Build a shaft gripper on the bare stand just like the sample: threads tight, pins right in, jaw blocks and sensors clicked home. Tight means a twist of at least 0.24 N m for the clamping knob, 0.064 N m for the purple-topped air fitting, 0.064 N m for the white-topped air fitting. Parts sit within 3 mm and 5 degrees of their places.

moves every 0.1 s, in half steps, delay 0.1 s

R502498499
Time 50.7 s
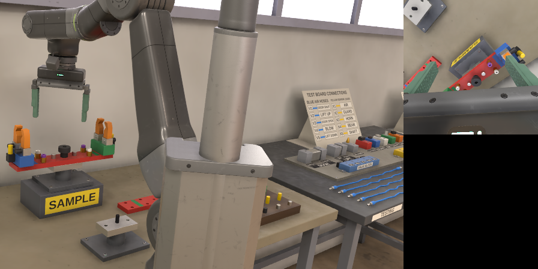C516 R420587561500600500400500492110e473503489

B501497504
B502488513
B504475526
B507462538
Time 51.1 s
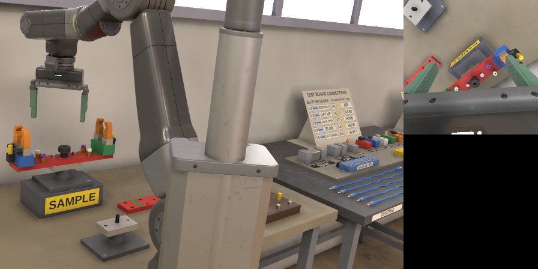C516 R419587560501600500401500489110e474503490

B509453548
B511446556
B513440563
B514437566
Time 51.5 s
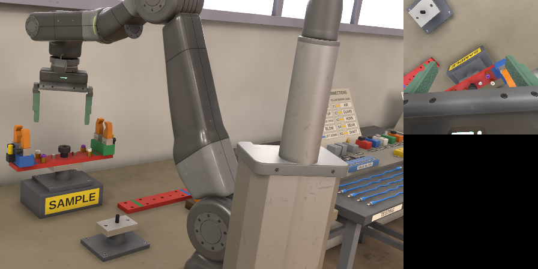C516 R424587551500600500403500474110e487503490

B513438566
B512441563
B512445557
B510452549
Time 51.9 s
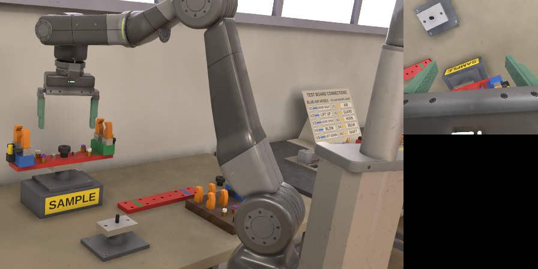C516 R430587541500600500410500456110e504503494

B507462540
B505473529
B503486515
hold
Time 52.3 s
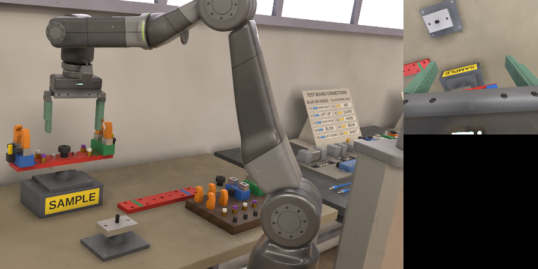C516 R435587537500600500416500446110e514503498

hold
hold
hold
hold
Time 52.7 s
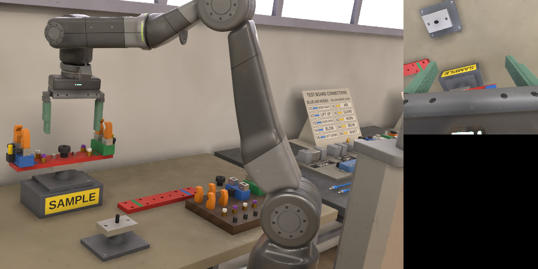C516 R434587537500600500416500446110e514503498

R523490498503498503500
R547480494509496506500
R576466487515496512500
R595458486519494513500
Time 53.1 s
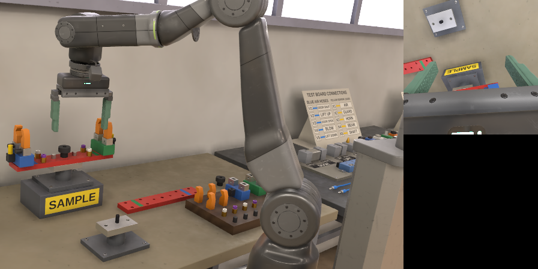C516 R440585536497600504417500445110e520500496

R604454484521492514500
R599458487521494514500
R575466489516496510500
R550478492511496507500
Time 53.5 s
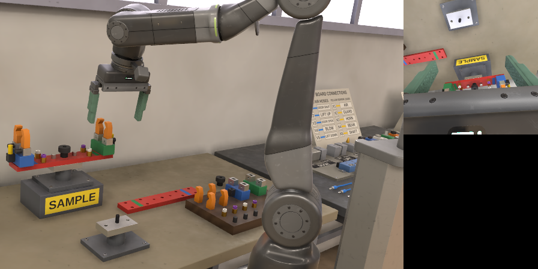C516 R461576533486597519419500441110e548493488

R523490498
hold
hold
hold
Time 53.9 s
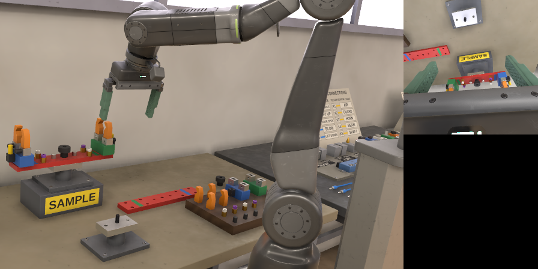C516 R466574532483596522420500440110e558492486

R505486512498506499462
R509476529498514499500
R517494560497528497500
R524524589493540496500
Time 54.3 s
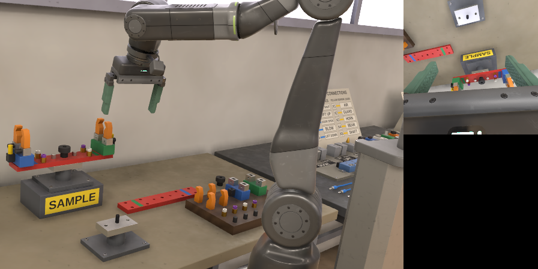C516 R467571536486596522416500446110e557492486

R528550607491550496500
R530568612491554496500
R530578612492552498500
R529584609492552498500
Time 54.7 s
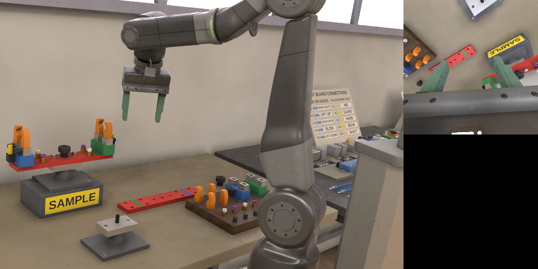C516 R473583559496598518402500480072e545493493

R530586605492550500500
R529588603492550500500
R527590600493550502500
R525592600493548502500
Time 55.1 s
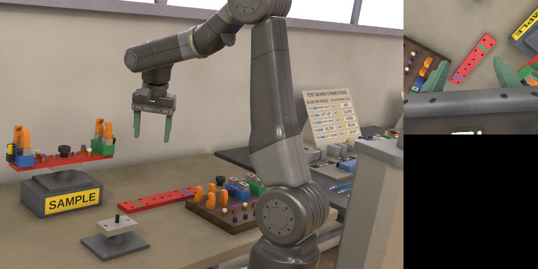C516 R479601582502599511402500518072e531499509

R526592598493548502500
R524594597493548502500
R522596595495546505500
R523594591495544505500
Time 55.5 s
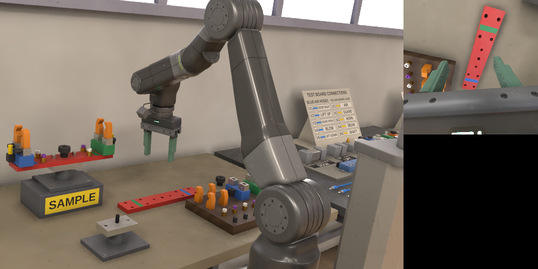C516 R484622603503600504414501552072e520510530

R521584578497538505500
R515572562498530506500
R508554539499520504500
R505540520499510502500
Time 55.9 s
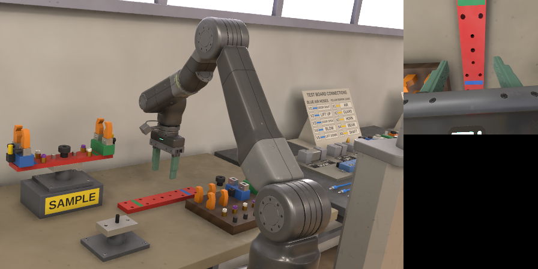C516 R488639619500600500430500572072e516524548

R503520505
R500504500
hold
hold
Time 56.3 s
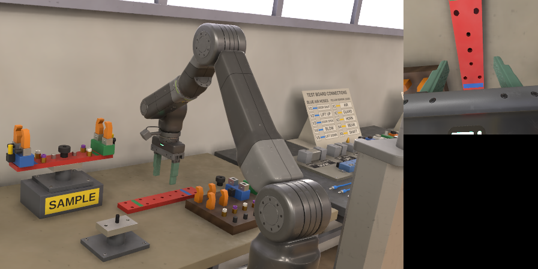C516 R488643621499600500432500574072e515528552

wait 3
R501498496
hold
hold
R501498498
hold
R501510498
R501532498
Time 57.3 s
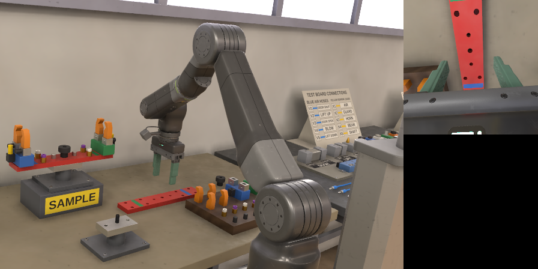C516 R488643620499600500432500574072e515528552

R501552498
R501562498
R503560497
R503550497
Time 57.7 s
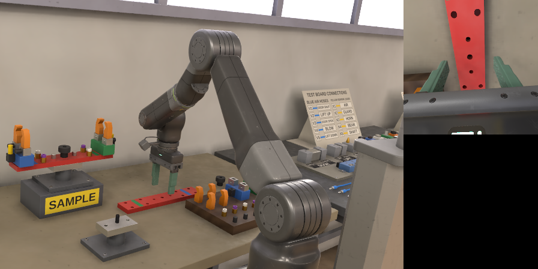C516 R488653620500600500432500574072e513533556

R502532499
R501512498
hold
R501498498
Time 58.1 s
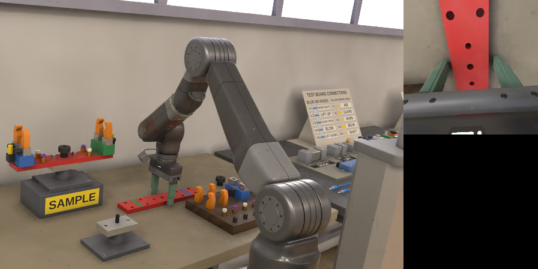C516 R488661620499600500432500574072e511537558

hold
R501498498501500498460
R501498498501500498460
R501498498500500500460
hold
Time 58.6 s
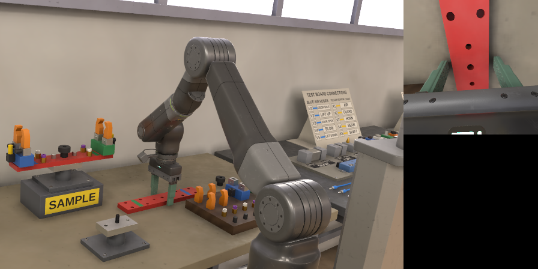C516 R488661620500600500432500574072e511537558

R502498499500500500460
R501500498500500500490
R501498498500500500490
R501498498500500500490
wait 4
R502492501
R501480496500498500500
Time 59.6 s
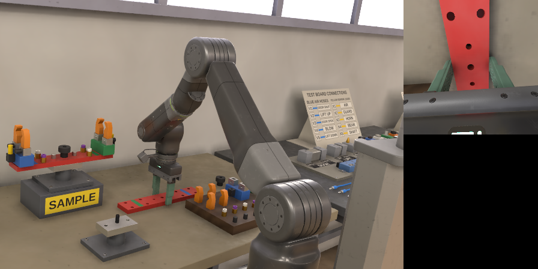C516 R488661620500600500432500574056e511537558

R498460483500486500500
R493444463500466500500
R487432439502440501500
R485434415500418500500
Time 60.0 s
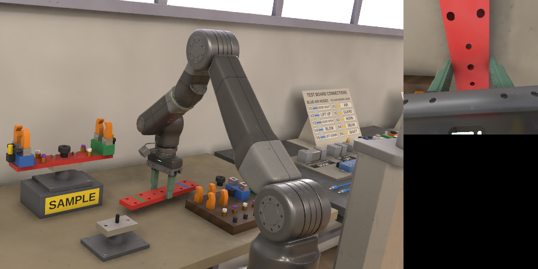C516 R487653615500600500420500560056e512531554

R483440400500406500500
R482446396500402500500
R482450396498400499500
R482454396498400499500
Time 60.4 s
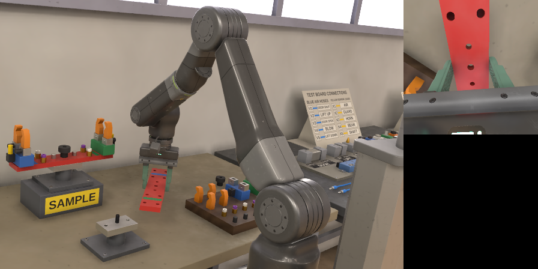C516 R483641594500600501400500492056e514518538

R482460396500400500500
R482462396500400500500
R482464396498400499500
R482466398498400499500
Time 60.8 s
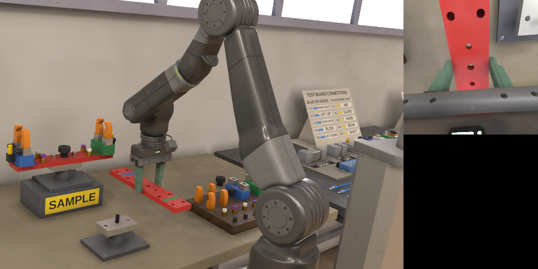C516 R479633571500600501434501425056e517508522

R482470396500400500500
R482474396500400500500
R482480396500400500500
R481486400498400499500
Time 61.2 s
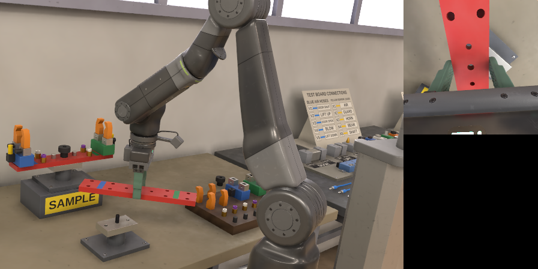C516 R475628549500600501505501400056e521502508

R483498409498410499500
R486512422500426500500
R491520448499452502500
R496522474498476501500
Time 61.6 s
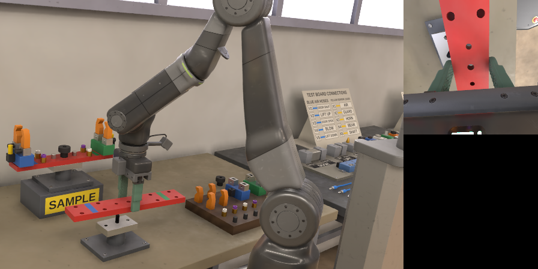C516 R471630531500600501563500422056e522500498

R500514492498492499500
R501504498500498500500
R502496499
hold
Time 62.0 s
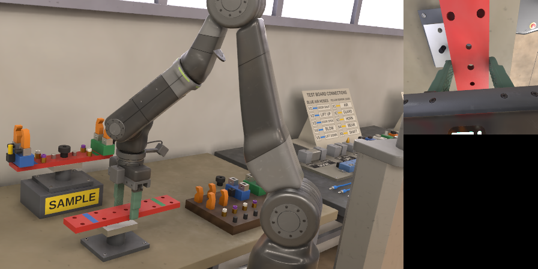C516 R471633529500600500568500426056e519501498

hold
hold
R502496501
R504496501
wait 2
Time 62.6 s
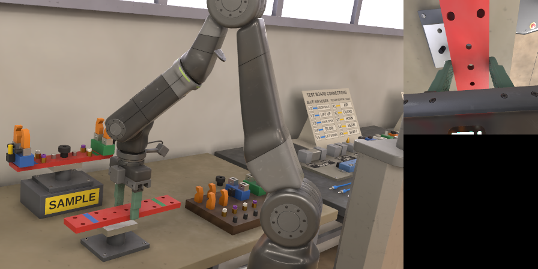C516 R471633529500600500568500426056e519501498

hold
R494500515
R485504533
R480506544
R478506546
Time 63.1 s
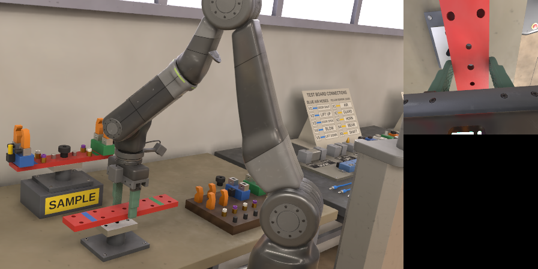C516 R469634534500600500568500426056e517502500

R480508538
R486512529
R493514517
R498514506
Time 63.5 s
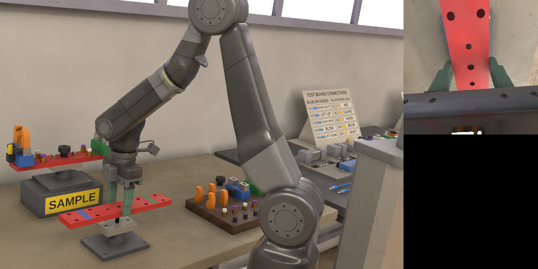C516 R465637541500600500568500426056e511506505

R502512499
R504508499
R504508499
hold
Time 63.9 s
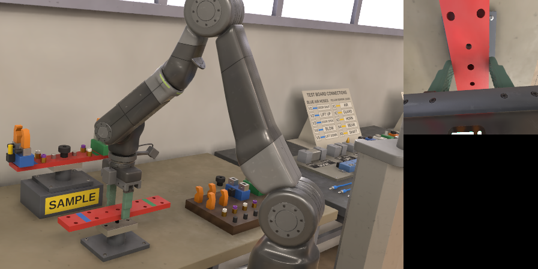C516 R464639542500600500568500426056e509507506

hold
R504498499
R504488499
R502486499
hold
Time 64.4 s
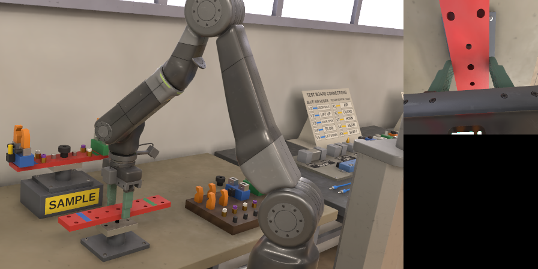C516 R464638542500600500568500426056e509507506

R502494499
hold
R505494497
R510488484
R518482470
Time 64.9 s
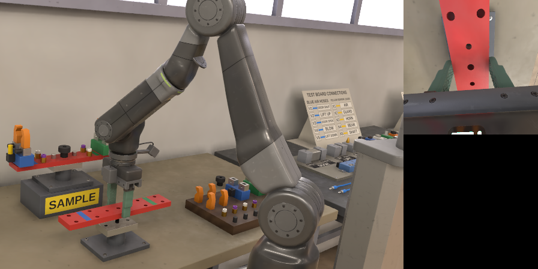C516 R465638541500600500568500426056e510507506

R524476457
R527476453
R523478459
R519482468
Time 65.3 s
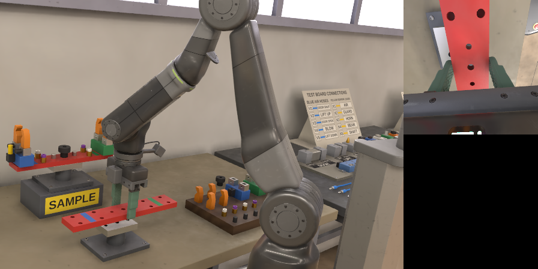C516 R469634532500600500568500426056e516503500

R511488482
R506492493
hold
hold
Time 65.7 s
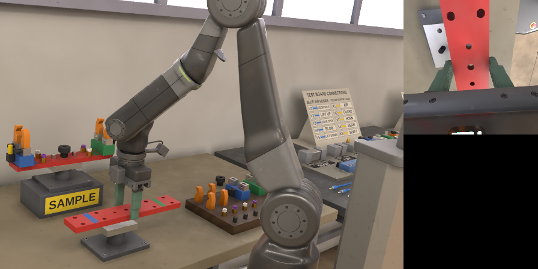C516 R471633529500600500568500426056e519501498

R494500515
R485504531
R480506544
R478506546
R479510540
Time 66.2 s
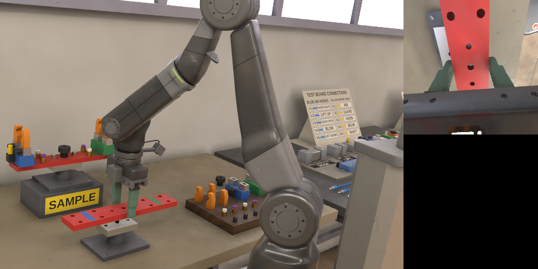C516 R468634535500600500568500426056e515503501

R486512529
R493514517
R498514506
R502512499
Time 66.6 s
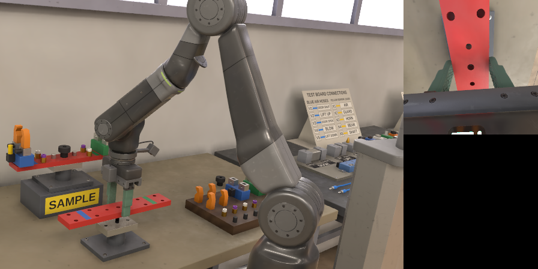C516 R464638541500600500568500426056e510507506

R505508497
hold
hold
R505496497
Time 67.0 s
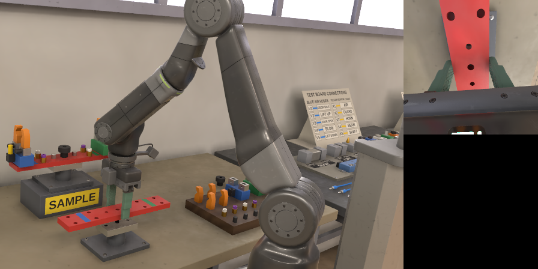C516 R464639542500600500568500426056e509507506

R505488497
R502486499
hold
hold
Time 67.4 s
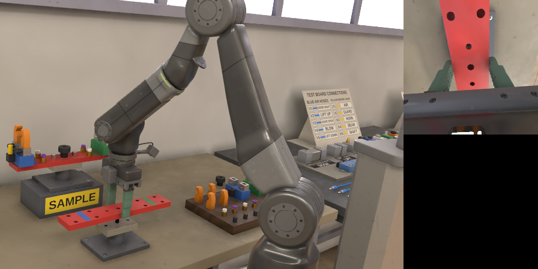C516 R464638541500600500568500426056e510507506

hold
R510488484
R519480468
R526476457
R528476456
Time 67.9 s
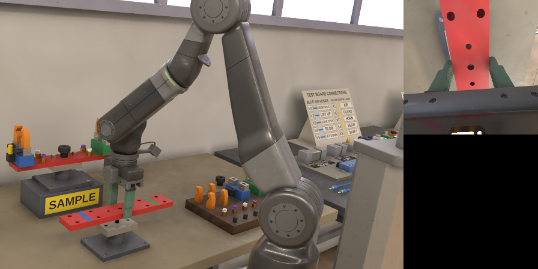C516 R466636537500600500568500426056e512505503

R525478459
R519482466
R511488482
hold
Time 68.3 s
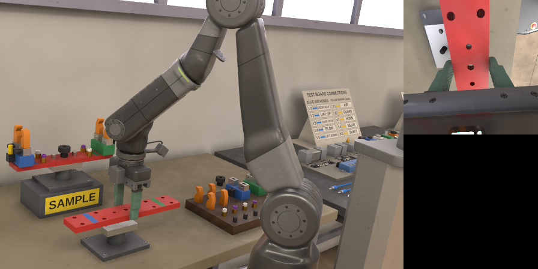C516 R471633529500600500568500426056e518501498

R502496501
hold
R502496501
R494498515
R485502531
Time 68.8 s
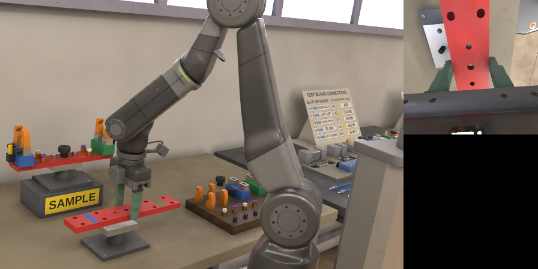C516 R471633529500600500568500426056e519501498

R480506542
R479508546
R481510540
R485512531
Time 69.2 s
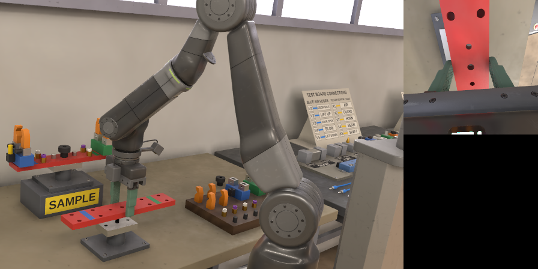C516 R467635537500600500568500426056e514504503

R493514517
R500514506
R502512499
R502508499
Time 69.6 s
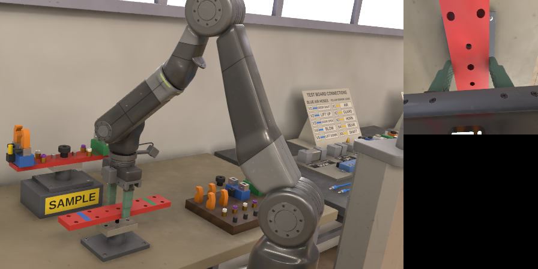C516 R464639542500600500568500426056e509507506

hold
hold
hold
R502504501
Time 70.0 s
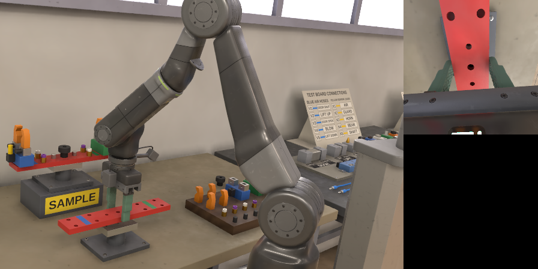C516 R464641541500600500568500426056e508508507

R502514501
R502516501
R502514501
hold
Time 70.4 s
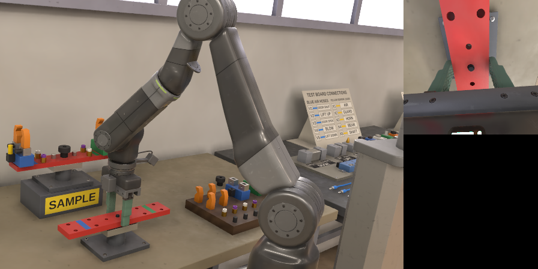C516 R464644541500600500568500426056e506509508

hold
R502504501500500500513
hold
hold
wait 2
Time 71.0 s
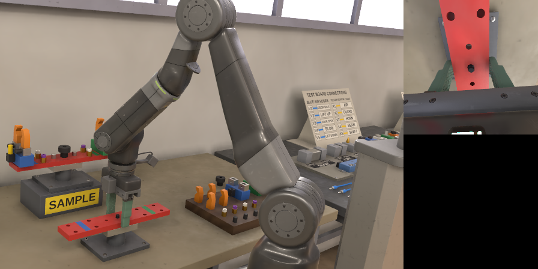C516 R464645542500600500568500426064e505510508

hold
R505496497
R502484499
R502470499
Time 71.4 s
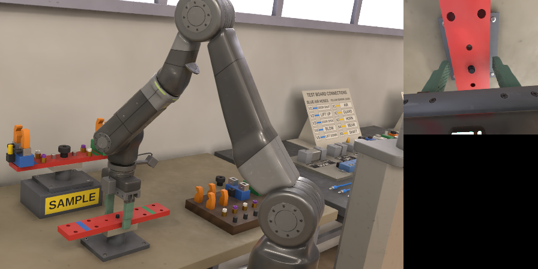C516 R464645542500600500568500426069e505510508

R502466499
R502470499
R502482501
hold
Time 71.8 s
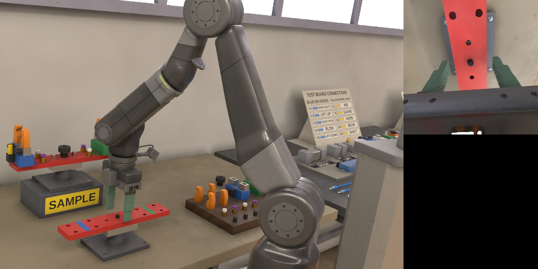C516 R464639541500600500568500426069e509507506

hold
hold
R513484507500504500460
R530468518500510500460
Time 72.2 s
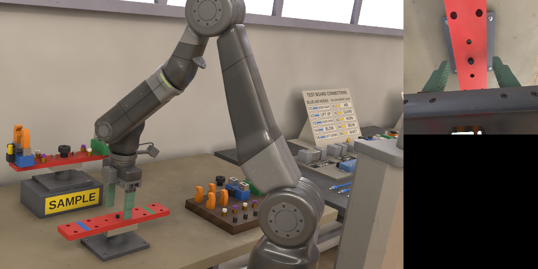C516 R465638542500600500567500426069e509507506

R561464537500522500460
R586470552500532500500
R603478565500540500478
R610486570502542501500
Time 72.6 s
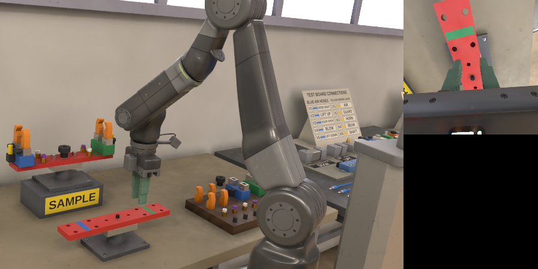C516 R479631551500600500553500415029e519503508

R612494571502542499500
R612498571501542498500
R612500571501544498500
R613502571501544498500
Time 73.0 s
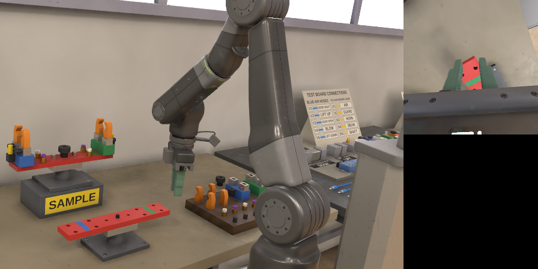C516 R502630566499600500523500403026e530500514

R613506571501544498500
R612508571501542498500
R612510571502542499500
R612512571502542499500
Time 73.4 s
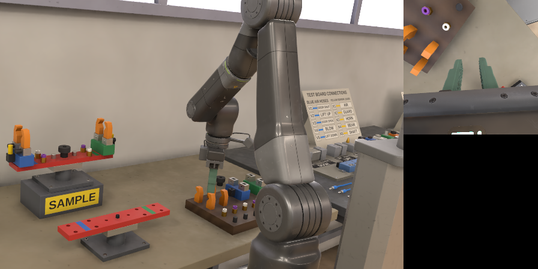C516 R526632581500600499491499400026e538501523

R612514571501544498500
R610516570501544498500
R610520570501542498500
R610522570501542498500
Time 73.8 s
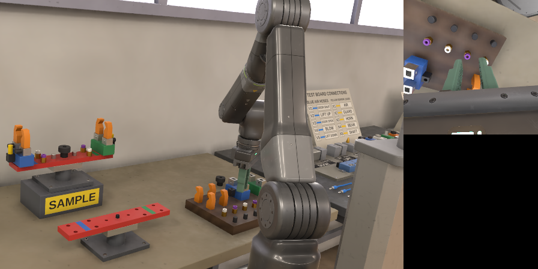C516 R550635596499600500460499408026e547505535

R608526570501542498500
R604530567502540499500
R588534557502534499500
R567534543501526498500
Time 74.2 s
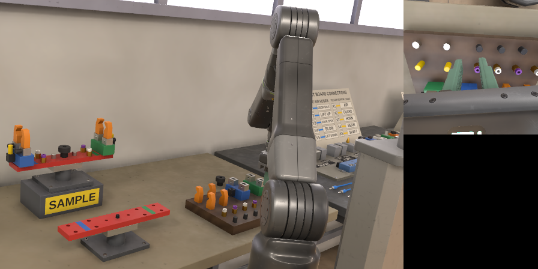C516 R573641611499600500434499425026e557512549

R542532528501516498500
R521528514502508499500
R509516504502504501500
hold
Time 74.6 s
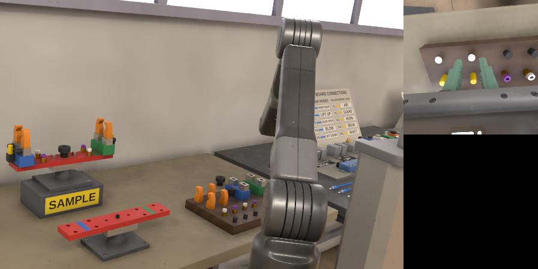C516 R581648616500600500427500432026e563519557

hold
R499498498501500498500
R499498498
hold
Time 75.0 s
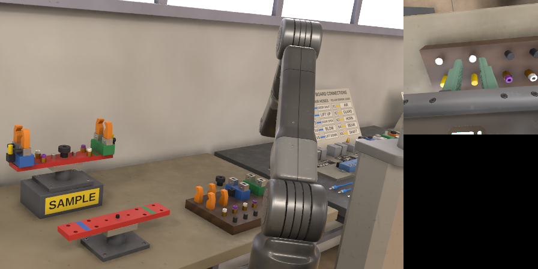C516 R581648616500600500426500432026e563520558

hold
hold
R497498497
R497496495
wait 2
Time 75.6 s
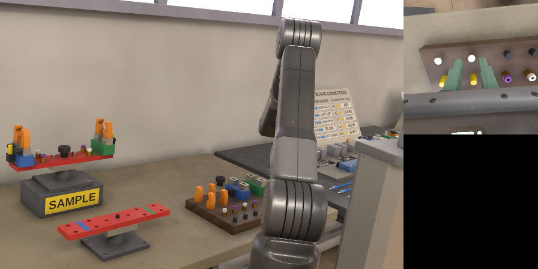C516 R581648616500600500426500432026e563519557

hold
R499512496
R499526496
R499528496
R499524496
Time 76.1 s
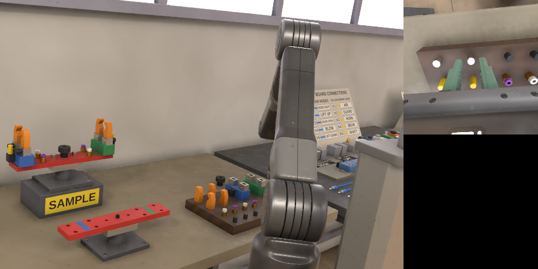C516 R581651616500600500426500432026e563521559

R499514496
hold
hold
R501498498500500500474
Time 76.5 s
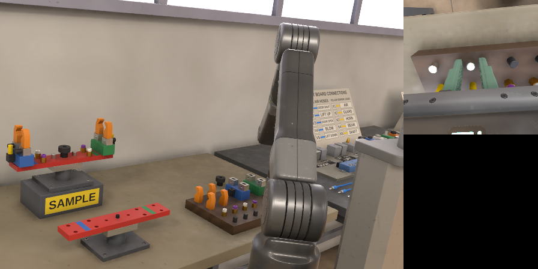C516 R581654615500600500426500432026e563523561

hold
R499498498
hold
hold
hold
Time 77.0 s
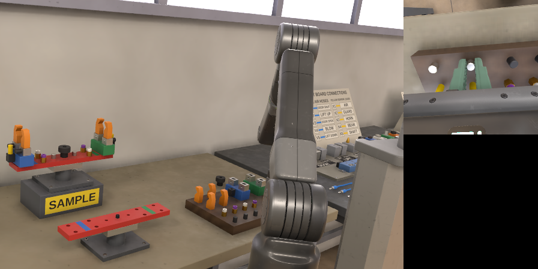C516 R581654615500600500426500432013e563523561

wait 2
R501484498
R501468498
R501456498
R495452497
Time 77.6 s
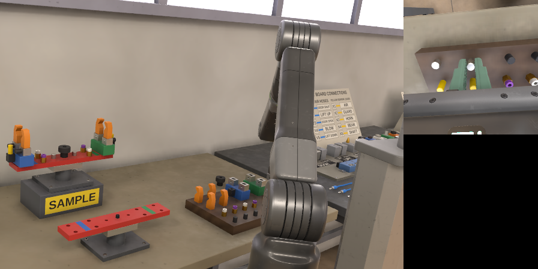C516 R581650615500600500426500432013e563521559

R479448486
R458448470
R430452451
R405458436
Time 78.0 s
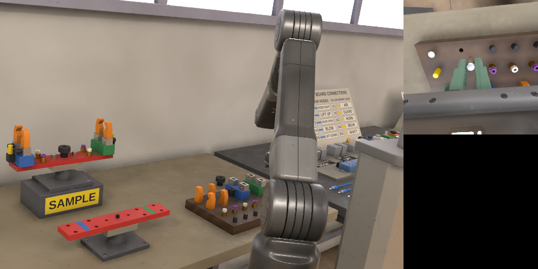C516 R575639612500600500426500432013e560514551

R391466428
R389472425
R389476425
R390478423
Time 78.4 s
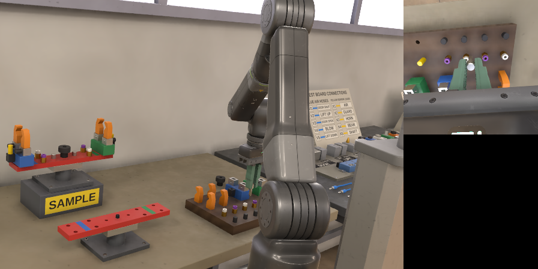C516 R552632597501600500426501432013e550505537

R388480423
R388482425
R388484425
R388488425
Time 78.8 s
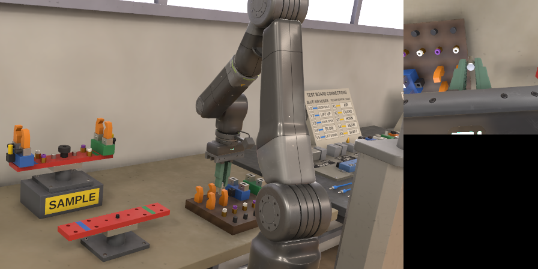C516 R527628581501600500426501432013e542500523

R388490425
R388490425
R388492425
R386494424
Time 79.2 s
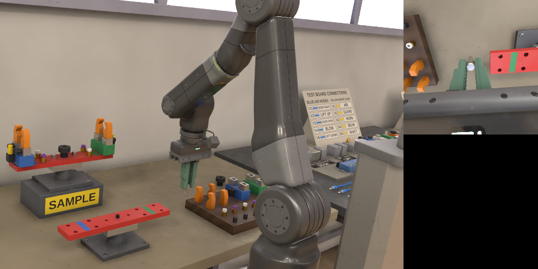C516 R503626565501600500426501432013e535499512

R386498424
R388502425
R387506427
R391512428
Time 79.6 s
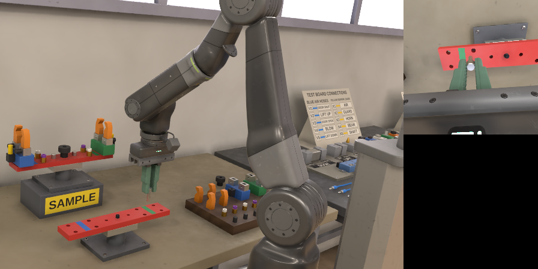C516 R479626549501600500426501432013e526500506

R407520438
R426524451
R452528469
R474528483
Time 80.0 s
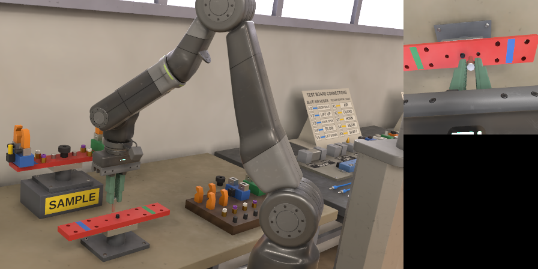C516 R460630537501600500426501432013e514504502

R491516494
R498504499
hold
hold
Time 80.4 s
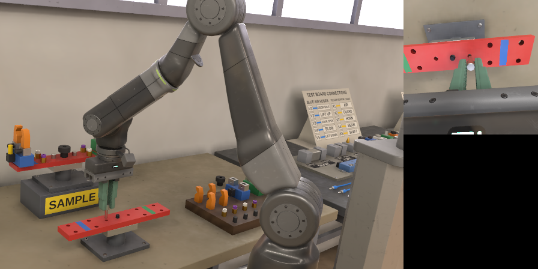C516 R458634535500600500426500432013e510506502

hold
hold
R504500501
R506500502
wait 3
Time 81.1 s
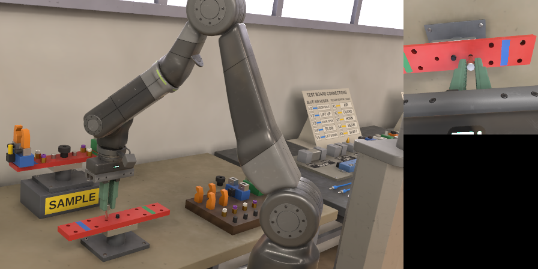C516 R458634536500600500426500432013e510506502

R502504501
R502510501
R502512501
R502510499
hold
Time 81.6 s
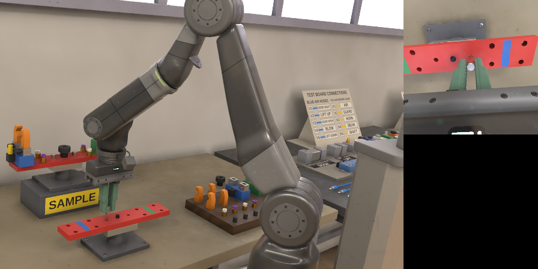C516 R458636536500600500426500432013e508507502

hold
hold
R502510501
R502520501
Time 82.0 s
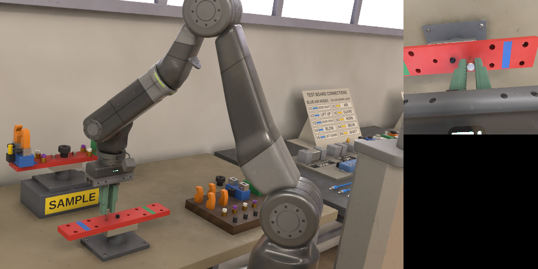C516 R458637536500600500426500432013e508507503

R502524501
R502520499
R502512501
hold
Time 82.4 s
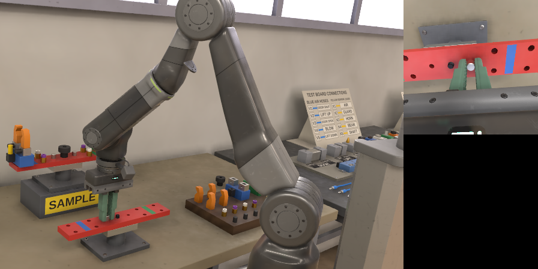C516 R458642536500600500426500432013e505509504

hold
R502502501500500500513
hold
hold
hold
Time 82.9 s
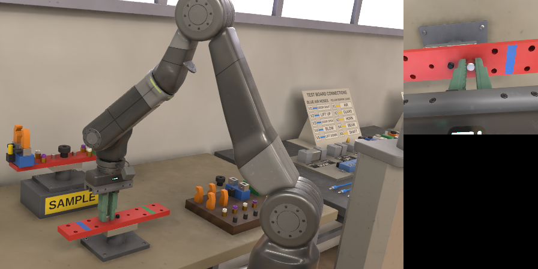C516 R458642536500600500426500432024e504509504

R502498499
hold
hold
R502498501
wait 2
R502484501
R504468501
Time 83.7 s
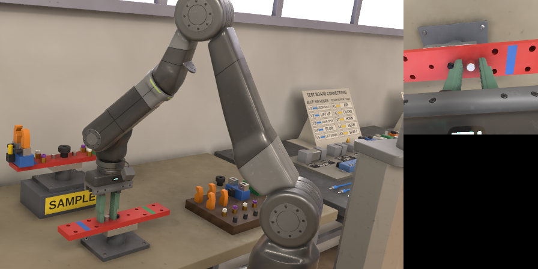C516 R458642536500600500426500432026e504510504

R516448508
R534436519
R565436542
R593448562
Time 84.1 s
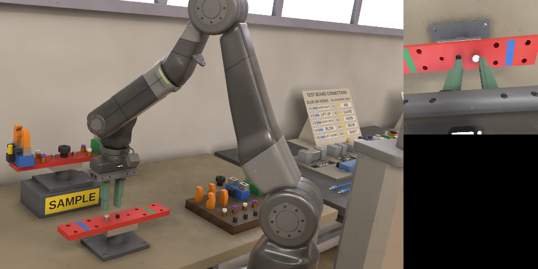C516 R461632538500600500426500432026e513505503

R609466572
R614480576
R616492578
R616498578
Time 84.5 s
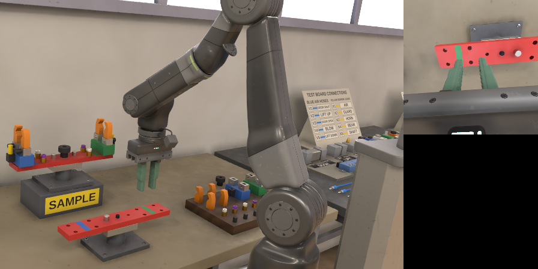C516 R483624552500600499426499432026e528499506

R616504578
R616508576
R616510576
R616512578
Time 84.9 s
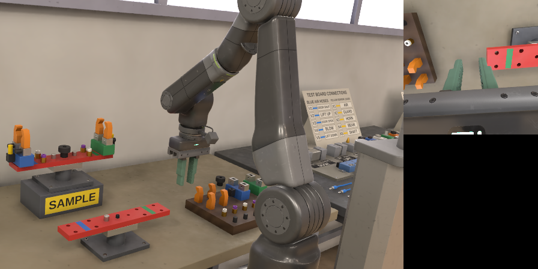C516 R508624569500600499426499432026e536498512

R616516578
R616518578
R616520578
R614522576
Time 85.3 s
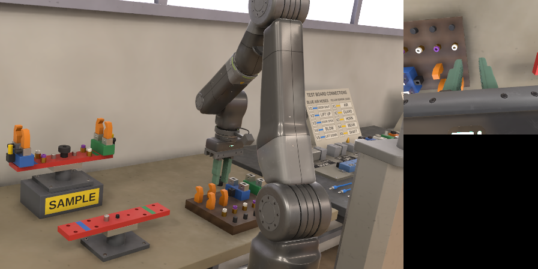C516 R532627586499600499426499432026e543501524

R614524576
R614526576
R612528575
R612532575
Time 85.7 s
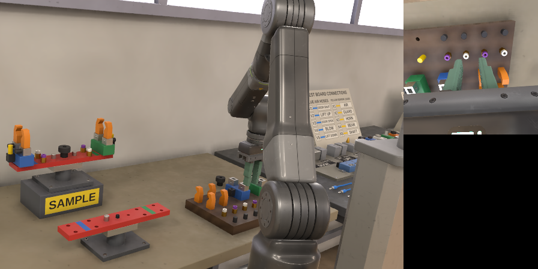C516 R557632602500600499426499432026e551506539

R611536575
R607538572
R593538562
R574538549
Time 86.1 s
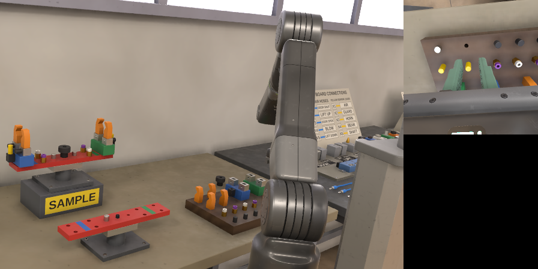C516 R581639618500600499426499432026e562516554

R546536531
R525532517
R509518506
R502504501502500501500
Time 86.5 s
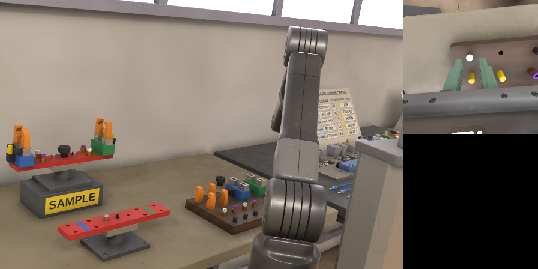C516 R592647626500600499426500432026e569525563

R501498498
hold
hold
hold
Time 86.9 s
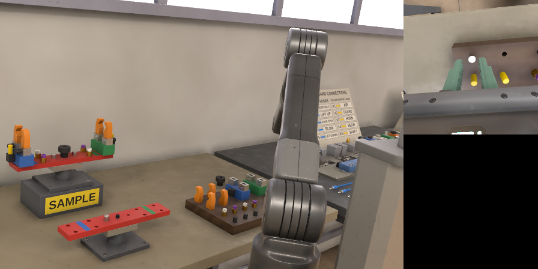C516 R592648626500600500426500432026e569525563

R497498495
R495498495
hold
hold
hold
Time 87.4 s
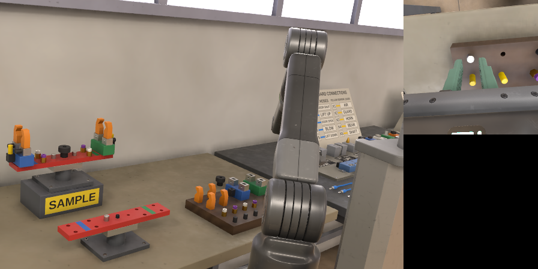C516 R592648626500600500426500432026e569525563

R501512498
R501524498
R499530498
R499524498
R499512498
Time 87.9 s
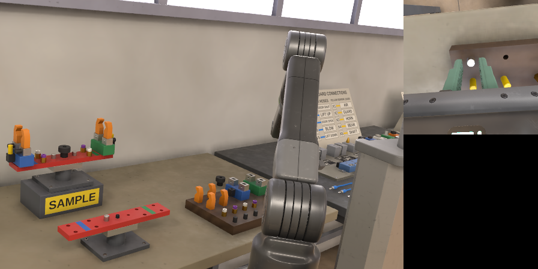C516 R592652626500600500426500432026e569527565

hold
hold
R501498498500500500474
hold
hold
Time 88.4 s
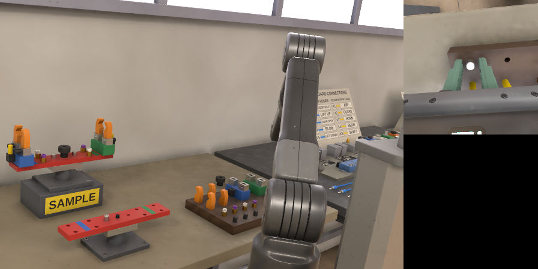C516 R592654626500600500426500432026e569528566

hold
hold
hold
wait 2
R499484498
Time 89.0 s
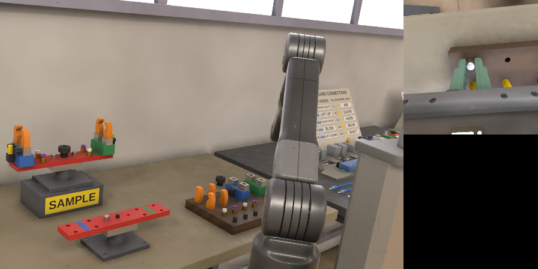C516 R592654626500600500426500432013e569528566

R499468498
R499456498
R497452495
R481450485
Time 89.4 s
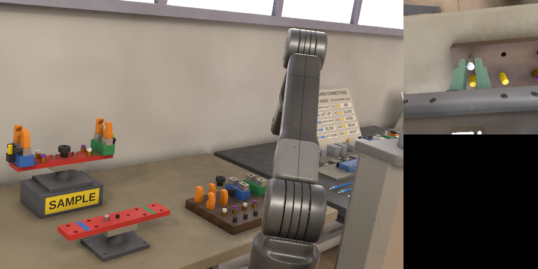C516 R592648626500600500426500432013e569525563

R458448470
R428452452
R405458438
R395464429
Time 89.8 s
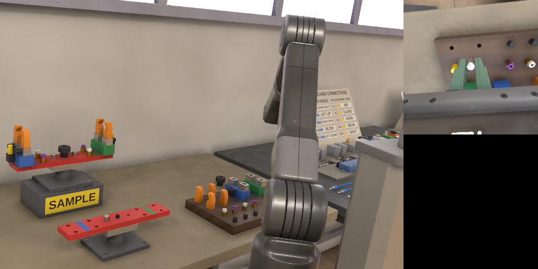C516 R580637618500600500426500432013e564517554

R391470426
R389474425
R389478425
R389480425
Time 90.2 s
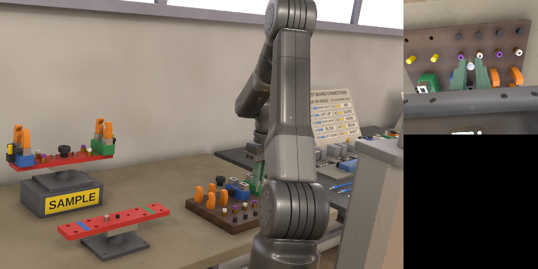C516 R557631603500600500426500432013e552507540

R389482427
R389484427
R388486425
R388488425
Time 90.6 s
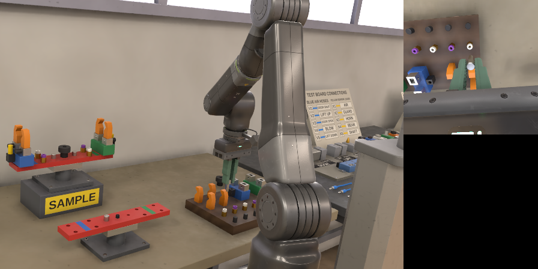C516 R533628588500600500426501432013e543502527

R387490427
R387492427
R387494427
R389498425
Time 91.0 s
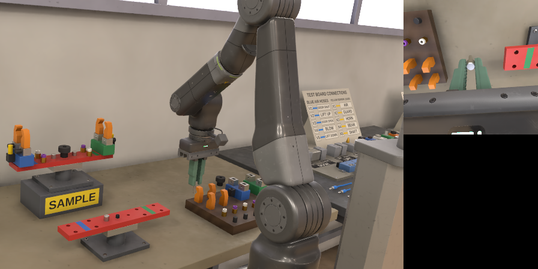C516 R509626572500600501426501432013e536499516

R389500427
R387506427
R390512430
R406518440
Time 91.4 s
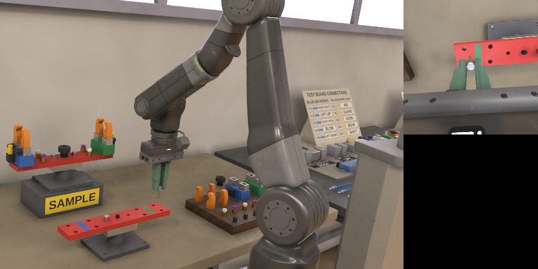C516 R485627556501600501426501432013e527500509

R428524452
R452528469
R475526485
R491516496
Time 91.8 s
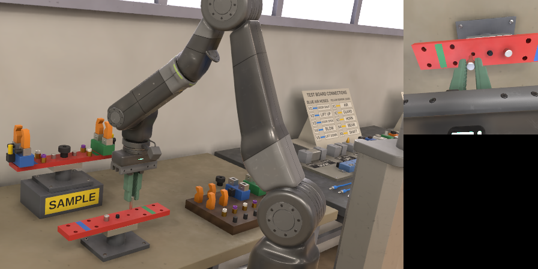C516 R471632547500600500426500432013e517503507

hold
hold
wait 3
R504498501
hold
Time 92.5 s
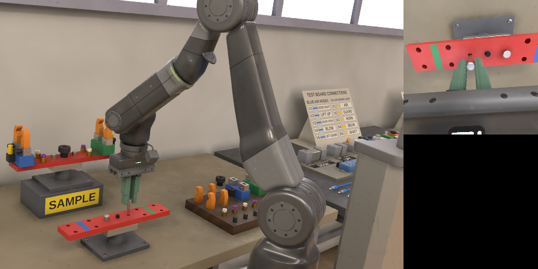C516 R470634547500600500426500432013e515504507

hold
hold
R502506499
R502512499
R502514499
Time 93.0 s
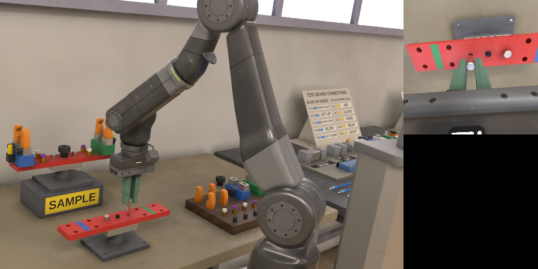C516 R470634547500600500426500432013e515505508

R502510499
R502506499
hold
hold
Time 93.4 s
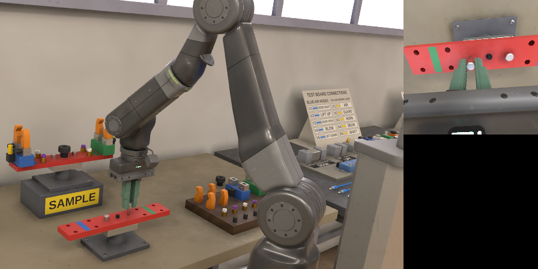C516 R470637547500600500426500432013e513505508

hold
R502510501
R502520501
R502524499
R501520498
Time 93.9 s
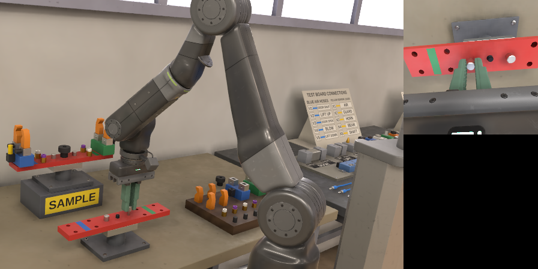C516 R470639547500600500426500432013e512507509

R502512499
hold
hold
R502502501500500500513
hold
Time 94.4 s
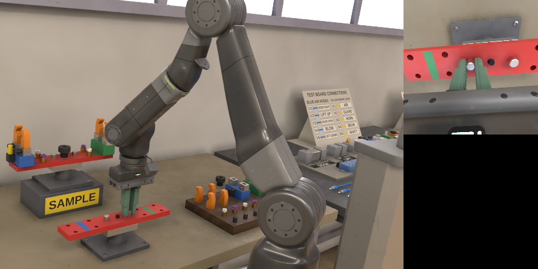C516 R470642547500600500426500432013e510508510

hold
hold
R501492498
R501482498
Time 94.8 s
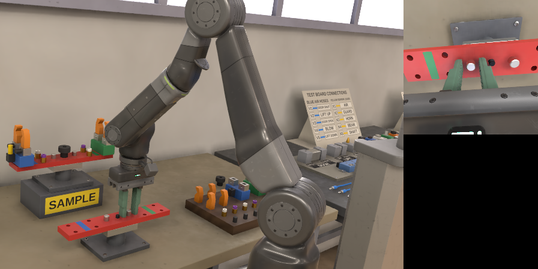C516 R470642547500600500426500432026e510508510

R502476501
R502476501
R502482499
R502490499
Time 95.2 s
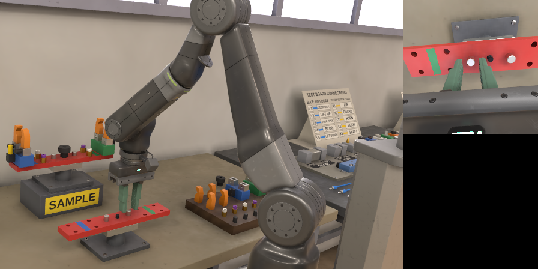C516 R470638547500600500426500432026e512506509

hold
hold
R509484513500498500524
R519468530500496500500
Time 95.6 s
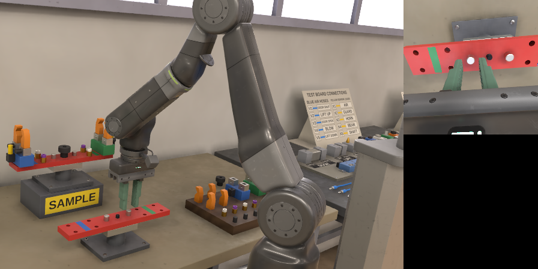C516 R470637547500600500427500432026e513506508

R535464563500494500500
R550470592500490500500
R560480609500486500500
R563488614500486500500
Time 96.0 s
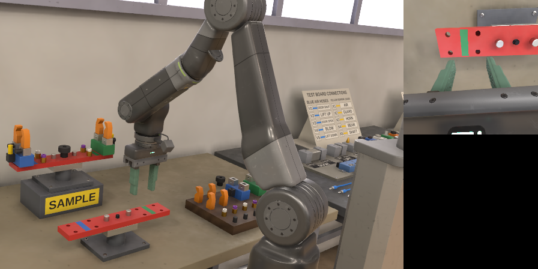C516 R479630563500600500431500428050e519504513

R564494616501486498500
R564498616501486498500
R564502616502486501500
R564504618502486501500
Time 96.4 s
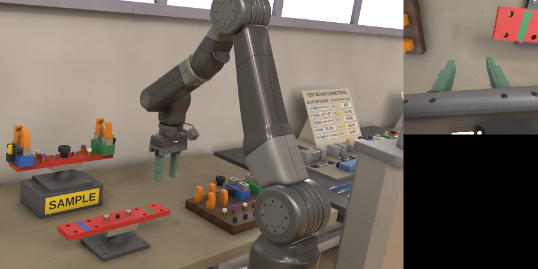C516 R492629588500600499439499421050e523507526

R564506618502486499500
R564508616502486499500
R563510614502486499500
R563512614500486500500
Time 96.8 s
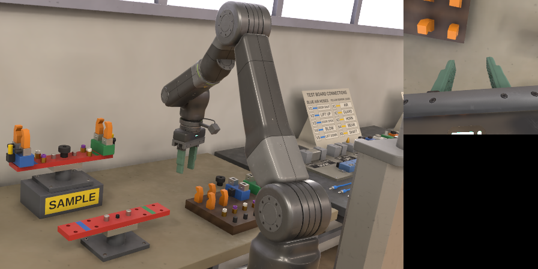C516 R506630613500600500448500415050e527514541

R562514616500486500500
R562516616502486501500
R563518614502486499500
R561520613502486499500
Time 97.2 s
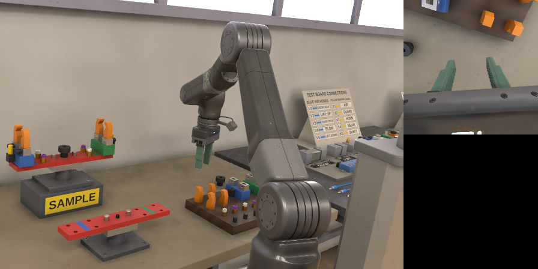C516 R520634638500600499457499410050e531525558

R559524613502486501500
R559528607502486501500
R551532590502488501500
R537534570502492501500
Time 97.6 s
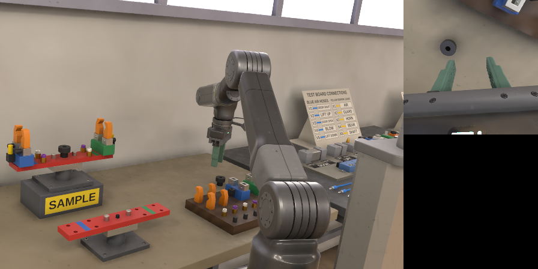C516 R533640662500600499467499406050e537543575

R522532543502496499500
R511528521502498499500
R502514507
R502504501
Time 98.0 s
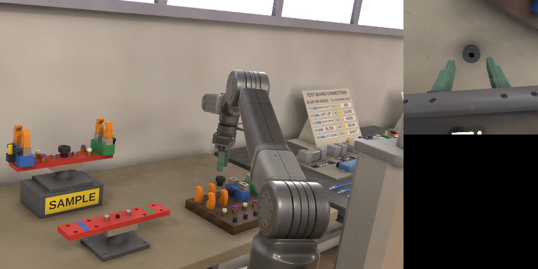C516 R537646671500600500470500405050e539557583

hold
R499498498500500500500
hold
hold
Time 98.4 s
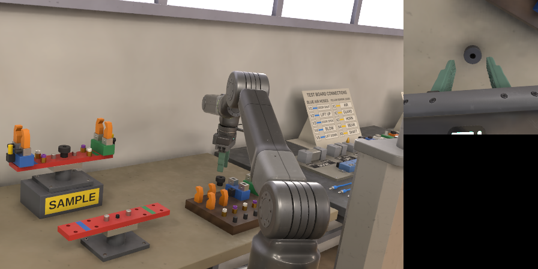C516 R537647671500600500470500405050e539558583

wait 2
R499496496
R497496495
R497496495
hold
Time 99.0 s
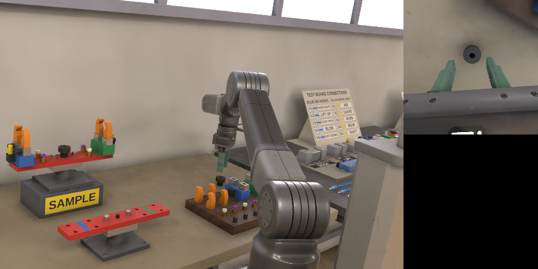C516 R537646671500600500470500405050e539558583

hold
R499520496
R500542494
R501550496
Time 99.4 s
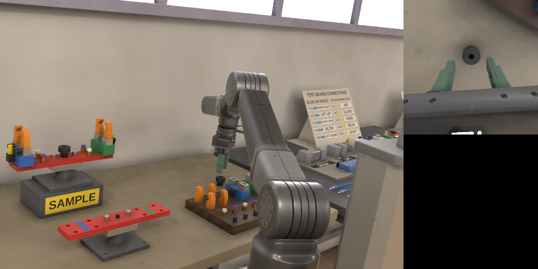C516 R537650671500600500470500405050e539558583

R501540496
R501524496
hold
R499498498
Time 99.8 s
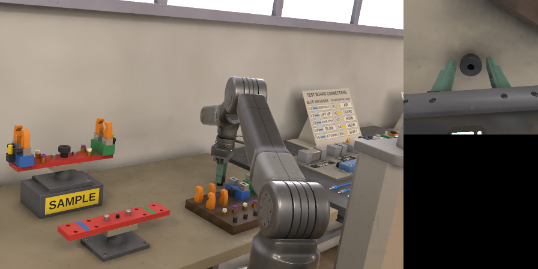C516 R537657670500600500470500405050e539562585

hold
R499498498500500500460
R499498498500500500460
R501498498500500500460
R501496498500500500460
R501496498500500500490
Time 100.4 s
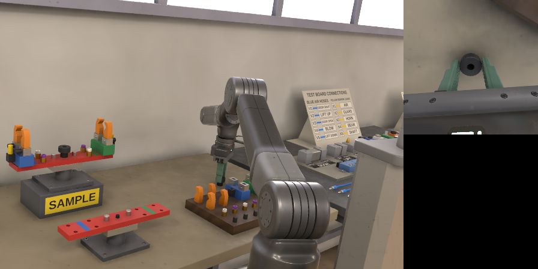C516 R537657670500600500470500405033e539562585

R499498496500500500490
R499498496500500500490
hold
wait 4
R501490498
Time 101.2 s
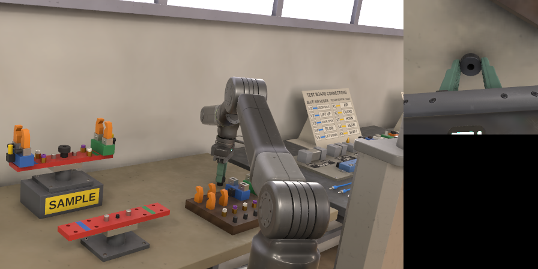C516 R537657670500600499470499405033e539562585

R497480495502498501500
R489464479502488501500
R476450456500474500500
R459444427500456500500
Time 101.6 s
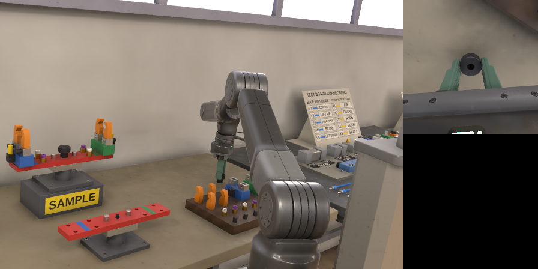C516 R536652668500600500476500403033e539558583

R446446401500440500500
R437450386501430498500
R436456382499426498500
R434460381498426499500
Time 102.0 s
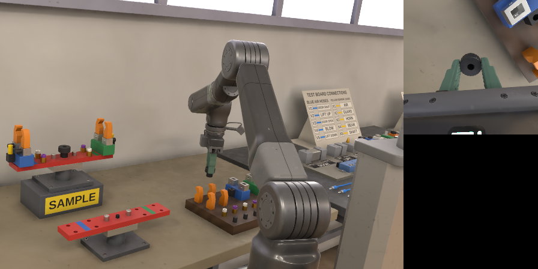C516 R524641647500600501522501402033e534537569

R435462379498426501500
R433464379500426500500
R433466379500426500500
R433468379498424499500
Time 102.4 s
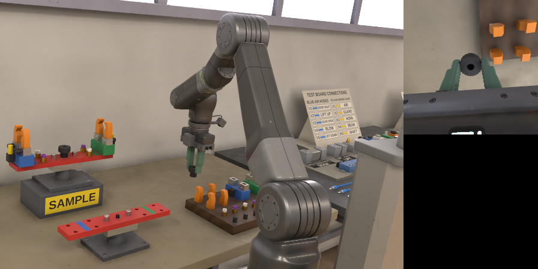C516 R509633621500600501570500429033e528520551

R435472379498424499500
R433474379498424499500
R433474379498424501500
R433478379499424502500
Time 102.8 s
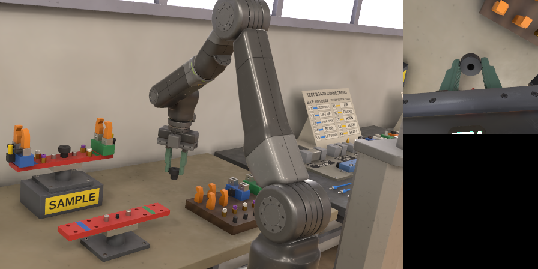C516 R494628595501600500598499479033e524510533

R433482379499424502500
R433486379498424499500
R433490379498424499500
R431498378498424501500
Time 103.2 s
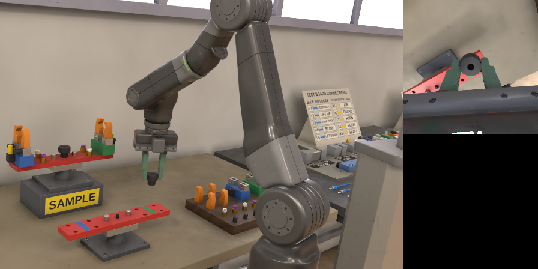C516 R480624569501600500594499535033e523504517

R434508381499426502500
R444522398499438502500
R456532422498452499500
R473536454498470499500
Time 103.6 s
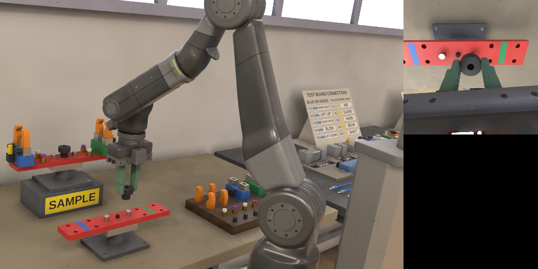C516 R467627546500600501565499576033e519502505

R487534480499486502500
R498520493
R501506498
hold
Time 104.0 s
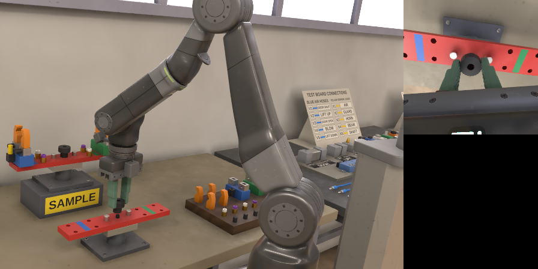C516 R464633541500600500557500582033e513505504

hold
hold
hold
R503500503
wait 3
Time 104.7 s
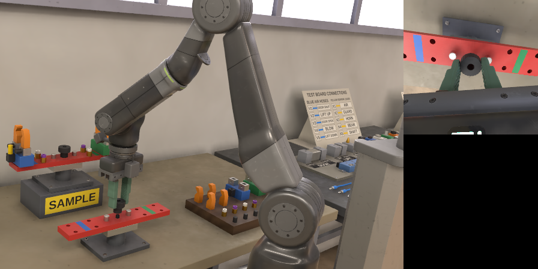C516 R464633541500600500557500582033e513505505

R502504499
R502510499
R502512501
R502508501
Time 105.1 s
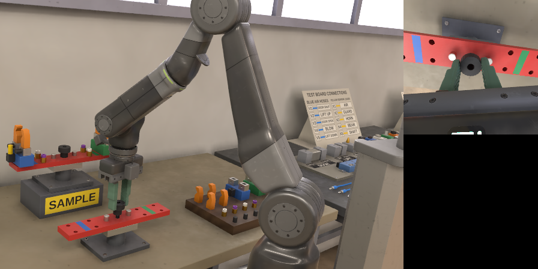C516 R464635541500600500557500582033e512505505

R504504499
hold
hold
R504504499498550499500
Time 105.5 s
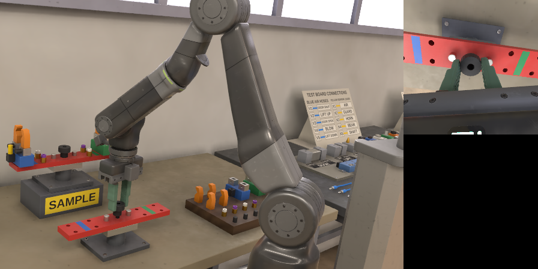C516 R464635541499600500557500582033e511506505

R502502499498600499500
R502500501501618498500
R502500501501620498500
R502500501500622500500
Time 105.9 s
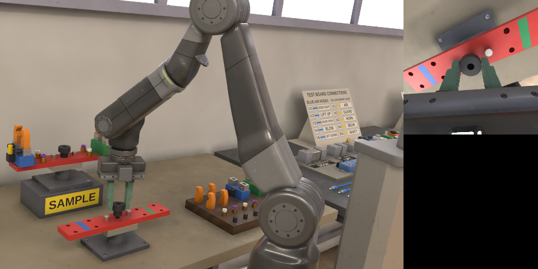C516 R464635541500600500596500528032e511506505

R502500501500622500500
R502500501500620500500
R502500501500620500500
R500502500500620500500
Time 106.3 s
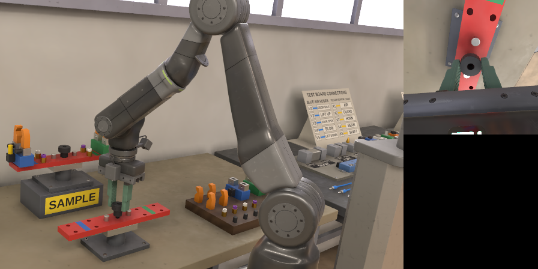C516 R464635541500600500581500442032e511506505

R500502500500620500500
R500502500501620502500
R500502500501620502500
R501500502500620500500
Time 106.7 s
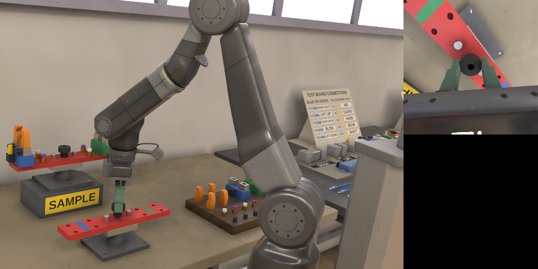C516 R464636541500600500505500400032e511506505

R501500502500620500500
R501500502502620501500
R501500502502620501500
R501500502502620501500
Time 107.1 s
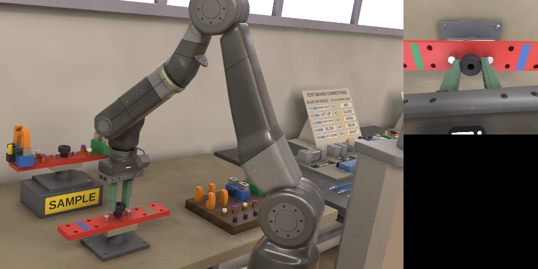C516 R464636541500600500425500434032e511506505

R501498502502620501500
R501498502502620501500
R501496502500620500500
R501496502500620500500
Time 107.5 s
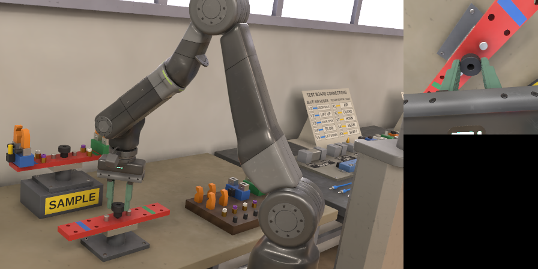C516 R464636541500600500401500517032e511506505

R501494502501620498500
R501494502501620498500
R501494502501620498500
R501492502501620498500
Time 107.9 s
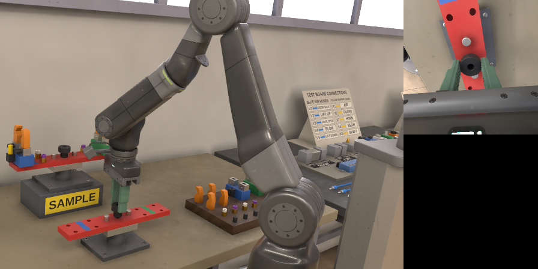C516 R464636541500600500452500588032e511506505

R501492502500612500500
R501492502500572500500
hold
hold
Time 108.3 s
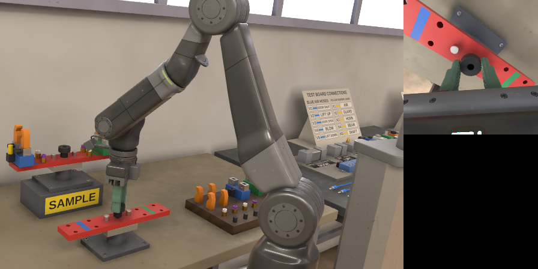C516 R464636541500600500515500599032e511506505

hold
R501492502500500500510
hold
hold
hold
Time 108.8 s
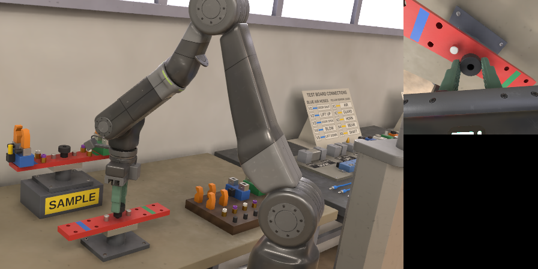C516 R464635541500600500516500599042e511506505

R502498499
hold
R502500499500472500500
R502500501500424500500
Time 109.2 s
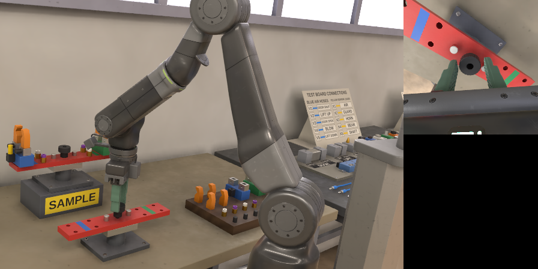C516 R464635542500600500514500599042e512506505

R502500501500392500500
R502500499500382500500
R502502499500380500500
R502502501500380500500
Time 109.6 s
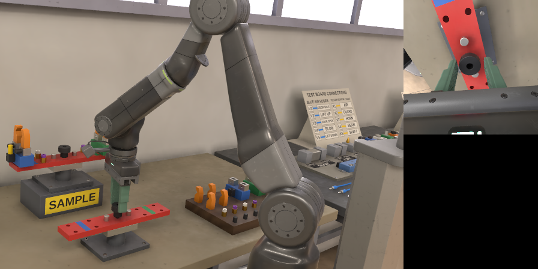C516 R464635541500600500439500580042e511506505

R502500501500380500500
R502500499500380500500
R502500499500380500500
R502500501500380500500
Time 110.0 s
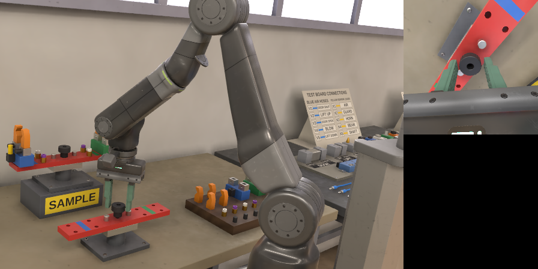C516 R464636541500600500400500502042e511506505

R502500501500380500500
R502498499500380500500
R502498499500380500500
R502498501500380500500
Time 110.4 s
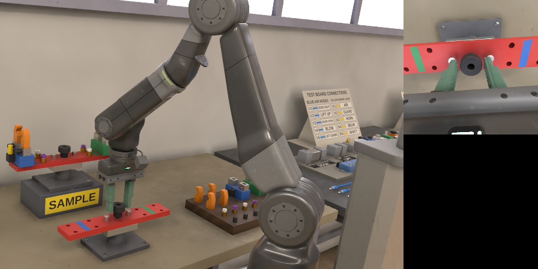C516 R464636541500600500436500423042e511506505

R502500501500380500500
R502500499500380500500
R502498499500380500500
R502498501500380500500
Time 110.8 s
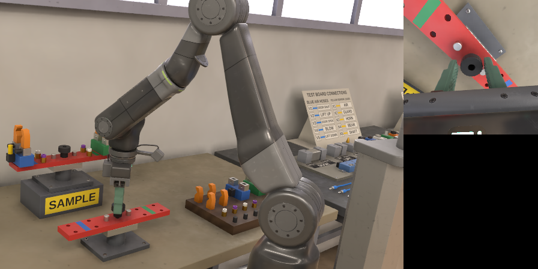C516 R464636541500600500520500402042e511506505

R502498501500380500500
R502498499500382500500
R502498499500382500500
R502498501500380500500
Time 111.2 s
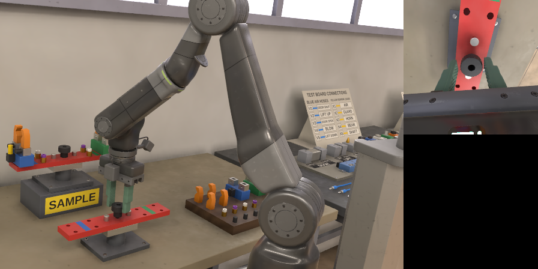C516 R464636541500600500589500454042e511506505

R502500501500380500500
R502500499499380502500
R502498499499380502500
R502498501500380500500
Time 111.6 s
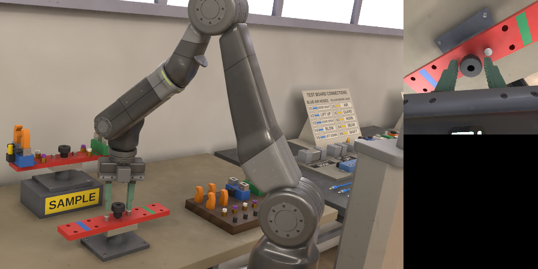C516 R464636541500600500591500541042e511506505

R502498501500406500500
R502500499500454500500
hold
hold
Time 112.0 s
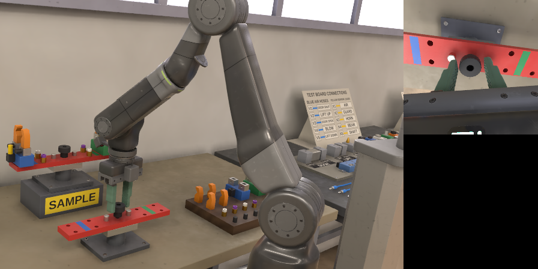C516 R464636541501600500557500582042e511506505

R502498501
R502498501499500502460
R502498501499500502460
R502498499500500500460
hold
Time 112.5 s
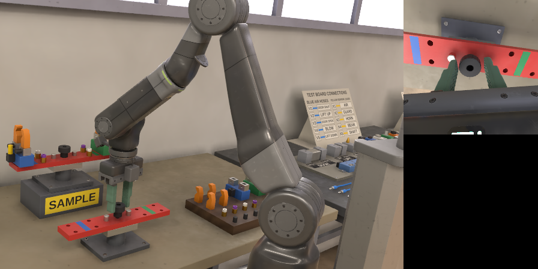C516 R464636542500600500557500582035e511506505

R502498501500500500490
R502498501500500500490
R502498501502500501490
hold
hold
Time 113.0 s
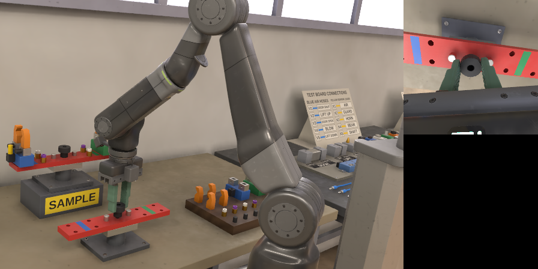C516 R464636541500600500557500582033e511506505

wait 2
R502498501500550500500
R502498501500600500500
R502498501500618500500
R502498501500620500500
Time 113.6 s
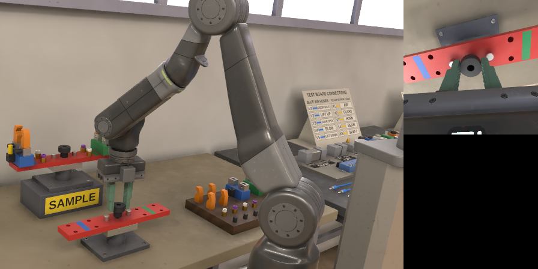C516 R464636541500600500588500547033e511506505

R502498501500620500500
R502498501500620500500
R502498501500620500500
R500498500500620500500
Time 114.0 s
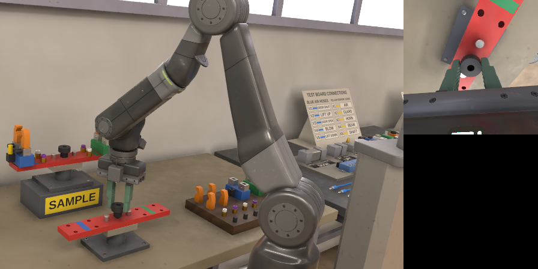C516 R464636541500600500592500461033e511506505

R500498500500620500500
R500498500500620500500
R500498500500620500500
R499498502500620500500
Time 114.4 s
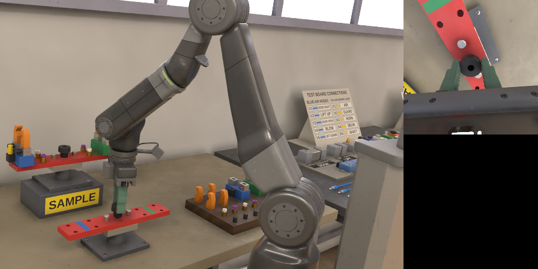C516 R465636541500600500527500404033e511506505

R499498502500620500500
R499498502500620500500
R499498502500620500500
R499498502500620500500
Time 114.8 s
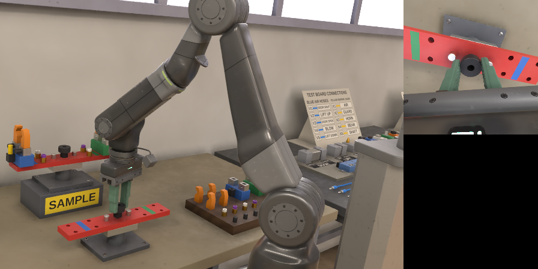C516 R464636541500600500441500419033e511506505

R499498504500620500500
R499498504500620500500
R501498504502620501500
R501498504502620501500
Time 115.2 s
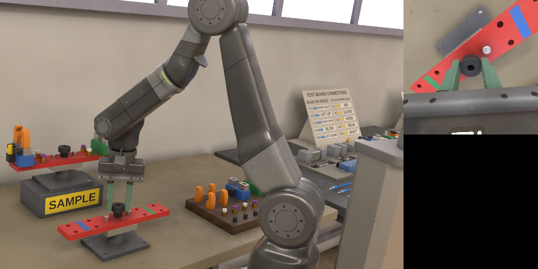C516 R464636541501600499400500495033e511506505

R501498504502620501500
R501498504502620501500
R501498504502620501500
R503498503502620501500
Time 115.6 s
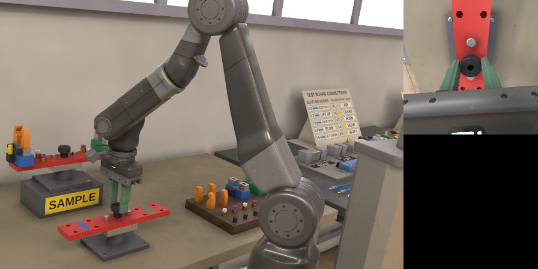C516 R464636541500600499434500575033e511506505

R503498503502620499500
R503498503501612498500
R503498503500570500500
R503498503500526500500
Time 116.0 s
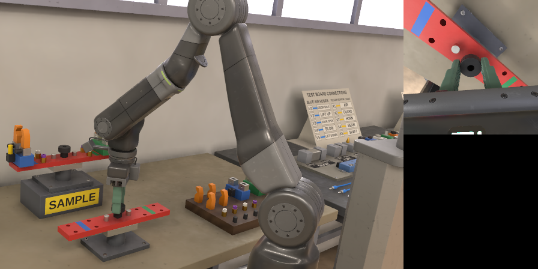C516 R464636541500600500511500599033e511506505

hold
hold
R504498501500500500510
hold
hold
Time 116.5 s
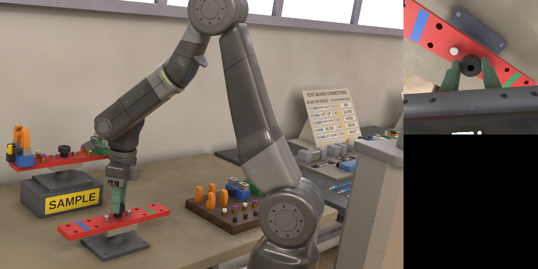C516 R464636541500600500516500599033e511506505

hold
R502500501500490500500
R502500501500450500500
R502498499500406500500
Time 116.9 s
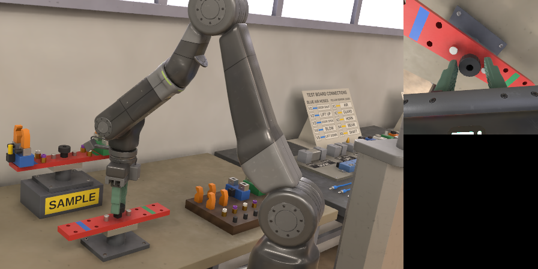C516 R464636542500600500509500600043e511506506

R502498499500384500500
R502498499500380500500
R502500501500380500500
R502500501500380500500
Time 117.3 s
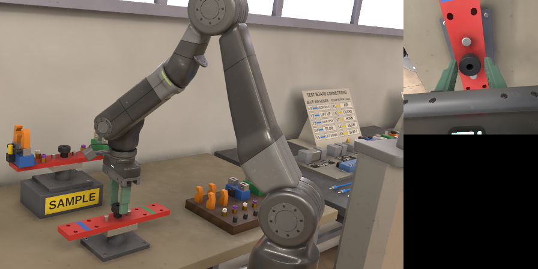C516 R464636542500600500431500572043e511506505

R502498499500380500500
R502498499499380502500
R502498501499380502500
R502498501500380500500
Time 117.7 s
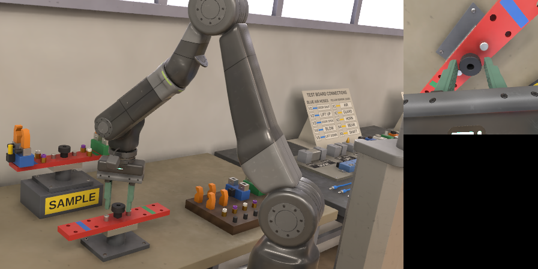C516 R464636541500600500400500491043e511506505

R502498499500380500500
R502500499500380500500
R502500501500380500500
R502498501500380500500
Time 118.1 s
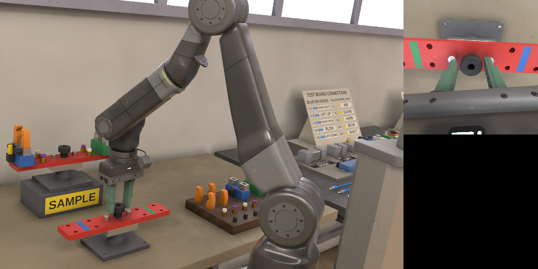C516 R464636541500600500445500416043e511506505

R502498501500380500500
R502498499500380500500
R502500499500380500500
R502498499500380500500
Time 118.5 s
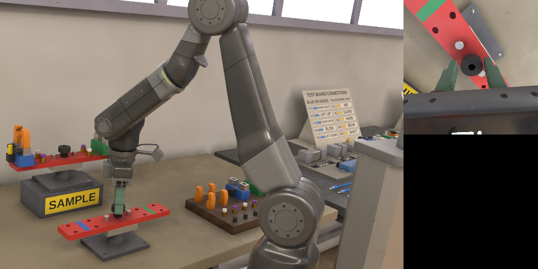C516 R464636541500600500531500405043e511506506

R502498501500380500500
R502498501500380500500
R502500501499382502500
R502500499499382502500
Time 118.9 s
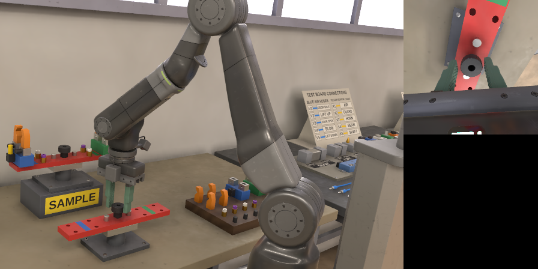C516 R464636542501600500594499465043e511506506

R502498499502380501500
R502498499502380501500
R502498499500380500500
R502498501500388500500
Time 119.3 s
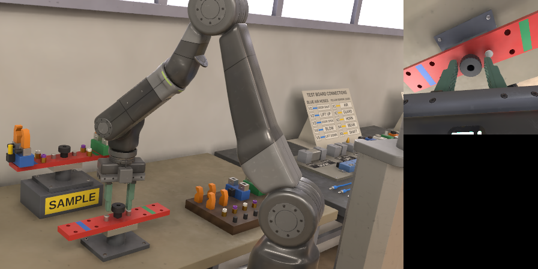C516 R464636541500600500586500551043e511506505

R502498501500430500500
R502500501500474500500
hold
hold
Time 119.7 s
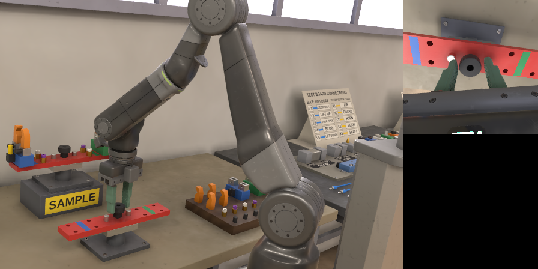C516 R464636542500600500557499582043e511506505

R502498499499502502460
R502498499499500502460
R502498499500500500460
R502498501500500500465
hold
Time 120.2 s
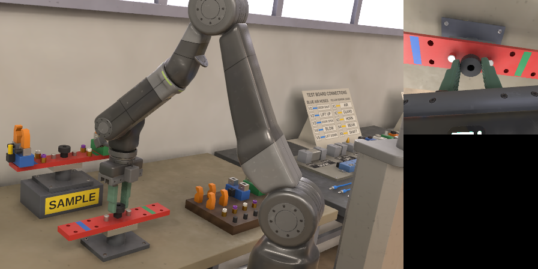C516 R464636541500600500557500582033e511506505

hold
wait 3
R502498501500550500500
R502498501500600500500
R502498501500618500500
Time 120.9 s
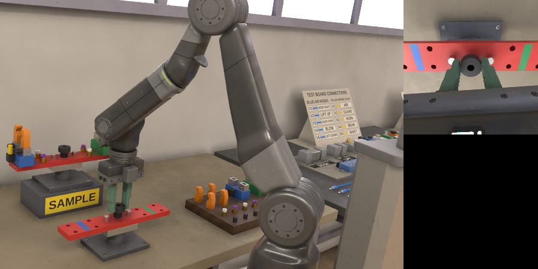C516 R464636541500600500576500565033e511506505

R502498501500620500500
R502498501500620500500
R502498501500620500500
R502498501500620500500
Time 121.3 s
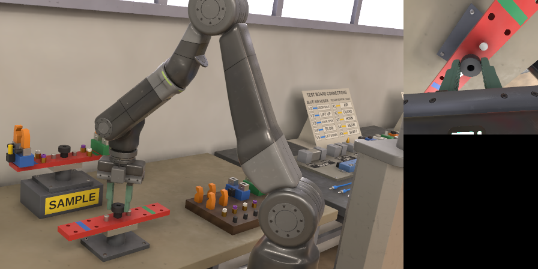C516 R464636541500600500598500482033e511506505

R500498500500620500500
R500498500500620500500
R500498500500620500500
R499498502500620500500
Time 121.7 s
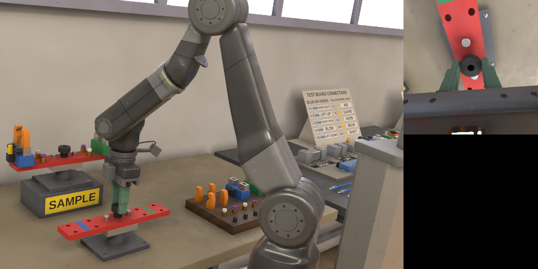C516 R464637541500600500547500412033e511506505

R499498502500620500500
R499498502500620500500
R499498502500620500500
R499498502500620500500
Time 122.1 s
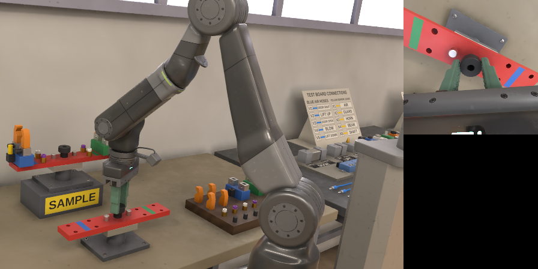C516 R464637541500600500461500408033e511506505

R499498502500620500500
R499498502502620501500
R499498502502620501500
R501498504502620501500
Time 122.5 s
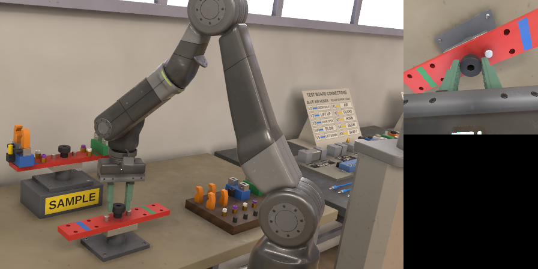C516 R464637541500600500404500473033e510506505

R501498504502620501500
R501498502502620501500
R501498502502620501500
R501498502500620500500
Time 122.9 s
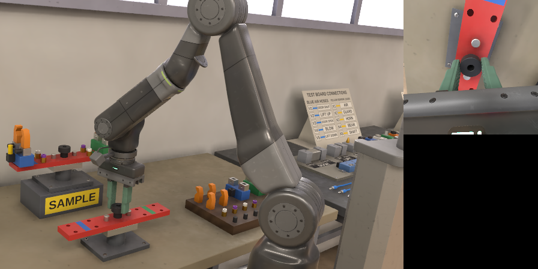C516 R464637541500600500419500558033e511506505

R501498502500620500500
R501498502500620500500
R501498502500612500500
R501498502500570500500
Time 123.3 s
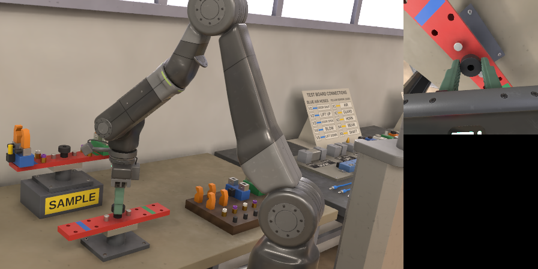C516 R464637541500600500494500600033e511506505

R501498502500526500500
hold
hold
R501498502500500500510
R501498502500500500509
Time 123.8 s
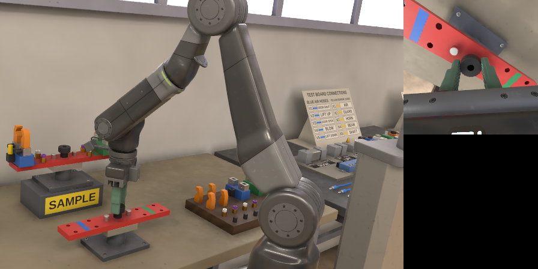C516 R464637541500600500516500599033e511506506

hold
hold
hold
hold
R504500499500490500500
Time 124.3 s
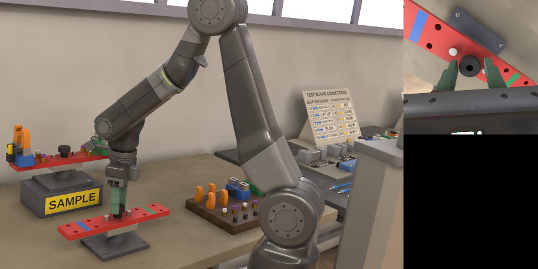C516 R464637542500600500516500599042e511506506

R504500499500450500500
R502498499500406500500
R502498499500384500500
R502498499500380500500
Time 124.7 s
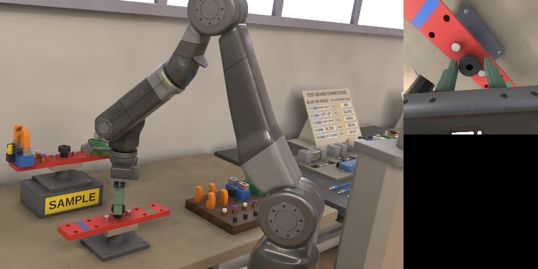C516 R464637542500600500480500598042e511506506

R502498499500380500500
R502498501500380500500
R502500501500380500500
R502500501500380500500
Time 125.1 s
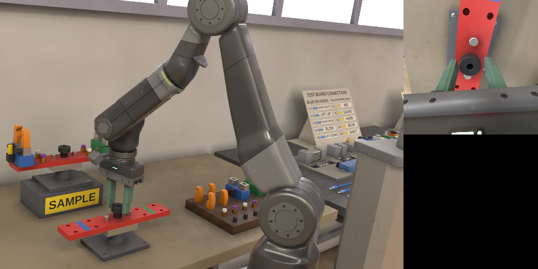C516 R464637542500600500411500545042e511506506

R502498499500380500500
R502498499500380500500
R502498499500380500500
R502500501500380500500
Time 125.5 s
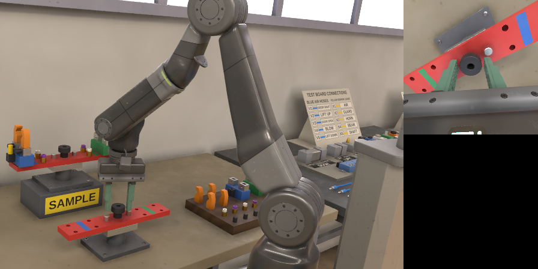C516 R464637541500600500409500459042e511506505

R502500501500380500500
R502498501500380500500
R502498499500380500500
R502498499500380500500
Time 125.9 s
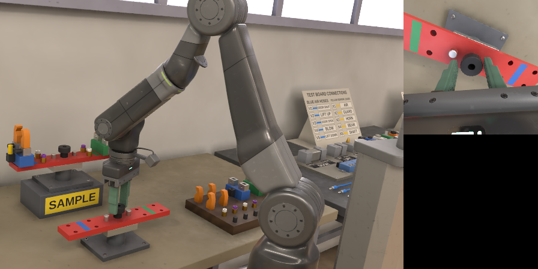C516 R464637542500600500476500403042e510506506

R502498499500380500500
R502498501500380500500
R502500501500380500500
R502500501500380500500
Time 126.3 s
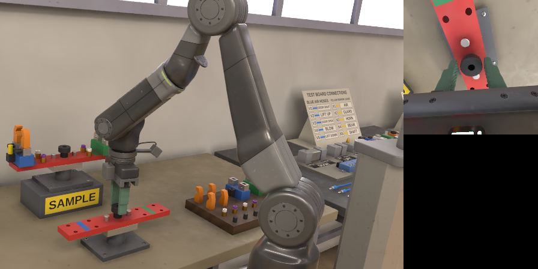C516 R464637541500600500561500420042e511506505

R502498499500380500500
R502498499500380500500
R502498499500380500500
R502498501500380500500
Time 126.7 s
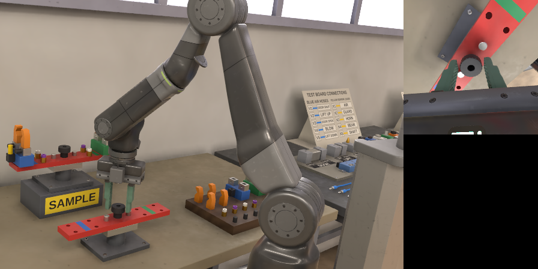C516 R464637541500600500600500498042e510506505

R502498501499380502500
R502500501499390502500
R502500499500430500500
hold
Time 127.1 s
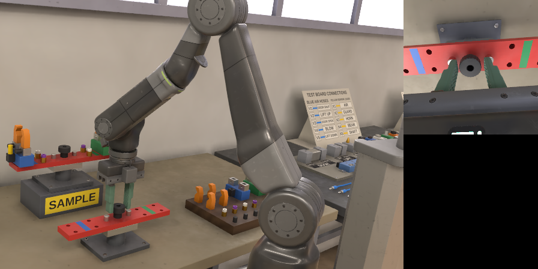C516 R464637542500600500566500575042e511506506

hold
hold
R502498501500500500460
R502498501500500500460
R502498501500500500460
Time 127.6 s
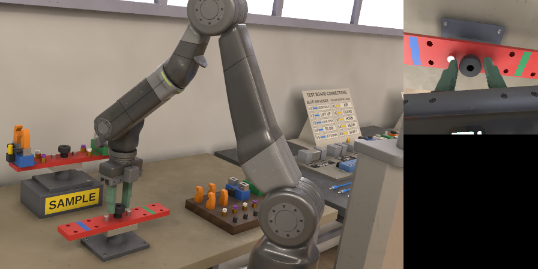C516 R464637542500600500557500582042e510506506

R502498499500500500460
hold
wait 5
R504498501500550500500
R504500501500600500500
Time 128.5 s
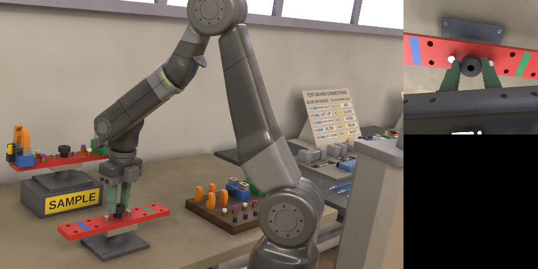C516 R464637541500600500557500582033e510506505

R502500501500618500500
R502500501500620500500
R502500499500620500500
R502500501500620500500
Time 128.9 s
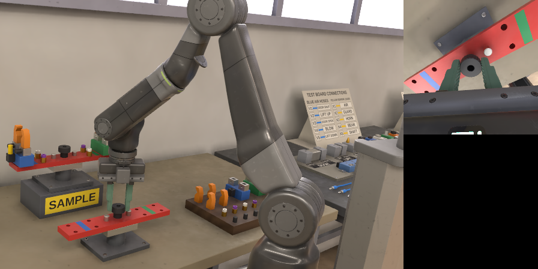C516 R464637542500600500599500515033e510506506

R500500500500620500500
R500500500500620500500
R500500500500620500500
R500500500500620500500
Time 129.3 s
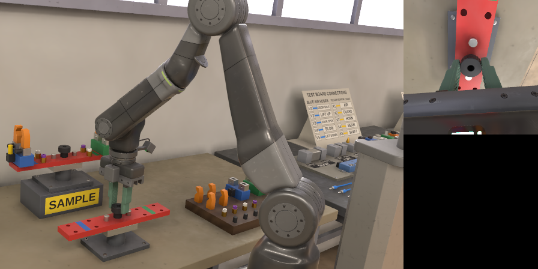C516 R464637541500600500574500432033e511506506

R500500500500620500500
R499500502500620500500
R498500501500620500500
R498500501500620500500
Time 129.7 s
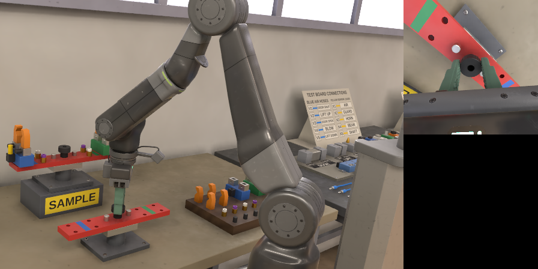C516 R465637541500600500493500400033e511506506

R499500502500620500500
R499500504500620500500
R499500504500620500500
R499500504500620500500
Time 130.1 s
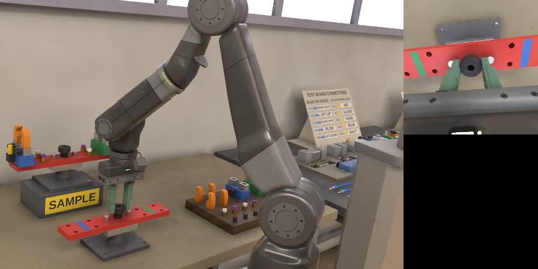C516 R464637541500600500418500443033e510506505

R499500504500620500500
R501500504500620500500
R501500504500620500500
R501500504501620498500
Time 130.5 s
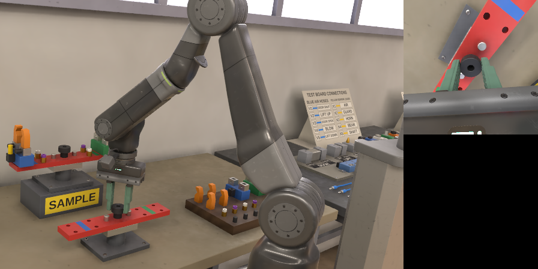C516 R464637541500600500404500529033e510506506

R503500505501620498500
R503500503500620500500
R503500503500620500500
R503500503501612498500
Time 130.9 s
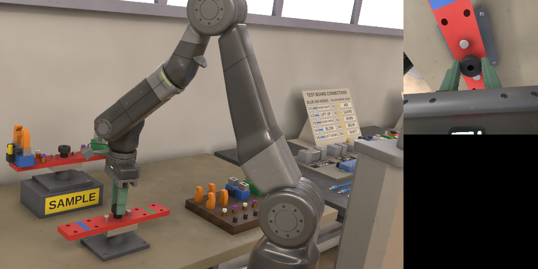C516 R464637541500600500463500593033e510506506

R503500503501570498500
R504498501500526500500
hold
hold
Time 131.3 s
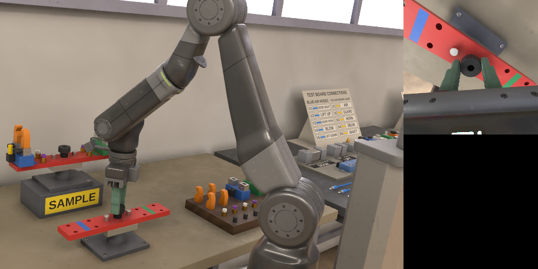C516 R464637541500600500516500599033e510506506

R504498501500498500510
R504498501500498500509
hold
hold
R502500501500492500500
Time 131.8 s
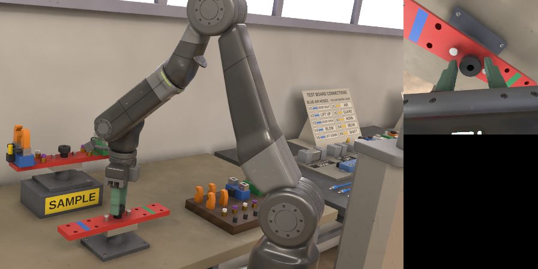C516 R464637541500600500516500599043e510506506

R502500501500452500500
R502498501500408500500
R502498499500388500500
R502498499500384500500
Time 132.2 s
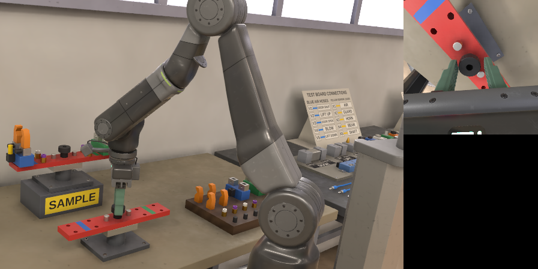C516 R464637542500600500471500596042e510506506

R502500501500384500500
R502500501500384500500
R502498501500384500500
R502498499500384500500
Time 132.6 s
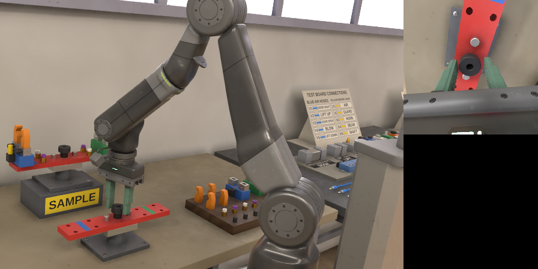C516 R464637542500600500408500539042e510507506

R502498499500386500500
R502498499500386500500
R502498501500384500500
R502500501500392500500
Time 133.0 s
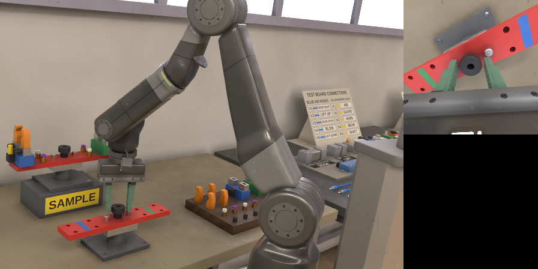C516 R464637541500600500410500456042e510506505

R502500501500432500500
hold
R502498499500496500500
hold
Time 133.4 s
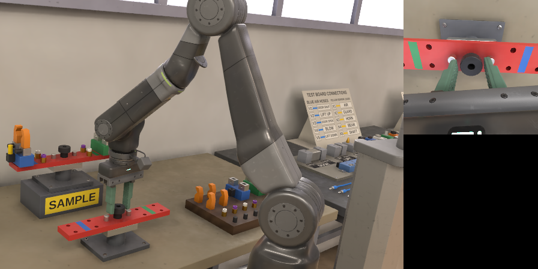C516 R464637542500600500436500423042e510506506

hold
R502498501500500500460
R502498501500500500460
R502500501500500500460
hold
R502498499500500500461
hold
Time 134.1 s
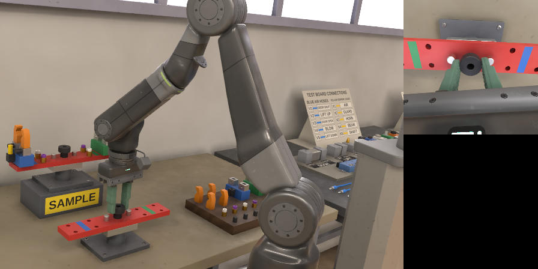C516 R464637541500600500436500423033e510506506

hold
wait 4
R504498501500548500500
R504498501500598500500
R502498501500616500500
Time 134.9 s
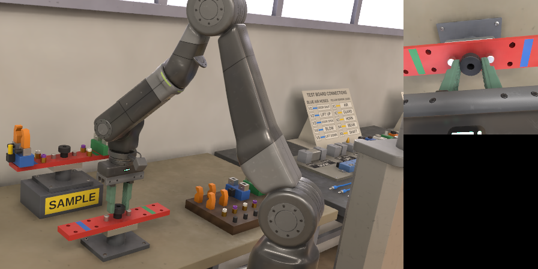C516 R464637541500600500419500441033e510506506

R502498501500616500500
R502498499500616500500
R502498501500616500500
R500498500500616500500
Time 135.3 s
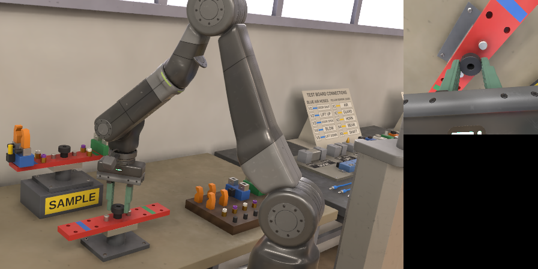C516 R464637542500600500403500523033e510507506

R500498500500616500500
R500498500500616500500
R500498500500614500500
R500498500500614500500
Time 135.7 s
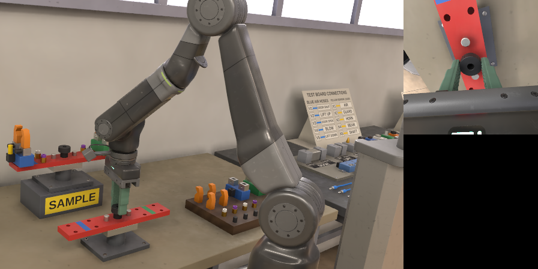C516 R465637541500600500455500589033e510507506

R499498502500608500500
R498498501500568500500
R498498501500526500500
hold
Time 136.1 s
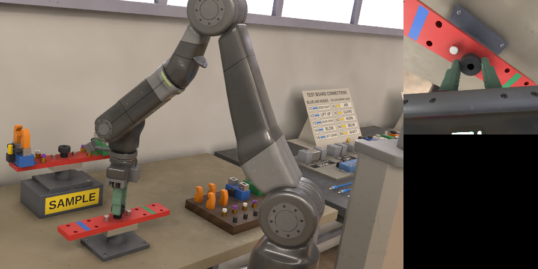C516 R465637541500600500515500599033e510507506

hold
R499498502502498501510
R499498502502498501509
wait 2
R500498500500492500500
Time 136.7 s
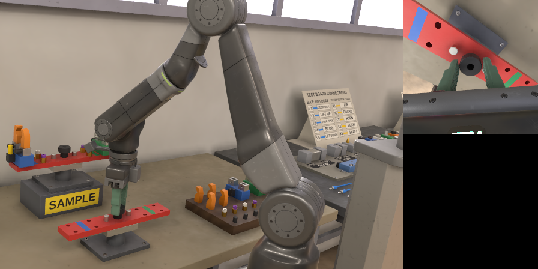C516 R464637541500600500516500599043e510506506

R502498501500452500500
R502500501500408500500
R502500499500386500500
R502498499500382500500
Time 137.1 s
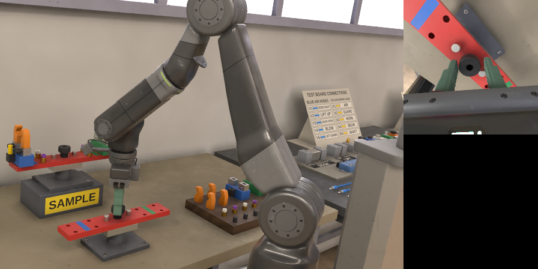C516 R464637542500600500481500598042e510507506

R502498499500384500500
R502498501500384500500
R502498501498384499500
R502498501498384499500
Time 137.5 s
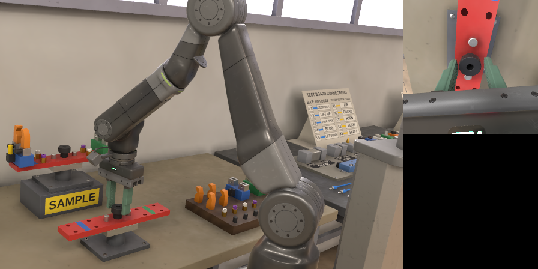C516 R464637541500600501412500548042e510506505

R502500499500382500500
R502500499500382500500
R502498499500384500500
R502498501500392500500
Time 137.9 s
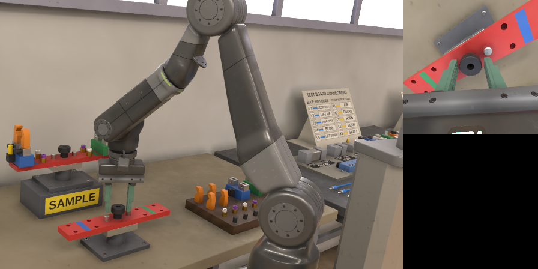C516 R464637541500600500407500464042e510507506

R502498501500432500500
R502500501500476500500
hold
hold
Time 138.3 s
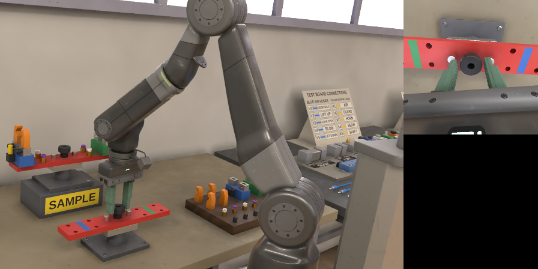C516 R464637542500600500437500422042e510507506

R502498499500500500460
R502498499500500500460
R502498499500500500460
hold
R502498501500500500466
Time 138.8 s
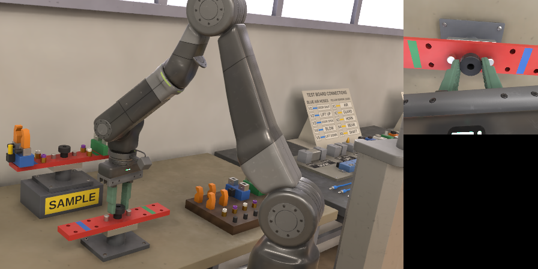C516 R464637541500600500437500422033e510507506

hold
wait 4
R502498501499548502500
R502498501500598500500
R502498501500616500500
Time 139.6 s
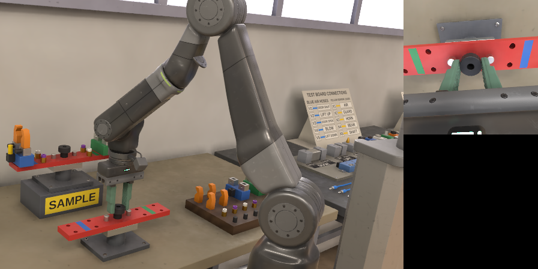C516 R464637541500600500420500440033e510507506

R502498501500616500500
R502498501500616500500
R502498501502616501500
R500498500502616501500
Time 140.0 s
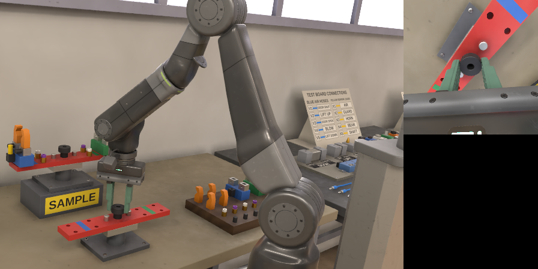C516 R464637541500600500402500522033e510507506

R500498500500618500500
R500498500500618500500
R500498500500618500500
R499498502502618501500
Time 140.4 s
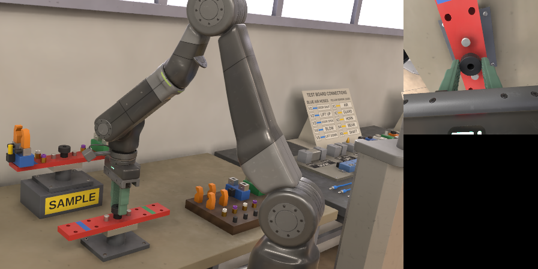C516 R464637541500600500454500589033e510507506

R499498502500610500500
R498498501500572500500
hold
hold
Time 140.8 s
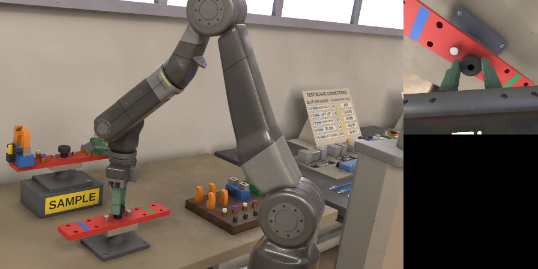C516 R464637541501600499515500599033e510507506

hold
R501498502501500502510
hold
hold
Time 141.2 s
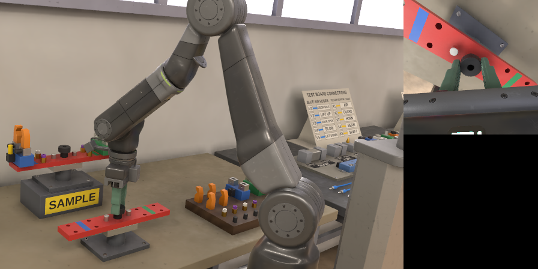C516 R464637541500600500515500599032e510507506

hold
hold
R502500499500500500500
R502500499500474500500
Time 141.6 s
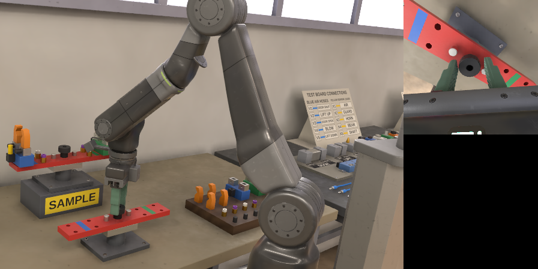C516 R464637542500600500515500599042e510506506

R502498499500428500500
R502498499500394500500
R502498499500384500500
R502500501500384500500
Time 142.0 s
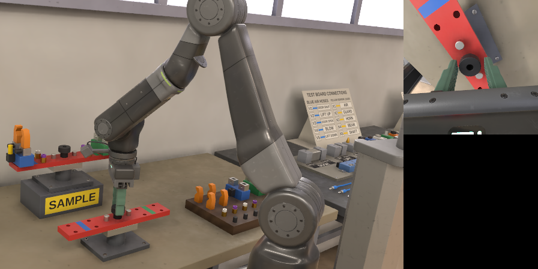C516 R464637541500600500460500592042e510506506

R502500501500384500500
R502498501500384500500
R502498499500384500500
R502498499500384500500
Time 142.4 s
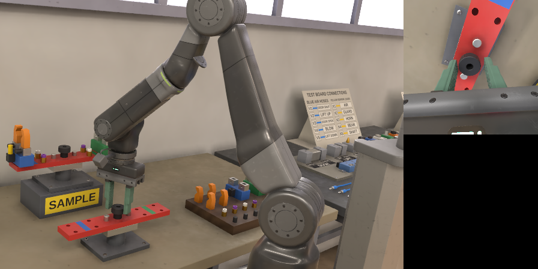C516 R464637542500600500404500528042e510507506

R502498499500382500500
R502498501500382500500
R502500501500384500500
R502500501500410500500
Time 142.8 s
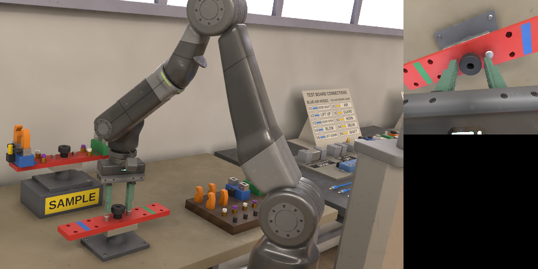C516 R464637542500600500417500444042e510506506

R502498499500456500500
hold
hold
R502500501500500500500
hold
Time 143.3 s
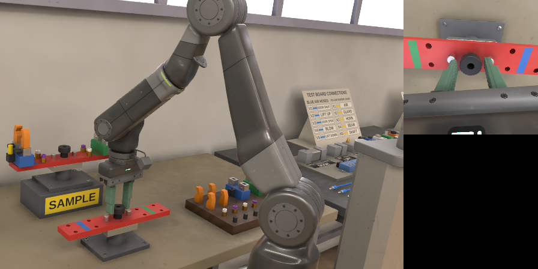C516 R464637541500600500437500422042e510506505

hold
R502498499500500500460
R502498499500500500460
R502498499500500500460
R504498501500500500467
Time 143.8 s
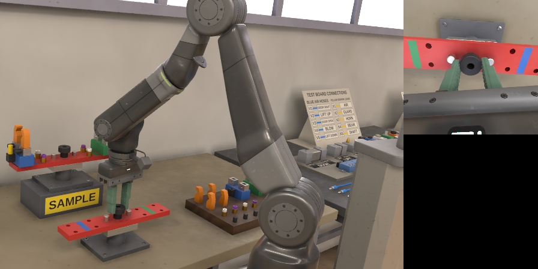C516 R464637541500600500437500422033e510507506

hold
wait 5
R502498501500548500500
R502498501500596500500
R501498502502618501500
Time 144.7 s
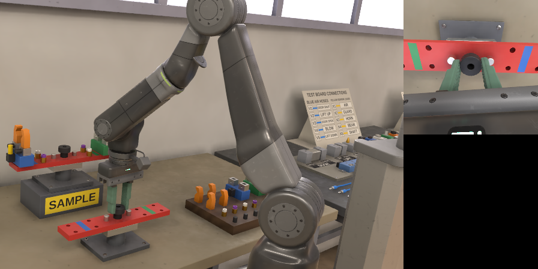C516 R464637541501600500428500430033e510507506

R502500501502622501500
R502500499500620500500
R502500499500620500500
R501498498500620500500
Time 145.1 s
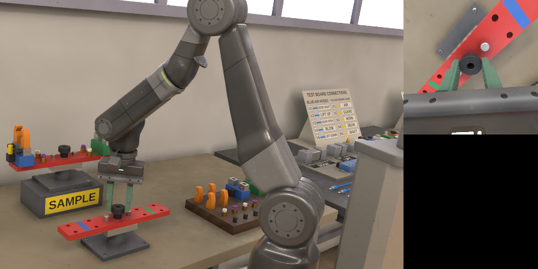C516 R464637542500600500401500510033e510507506

R501498498500620500500
R500498500500620500500
R500498500500618500500
R499498502500620500500
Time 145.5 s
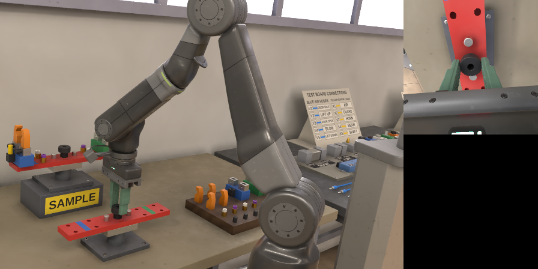C516 R464637541500600500443500582034e510507506

R499498502500612500500
R499498502500572500500
R501498502500528500500
hold
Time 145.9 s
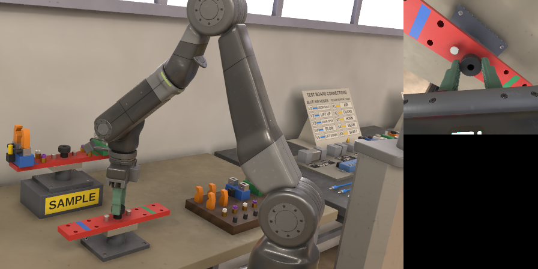C516 R464637541500600500513500599033e510507506

hold
R501498502500502500510
hold
hold
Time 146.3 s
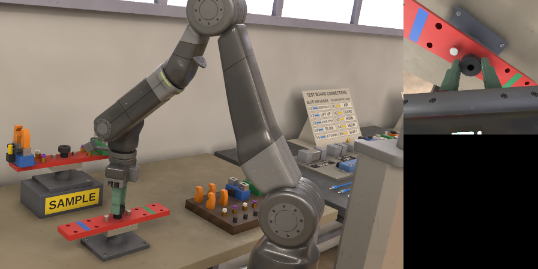C516 R464637541501600499516500599033e510507506

hold
hold
hold
R502500499502492501500
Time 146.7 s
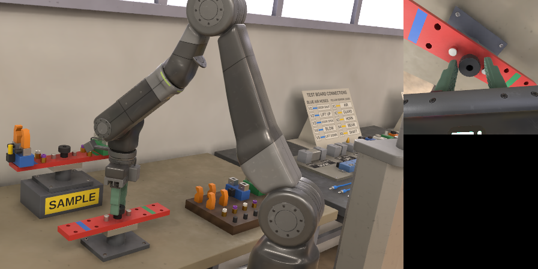C516 R464637542500600500516500599043e510507506

R502500499502450501500
R502498499500408500500
R502498499498388499500
R502498501500384500500
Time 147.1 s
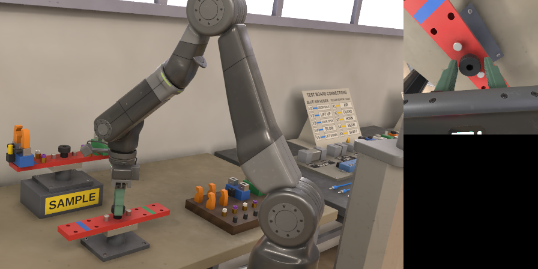C516 R464637542500600500470500596043e510507506

R502500501499382502500
R502498499500382500500
R502498499500384500500
R502498499500384500500
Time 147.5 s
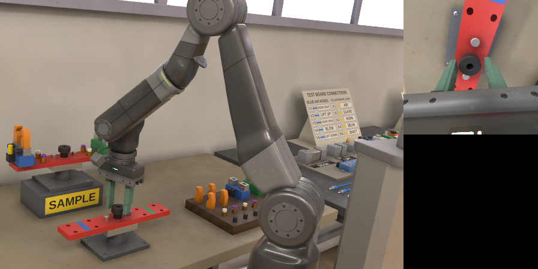C516 R464637541500600500408500538043e510507506

R502500501500384500500
R502500501500384500500
R502498501500384500500
R502498499500392500500
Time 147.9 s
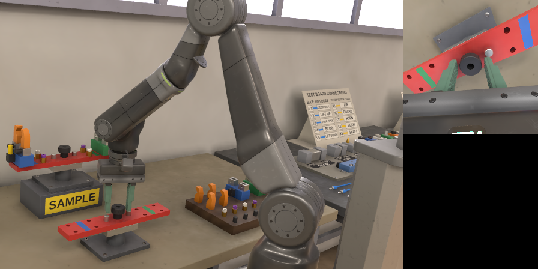C516 R464637542500600500411500454043e510507506

R502498499500432500500
R502498501500474500500
R502498501
hold
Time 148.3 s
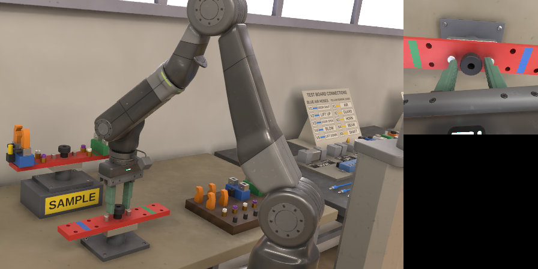C516 R464637542500600500438500422043e510506506

R502500499500502500460
R502500499500500500460
R502498499500500500460
R502498501
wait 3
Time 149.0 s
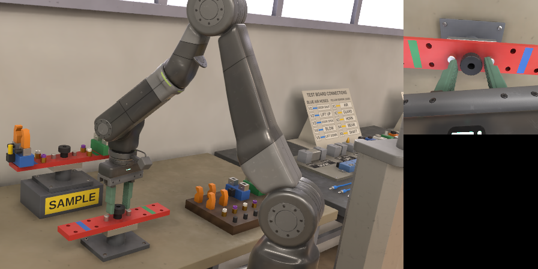C516 R464637542500600500437500422043e510506506

hold
R504498501500500500467
hold
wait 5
R504498501500548500500
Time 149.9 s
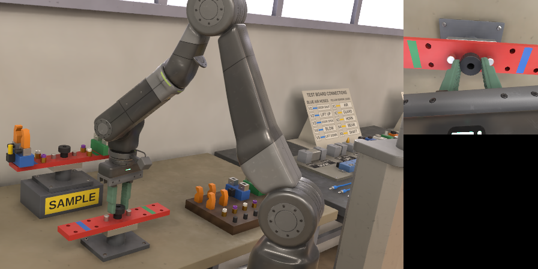C516 R464637541500600500437500422033e510506506

R504498501500596500500
R502498501500616500500
R502498499500622500500
R502498501500622500500
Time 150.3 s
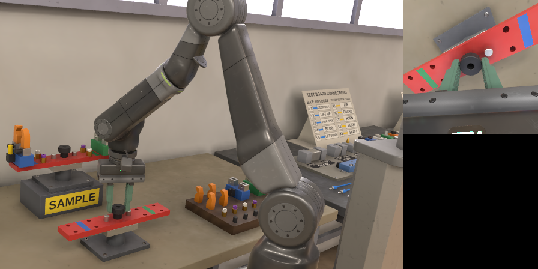C516 R464637542500600500403500477033e510506506

R502500499500620500500
R501500498500618500500
R501500498500618500500
R500498500502620501500
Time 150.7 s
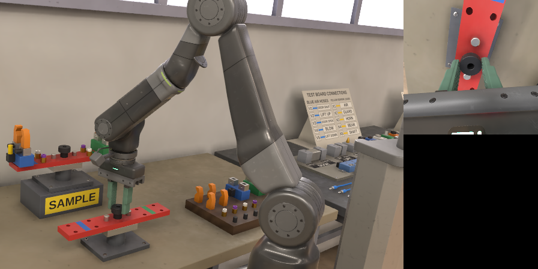C516 R464637541500600500420500560034e510507506

R500498500501620498500
R500498500500620500500
R499498502500612500500
R499498502500570500500
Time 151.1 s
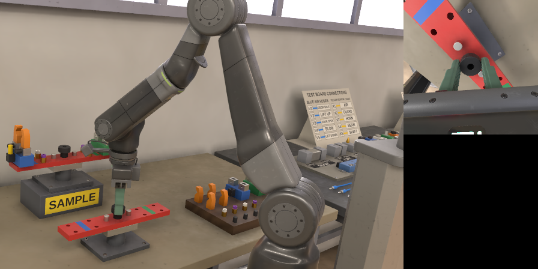C516 R464637541500600500494500600034e510506506

R499498502500528500500
hold
hold
R501498502502500501510
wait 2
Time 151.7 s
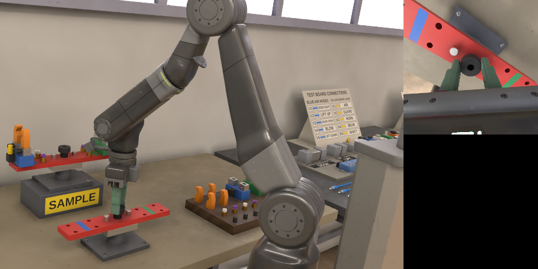C516 R464637541500600499516500599033e510507506

hold
hold
hold
hold
R502490499
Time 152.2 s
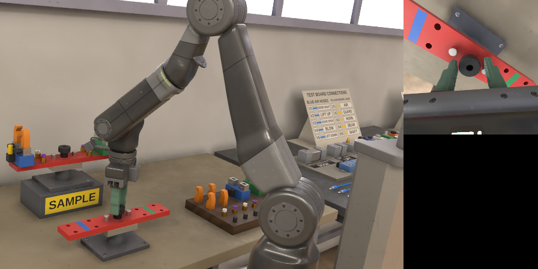C516 R464637542500600500516500599043e510507506

R502480499
R502476499
R502478499
hold
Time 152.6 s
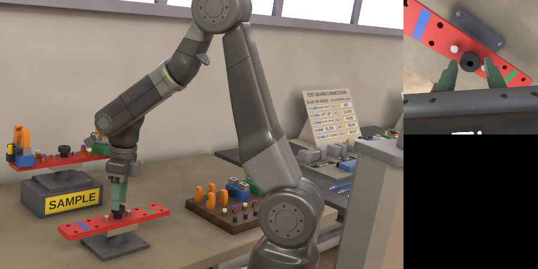C516 R464633541500600500515500599043e512505505

R502496501
R502498501
hold
R502500499500496500500
R502508499500476500500
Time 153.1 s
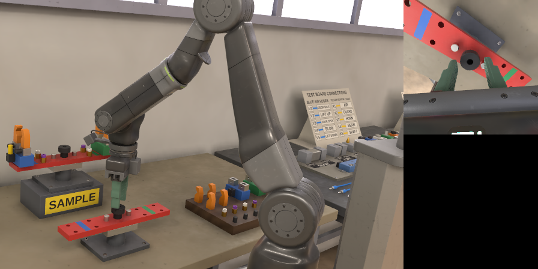C516 R464632542500600500515500599043e513505504

R502518499500454500500
R502522499500444500500
R502520499499450502500
R502510501499470502500
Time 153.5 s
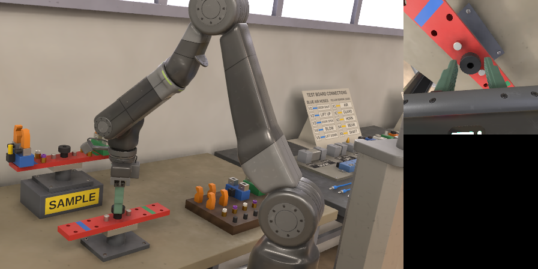C516 R464636541500600500482500598043e511506505

R502502501500490500500
hold
hold
R502498499500500500460
R502498499500500500460
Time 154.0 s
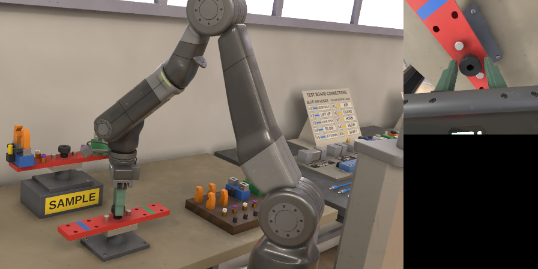C516 R464637541500600500474500597043e510507506

R502498501500500500460
hold
R502498501500500500465
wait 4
R502498501
hold
hold
R502498501499510502500
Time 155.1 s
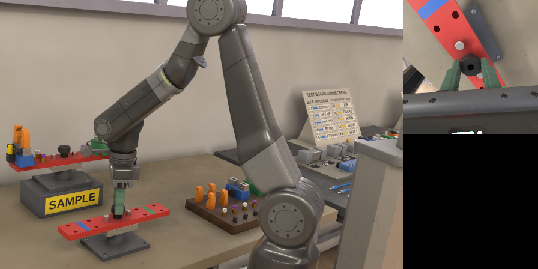C516 R464637541501600500474500597032e510507505

R502498501499520502500
R502498501500524500500
R502498501500524500500
R500498500502520501500
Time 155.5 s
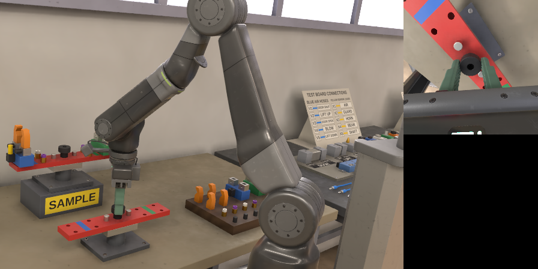C516 R464637541500600500484500599033e510506506

R500500500502514501500
R502500501500510500500
R502498501500508500500
hold
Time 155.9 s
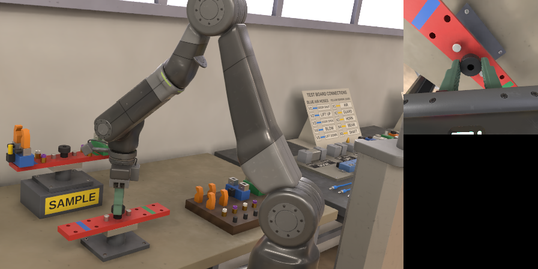C516 R464637541500600500492500600033e510506505

hold
R502498501500504500510
R502498501500504500509
hold
hold
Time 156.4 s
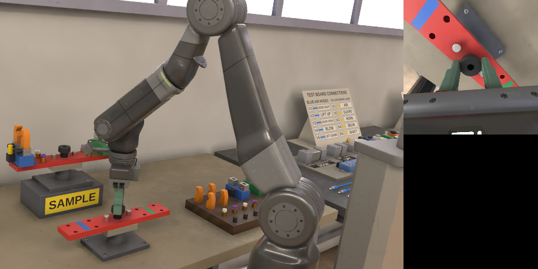C516 R464637541500600500493500600042e510507506

hold
R502490499
R502480499
R502476499
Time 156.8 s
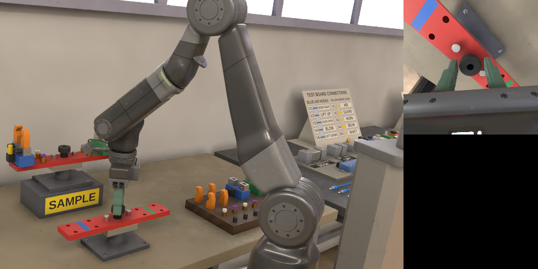C516 R464636541501600500494500600042e511506505

R502478501
hold
hold
hold
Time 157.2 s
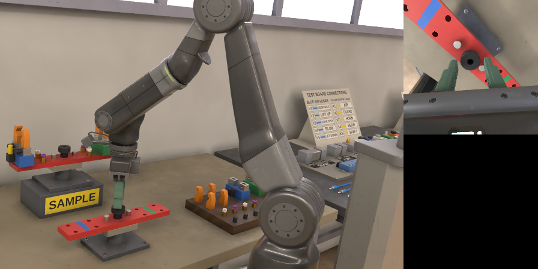C516 R464632541500600500494500600042e513505504

R513480506499492502484
R526464517499480502500
R556462538500458500500
R584472557501436498500
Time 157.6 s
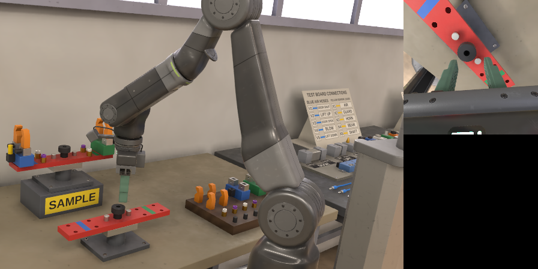C516 R468628544500600500484500599042e517503504

R603486571500420500500
R610496577500412500500
R613504580502410501500
R614512578502408499500
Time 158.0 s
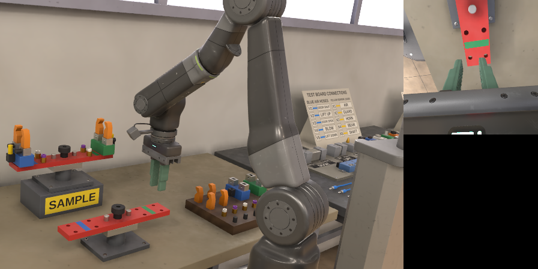C516 R490625559499600499431500572026e528500508

R614518578501408498500
R611522579501410498500
R611526579502410499500
R612530577502410499500
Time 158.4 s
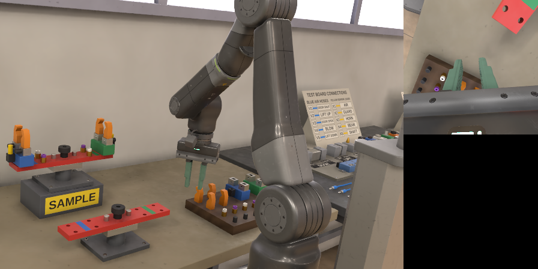C516 R514629576499600499401499513026e535500518

R610534577501412498500
R605540573501416498500
R589544561502430499500
R568544547502444499500
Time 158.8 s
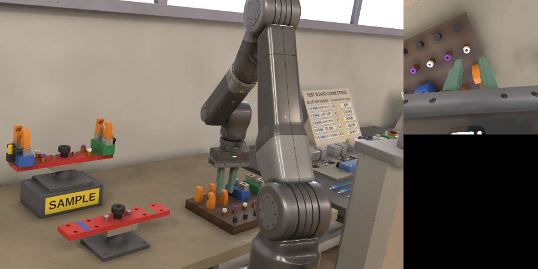C516 R537637592499600499413499451026e541505533

R544540530502464499500
R523534516502482499500
R507520504501494498500
hold
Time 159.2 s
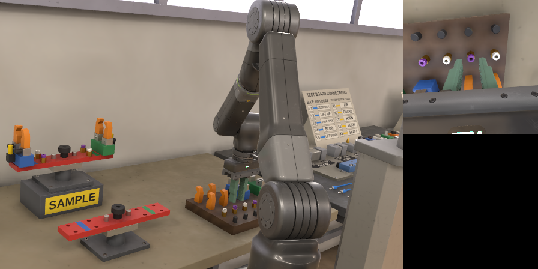C516 R545645598500600500426500433026e544511544

hold
R501498498
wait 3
R499498496
hold
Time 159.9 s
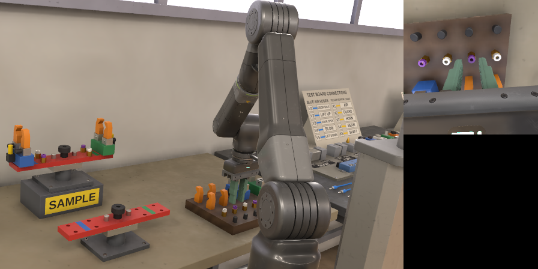C516 R545646598500600500426500433026e543511545

hold
hold
R501516498
R498530499
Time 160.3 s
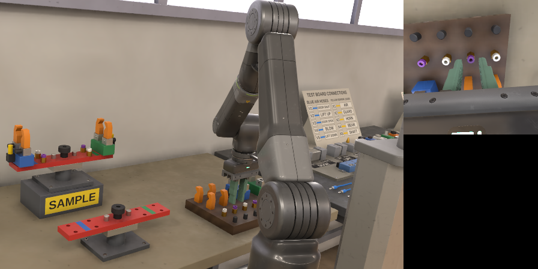C516 R545646598500600500426500433026e543511544

R498536499
R501530498
R501518496
hold
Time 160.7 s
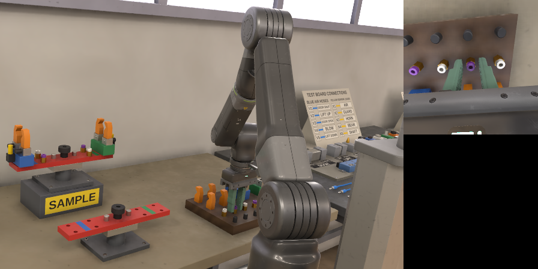C516 R545653598500600500426500433026e542515550

R501498498
hold
R501498498500498500474
hold
hold
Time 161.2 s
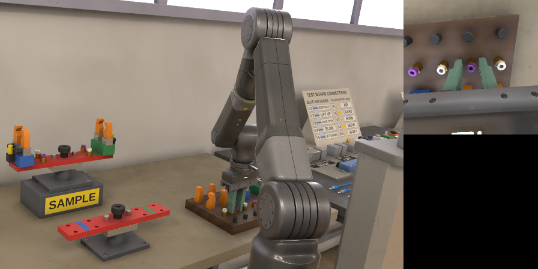C516 R545654598500600500427500432026e541515550

hold
hold
hold
hold
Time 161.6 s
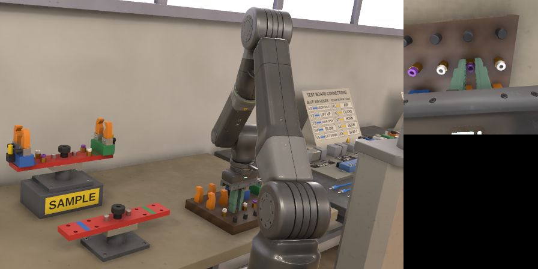C516 R545654598500600500427500432013e541515550

hold
R501484498
R497468497502498501500
R485454486502486501500
R470450473500466500500
R446450455498440499500
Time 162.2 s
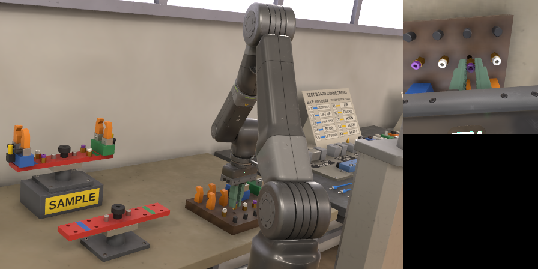C516 R543648597500600500430500429013e542512545

R423452438498416499500
R412458427500402500500
R408462424499396502500
R408468424499396502500
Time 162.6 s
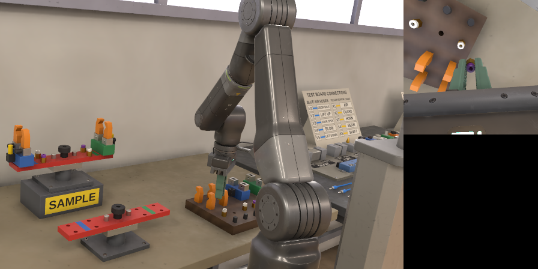C516 R528638585501600500480500402013e537505531

R406472423499396502500
R406476423498394501500
R406476423498394499500
R406480423500394500500
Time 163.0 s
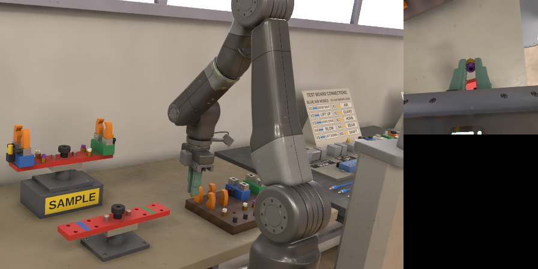C516 R508632569500600500555500417013e533500517

R406482423499394502500
R406486423498396501500
R406490425498396501500
R406496425498394501500
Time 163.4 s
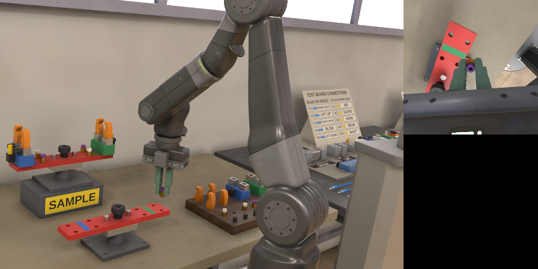C516 R488628553501600501598499481013e528499507

R406500425498394501500
R406508425499396502500
R409516428499400502500
R423530438498414501500
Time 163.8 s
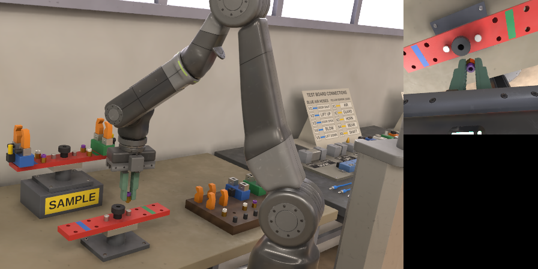C516 R468628537501600500583499556013e519501500

R442540454498434501500
R466542472499460502500
R485536488499482502500
R497520497
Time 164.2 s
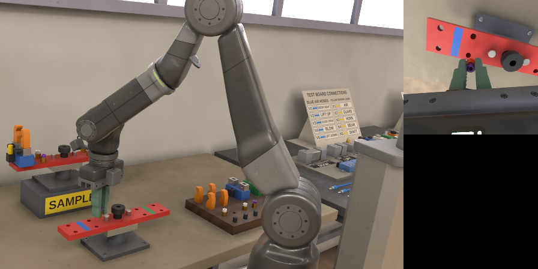C516 R454635526501600500546500589013e508507497

R500506500500498500500
hold
hold
hold
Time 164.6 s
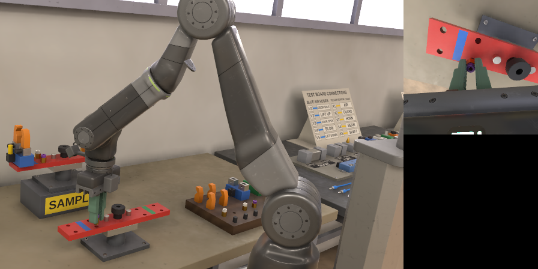C516 R454638526500600500543500590013e505508498

R504498501
R506498502
hold
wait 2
R502508501
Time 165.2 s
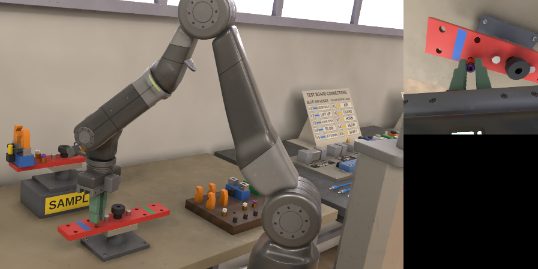C516 R454638526500600500543500590013e505508498

R502516501
R502512501
hold
hold
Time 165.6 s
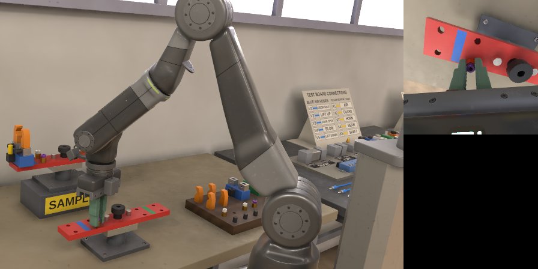C516 R454640526500600500543500590013e504509498

R502502501500550500500
R502502501500600500500
R502502501500620500500
R502502501500622500500
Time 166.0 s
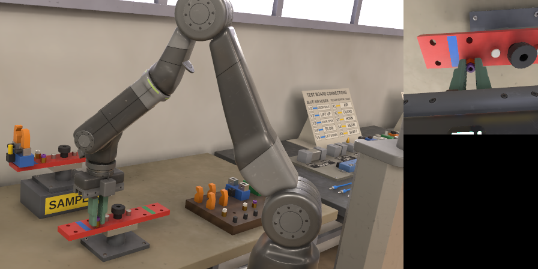C516 R454640526500600500579500561013e504509498

R502502501500622500500
R502502501502620501500
R504502501502620501500
R504502501500622500500
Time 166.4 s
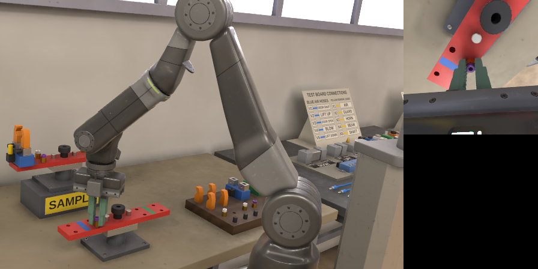C516 R454640526500600500597500477013e504509498

R504502501500622500500
R504502501500622500500
R504502501500622500500
R504502501500622500500
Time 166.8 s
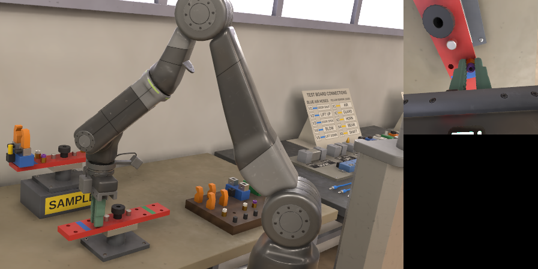C516 R454640526500600500542500409013e504509498

R504502501500622500500
R504502501500622500500
R504502501500620500500
R504502501500620500500
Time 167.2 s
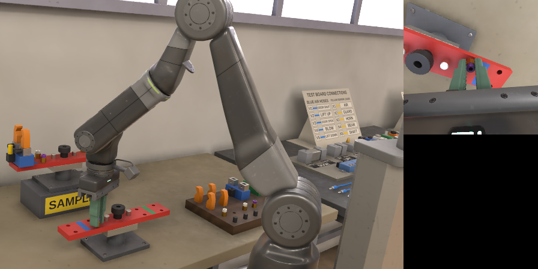C516 R454640526500600500455500410013e504509498

R504500501500622500500
R504500501500622500500
R504498501500622500500
R504498499500620500500
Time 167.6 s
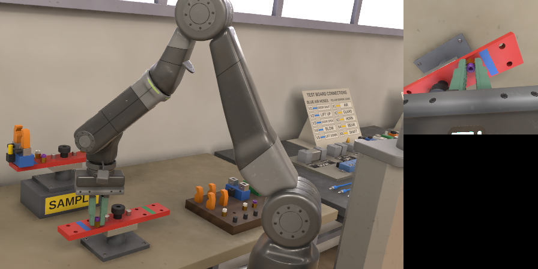C516 R454640526500600500402500479013e504509498

R502498499500620500500
R502496501500620500500
R502496501500620500500
R502494501500620500500
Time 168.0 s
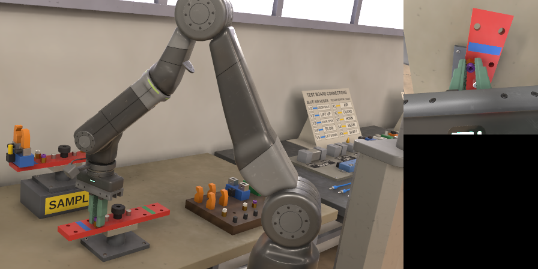C516 R454640526500600500423500564013e504509498

R502494501500620500500
R502494501500612500500
R502494501500570500500
R502494501500526500500
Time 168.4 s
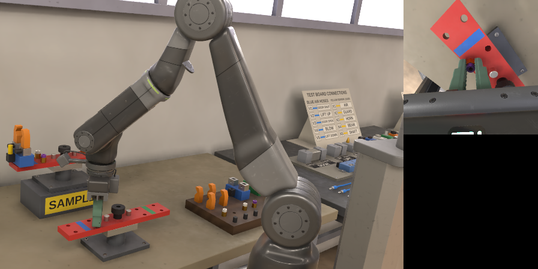C516 R454640526500600500495500600013e504509498

hold
hold
R502494501500500500510
R502494501500500500508
hold
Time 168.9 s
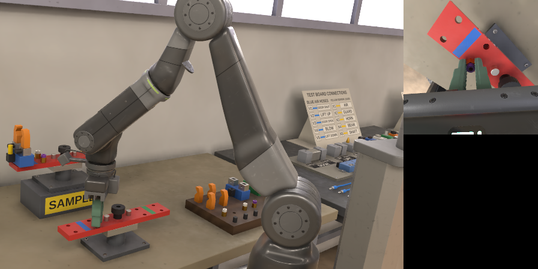C516 R454640526501600500500500600013e504509498

hold
R502498499500492500500
R502498499500450500500
R504496499500404500500
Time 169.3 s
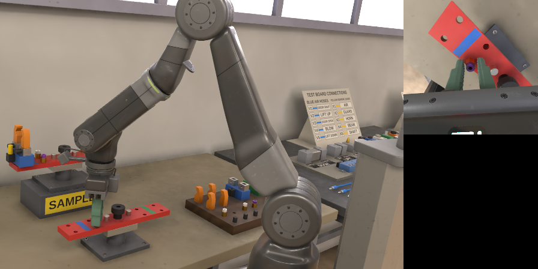C516 R454640526500600500493500600021e504508498

R504494501499384502500
R502494501499380502500
R502494501500380500500
R502494499501380498500
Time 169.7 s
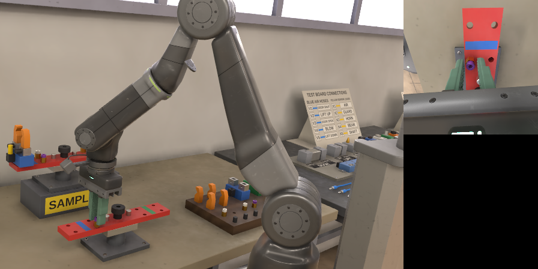C516 R454639526500600500420500560021e505508498

R502494501500380500500
R502494501500380500500
R504494501500380500500
R502496499500380500500
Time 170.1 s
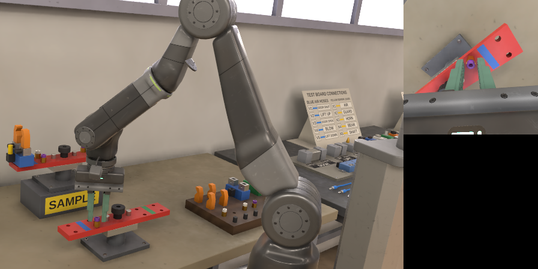C516 R454638526500600500403500475021e506508498

R502498499500380500500
R502498501500380500500
R502498501500380500500
R502498501500380500500
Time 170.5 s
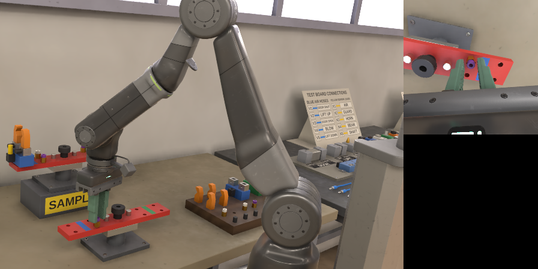C516 R454637526500600500459500409021e506507498

R502500499500380500500
R504500501500380500500
R504498501500380500500
R502498501500382500500
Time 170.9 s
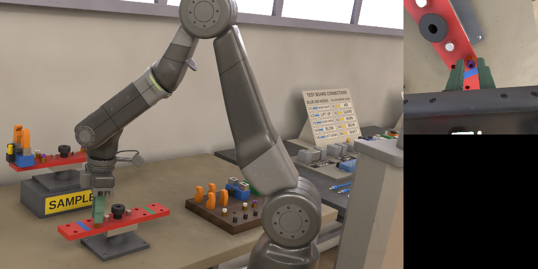C516 R454638526500600500546500411021e506507498

R502498499500380500500
R502500499500380500500
R502498501500380500500
R502498501500380500500
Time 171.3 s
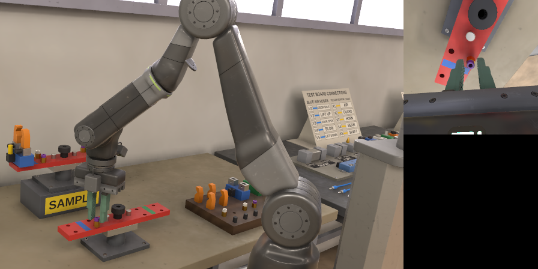C516 R454638526500600500598500480021e506508498

R502498501499380502500
R502500499499380502500
R504498501500380500500
R504498501500388500500
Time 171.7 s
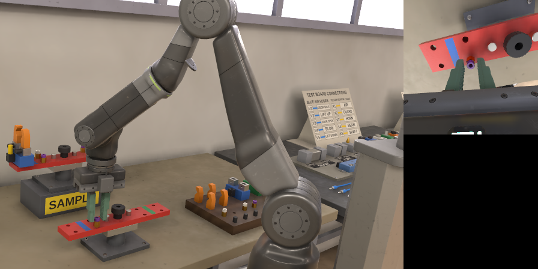C516 R454638526500600500577500564021e506508498

R502498501499430502500
hold
R502498499500496500500
hold
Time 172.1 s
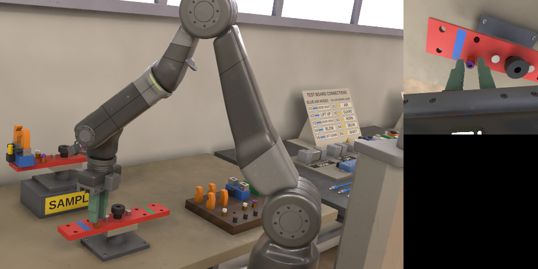C516 R454637526500600500543500590021e506507498

R502500501500500500479
hold
hold
hold
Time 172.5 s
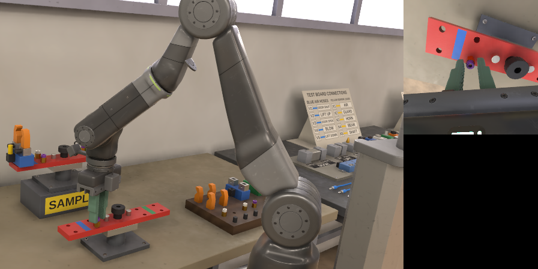C516 R454638526500600500543500590021e506508498

hold
hold
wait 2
R504498501500550500500
R504498501500600500500
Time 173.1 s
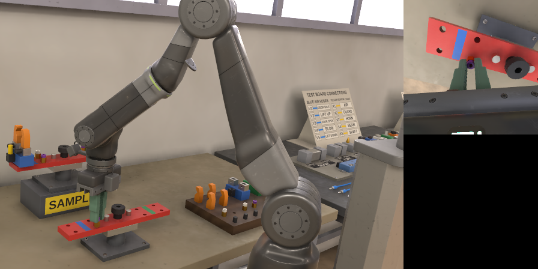C516 R454638526500600500543500590012e506508498

R504498501500620500500
R502498501500620500500
R502498501500620500500
R502498501500620500500
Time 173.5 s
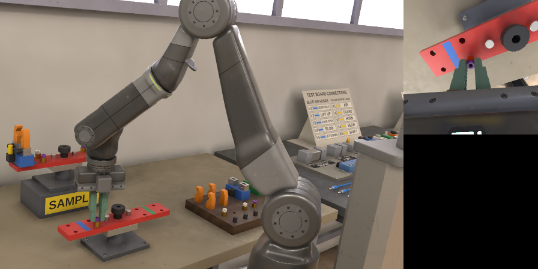C516 R454638526500600499595500531012e506508498

R502498501500620500500
R502498501501620498500
R502498501501620498500
R502498501500620500500
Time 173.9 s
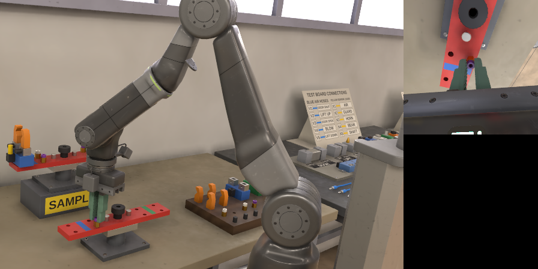C516 R454638526500600500584500445012e506508498

R502498501500620500500
R502498501500620500500
R502498501500620500500
R502498501500620500500
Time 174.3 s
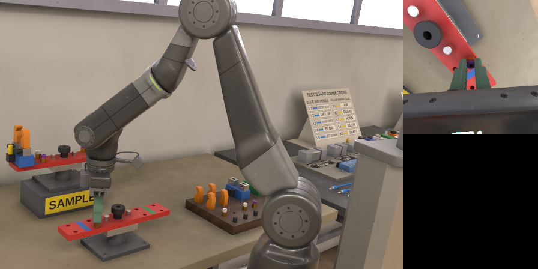C516 R454638526500600500510500400012e506508498

R502498501500620500500
R502498501500620500500
R502498501502620501500
R502498501502620501500
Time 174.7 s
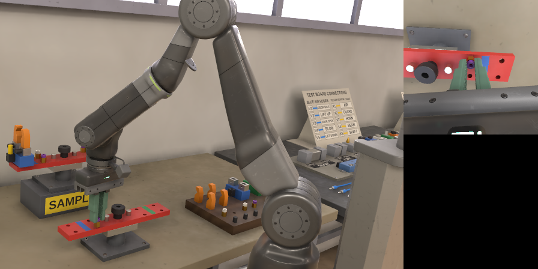C516 R454638526500600500428500430012e506508498

R502498501500620500500
R502498501500620500500
R504498501500620500500
R504498501500620500500
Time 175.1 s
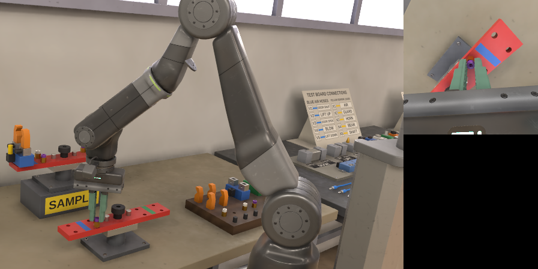C516 R454638526500600500401500513012e506508498

R504498501500620500500
R504498501500620500500
R504498501500620500500
R504498501500612500500
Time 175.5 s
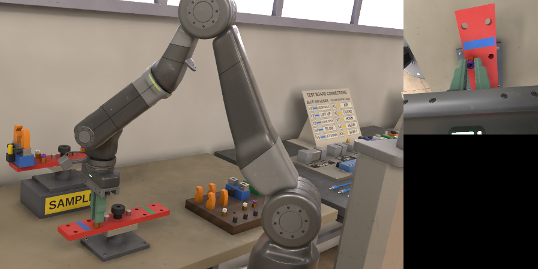C516 R454638526500600500448500585012e506508498

R504498501500570500500
R504498501500526500500
hold
hold
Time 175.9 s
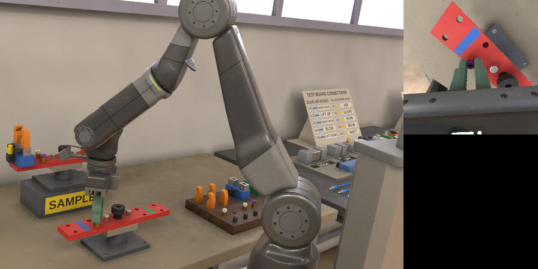C516 R454638526500600500499500600012e506508498

R504498501500500500510
R504498501500500500506
hold
hold
R502498501500490500500
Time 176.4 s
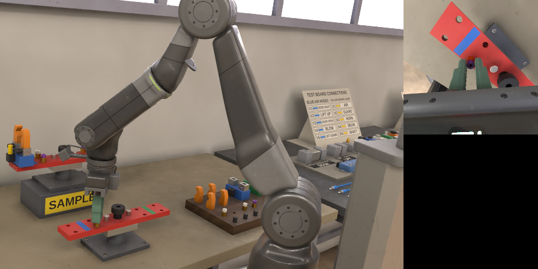C516 R454638526500600500500500600018e506508498

R501498498500448500500
R502498499500404500500
R502498499500384500500
R502500501500382500500
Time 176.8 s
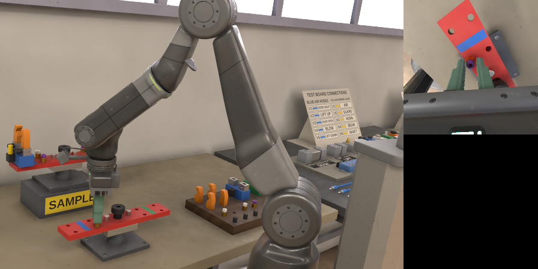C516 R454638526500600500464500593018e506508498

R502500501500380500500
R504498501500380500500
R504498499500380500500
R502498499500380500500
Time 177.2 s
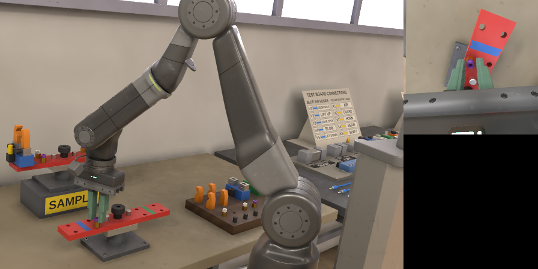C516 R454638526500600500405500531018e506508498

R502498501500380500500
R502498501500380500500
R502500501500380500500
R502500501500380500500
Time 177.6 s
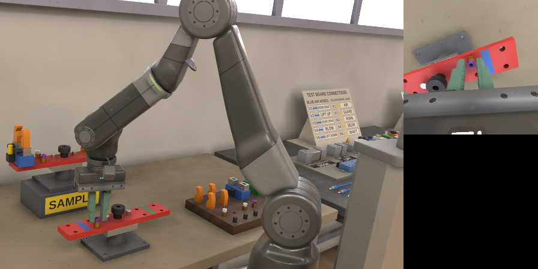C516 R454638526500600500417500445018e506508498

R502498501500380500500
R502498501500380500500
R502498501500380500500
R502498499500380500500
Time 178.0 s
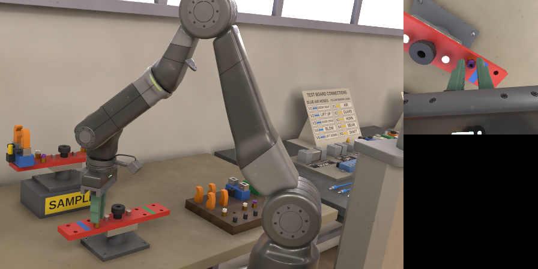C516 R454638526500600500491500400018e506508498

R502498499500380500500
R502498501500380500500
R502500501500380500500
R502500501500380500500
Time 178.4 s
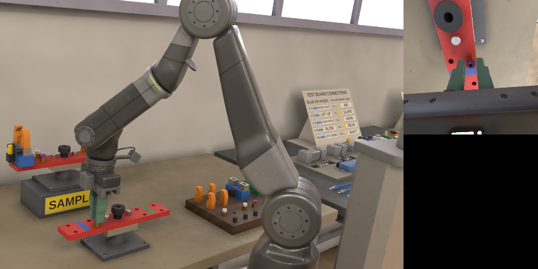C516 R454638526500600500573500431018e506508498

R504498499500380500500
R504498499500382500500
R502498501500380500500
R502498501500380500500
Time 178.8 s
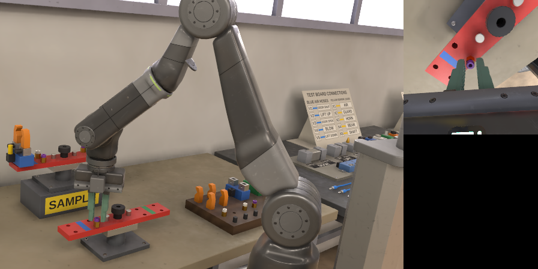C516 R454638526500600500599500513018e506508498

R502498501500380500500
R502500499500388500500
R502500501499430502500
hold
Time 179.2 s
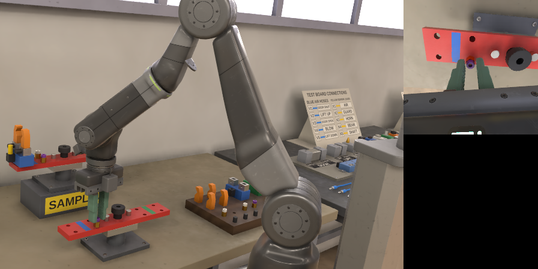C516 R454638526500600500553500585018e506508498

R502498501500496500500
R502498499
R502498499500500500482
hold
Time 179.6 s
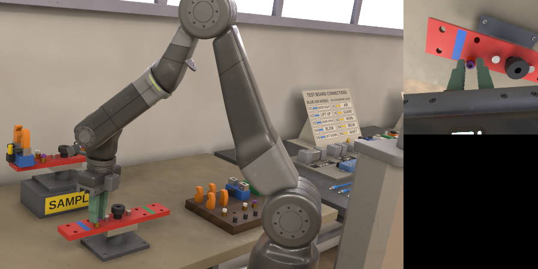C516 R454638526500600500543500590018e506508498

hold
hold
hold
hold
R502498501500550500500
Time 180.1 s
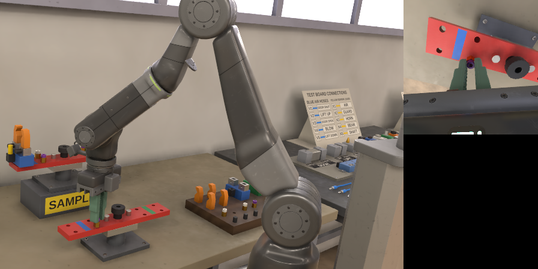C516 R454638526500600500543500590012e506508498

R502498501500600500500
R502498501500618500500
R502498501500620500500
R502498501500620500500
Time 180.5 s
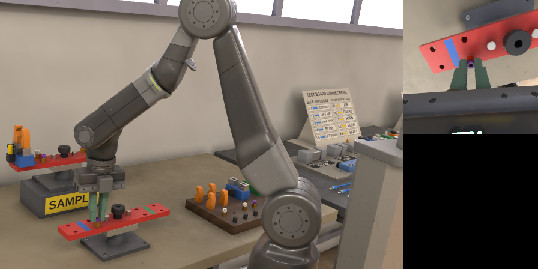C516 R454638526500600500591500542012e506508498

R502498501500620500500
R502498501500620500500
R504498501500620500500
R504498501500620500500
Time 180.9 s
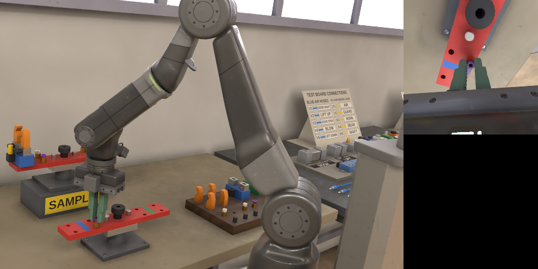C516 R454638526500600500589500455012e506508498

R504498501500620500500
R504498501500620500500
R502498501501620498500
R502498501501620498500
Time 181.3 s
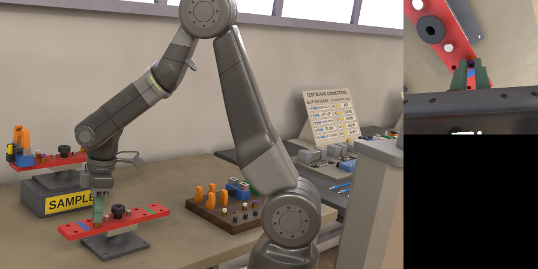C516 R454638526500600500520500402012e506507498

R504498501500620500500
R504498501500620500500
R504498501500620500500
R504498501500620500500
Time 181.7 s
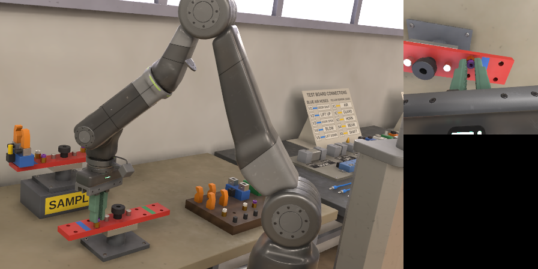C516 R454638526500600500436500423012e506508498

R502498501500620500500
R502498501500620500500
R502498501500620500500
R502498501500620500500
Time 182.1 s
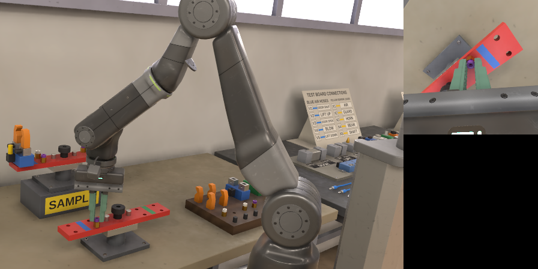C516 R454638526500600500400500502012e506508498

R502498501500620500500
R502498501500620500500
R502498501500620500500
R502498501500620500500
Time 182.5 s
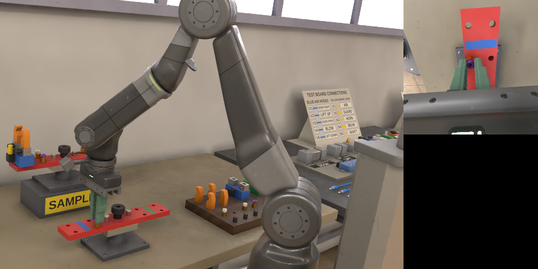C516 R454638526500600500439500579012e506508498

R502498501500612500500
R502498501500570500500
hold
R502498501500504500500
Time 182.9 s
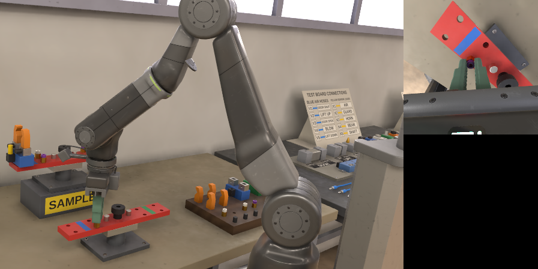C516 R454638526500600500499500600012e506508498

hold
hold
R502498501500500500510
R502498501500500500506
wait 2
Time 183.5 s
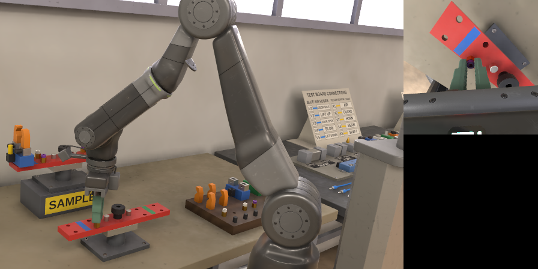C516 R454638526500600500500500600012e506508498

hold
hold
R504500499500492500500
R504500499500460500500
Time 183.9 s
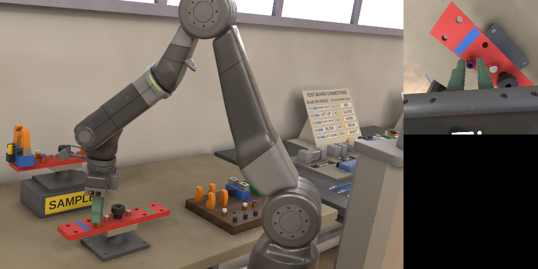C516 R454638526500600500499500600018e506508498

R502498501500424500500
R502498501500406500500
R502498501500402500500
R502498501500402500500
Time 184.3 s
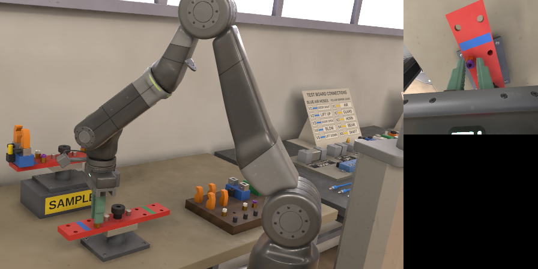C516 R454638526500600500446500584018e506508498

R502498501500402500500
R504500499500402500500
R504500499500402500500
R502498501500402500500
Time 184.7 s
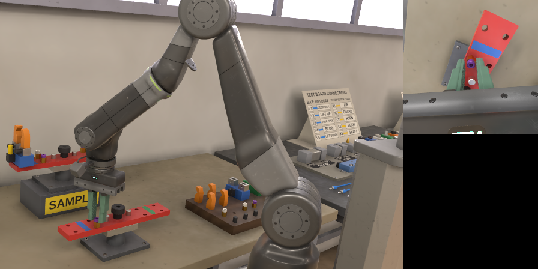C516 R454638526500600500404500526018e506508498

R502498501500410500500
R502498501500444500500
R502498501500480500500
hold
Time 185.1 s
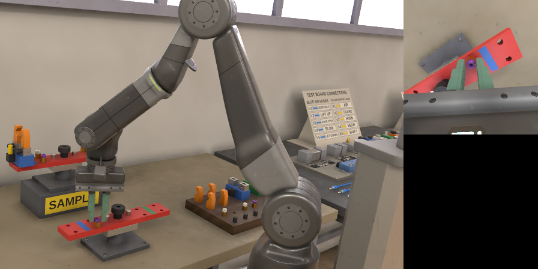C516 R454638526500600500403500474018e506508498

hold
R502500499500500500482
hold
hold
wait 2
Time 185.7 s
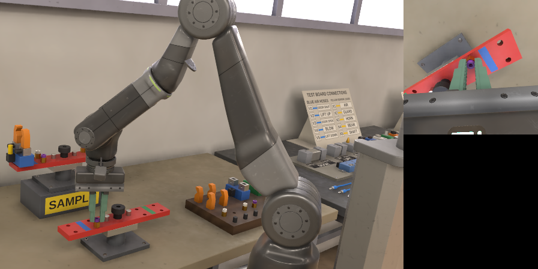C516 R454638526500600500403501474012e506508498

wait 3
R502498501499540502500
R502498501499582502500
R502498501500596500500
R502498501500596500500
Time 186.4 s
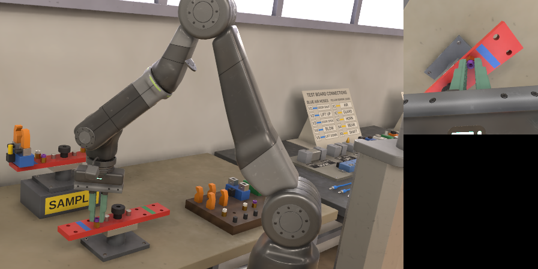C516 R454638526500600500400500503012e506508498

R502498501500598500500
R502498501500598500500
R502498501499598502500
R502498501500598500500
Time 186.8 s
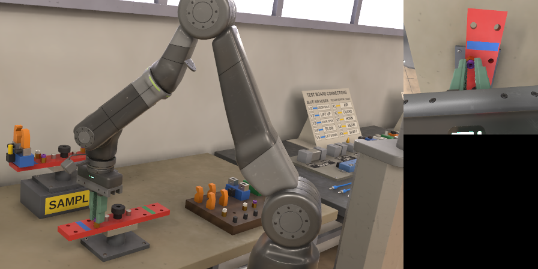C516 R454638526501600500428500569012e505508498

R502498501500598500500
R502498501502592501500
R502498501502558501500
R502498501500522500500
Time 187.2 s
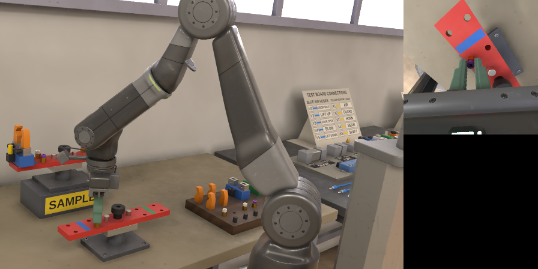C516 R454638526500600500490500600012e506508498

hold
hold
R502498501500500500514
hold
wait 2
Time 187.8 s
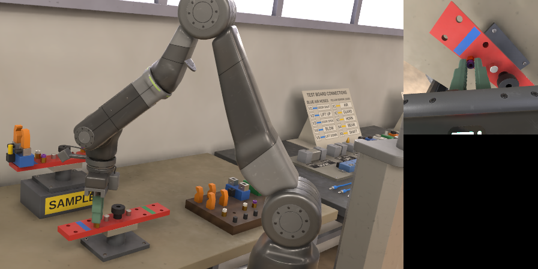C516 R454638526501600500500500600012e505508498

hold
hold
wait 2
R504490499
R506478502499498502500
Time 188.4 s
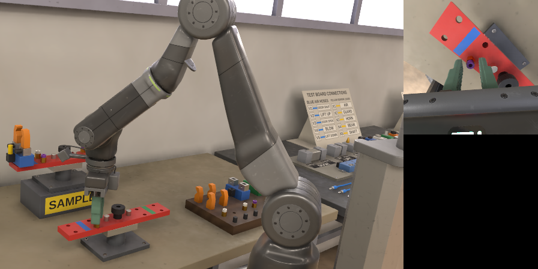C516 R454638526501600500500500600026e505508498

R514460510499490502500
R528446520500480500500
R554448539500460500500
R577460560500440500500
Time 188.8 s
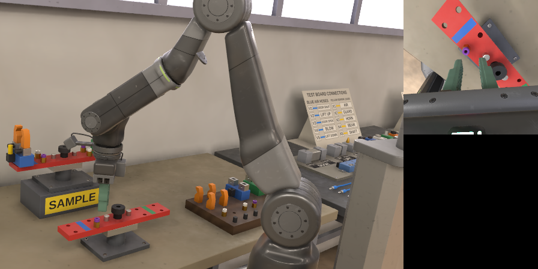C516 R458629529500600500488500599026e512504498

R593474572500428500500
R598488576500422500500
R601500579502418499500
R601506580502418499500
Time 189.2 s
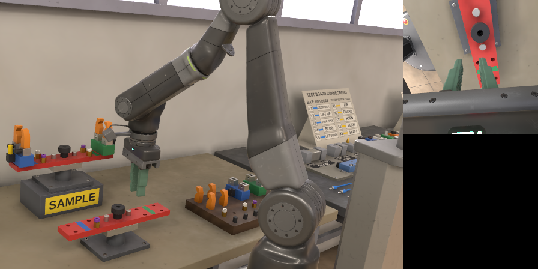C516 R478624544499600499438500579026e525499502

R601510579501418498500
R601516579501420498500
R601522579500420500500
R601524579500420500500
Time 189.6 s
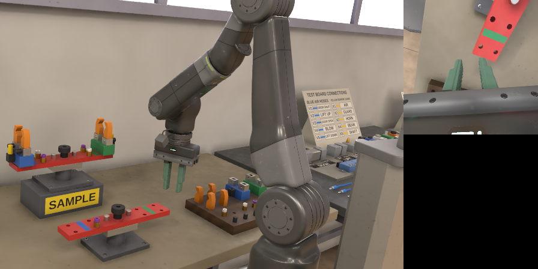C516 R499627561500600499404500530026e532499509

R599528578502420499500
R598532576502420499500
R596536575502422499500
R591540572502428499500
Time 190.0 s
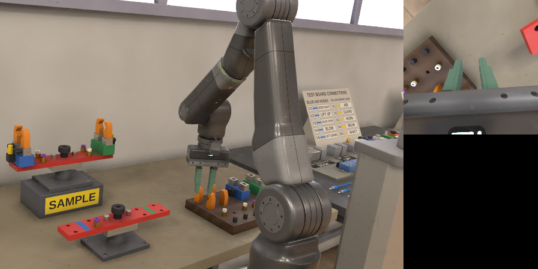C516 R521633578499600499404499471026e536501521

R576542557502440499500
R557542544501454498500
R536538528501472498500
R519532515502486499500
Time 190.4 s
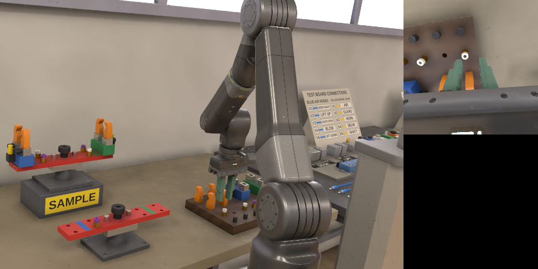C516 R535642589500600499424499435026e539507536

R508518502
hold
R499498498500500500500
hold
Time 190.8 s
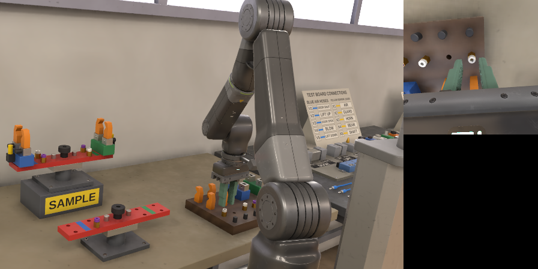C516 R537646590500600500426500433026e539509540

hold
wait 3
R499498496
hold
hold
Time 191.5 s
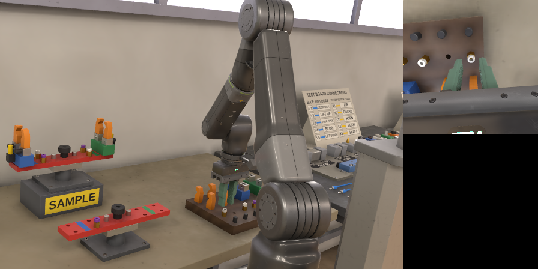C516 R536646590500600500426500433026e539509540

hold
R501516498
R501532498
R501536498
R501530498
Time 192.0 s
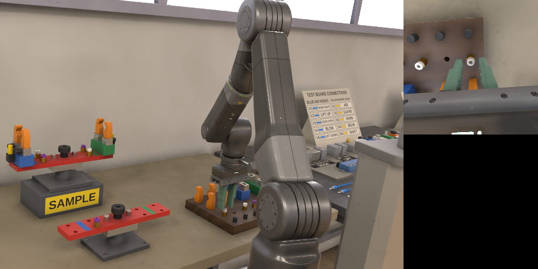C516 R536649590500600500426500433026e538511542

R501518498
hold
hold
hold
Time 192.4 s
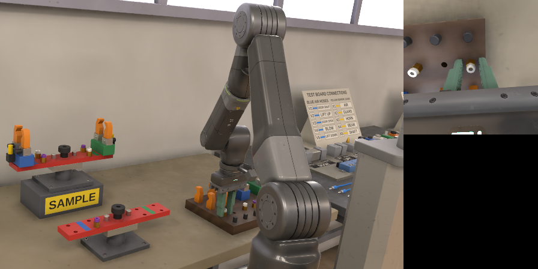C516 R536654590500600500426500433026e536514546

R500498500500500500474
hold
hold
hold
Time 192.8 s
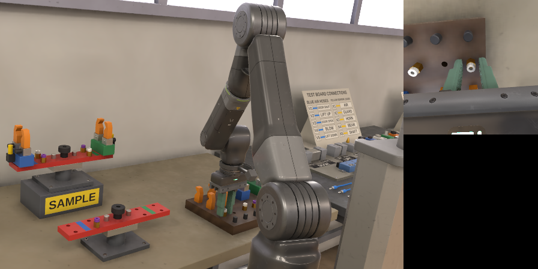C516 R536653590500600500426500433026e536514546

hold
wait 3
R499484498
R497468495502496501500
R487456488500484500500
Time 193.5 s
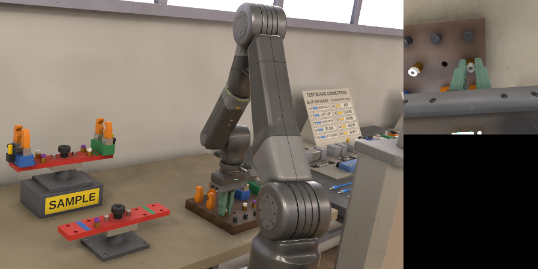C516 R536652590500600500426500433013e537513545

R471450478500466500500
R446450463500440500500
R425452449500416500500
R414458442500402500500
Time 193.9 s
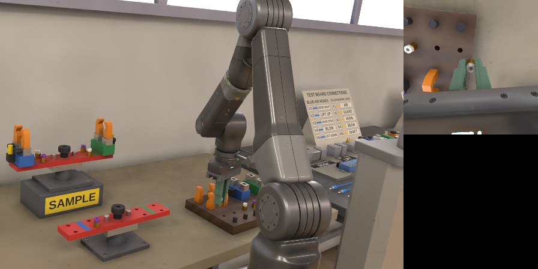C516 R530642586500600500446500416013e536507534

R411462439500398500500
R411468439498398501500
R411472437498396501500
R409474439499396502500
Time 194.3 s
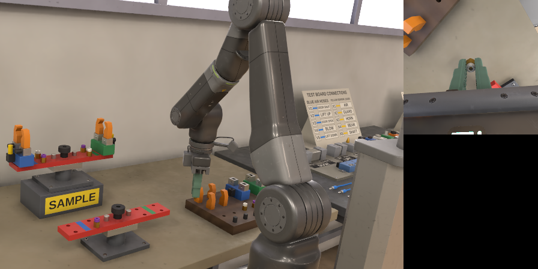C516 R511634573501600500518500402013e532502521

R409476439500396500500
R409480439500396500500
R411484439498398501500
R410488441498398501500
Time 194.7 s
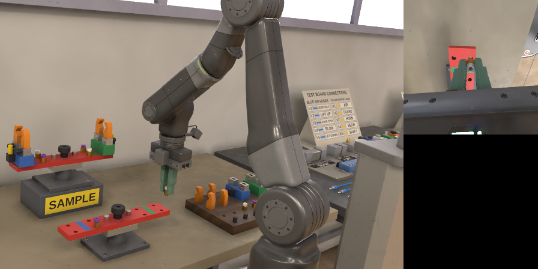C516 R491629560501600501582500443013e527501511

R410490441499396502500
R409494439499396502500
R409498439498396501500
R410508441498398499500
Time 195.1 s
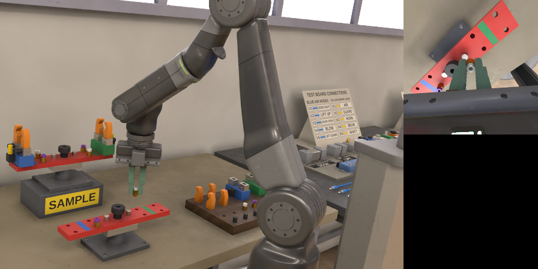C516 R471627547500600500599500517013e520502505

R413518444500400500500
R426530451499414502500
R444540462499434502500
R466540479499462502500
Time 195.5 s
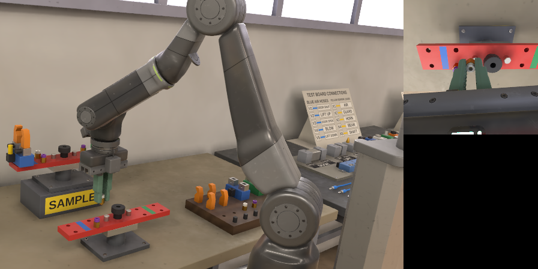C516 R453631535501600500563499578013e508507501

R486534490499482502500
R499520498
hold
hold
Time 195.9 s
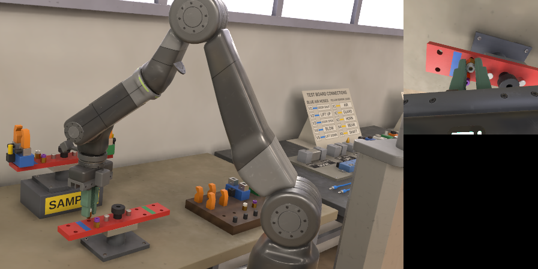C516 R448638532500600500547500588013e502511501

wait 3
R504498501
hold
R504498501
hold
hold
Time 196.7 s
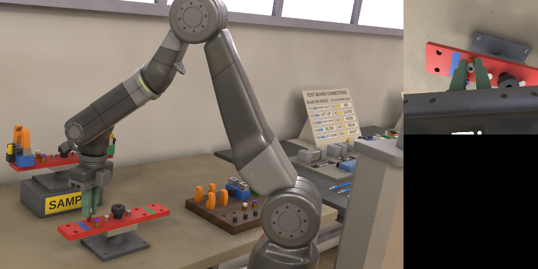C516 R448638533500600500547500588013e502511501

R502508501
R502514501
R504512499
R502502501
hold
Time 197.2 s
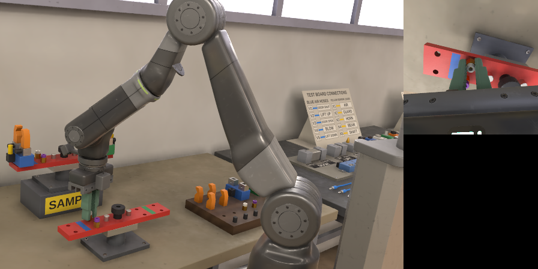C516 R448640533500600500547500588013e500512502

hold
R502502501500550500500
R502502501500600500500
R502502501500620500500
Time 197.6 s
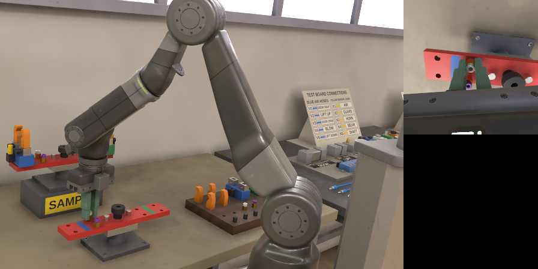C516 R448640533500600500567500574013e500512502

R502502501500620500500
R502502501500620500500
R502502501500622500500
R502502501500622500500
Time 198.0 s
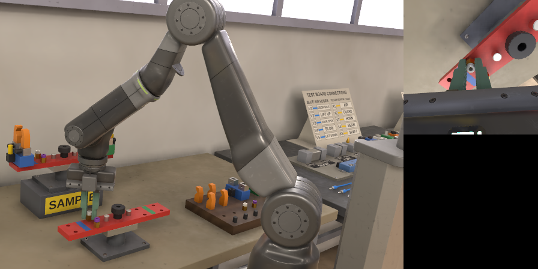C516 R448640533500600500600500495013e500512502

R502502501500622500500
R504502501500622500500
R504502501500622500500
R504502501500622500500
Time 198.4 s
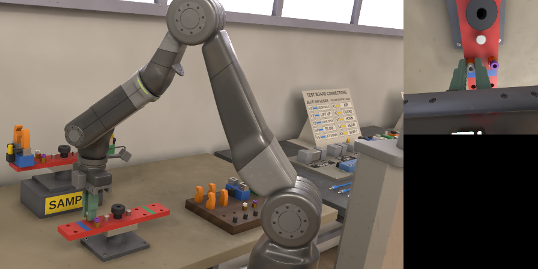C516 R448640533500600500558500419013e500512502

R504502501500622500500
R504502501500622500500
R504502501500620500500
R504502501500620500500
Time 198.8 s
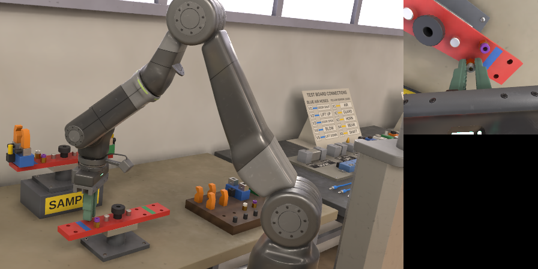C516 R448640533500600500472500404013e500512502

R502502501500622500500
R502500501500622500500
R502500501500622500500
R502498501500622500500
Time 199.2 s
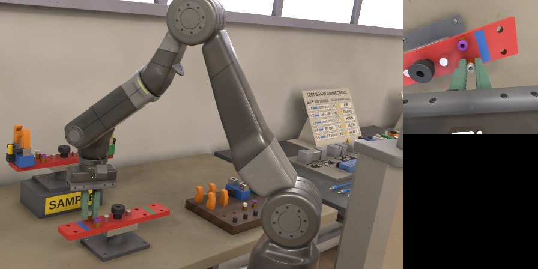C516 R448640533500600500408500462013e500512502

R502498501500620500500
R502496501500620500500
R502496501500620500500
R502496501500620500500
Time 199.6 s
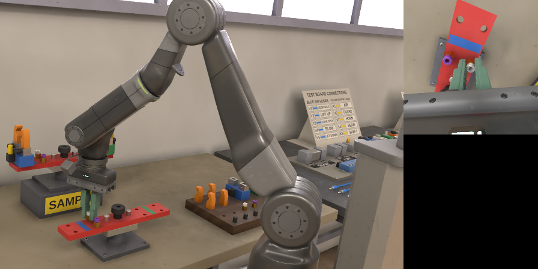C516 R448640533500600500413500549013e501512502

R502494501500620500500
R502494501500620500500
R502494501500612500500
R502494501500570500500
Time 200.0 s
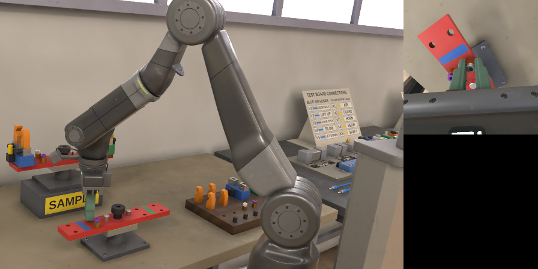C516 R448640533500600500483500599013e501512502

R502494501500526500500
hold
hold
R502494501500500500510
R502494501500500500508
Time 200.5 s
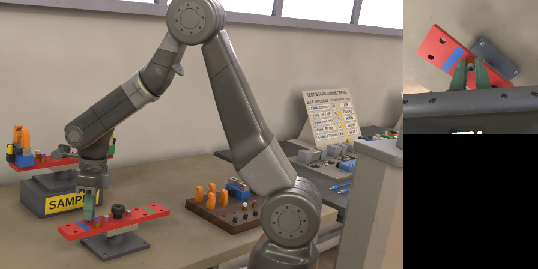C516 R448640533500600500504500600013e500512502

hold
hold
R504498499500490500500
R504498499500450500500
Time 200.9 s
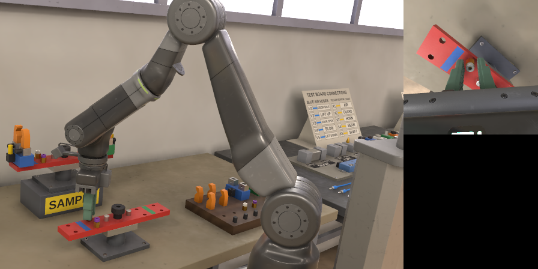C516 R448640533500600500503500600021e501511502

R504496499500406500500
R502494499500384500500
R502494499500380500500
R502494501500380500500
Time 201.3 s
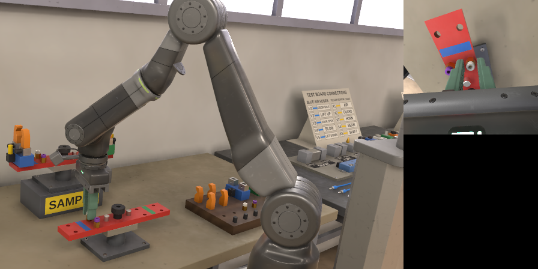C516 R448639533500600500439500579021e501511501

R504494501500380500500
R504494501500380500500
R502494499500380500500
R502496499500380500500
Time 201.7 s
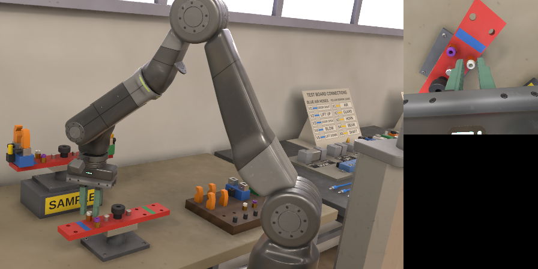C516 R448638533500600500400500502021e502511501

R502496499500380500500
R502498501500380500500
R502498501500380500500
R502500501500380500500
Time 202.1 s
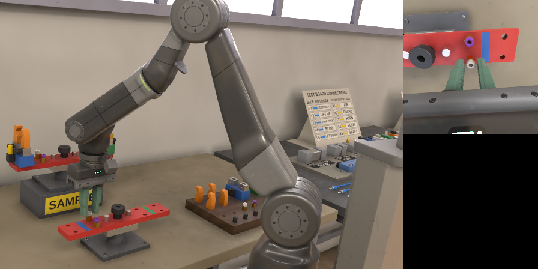C516 R448638533500600500436500423021e502510501

R502498501500380500500
R504498499500380500500
R504498499500380500500
R502498501500380500500
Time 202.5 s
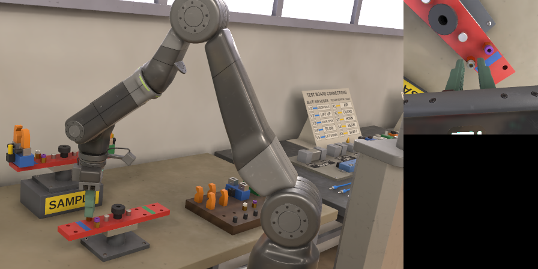C516 R448638533500600500521500402021e502510501

R502498501500380500500
R502500499500380500500
R502500499499380502500
R502498501499380502500
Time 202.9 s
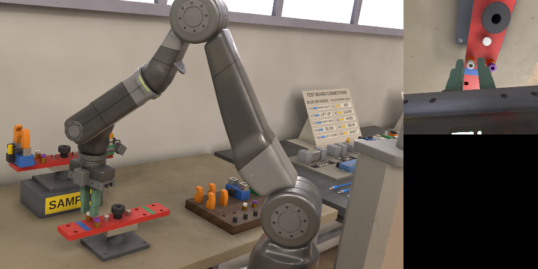C516 R448638533500600500589499455021e502511501

R504498501502380501500
R502498501502380501500
R502498499500380500500
R502498499500380500500
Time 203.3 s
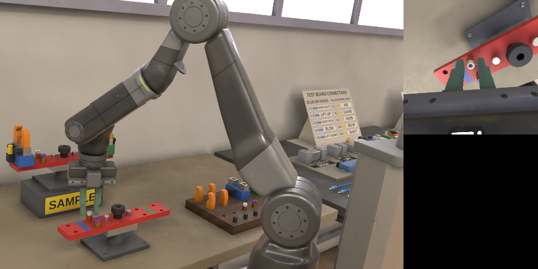C516 R448638533500600500591500542021e502510501

R502498501500390500500
R502498501500430500500
hold
hold
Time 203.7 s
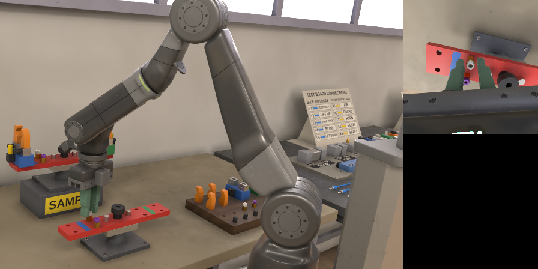C516 R448638533500600500547499588021e502511501

hold
R504498499499500502479
hold
hold
hold
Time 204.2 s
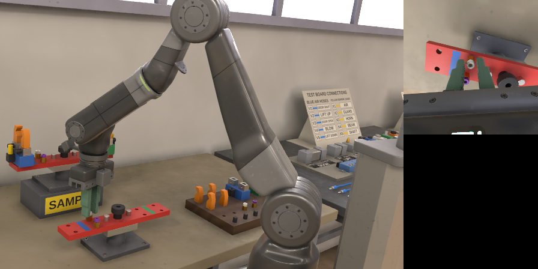C516 R448638533500600500547500588013e502510501

hold
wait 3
R502498501500550500500
R502498501500600500500
R502498501500618500500
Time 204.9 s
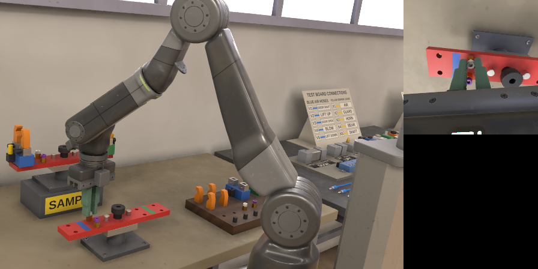C516 R448638532500600500568500574012e502510501

R502498501500618500500
R502498501500620500500
R502498501500620500500
R502498501500620500500
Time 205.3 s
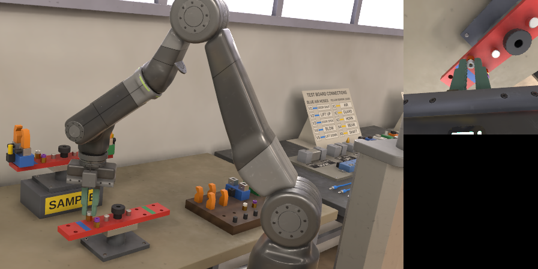C516 R448638532500600500600500494012e502510501

R504498501500620500500
R504498501500620500500
R504498501500620500500
R504498501500620500500
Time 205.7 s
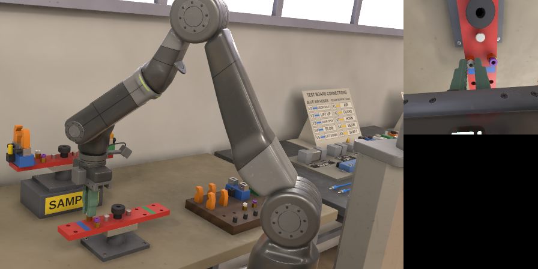C516 R448638533500600500557500418012e502510501

R504498501500620500500
R504498501500620500500
R504498501500620500500
R504498501500620500500
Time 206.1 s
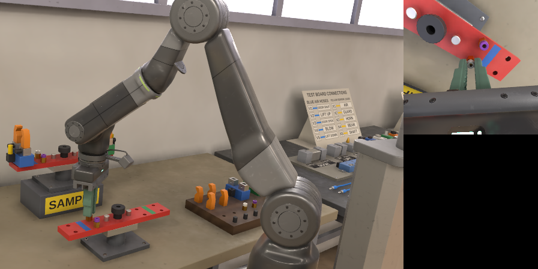C516 R448638533500600500472500404012e502510501

R504498501500620500500
R504498501500620500500
R504498499500620500500
R504498499500620500500
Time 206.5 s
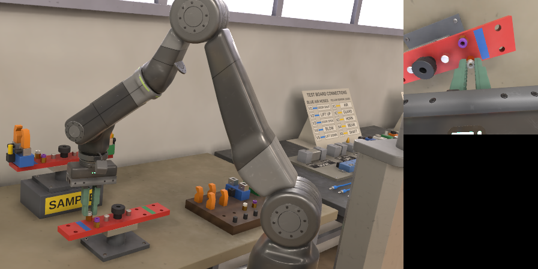C516 R448638533500600500407500462012e502510501

R502498499500620500500
R502498499500620500500
R502498501500620500500
R502498501500620500500
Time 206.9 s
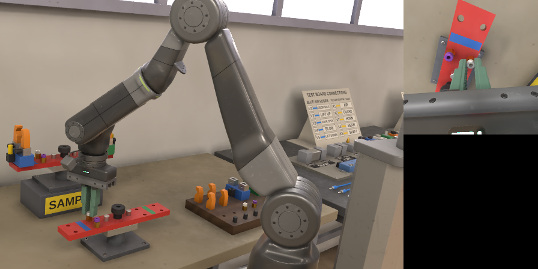C516 R448638533500600500413500549012e502510501

R502498501500620500500
R502498501500620500500
R502498501500612500500
R502498501500570500500
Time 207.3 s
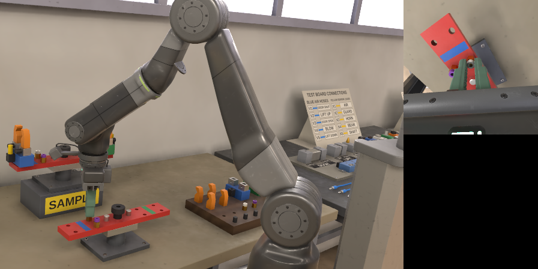C516 R448638533500600500483500599012e502511501

R502498501500526500500
hold
hold
R502498501500500500510
R502498501500500500506
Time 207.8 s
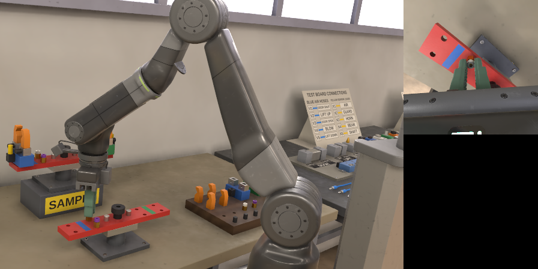C516 R448638533501600500504500600012e502511501

hold
hold
R502500499499492502500
R502500499499450502500
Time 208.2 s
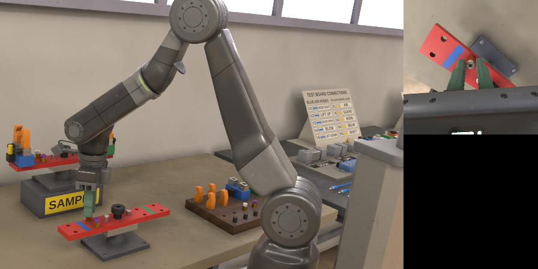C516 R448638533500600500503500600018e502511501

R504498501500406500500
R504498501500384500500
R502498501500380500500
R502498499500380500500
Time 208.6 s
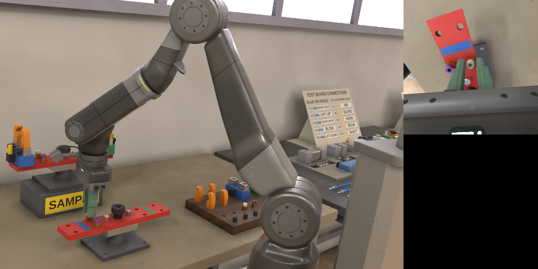C516 R448638533500600500439500579018e502511501

R502498499500380500500
R502498499500380500500
R502498501500380500500
R502498501500380500500
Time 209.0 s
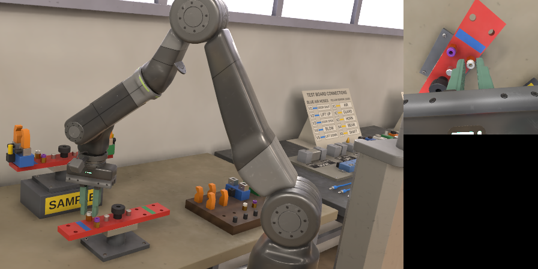C516 R448638533500600500400500502018e502511501

R504500501500380500500
R504500499500380500500
R502498499500380500500
R502498501500380500500
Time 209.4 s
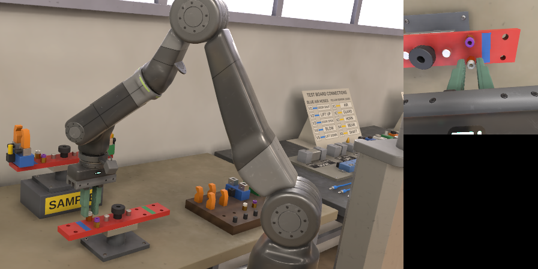C516 R448638533500600500436500423018e502511501

R502498501500380500500
R502498501500380500500
R502498499500380500500
R502498499500380500500
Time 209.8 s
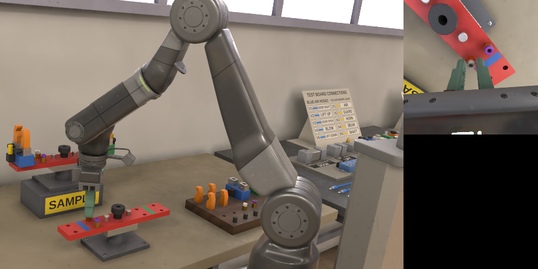C516 R448638533500600500521500402018e502510501

R502498501500380500500
R502498501500380500500
R504500501500380500500
R504498499500380500500
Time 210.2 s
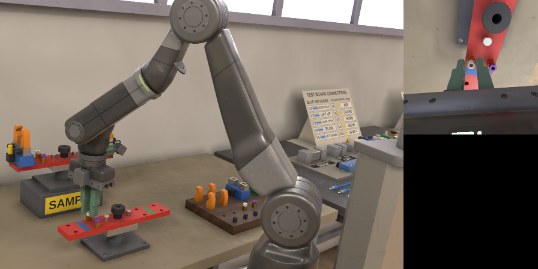C516 R448638533500600500589500455018e502511501

R502498499500380500500
R502498499500380500500
R502500501500380500500
R502498501499380502500
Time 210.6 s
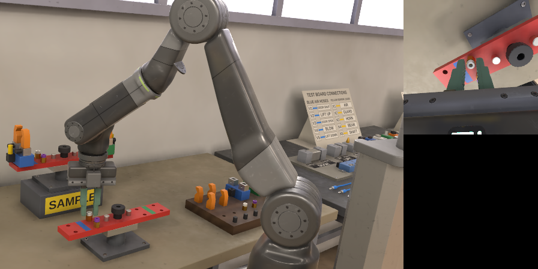C516 R448638533501600500591500542018e502511501

R502498501499390502500
R504498501500430500500
hold
hold
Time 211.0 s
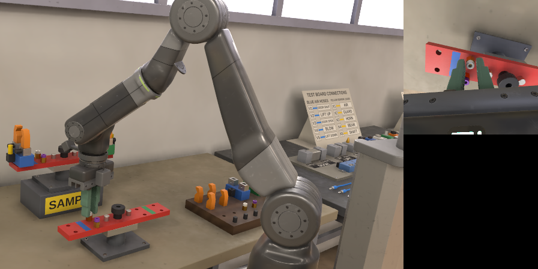C516 R448638533500600500547500588018e502511501

R502498499
hold
hold
R502498501500500500482
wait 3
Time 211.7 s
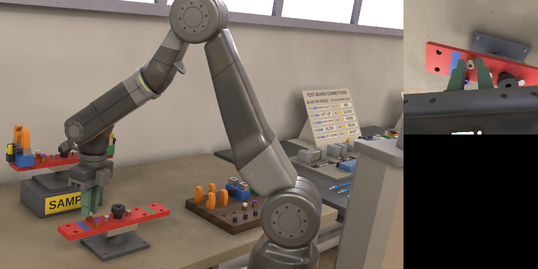C516 R448638533501600500547500588014e502511501

hold
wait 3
R504500499500550500500
R504500499500600500500
R504500499500618500500
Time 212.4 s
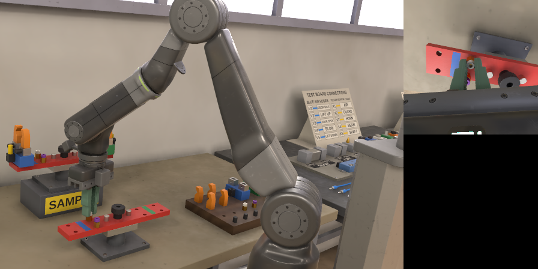C516 R448638533500600500559500580011e502511501

R504500499500618500500
R502500499500620500500
R502500499500620500500
R502500499500620500500
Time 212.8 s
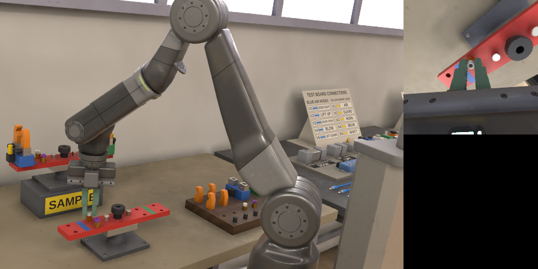C516 R448638533500600500600500505011e502510501

R502500499500620500500
R502500501500620500500
R502500501500620500500
R502500501500620500500
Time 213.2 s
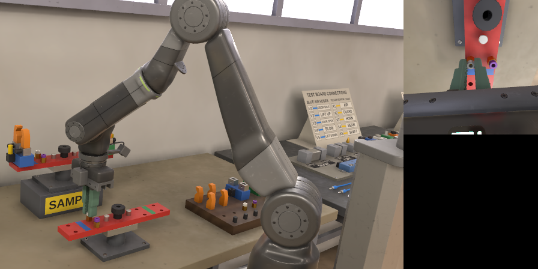C516 R448638533500600500566500425011e502510501

R502500501500620500500
R502500501500620500500
R502500501500620500500
R502500501500620500500
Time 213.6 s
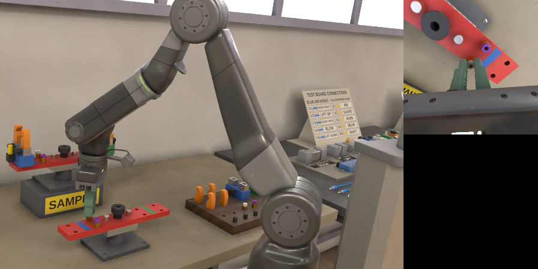C516 R448638533500600500483500402011e502511501

R502500501500620500500
R502500501500620500500
R502500501502620501500
R502500501502620501500
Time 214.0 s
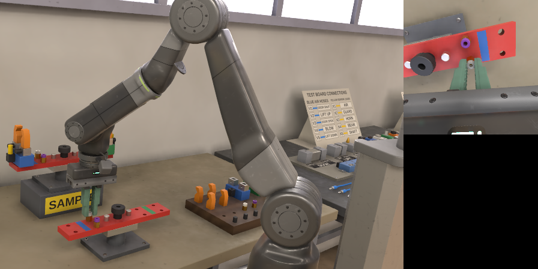C516 R448638532500600500412500452011e502511501

R502500501500620500500
R502500501500620500500
R504500501500620500500
R504500501500620500500
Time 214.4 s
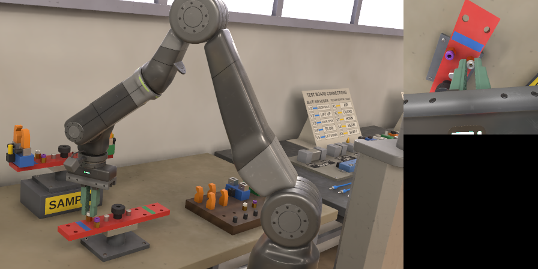C516 R448638532500600500408500539012e502511501

R504500501500620500500
R504500501500620500500
R504500501500612500500
R504500501500570500500
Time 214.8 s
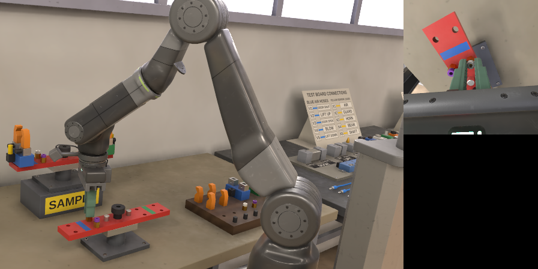C516 R448638533500600500473500596012e502511501

R504498501500526500500
hold
hold
R504498501500498500510
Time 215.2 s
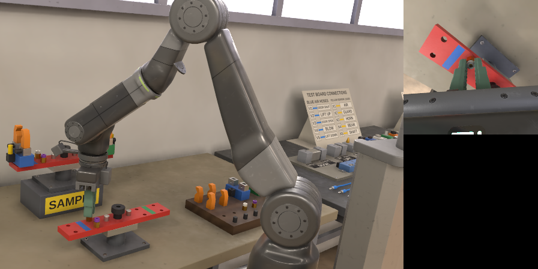C516 R448638533500600500504500600012e502511501

R504498501500498500506
hold
hold
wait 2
R502500499500494500500
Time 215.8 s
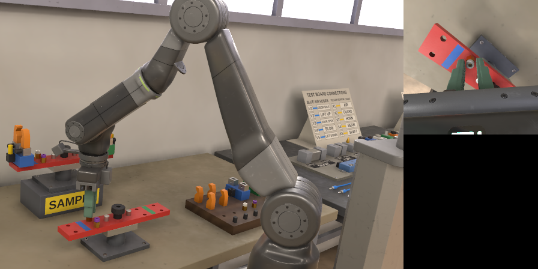C516 R448638533500600500504500600018e502511502

R502500499500460500500
R502498499500422500500
R502498501500404500500
R502498501500402500500
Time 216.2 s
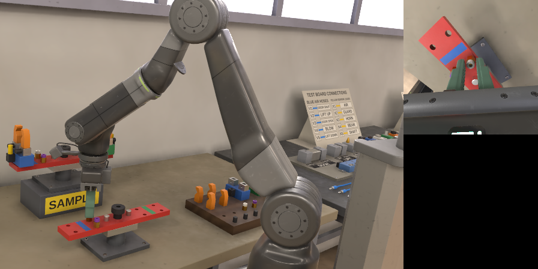C516 R448638533500600500475500597018e502511501

R502498501500402500500
R502498499500402500500
R502498499499404502500
R502498499499404502500
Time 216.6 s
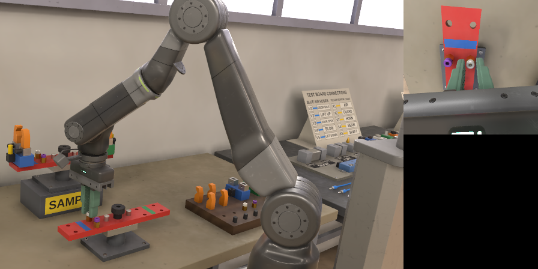C516 R448638533501600500416500555018e502511501

R504498501500402500500
R504500501500408500500
R502500501500442500500
hold
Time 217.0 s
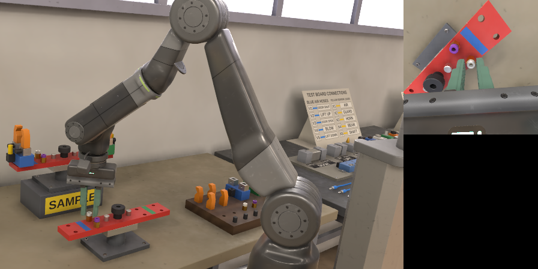C516 R448638533500600500401500487018e502511501

hold
hold
R502498499500500500482
hold
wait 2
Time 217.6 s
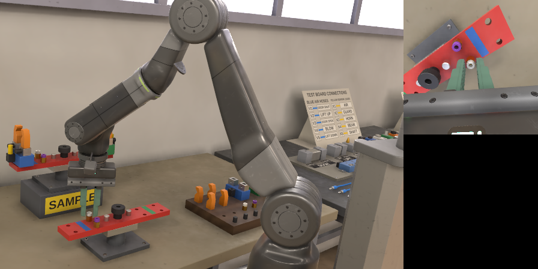C516 R448638533500600500402500478018e502511501

hold
hold
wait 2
R502498501500542500500
R502498501500582500500
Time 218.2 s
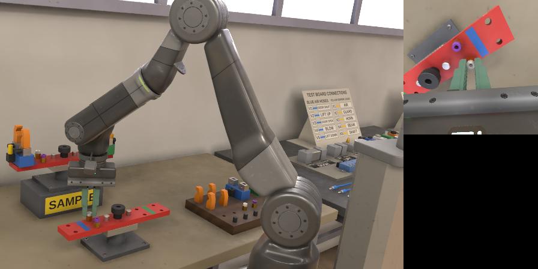C516 R448638533500600500402500478012e502511501

R502498501500596500500
R502498501500596500500
R502498501500598500500
R502498501500598500500
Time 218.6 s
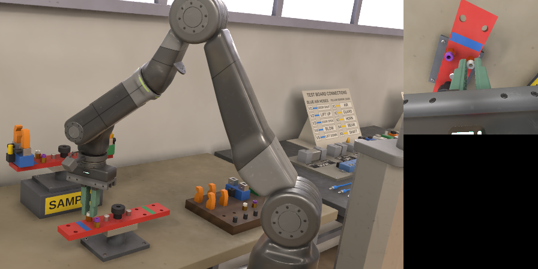C516 R448638533500600500409500542012e502511501

R502498501500598500500
R502498501500598500500
R502498501502598501500
R502498501502592501500
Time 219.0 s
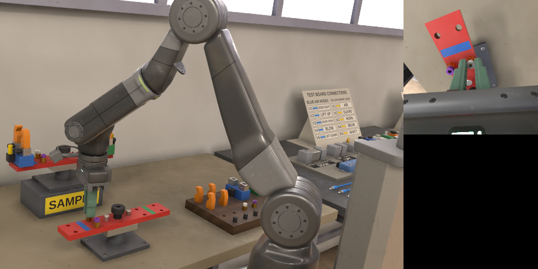C516 R448638533500600499461501592012e502511502

R502498501500558500500
hold
hold
hold
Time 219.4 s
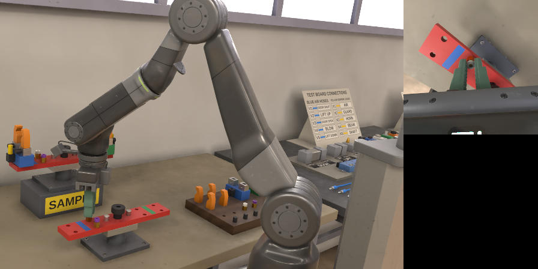C516 R448638533501600500503500600012e502511501

R504498501500502500514
hold
hold
hold
hold
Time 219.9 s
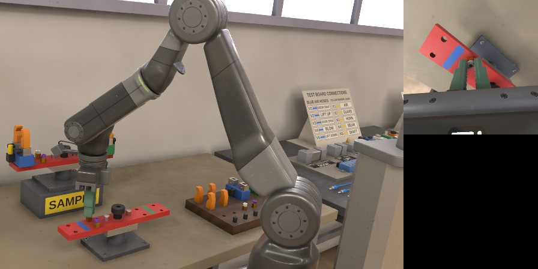C516 R448638533500600499504500600013e502511502

hold
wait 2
R502490499
R506480502501498502500
R520466511501488502500
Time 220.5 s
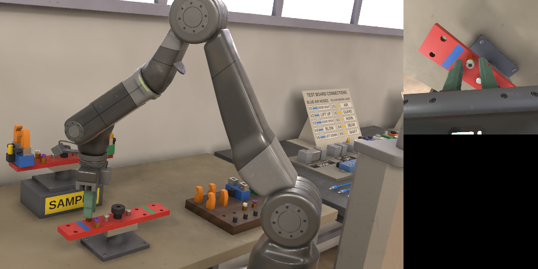C516 R448637533501600500504500600026e502510501

R539458525500476500500
R565462544500460500500
R589472561500444500500
R605482571500434500500
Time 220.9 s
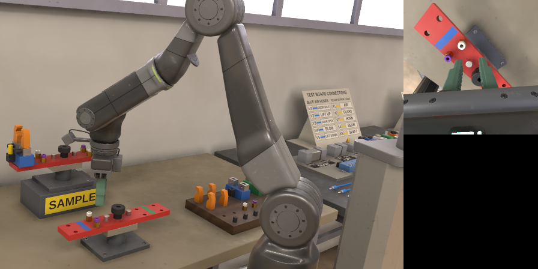C516 R456630538500600500486500599026e511506502

R609490574501430498500
R611498575501430498500
R612502575501430498500
R612504577500430500500
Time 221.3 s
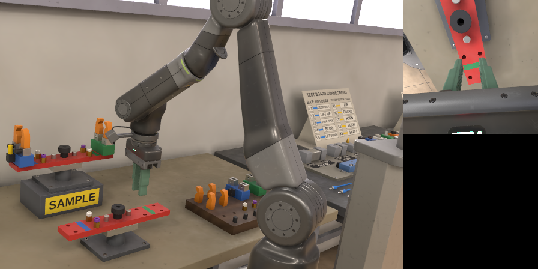C516 R479628554500600500440500580026e523501508

R610506577500430500500
R610510577502428499500
R610512577502428499500
R611514575501430498500
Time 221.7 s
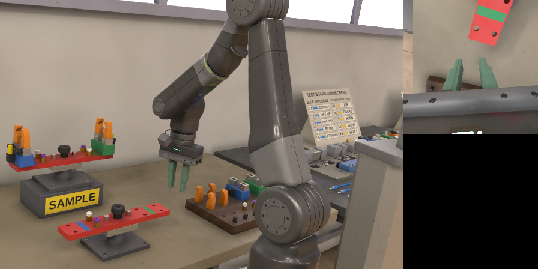C516 R502629570499600500408500539026e531501516

R610516577501430498500
R608520576502430499500
R608524576502430499500
R606528576502432499500
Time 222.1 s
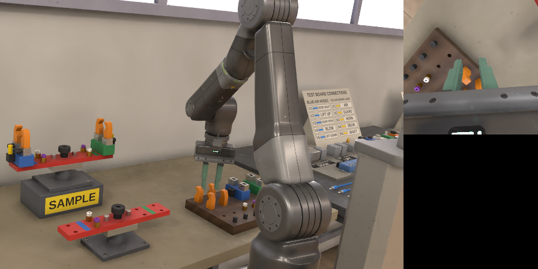C516 R526633586500600499401499487026e538503528

R603532571501434498500
R588534558501444498500
R566536547502458499500
R542534530502472499500
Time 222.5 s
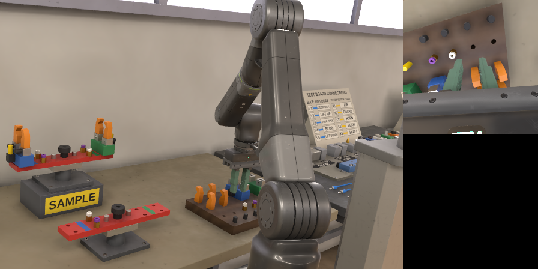C516 R547639601500600499418499443026e546509542

R523530514501484498500
R509518504
hold
hold
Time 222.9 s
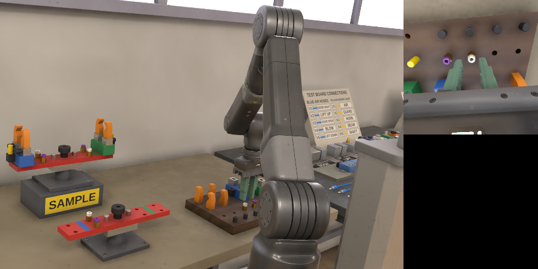C516 R553646606500600500427500432026e548514549

hold
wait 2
R499498498
R497498497
hold
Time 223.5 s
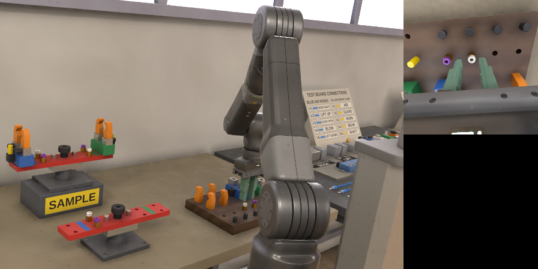C516 R553646606500600500426500432026e548514549

hold
hold
R501514496
R501530496
R501536498
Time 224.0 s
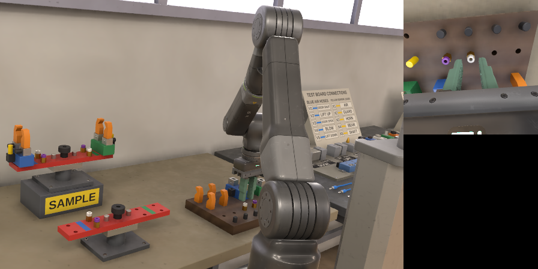C516 R553647605500600500426500432026e547514550

R501530498
R499518498
hold
hold
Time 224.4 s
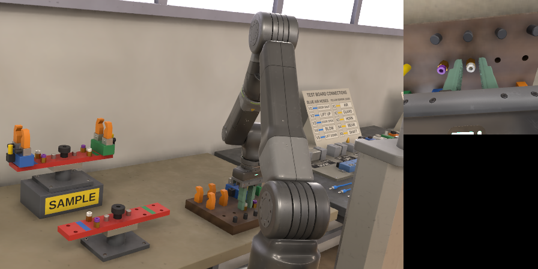C516 R553654605500600500426500432026e546518554

hold
R501498498500500500474
hold
hold
hold
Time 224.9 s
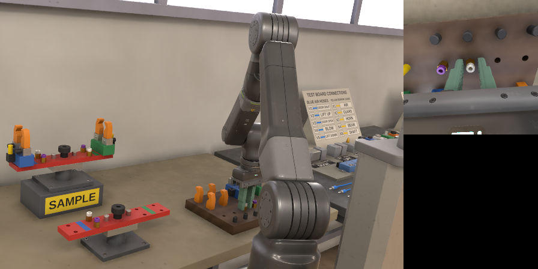C516 R553653605500600500426500432013e546518554

hold
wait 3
R501484498
R499468498502498501500
R487454488502484501500
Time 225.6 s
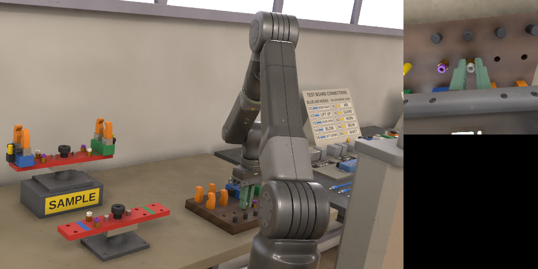C516 R553651605500600500426500432013e547517553

R471448476500464500500
R449448459498436499500
R432454445498412499500
R421462438500402500500
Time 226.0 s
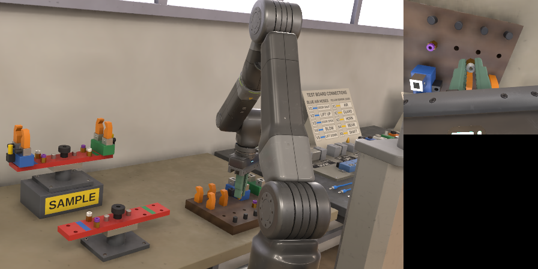C516 R545641599500600500455500411013e545510544

R420468435499398502500
R420474435499396502500
R420476435499396502500
R417480437500396500500
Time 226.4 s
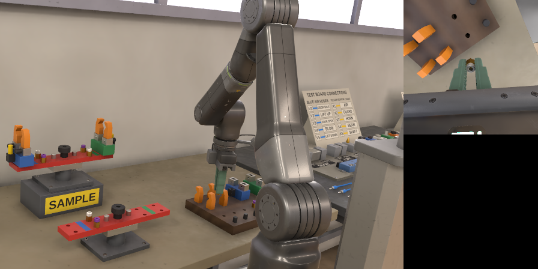C516 R527635586500600500530500405013e539504530

R419482437498396499500
R419486437498396501500
R420488435499396502500
R420492435499396502500
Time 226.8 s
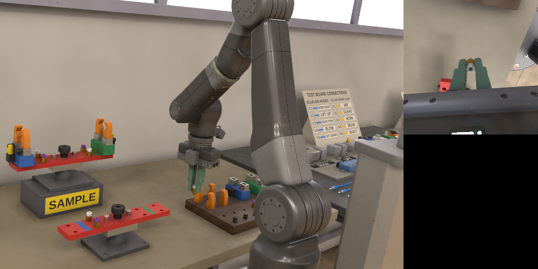C516 R510631573500600500588500453013e534501520

R419496437499396502500
R419502437498396501500
R421506438500398500500
R428516444500408500500
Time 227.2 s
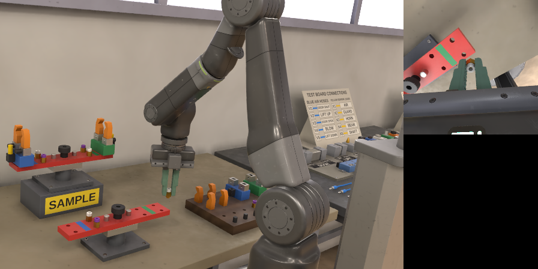C516 R492631559501600500596499529013e528501512

R440526453498422501500
R460532471498448501500
R479530486499472502500
R493518494
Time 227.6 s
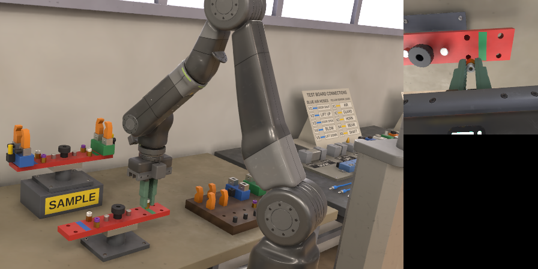C516 R481636551501600500570500572013e519503510

R501506498
hold
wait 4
R504500501
hold
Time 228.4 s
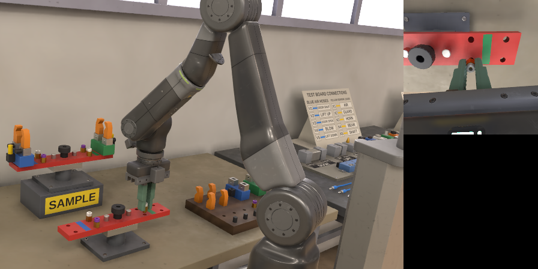C516 R480638550500600500568500573013e517504510

hold
hold
R501506498
R501514498
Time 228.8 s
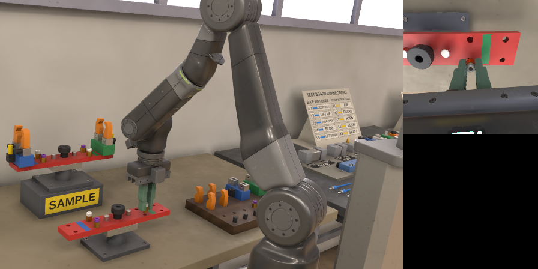C516 R481638550500600500568500573013e517504511

R502512499
hold
hold
R502502501500548500500
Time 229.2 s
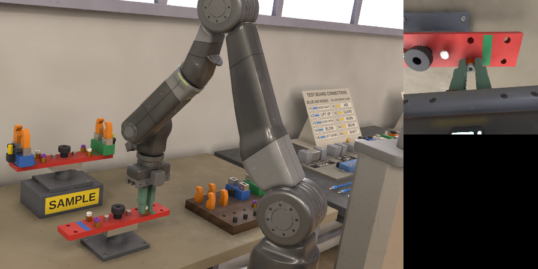C516 R481640550500600500568500573013e516505511

R502502501500598500500
R502502501500620500500
R502502501500622500500
R502502501500622500500
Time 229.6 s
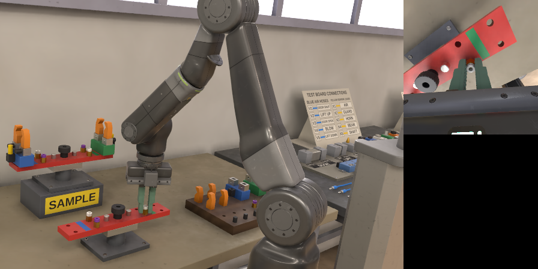C516 R481640550500600500599500513013e516505511

R502502501500622500500
R502502501500622500500
R502502501500620500500
R502502501500620500500
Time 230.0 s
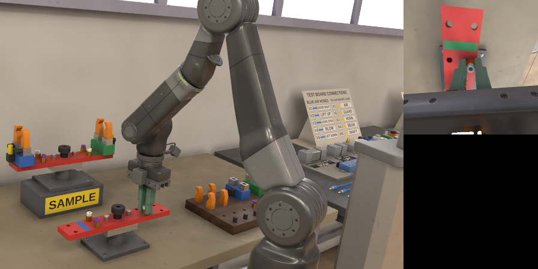C516 R481640550500600500572500431013e516505511

R502502501500622500500
R502502501500622500500
R502502501500622500500
R502502501500622500500
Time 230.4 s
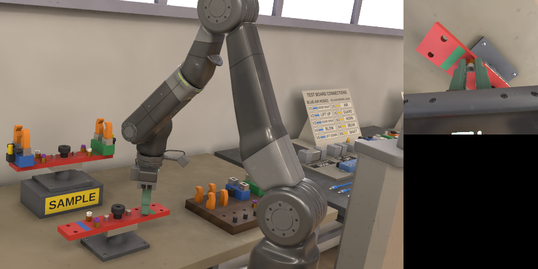C516 R481640550500600500491500400013e516505511

R502502501500622500500
R502502501500620500500
R502502501500620500500
R502500501500622500500
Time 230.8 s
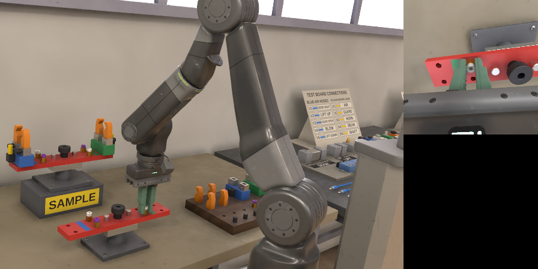C516 R481640550500600500417500445013e516505511

R502500501500622500500
R502498501500622500500
R502498501500620500500
R502498501500620500500
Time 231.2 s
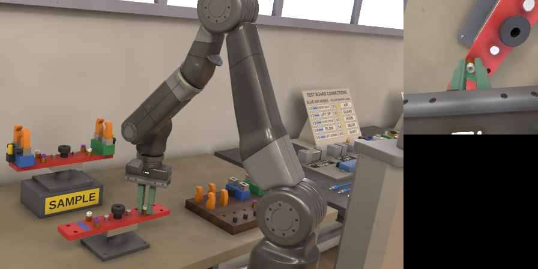C516 R481640550500600500405500532013e516505511

R502496501500620500500
R502496501500620500500
R502494501500620500500
R502494501500620500500
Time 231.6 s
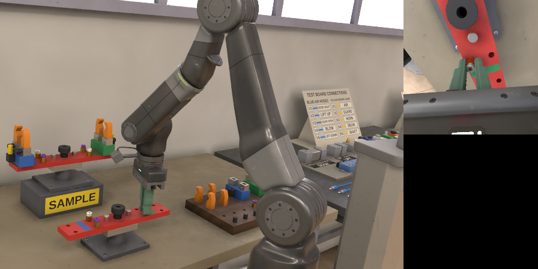C516 R481640550500600500465500594013e516505511

R502494501500612500500
R500494500500570500500
R500494500500526500500
hold
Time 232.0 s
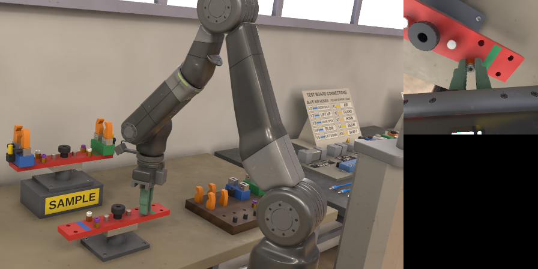C516 R481640550500600500529500596013e516505511

hold
R502494501500498500510
R502494501500498500508
hold
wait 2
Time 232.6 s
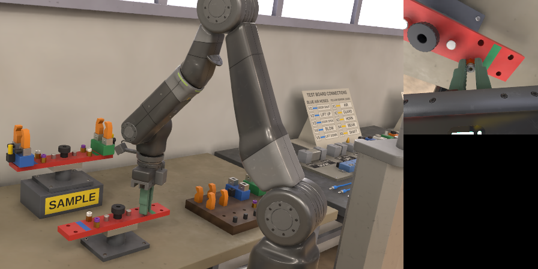C516 R481640550500600500529500596016e516505511

hold
R502500499500492500500
R502498499500450500500
R502496499500406500500
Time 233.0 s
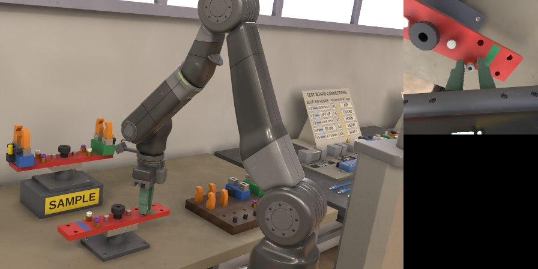C516 R481640550500600500523500597021e516505511

R502494499500384500500
R502494501500380500500
R502494501500380500500
R500494500500380500500
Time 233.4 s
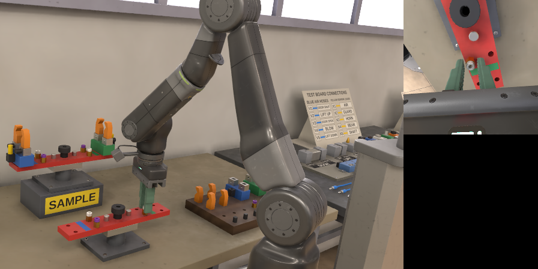C516 R481639550500600500442500581021e517505511

R501494498500380500500
R502494499500380500500
R502494499500380500500
R502496501500380500500
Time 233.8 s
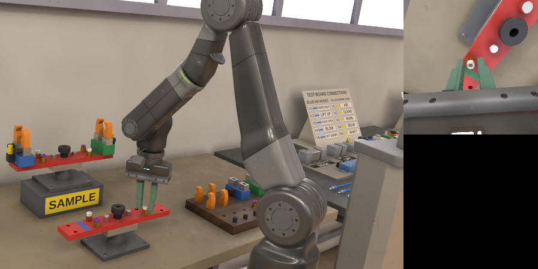C516 R481638550500600500400500505021e517504510

R502498501500380500500
R502500499500380500500
R501500498500380500500
R501500498500380500500
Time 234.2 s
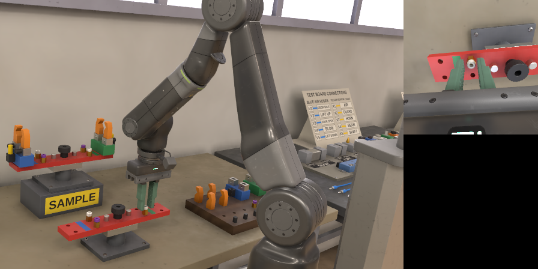C516 R481638550500600500434500425021e518504510

R502498501500380500500
R502498501500380500500
R502498501500380500500
R502500499500380500500
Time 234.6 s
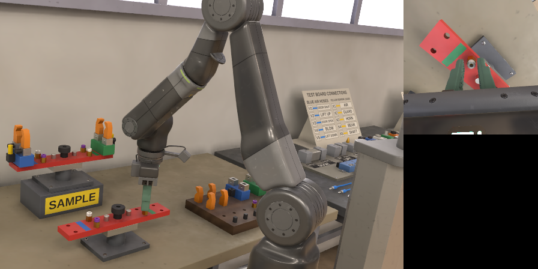C516 R481637550500600500517500402021e518504510

R502500499500380500500
R502498499500380500500
R502498501502380501500
R502498501502380501500
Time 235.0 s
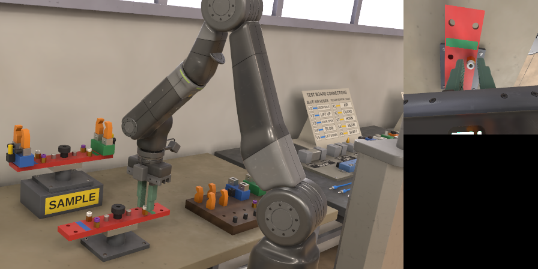C516 R481637550500600500588500452021e518504510

R501500498500380500500
R501500498500380500500
R502498499500382500500
R502498499500390500500
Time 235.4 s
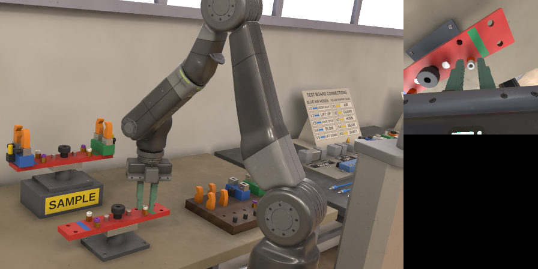C516 R481638550500600500592500539021e517504510

R502498501500430500500
R502500501500474500500
hold
hold
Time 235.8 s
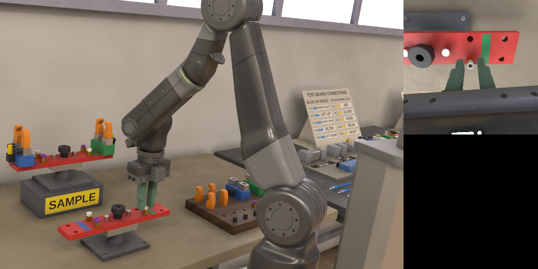C516 R481638550500600500568500573021e517504510

R502498499499500502479
hold
hold
hold
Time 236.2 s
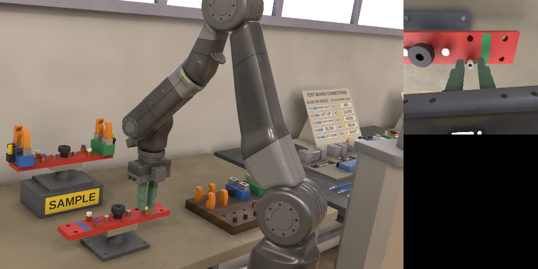C516 R481637550500600500568500573016e518504510

hold
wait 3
R502500501501550498500
R502500501501600498500
R502500501500618500500
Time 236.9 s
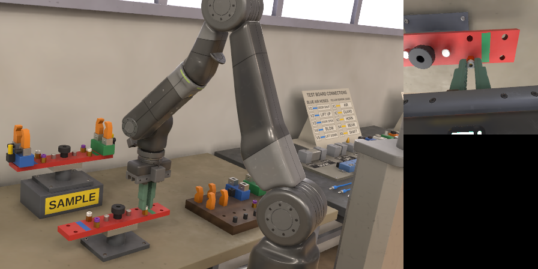C516 R481637550500600500578500563012e518504510

R502500501500620500500
R502500501500620500500
R502500501500620500500
R502500501500620500500
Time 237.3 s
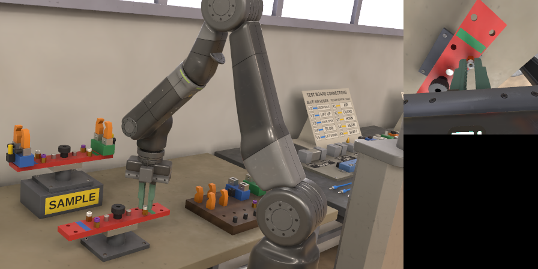C516 R481638550500600500598500479012e518504510

R502500501500620500500
R502500501500620500500
R502500501500620500500
R502500501500620500500
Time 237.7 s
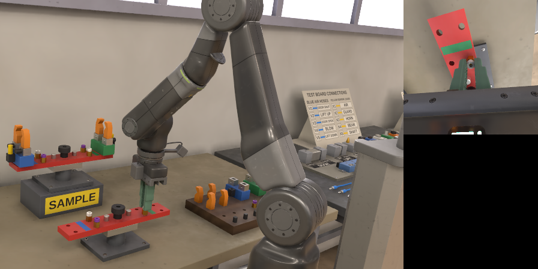C516 R481638550500600500545500411012e518504510

R502500501500620500500
R502500501500620500500
R502500501500620500500
R502500501500620500500
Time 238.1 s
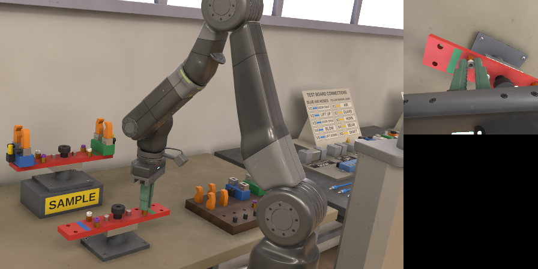C516 R481638550500600500458500409012e518504510

R502500501500620500500
R502500501500620500500
R502500501500620500500
R502500501500620500500
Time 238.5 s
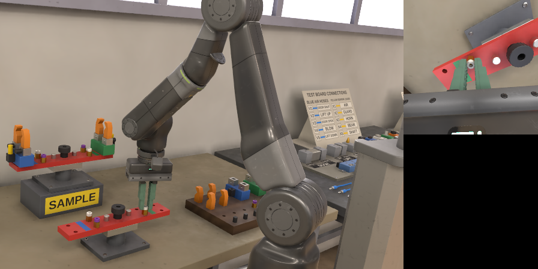C516 R481638550500600500403500476012e518504510

R502500501500620500500
R502500501500620500500
R502500501500620500500
R502500501500620500500
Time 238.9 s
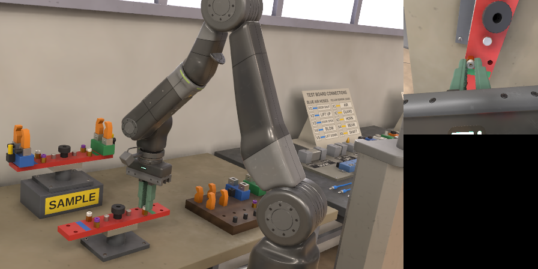C516 R481638550500600500421500561012e517504510

R502500501500620500500
R502500501500620500500
R502500501500612500500
R502500501500570500500
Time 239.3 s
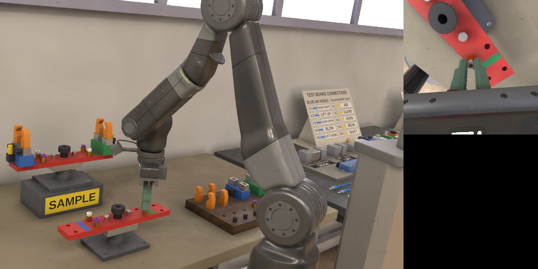C516 R481638550500600500498500600012e517504510

R502498501500526500500
hold
hold
R502498501500498500510
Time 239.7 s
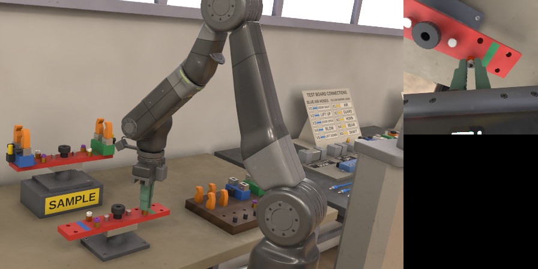C516 R481638550500600500530500595012e517504510

R502498501500498500506
hold
hold
R502500501500492500500
R502500499500450500500
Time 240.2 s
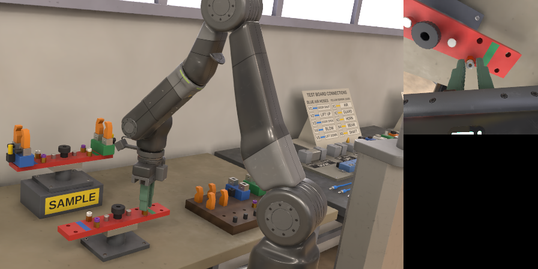C516 R481638550500600500529500596018e517504510

R501498498500404500500
R501498498500384500500
R502500501500380500500
R502500501499380502500
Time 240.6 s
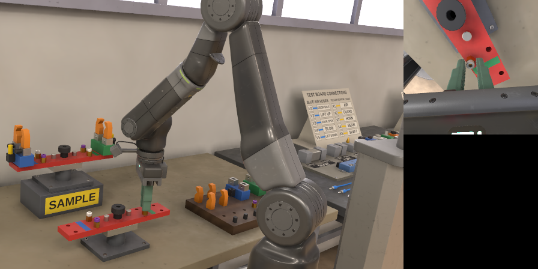C516 R481638550501600500461500592018e517504510

R502498499499380502500
R502498499500380500500
R502498501500380500500
R500500500500380500500
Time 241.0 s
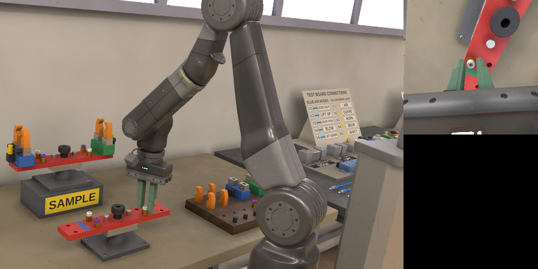C516 R481638550500600500404500527018e518504510

R502500499500380500500
R502500499500380500500
R502498501500380500500
R500498500500380500500
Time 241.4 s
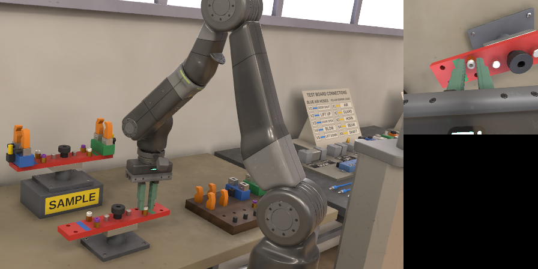C516 R481638550500600500419500442018e517504510

R501498498500380500500
R502500499500380500500
R502500499500380500500
R502498501500382500500
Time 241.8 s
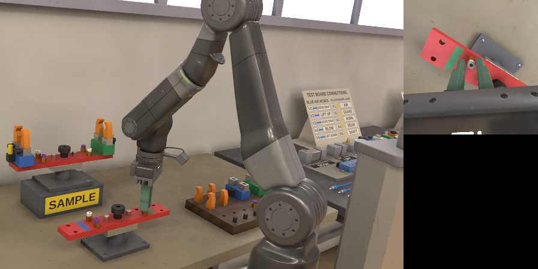C516 R481638550500600500495500400018e517504510

R502498501500382500500
R502498499500380500500
R502500499500380500500
R502500499499380502500
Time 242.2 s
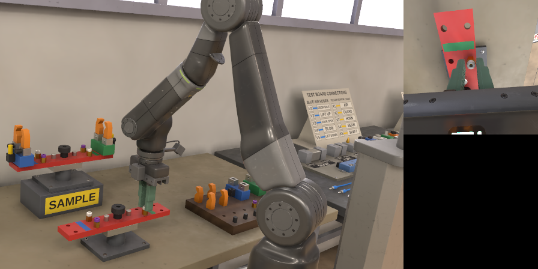C516 R481638550500600500575499433018e517504510

R502498501499380502500
R502498501502380501500
R501498498502380501500
R501500498500380500500
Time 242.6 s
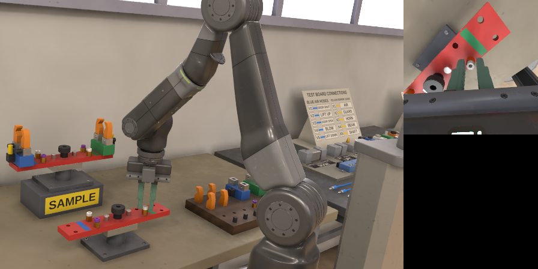C516 R481638550500600500599500517018e517504510

R502498501500388500500
R502498501500430500500
R502498499500474500500
hold
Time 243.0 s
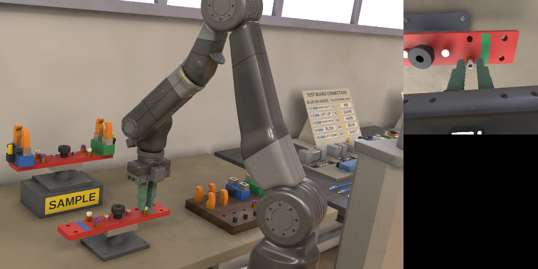C516 R481638550500600500568500573018e517504510

hold
R502500501500502500482
hold
hold
hold
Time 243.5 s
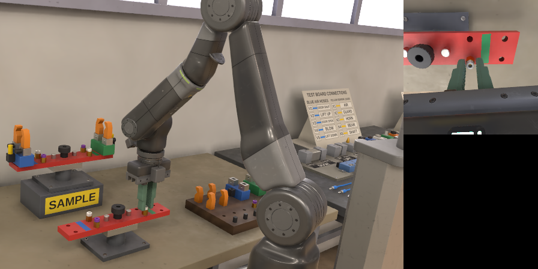C516 R481638550500600500568500573012e517504510

hold
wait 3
R502498499500550500500
R502498499500600500500
R502498499500618500500
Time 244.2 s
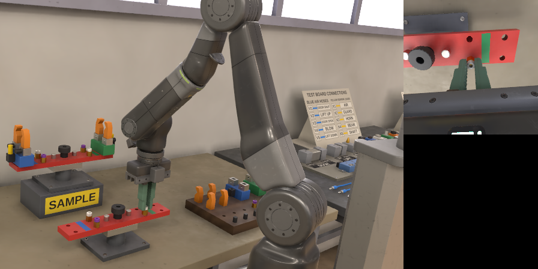C516 R481638550500600500578500562012e517504510

R502498499500618500500
R502498501500620500500
R502498501500620500500
R502498501500620500500
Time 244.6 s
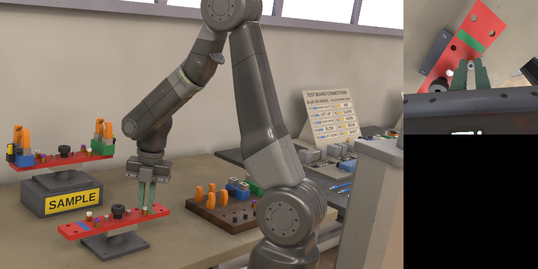C516 R481638550500600500598500479012e517504510

R502498501502620501500
R500498500502620501500
R500498500500620500500
R500498500500620500500
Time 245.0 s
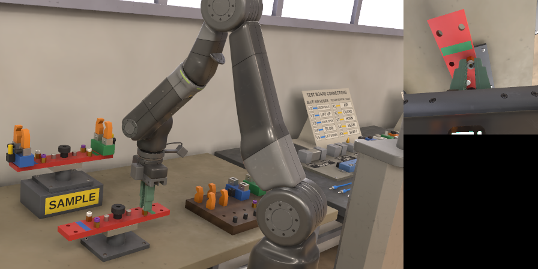C516 R481638550500600500544500410012e517504510

R500498500500620500500
R500498500500620500500
R500498500500620500500
R502498501502620501500
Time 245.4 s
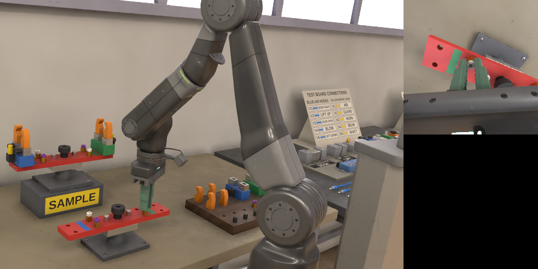C516 R481638550500600500458500409012e517504510

R502498501502620501500
R501498502500620500500
R501498502500620500500
R501498502502620501500
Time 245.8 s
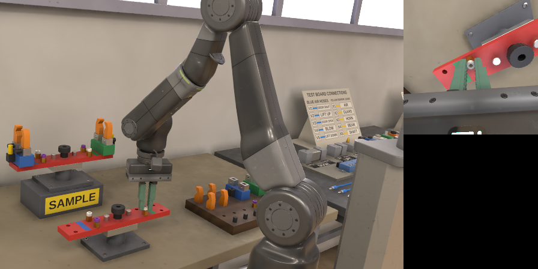C516 R481638550500600500403500477012e517504510

R502498501502620501500
R502498501502620501500
R502498501500620500500
R502498501500620500500
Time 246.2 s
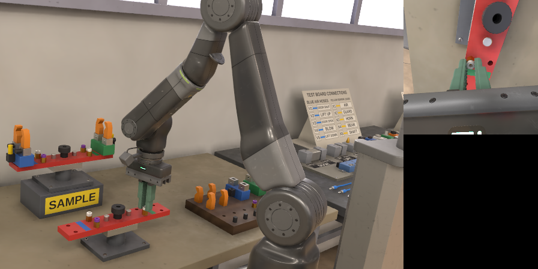C516 R481638550500600500421500561012e517504510

R502498501502620501500
R502498501502620501500
R502498501500612500500
R502498501500570500500
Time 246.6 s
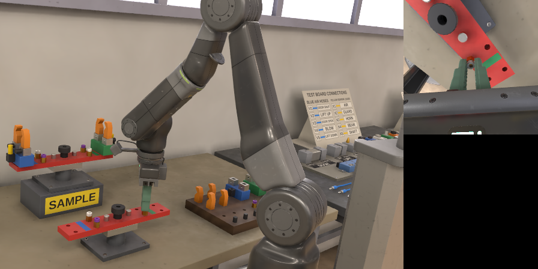C516 R480638550500600500499500600012e517504510

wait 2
R502498501500500500500
R502498501500500500510
R502498501500500500506
hold
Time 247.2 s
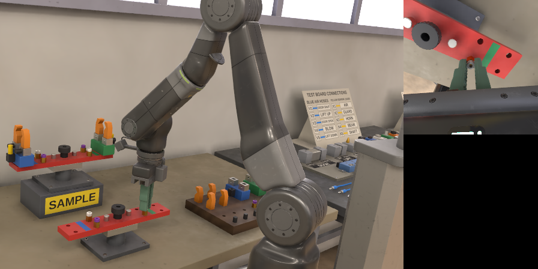C516 R480638550500600500529500596012e517504511

hold
hold
hold
R502500499500494500500
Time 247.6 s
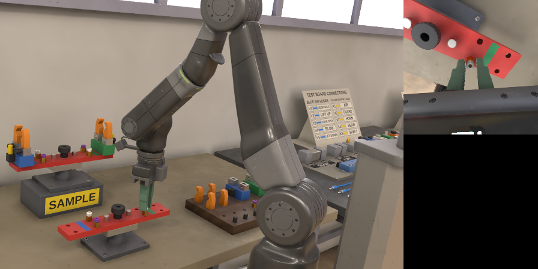C516 R480638550500600500529500596018e517504511

R502500499500460500500
R502498499500422500500
R502498499500406500500
R502498499500404500500
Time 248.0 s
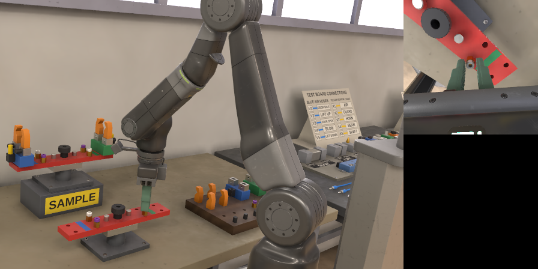C516 R481638550500600500491500600018e517504511

R502500501500402500500
R502500501500402500500
R502500499499402502500
R502498499499402502500
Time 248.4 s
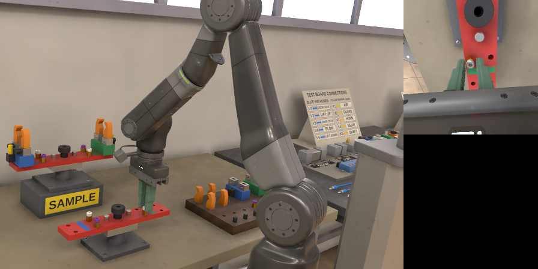C516 R481638550501600500427500568018e517504510

R502498501500402500500
R500498500500410500500
R501500498500444500500
R502498499500480500500
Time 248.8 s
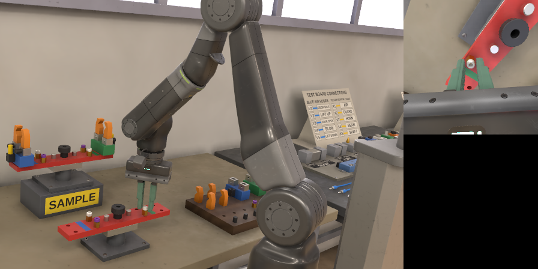C516 R481638550500600500400500508018e517504510

R502498499500496500500
hold
R502500501500500500482
hold
hold
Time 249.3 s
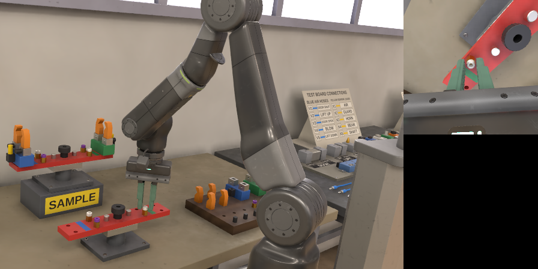C516 R481638550500600500400500504018e517504510

hold
R501498498
hold
hold
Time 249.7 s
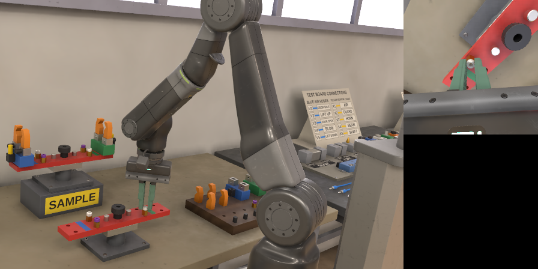C516 R481638550500600500400500504012e517504510

hold
R502498499500542500500
R502498499500582500500
R502498499500596500500
R501498498500596500500
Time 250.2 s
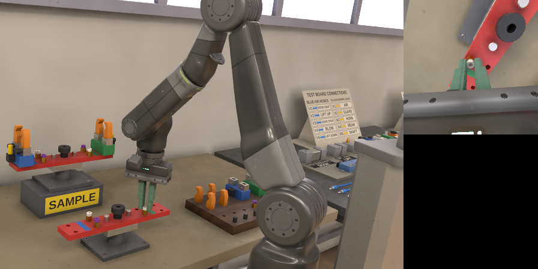C516 R481638550500600500406500533012e517504510

R501498498500598500500
R501498498500598500500
R500498500500598500500
R500498500500598500500
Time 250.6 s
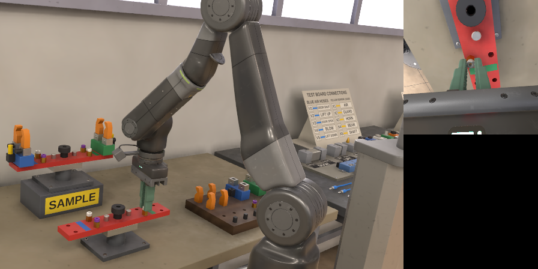C516 R481638550500600500451500587012e517504510

R500498500502598501500
R502498501502592501500
R502498501500558500500
R502498501500522500500
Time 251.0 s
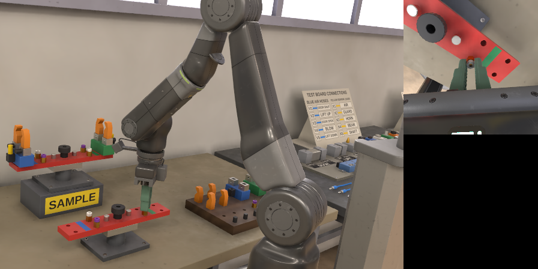C516 R481638550500600500520500598012e517504510

hold
hold
R502498501500500500514
hold
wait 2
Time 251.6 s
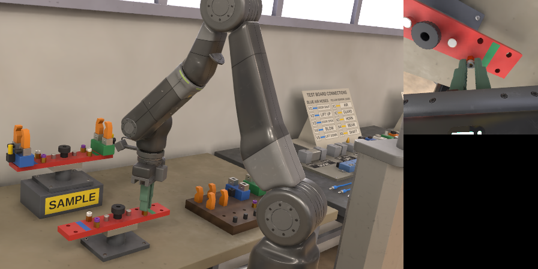C516 R481638550500600499530500596012e517504511

hold
hold
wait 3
R501490498
R504480501500498500500
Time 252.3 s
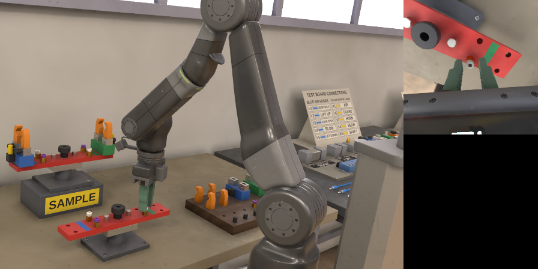C516 R481638550500600500530500596026e517504511

R518466511500486500500
R537458526500468500500
R564462548499442502500
R586472566500420500500
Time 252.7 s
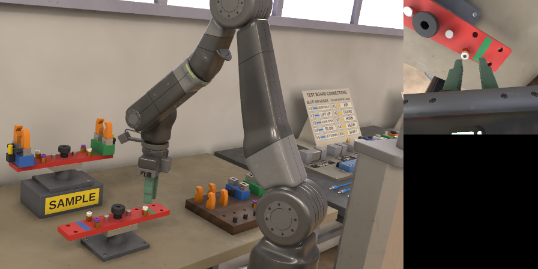C516 R484631553500600500518500598026e523501509

R600484576500410500500
R603494579500404500500
R605502582502402501500
R605508582502402499500
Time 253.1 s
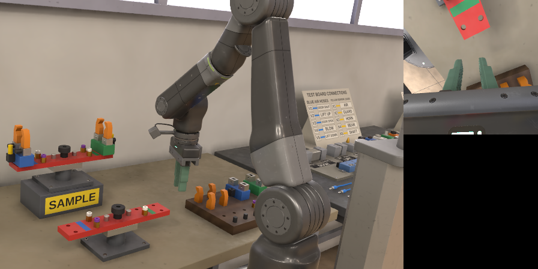C516 R504628569500600499456500590026e533500515

R608512583501402498500
R608514584501400498500
R610520585502398499500
R608524584502398499500
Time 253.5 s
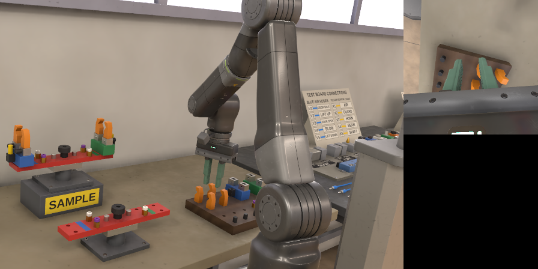C516 R527630586499600499407500537026e540502526

R607530582501400498500
R605534580501404498500
R591538570502416499500
R572542556502432499500
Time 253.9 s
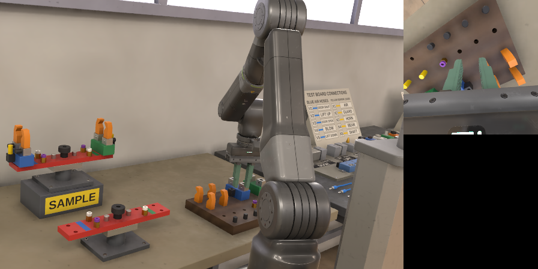C516 R550636604500600499407499464026e548509542

R547540535502456499500
R524536519501476498500
R509522506501490498500
R502508501
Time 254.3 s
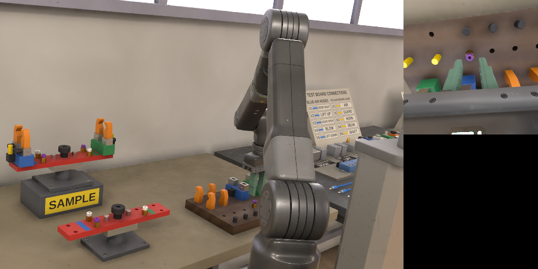C516 R561645613500600500425500433026e552516553

R501500498502500501500
hold
hold
hold
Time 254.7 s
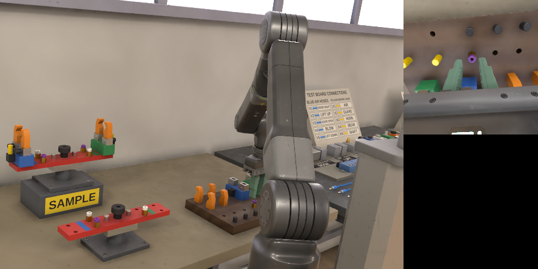C516 R562646613500600500426500433026e552517554

hold
R499498496
R497498495
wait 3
R499514496
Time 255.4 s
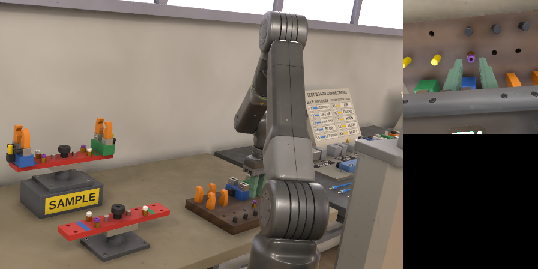C516 R561646613500600500426500433026e552516553

R499530496
R499536498
R500528500
R501516498
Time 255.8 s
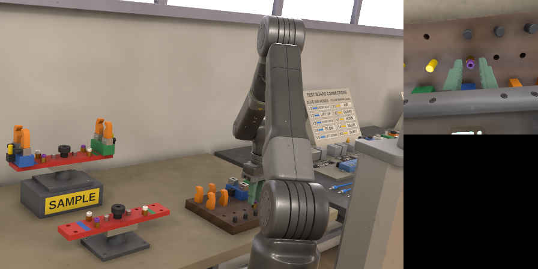C516 R561652613500600500426500433026e552519557

hold
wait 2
R499498498500500500474
hold
hold
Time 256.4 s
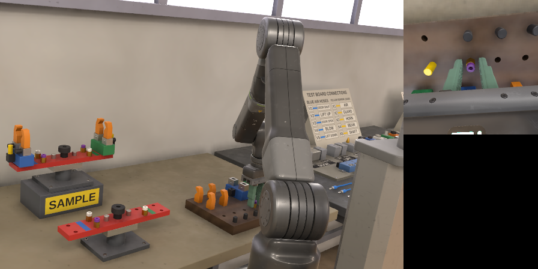C516 R561653613500600500426500433026e551520558

hold
hold
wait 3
R501484498
R497468495500496500500
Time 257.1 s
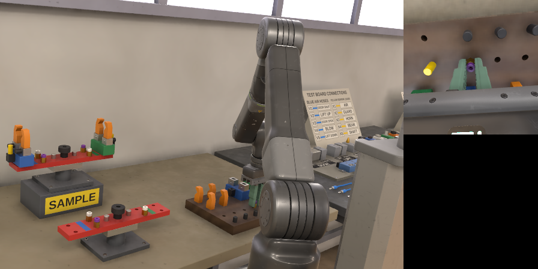C516 R561653613500600500426500433013e551520558

R485454488500484500500
R467450477500466500500
R442450460500440500500
R420454444500416500500
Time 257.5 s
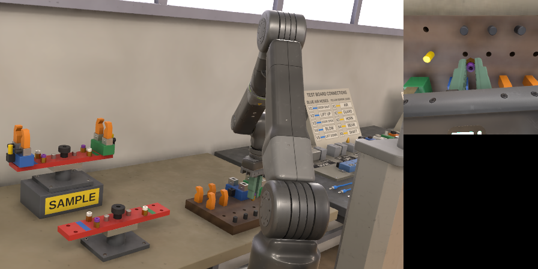C516 R558645611500600500436500424013e550515552

R407460436500402500500
R401466435500396500500
R401472435500396500500
R401476435499396502500
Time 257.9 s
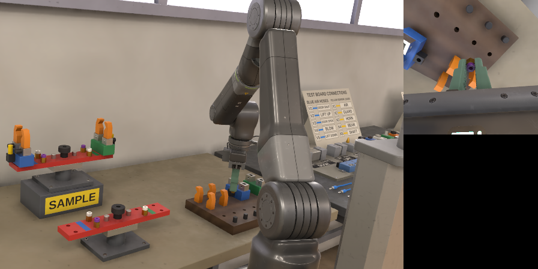C516 R539636598500600500500500400013e542507538

R402480433498394501500
R402482433498394499500
R401484435499396502500
R401488435499396502500
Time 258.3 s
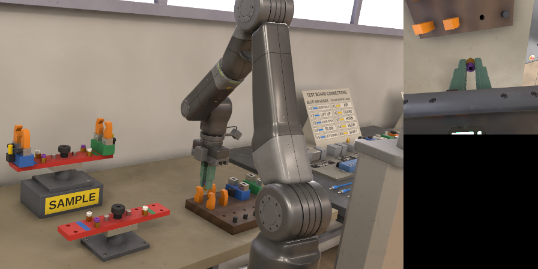C516 R517632585501600500571499429013e534503526

R401492435499396502500
R401496435499394502500
R401502435499394502500
R403508435498398499500
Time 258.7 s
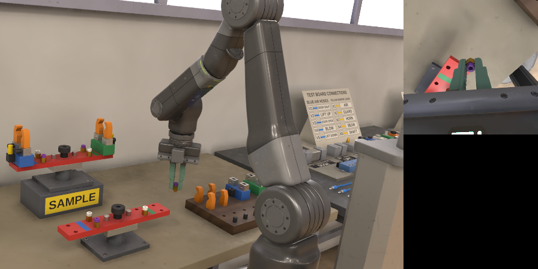C516 R496630571500600500600500500013e527502517

R416518443498410499500
R431526455499426502500
R454530471499452502500
R477530486499474502500
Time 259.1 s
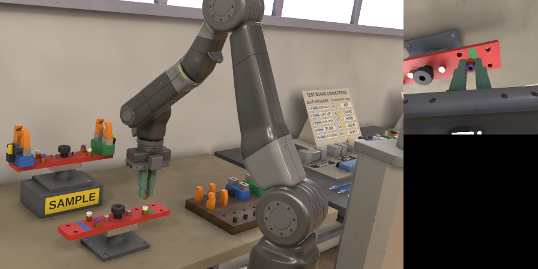C516 R478634559501600500578499563013e517505513

R493518494
hold
hold
R502500499500500500500
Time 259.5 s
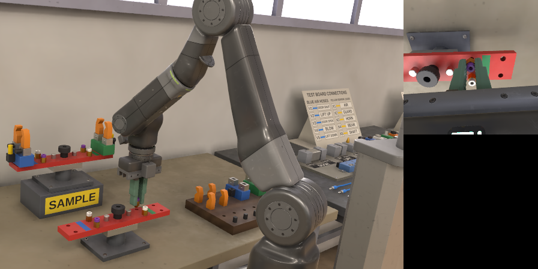C516 R474638557500600500570500572013e514507514

hold
hold
R502498501
R504500501
hold
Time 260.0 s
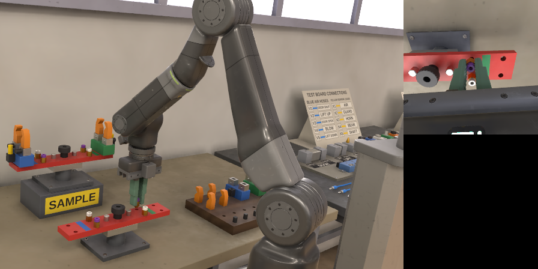C516 R474638557500600500570500572013e513507514

hold
hold
R502506499
R502514499
hold
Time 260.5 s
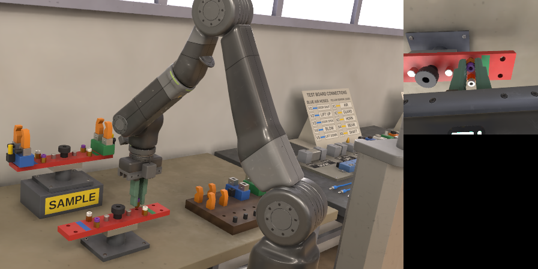C516 R475639557500600500570500572013e513507514

R502502501
hold
hold
R500502500500550500500
R500502500500600500500
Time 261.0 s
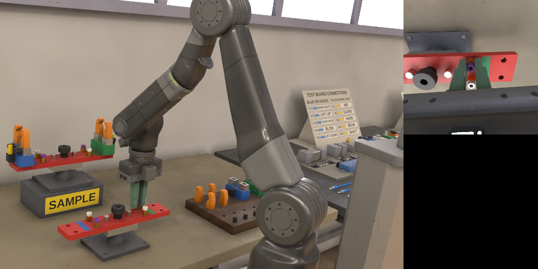C516 R475640557500600500570500572013e512508515

R500502500500618500500
R500502500500620500500
R500502500500622500500
R502502501500622500500
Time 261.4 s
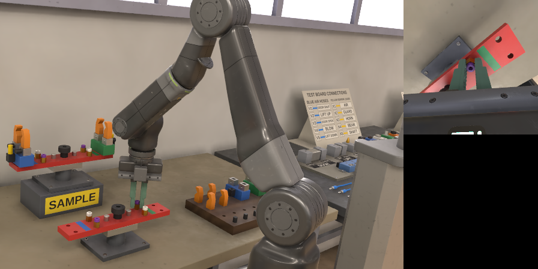C516 R475640557500600500600500500013e512508515

R502502501500622500500
R502502501500622500500
R502502501500622500500
R502502501500622500500
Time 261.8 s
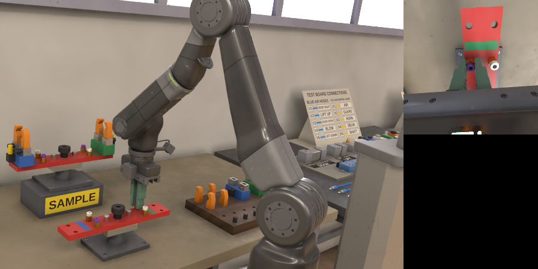C516 R474640557500600500562500422013e512508515

R502502501500620500500
R502502501500620500500
R502502501500622500500
R502502501500622500500
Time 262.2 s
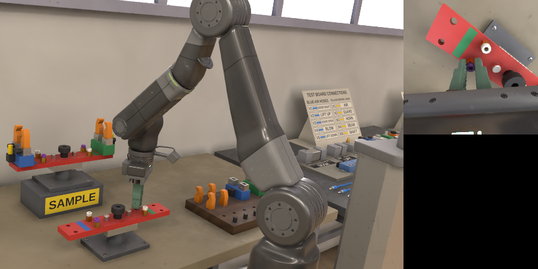C516 R474640557500600500478500402013e512508515

R502502499500622500500
R502502499500622500500
R502502499500622500500
R502500499500622500500
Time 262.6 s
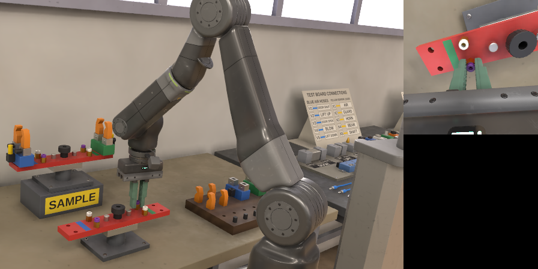C516 R474640557500600500410500457013e512508515

R502500499500620500500
R502498499500620500500
R502498499500620500500
R502496499500620500500
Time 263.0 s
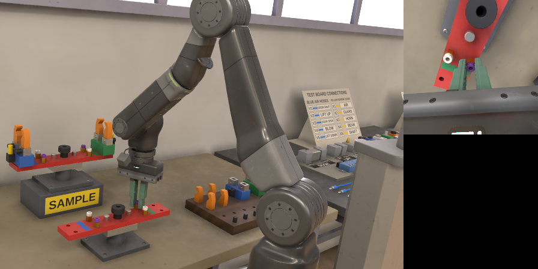C516 R475640557500600500410500544013e512508515

R502496499500620500500
R501496498500620500500
R501494498500620500500
R501494498500612500500
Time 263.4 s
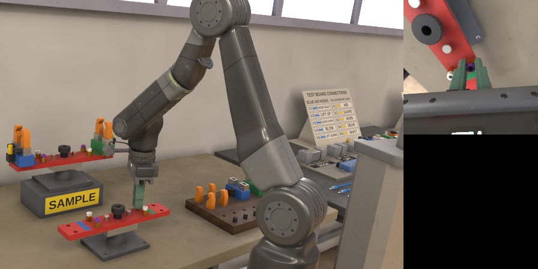C516 R475640557500600500478500598013e512508515

R501494498500570500500
R500494500500526500500
hold
hold
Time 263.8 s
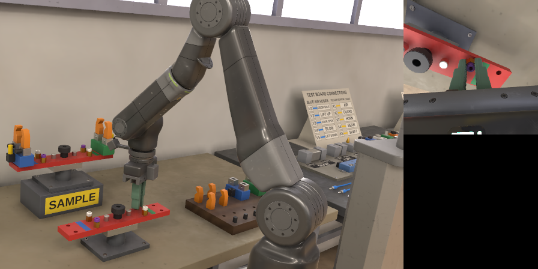C516 R475640557501600500531500595013e512508515

R500494500499500502510
R500494500499500502508
hold
hold
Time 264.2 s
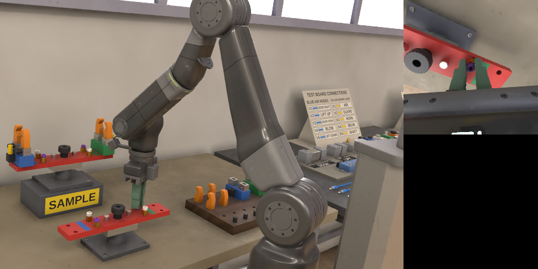C516 R475640557500600500532500595013e512508515

R502496499
hold
R504500499500492500500
R502498499500450500500
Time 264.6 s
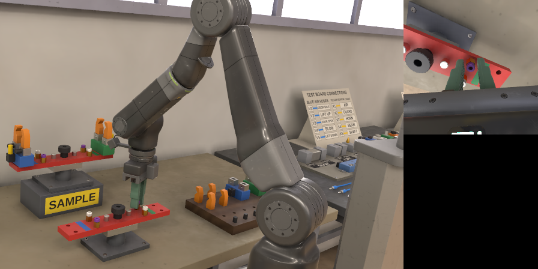C516 R474640557500600500531500595021e513508515

R502496499500404500500
R502494499500384500500
R502494499500380500500
R500494500500380500500
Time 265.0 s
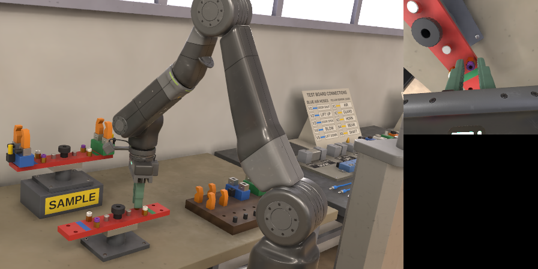C516 R475639557500600500464500593021e513507515

R500494500500380500500
R502494499500380500500
R502494499499380502500
R502496499499380502500
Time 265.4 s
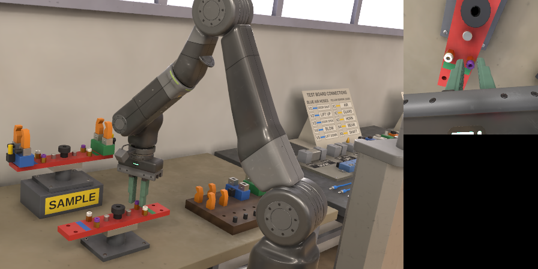C516 R474638557500600500404500529021e513507514

R502498501500380500500
R502498499500380500500
R502498499500380500500
R502498499500380500500
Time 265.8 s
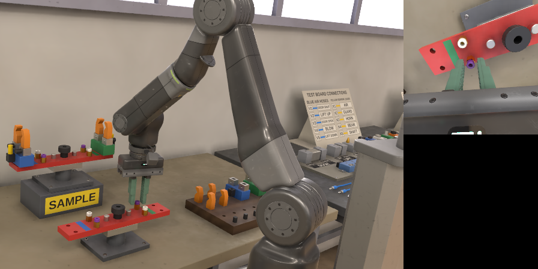C516 R475637557500600500417500444021e514507514

R502500501500380500500
R502500501500380500500
R502498499500380500500
R501498498500380500500
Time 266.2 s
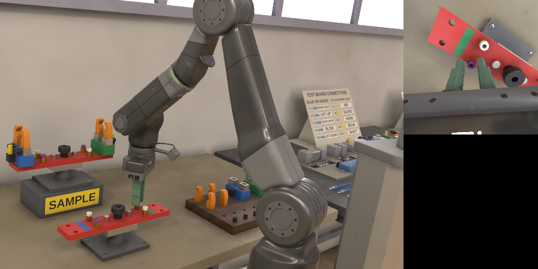C516 R475638557500600500493500400021e514507514

R501498498500380500500
R502500501500382500500
R502500499499382502500
R502498499499380502500
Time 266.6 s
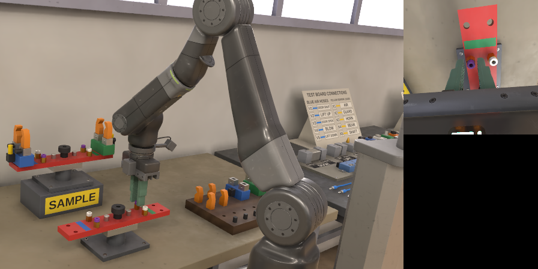C516 R474638557500600500573499431021e514507514

R502498499502380501500
R502498501502380501500
R502498499500380500500
R502498501500380500500
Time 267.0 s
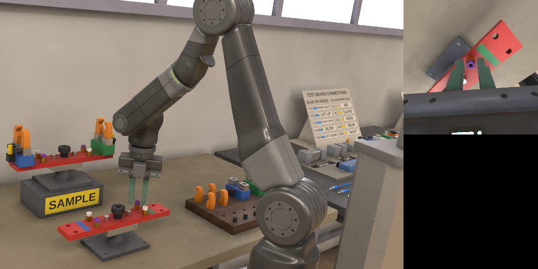C516 R474638557500600500599500514021e514507514

R502500499500388500500
R502500499500430500500
R502498499500474500500
hold
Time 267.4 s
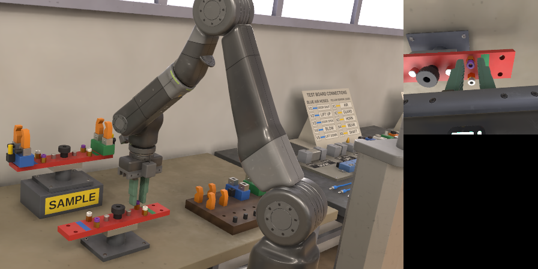C516 R475638557500600500570500571021e514507514

hold
R500500500499502502479
hold
R502498499500500500500
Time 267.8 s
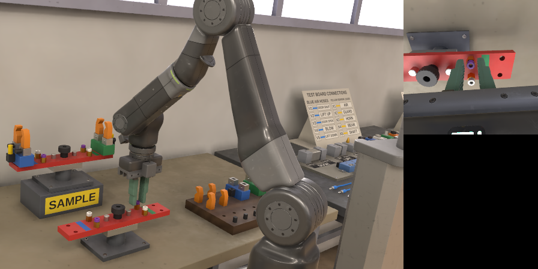C516 R474638557500600500570500571021e514507514

R502498499
hold
hold
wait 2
R502500499500550500500
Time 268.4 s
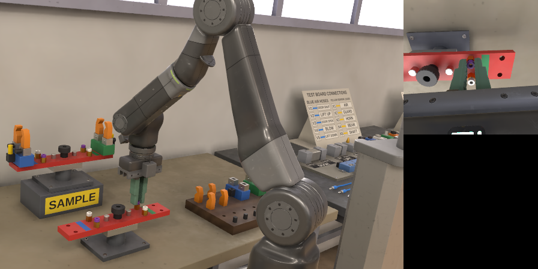C516 R475637557500600500570500571012e514507514

R502500499500600500500
R502500499500618500500
R502500499500618500500
R502500499500620500500
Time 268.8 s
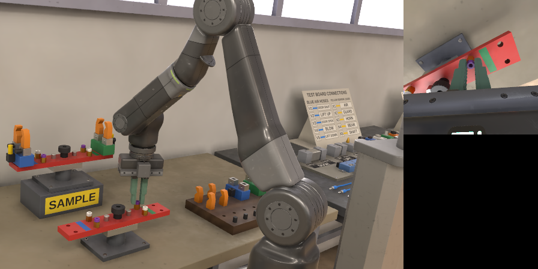C516 R475638557500600500598500521012e514507514

R502500499500620500500
R502500501500620500500
R502500501500620500500
R502500499500620500500
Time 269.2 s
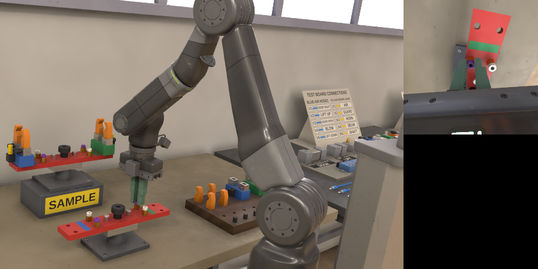C516 R475638557500600500578500437012e514507514

R500500500500620500500
R500500500500620500500
R500500500500620500500
R502500501500620500500
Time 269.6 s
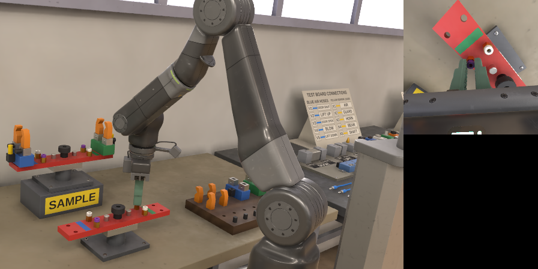C516 R475638557500600500499500400012e514507514

R502500501500620500500
R502500501500620500500
R502500501500620500500
R502500501502620501500
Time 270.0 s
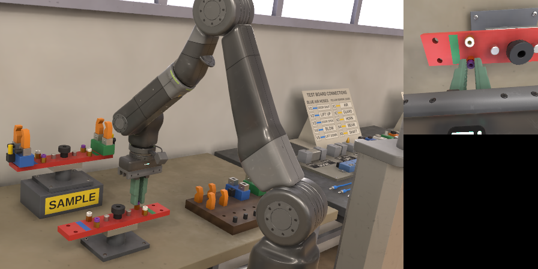C516 R475638557500600500421500438012e514507514

R502500501502620501500
R502500501500620500500
R502500501500620500500
R502500501500620500500
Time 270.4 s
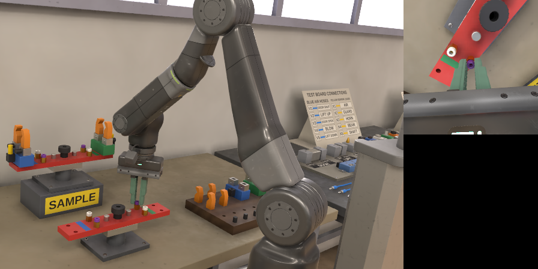C516 R475638557500600500403500523012e514507514

R502500501500620500500
R502500501500620500500
R502500501500620500500
R502500501500620500500
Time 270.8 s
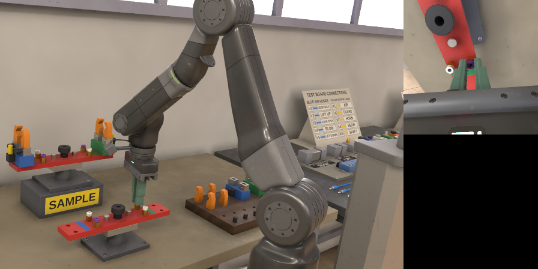C516 R475638557500600500457500590012e514507514

R502500501500612500500
R502500501500570500500
R502500501500526500500
hold
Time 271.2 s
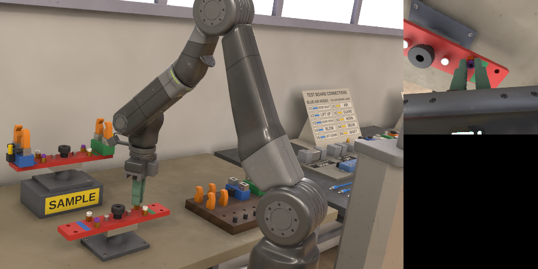C516 R474638557500600500530500595012e514507514

hold
R502500501500498500510
R502500501500498500506
R502500501500500500500
hold
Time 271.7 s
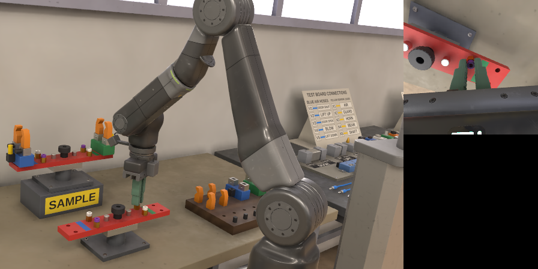C516 R474638557500600500532500595017e514507514

R502498499500492500500
R502498499500450500500
R502498499500404500500
R501498498500384500500
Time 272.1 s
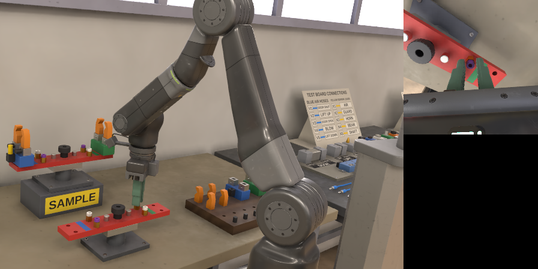C516 R475638557500600500507500600018e514507514

R501498498500380500500
R502500499500380500500
R502500499500380500500
R502498501500380500500
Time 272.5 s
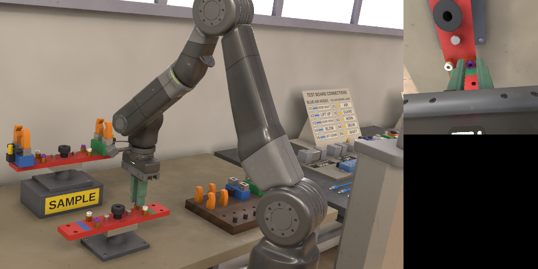C516 R475638557500600500427500568018e514507514

R502498501500380500500
R502498499500380500500
R502498499500380500500
R502498499500380500500
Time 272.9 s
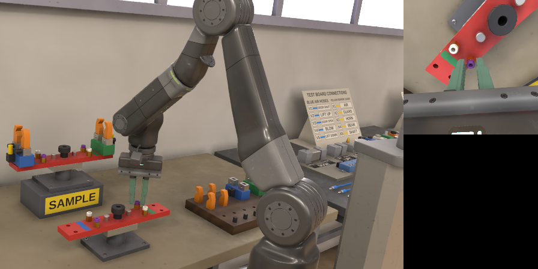C516 R475638557500600500401500485018e514507514

R502500501500380500500
R502500499500380500500
R501498498500382500500
R501498498500382500500
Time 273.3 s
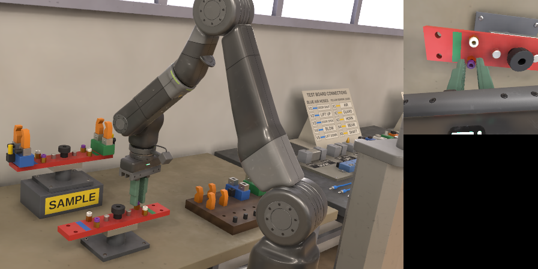C516 R475638557500600500450500413018e514507514

R502498501500380500500
R502500501500380500500
R502500499500380500500
R502498499500380500500
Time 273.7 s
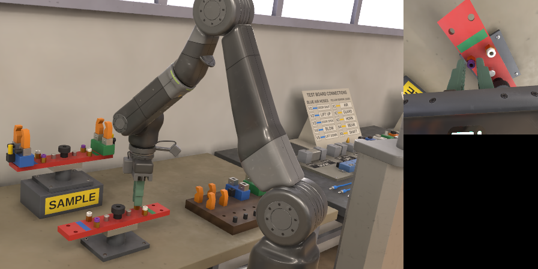C516 R474638557500600500536500407018e514507514

R502498499500380500500
R502498501500380500500
R502500499500380500500
R502500499500380500500
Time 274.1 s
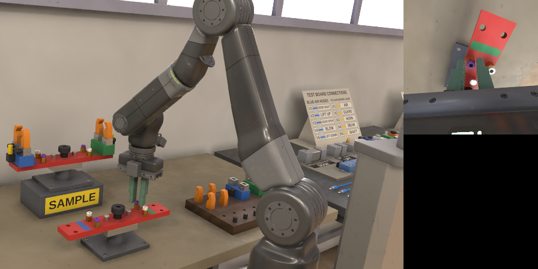C516 R474638557500600500595500470018e514507514

R502498499500380500500
R502498501499380502500
R500498500499388502500
R502498499500430500500
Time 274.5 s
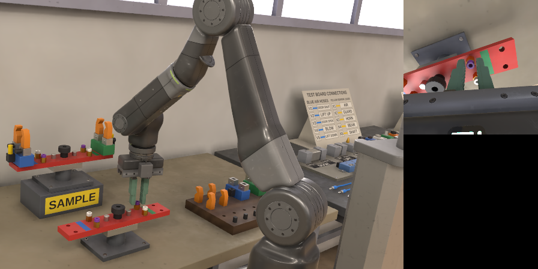C516 R475638557500600500583500555018e514507514

R502498499500474500500
hold
hold
R502500499502502501482
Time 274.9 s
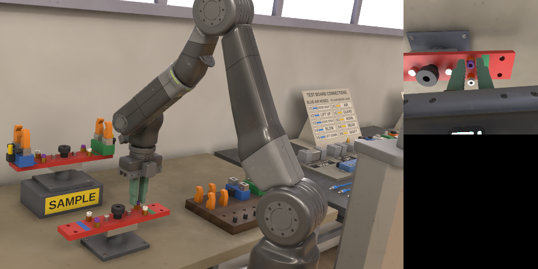C516 R475638557500600500570500572018e514507514

hold
R501498498500500500500
hold
hold
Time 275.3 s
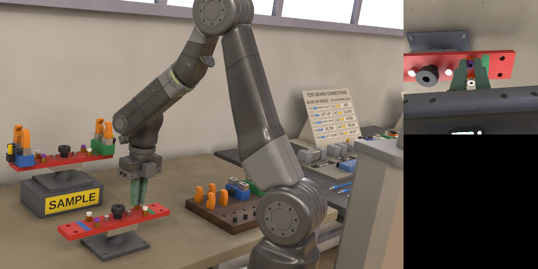C516 R475638557500600500570500571012e514507514

hold
R502498501500550500500
R502498501500600500500
R502498501500618500500
R502498501502618501500
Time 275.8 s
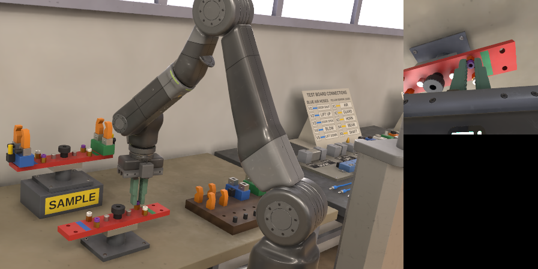C516 R475638557500600499591500542011e514507514

R502498501502620501500
R502498501500620500500
R502498501500620500500
R502498501500620500500
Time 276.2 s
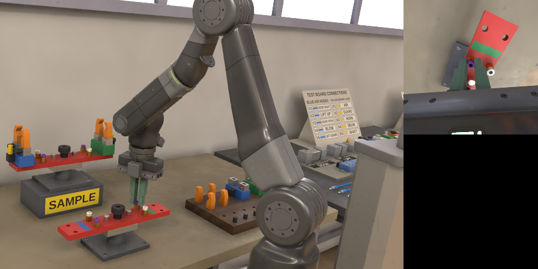C516 R475638557500600500590500456011e514507514

R502498501500620500500
R502498501500620500500
R502498501500620500500
R502498501500620500500
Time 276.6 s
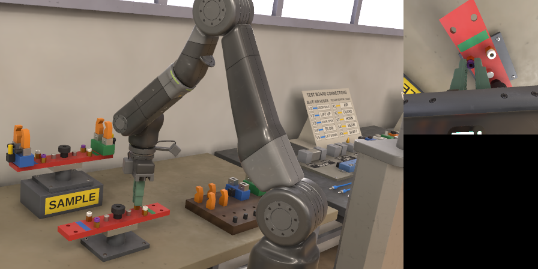C516 R474638557500600500521500402011e514507514

R502498501500620500500
R502498501500620500500
R502498501500620500500
R502498499500620500500
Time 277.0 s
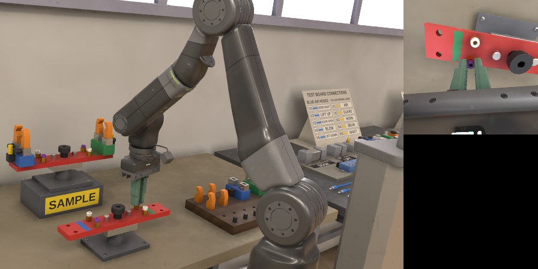C516 R474638557500600500437500422011e514507514

R502498499500620500500
R502498499500620500500
R502498499500620500500
R502498501500620500500
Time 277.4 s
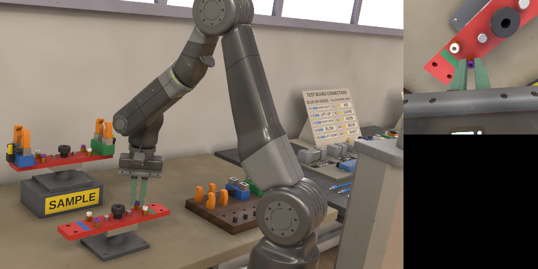C516 R475638557500600500400500501011e514507514

R502498501500620500500
R502498501500620500500
R502498501500620500500
R502498501500620500500
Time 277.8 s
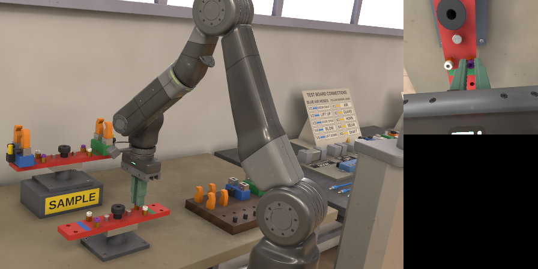C516 R475638557500600500438500579011e514507514

R500498500500620500500
R500498500500612500500
R502498501500570500500
R502498501500526500500
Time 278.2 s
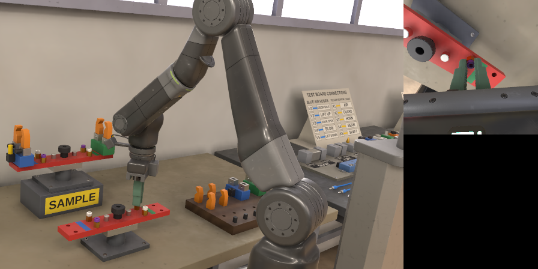C516 R475638557500600500521500598011e513507514

hold
hold
R502498501500498500510
R502498501500498500507
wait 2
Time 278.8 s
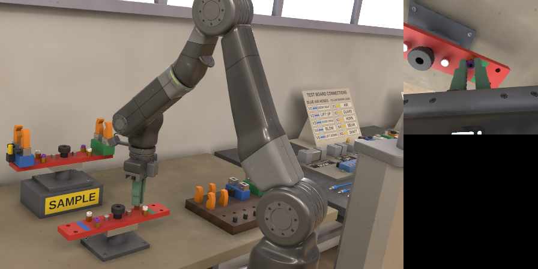C516 R475638557500600500532500595011e513507514

hold
hold
R501498498500494500500
R501498498500460500500
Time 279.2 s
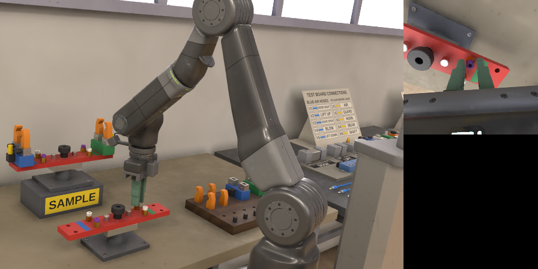C516 R475638557500600500531500595018e513507514

R502500499500422500500
R502500499499406502500
R502498499499402502500
R502498499500402500500
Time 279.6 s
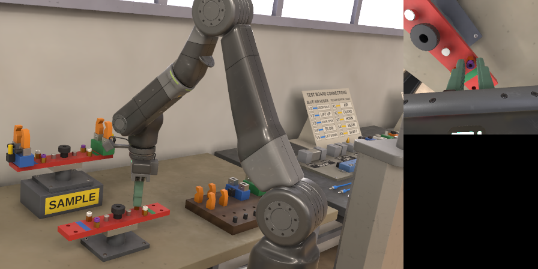C516 R474638557500600500476500597018e513507514

R502498499500402500500
R502500501500402500500
R502498501500402500500
R502498499500402500500
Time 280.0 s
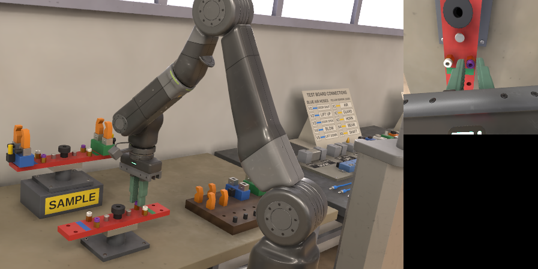C516 R475638557500600500417500556018e513507514

R502498499500410500500
R502500499500444500500
R501500498500480500500
hold
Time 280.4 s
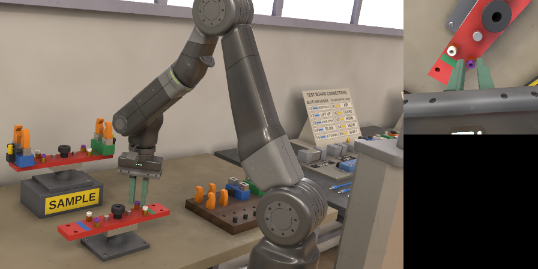C516 R475638557500600500400500507018e513507514

hold
R502498501499500502482
hold
hold
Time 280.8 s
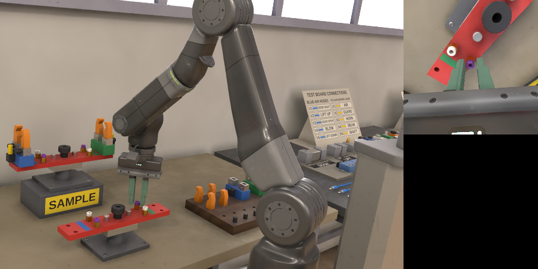C516 R474638557500600500400500506018e513507514

hold
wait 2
R502498499500540500500
R502498499500582500500
R502498499500598500500
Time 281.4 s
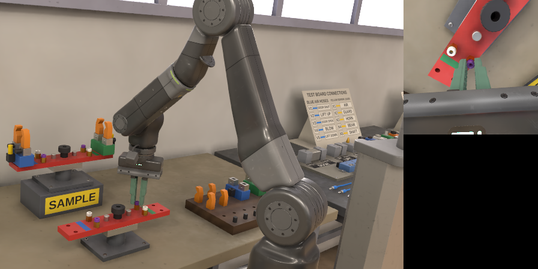C516 R475638557500600500402500518012e514507514

R502498499500598500500
R501498498500596500500
R501498498500596500500
R500498500500598500500
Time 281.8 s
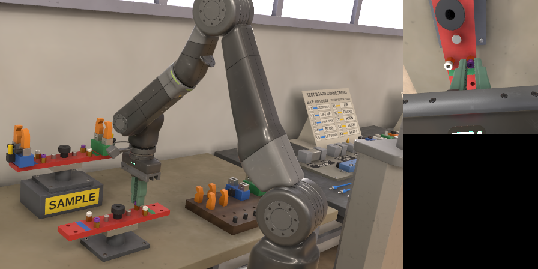C516 R475638557500600500438500579012e514507514

R500498500500598500500
R502498501500598500500
R502498501500592500500
R502498499500558500500
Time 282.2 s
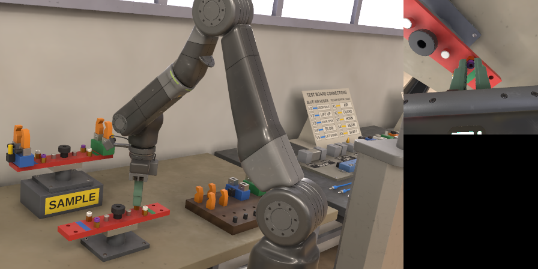C516 R474638557500600500506500600012e513507514

R502500499502522501500
hold
hold
R502500499500500500514
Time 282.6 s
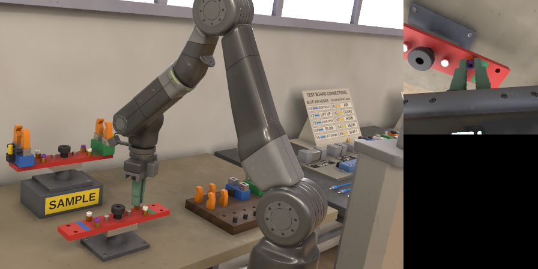C516 R474638557500600500532500595012e514507514

hold
hold
hold
R502496501
R502486501
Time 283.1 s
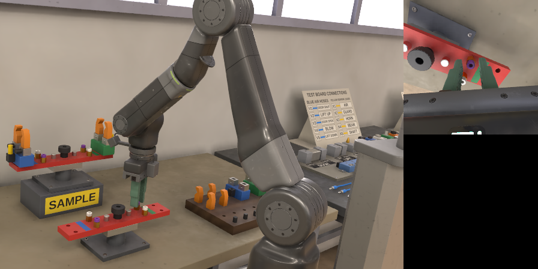C516 R475638557500600500532500595026e514507514

R502474501
R502472499
R502474499
R501484498
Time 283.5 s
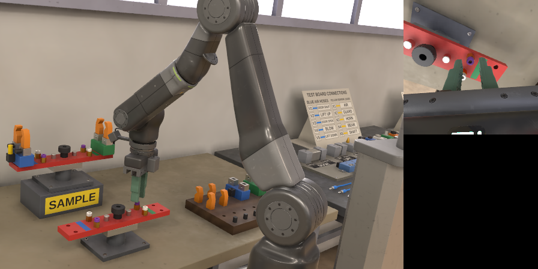C516 R475634557500600500532500595026e516505513

hold
hold
hold
R509484506500488500540
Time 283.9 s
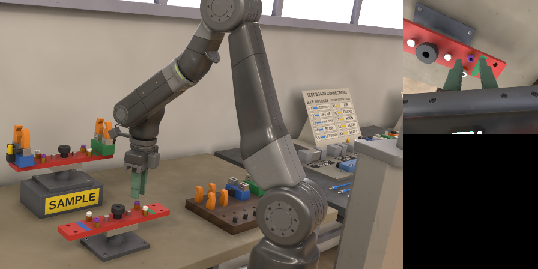C516 R474632557500600500532500595026e517505512

R518468517500474500540
R534464534500448500540
R549470548500422500540
R559476557500408500540
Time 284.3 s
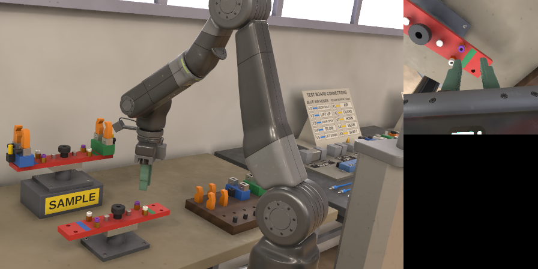C516 R480626562500600500503500600040e521503512

R563482560500402500540
R564490563501398498523
R564494563501398498500
R562496562500398500500
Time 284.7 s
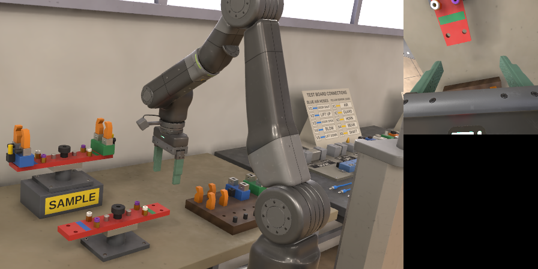C516 R493623575500600500435500576092e528502516

R562498562500398500500
R563500560501398498500
R563500560502398499500
R563502560502398501500
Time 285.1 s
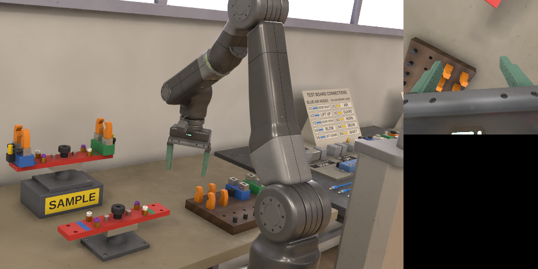C516 R506623589500600500401500511092e532503524

R562504562500398500500
R562506562501398498500
R562508562502398499500
R563510560500398500500
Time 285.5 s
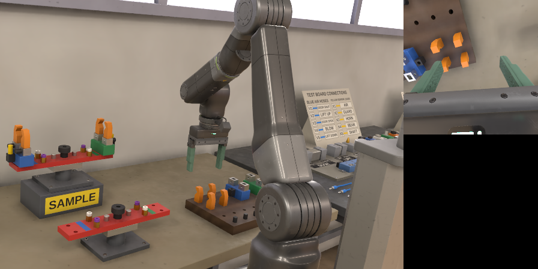C516 R520624603500600500421500439092e536506532

R563510560500400500500
R563512560502400501500
R563514560502398499500
R561518560502398499500
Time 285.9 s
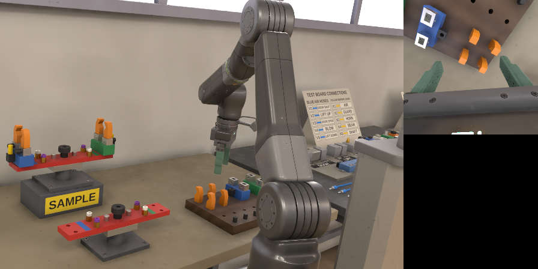C516 R533627616499600500484500401092e540510542

R559524559500400500500
R556530554500408500500
R548532546502422501500
R532532529502448499500
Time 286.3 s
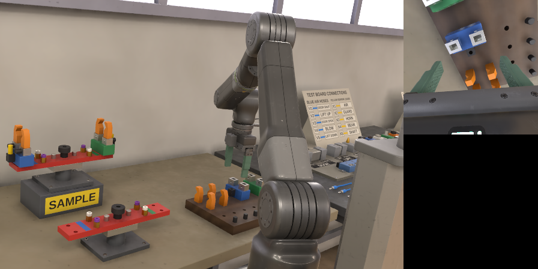C516 R546633629500600499552500415092e545518554

R515528514502472499500
R505516505502488501500
hold
hold
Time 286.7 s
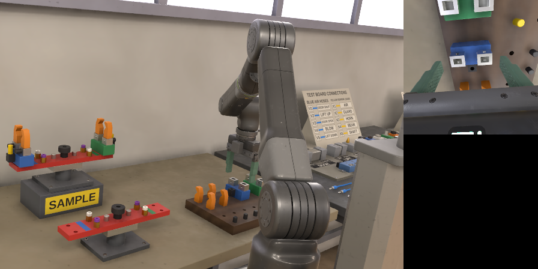C516 R549638632499600500568500426092e546522559

R499498496
R499502496
R499518498
R499534498
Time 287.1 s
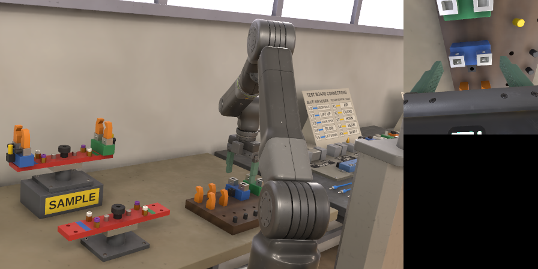C516 R549639632499600500568501426092e546522559

R501544498
R501544498
R501542498
R499536498
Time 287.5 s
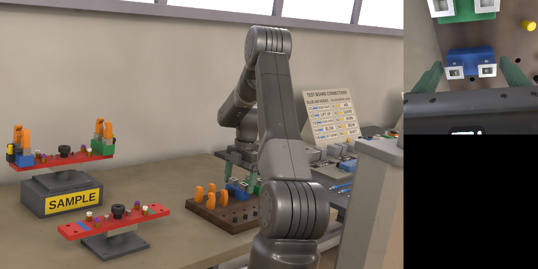C516 R549649632500600500568500426092e546526563

R499520498
hold
R501498498501500498500
hold
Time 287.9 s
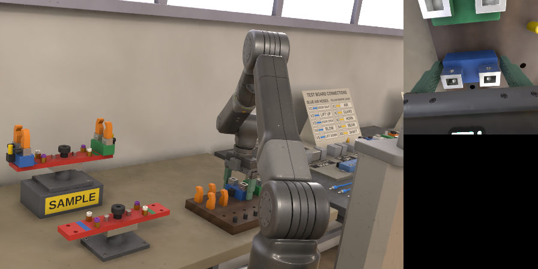C516 R549653632500600500568500426092e545529566

R499498498500500500500
R499498498500500500460
R501498498500500500460
R501498498500500500460
hold
R499498498
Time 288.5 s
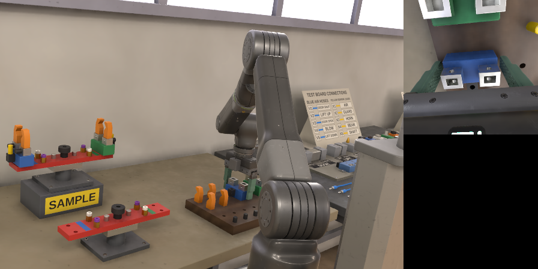C516 R549653632500600500568500426092e545529566

R499498498500500500460
R499498498500500500490
R499498498500500500490
R499498498500500500490
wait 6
R497496495
hold
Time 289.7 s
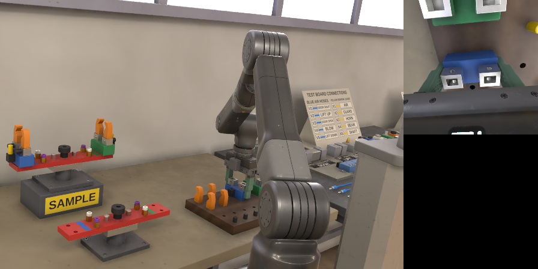C516 R549653632500600500568500426076e545529566

hold
R499476496
R497454495
R488432484
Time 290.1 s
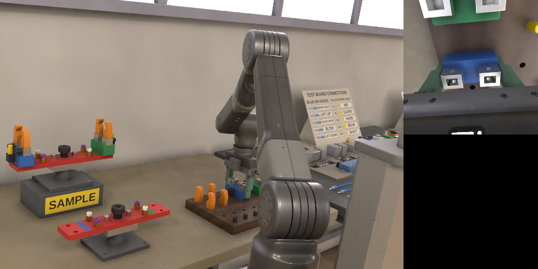C516 R549651632500600500568500426076e545528565

R474422472
R452422448
R429432425
R414446409
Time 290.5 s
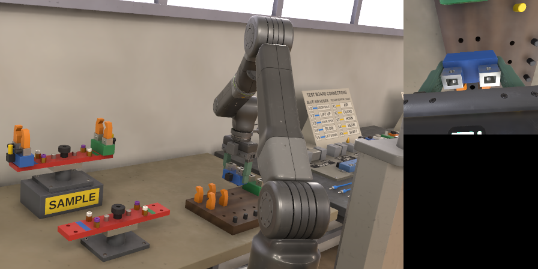C516 R543636626500600500568500426076e544519554

R412456404
R410464402
R408470401
R408476401
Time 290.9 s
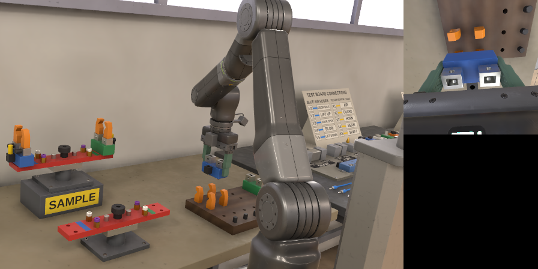C516 R524627607500600500568500426076e537508537

R408480403
R408484401
R406486401
R406490401
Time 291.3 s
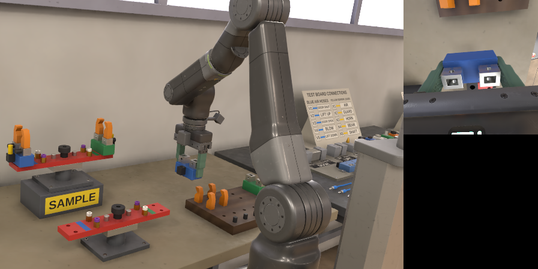C516 R504623586501600500568500426076e532503522

R408492401
R408494401
R406496401
R406500401
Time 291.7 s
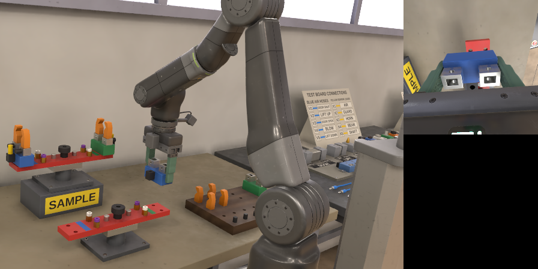C516 R484621565501600500568500426076e527501511

R406504401
R408508401
R408512403
R408518403
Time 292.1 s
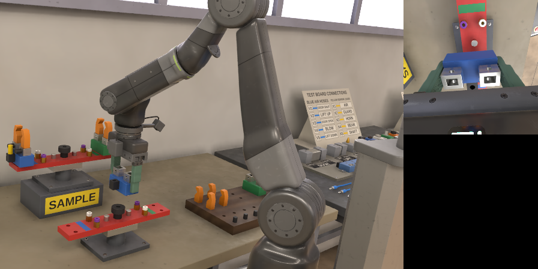C516 R464623544501600500568500426076e519502503

R411526406
R427534423
R447540442
R467540467
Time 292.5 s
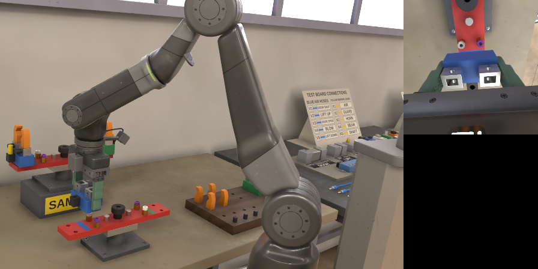C516 R445628525501600500568500426076e507507496

R486534484499502502500
R495518495
hold
hold
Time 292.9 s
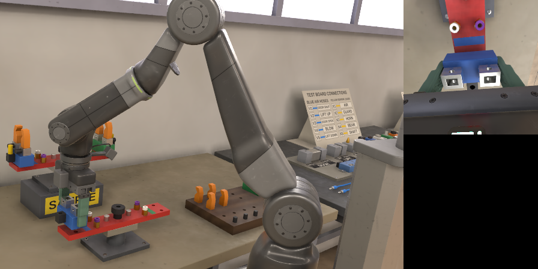C516 R441636520500600500567500426076e500511495

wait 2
R504498501
hold
R504496501
hold
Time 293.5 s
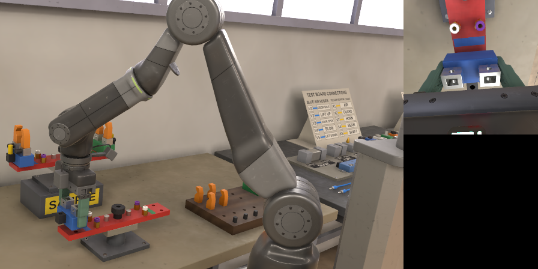C516 R441636520500600500567500426076e500511495

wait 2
R502502501
R504508501500498500500
R504510501
R502506499
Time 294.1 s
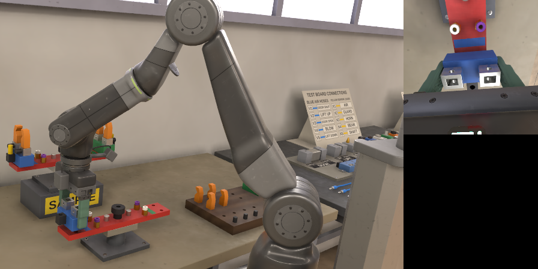C516 R441637520500600500567500426076e500511495

R502502499
hold
hold
R502496501
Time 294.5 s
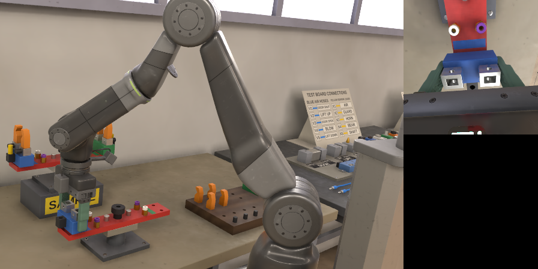C516 R441638520500600500568500426076e499512495

R502498501
R502504501
R502510501
R502514501
R502518501
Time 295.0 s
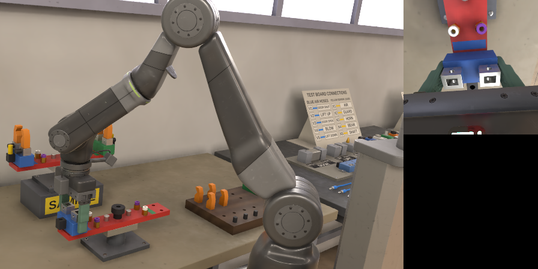C516 R441640520500600500568500426076e498512495

R502524501
R502526501
R502526501
R502524501
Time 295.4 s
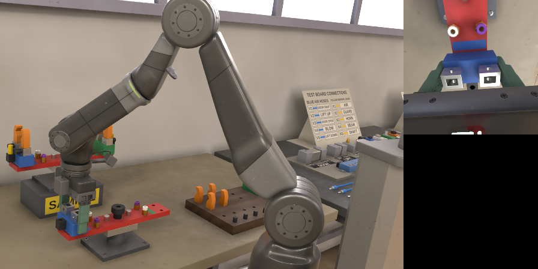C516 R441640520500600500568500426076e497513495

R502516501
R502506501
R502496501
R502490501
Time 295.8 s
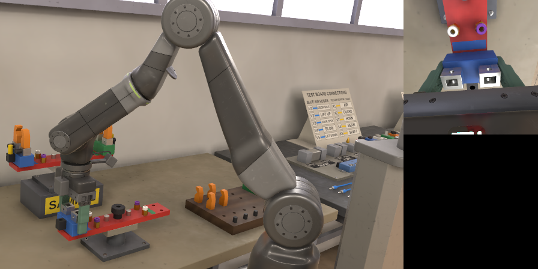C516 R441640520500600500568500426076e498513495

R502488501
hold
hold
R502490501500500500516
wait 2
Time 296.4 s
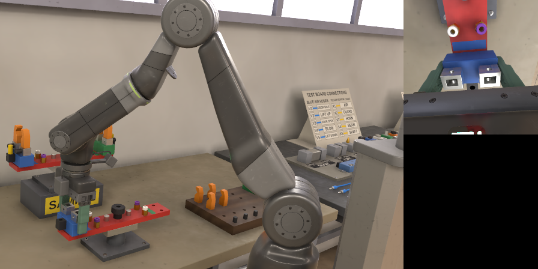C516 R441640520500600500568500426076e498512495

hold
hold
hold
hold
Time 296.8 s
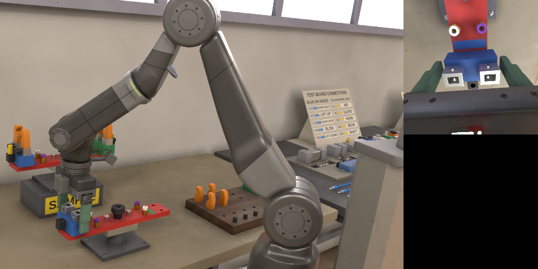C516 R441639520500600500568500426092e498512495

R502480499
R502460501
R504446501
R506442502500502500500
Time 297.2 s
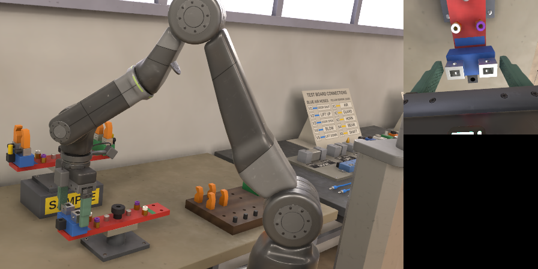C516 R441634520500600500568500426092e501510495

R517446515500510500500
R533454533500522500500
R559466559500542500500
R580474579500558500500
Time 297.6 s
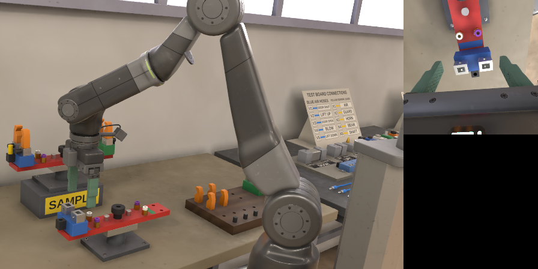C516 R446623525499600500558500419092e509505495

R594482591501566498500
R595488595501568498500
R596494598500570500500
R598498598500570500500
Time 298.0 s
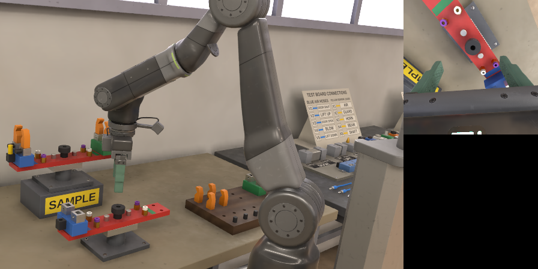C516 R465619545500600500513500401092e520501502

R598500598501570498500
R596502600502570499500
R596504598502570499500
R598506598501570498500
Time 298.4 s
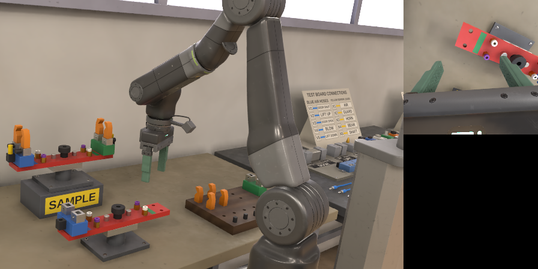C516 R486620566499600500461499408092e528500510

R598506598501570498500
R596508598502570499500
R596510598502568499500
R596510600502568501500
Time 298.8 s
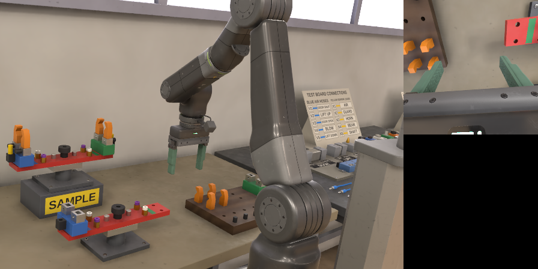C516 R506621587500600500420500440092e533502521

R596512598500570500500
R596514598501570498500
R596516598501570498500
R596518598502570499500
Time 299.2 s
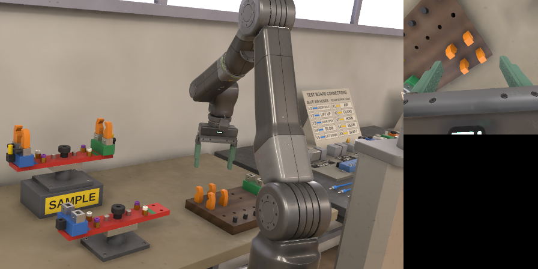C516 R527624608500600499401499487092e538507535

R597518596502570499500
R595520595501568498500
R593524595500568500500
R589528592502566501500
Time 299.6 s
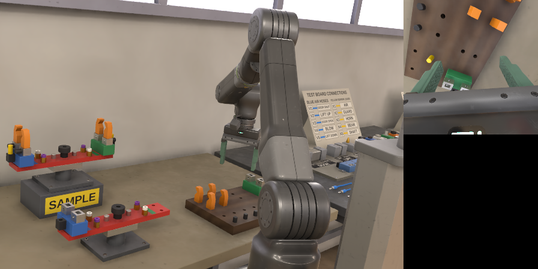C516 R548628629500600499408500538092e546515551

R577530578502556499500
R561530560501544498500
R538530537502528499500
R520526520502516499500
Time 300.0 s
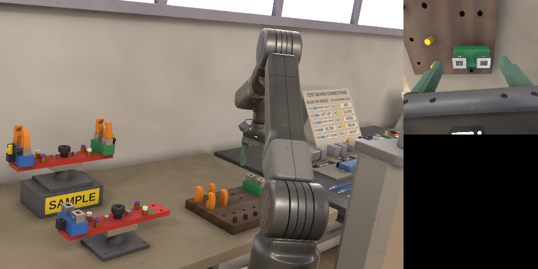C516 R563635645500600499429500571092e553527565

R507516506
R502504501
hold
hold
hold
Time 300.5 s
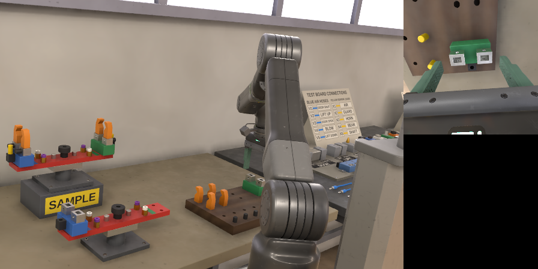C516 R565638647500600500432500574092e554531568

hold
R497498495
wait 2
R499498498
hold
R499500498
R499516498
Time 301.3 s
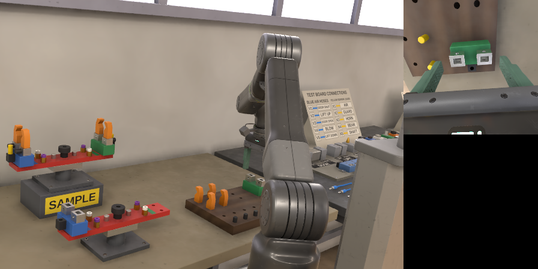C516 R565638646500600500432500574092e554530568

R501536498
R501546498
R501544498
R499540498
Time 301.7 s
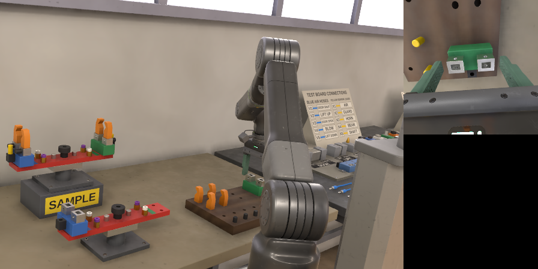C516 R565645646500600500432500574092e554534570

R499534498
R499520498
hold
hold
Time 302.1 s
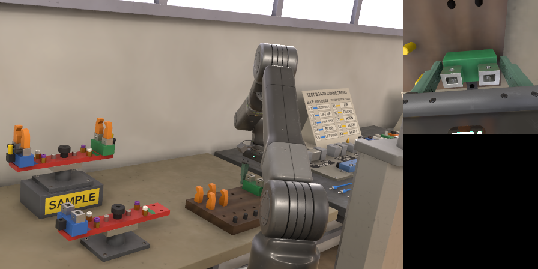C516 R564653646500600500432500574092e554537573

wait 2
R501498498500500500460
R501498498500500500460
R501498496500500500460
R499498498500500500460
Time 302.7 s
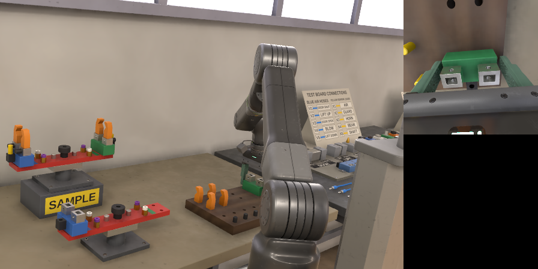C516 R565652646500600500432500574082e554537573

R499498498500500500490
R499498498500500500490
R499498498500500500490
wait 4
R501478498
R497456495
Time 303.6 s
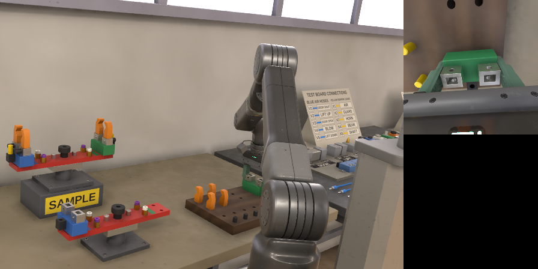C516 R564652646500600500432500574076e554537573

R484440481
R467438462
R444442438
R427450417
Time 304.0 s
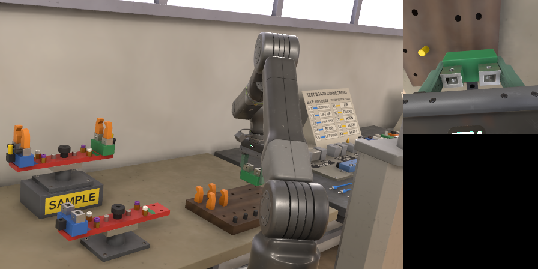C516 R560641641500600500432500574076e552530567

R417460406
R414466405
R412470402
R412474402
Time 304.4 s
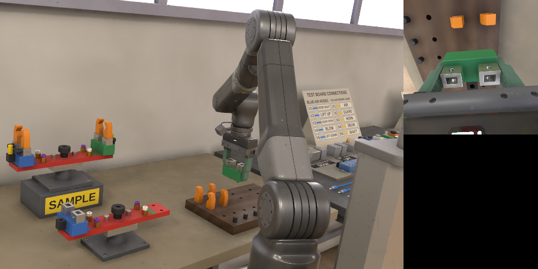C516 R542633622500600500432500574076e544516552

R412478402
R412480402
R412484402
R412486402
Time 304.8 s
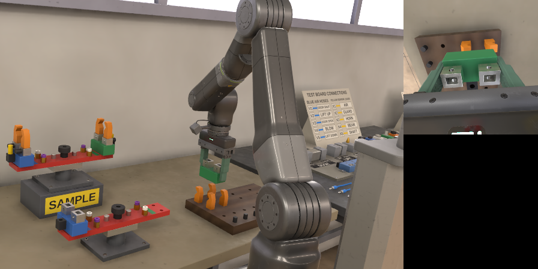C516 R523629601500600500432500574076e537508536

R411490400
R411494400
R412500402
R415508407
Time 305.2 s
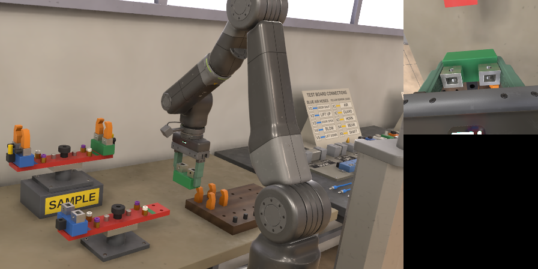C516 R503628580501600500432500574076e531503523

R428516421
R444524438
R465528460
R483526479
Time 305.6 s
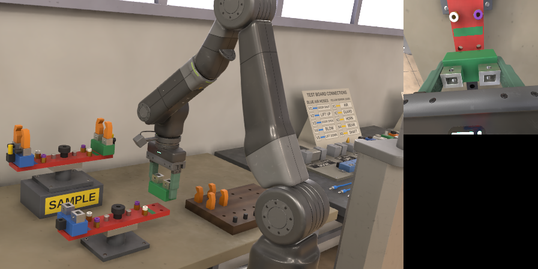C516 R489632564501600500432500574076e524503515

R494514492
R499504498
hold
hold
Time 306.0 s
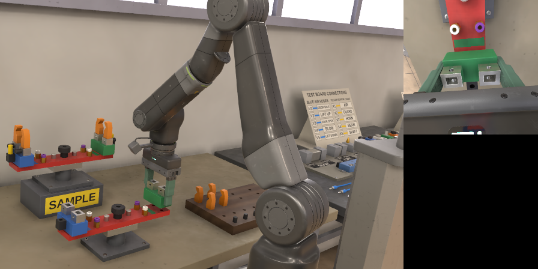C516 R487636563500600500432500574076e521504516

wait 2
R504496499
hold
R504498501
R502498501
hold
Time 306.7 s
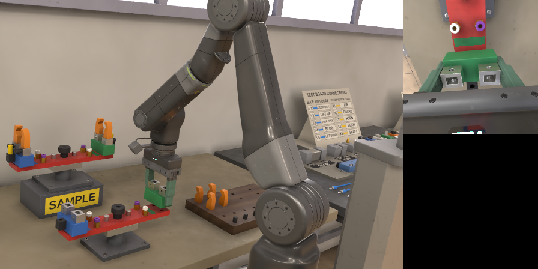C516 R488636563500600500432500574076e521504516

hold
R502502499
R502508499
R502510499
R501506498
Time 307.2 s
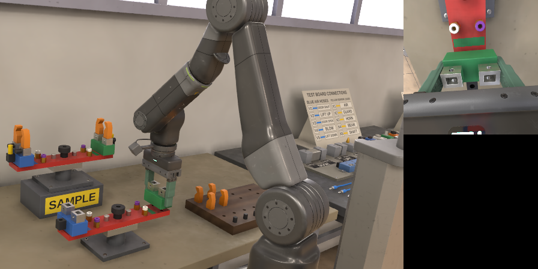C516 R488637563500600500432500574076e520505517

R501502498
hold
hold
hold
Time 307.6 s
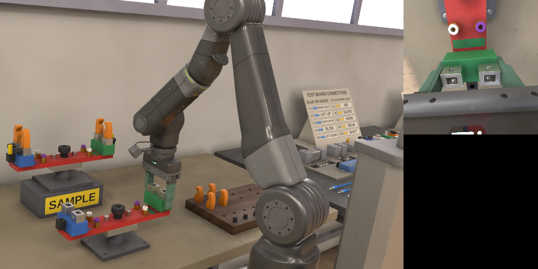C516 R488638563500600500432500574076e519505517

R501504498
R501512498
R501516498
R501518498
R501524498
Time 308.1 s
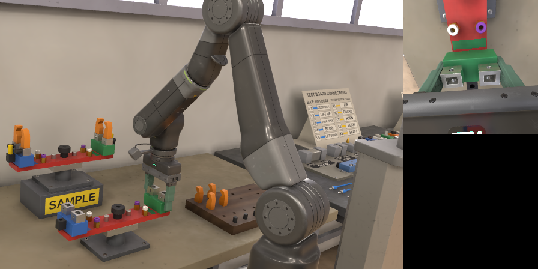C516 R488639563500600500432500574076e518506518

R501526498
R501526498
R501522498
R501512498
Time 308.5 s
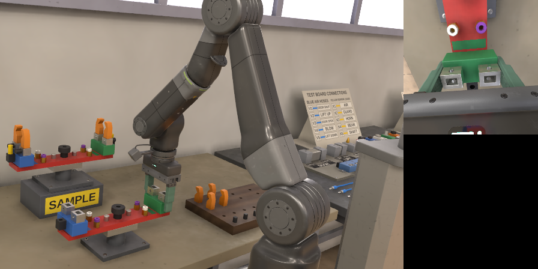C516 R488640563500600500433500574076e518506519

R501502498
R501494498
R501486498
hold
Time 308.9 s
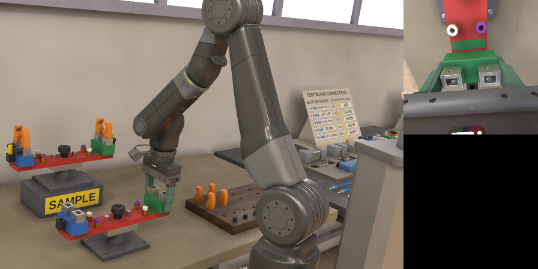C516 R488640563500600500433500574076e518506518

hold
R501488498500498500516
hold
hold
hold
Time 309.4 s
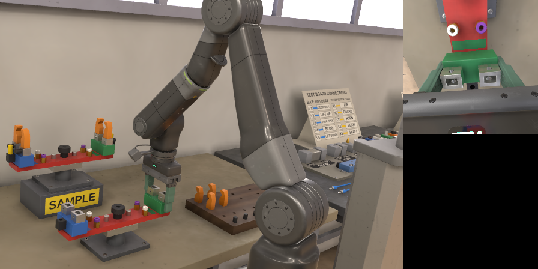C516 R488640563500600500433500574076e518506518

hold
hold
R502496499
R502472499
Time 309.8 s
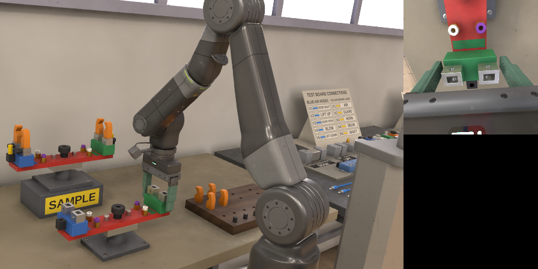C516 R488639563500600500432500573092e519505518

R502450499
R502442499
R502448499
R500468500
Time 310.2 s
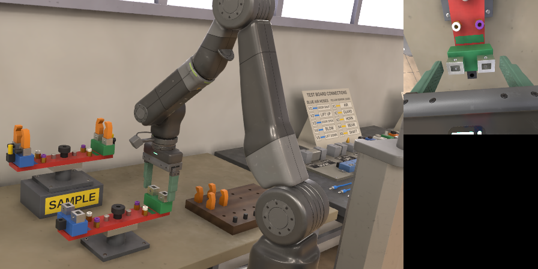C516 R488630563500600500432500573092e524502513

R500488500
hold
R502500499
hold
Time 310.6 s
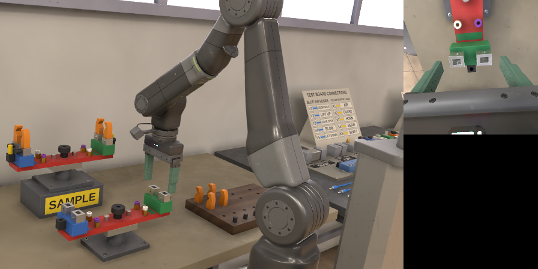C516 R488626563500600500432500573092e527501512

hold
R507482504500494500460
R515464512500484500460
R535462532499462502460
R553472551500440500460
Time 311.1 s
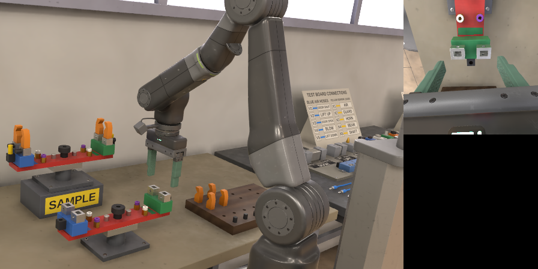C516 R490621565500600500425500567073e529500511

R568490570500422500466
R578506579500408500500
R584520582500402500500
R584532580501404498500
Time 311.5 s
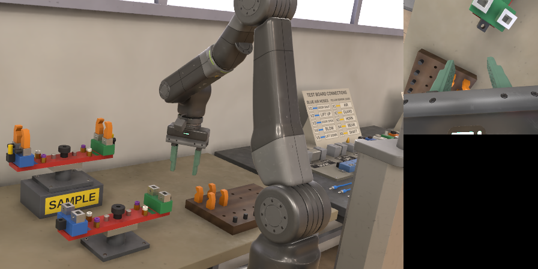C516 R505620580499600500401499512046e534500516

R583542578502408499500
R576550574502412499500
R561554558501430498500
R543552542500450500500
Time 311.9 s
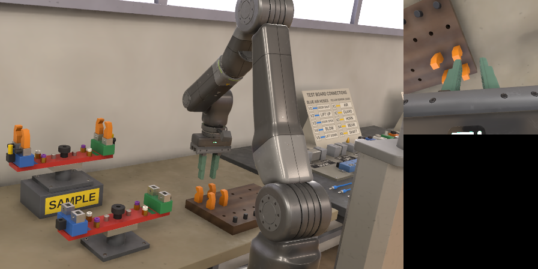C516 R522630597500600499414500448028e536505531

R523544523502470501500
R510532509502486499500
R504518501
hold
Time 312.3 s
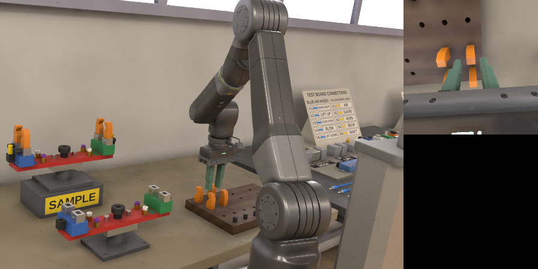C516 R526639601500600499426500433028e536510540

hold
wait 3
R499498498
hold
hold
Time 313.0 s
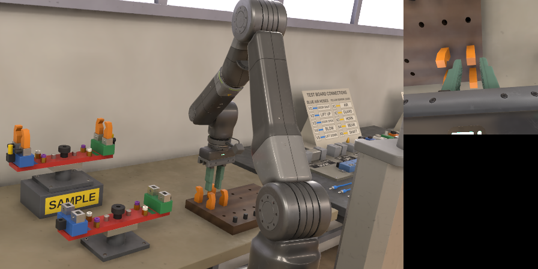C516 R526639601500600500426500433028e535511541

hold
R501514498500498500500
R501528498
R501534498
R501532498
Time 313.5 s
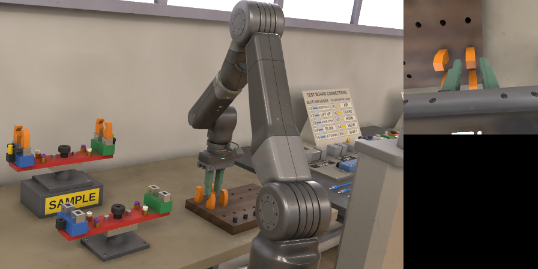C516 R526643601500600500426500432028e534512543

R501530496
R501526496
R501514498
hold
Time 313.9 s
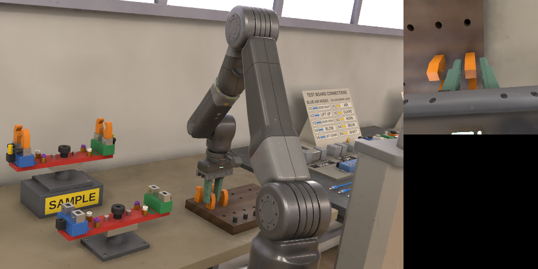C516 R526650601500600500426500432028e533516547

R501498498
hold
R501500498500500500472
hold
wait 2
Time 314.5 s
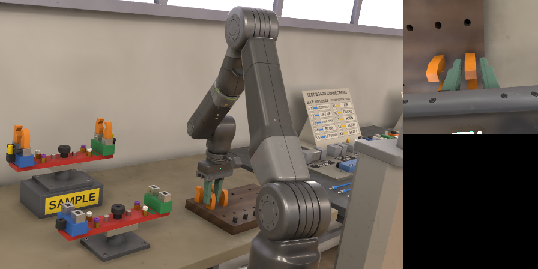C516 R526650601500600500426500432025e532516547

hold
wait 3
R501486498
R501474498
R501466498
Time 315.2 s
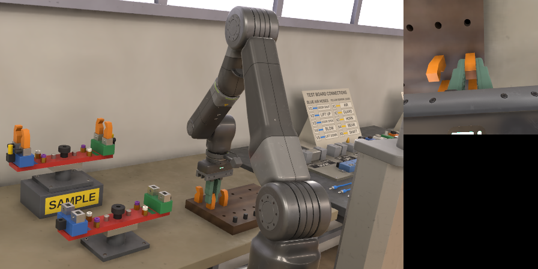C516 R526649601500600500426500432015e533515547

R499460498
R492444490
R481430478
R460424456
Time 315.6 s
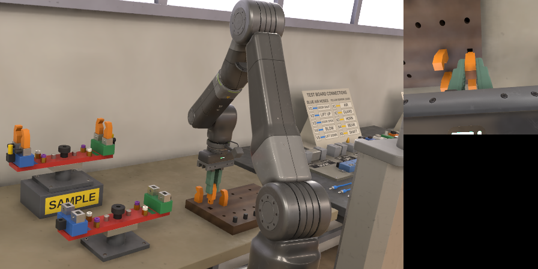C516 R526640600500600500426500432015e535511541

R441426435
R426436420
R422446413
R418456410499500502500
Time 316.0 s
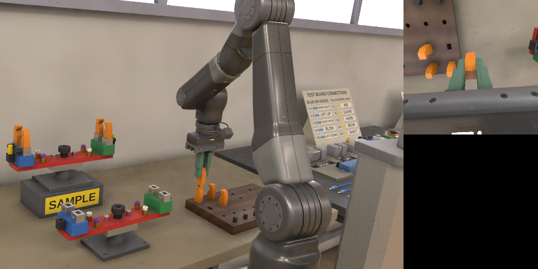C516 R514624588501600500426501432015e535502524

R416464410
R415470407
R413472407
R414476405
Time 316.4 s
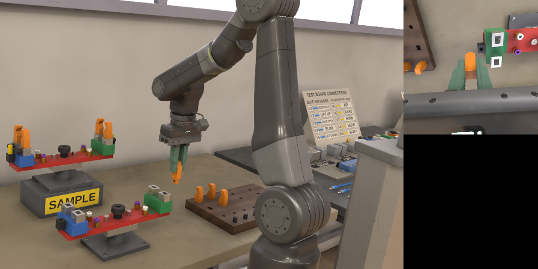C516 R496616569500600501426501432015e535498510

R414480405
R413484407
R413488407
R411492406
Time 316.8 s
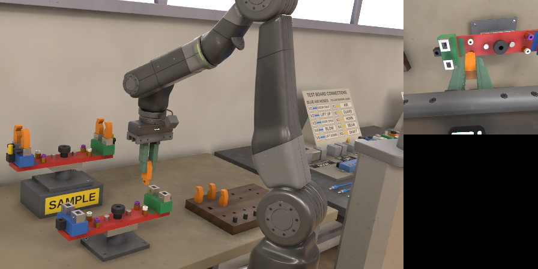C516 R477612549500600501426501432015e532497500

R411496406
R413502407
R416510410
R429518423
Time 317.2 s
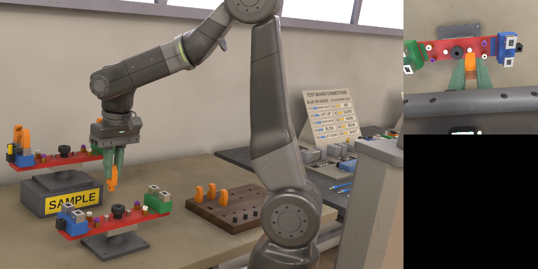C516 R458611529500600501426501432015e525498495

R445524442
R466528464
R482528481
R496518493
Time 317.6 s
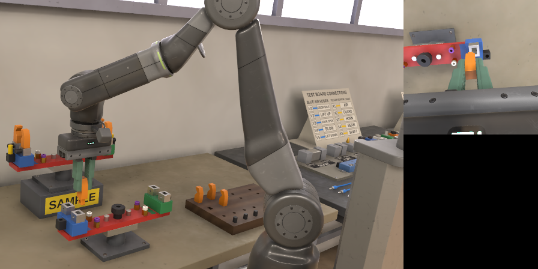C516 R446616516500600500426500432015e516502491

R501506498
hold
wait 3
R503498503
hold
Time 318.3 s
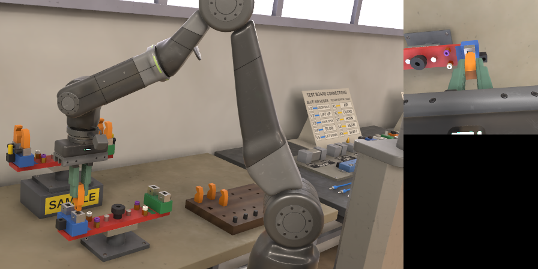C516 R445618515500600500426500432015e514503491

hold
hold
R502506501
R502512501
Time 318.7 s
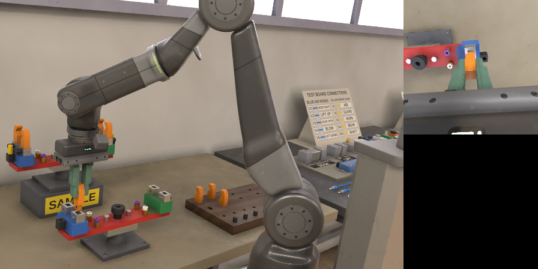C516 R445618515500600500426500432015e514503491

R502514501
R502510501
R502506501
hold
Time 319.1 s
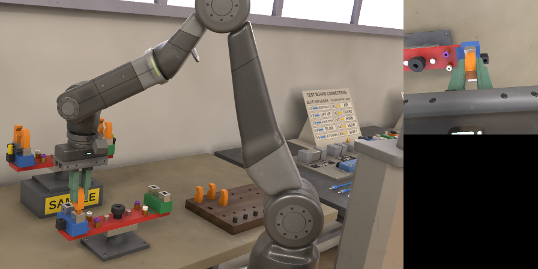C516 R445621515500600500426500432015e512503491

hold
R504510501
R504522501
R502518501
hold
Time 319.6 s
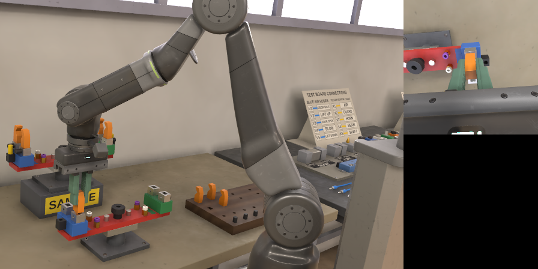C516 R445624515500600500426500432015e511504491

hold
R502502499500500500513
hold
hold
hold
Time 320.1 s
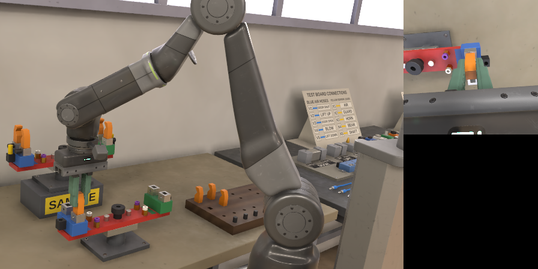C516 R445624515500600500426500432023e510504491

hold
hold
R502486501
R502472501
R502462501
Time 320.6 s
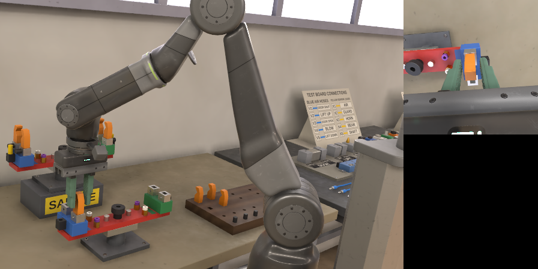C516 R445624515500600500426500432029e511504491

R504456501
R508440508
R516426519
R536426545
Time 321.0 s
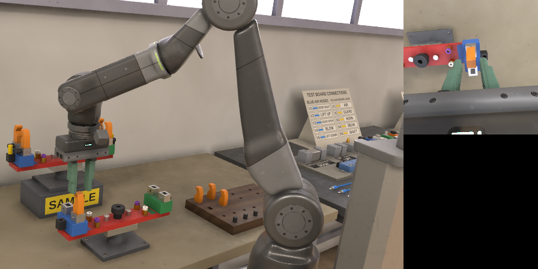C516 R445614516500600500426500432029e517501491

R556438571
R570462593
R578488603
R581508608
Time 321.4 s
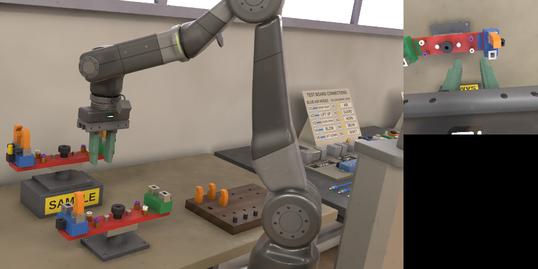C516 R456601530500600500426499432029e529497494

R581518608
R581528606
R581534606
R580540606
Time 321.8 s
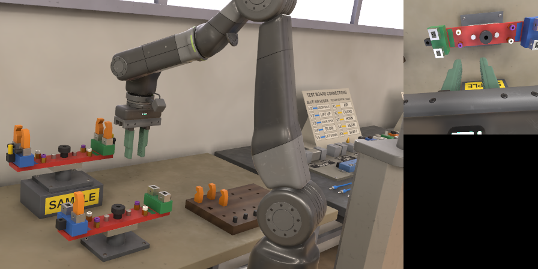C516 R473604553500600499426499432029e532497501

R578544603
R578546603
R578550603
R577554601
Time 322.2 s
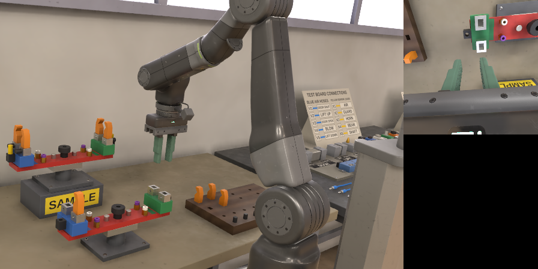C516 R490613575500600499426499432029e531500513

R575556599
R573558598
R572562596
R561560580
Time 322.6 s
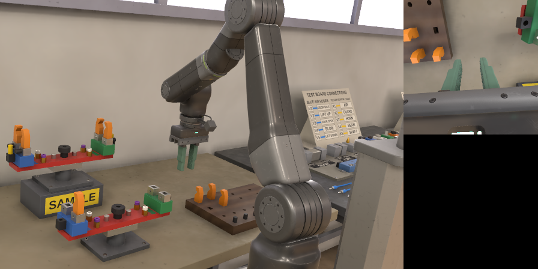C516 R506625597500600499426499432029e531506531

R548554560
R530544537
R515536521
R504520507
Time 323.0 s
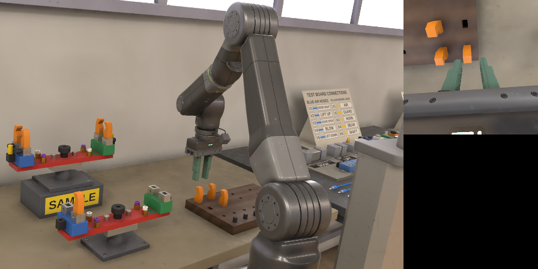C516 R517636610500600499426499432029e531514544

R502506501
hold
hold
hold
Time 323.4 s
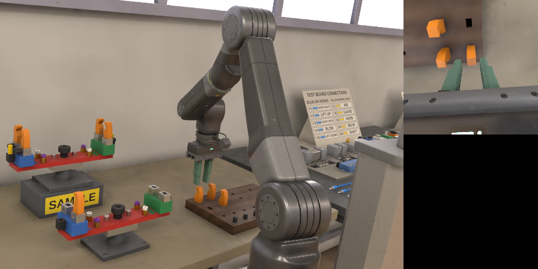C516 R517639612500600500426500432029e531516546

hold
R499498498
hold
R499498498
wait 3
R501514498
R501528498
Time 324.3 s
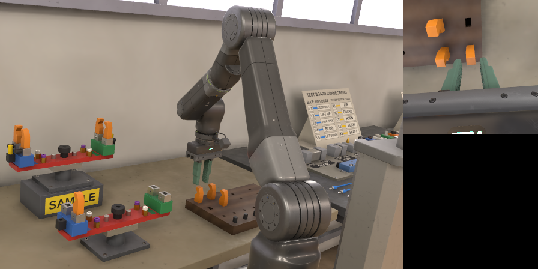C516 R517639611500600500426500432029e531516546

R501534498
R501534498
R501530496
R501526496
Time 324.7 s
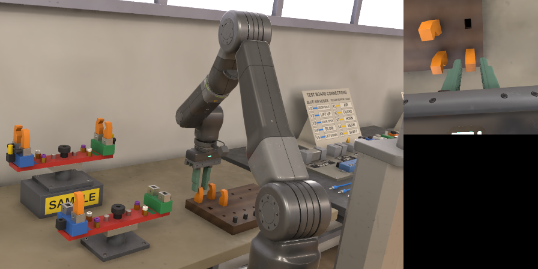C516 R517646611500600500426500432029e529519550

R501514498
hold
hold
R501498498500500500472
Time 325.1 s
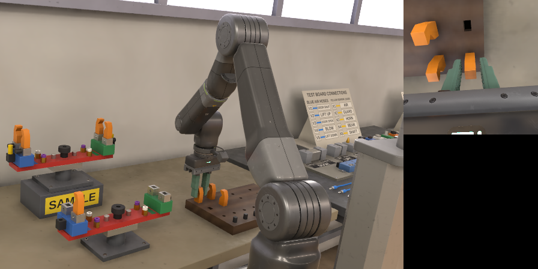C516 R517650611500600500426500432029e528521552

hold
hold
hold
hold
hold
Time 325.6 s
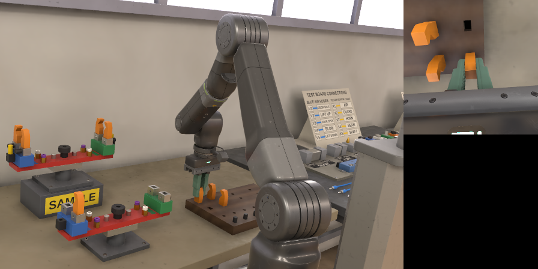C516 R517650611500600500426500432016e528521552

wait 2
R501488498
R501476498
R501466498
R499458498
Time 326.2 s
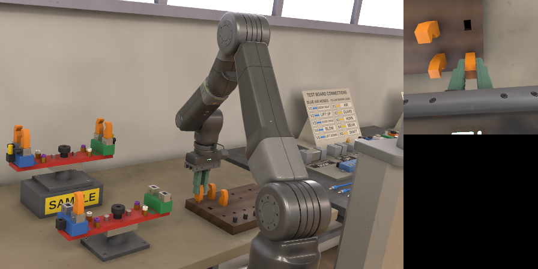C516 R517647611500600500426500432015e529520550

R494444490500492500500
R483430479500480500500
R462424457500456500500
R441426435500434500500
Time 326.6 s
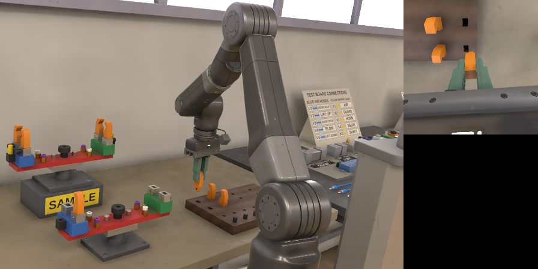C516 R514634608500600500434500425015e531514543

R428436419500420500500
R422446413500412500500
R419456408498408499500
R417462408498406499500
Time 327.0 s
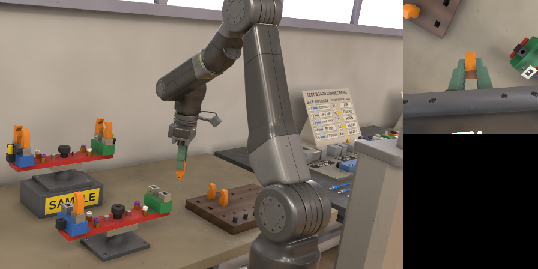C516 R498621591500600501490501401015e529505527

R417468406499404502500
R415472405499404502500
R415476405498404499500
R414480405498402499500
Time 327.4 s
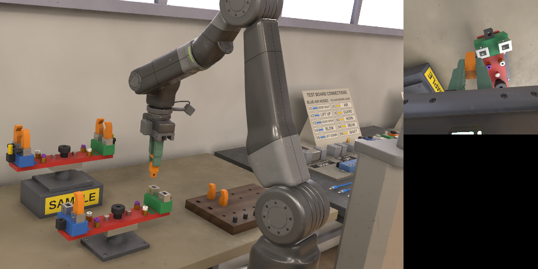C516 R480614571500600500558500418015e527501514

R414484405499402502500
R414486403499402502500
R414490403498402501500
R414496405498402501500
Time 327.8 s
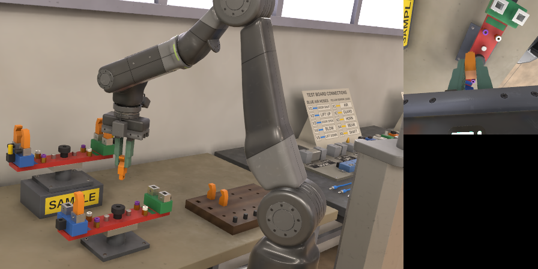C516 R461611551501600501598500478015e523501505

R415504407498402501500
R418508410499406502500
R431516424500422500500
R447524441500440500500
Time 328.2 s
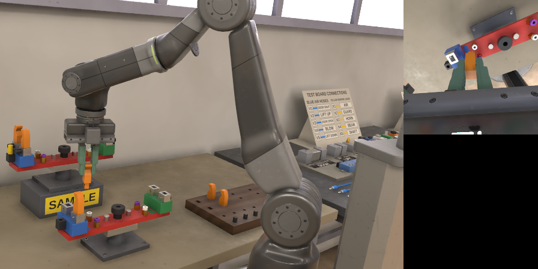C516 R443612531500600500588499547015e514503498

R466530464498462501500
R484528481498480501500
R496516493499492502500
hold
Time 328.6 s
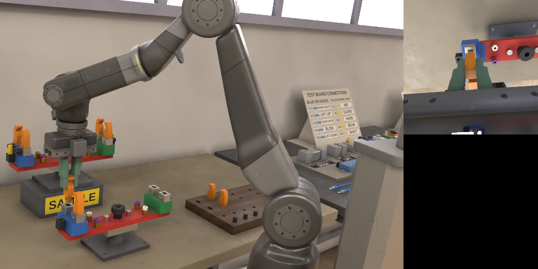C516 R436618524501600500574500568015e507507495

R502498501
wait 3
R504498501
R506498502
hold
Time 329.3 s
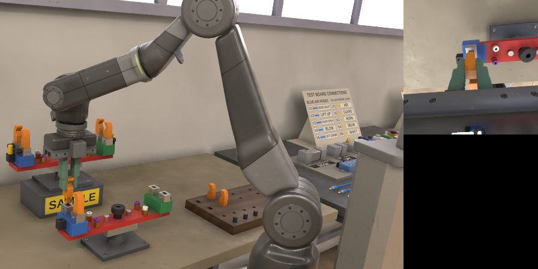C516 R436618524500600500574500568015e507507495

hold
hold
R502506501
R502512501
R502514501
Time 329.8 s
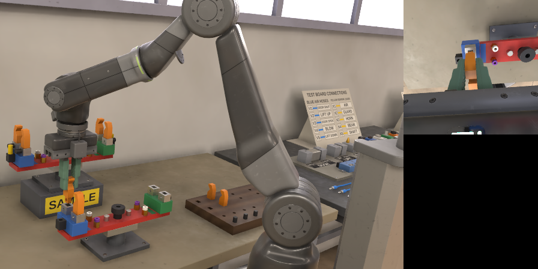C516 R437619524500600500574500568015e507507495

R502510499
hold
hold
hold
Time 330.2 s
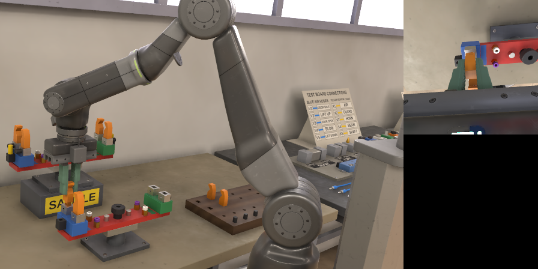C516 R437621524500600500574500568015e505508495

R502510501
R502522501
R502518501
hold
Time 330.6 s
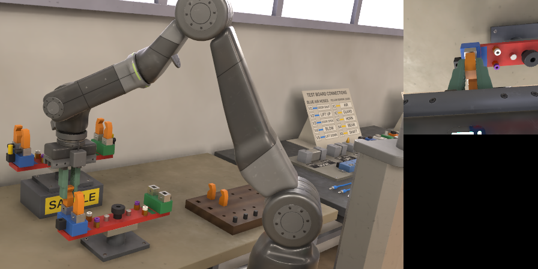C516 R437624524500600500574500568016e504508496

hold
R502502501500500500513
hold
hold
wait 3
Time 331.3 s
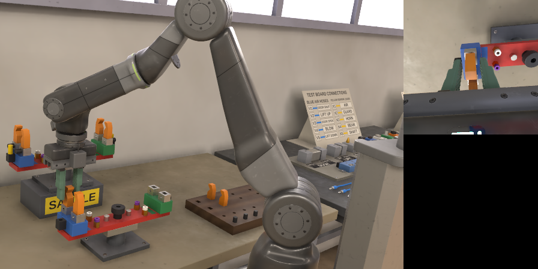C516 R436624524500600500574500568028e504509496

R504498499
hold
hold
hold
R502486501
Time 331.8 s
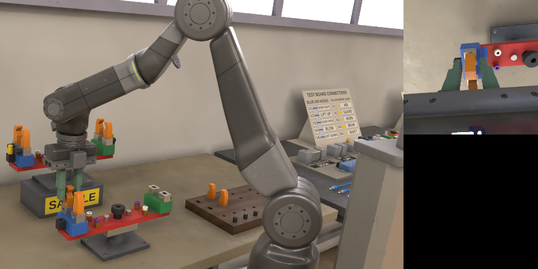C516 R437624524500600500574500568028e504509496

R502472501
R502462501
R504456501
R509442504500506500500
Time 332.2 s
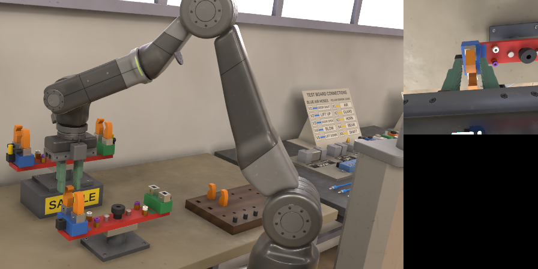C516 R437618524500600500574500568028e506507495

R519428513500516500500
R543426534500536500500
R566438555500556500500
R586460574500574500500
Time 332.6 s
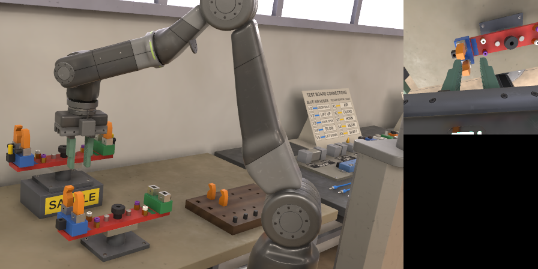C516 R443604530500600500585500552028e515502495

R598482584500586500500
R601500587501592498500
R601510587501592498500
R601520587500590500500
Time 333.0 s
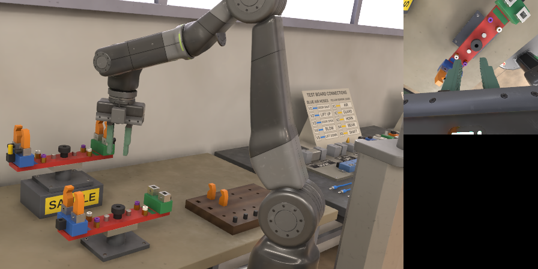C516 R463601547500600500600500491028e528498499

R602528585500590500500
R600532584501588498500
R600536584501588498500
R598540584502588499500
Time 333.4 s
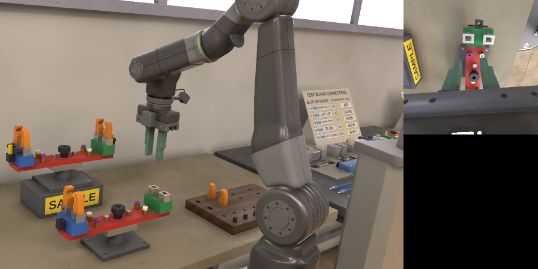C516 R485607566499600499572500431028e534497505

R597542586502588499500
R598544584501586498500
R596548583501586498500
R594550583502584499500
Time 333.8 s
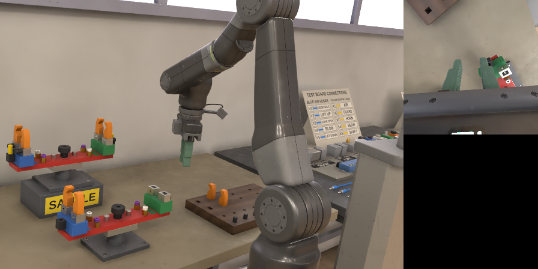C516 R505616584499600499515499401028e536500516

R594552581502584499500
R593554578501582498500
R588556575501580498500
R574554563501568498500
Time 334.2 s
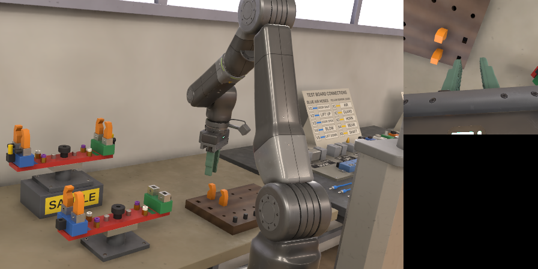C516 R525627601500600499455499411028e538505532

R557550550502552501500
R535542530502532501500
R519532515502516499500
R507518506502506499500
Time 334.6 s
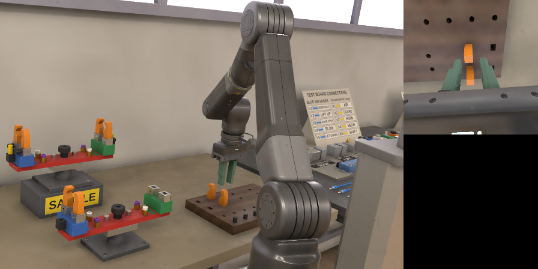C516 R536638610499600499427499431028e540512545

R502506501
R501498498500500500500
hold
hold
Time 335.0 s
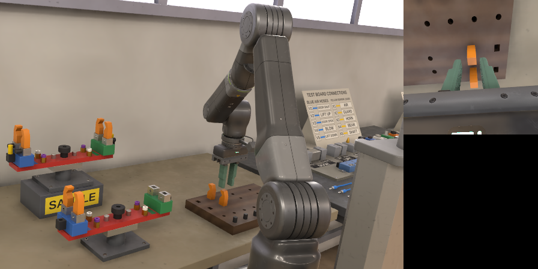C516 R537639611500600500426500432028e540513547

hold
hold
R499498498
R497498495
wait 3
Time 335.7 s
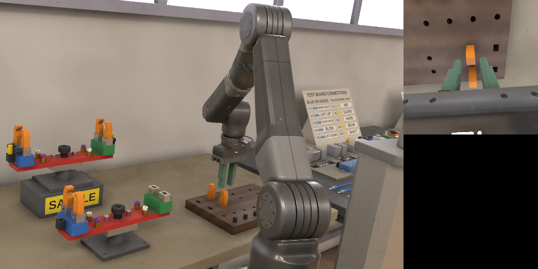C516 R536639610500600500426500432028e540513547

R501514498
R501528498
R501534498
R501534498
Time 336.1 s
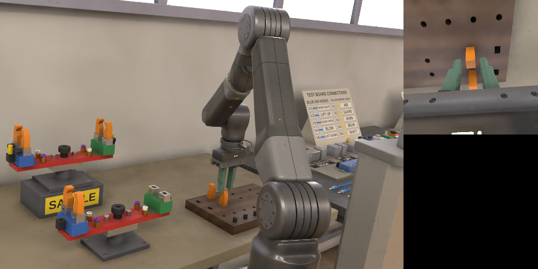C516 R536643611500600500426500432028e540515548

R501530496
R501526498
R501514498
hold
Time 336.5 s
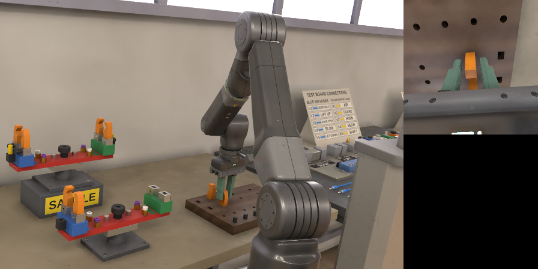C516 R536650610500600500426500432028e538518552

hold
R499498498
R499498498500500500472
hold
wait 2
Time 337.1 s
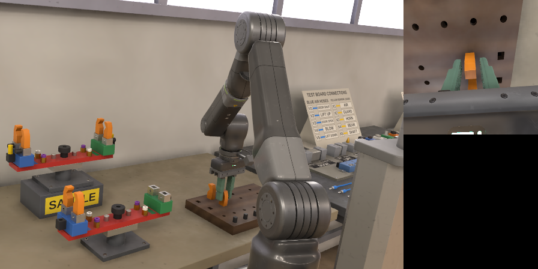C516 R536650610500600500426500432028e538518553

hold
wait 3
R501488498
R501476498
R501466498
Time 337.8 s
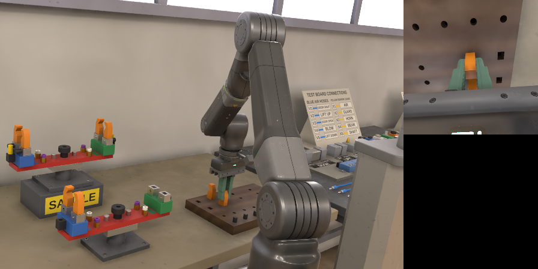C516 R536649610500600500426500432015e538518552

R499460496
R488446484
R473432468
R453426442
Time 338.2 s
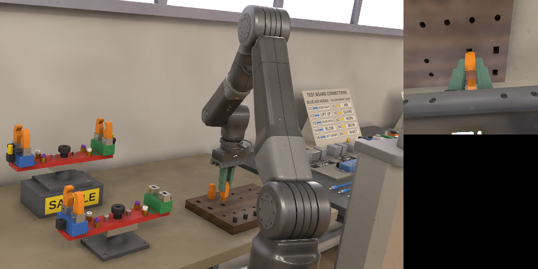C516 R535640609500600500426500432015e540513546

R436426423
R425430410
R421438407
R422446405
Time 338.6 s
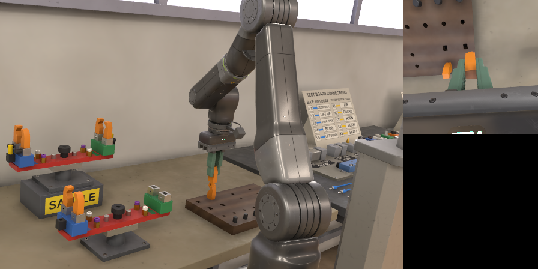C516 R523625595500600500426500432015e538503528

R420452402
R417460399
R416472401
R428492413
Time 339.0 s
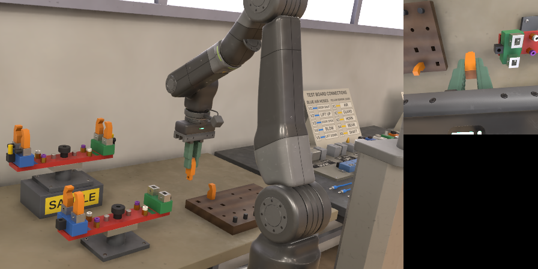C516 R505614574500600500426501432015e539497510

R444510431
R466524458
R483530479
R494520492
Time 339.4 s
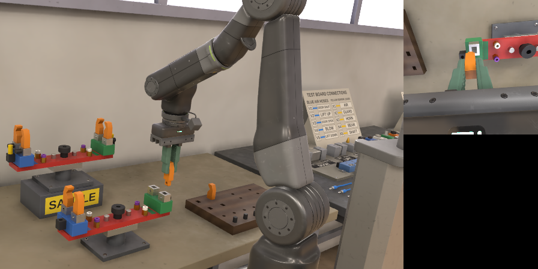C516 R493615559500600500426500432015e536496504

hold
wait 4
R502500501
hold
R502500501
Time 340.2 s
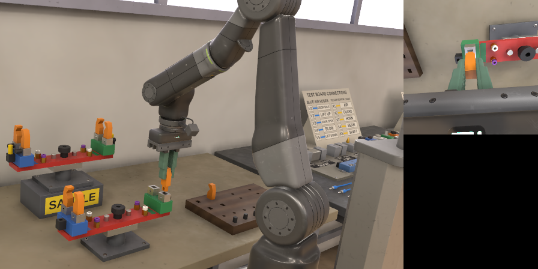C516 R492618559500600500426500432015e535497505

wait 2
R502506499
R502512499
R501514498
R501510498
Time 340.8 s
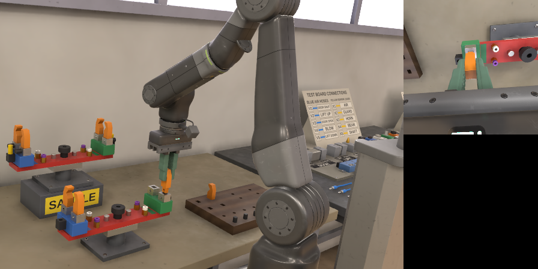C516 R492620559500600500426500432015e534497506

hold
R502500501
hold
hold
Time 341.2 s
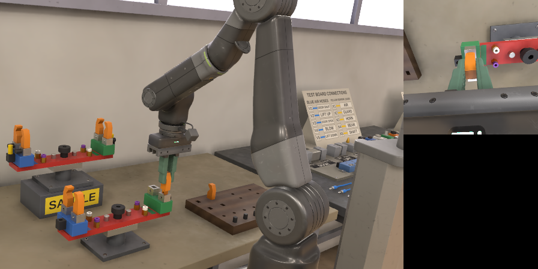C516 R492621559500600500426500432015e533498507

R501512498
R501522498
R500516500
hold
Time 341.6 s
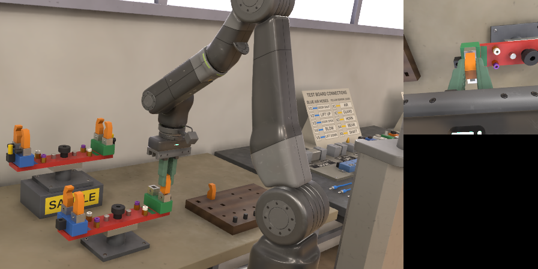C516 R492624559500600500426500432015e531498508

R502504499
hold
R502504499500500500513
hold
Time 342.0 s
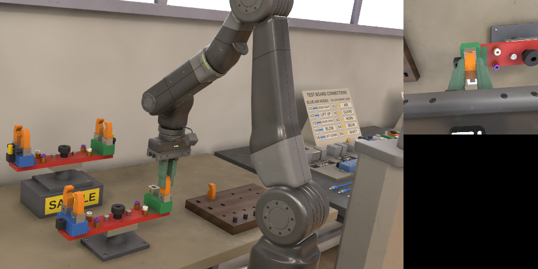C516 R492624559500600500426500432015e531498508

hold
hold
hold
hold
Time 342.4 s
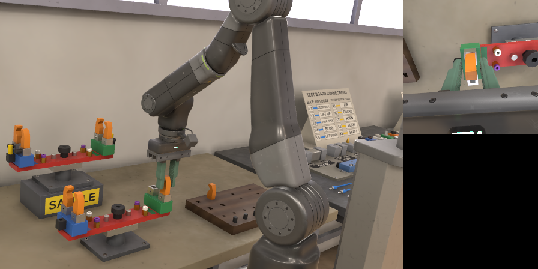C516 R492625559500600500426500432028e531499508

R500486500
R500472500
R502462499
R502456501500502500500
R504444507500510500500
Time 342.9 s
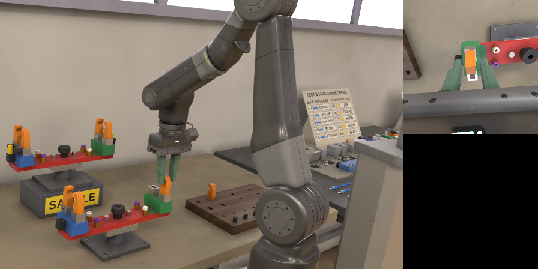C516 R492620558500600500426500432028e534497506

R510434515500524500500
R522440535500552500500
R533456554500580500500
R538482568500596500500
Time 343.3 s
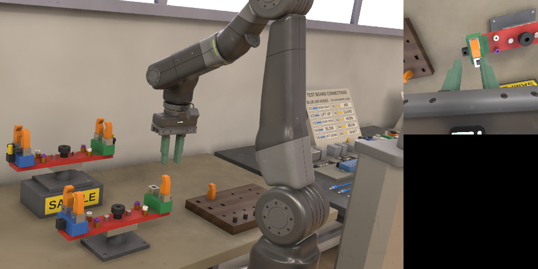C516 R494607562500600500414500449028e540495502

R541500571500602500500
R541514571501604498500
R541522571501606498500
R541530571500606500500
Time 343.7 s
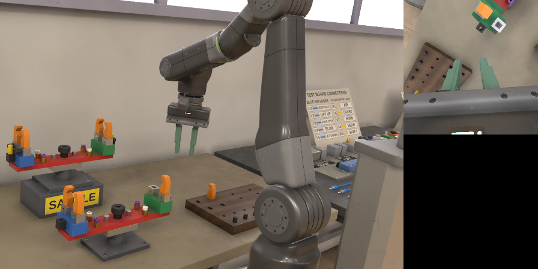C516 R503606578500600500402500521028e540497509

R541534571502604501500
R541538571502604501500
R541542571500606500500
R541546571501606498500
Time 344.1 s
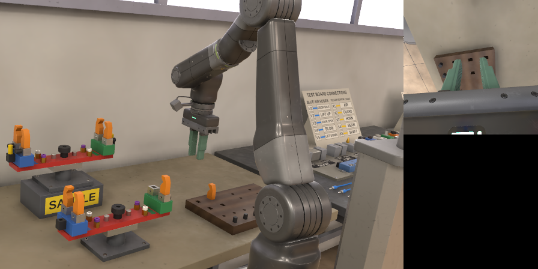C516 R511613593500600500446500584028e537501522

R541550571501604498500
R540554568502604501500
R540556567502602501500
R536558561502592499500
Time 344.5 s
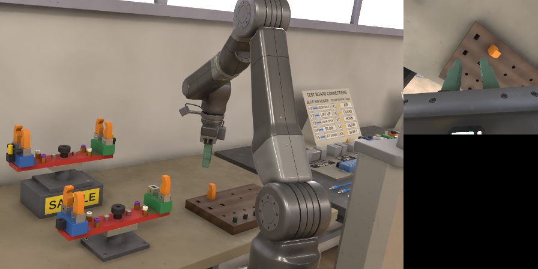C516 R520624609500600499522501597028e536509538

R530558549502576499500
R519548530502550501500
R509536515500526500500
R503518505
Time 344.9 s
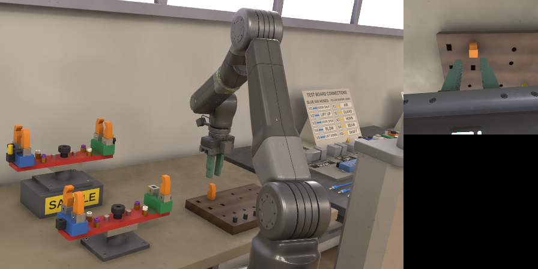C516 R527637620500600500571501571028e536517550

R502504501
R501498496502500501500
hold
hold
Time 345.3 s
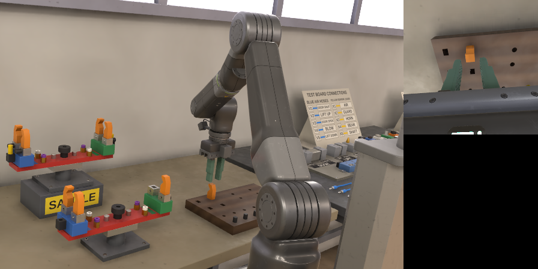C516 R527639621500600500574500568028e536519552

hold
hold
hold
R499498498
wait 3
R501512498
R501528498
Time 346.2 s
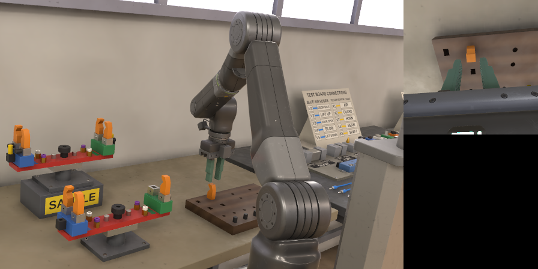C516 R527639621500600500574500568028e535518552

R501536498
R501534498
R501530498
R501524498
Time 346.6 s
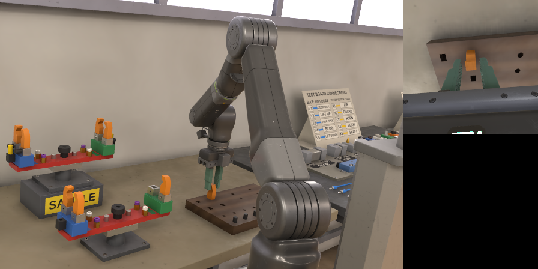C516 R527647621500600500574500568028e534522555

R501512498
hold
hold
R501498498500500500472
hold
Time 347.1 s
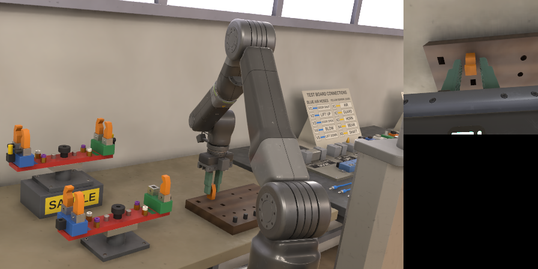C516 R527649621500600500574500568028e534524557

R501500498
hold
hold
hold
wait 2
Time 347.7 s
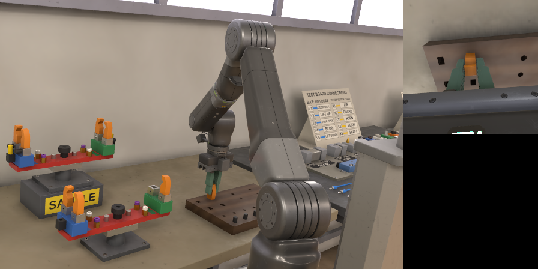C516 R527650621500600500574500568016e534524557

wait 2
R501486498
R501474498
R501466498
R499460496500498500500
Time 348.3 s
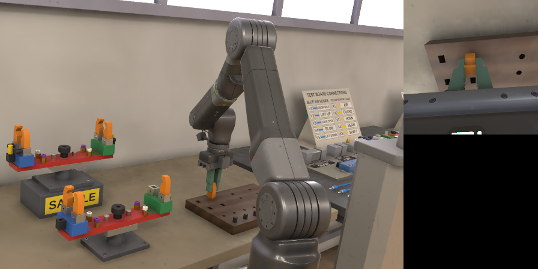C516 R527647621500600500574500568015e534522556

R491452487500484500500
R481444476500464500500
R469440461501436498500
R458442448500414500500
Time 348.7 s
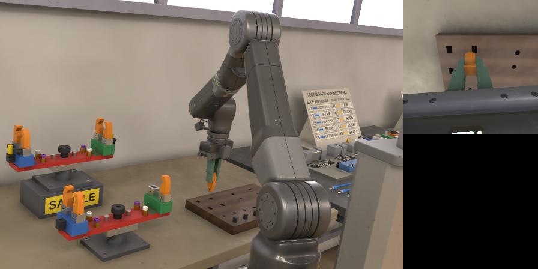C516 R525638618500600500564500577015e535517550

R454448440500404500500
R454454440500400500500
R452458438498400499500
R452462438498400499500
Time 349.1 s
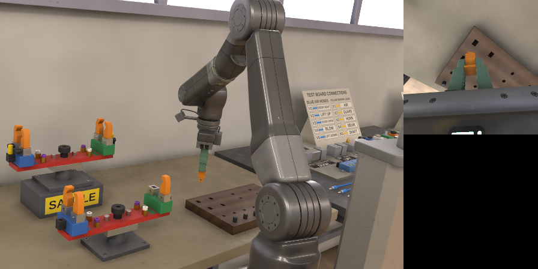C516 R516626607500600501501499600015e533509537

R454464440499400502500
R454466440499400502500
R454470440498400499500
R454472440498400499500
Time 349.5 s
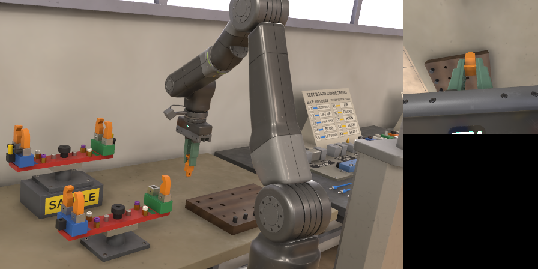C516 R505619594500600501432499573015e533503525

R452476440500400500500
R454480438500400500500
R454484438500400500500
R456490441498402501500
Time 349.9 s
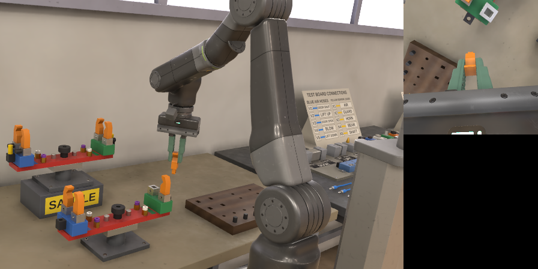C516 R495614581500600501400500507015e532500516

R459504446498408501500
R463516453500420500500
R476524467500446500500
R488526482500472500500
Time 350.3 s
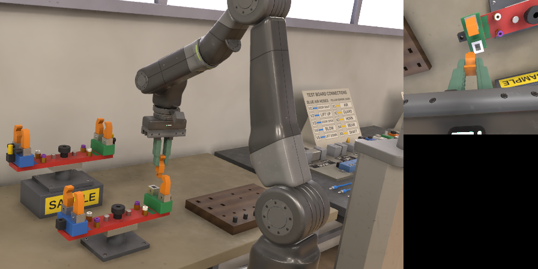C516 R485614570500600500418500443015e530500511

R498518493499488502500
hold
hold
hold
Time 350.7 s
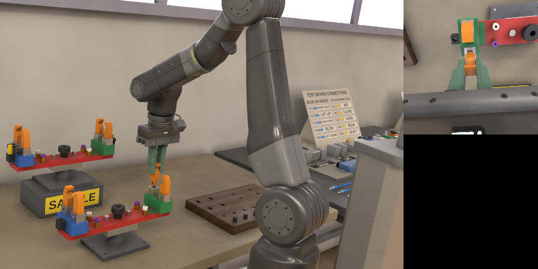C516 R484618567500600500427500432015e528500511

hold
hold
hold
R502498501
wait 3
R502506499
R502512499
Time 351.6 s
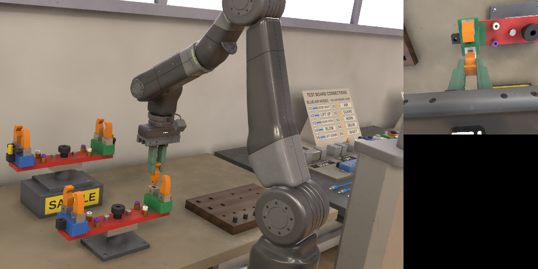C516 R484618567500600500427500432015e528500511

R502514499500502500500
R502510499
R502506499
hold
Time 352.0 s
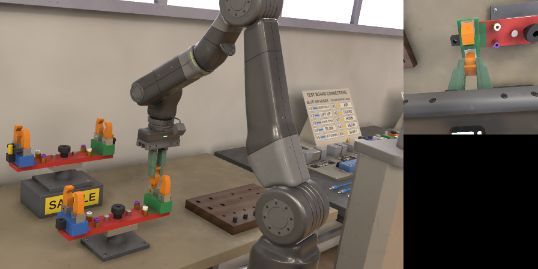C516 R484621567500600500426500433015e527501512

hold
hold
R502510499
R501522498
R501516498
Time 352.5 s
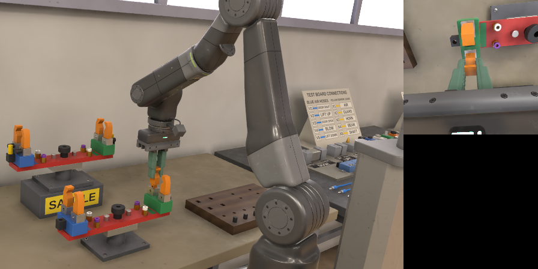C516 R484622567500600500426500433015e526501513

R502504499
hold
hold
R502502499500500500513
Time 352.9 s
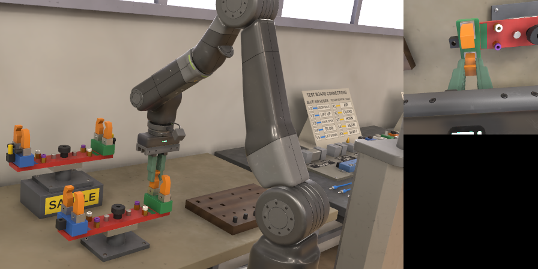C516 R484624567500600500426500433015e525502514

hold
hold
hold
hold
hold
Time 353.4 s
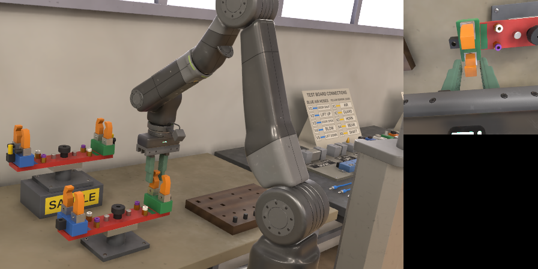C516 R484624567500600500426500433028e525502514

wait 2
R500486500
R500474500
R502464499
R504456499
R510442501497504497500
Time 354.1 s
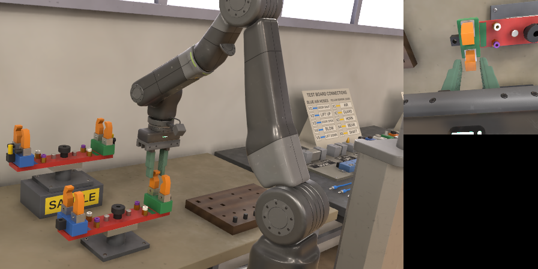C516 R484620567500600500426500433028e527501512

R522434502495514495500
R545444508488530491500
R573466513479548486500
R596500519469566485500
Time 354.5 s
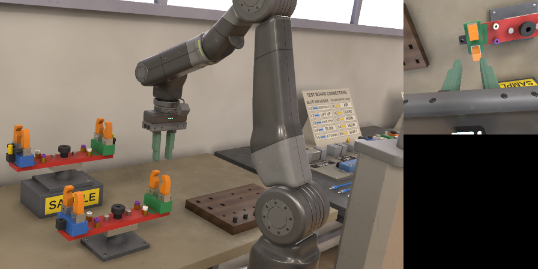C516 R489607568503600495419500442028e534498509

R611530519462578486500
R613552520459582491500
R608564520460580496500
R602570521462576502500
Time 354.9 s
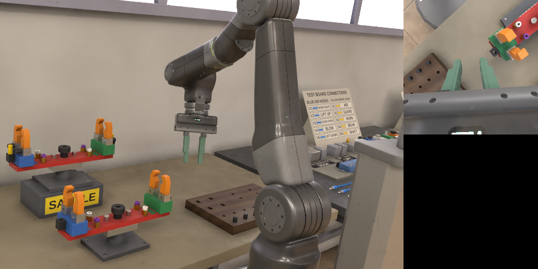C516 R511612572501595467400499493028e537501522

R594574521463572507500
R588578521466570512500
R581582523471566515500
R567574520479554515500
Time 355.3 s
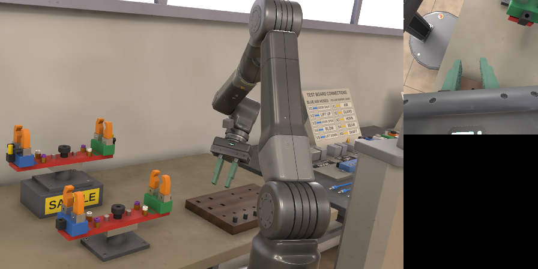C516 R532628577473581449412500547028e547511545

R550564515486540513500
R529550508492524506500
R514538502495512503500
R504520499
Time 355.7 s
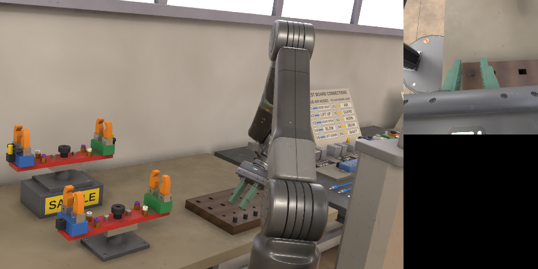C516 R543643581449571451431500572028e559522560

hold
hold
hold
hold
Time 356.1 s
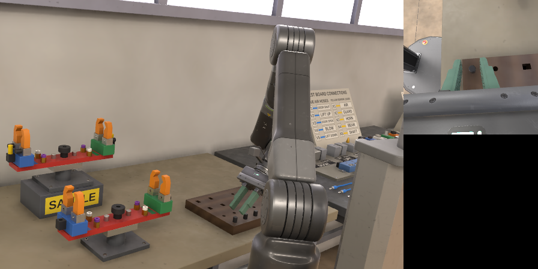C516 R544646581448570452432500574028e560524562

hold
R497498495
hold
hold
hold
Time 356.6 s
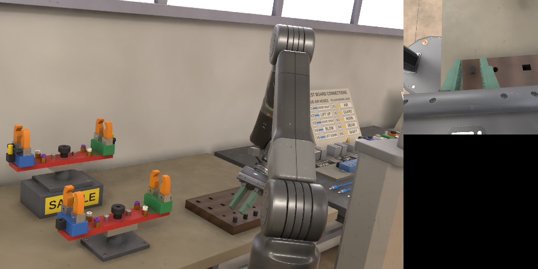C516 R543645581448571452432500573028e560524562

R499514498500500500496
R499528498
R498532499
R501528498
R501516498
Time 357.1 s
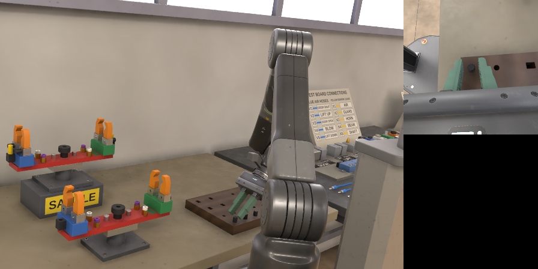C516 R543650581448570451432500573024e560527565

hold
hold
R499498498502500501476
hold
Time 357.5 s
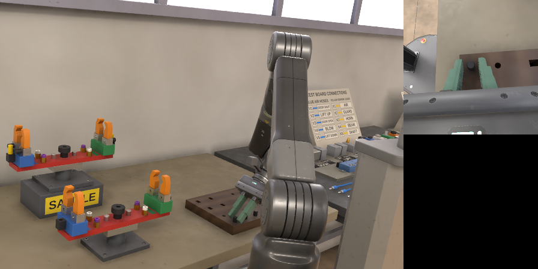C516 R543653581448570452432500573024e560529567

hold
hold
hold
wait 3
R499486496
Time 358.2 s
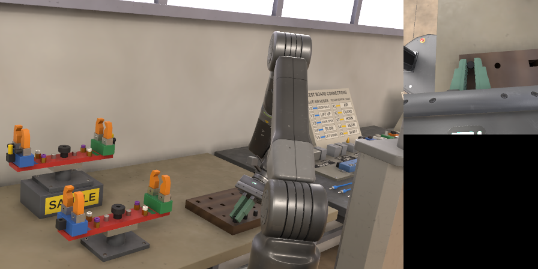C516 R543653581448571452432500573011e560529567

R499470496
R501458498
R499454496501500498500
R491454479503500495500
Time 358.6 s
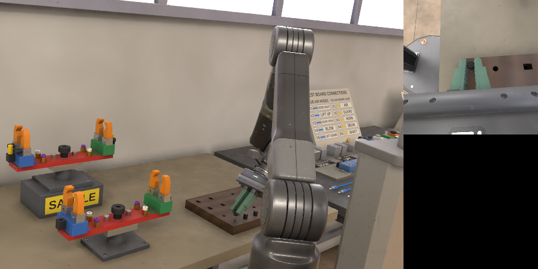C516 R543646581448571452432500573011e560525563

R478456457508500492500
R458462433514500485500
R438470413520500478500
R426478406523500475500
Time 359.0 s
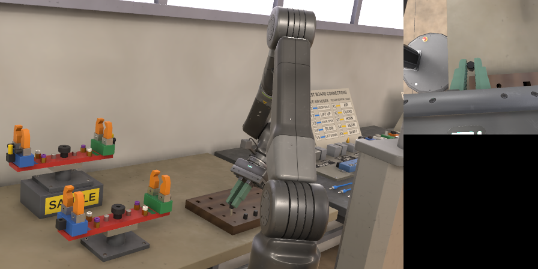C516 R537638571455579458432500574011e556513550

R419482406524500473500
R414486409524500473500
R413488413523500475500
R414490419523500477500
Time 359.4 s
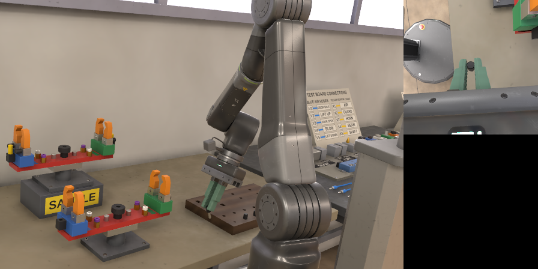C516 R519634551472592474432501573011e544500523

R415490424523500477500
R414492426522500479500
R413494429522500479500
R409494430521500477500
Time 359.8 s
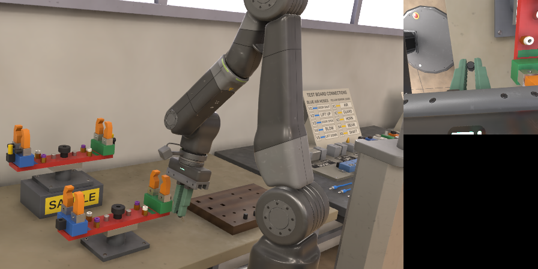C516 R500633535489599490432500573011e537496503

R405494429523500475500
R401496428523500475500
R399496430523502475500
R395496435524502473500
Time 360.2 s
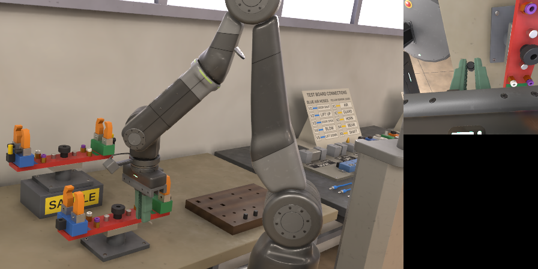C516 R479631519508599508432500573011e526498492

R395498437526500474500
R394500439526500474500
R393498443526500472500
R392500449526500472500
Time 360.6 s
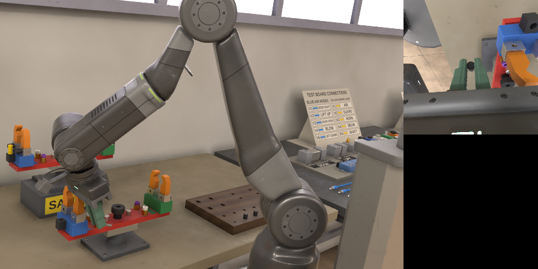C516 R456631505528592526432500574011e505508482

R391502457526500472500
R407502475524500471500
R429504496523500475500
R464504519517500482500
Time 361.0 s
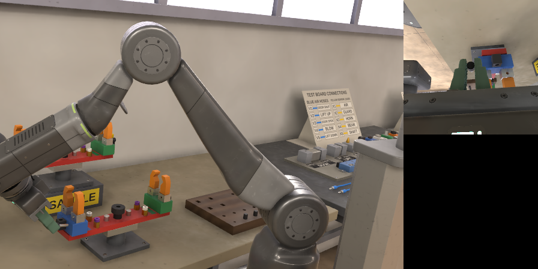C516 R434631497546578542432500574011e482527471

R500504539511500489500
R521502545
R526500536501500498500
R520498520
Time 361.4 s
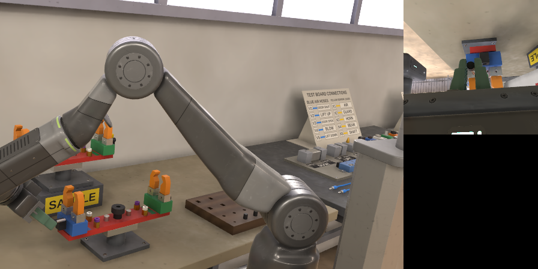C516 R433632505552571548432500574011e475534472

R509500506
hold
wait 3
R504498501
R505500503
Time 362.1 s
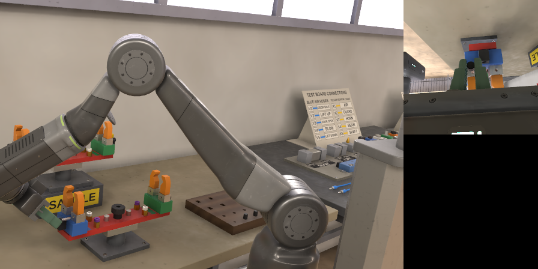C516 R435632506552571548432500574011e476533474

R505500503
hold
hold
R509498506
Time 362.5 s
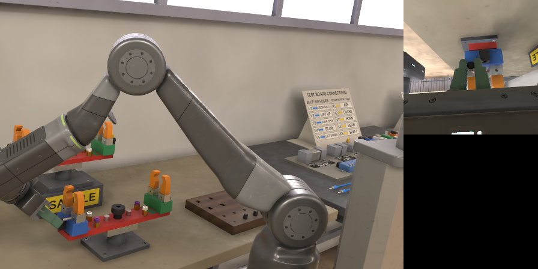C516 R435632507552571548432500574011e476533474

R513498512
R515498512
R512498509
hold
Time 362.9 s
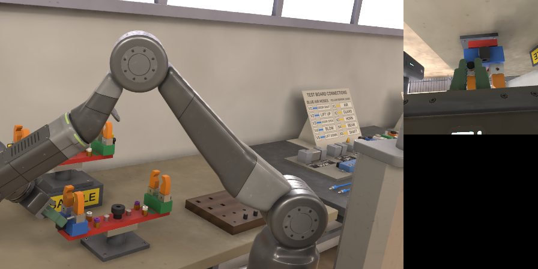C516 R438632509552571548432500574011e477532475

R504498501
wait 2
R507498504
R510498509
R513500512
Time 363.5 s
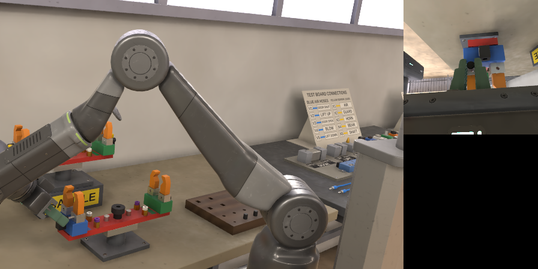C516 R438632509552571548432500574011e478531475

R515500512
R514498510
R516498510
R514498510
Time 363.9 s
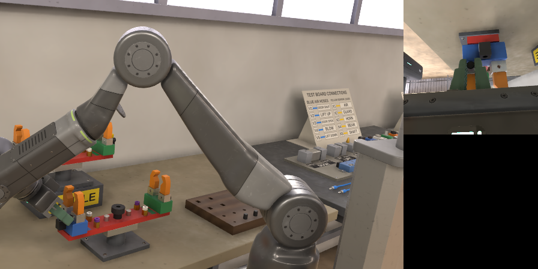C516 R440632511552571547432500574011e479530476

R510500509
R509500506
R507500504502500499500
hold
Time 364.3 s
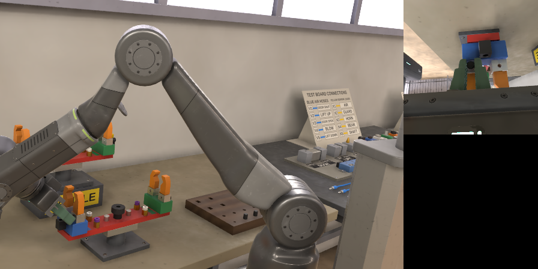C516 R441632512552571547432500574011e479529477

hold
R507500504501500498513
hold
hold
hold
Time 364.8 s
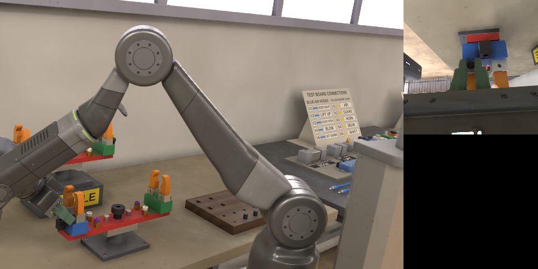C516 R441632512552571548432500573011e479529477

hold
hold
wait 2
R492484492
R482466483
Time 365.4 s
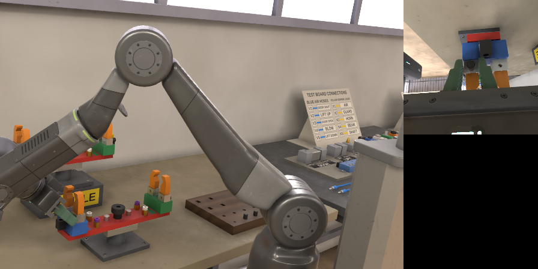C516 R441632512552571548432500573025e479529477

R486442484499500502500
R500424494497500503500
R522410512492500508500
R542410528486500515500
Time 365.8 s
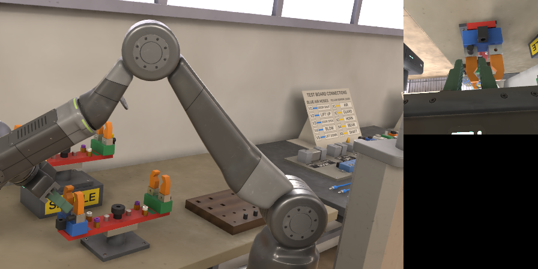C516 R439621510551572547432500573024e483525476

R569426545480500522500
R588450558477500525500
R596474567474502528500
R598492569474502528500
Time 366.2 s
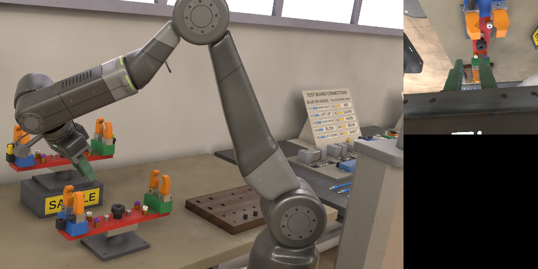C516 R452606519540584537432500573024e505507484

R599504570474500528500
R600510568474500528500
R600516568474500528500
R599520570474500528500
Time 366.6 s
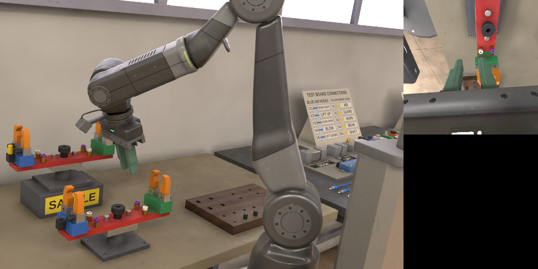C516 R473606534520596518433500574024e530497492

R598524569476500527500
R596528567476500527500
R596532567476500527500
R596534569474500526500
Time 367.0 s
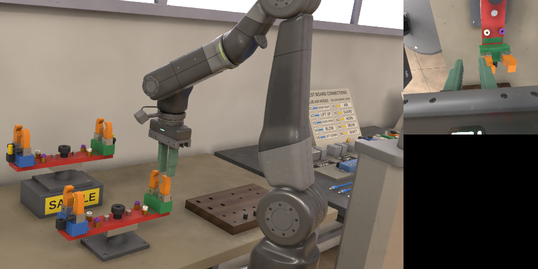C516 R494612548499600499432500574024e544494497

R594536568474500526500
R594538568477500525500
R594540566477498525500
R593542564475498524500
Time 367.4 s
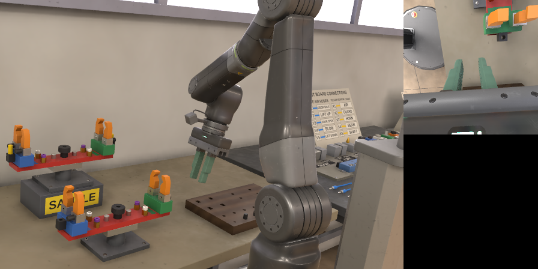C516 R515619563478596481433500574024e545496512

R592544566475500524500
R593548564477500525500
R589552561477500525500
R582556557479500523500
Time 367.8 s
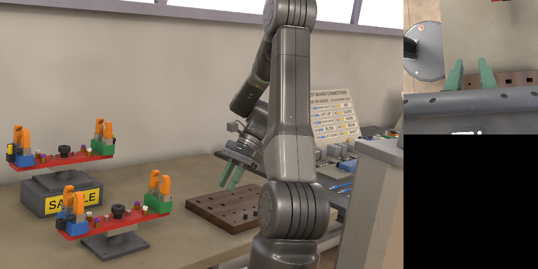C516 R535629577460585464433500574024e552507539

R568554547483500518500
R550550532488500513500
R529542516494500507500
R513534506498500501500
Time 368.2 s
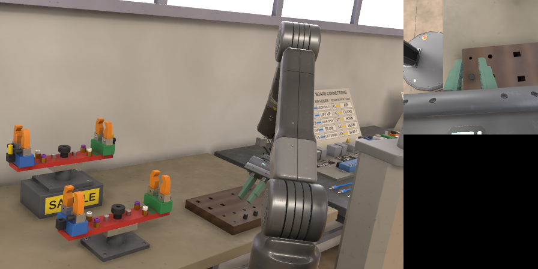C516 R550641588449572453433500574024e564523561

R504518501
R500506500500500500500
hold
hold
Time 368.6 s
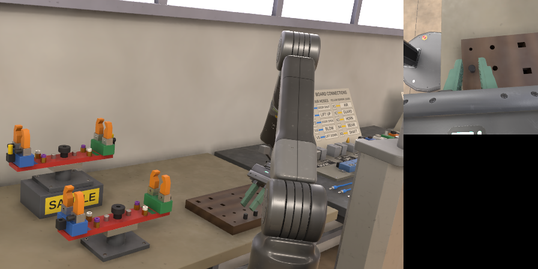C516 R552646589448571452433500574024e565528565

hold
hold
R497498495
R495498495
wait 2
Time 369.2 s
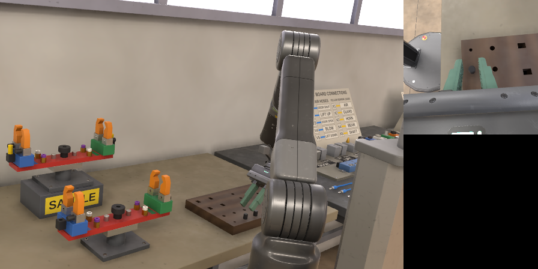C516 R552645589448571452433500574024e565527565

hold
R501514498
R501528498
R499534498
R499528498
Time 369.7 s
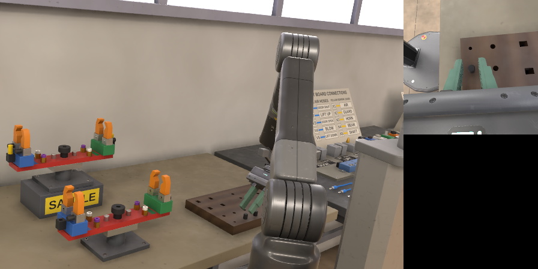C516 R552649589448571452433500574024e565529567

R499516498
hold
hold
hold
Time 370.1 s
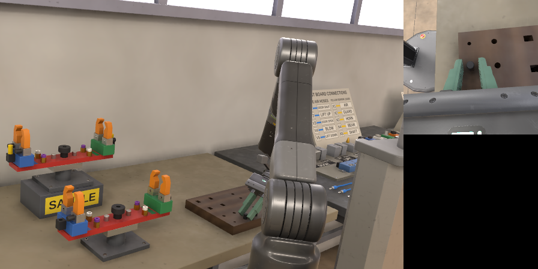C516 R551653589448571452433500574024e565532569

R501498498500498500476
hold
hold
hold
hold
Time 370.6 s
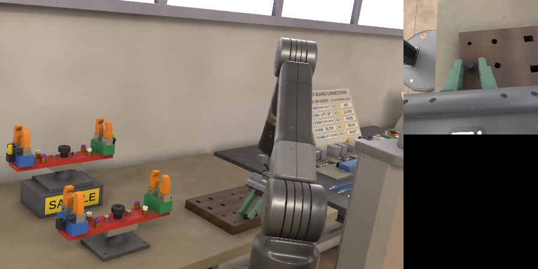C516 R552653589448571452432500573024e565532569

hold
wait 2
R499484498
R499470498
R499458496
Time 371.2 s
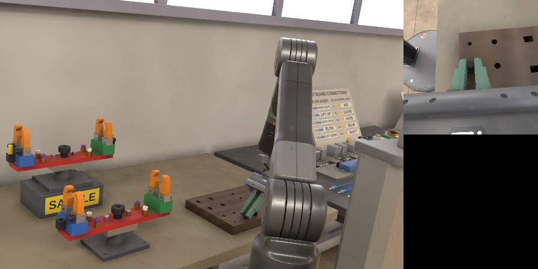C516 R552652589448571452432500573011e565531569

R498454493
R489448479503500497500
R475446460509500490500
R453444436515500483500
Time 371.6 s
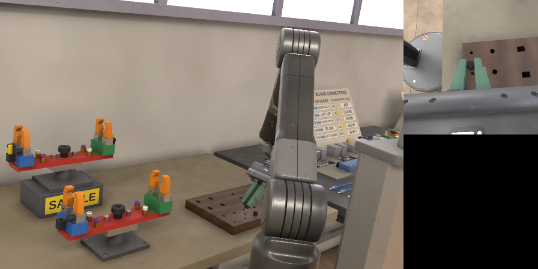C516 R551642587449572453432500573011e564524562

R434444420520500480500
R421446415520500478500
R415448415521500477500
R412452417521500477500
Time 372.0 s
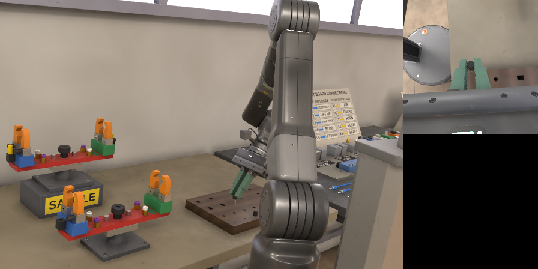C516 R537630572460584463432500574011e553506538

R410454418523500477500
R407456422523500477500
R405458423522500479500
R402462426520500478500
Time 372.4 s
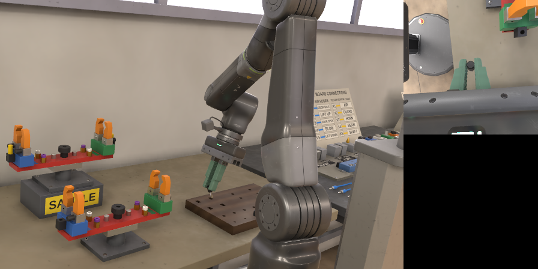C516 R518621555477595478432500574011e548495508

R401464428521500477500
R399466430523500477500
R396470431523500477500
R394474433521500477500
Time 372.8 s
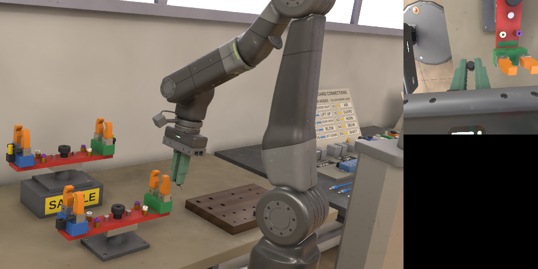C516 R496613539494600495432500574011e549493493

R389478435521500477500
R388482437521500475500
R388486439523500475500
R387492441523500475500
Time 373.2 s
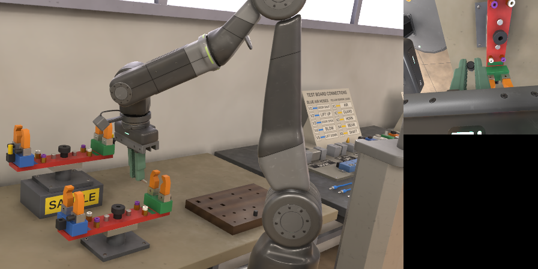C516 R473608525513599511432500573011e534495490

R387498443523500475500
R386508447524500473500
R386518453526500474500
R388534462526500474500
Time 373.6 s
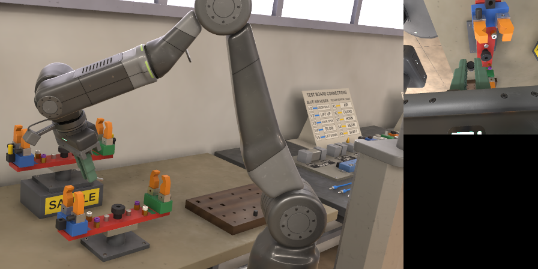C516 R448607512531591529432500573011e507506483

R395552474524500473500
R420570497521500477500
R450582518517500482500
R487576534511500489500
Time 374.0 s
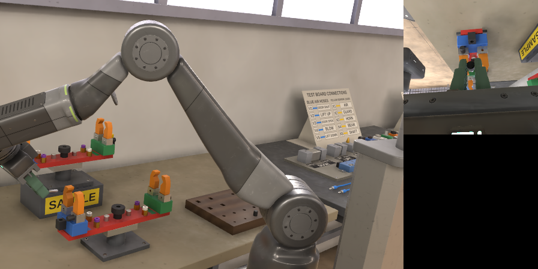C516 R425618506548576543432500574011e479529476

R514562541506500493500
R525538538
R522522525
R513508512
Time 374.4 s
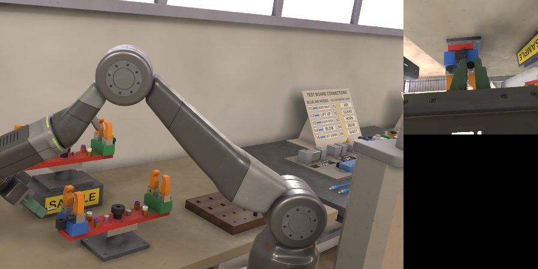C516 R425631514552571548433500574011e471539478

hold
hold
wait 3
R506500502
hold
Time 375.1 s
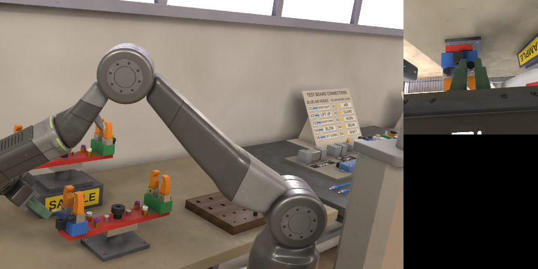C516 R427632515552571548432500574011e472539479

hold
hold
R509498506
R515498512
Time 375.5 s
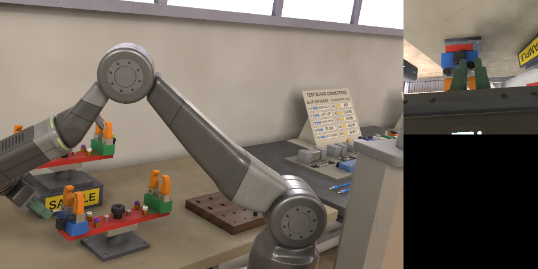C516 R427632516552571548432500574011e472538479

R515498512
R512498509
hold
R504498501
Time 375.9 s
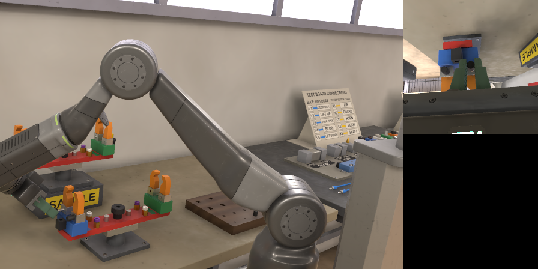C516 R430632518552571547432500574011e473537480

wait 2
R507498504
R511498507
R514498510
R515498512
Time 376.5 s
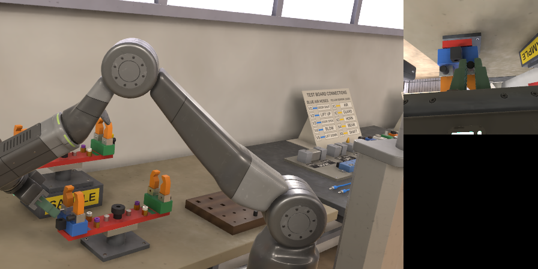C516 R431632519552571548432500574011e473536481

R515498512
R514498510
R511500507
R511500507
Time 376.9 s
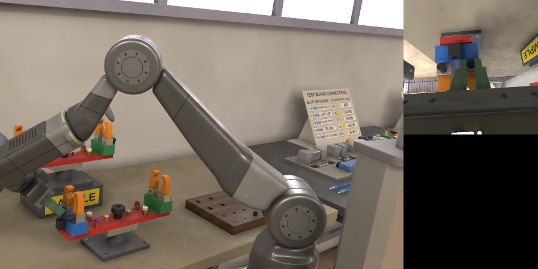C516 R433632521552571548432500574011e475534482

R509500504
R507500504
hold
R507500504
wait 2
R507500504502500499513
hold
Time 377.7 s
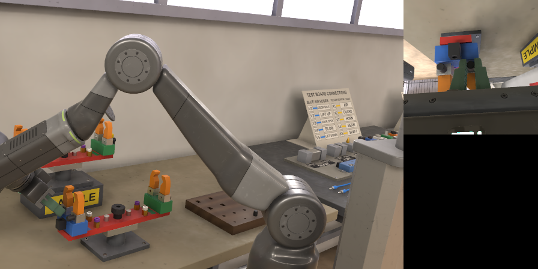C516 R433632521552571547432500574011e475534482

hold
hold
hold
hold
hold
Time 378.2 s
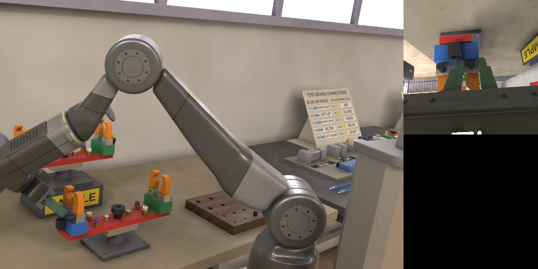C516 R433632521552571548432500574024e475534482

hold
R494484492
R484466483
R486440482498500501500
R502420492497500503500
R529406514491498510500
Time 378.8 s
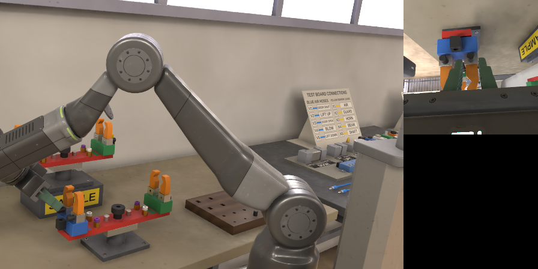C516 R431625519552571548432500574024e476532481

R556408531485496517500
R582428549480496522500
R598454559475494524500
R607476566472494526500
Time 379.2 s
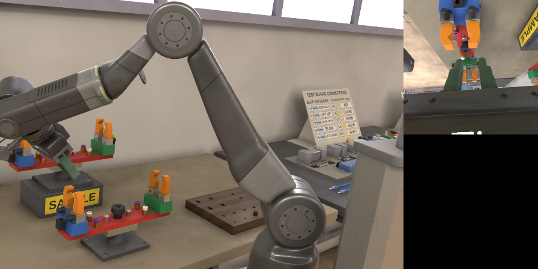C516 R441608525542581541431500572024e495514486

R611492567472494526500
R611504567472494526500
R611510567472494526500
R611516567472494526500
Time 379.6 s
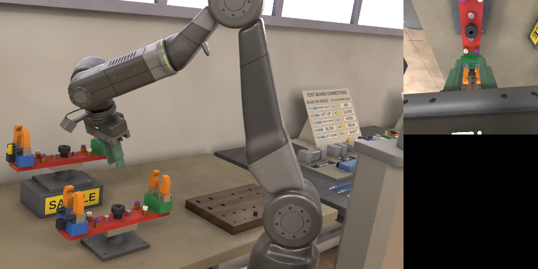C516 R465605539523594524427500568024e521500494

R611520567472494526500
R609524566473494524500
R609528566473494522500
R607530566472494521500
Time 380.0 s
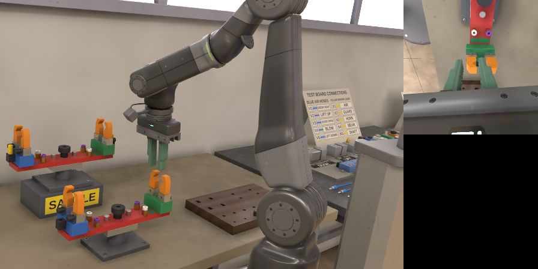C516 R488610553503600504424500565024e539495499

R607532564472494521500
R607536564472494521500
R607538564472494521500
R605540563472492519500
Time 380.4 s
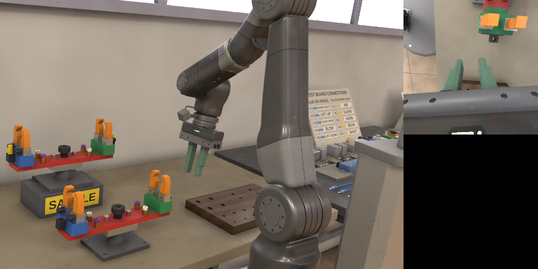C516 R512617567486598483421500562024e543497512

R605542563472492519500
R605544563472494519500
R604546561472494519500
R603550558473494518500
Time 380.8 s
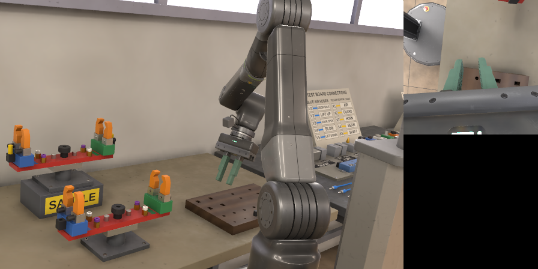C516 R534626581472588462419500558024e549507539

R597554557473494516500
R581556546478494513500
R562554533483496510500
R537544518490498506500
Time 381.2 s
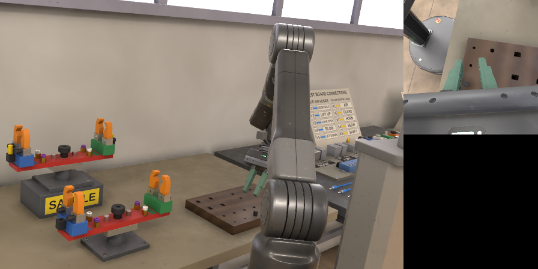C516 R555638594464575445416500555024e561525564

R516534508495500503500
R504518501
hold
R501500498
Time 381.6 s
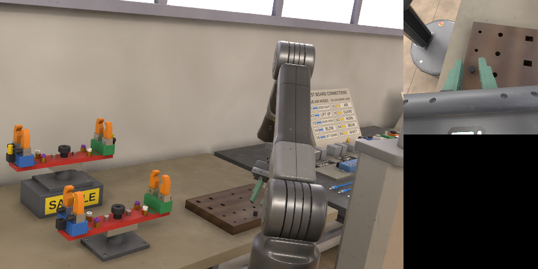C516 R560645596462570440416500554024e565535571

hold
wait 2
R497498495
hold
R497496497
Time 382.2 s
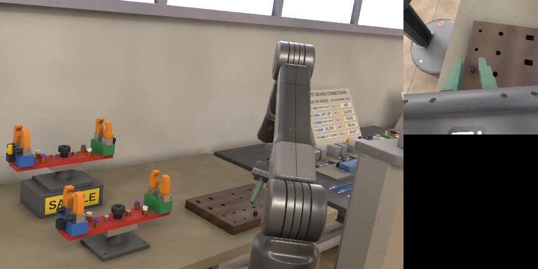C516 R560646596462571440416500554024e564534571

hold
R499498498
hold
R499508496
R499522498
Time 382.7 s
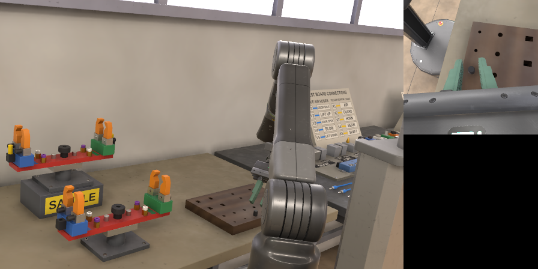C516 R560645596462571440416500554024e564534571

R501532498
R501532498
R501522498
R499508498
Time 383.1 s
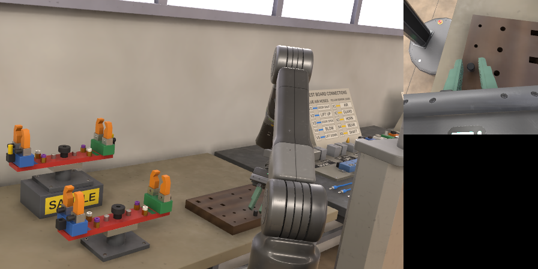C516 R560651596462570440416500554024e564538574

hold
hold
hold
R501498498500498500476
hold
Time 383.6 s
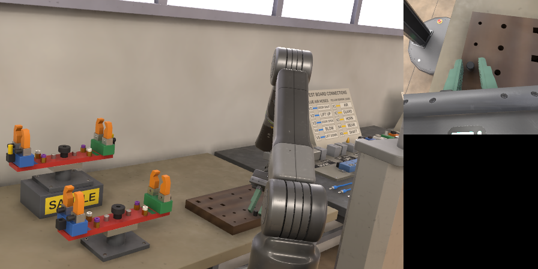C516 R560653596462571440416500554024e564539574

hold
hold
hold
hold
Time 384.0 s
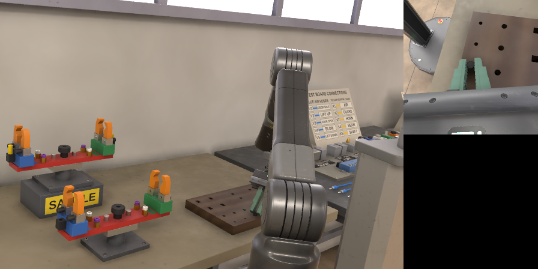C516 R560652596462571440415500553012e564539575

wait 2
R499486498
R499470498
R499458498
R499452496502498499500
R492450492509484496500
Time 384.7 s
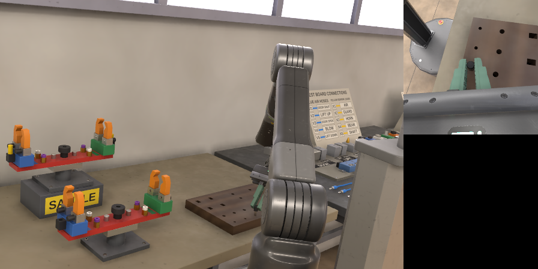C516 R560647596462571440415500553012e564536572

R483450487517464492500
R470456482530438487500
R462466478544420489500
R456476478551410495500
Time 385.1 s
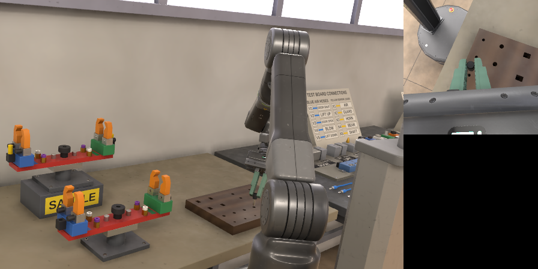C516 R557637594482580443404499530012e555524563

R453482483551408503500
R448486486548410513500
R442488485546410521500
R439490482542410528500
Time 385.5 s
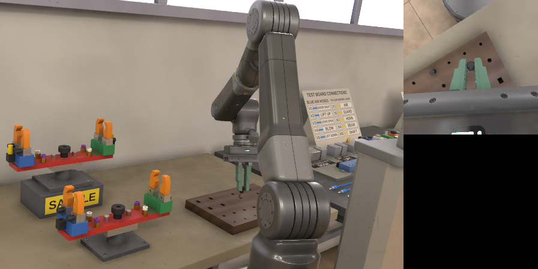C516 R546633591509596475407499463012e543509542

R437490481536412534500
R437492479529416539500
R438494477522420541500
R440494476513422543500
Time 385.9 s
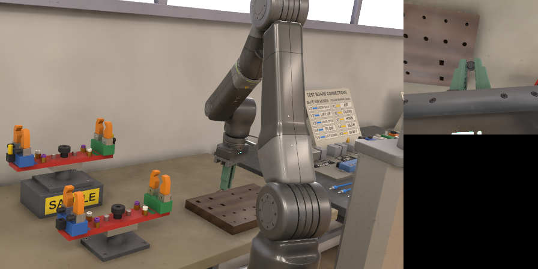C516 R533632587492600504451499413012e544501526

R441496472507426543500
R438496469501426544500
R434498462494418546500
R429500456485414548500
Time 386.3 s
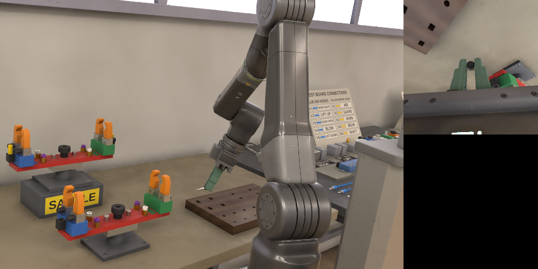C516 R520631581461592498506500400012e546501527

R430502452480420544500
R438504453480434536500
R455502459484458523500
R470500471491478512500
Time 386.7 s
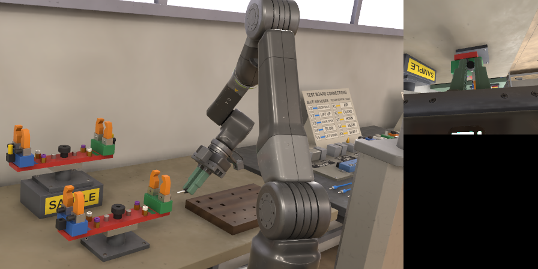C516 R505632571447575460560500420012e541510542

R486500484
hold
hold
hold
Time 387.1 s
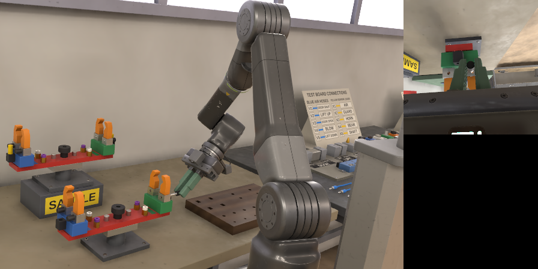C516 R501632567448571452568500426012e538512544

hold
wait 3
R496500493
R491498487
R490498485
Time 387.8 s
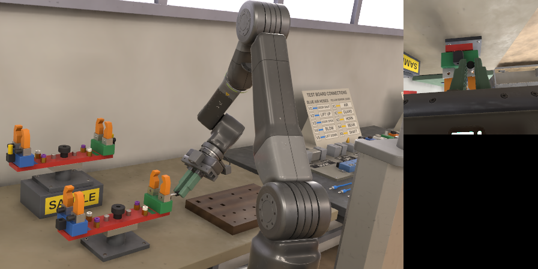C516 R501632567448571452567500426012e538512544

R491498487
R494500492
R497500495
hold
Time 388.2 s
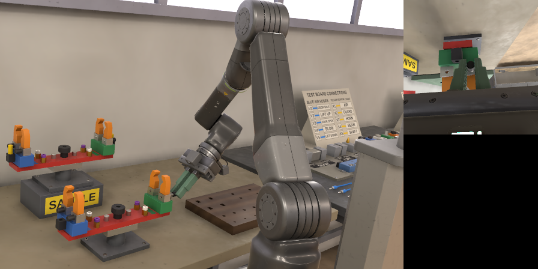C516 R499632565448571452567500426012e537511543

hold
R496500493
R492500490
R489500487
R487498486
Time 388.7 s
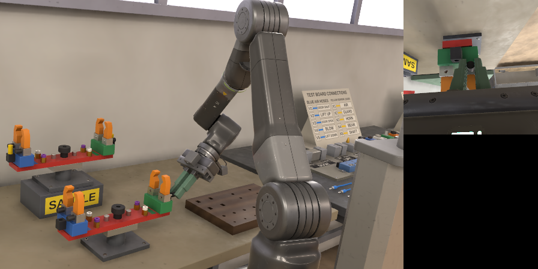C516 R498632564448571452567500426012e537511542

R487498486
R489498487
R492500492
R494500492
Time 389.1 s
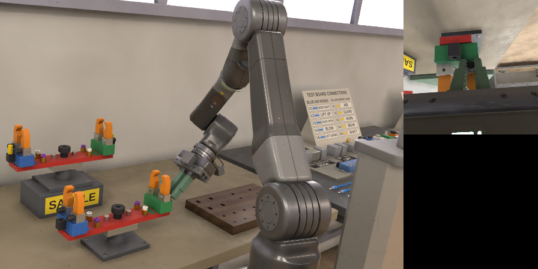C516 R496632562448571453568500426012e535511541

R497500495
hold
R499500498
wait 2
R499500496500500500512
hold
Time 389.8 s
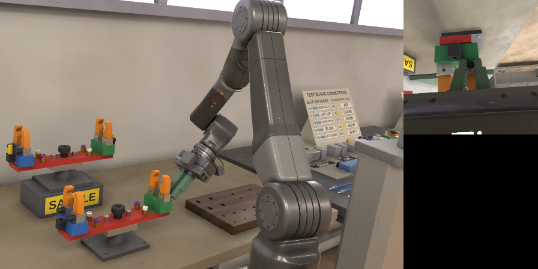C516 R496632562448571452568500426012e535511541

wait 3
R501498498
hold
hold
R512484509
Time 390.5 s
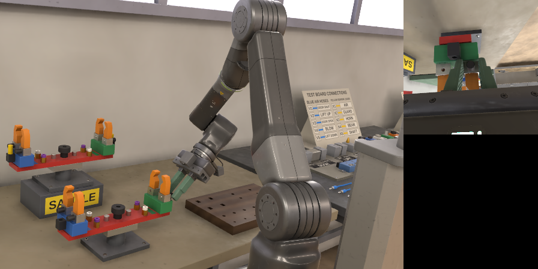C516 R495632562448571452568500426024e535511541

R525468521
R543462532508500492500
R562466541518500480500
R591482553533500463500
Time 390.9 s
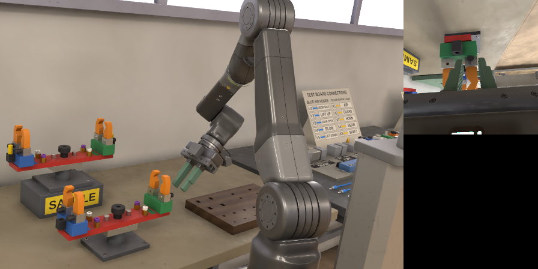C516 R502626567451575455568500426024e539508538

R617500566547500448500
R630514572558500439500
R631522574561500435500
R617524566555500442500
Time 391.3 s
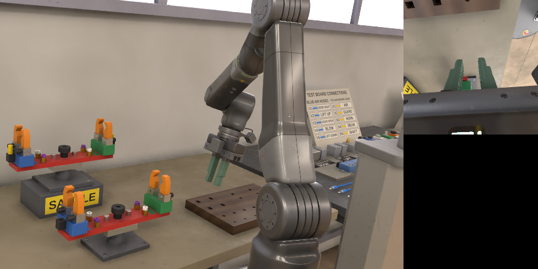C516 R528627581485598486567500426024e544502528

R601522558547498448500
R590522551543498454500
R574522542537498462500
R560522532531500469500
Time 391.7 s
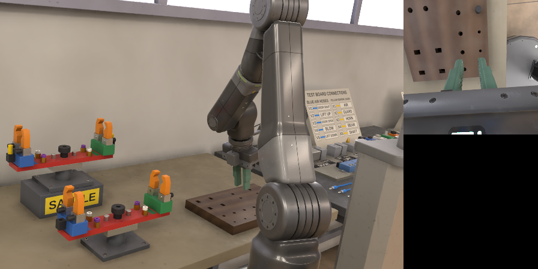C516 R549632594521596518567500426024e543502527

R554520531529500470500
R554520529526498472500
R554526529526498474500
R554536529526500474500
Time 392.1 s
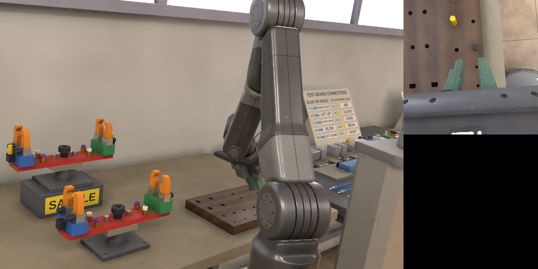C516 R561636601540584536567499426024e544506536

R545540524523500477500
R529538516516498486500
R513528506510498492500
R504514499
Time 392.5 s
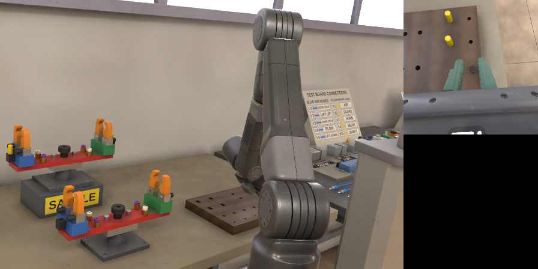C516 R569645605551572547567500426024e548515551

hold
hold
hold
R501514498
R501528498
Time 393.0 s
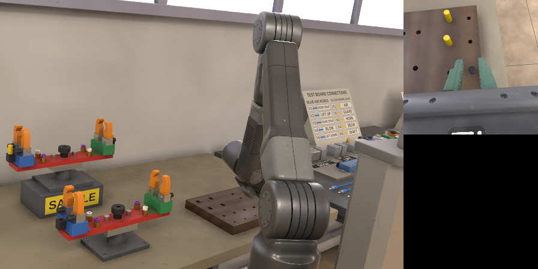C516 R570646605552571548568500426024e549517554

R501534498
R499528498
R499516498
hold
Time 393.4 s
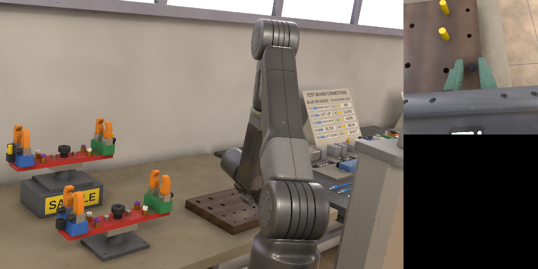C516 R570652605552571548568500426024e549522560

hold
hold
hold
R501498498500500500476
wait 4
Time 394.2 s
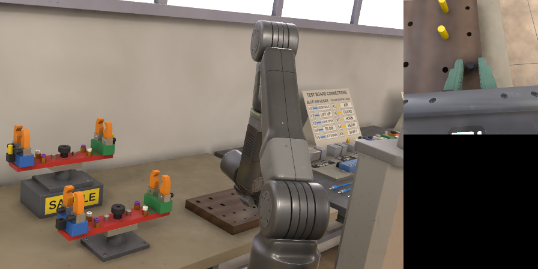C516 R570653605552571548568500426024e549523560

hold
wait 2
R499484498
R499470498
R501458496
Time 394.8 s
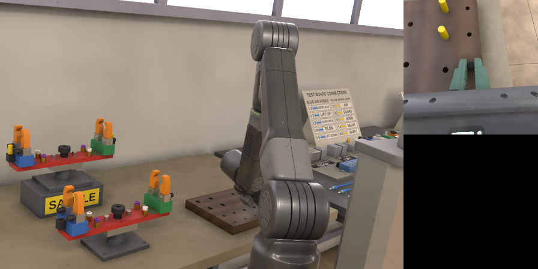C516 R570652605552571548568500426011e549522559

R499454496498500499500
R482448491492500508500
R462446486485500517500
R451458481479500523500
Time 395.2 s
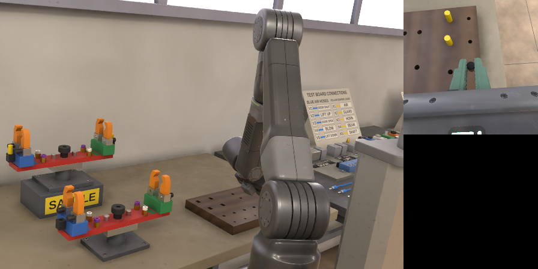C516 R568642605550573546568500426011e548514549

R445474479475500524500
R441482480474502526500
R440484478474502528500
R437488473471500530500
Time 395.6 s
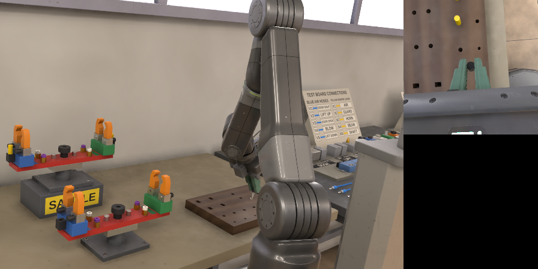C516 R557635601535588532568500426011e543506536

R427490470467500533500
R421492469464500536500
R414492467460500541500
R391492459451502551500
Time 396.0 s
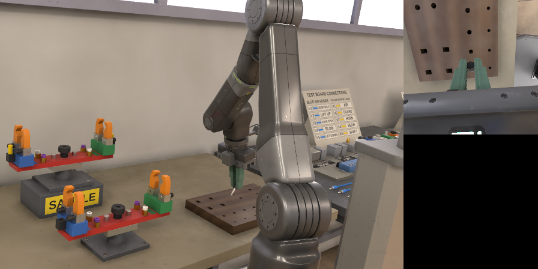C516 R541633596513599511568500426011e541504531

R369492449442502561500
R359494446439500565500
R367496448444500562500
R391500452454500550500
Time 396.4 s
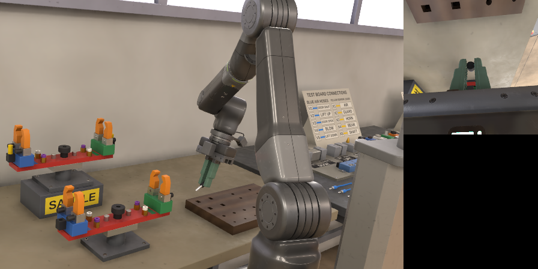C516 R515632586472593474568500426011e539508539

R416504457466500536500
R443504464480500522500
R468504473489502510500
R488502484
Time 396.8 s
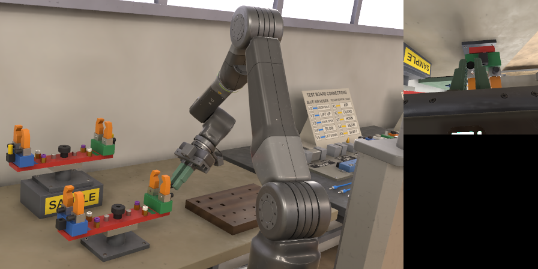C516 R495632578449572453568501427011e535516548

hold
hold
hold
hold
R496500491
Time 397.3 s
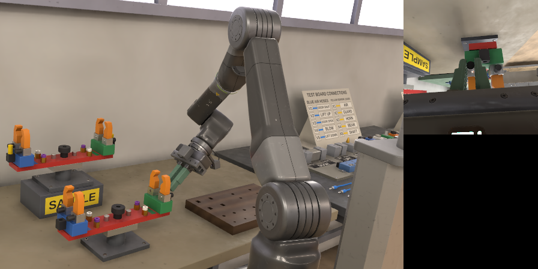C516 R493632576448571452567500426011e534516548

R490498485
R487498486
R490498489
hold
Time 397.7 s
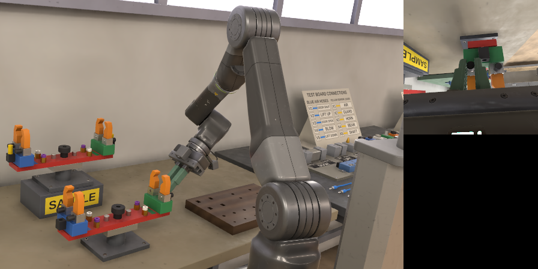C516 R491632574448571452567500426011e533515547

hold
R501500498
hold
hold
R495500495
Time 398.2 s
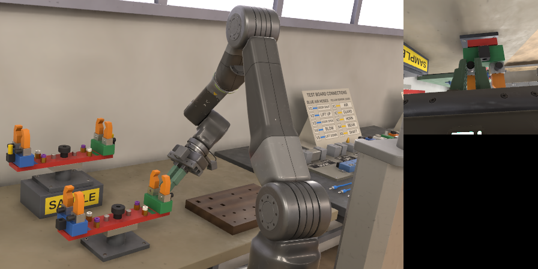C516 R491632574448571452567500426011e533515547

R492500490
R489500487
R487500486
R487500486
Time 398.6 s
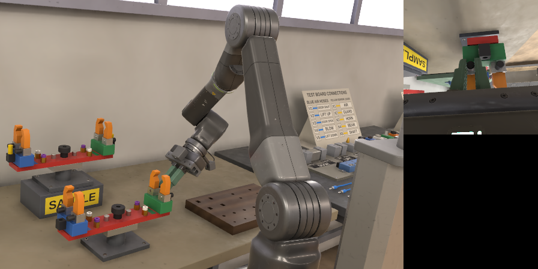C516 R489632572448571452567500426011e532515546

R489500487
R490500489
hold
hold
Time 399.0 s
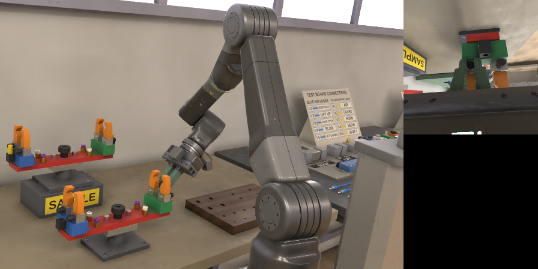C516 R487632570448571452567500426011e531514545

R499500498
hold
hold
R499500498499500502513
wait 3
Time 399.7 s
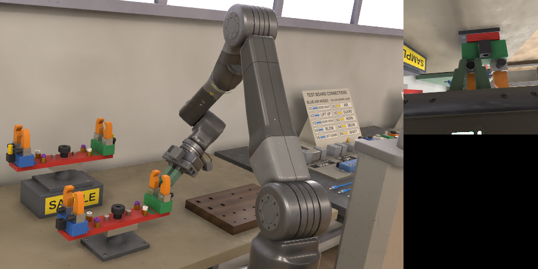C516 R487632570448570452568500426021e531515545

hold
hold
hold
R511484507
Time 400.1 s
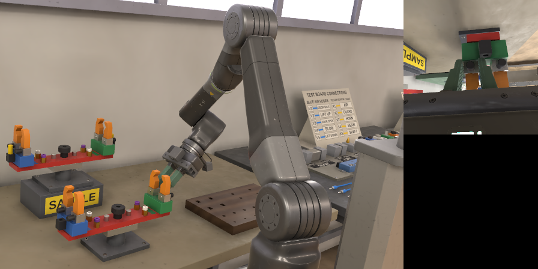C516 R487633570448570452567500426024e531515545

R524468519502500499500
R543460534505510495500
R560464547506522491500
R587474562510542484500
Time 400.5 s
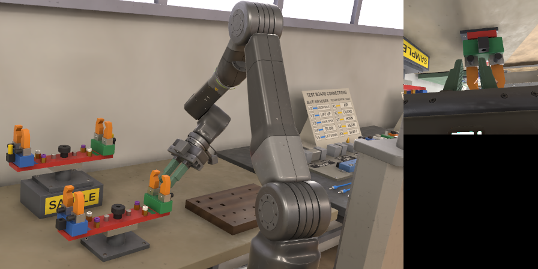C516 R492627575447572455565500424024e535512543

R608488576515558475500
R620498579515566469500
R624508580511568466500
R626518579507570465500
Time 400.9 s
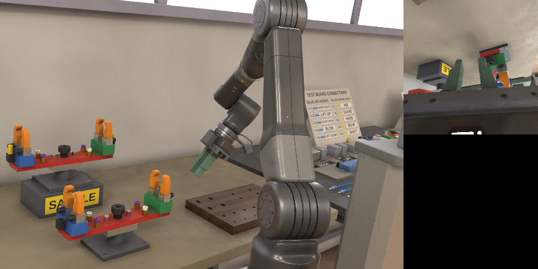C516 R514624590448584482532499405024e547506537

R628524577501572463500
R627528575498572462500
R626532571493570463500
R625538566489570464500
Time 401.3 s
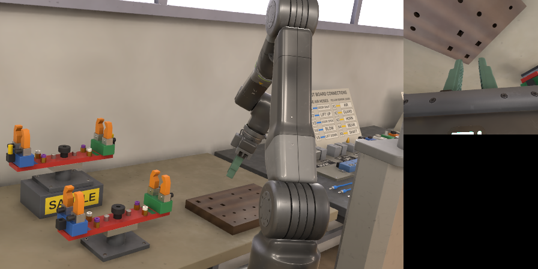C516 R541629607469595505480499402024e553506539

R619542565486566467500
R602546554486556474500
R580548540489544480500
R550544522491528487500
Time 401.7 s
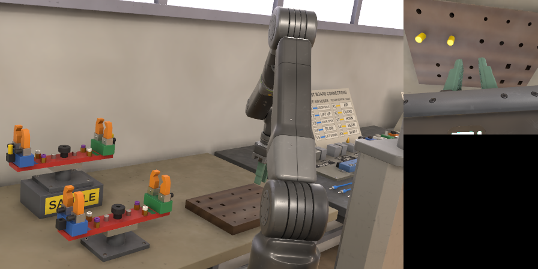C516 R566637620493600504437499422024e557515552

R524536511496516493500
R508520502
hold
hold
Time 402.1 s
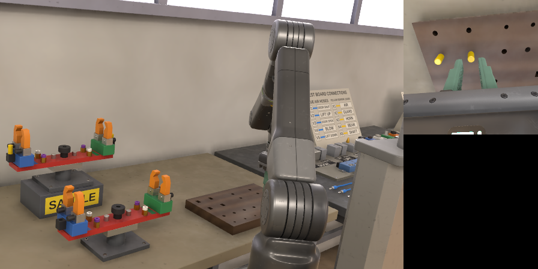C516 R574645624500600500426500432024e559521559

hold
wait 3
R497498497
hold
hold
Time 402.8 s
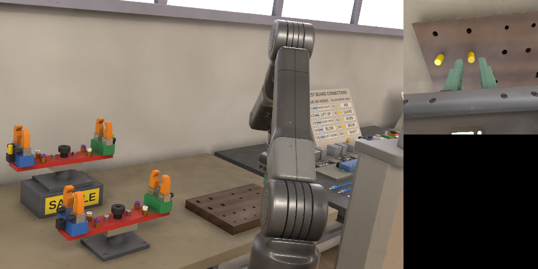C516 R573645624500600500426500432024e559521559

hold
R501514498500500500496
R501530498
R499534498
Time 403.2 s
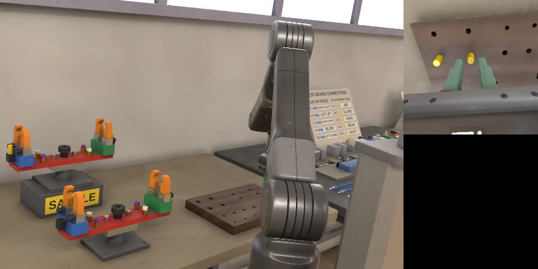C516 R573648624500600500426500432024e559522560

R499528498
R499516498
hold
hold
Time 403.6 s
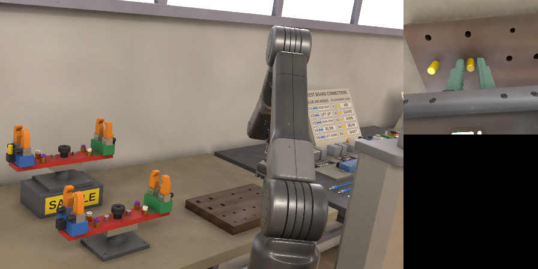C516 R573653624500600500426500432020e558525563

hold
hold
hold
R501498498500500500480
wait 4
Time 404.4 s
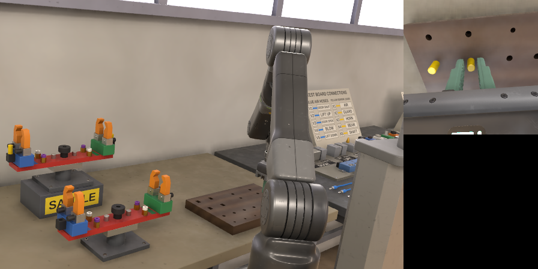C516 R573653624500600500426500432013e558525563

hold
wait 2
R499486496
R499472496
R499462498
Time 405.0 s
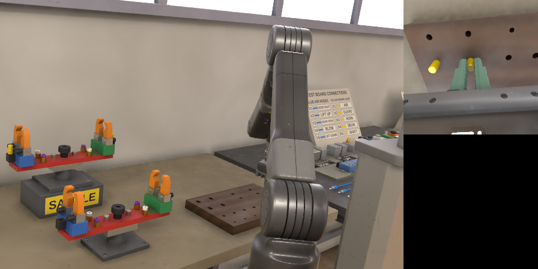C516 R573651624500600500426500432011e558525563

R497458497
R481452485
R461446467
R434444445
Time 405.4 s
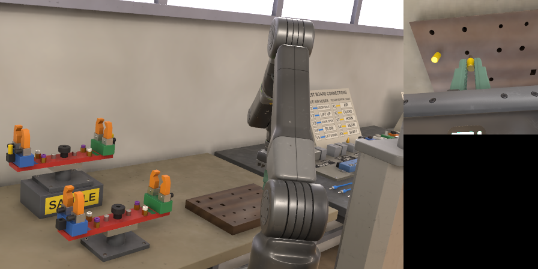C516 R571642622500600500426500432011e558520558

R416444428
R405444421
R402448418
R400450418
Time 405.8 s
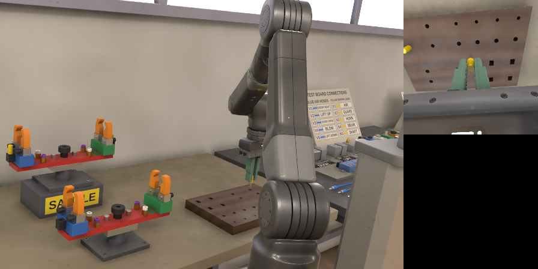C516 R552630607500600501426501432011e550509542

R400452418
R400454416
R400456416
R400456416
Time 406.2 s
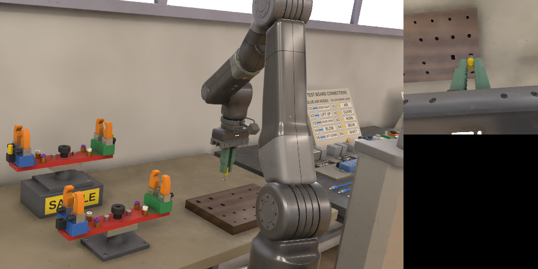C516 R531620590500600501426501432011e544500524

R398458417
R398460417
R398462417
R398464417
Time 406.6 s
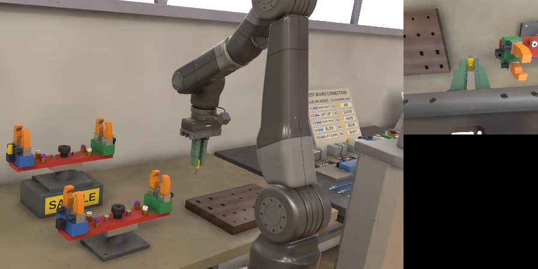C516 R509611572500600501426501432011e542496508

R396464417
R396466415
R396468417
R396472417
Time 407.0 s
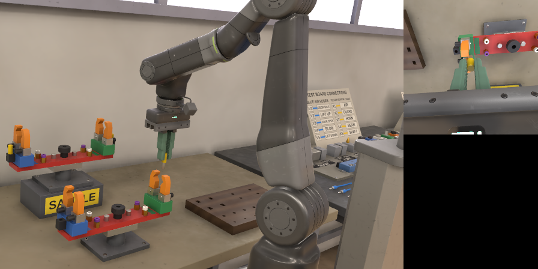C516 R486604554500600501426501432011e541495499

R394476416
R393480414
R393486414
R392494416
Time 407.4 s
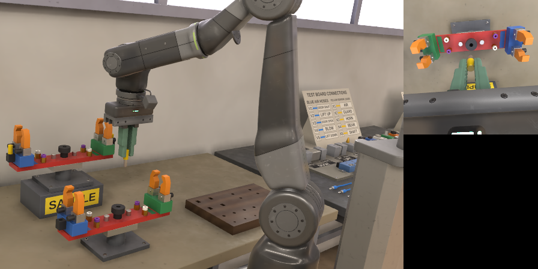C516 R464599536500600501426501432011e535496495

R394504416
R397524419
R405544427
R429570448
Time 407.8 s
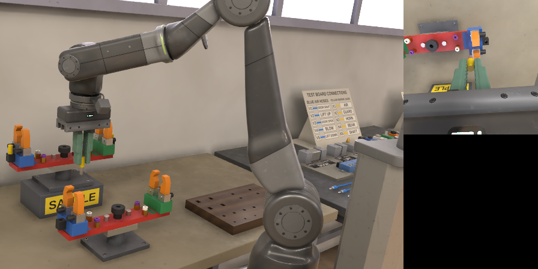C516 R441602519500600501426501432011e521500492

R458590470
R486590492
R503574505
R510552509
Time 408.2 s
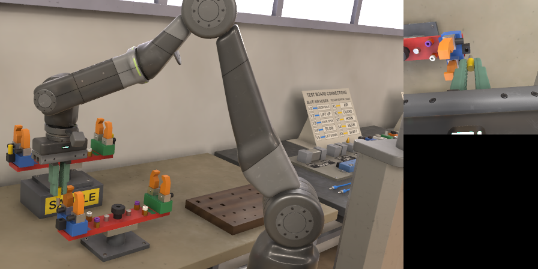C516 R434620513500600500426500432011e507506490

R511534507
R505514503
R504504501
hold
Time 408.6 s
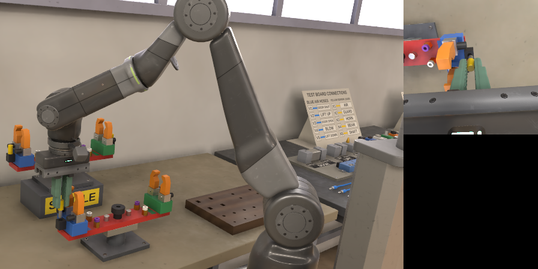C516 R435626514500600500426500432011e503509491

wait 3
R504498501
hold
R504498501
hold
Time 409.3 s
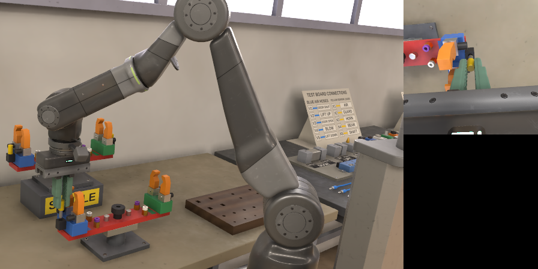C516 R435626515500600500426500432011e503508491

hold
R502506501
R501512502
R501514502
R502510501
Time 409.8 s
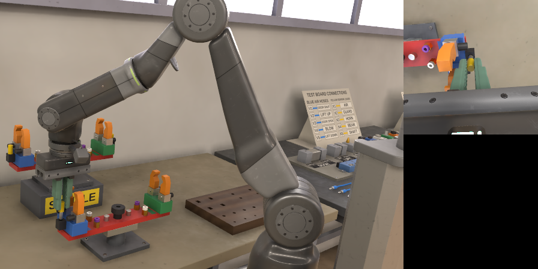C516 R435627515500600500426500432011e502509492

hold
hold
hold
R502508501
R502516501
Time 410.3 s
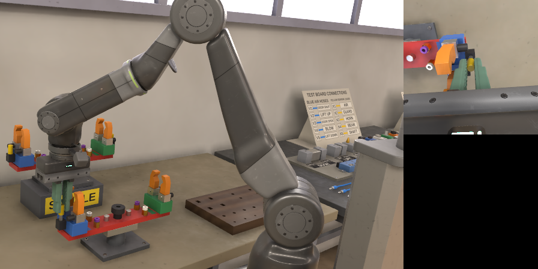C516 R435629515500600500426500432011e502510492

R502520501
R502518501
R502514499
R502514501
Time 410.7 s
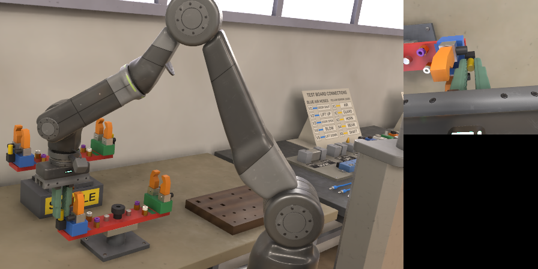C516 R435632515500600500426500432011e499511492

R502518501
R502520501
hold
hold
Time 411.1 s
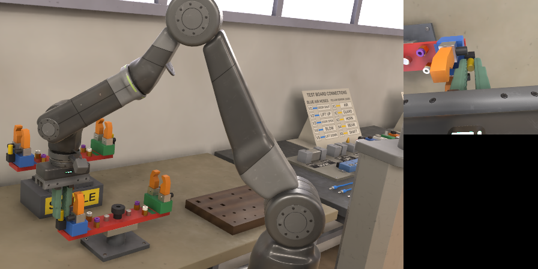C516 R435632515499600500426500432011e499511492

R502514501
R502506501
R502500501
R502494501
R502492501
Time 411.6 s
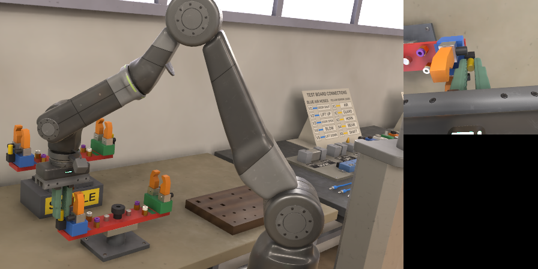C516 R435632515500600500426500432011e500511492

hold
hold
R502492501500500500510
R502492501500500500506
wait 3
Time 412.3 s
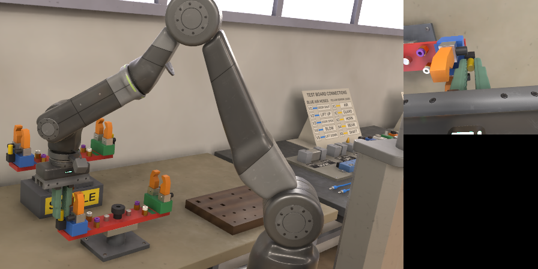C516 R435632515500600500426500432017e500511492

hold
hold
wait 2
R502484499
R502470499
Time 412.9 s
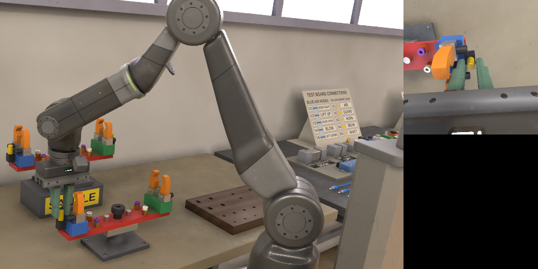C516 R435632515500600500426500432017e500511492

R504458499
R502454501
R502450501
R504444501
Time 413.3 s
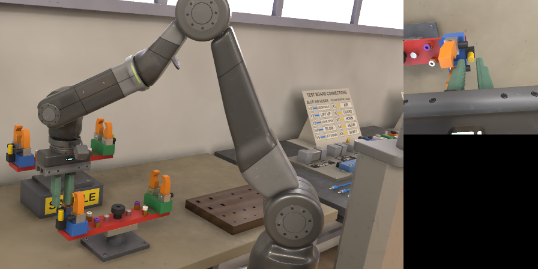C516 R435624515500600500426500432017e504508491

R507430504
R516418510
R538410529
R561408549
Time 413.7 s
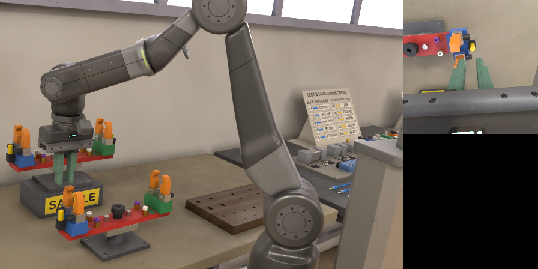C516 R436609516500600500427500432017e513503491

R585428568
R599454578
R607480582
R608494584
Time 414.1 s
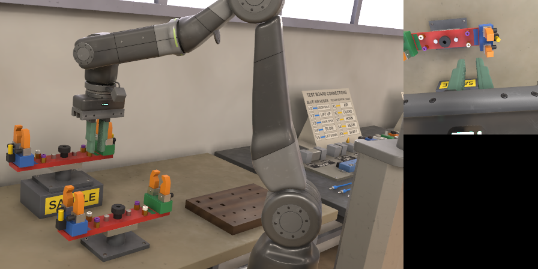C516 R453594529499600500426499432017e530497493

R607506586
R607514586
R608522584
R606526584
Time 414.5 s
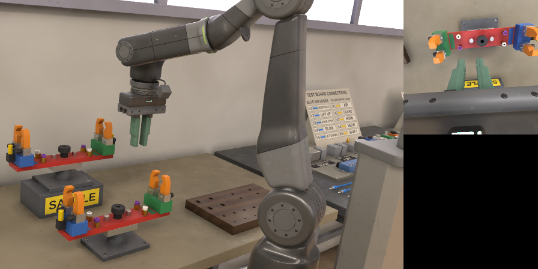C516 R476594547499600499426499432017e541494496

R606530584
R606532586
R606536584
R604538583
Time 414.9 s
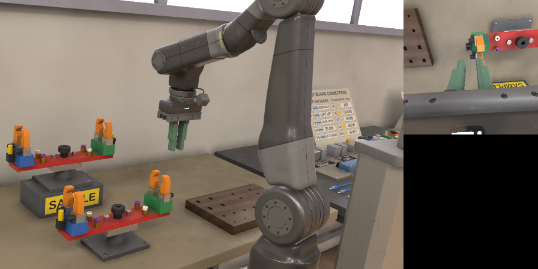C516 R499600565499600499426499432017e544494500

R602542583
R602542583
R602544583
R603546581
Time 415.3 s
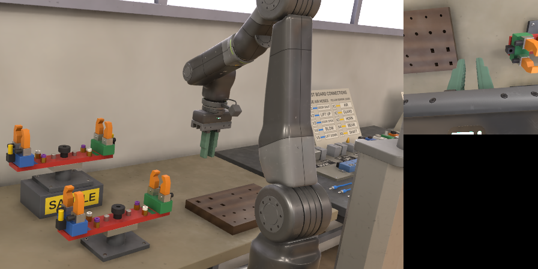C516 R521609583499600499426499432017e545496512

R603548581
R603548581
R603550581
R601552580
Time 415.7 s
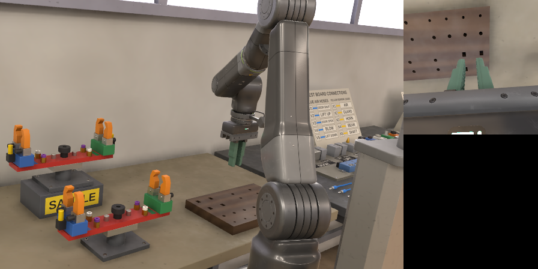C516 R543618600499600499426499432017e547502528

R599552580
R599554580
R599556578
R596558575
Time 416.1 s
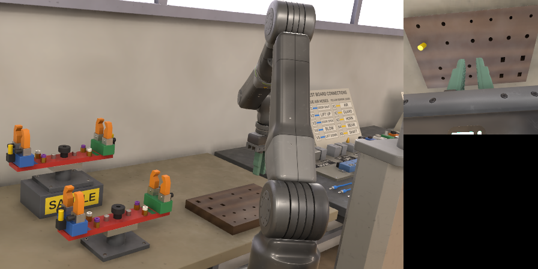C516 R564629618499600499426499432017e555511547

R580554565
R563548550
R541538532
R522532518
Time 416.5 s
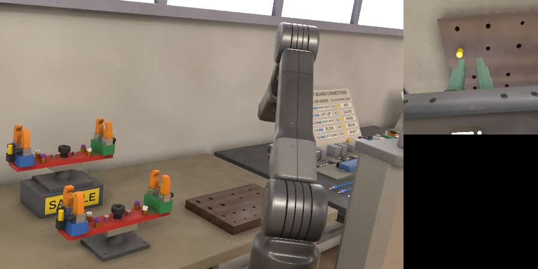C516 R582641632499600499426499432017e563524562

R508518508
hold
R501498498
hold
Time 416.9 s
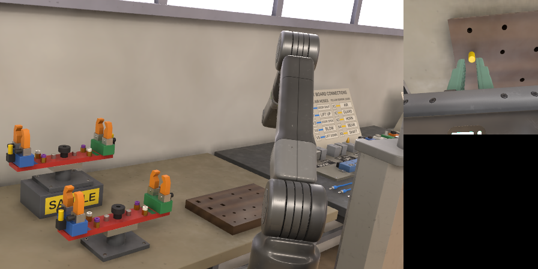C516 R585645634500600500426500432017e565527565

hold
hold
R497498497
R495498495
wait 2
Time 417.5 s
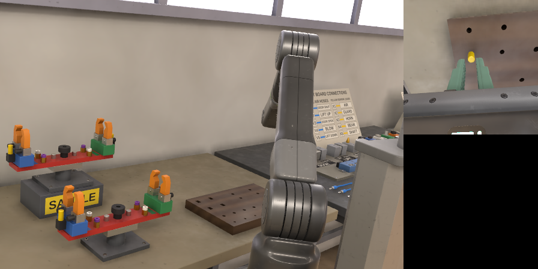C516 R584645634500600500426500432017e564527565

R501498498
hold
R501506498500500500503
R499522498
R499532498
R499534498
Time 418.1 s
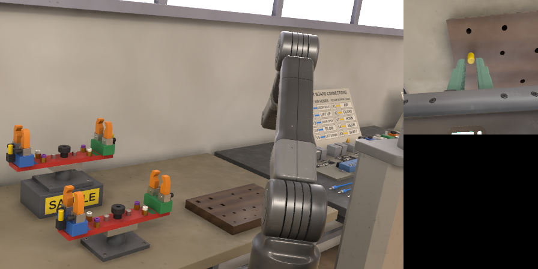C516 R584647634500600500426500432017e565528566

R501522498
R501510496
hold
R499498498
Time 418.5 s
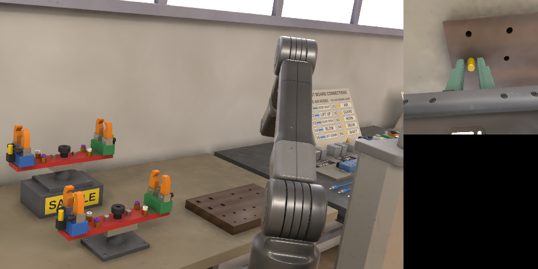C516 R585653634500600500426500432020e565531569

hold
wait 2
R501498498500500500480
hold
hold
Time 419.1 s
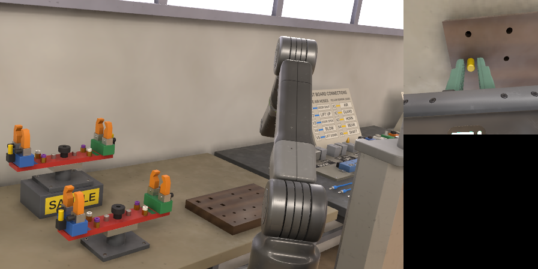C516 R584653634500600500426500432020e565531569

hold
hold
hold
hold
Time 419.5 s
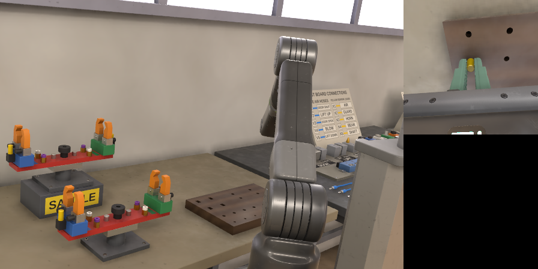C516 R585653634500600500426500432011e565531569

hold
R499484498
R499472498
R499462498
R497458495
R483450485
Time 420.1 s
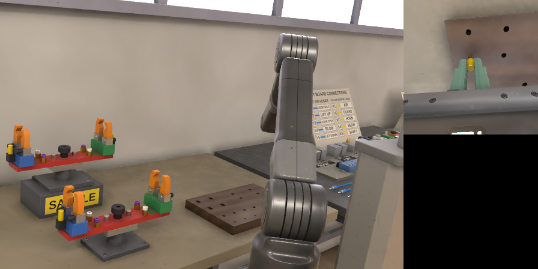C516 R584648634500600500426500432011e565529567

R463444469
R434442452
R412446435
R402454426
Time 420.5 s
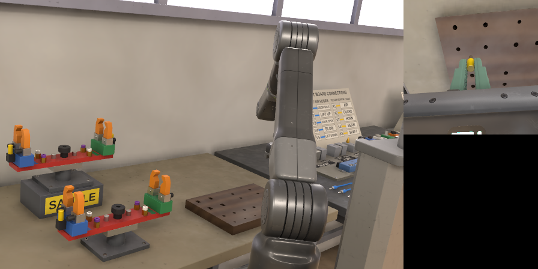C516 R577637628500600500426500432011e560520558

R400460424
R400464424
R398468423
R396472423
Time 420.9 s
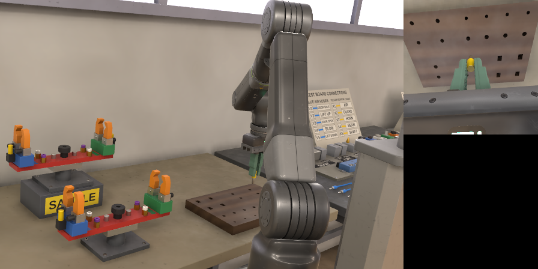C516 R555628613500600500426500432011e550509543

R396474423
R394476422
R394480422
R394484422
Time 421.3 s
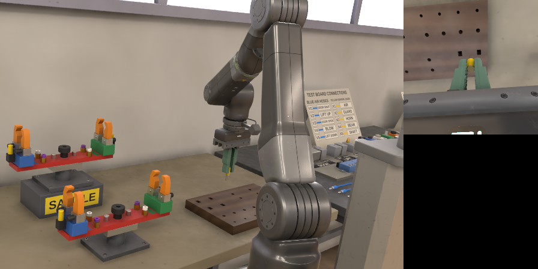C516 R533623597500600500426500432011e543502528

R394488422
R396496423
R400502424
R414512436
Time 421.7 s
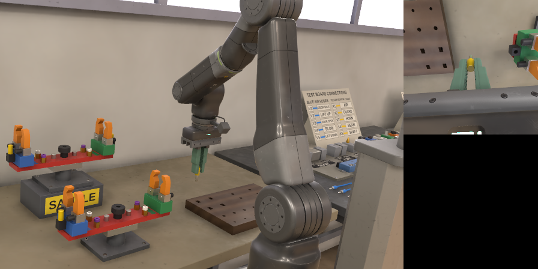C516 R510620580500600500426501432011e537500517

R433520449
R455524465
R473522478
R488514491
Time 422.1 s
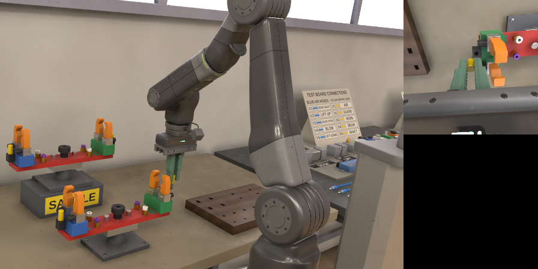C516 R495624569500600500426500432011e530500514

hold
hold
hold
hold
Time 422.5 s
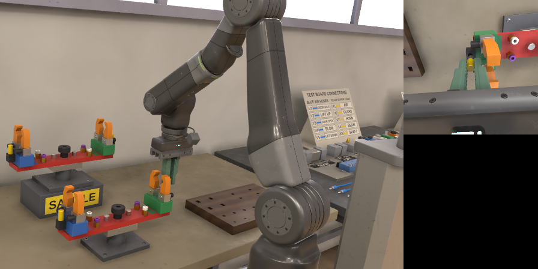C516 R493626568500600500426500432011e529501514

hold
hold
R502500499
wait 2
R502498501
hold
R502502499
R502510499
R501514498
R501512498
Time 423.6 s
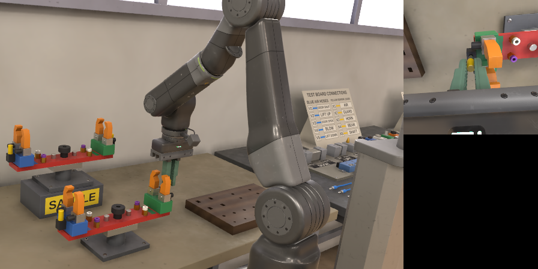C516 R494628568500600500426500432011e528501515

R501506498
hold
hold
R502508501
R502516501
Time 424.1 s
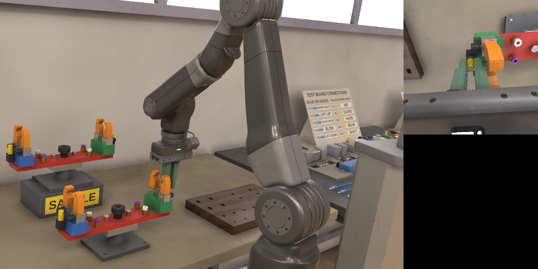C516 R493629568500600500426500432011e527502516

R501520498
R501518498
R502514499
R502514499
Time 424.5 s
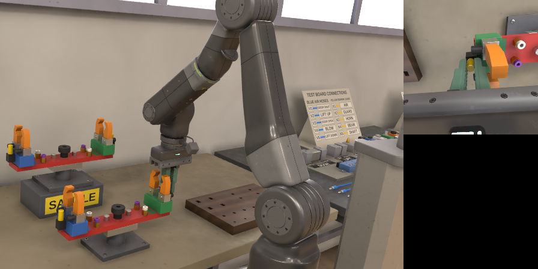C516 R493632568500600500426500432011e525503517

R502518499
R501520498
hold
hold
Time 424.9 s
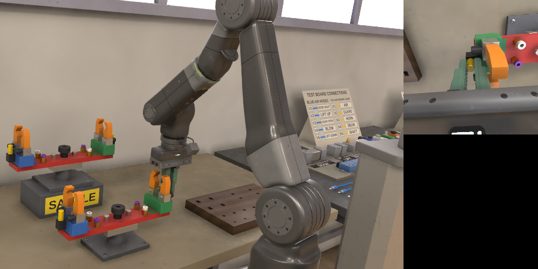C516 R493633568500600500427500432011e525503518

R502514499
R502506499
R502498499
R502492499
hold
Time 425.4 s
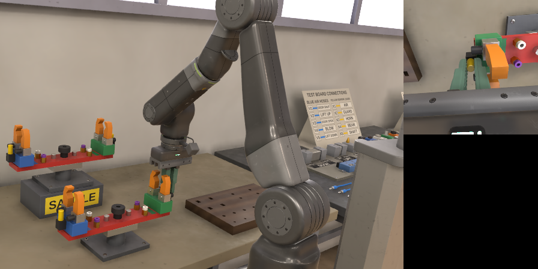C516 R493633568500600500427500432011e525503517

hold
R502492499500500500510
R502492499500500500506
hold
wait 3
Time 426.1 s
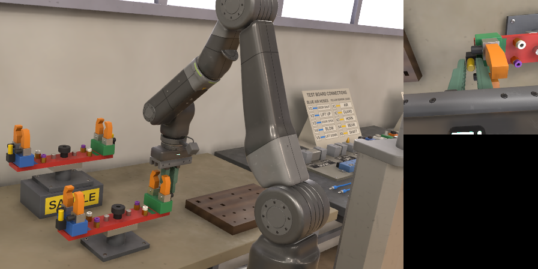C516 R493632568500600500427500432017e526503517

R500500500
hold
hold
hold
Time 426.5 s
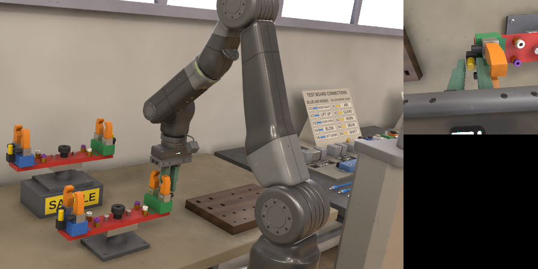C516 R493632568500600500427500432017e526503517

R501480498
R501456498
R502432499
R502420499
R502430499
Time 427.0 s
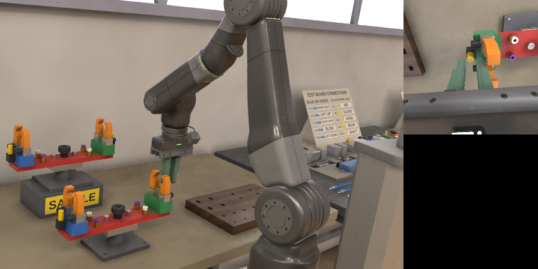C516 R493623568500600500427500432017e530500513

R502452499
R500476500
R500492500
hold
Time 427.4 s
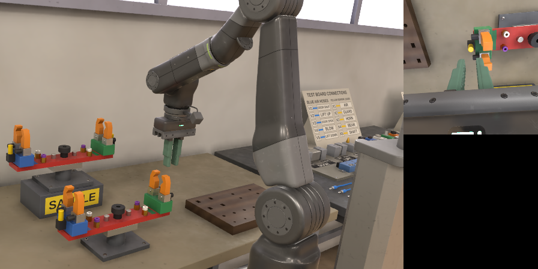C516 R493612568500600500427500432017e536497508

hold
R498480491500500500540
R494458482500500500540
R483440456500500500540
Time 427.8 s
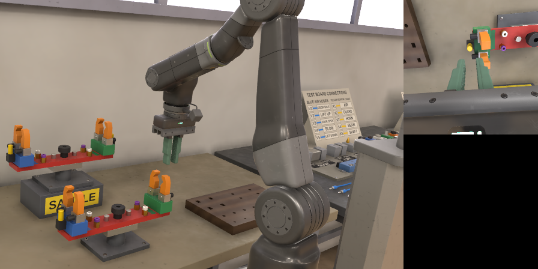C516 R493609567500600500426500432017e537497507

R470434432500500500540
R461440411500500500540
R459454404500500500531
R463478414
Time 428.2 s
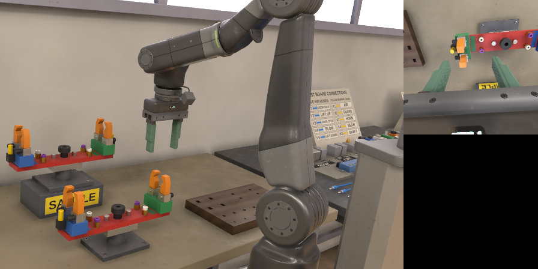C516 R486597552500600501426500432077e544494497

R469502430
R481522456
R493528480
R499518496
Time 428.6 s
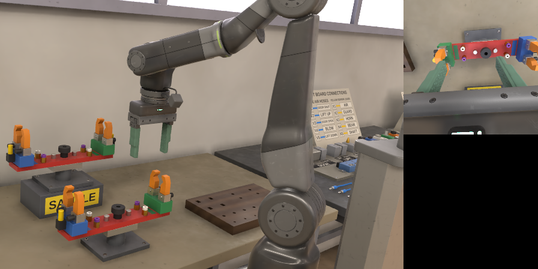C516 R480598539500600501426501432080e546493492

hold
hold
hold
hold
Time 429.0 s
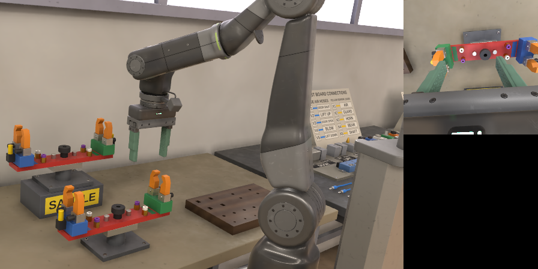C516 R480599539500600500426500432080e545493492

hold
hold
hold
hold
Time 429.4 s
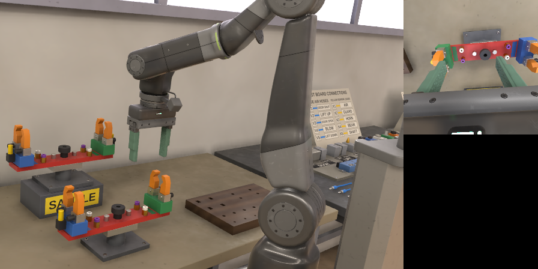C516 R480599539500600500426500432080e545493492

hold
hold
hold
hold
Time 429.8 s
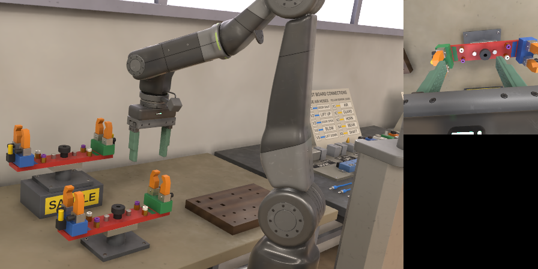C516 R480599539500600500426500432080e545493492

done
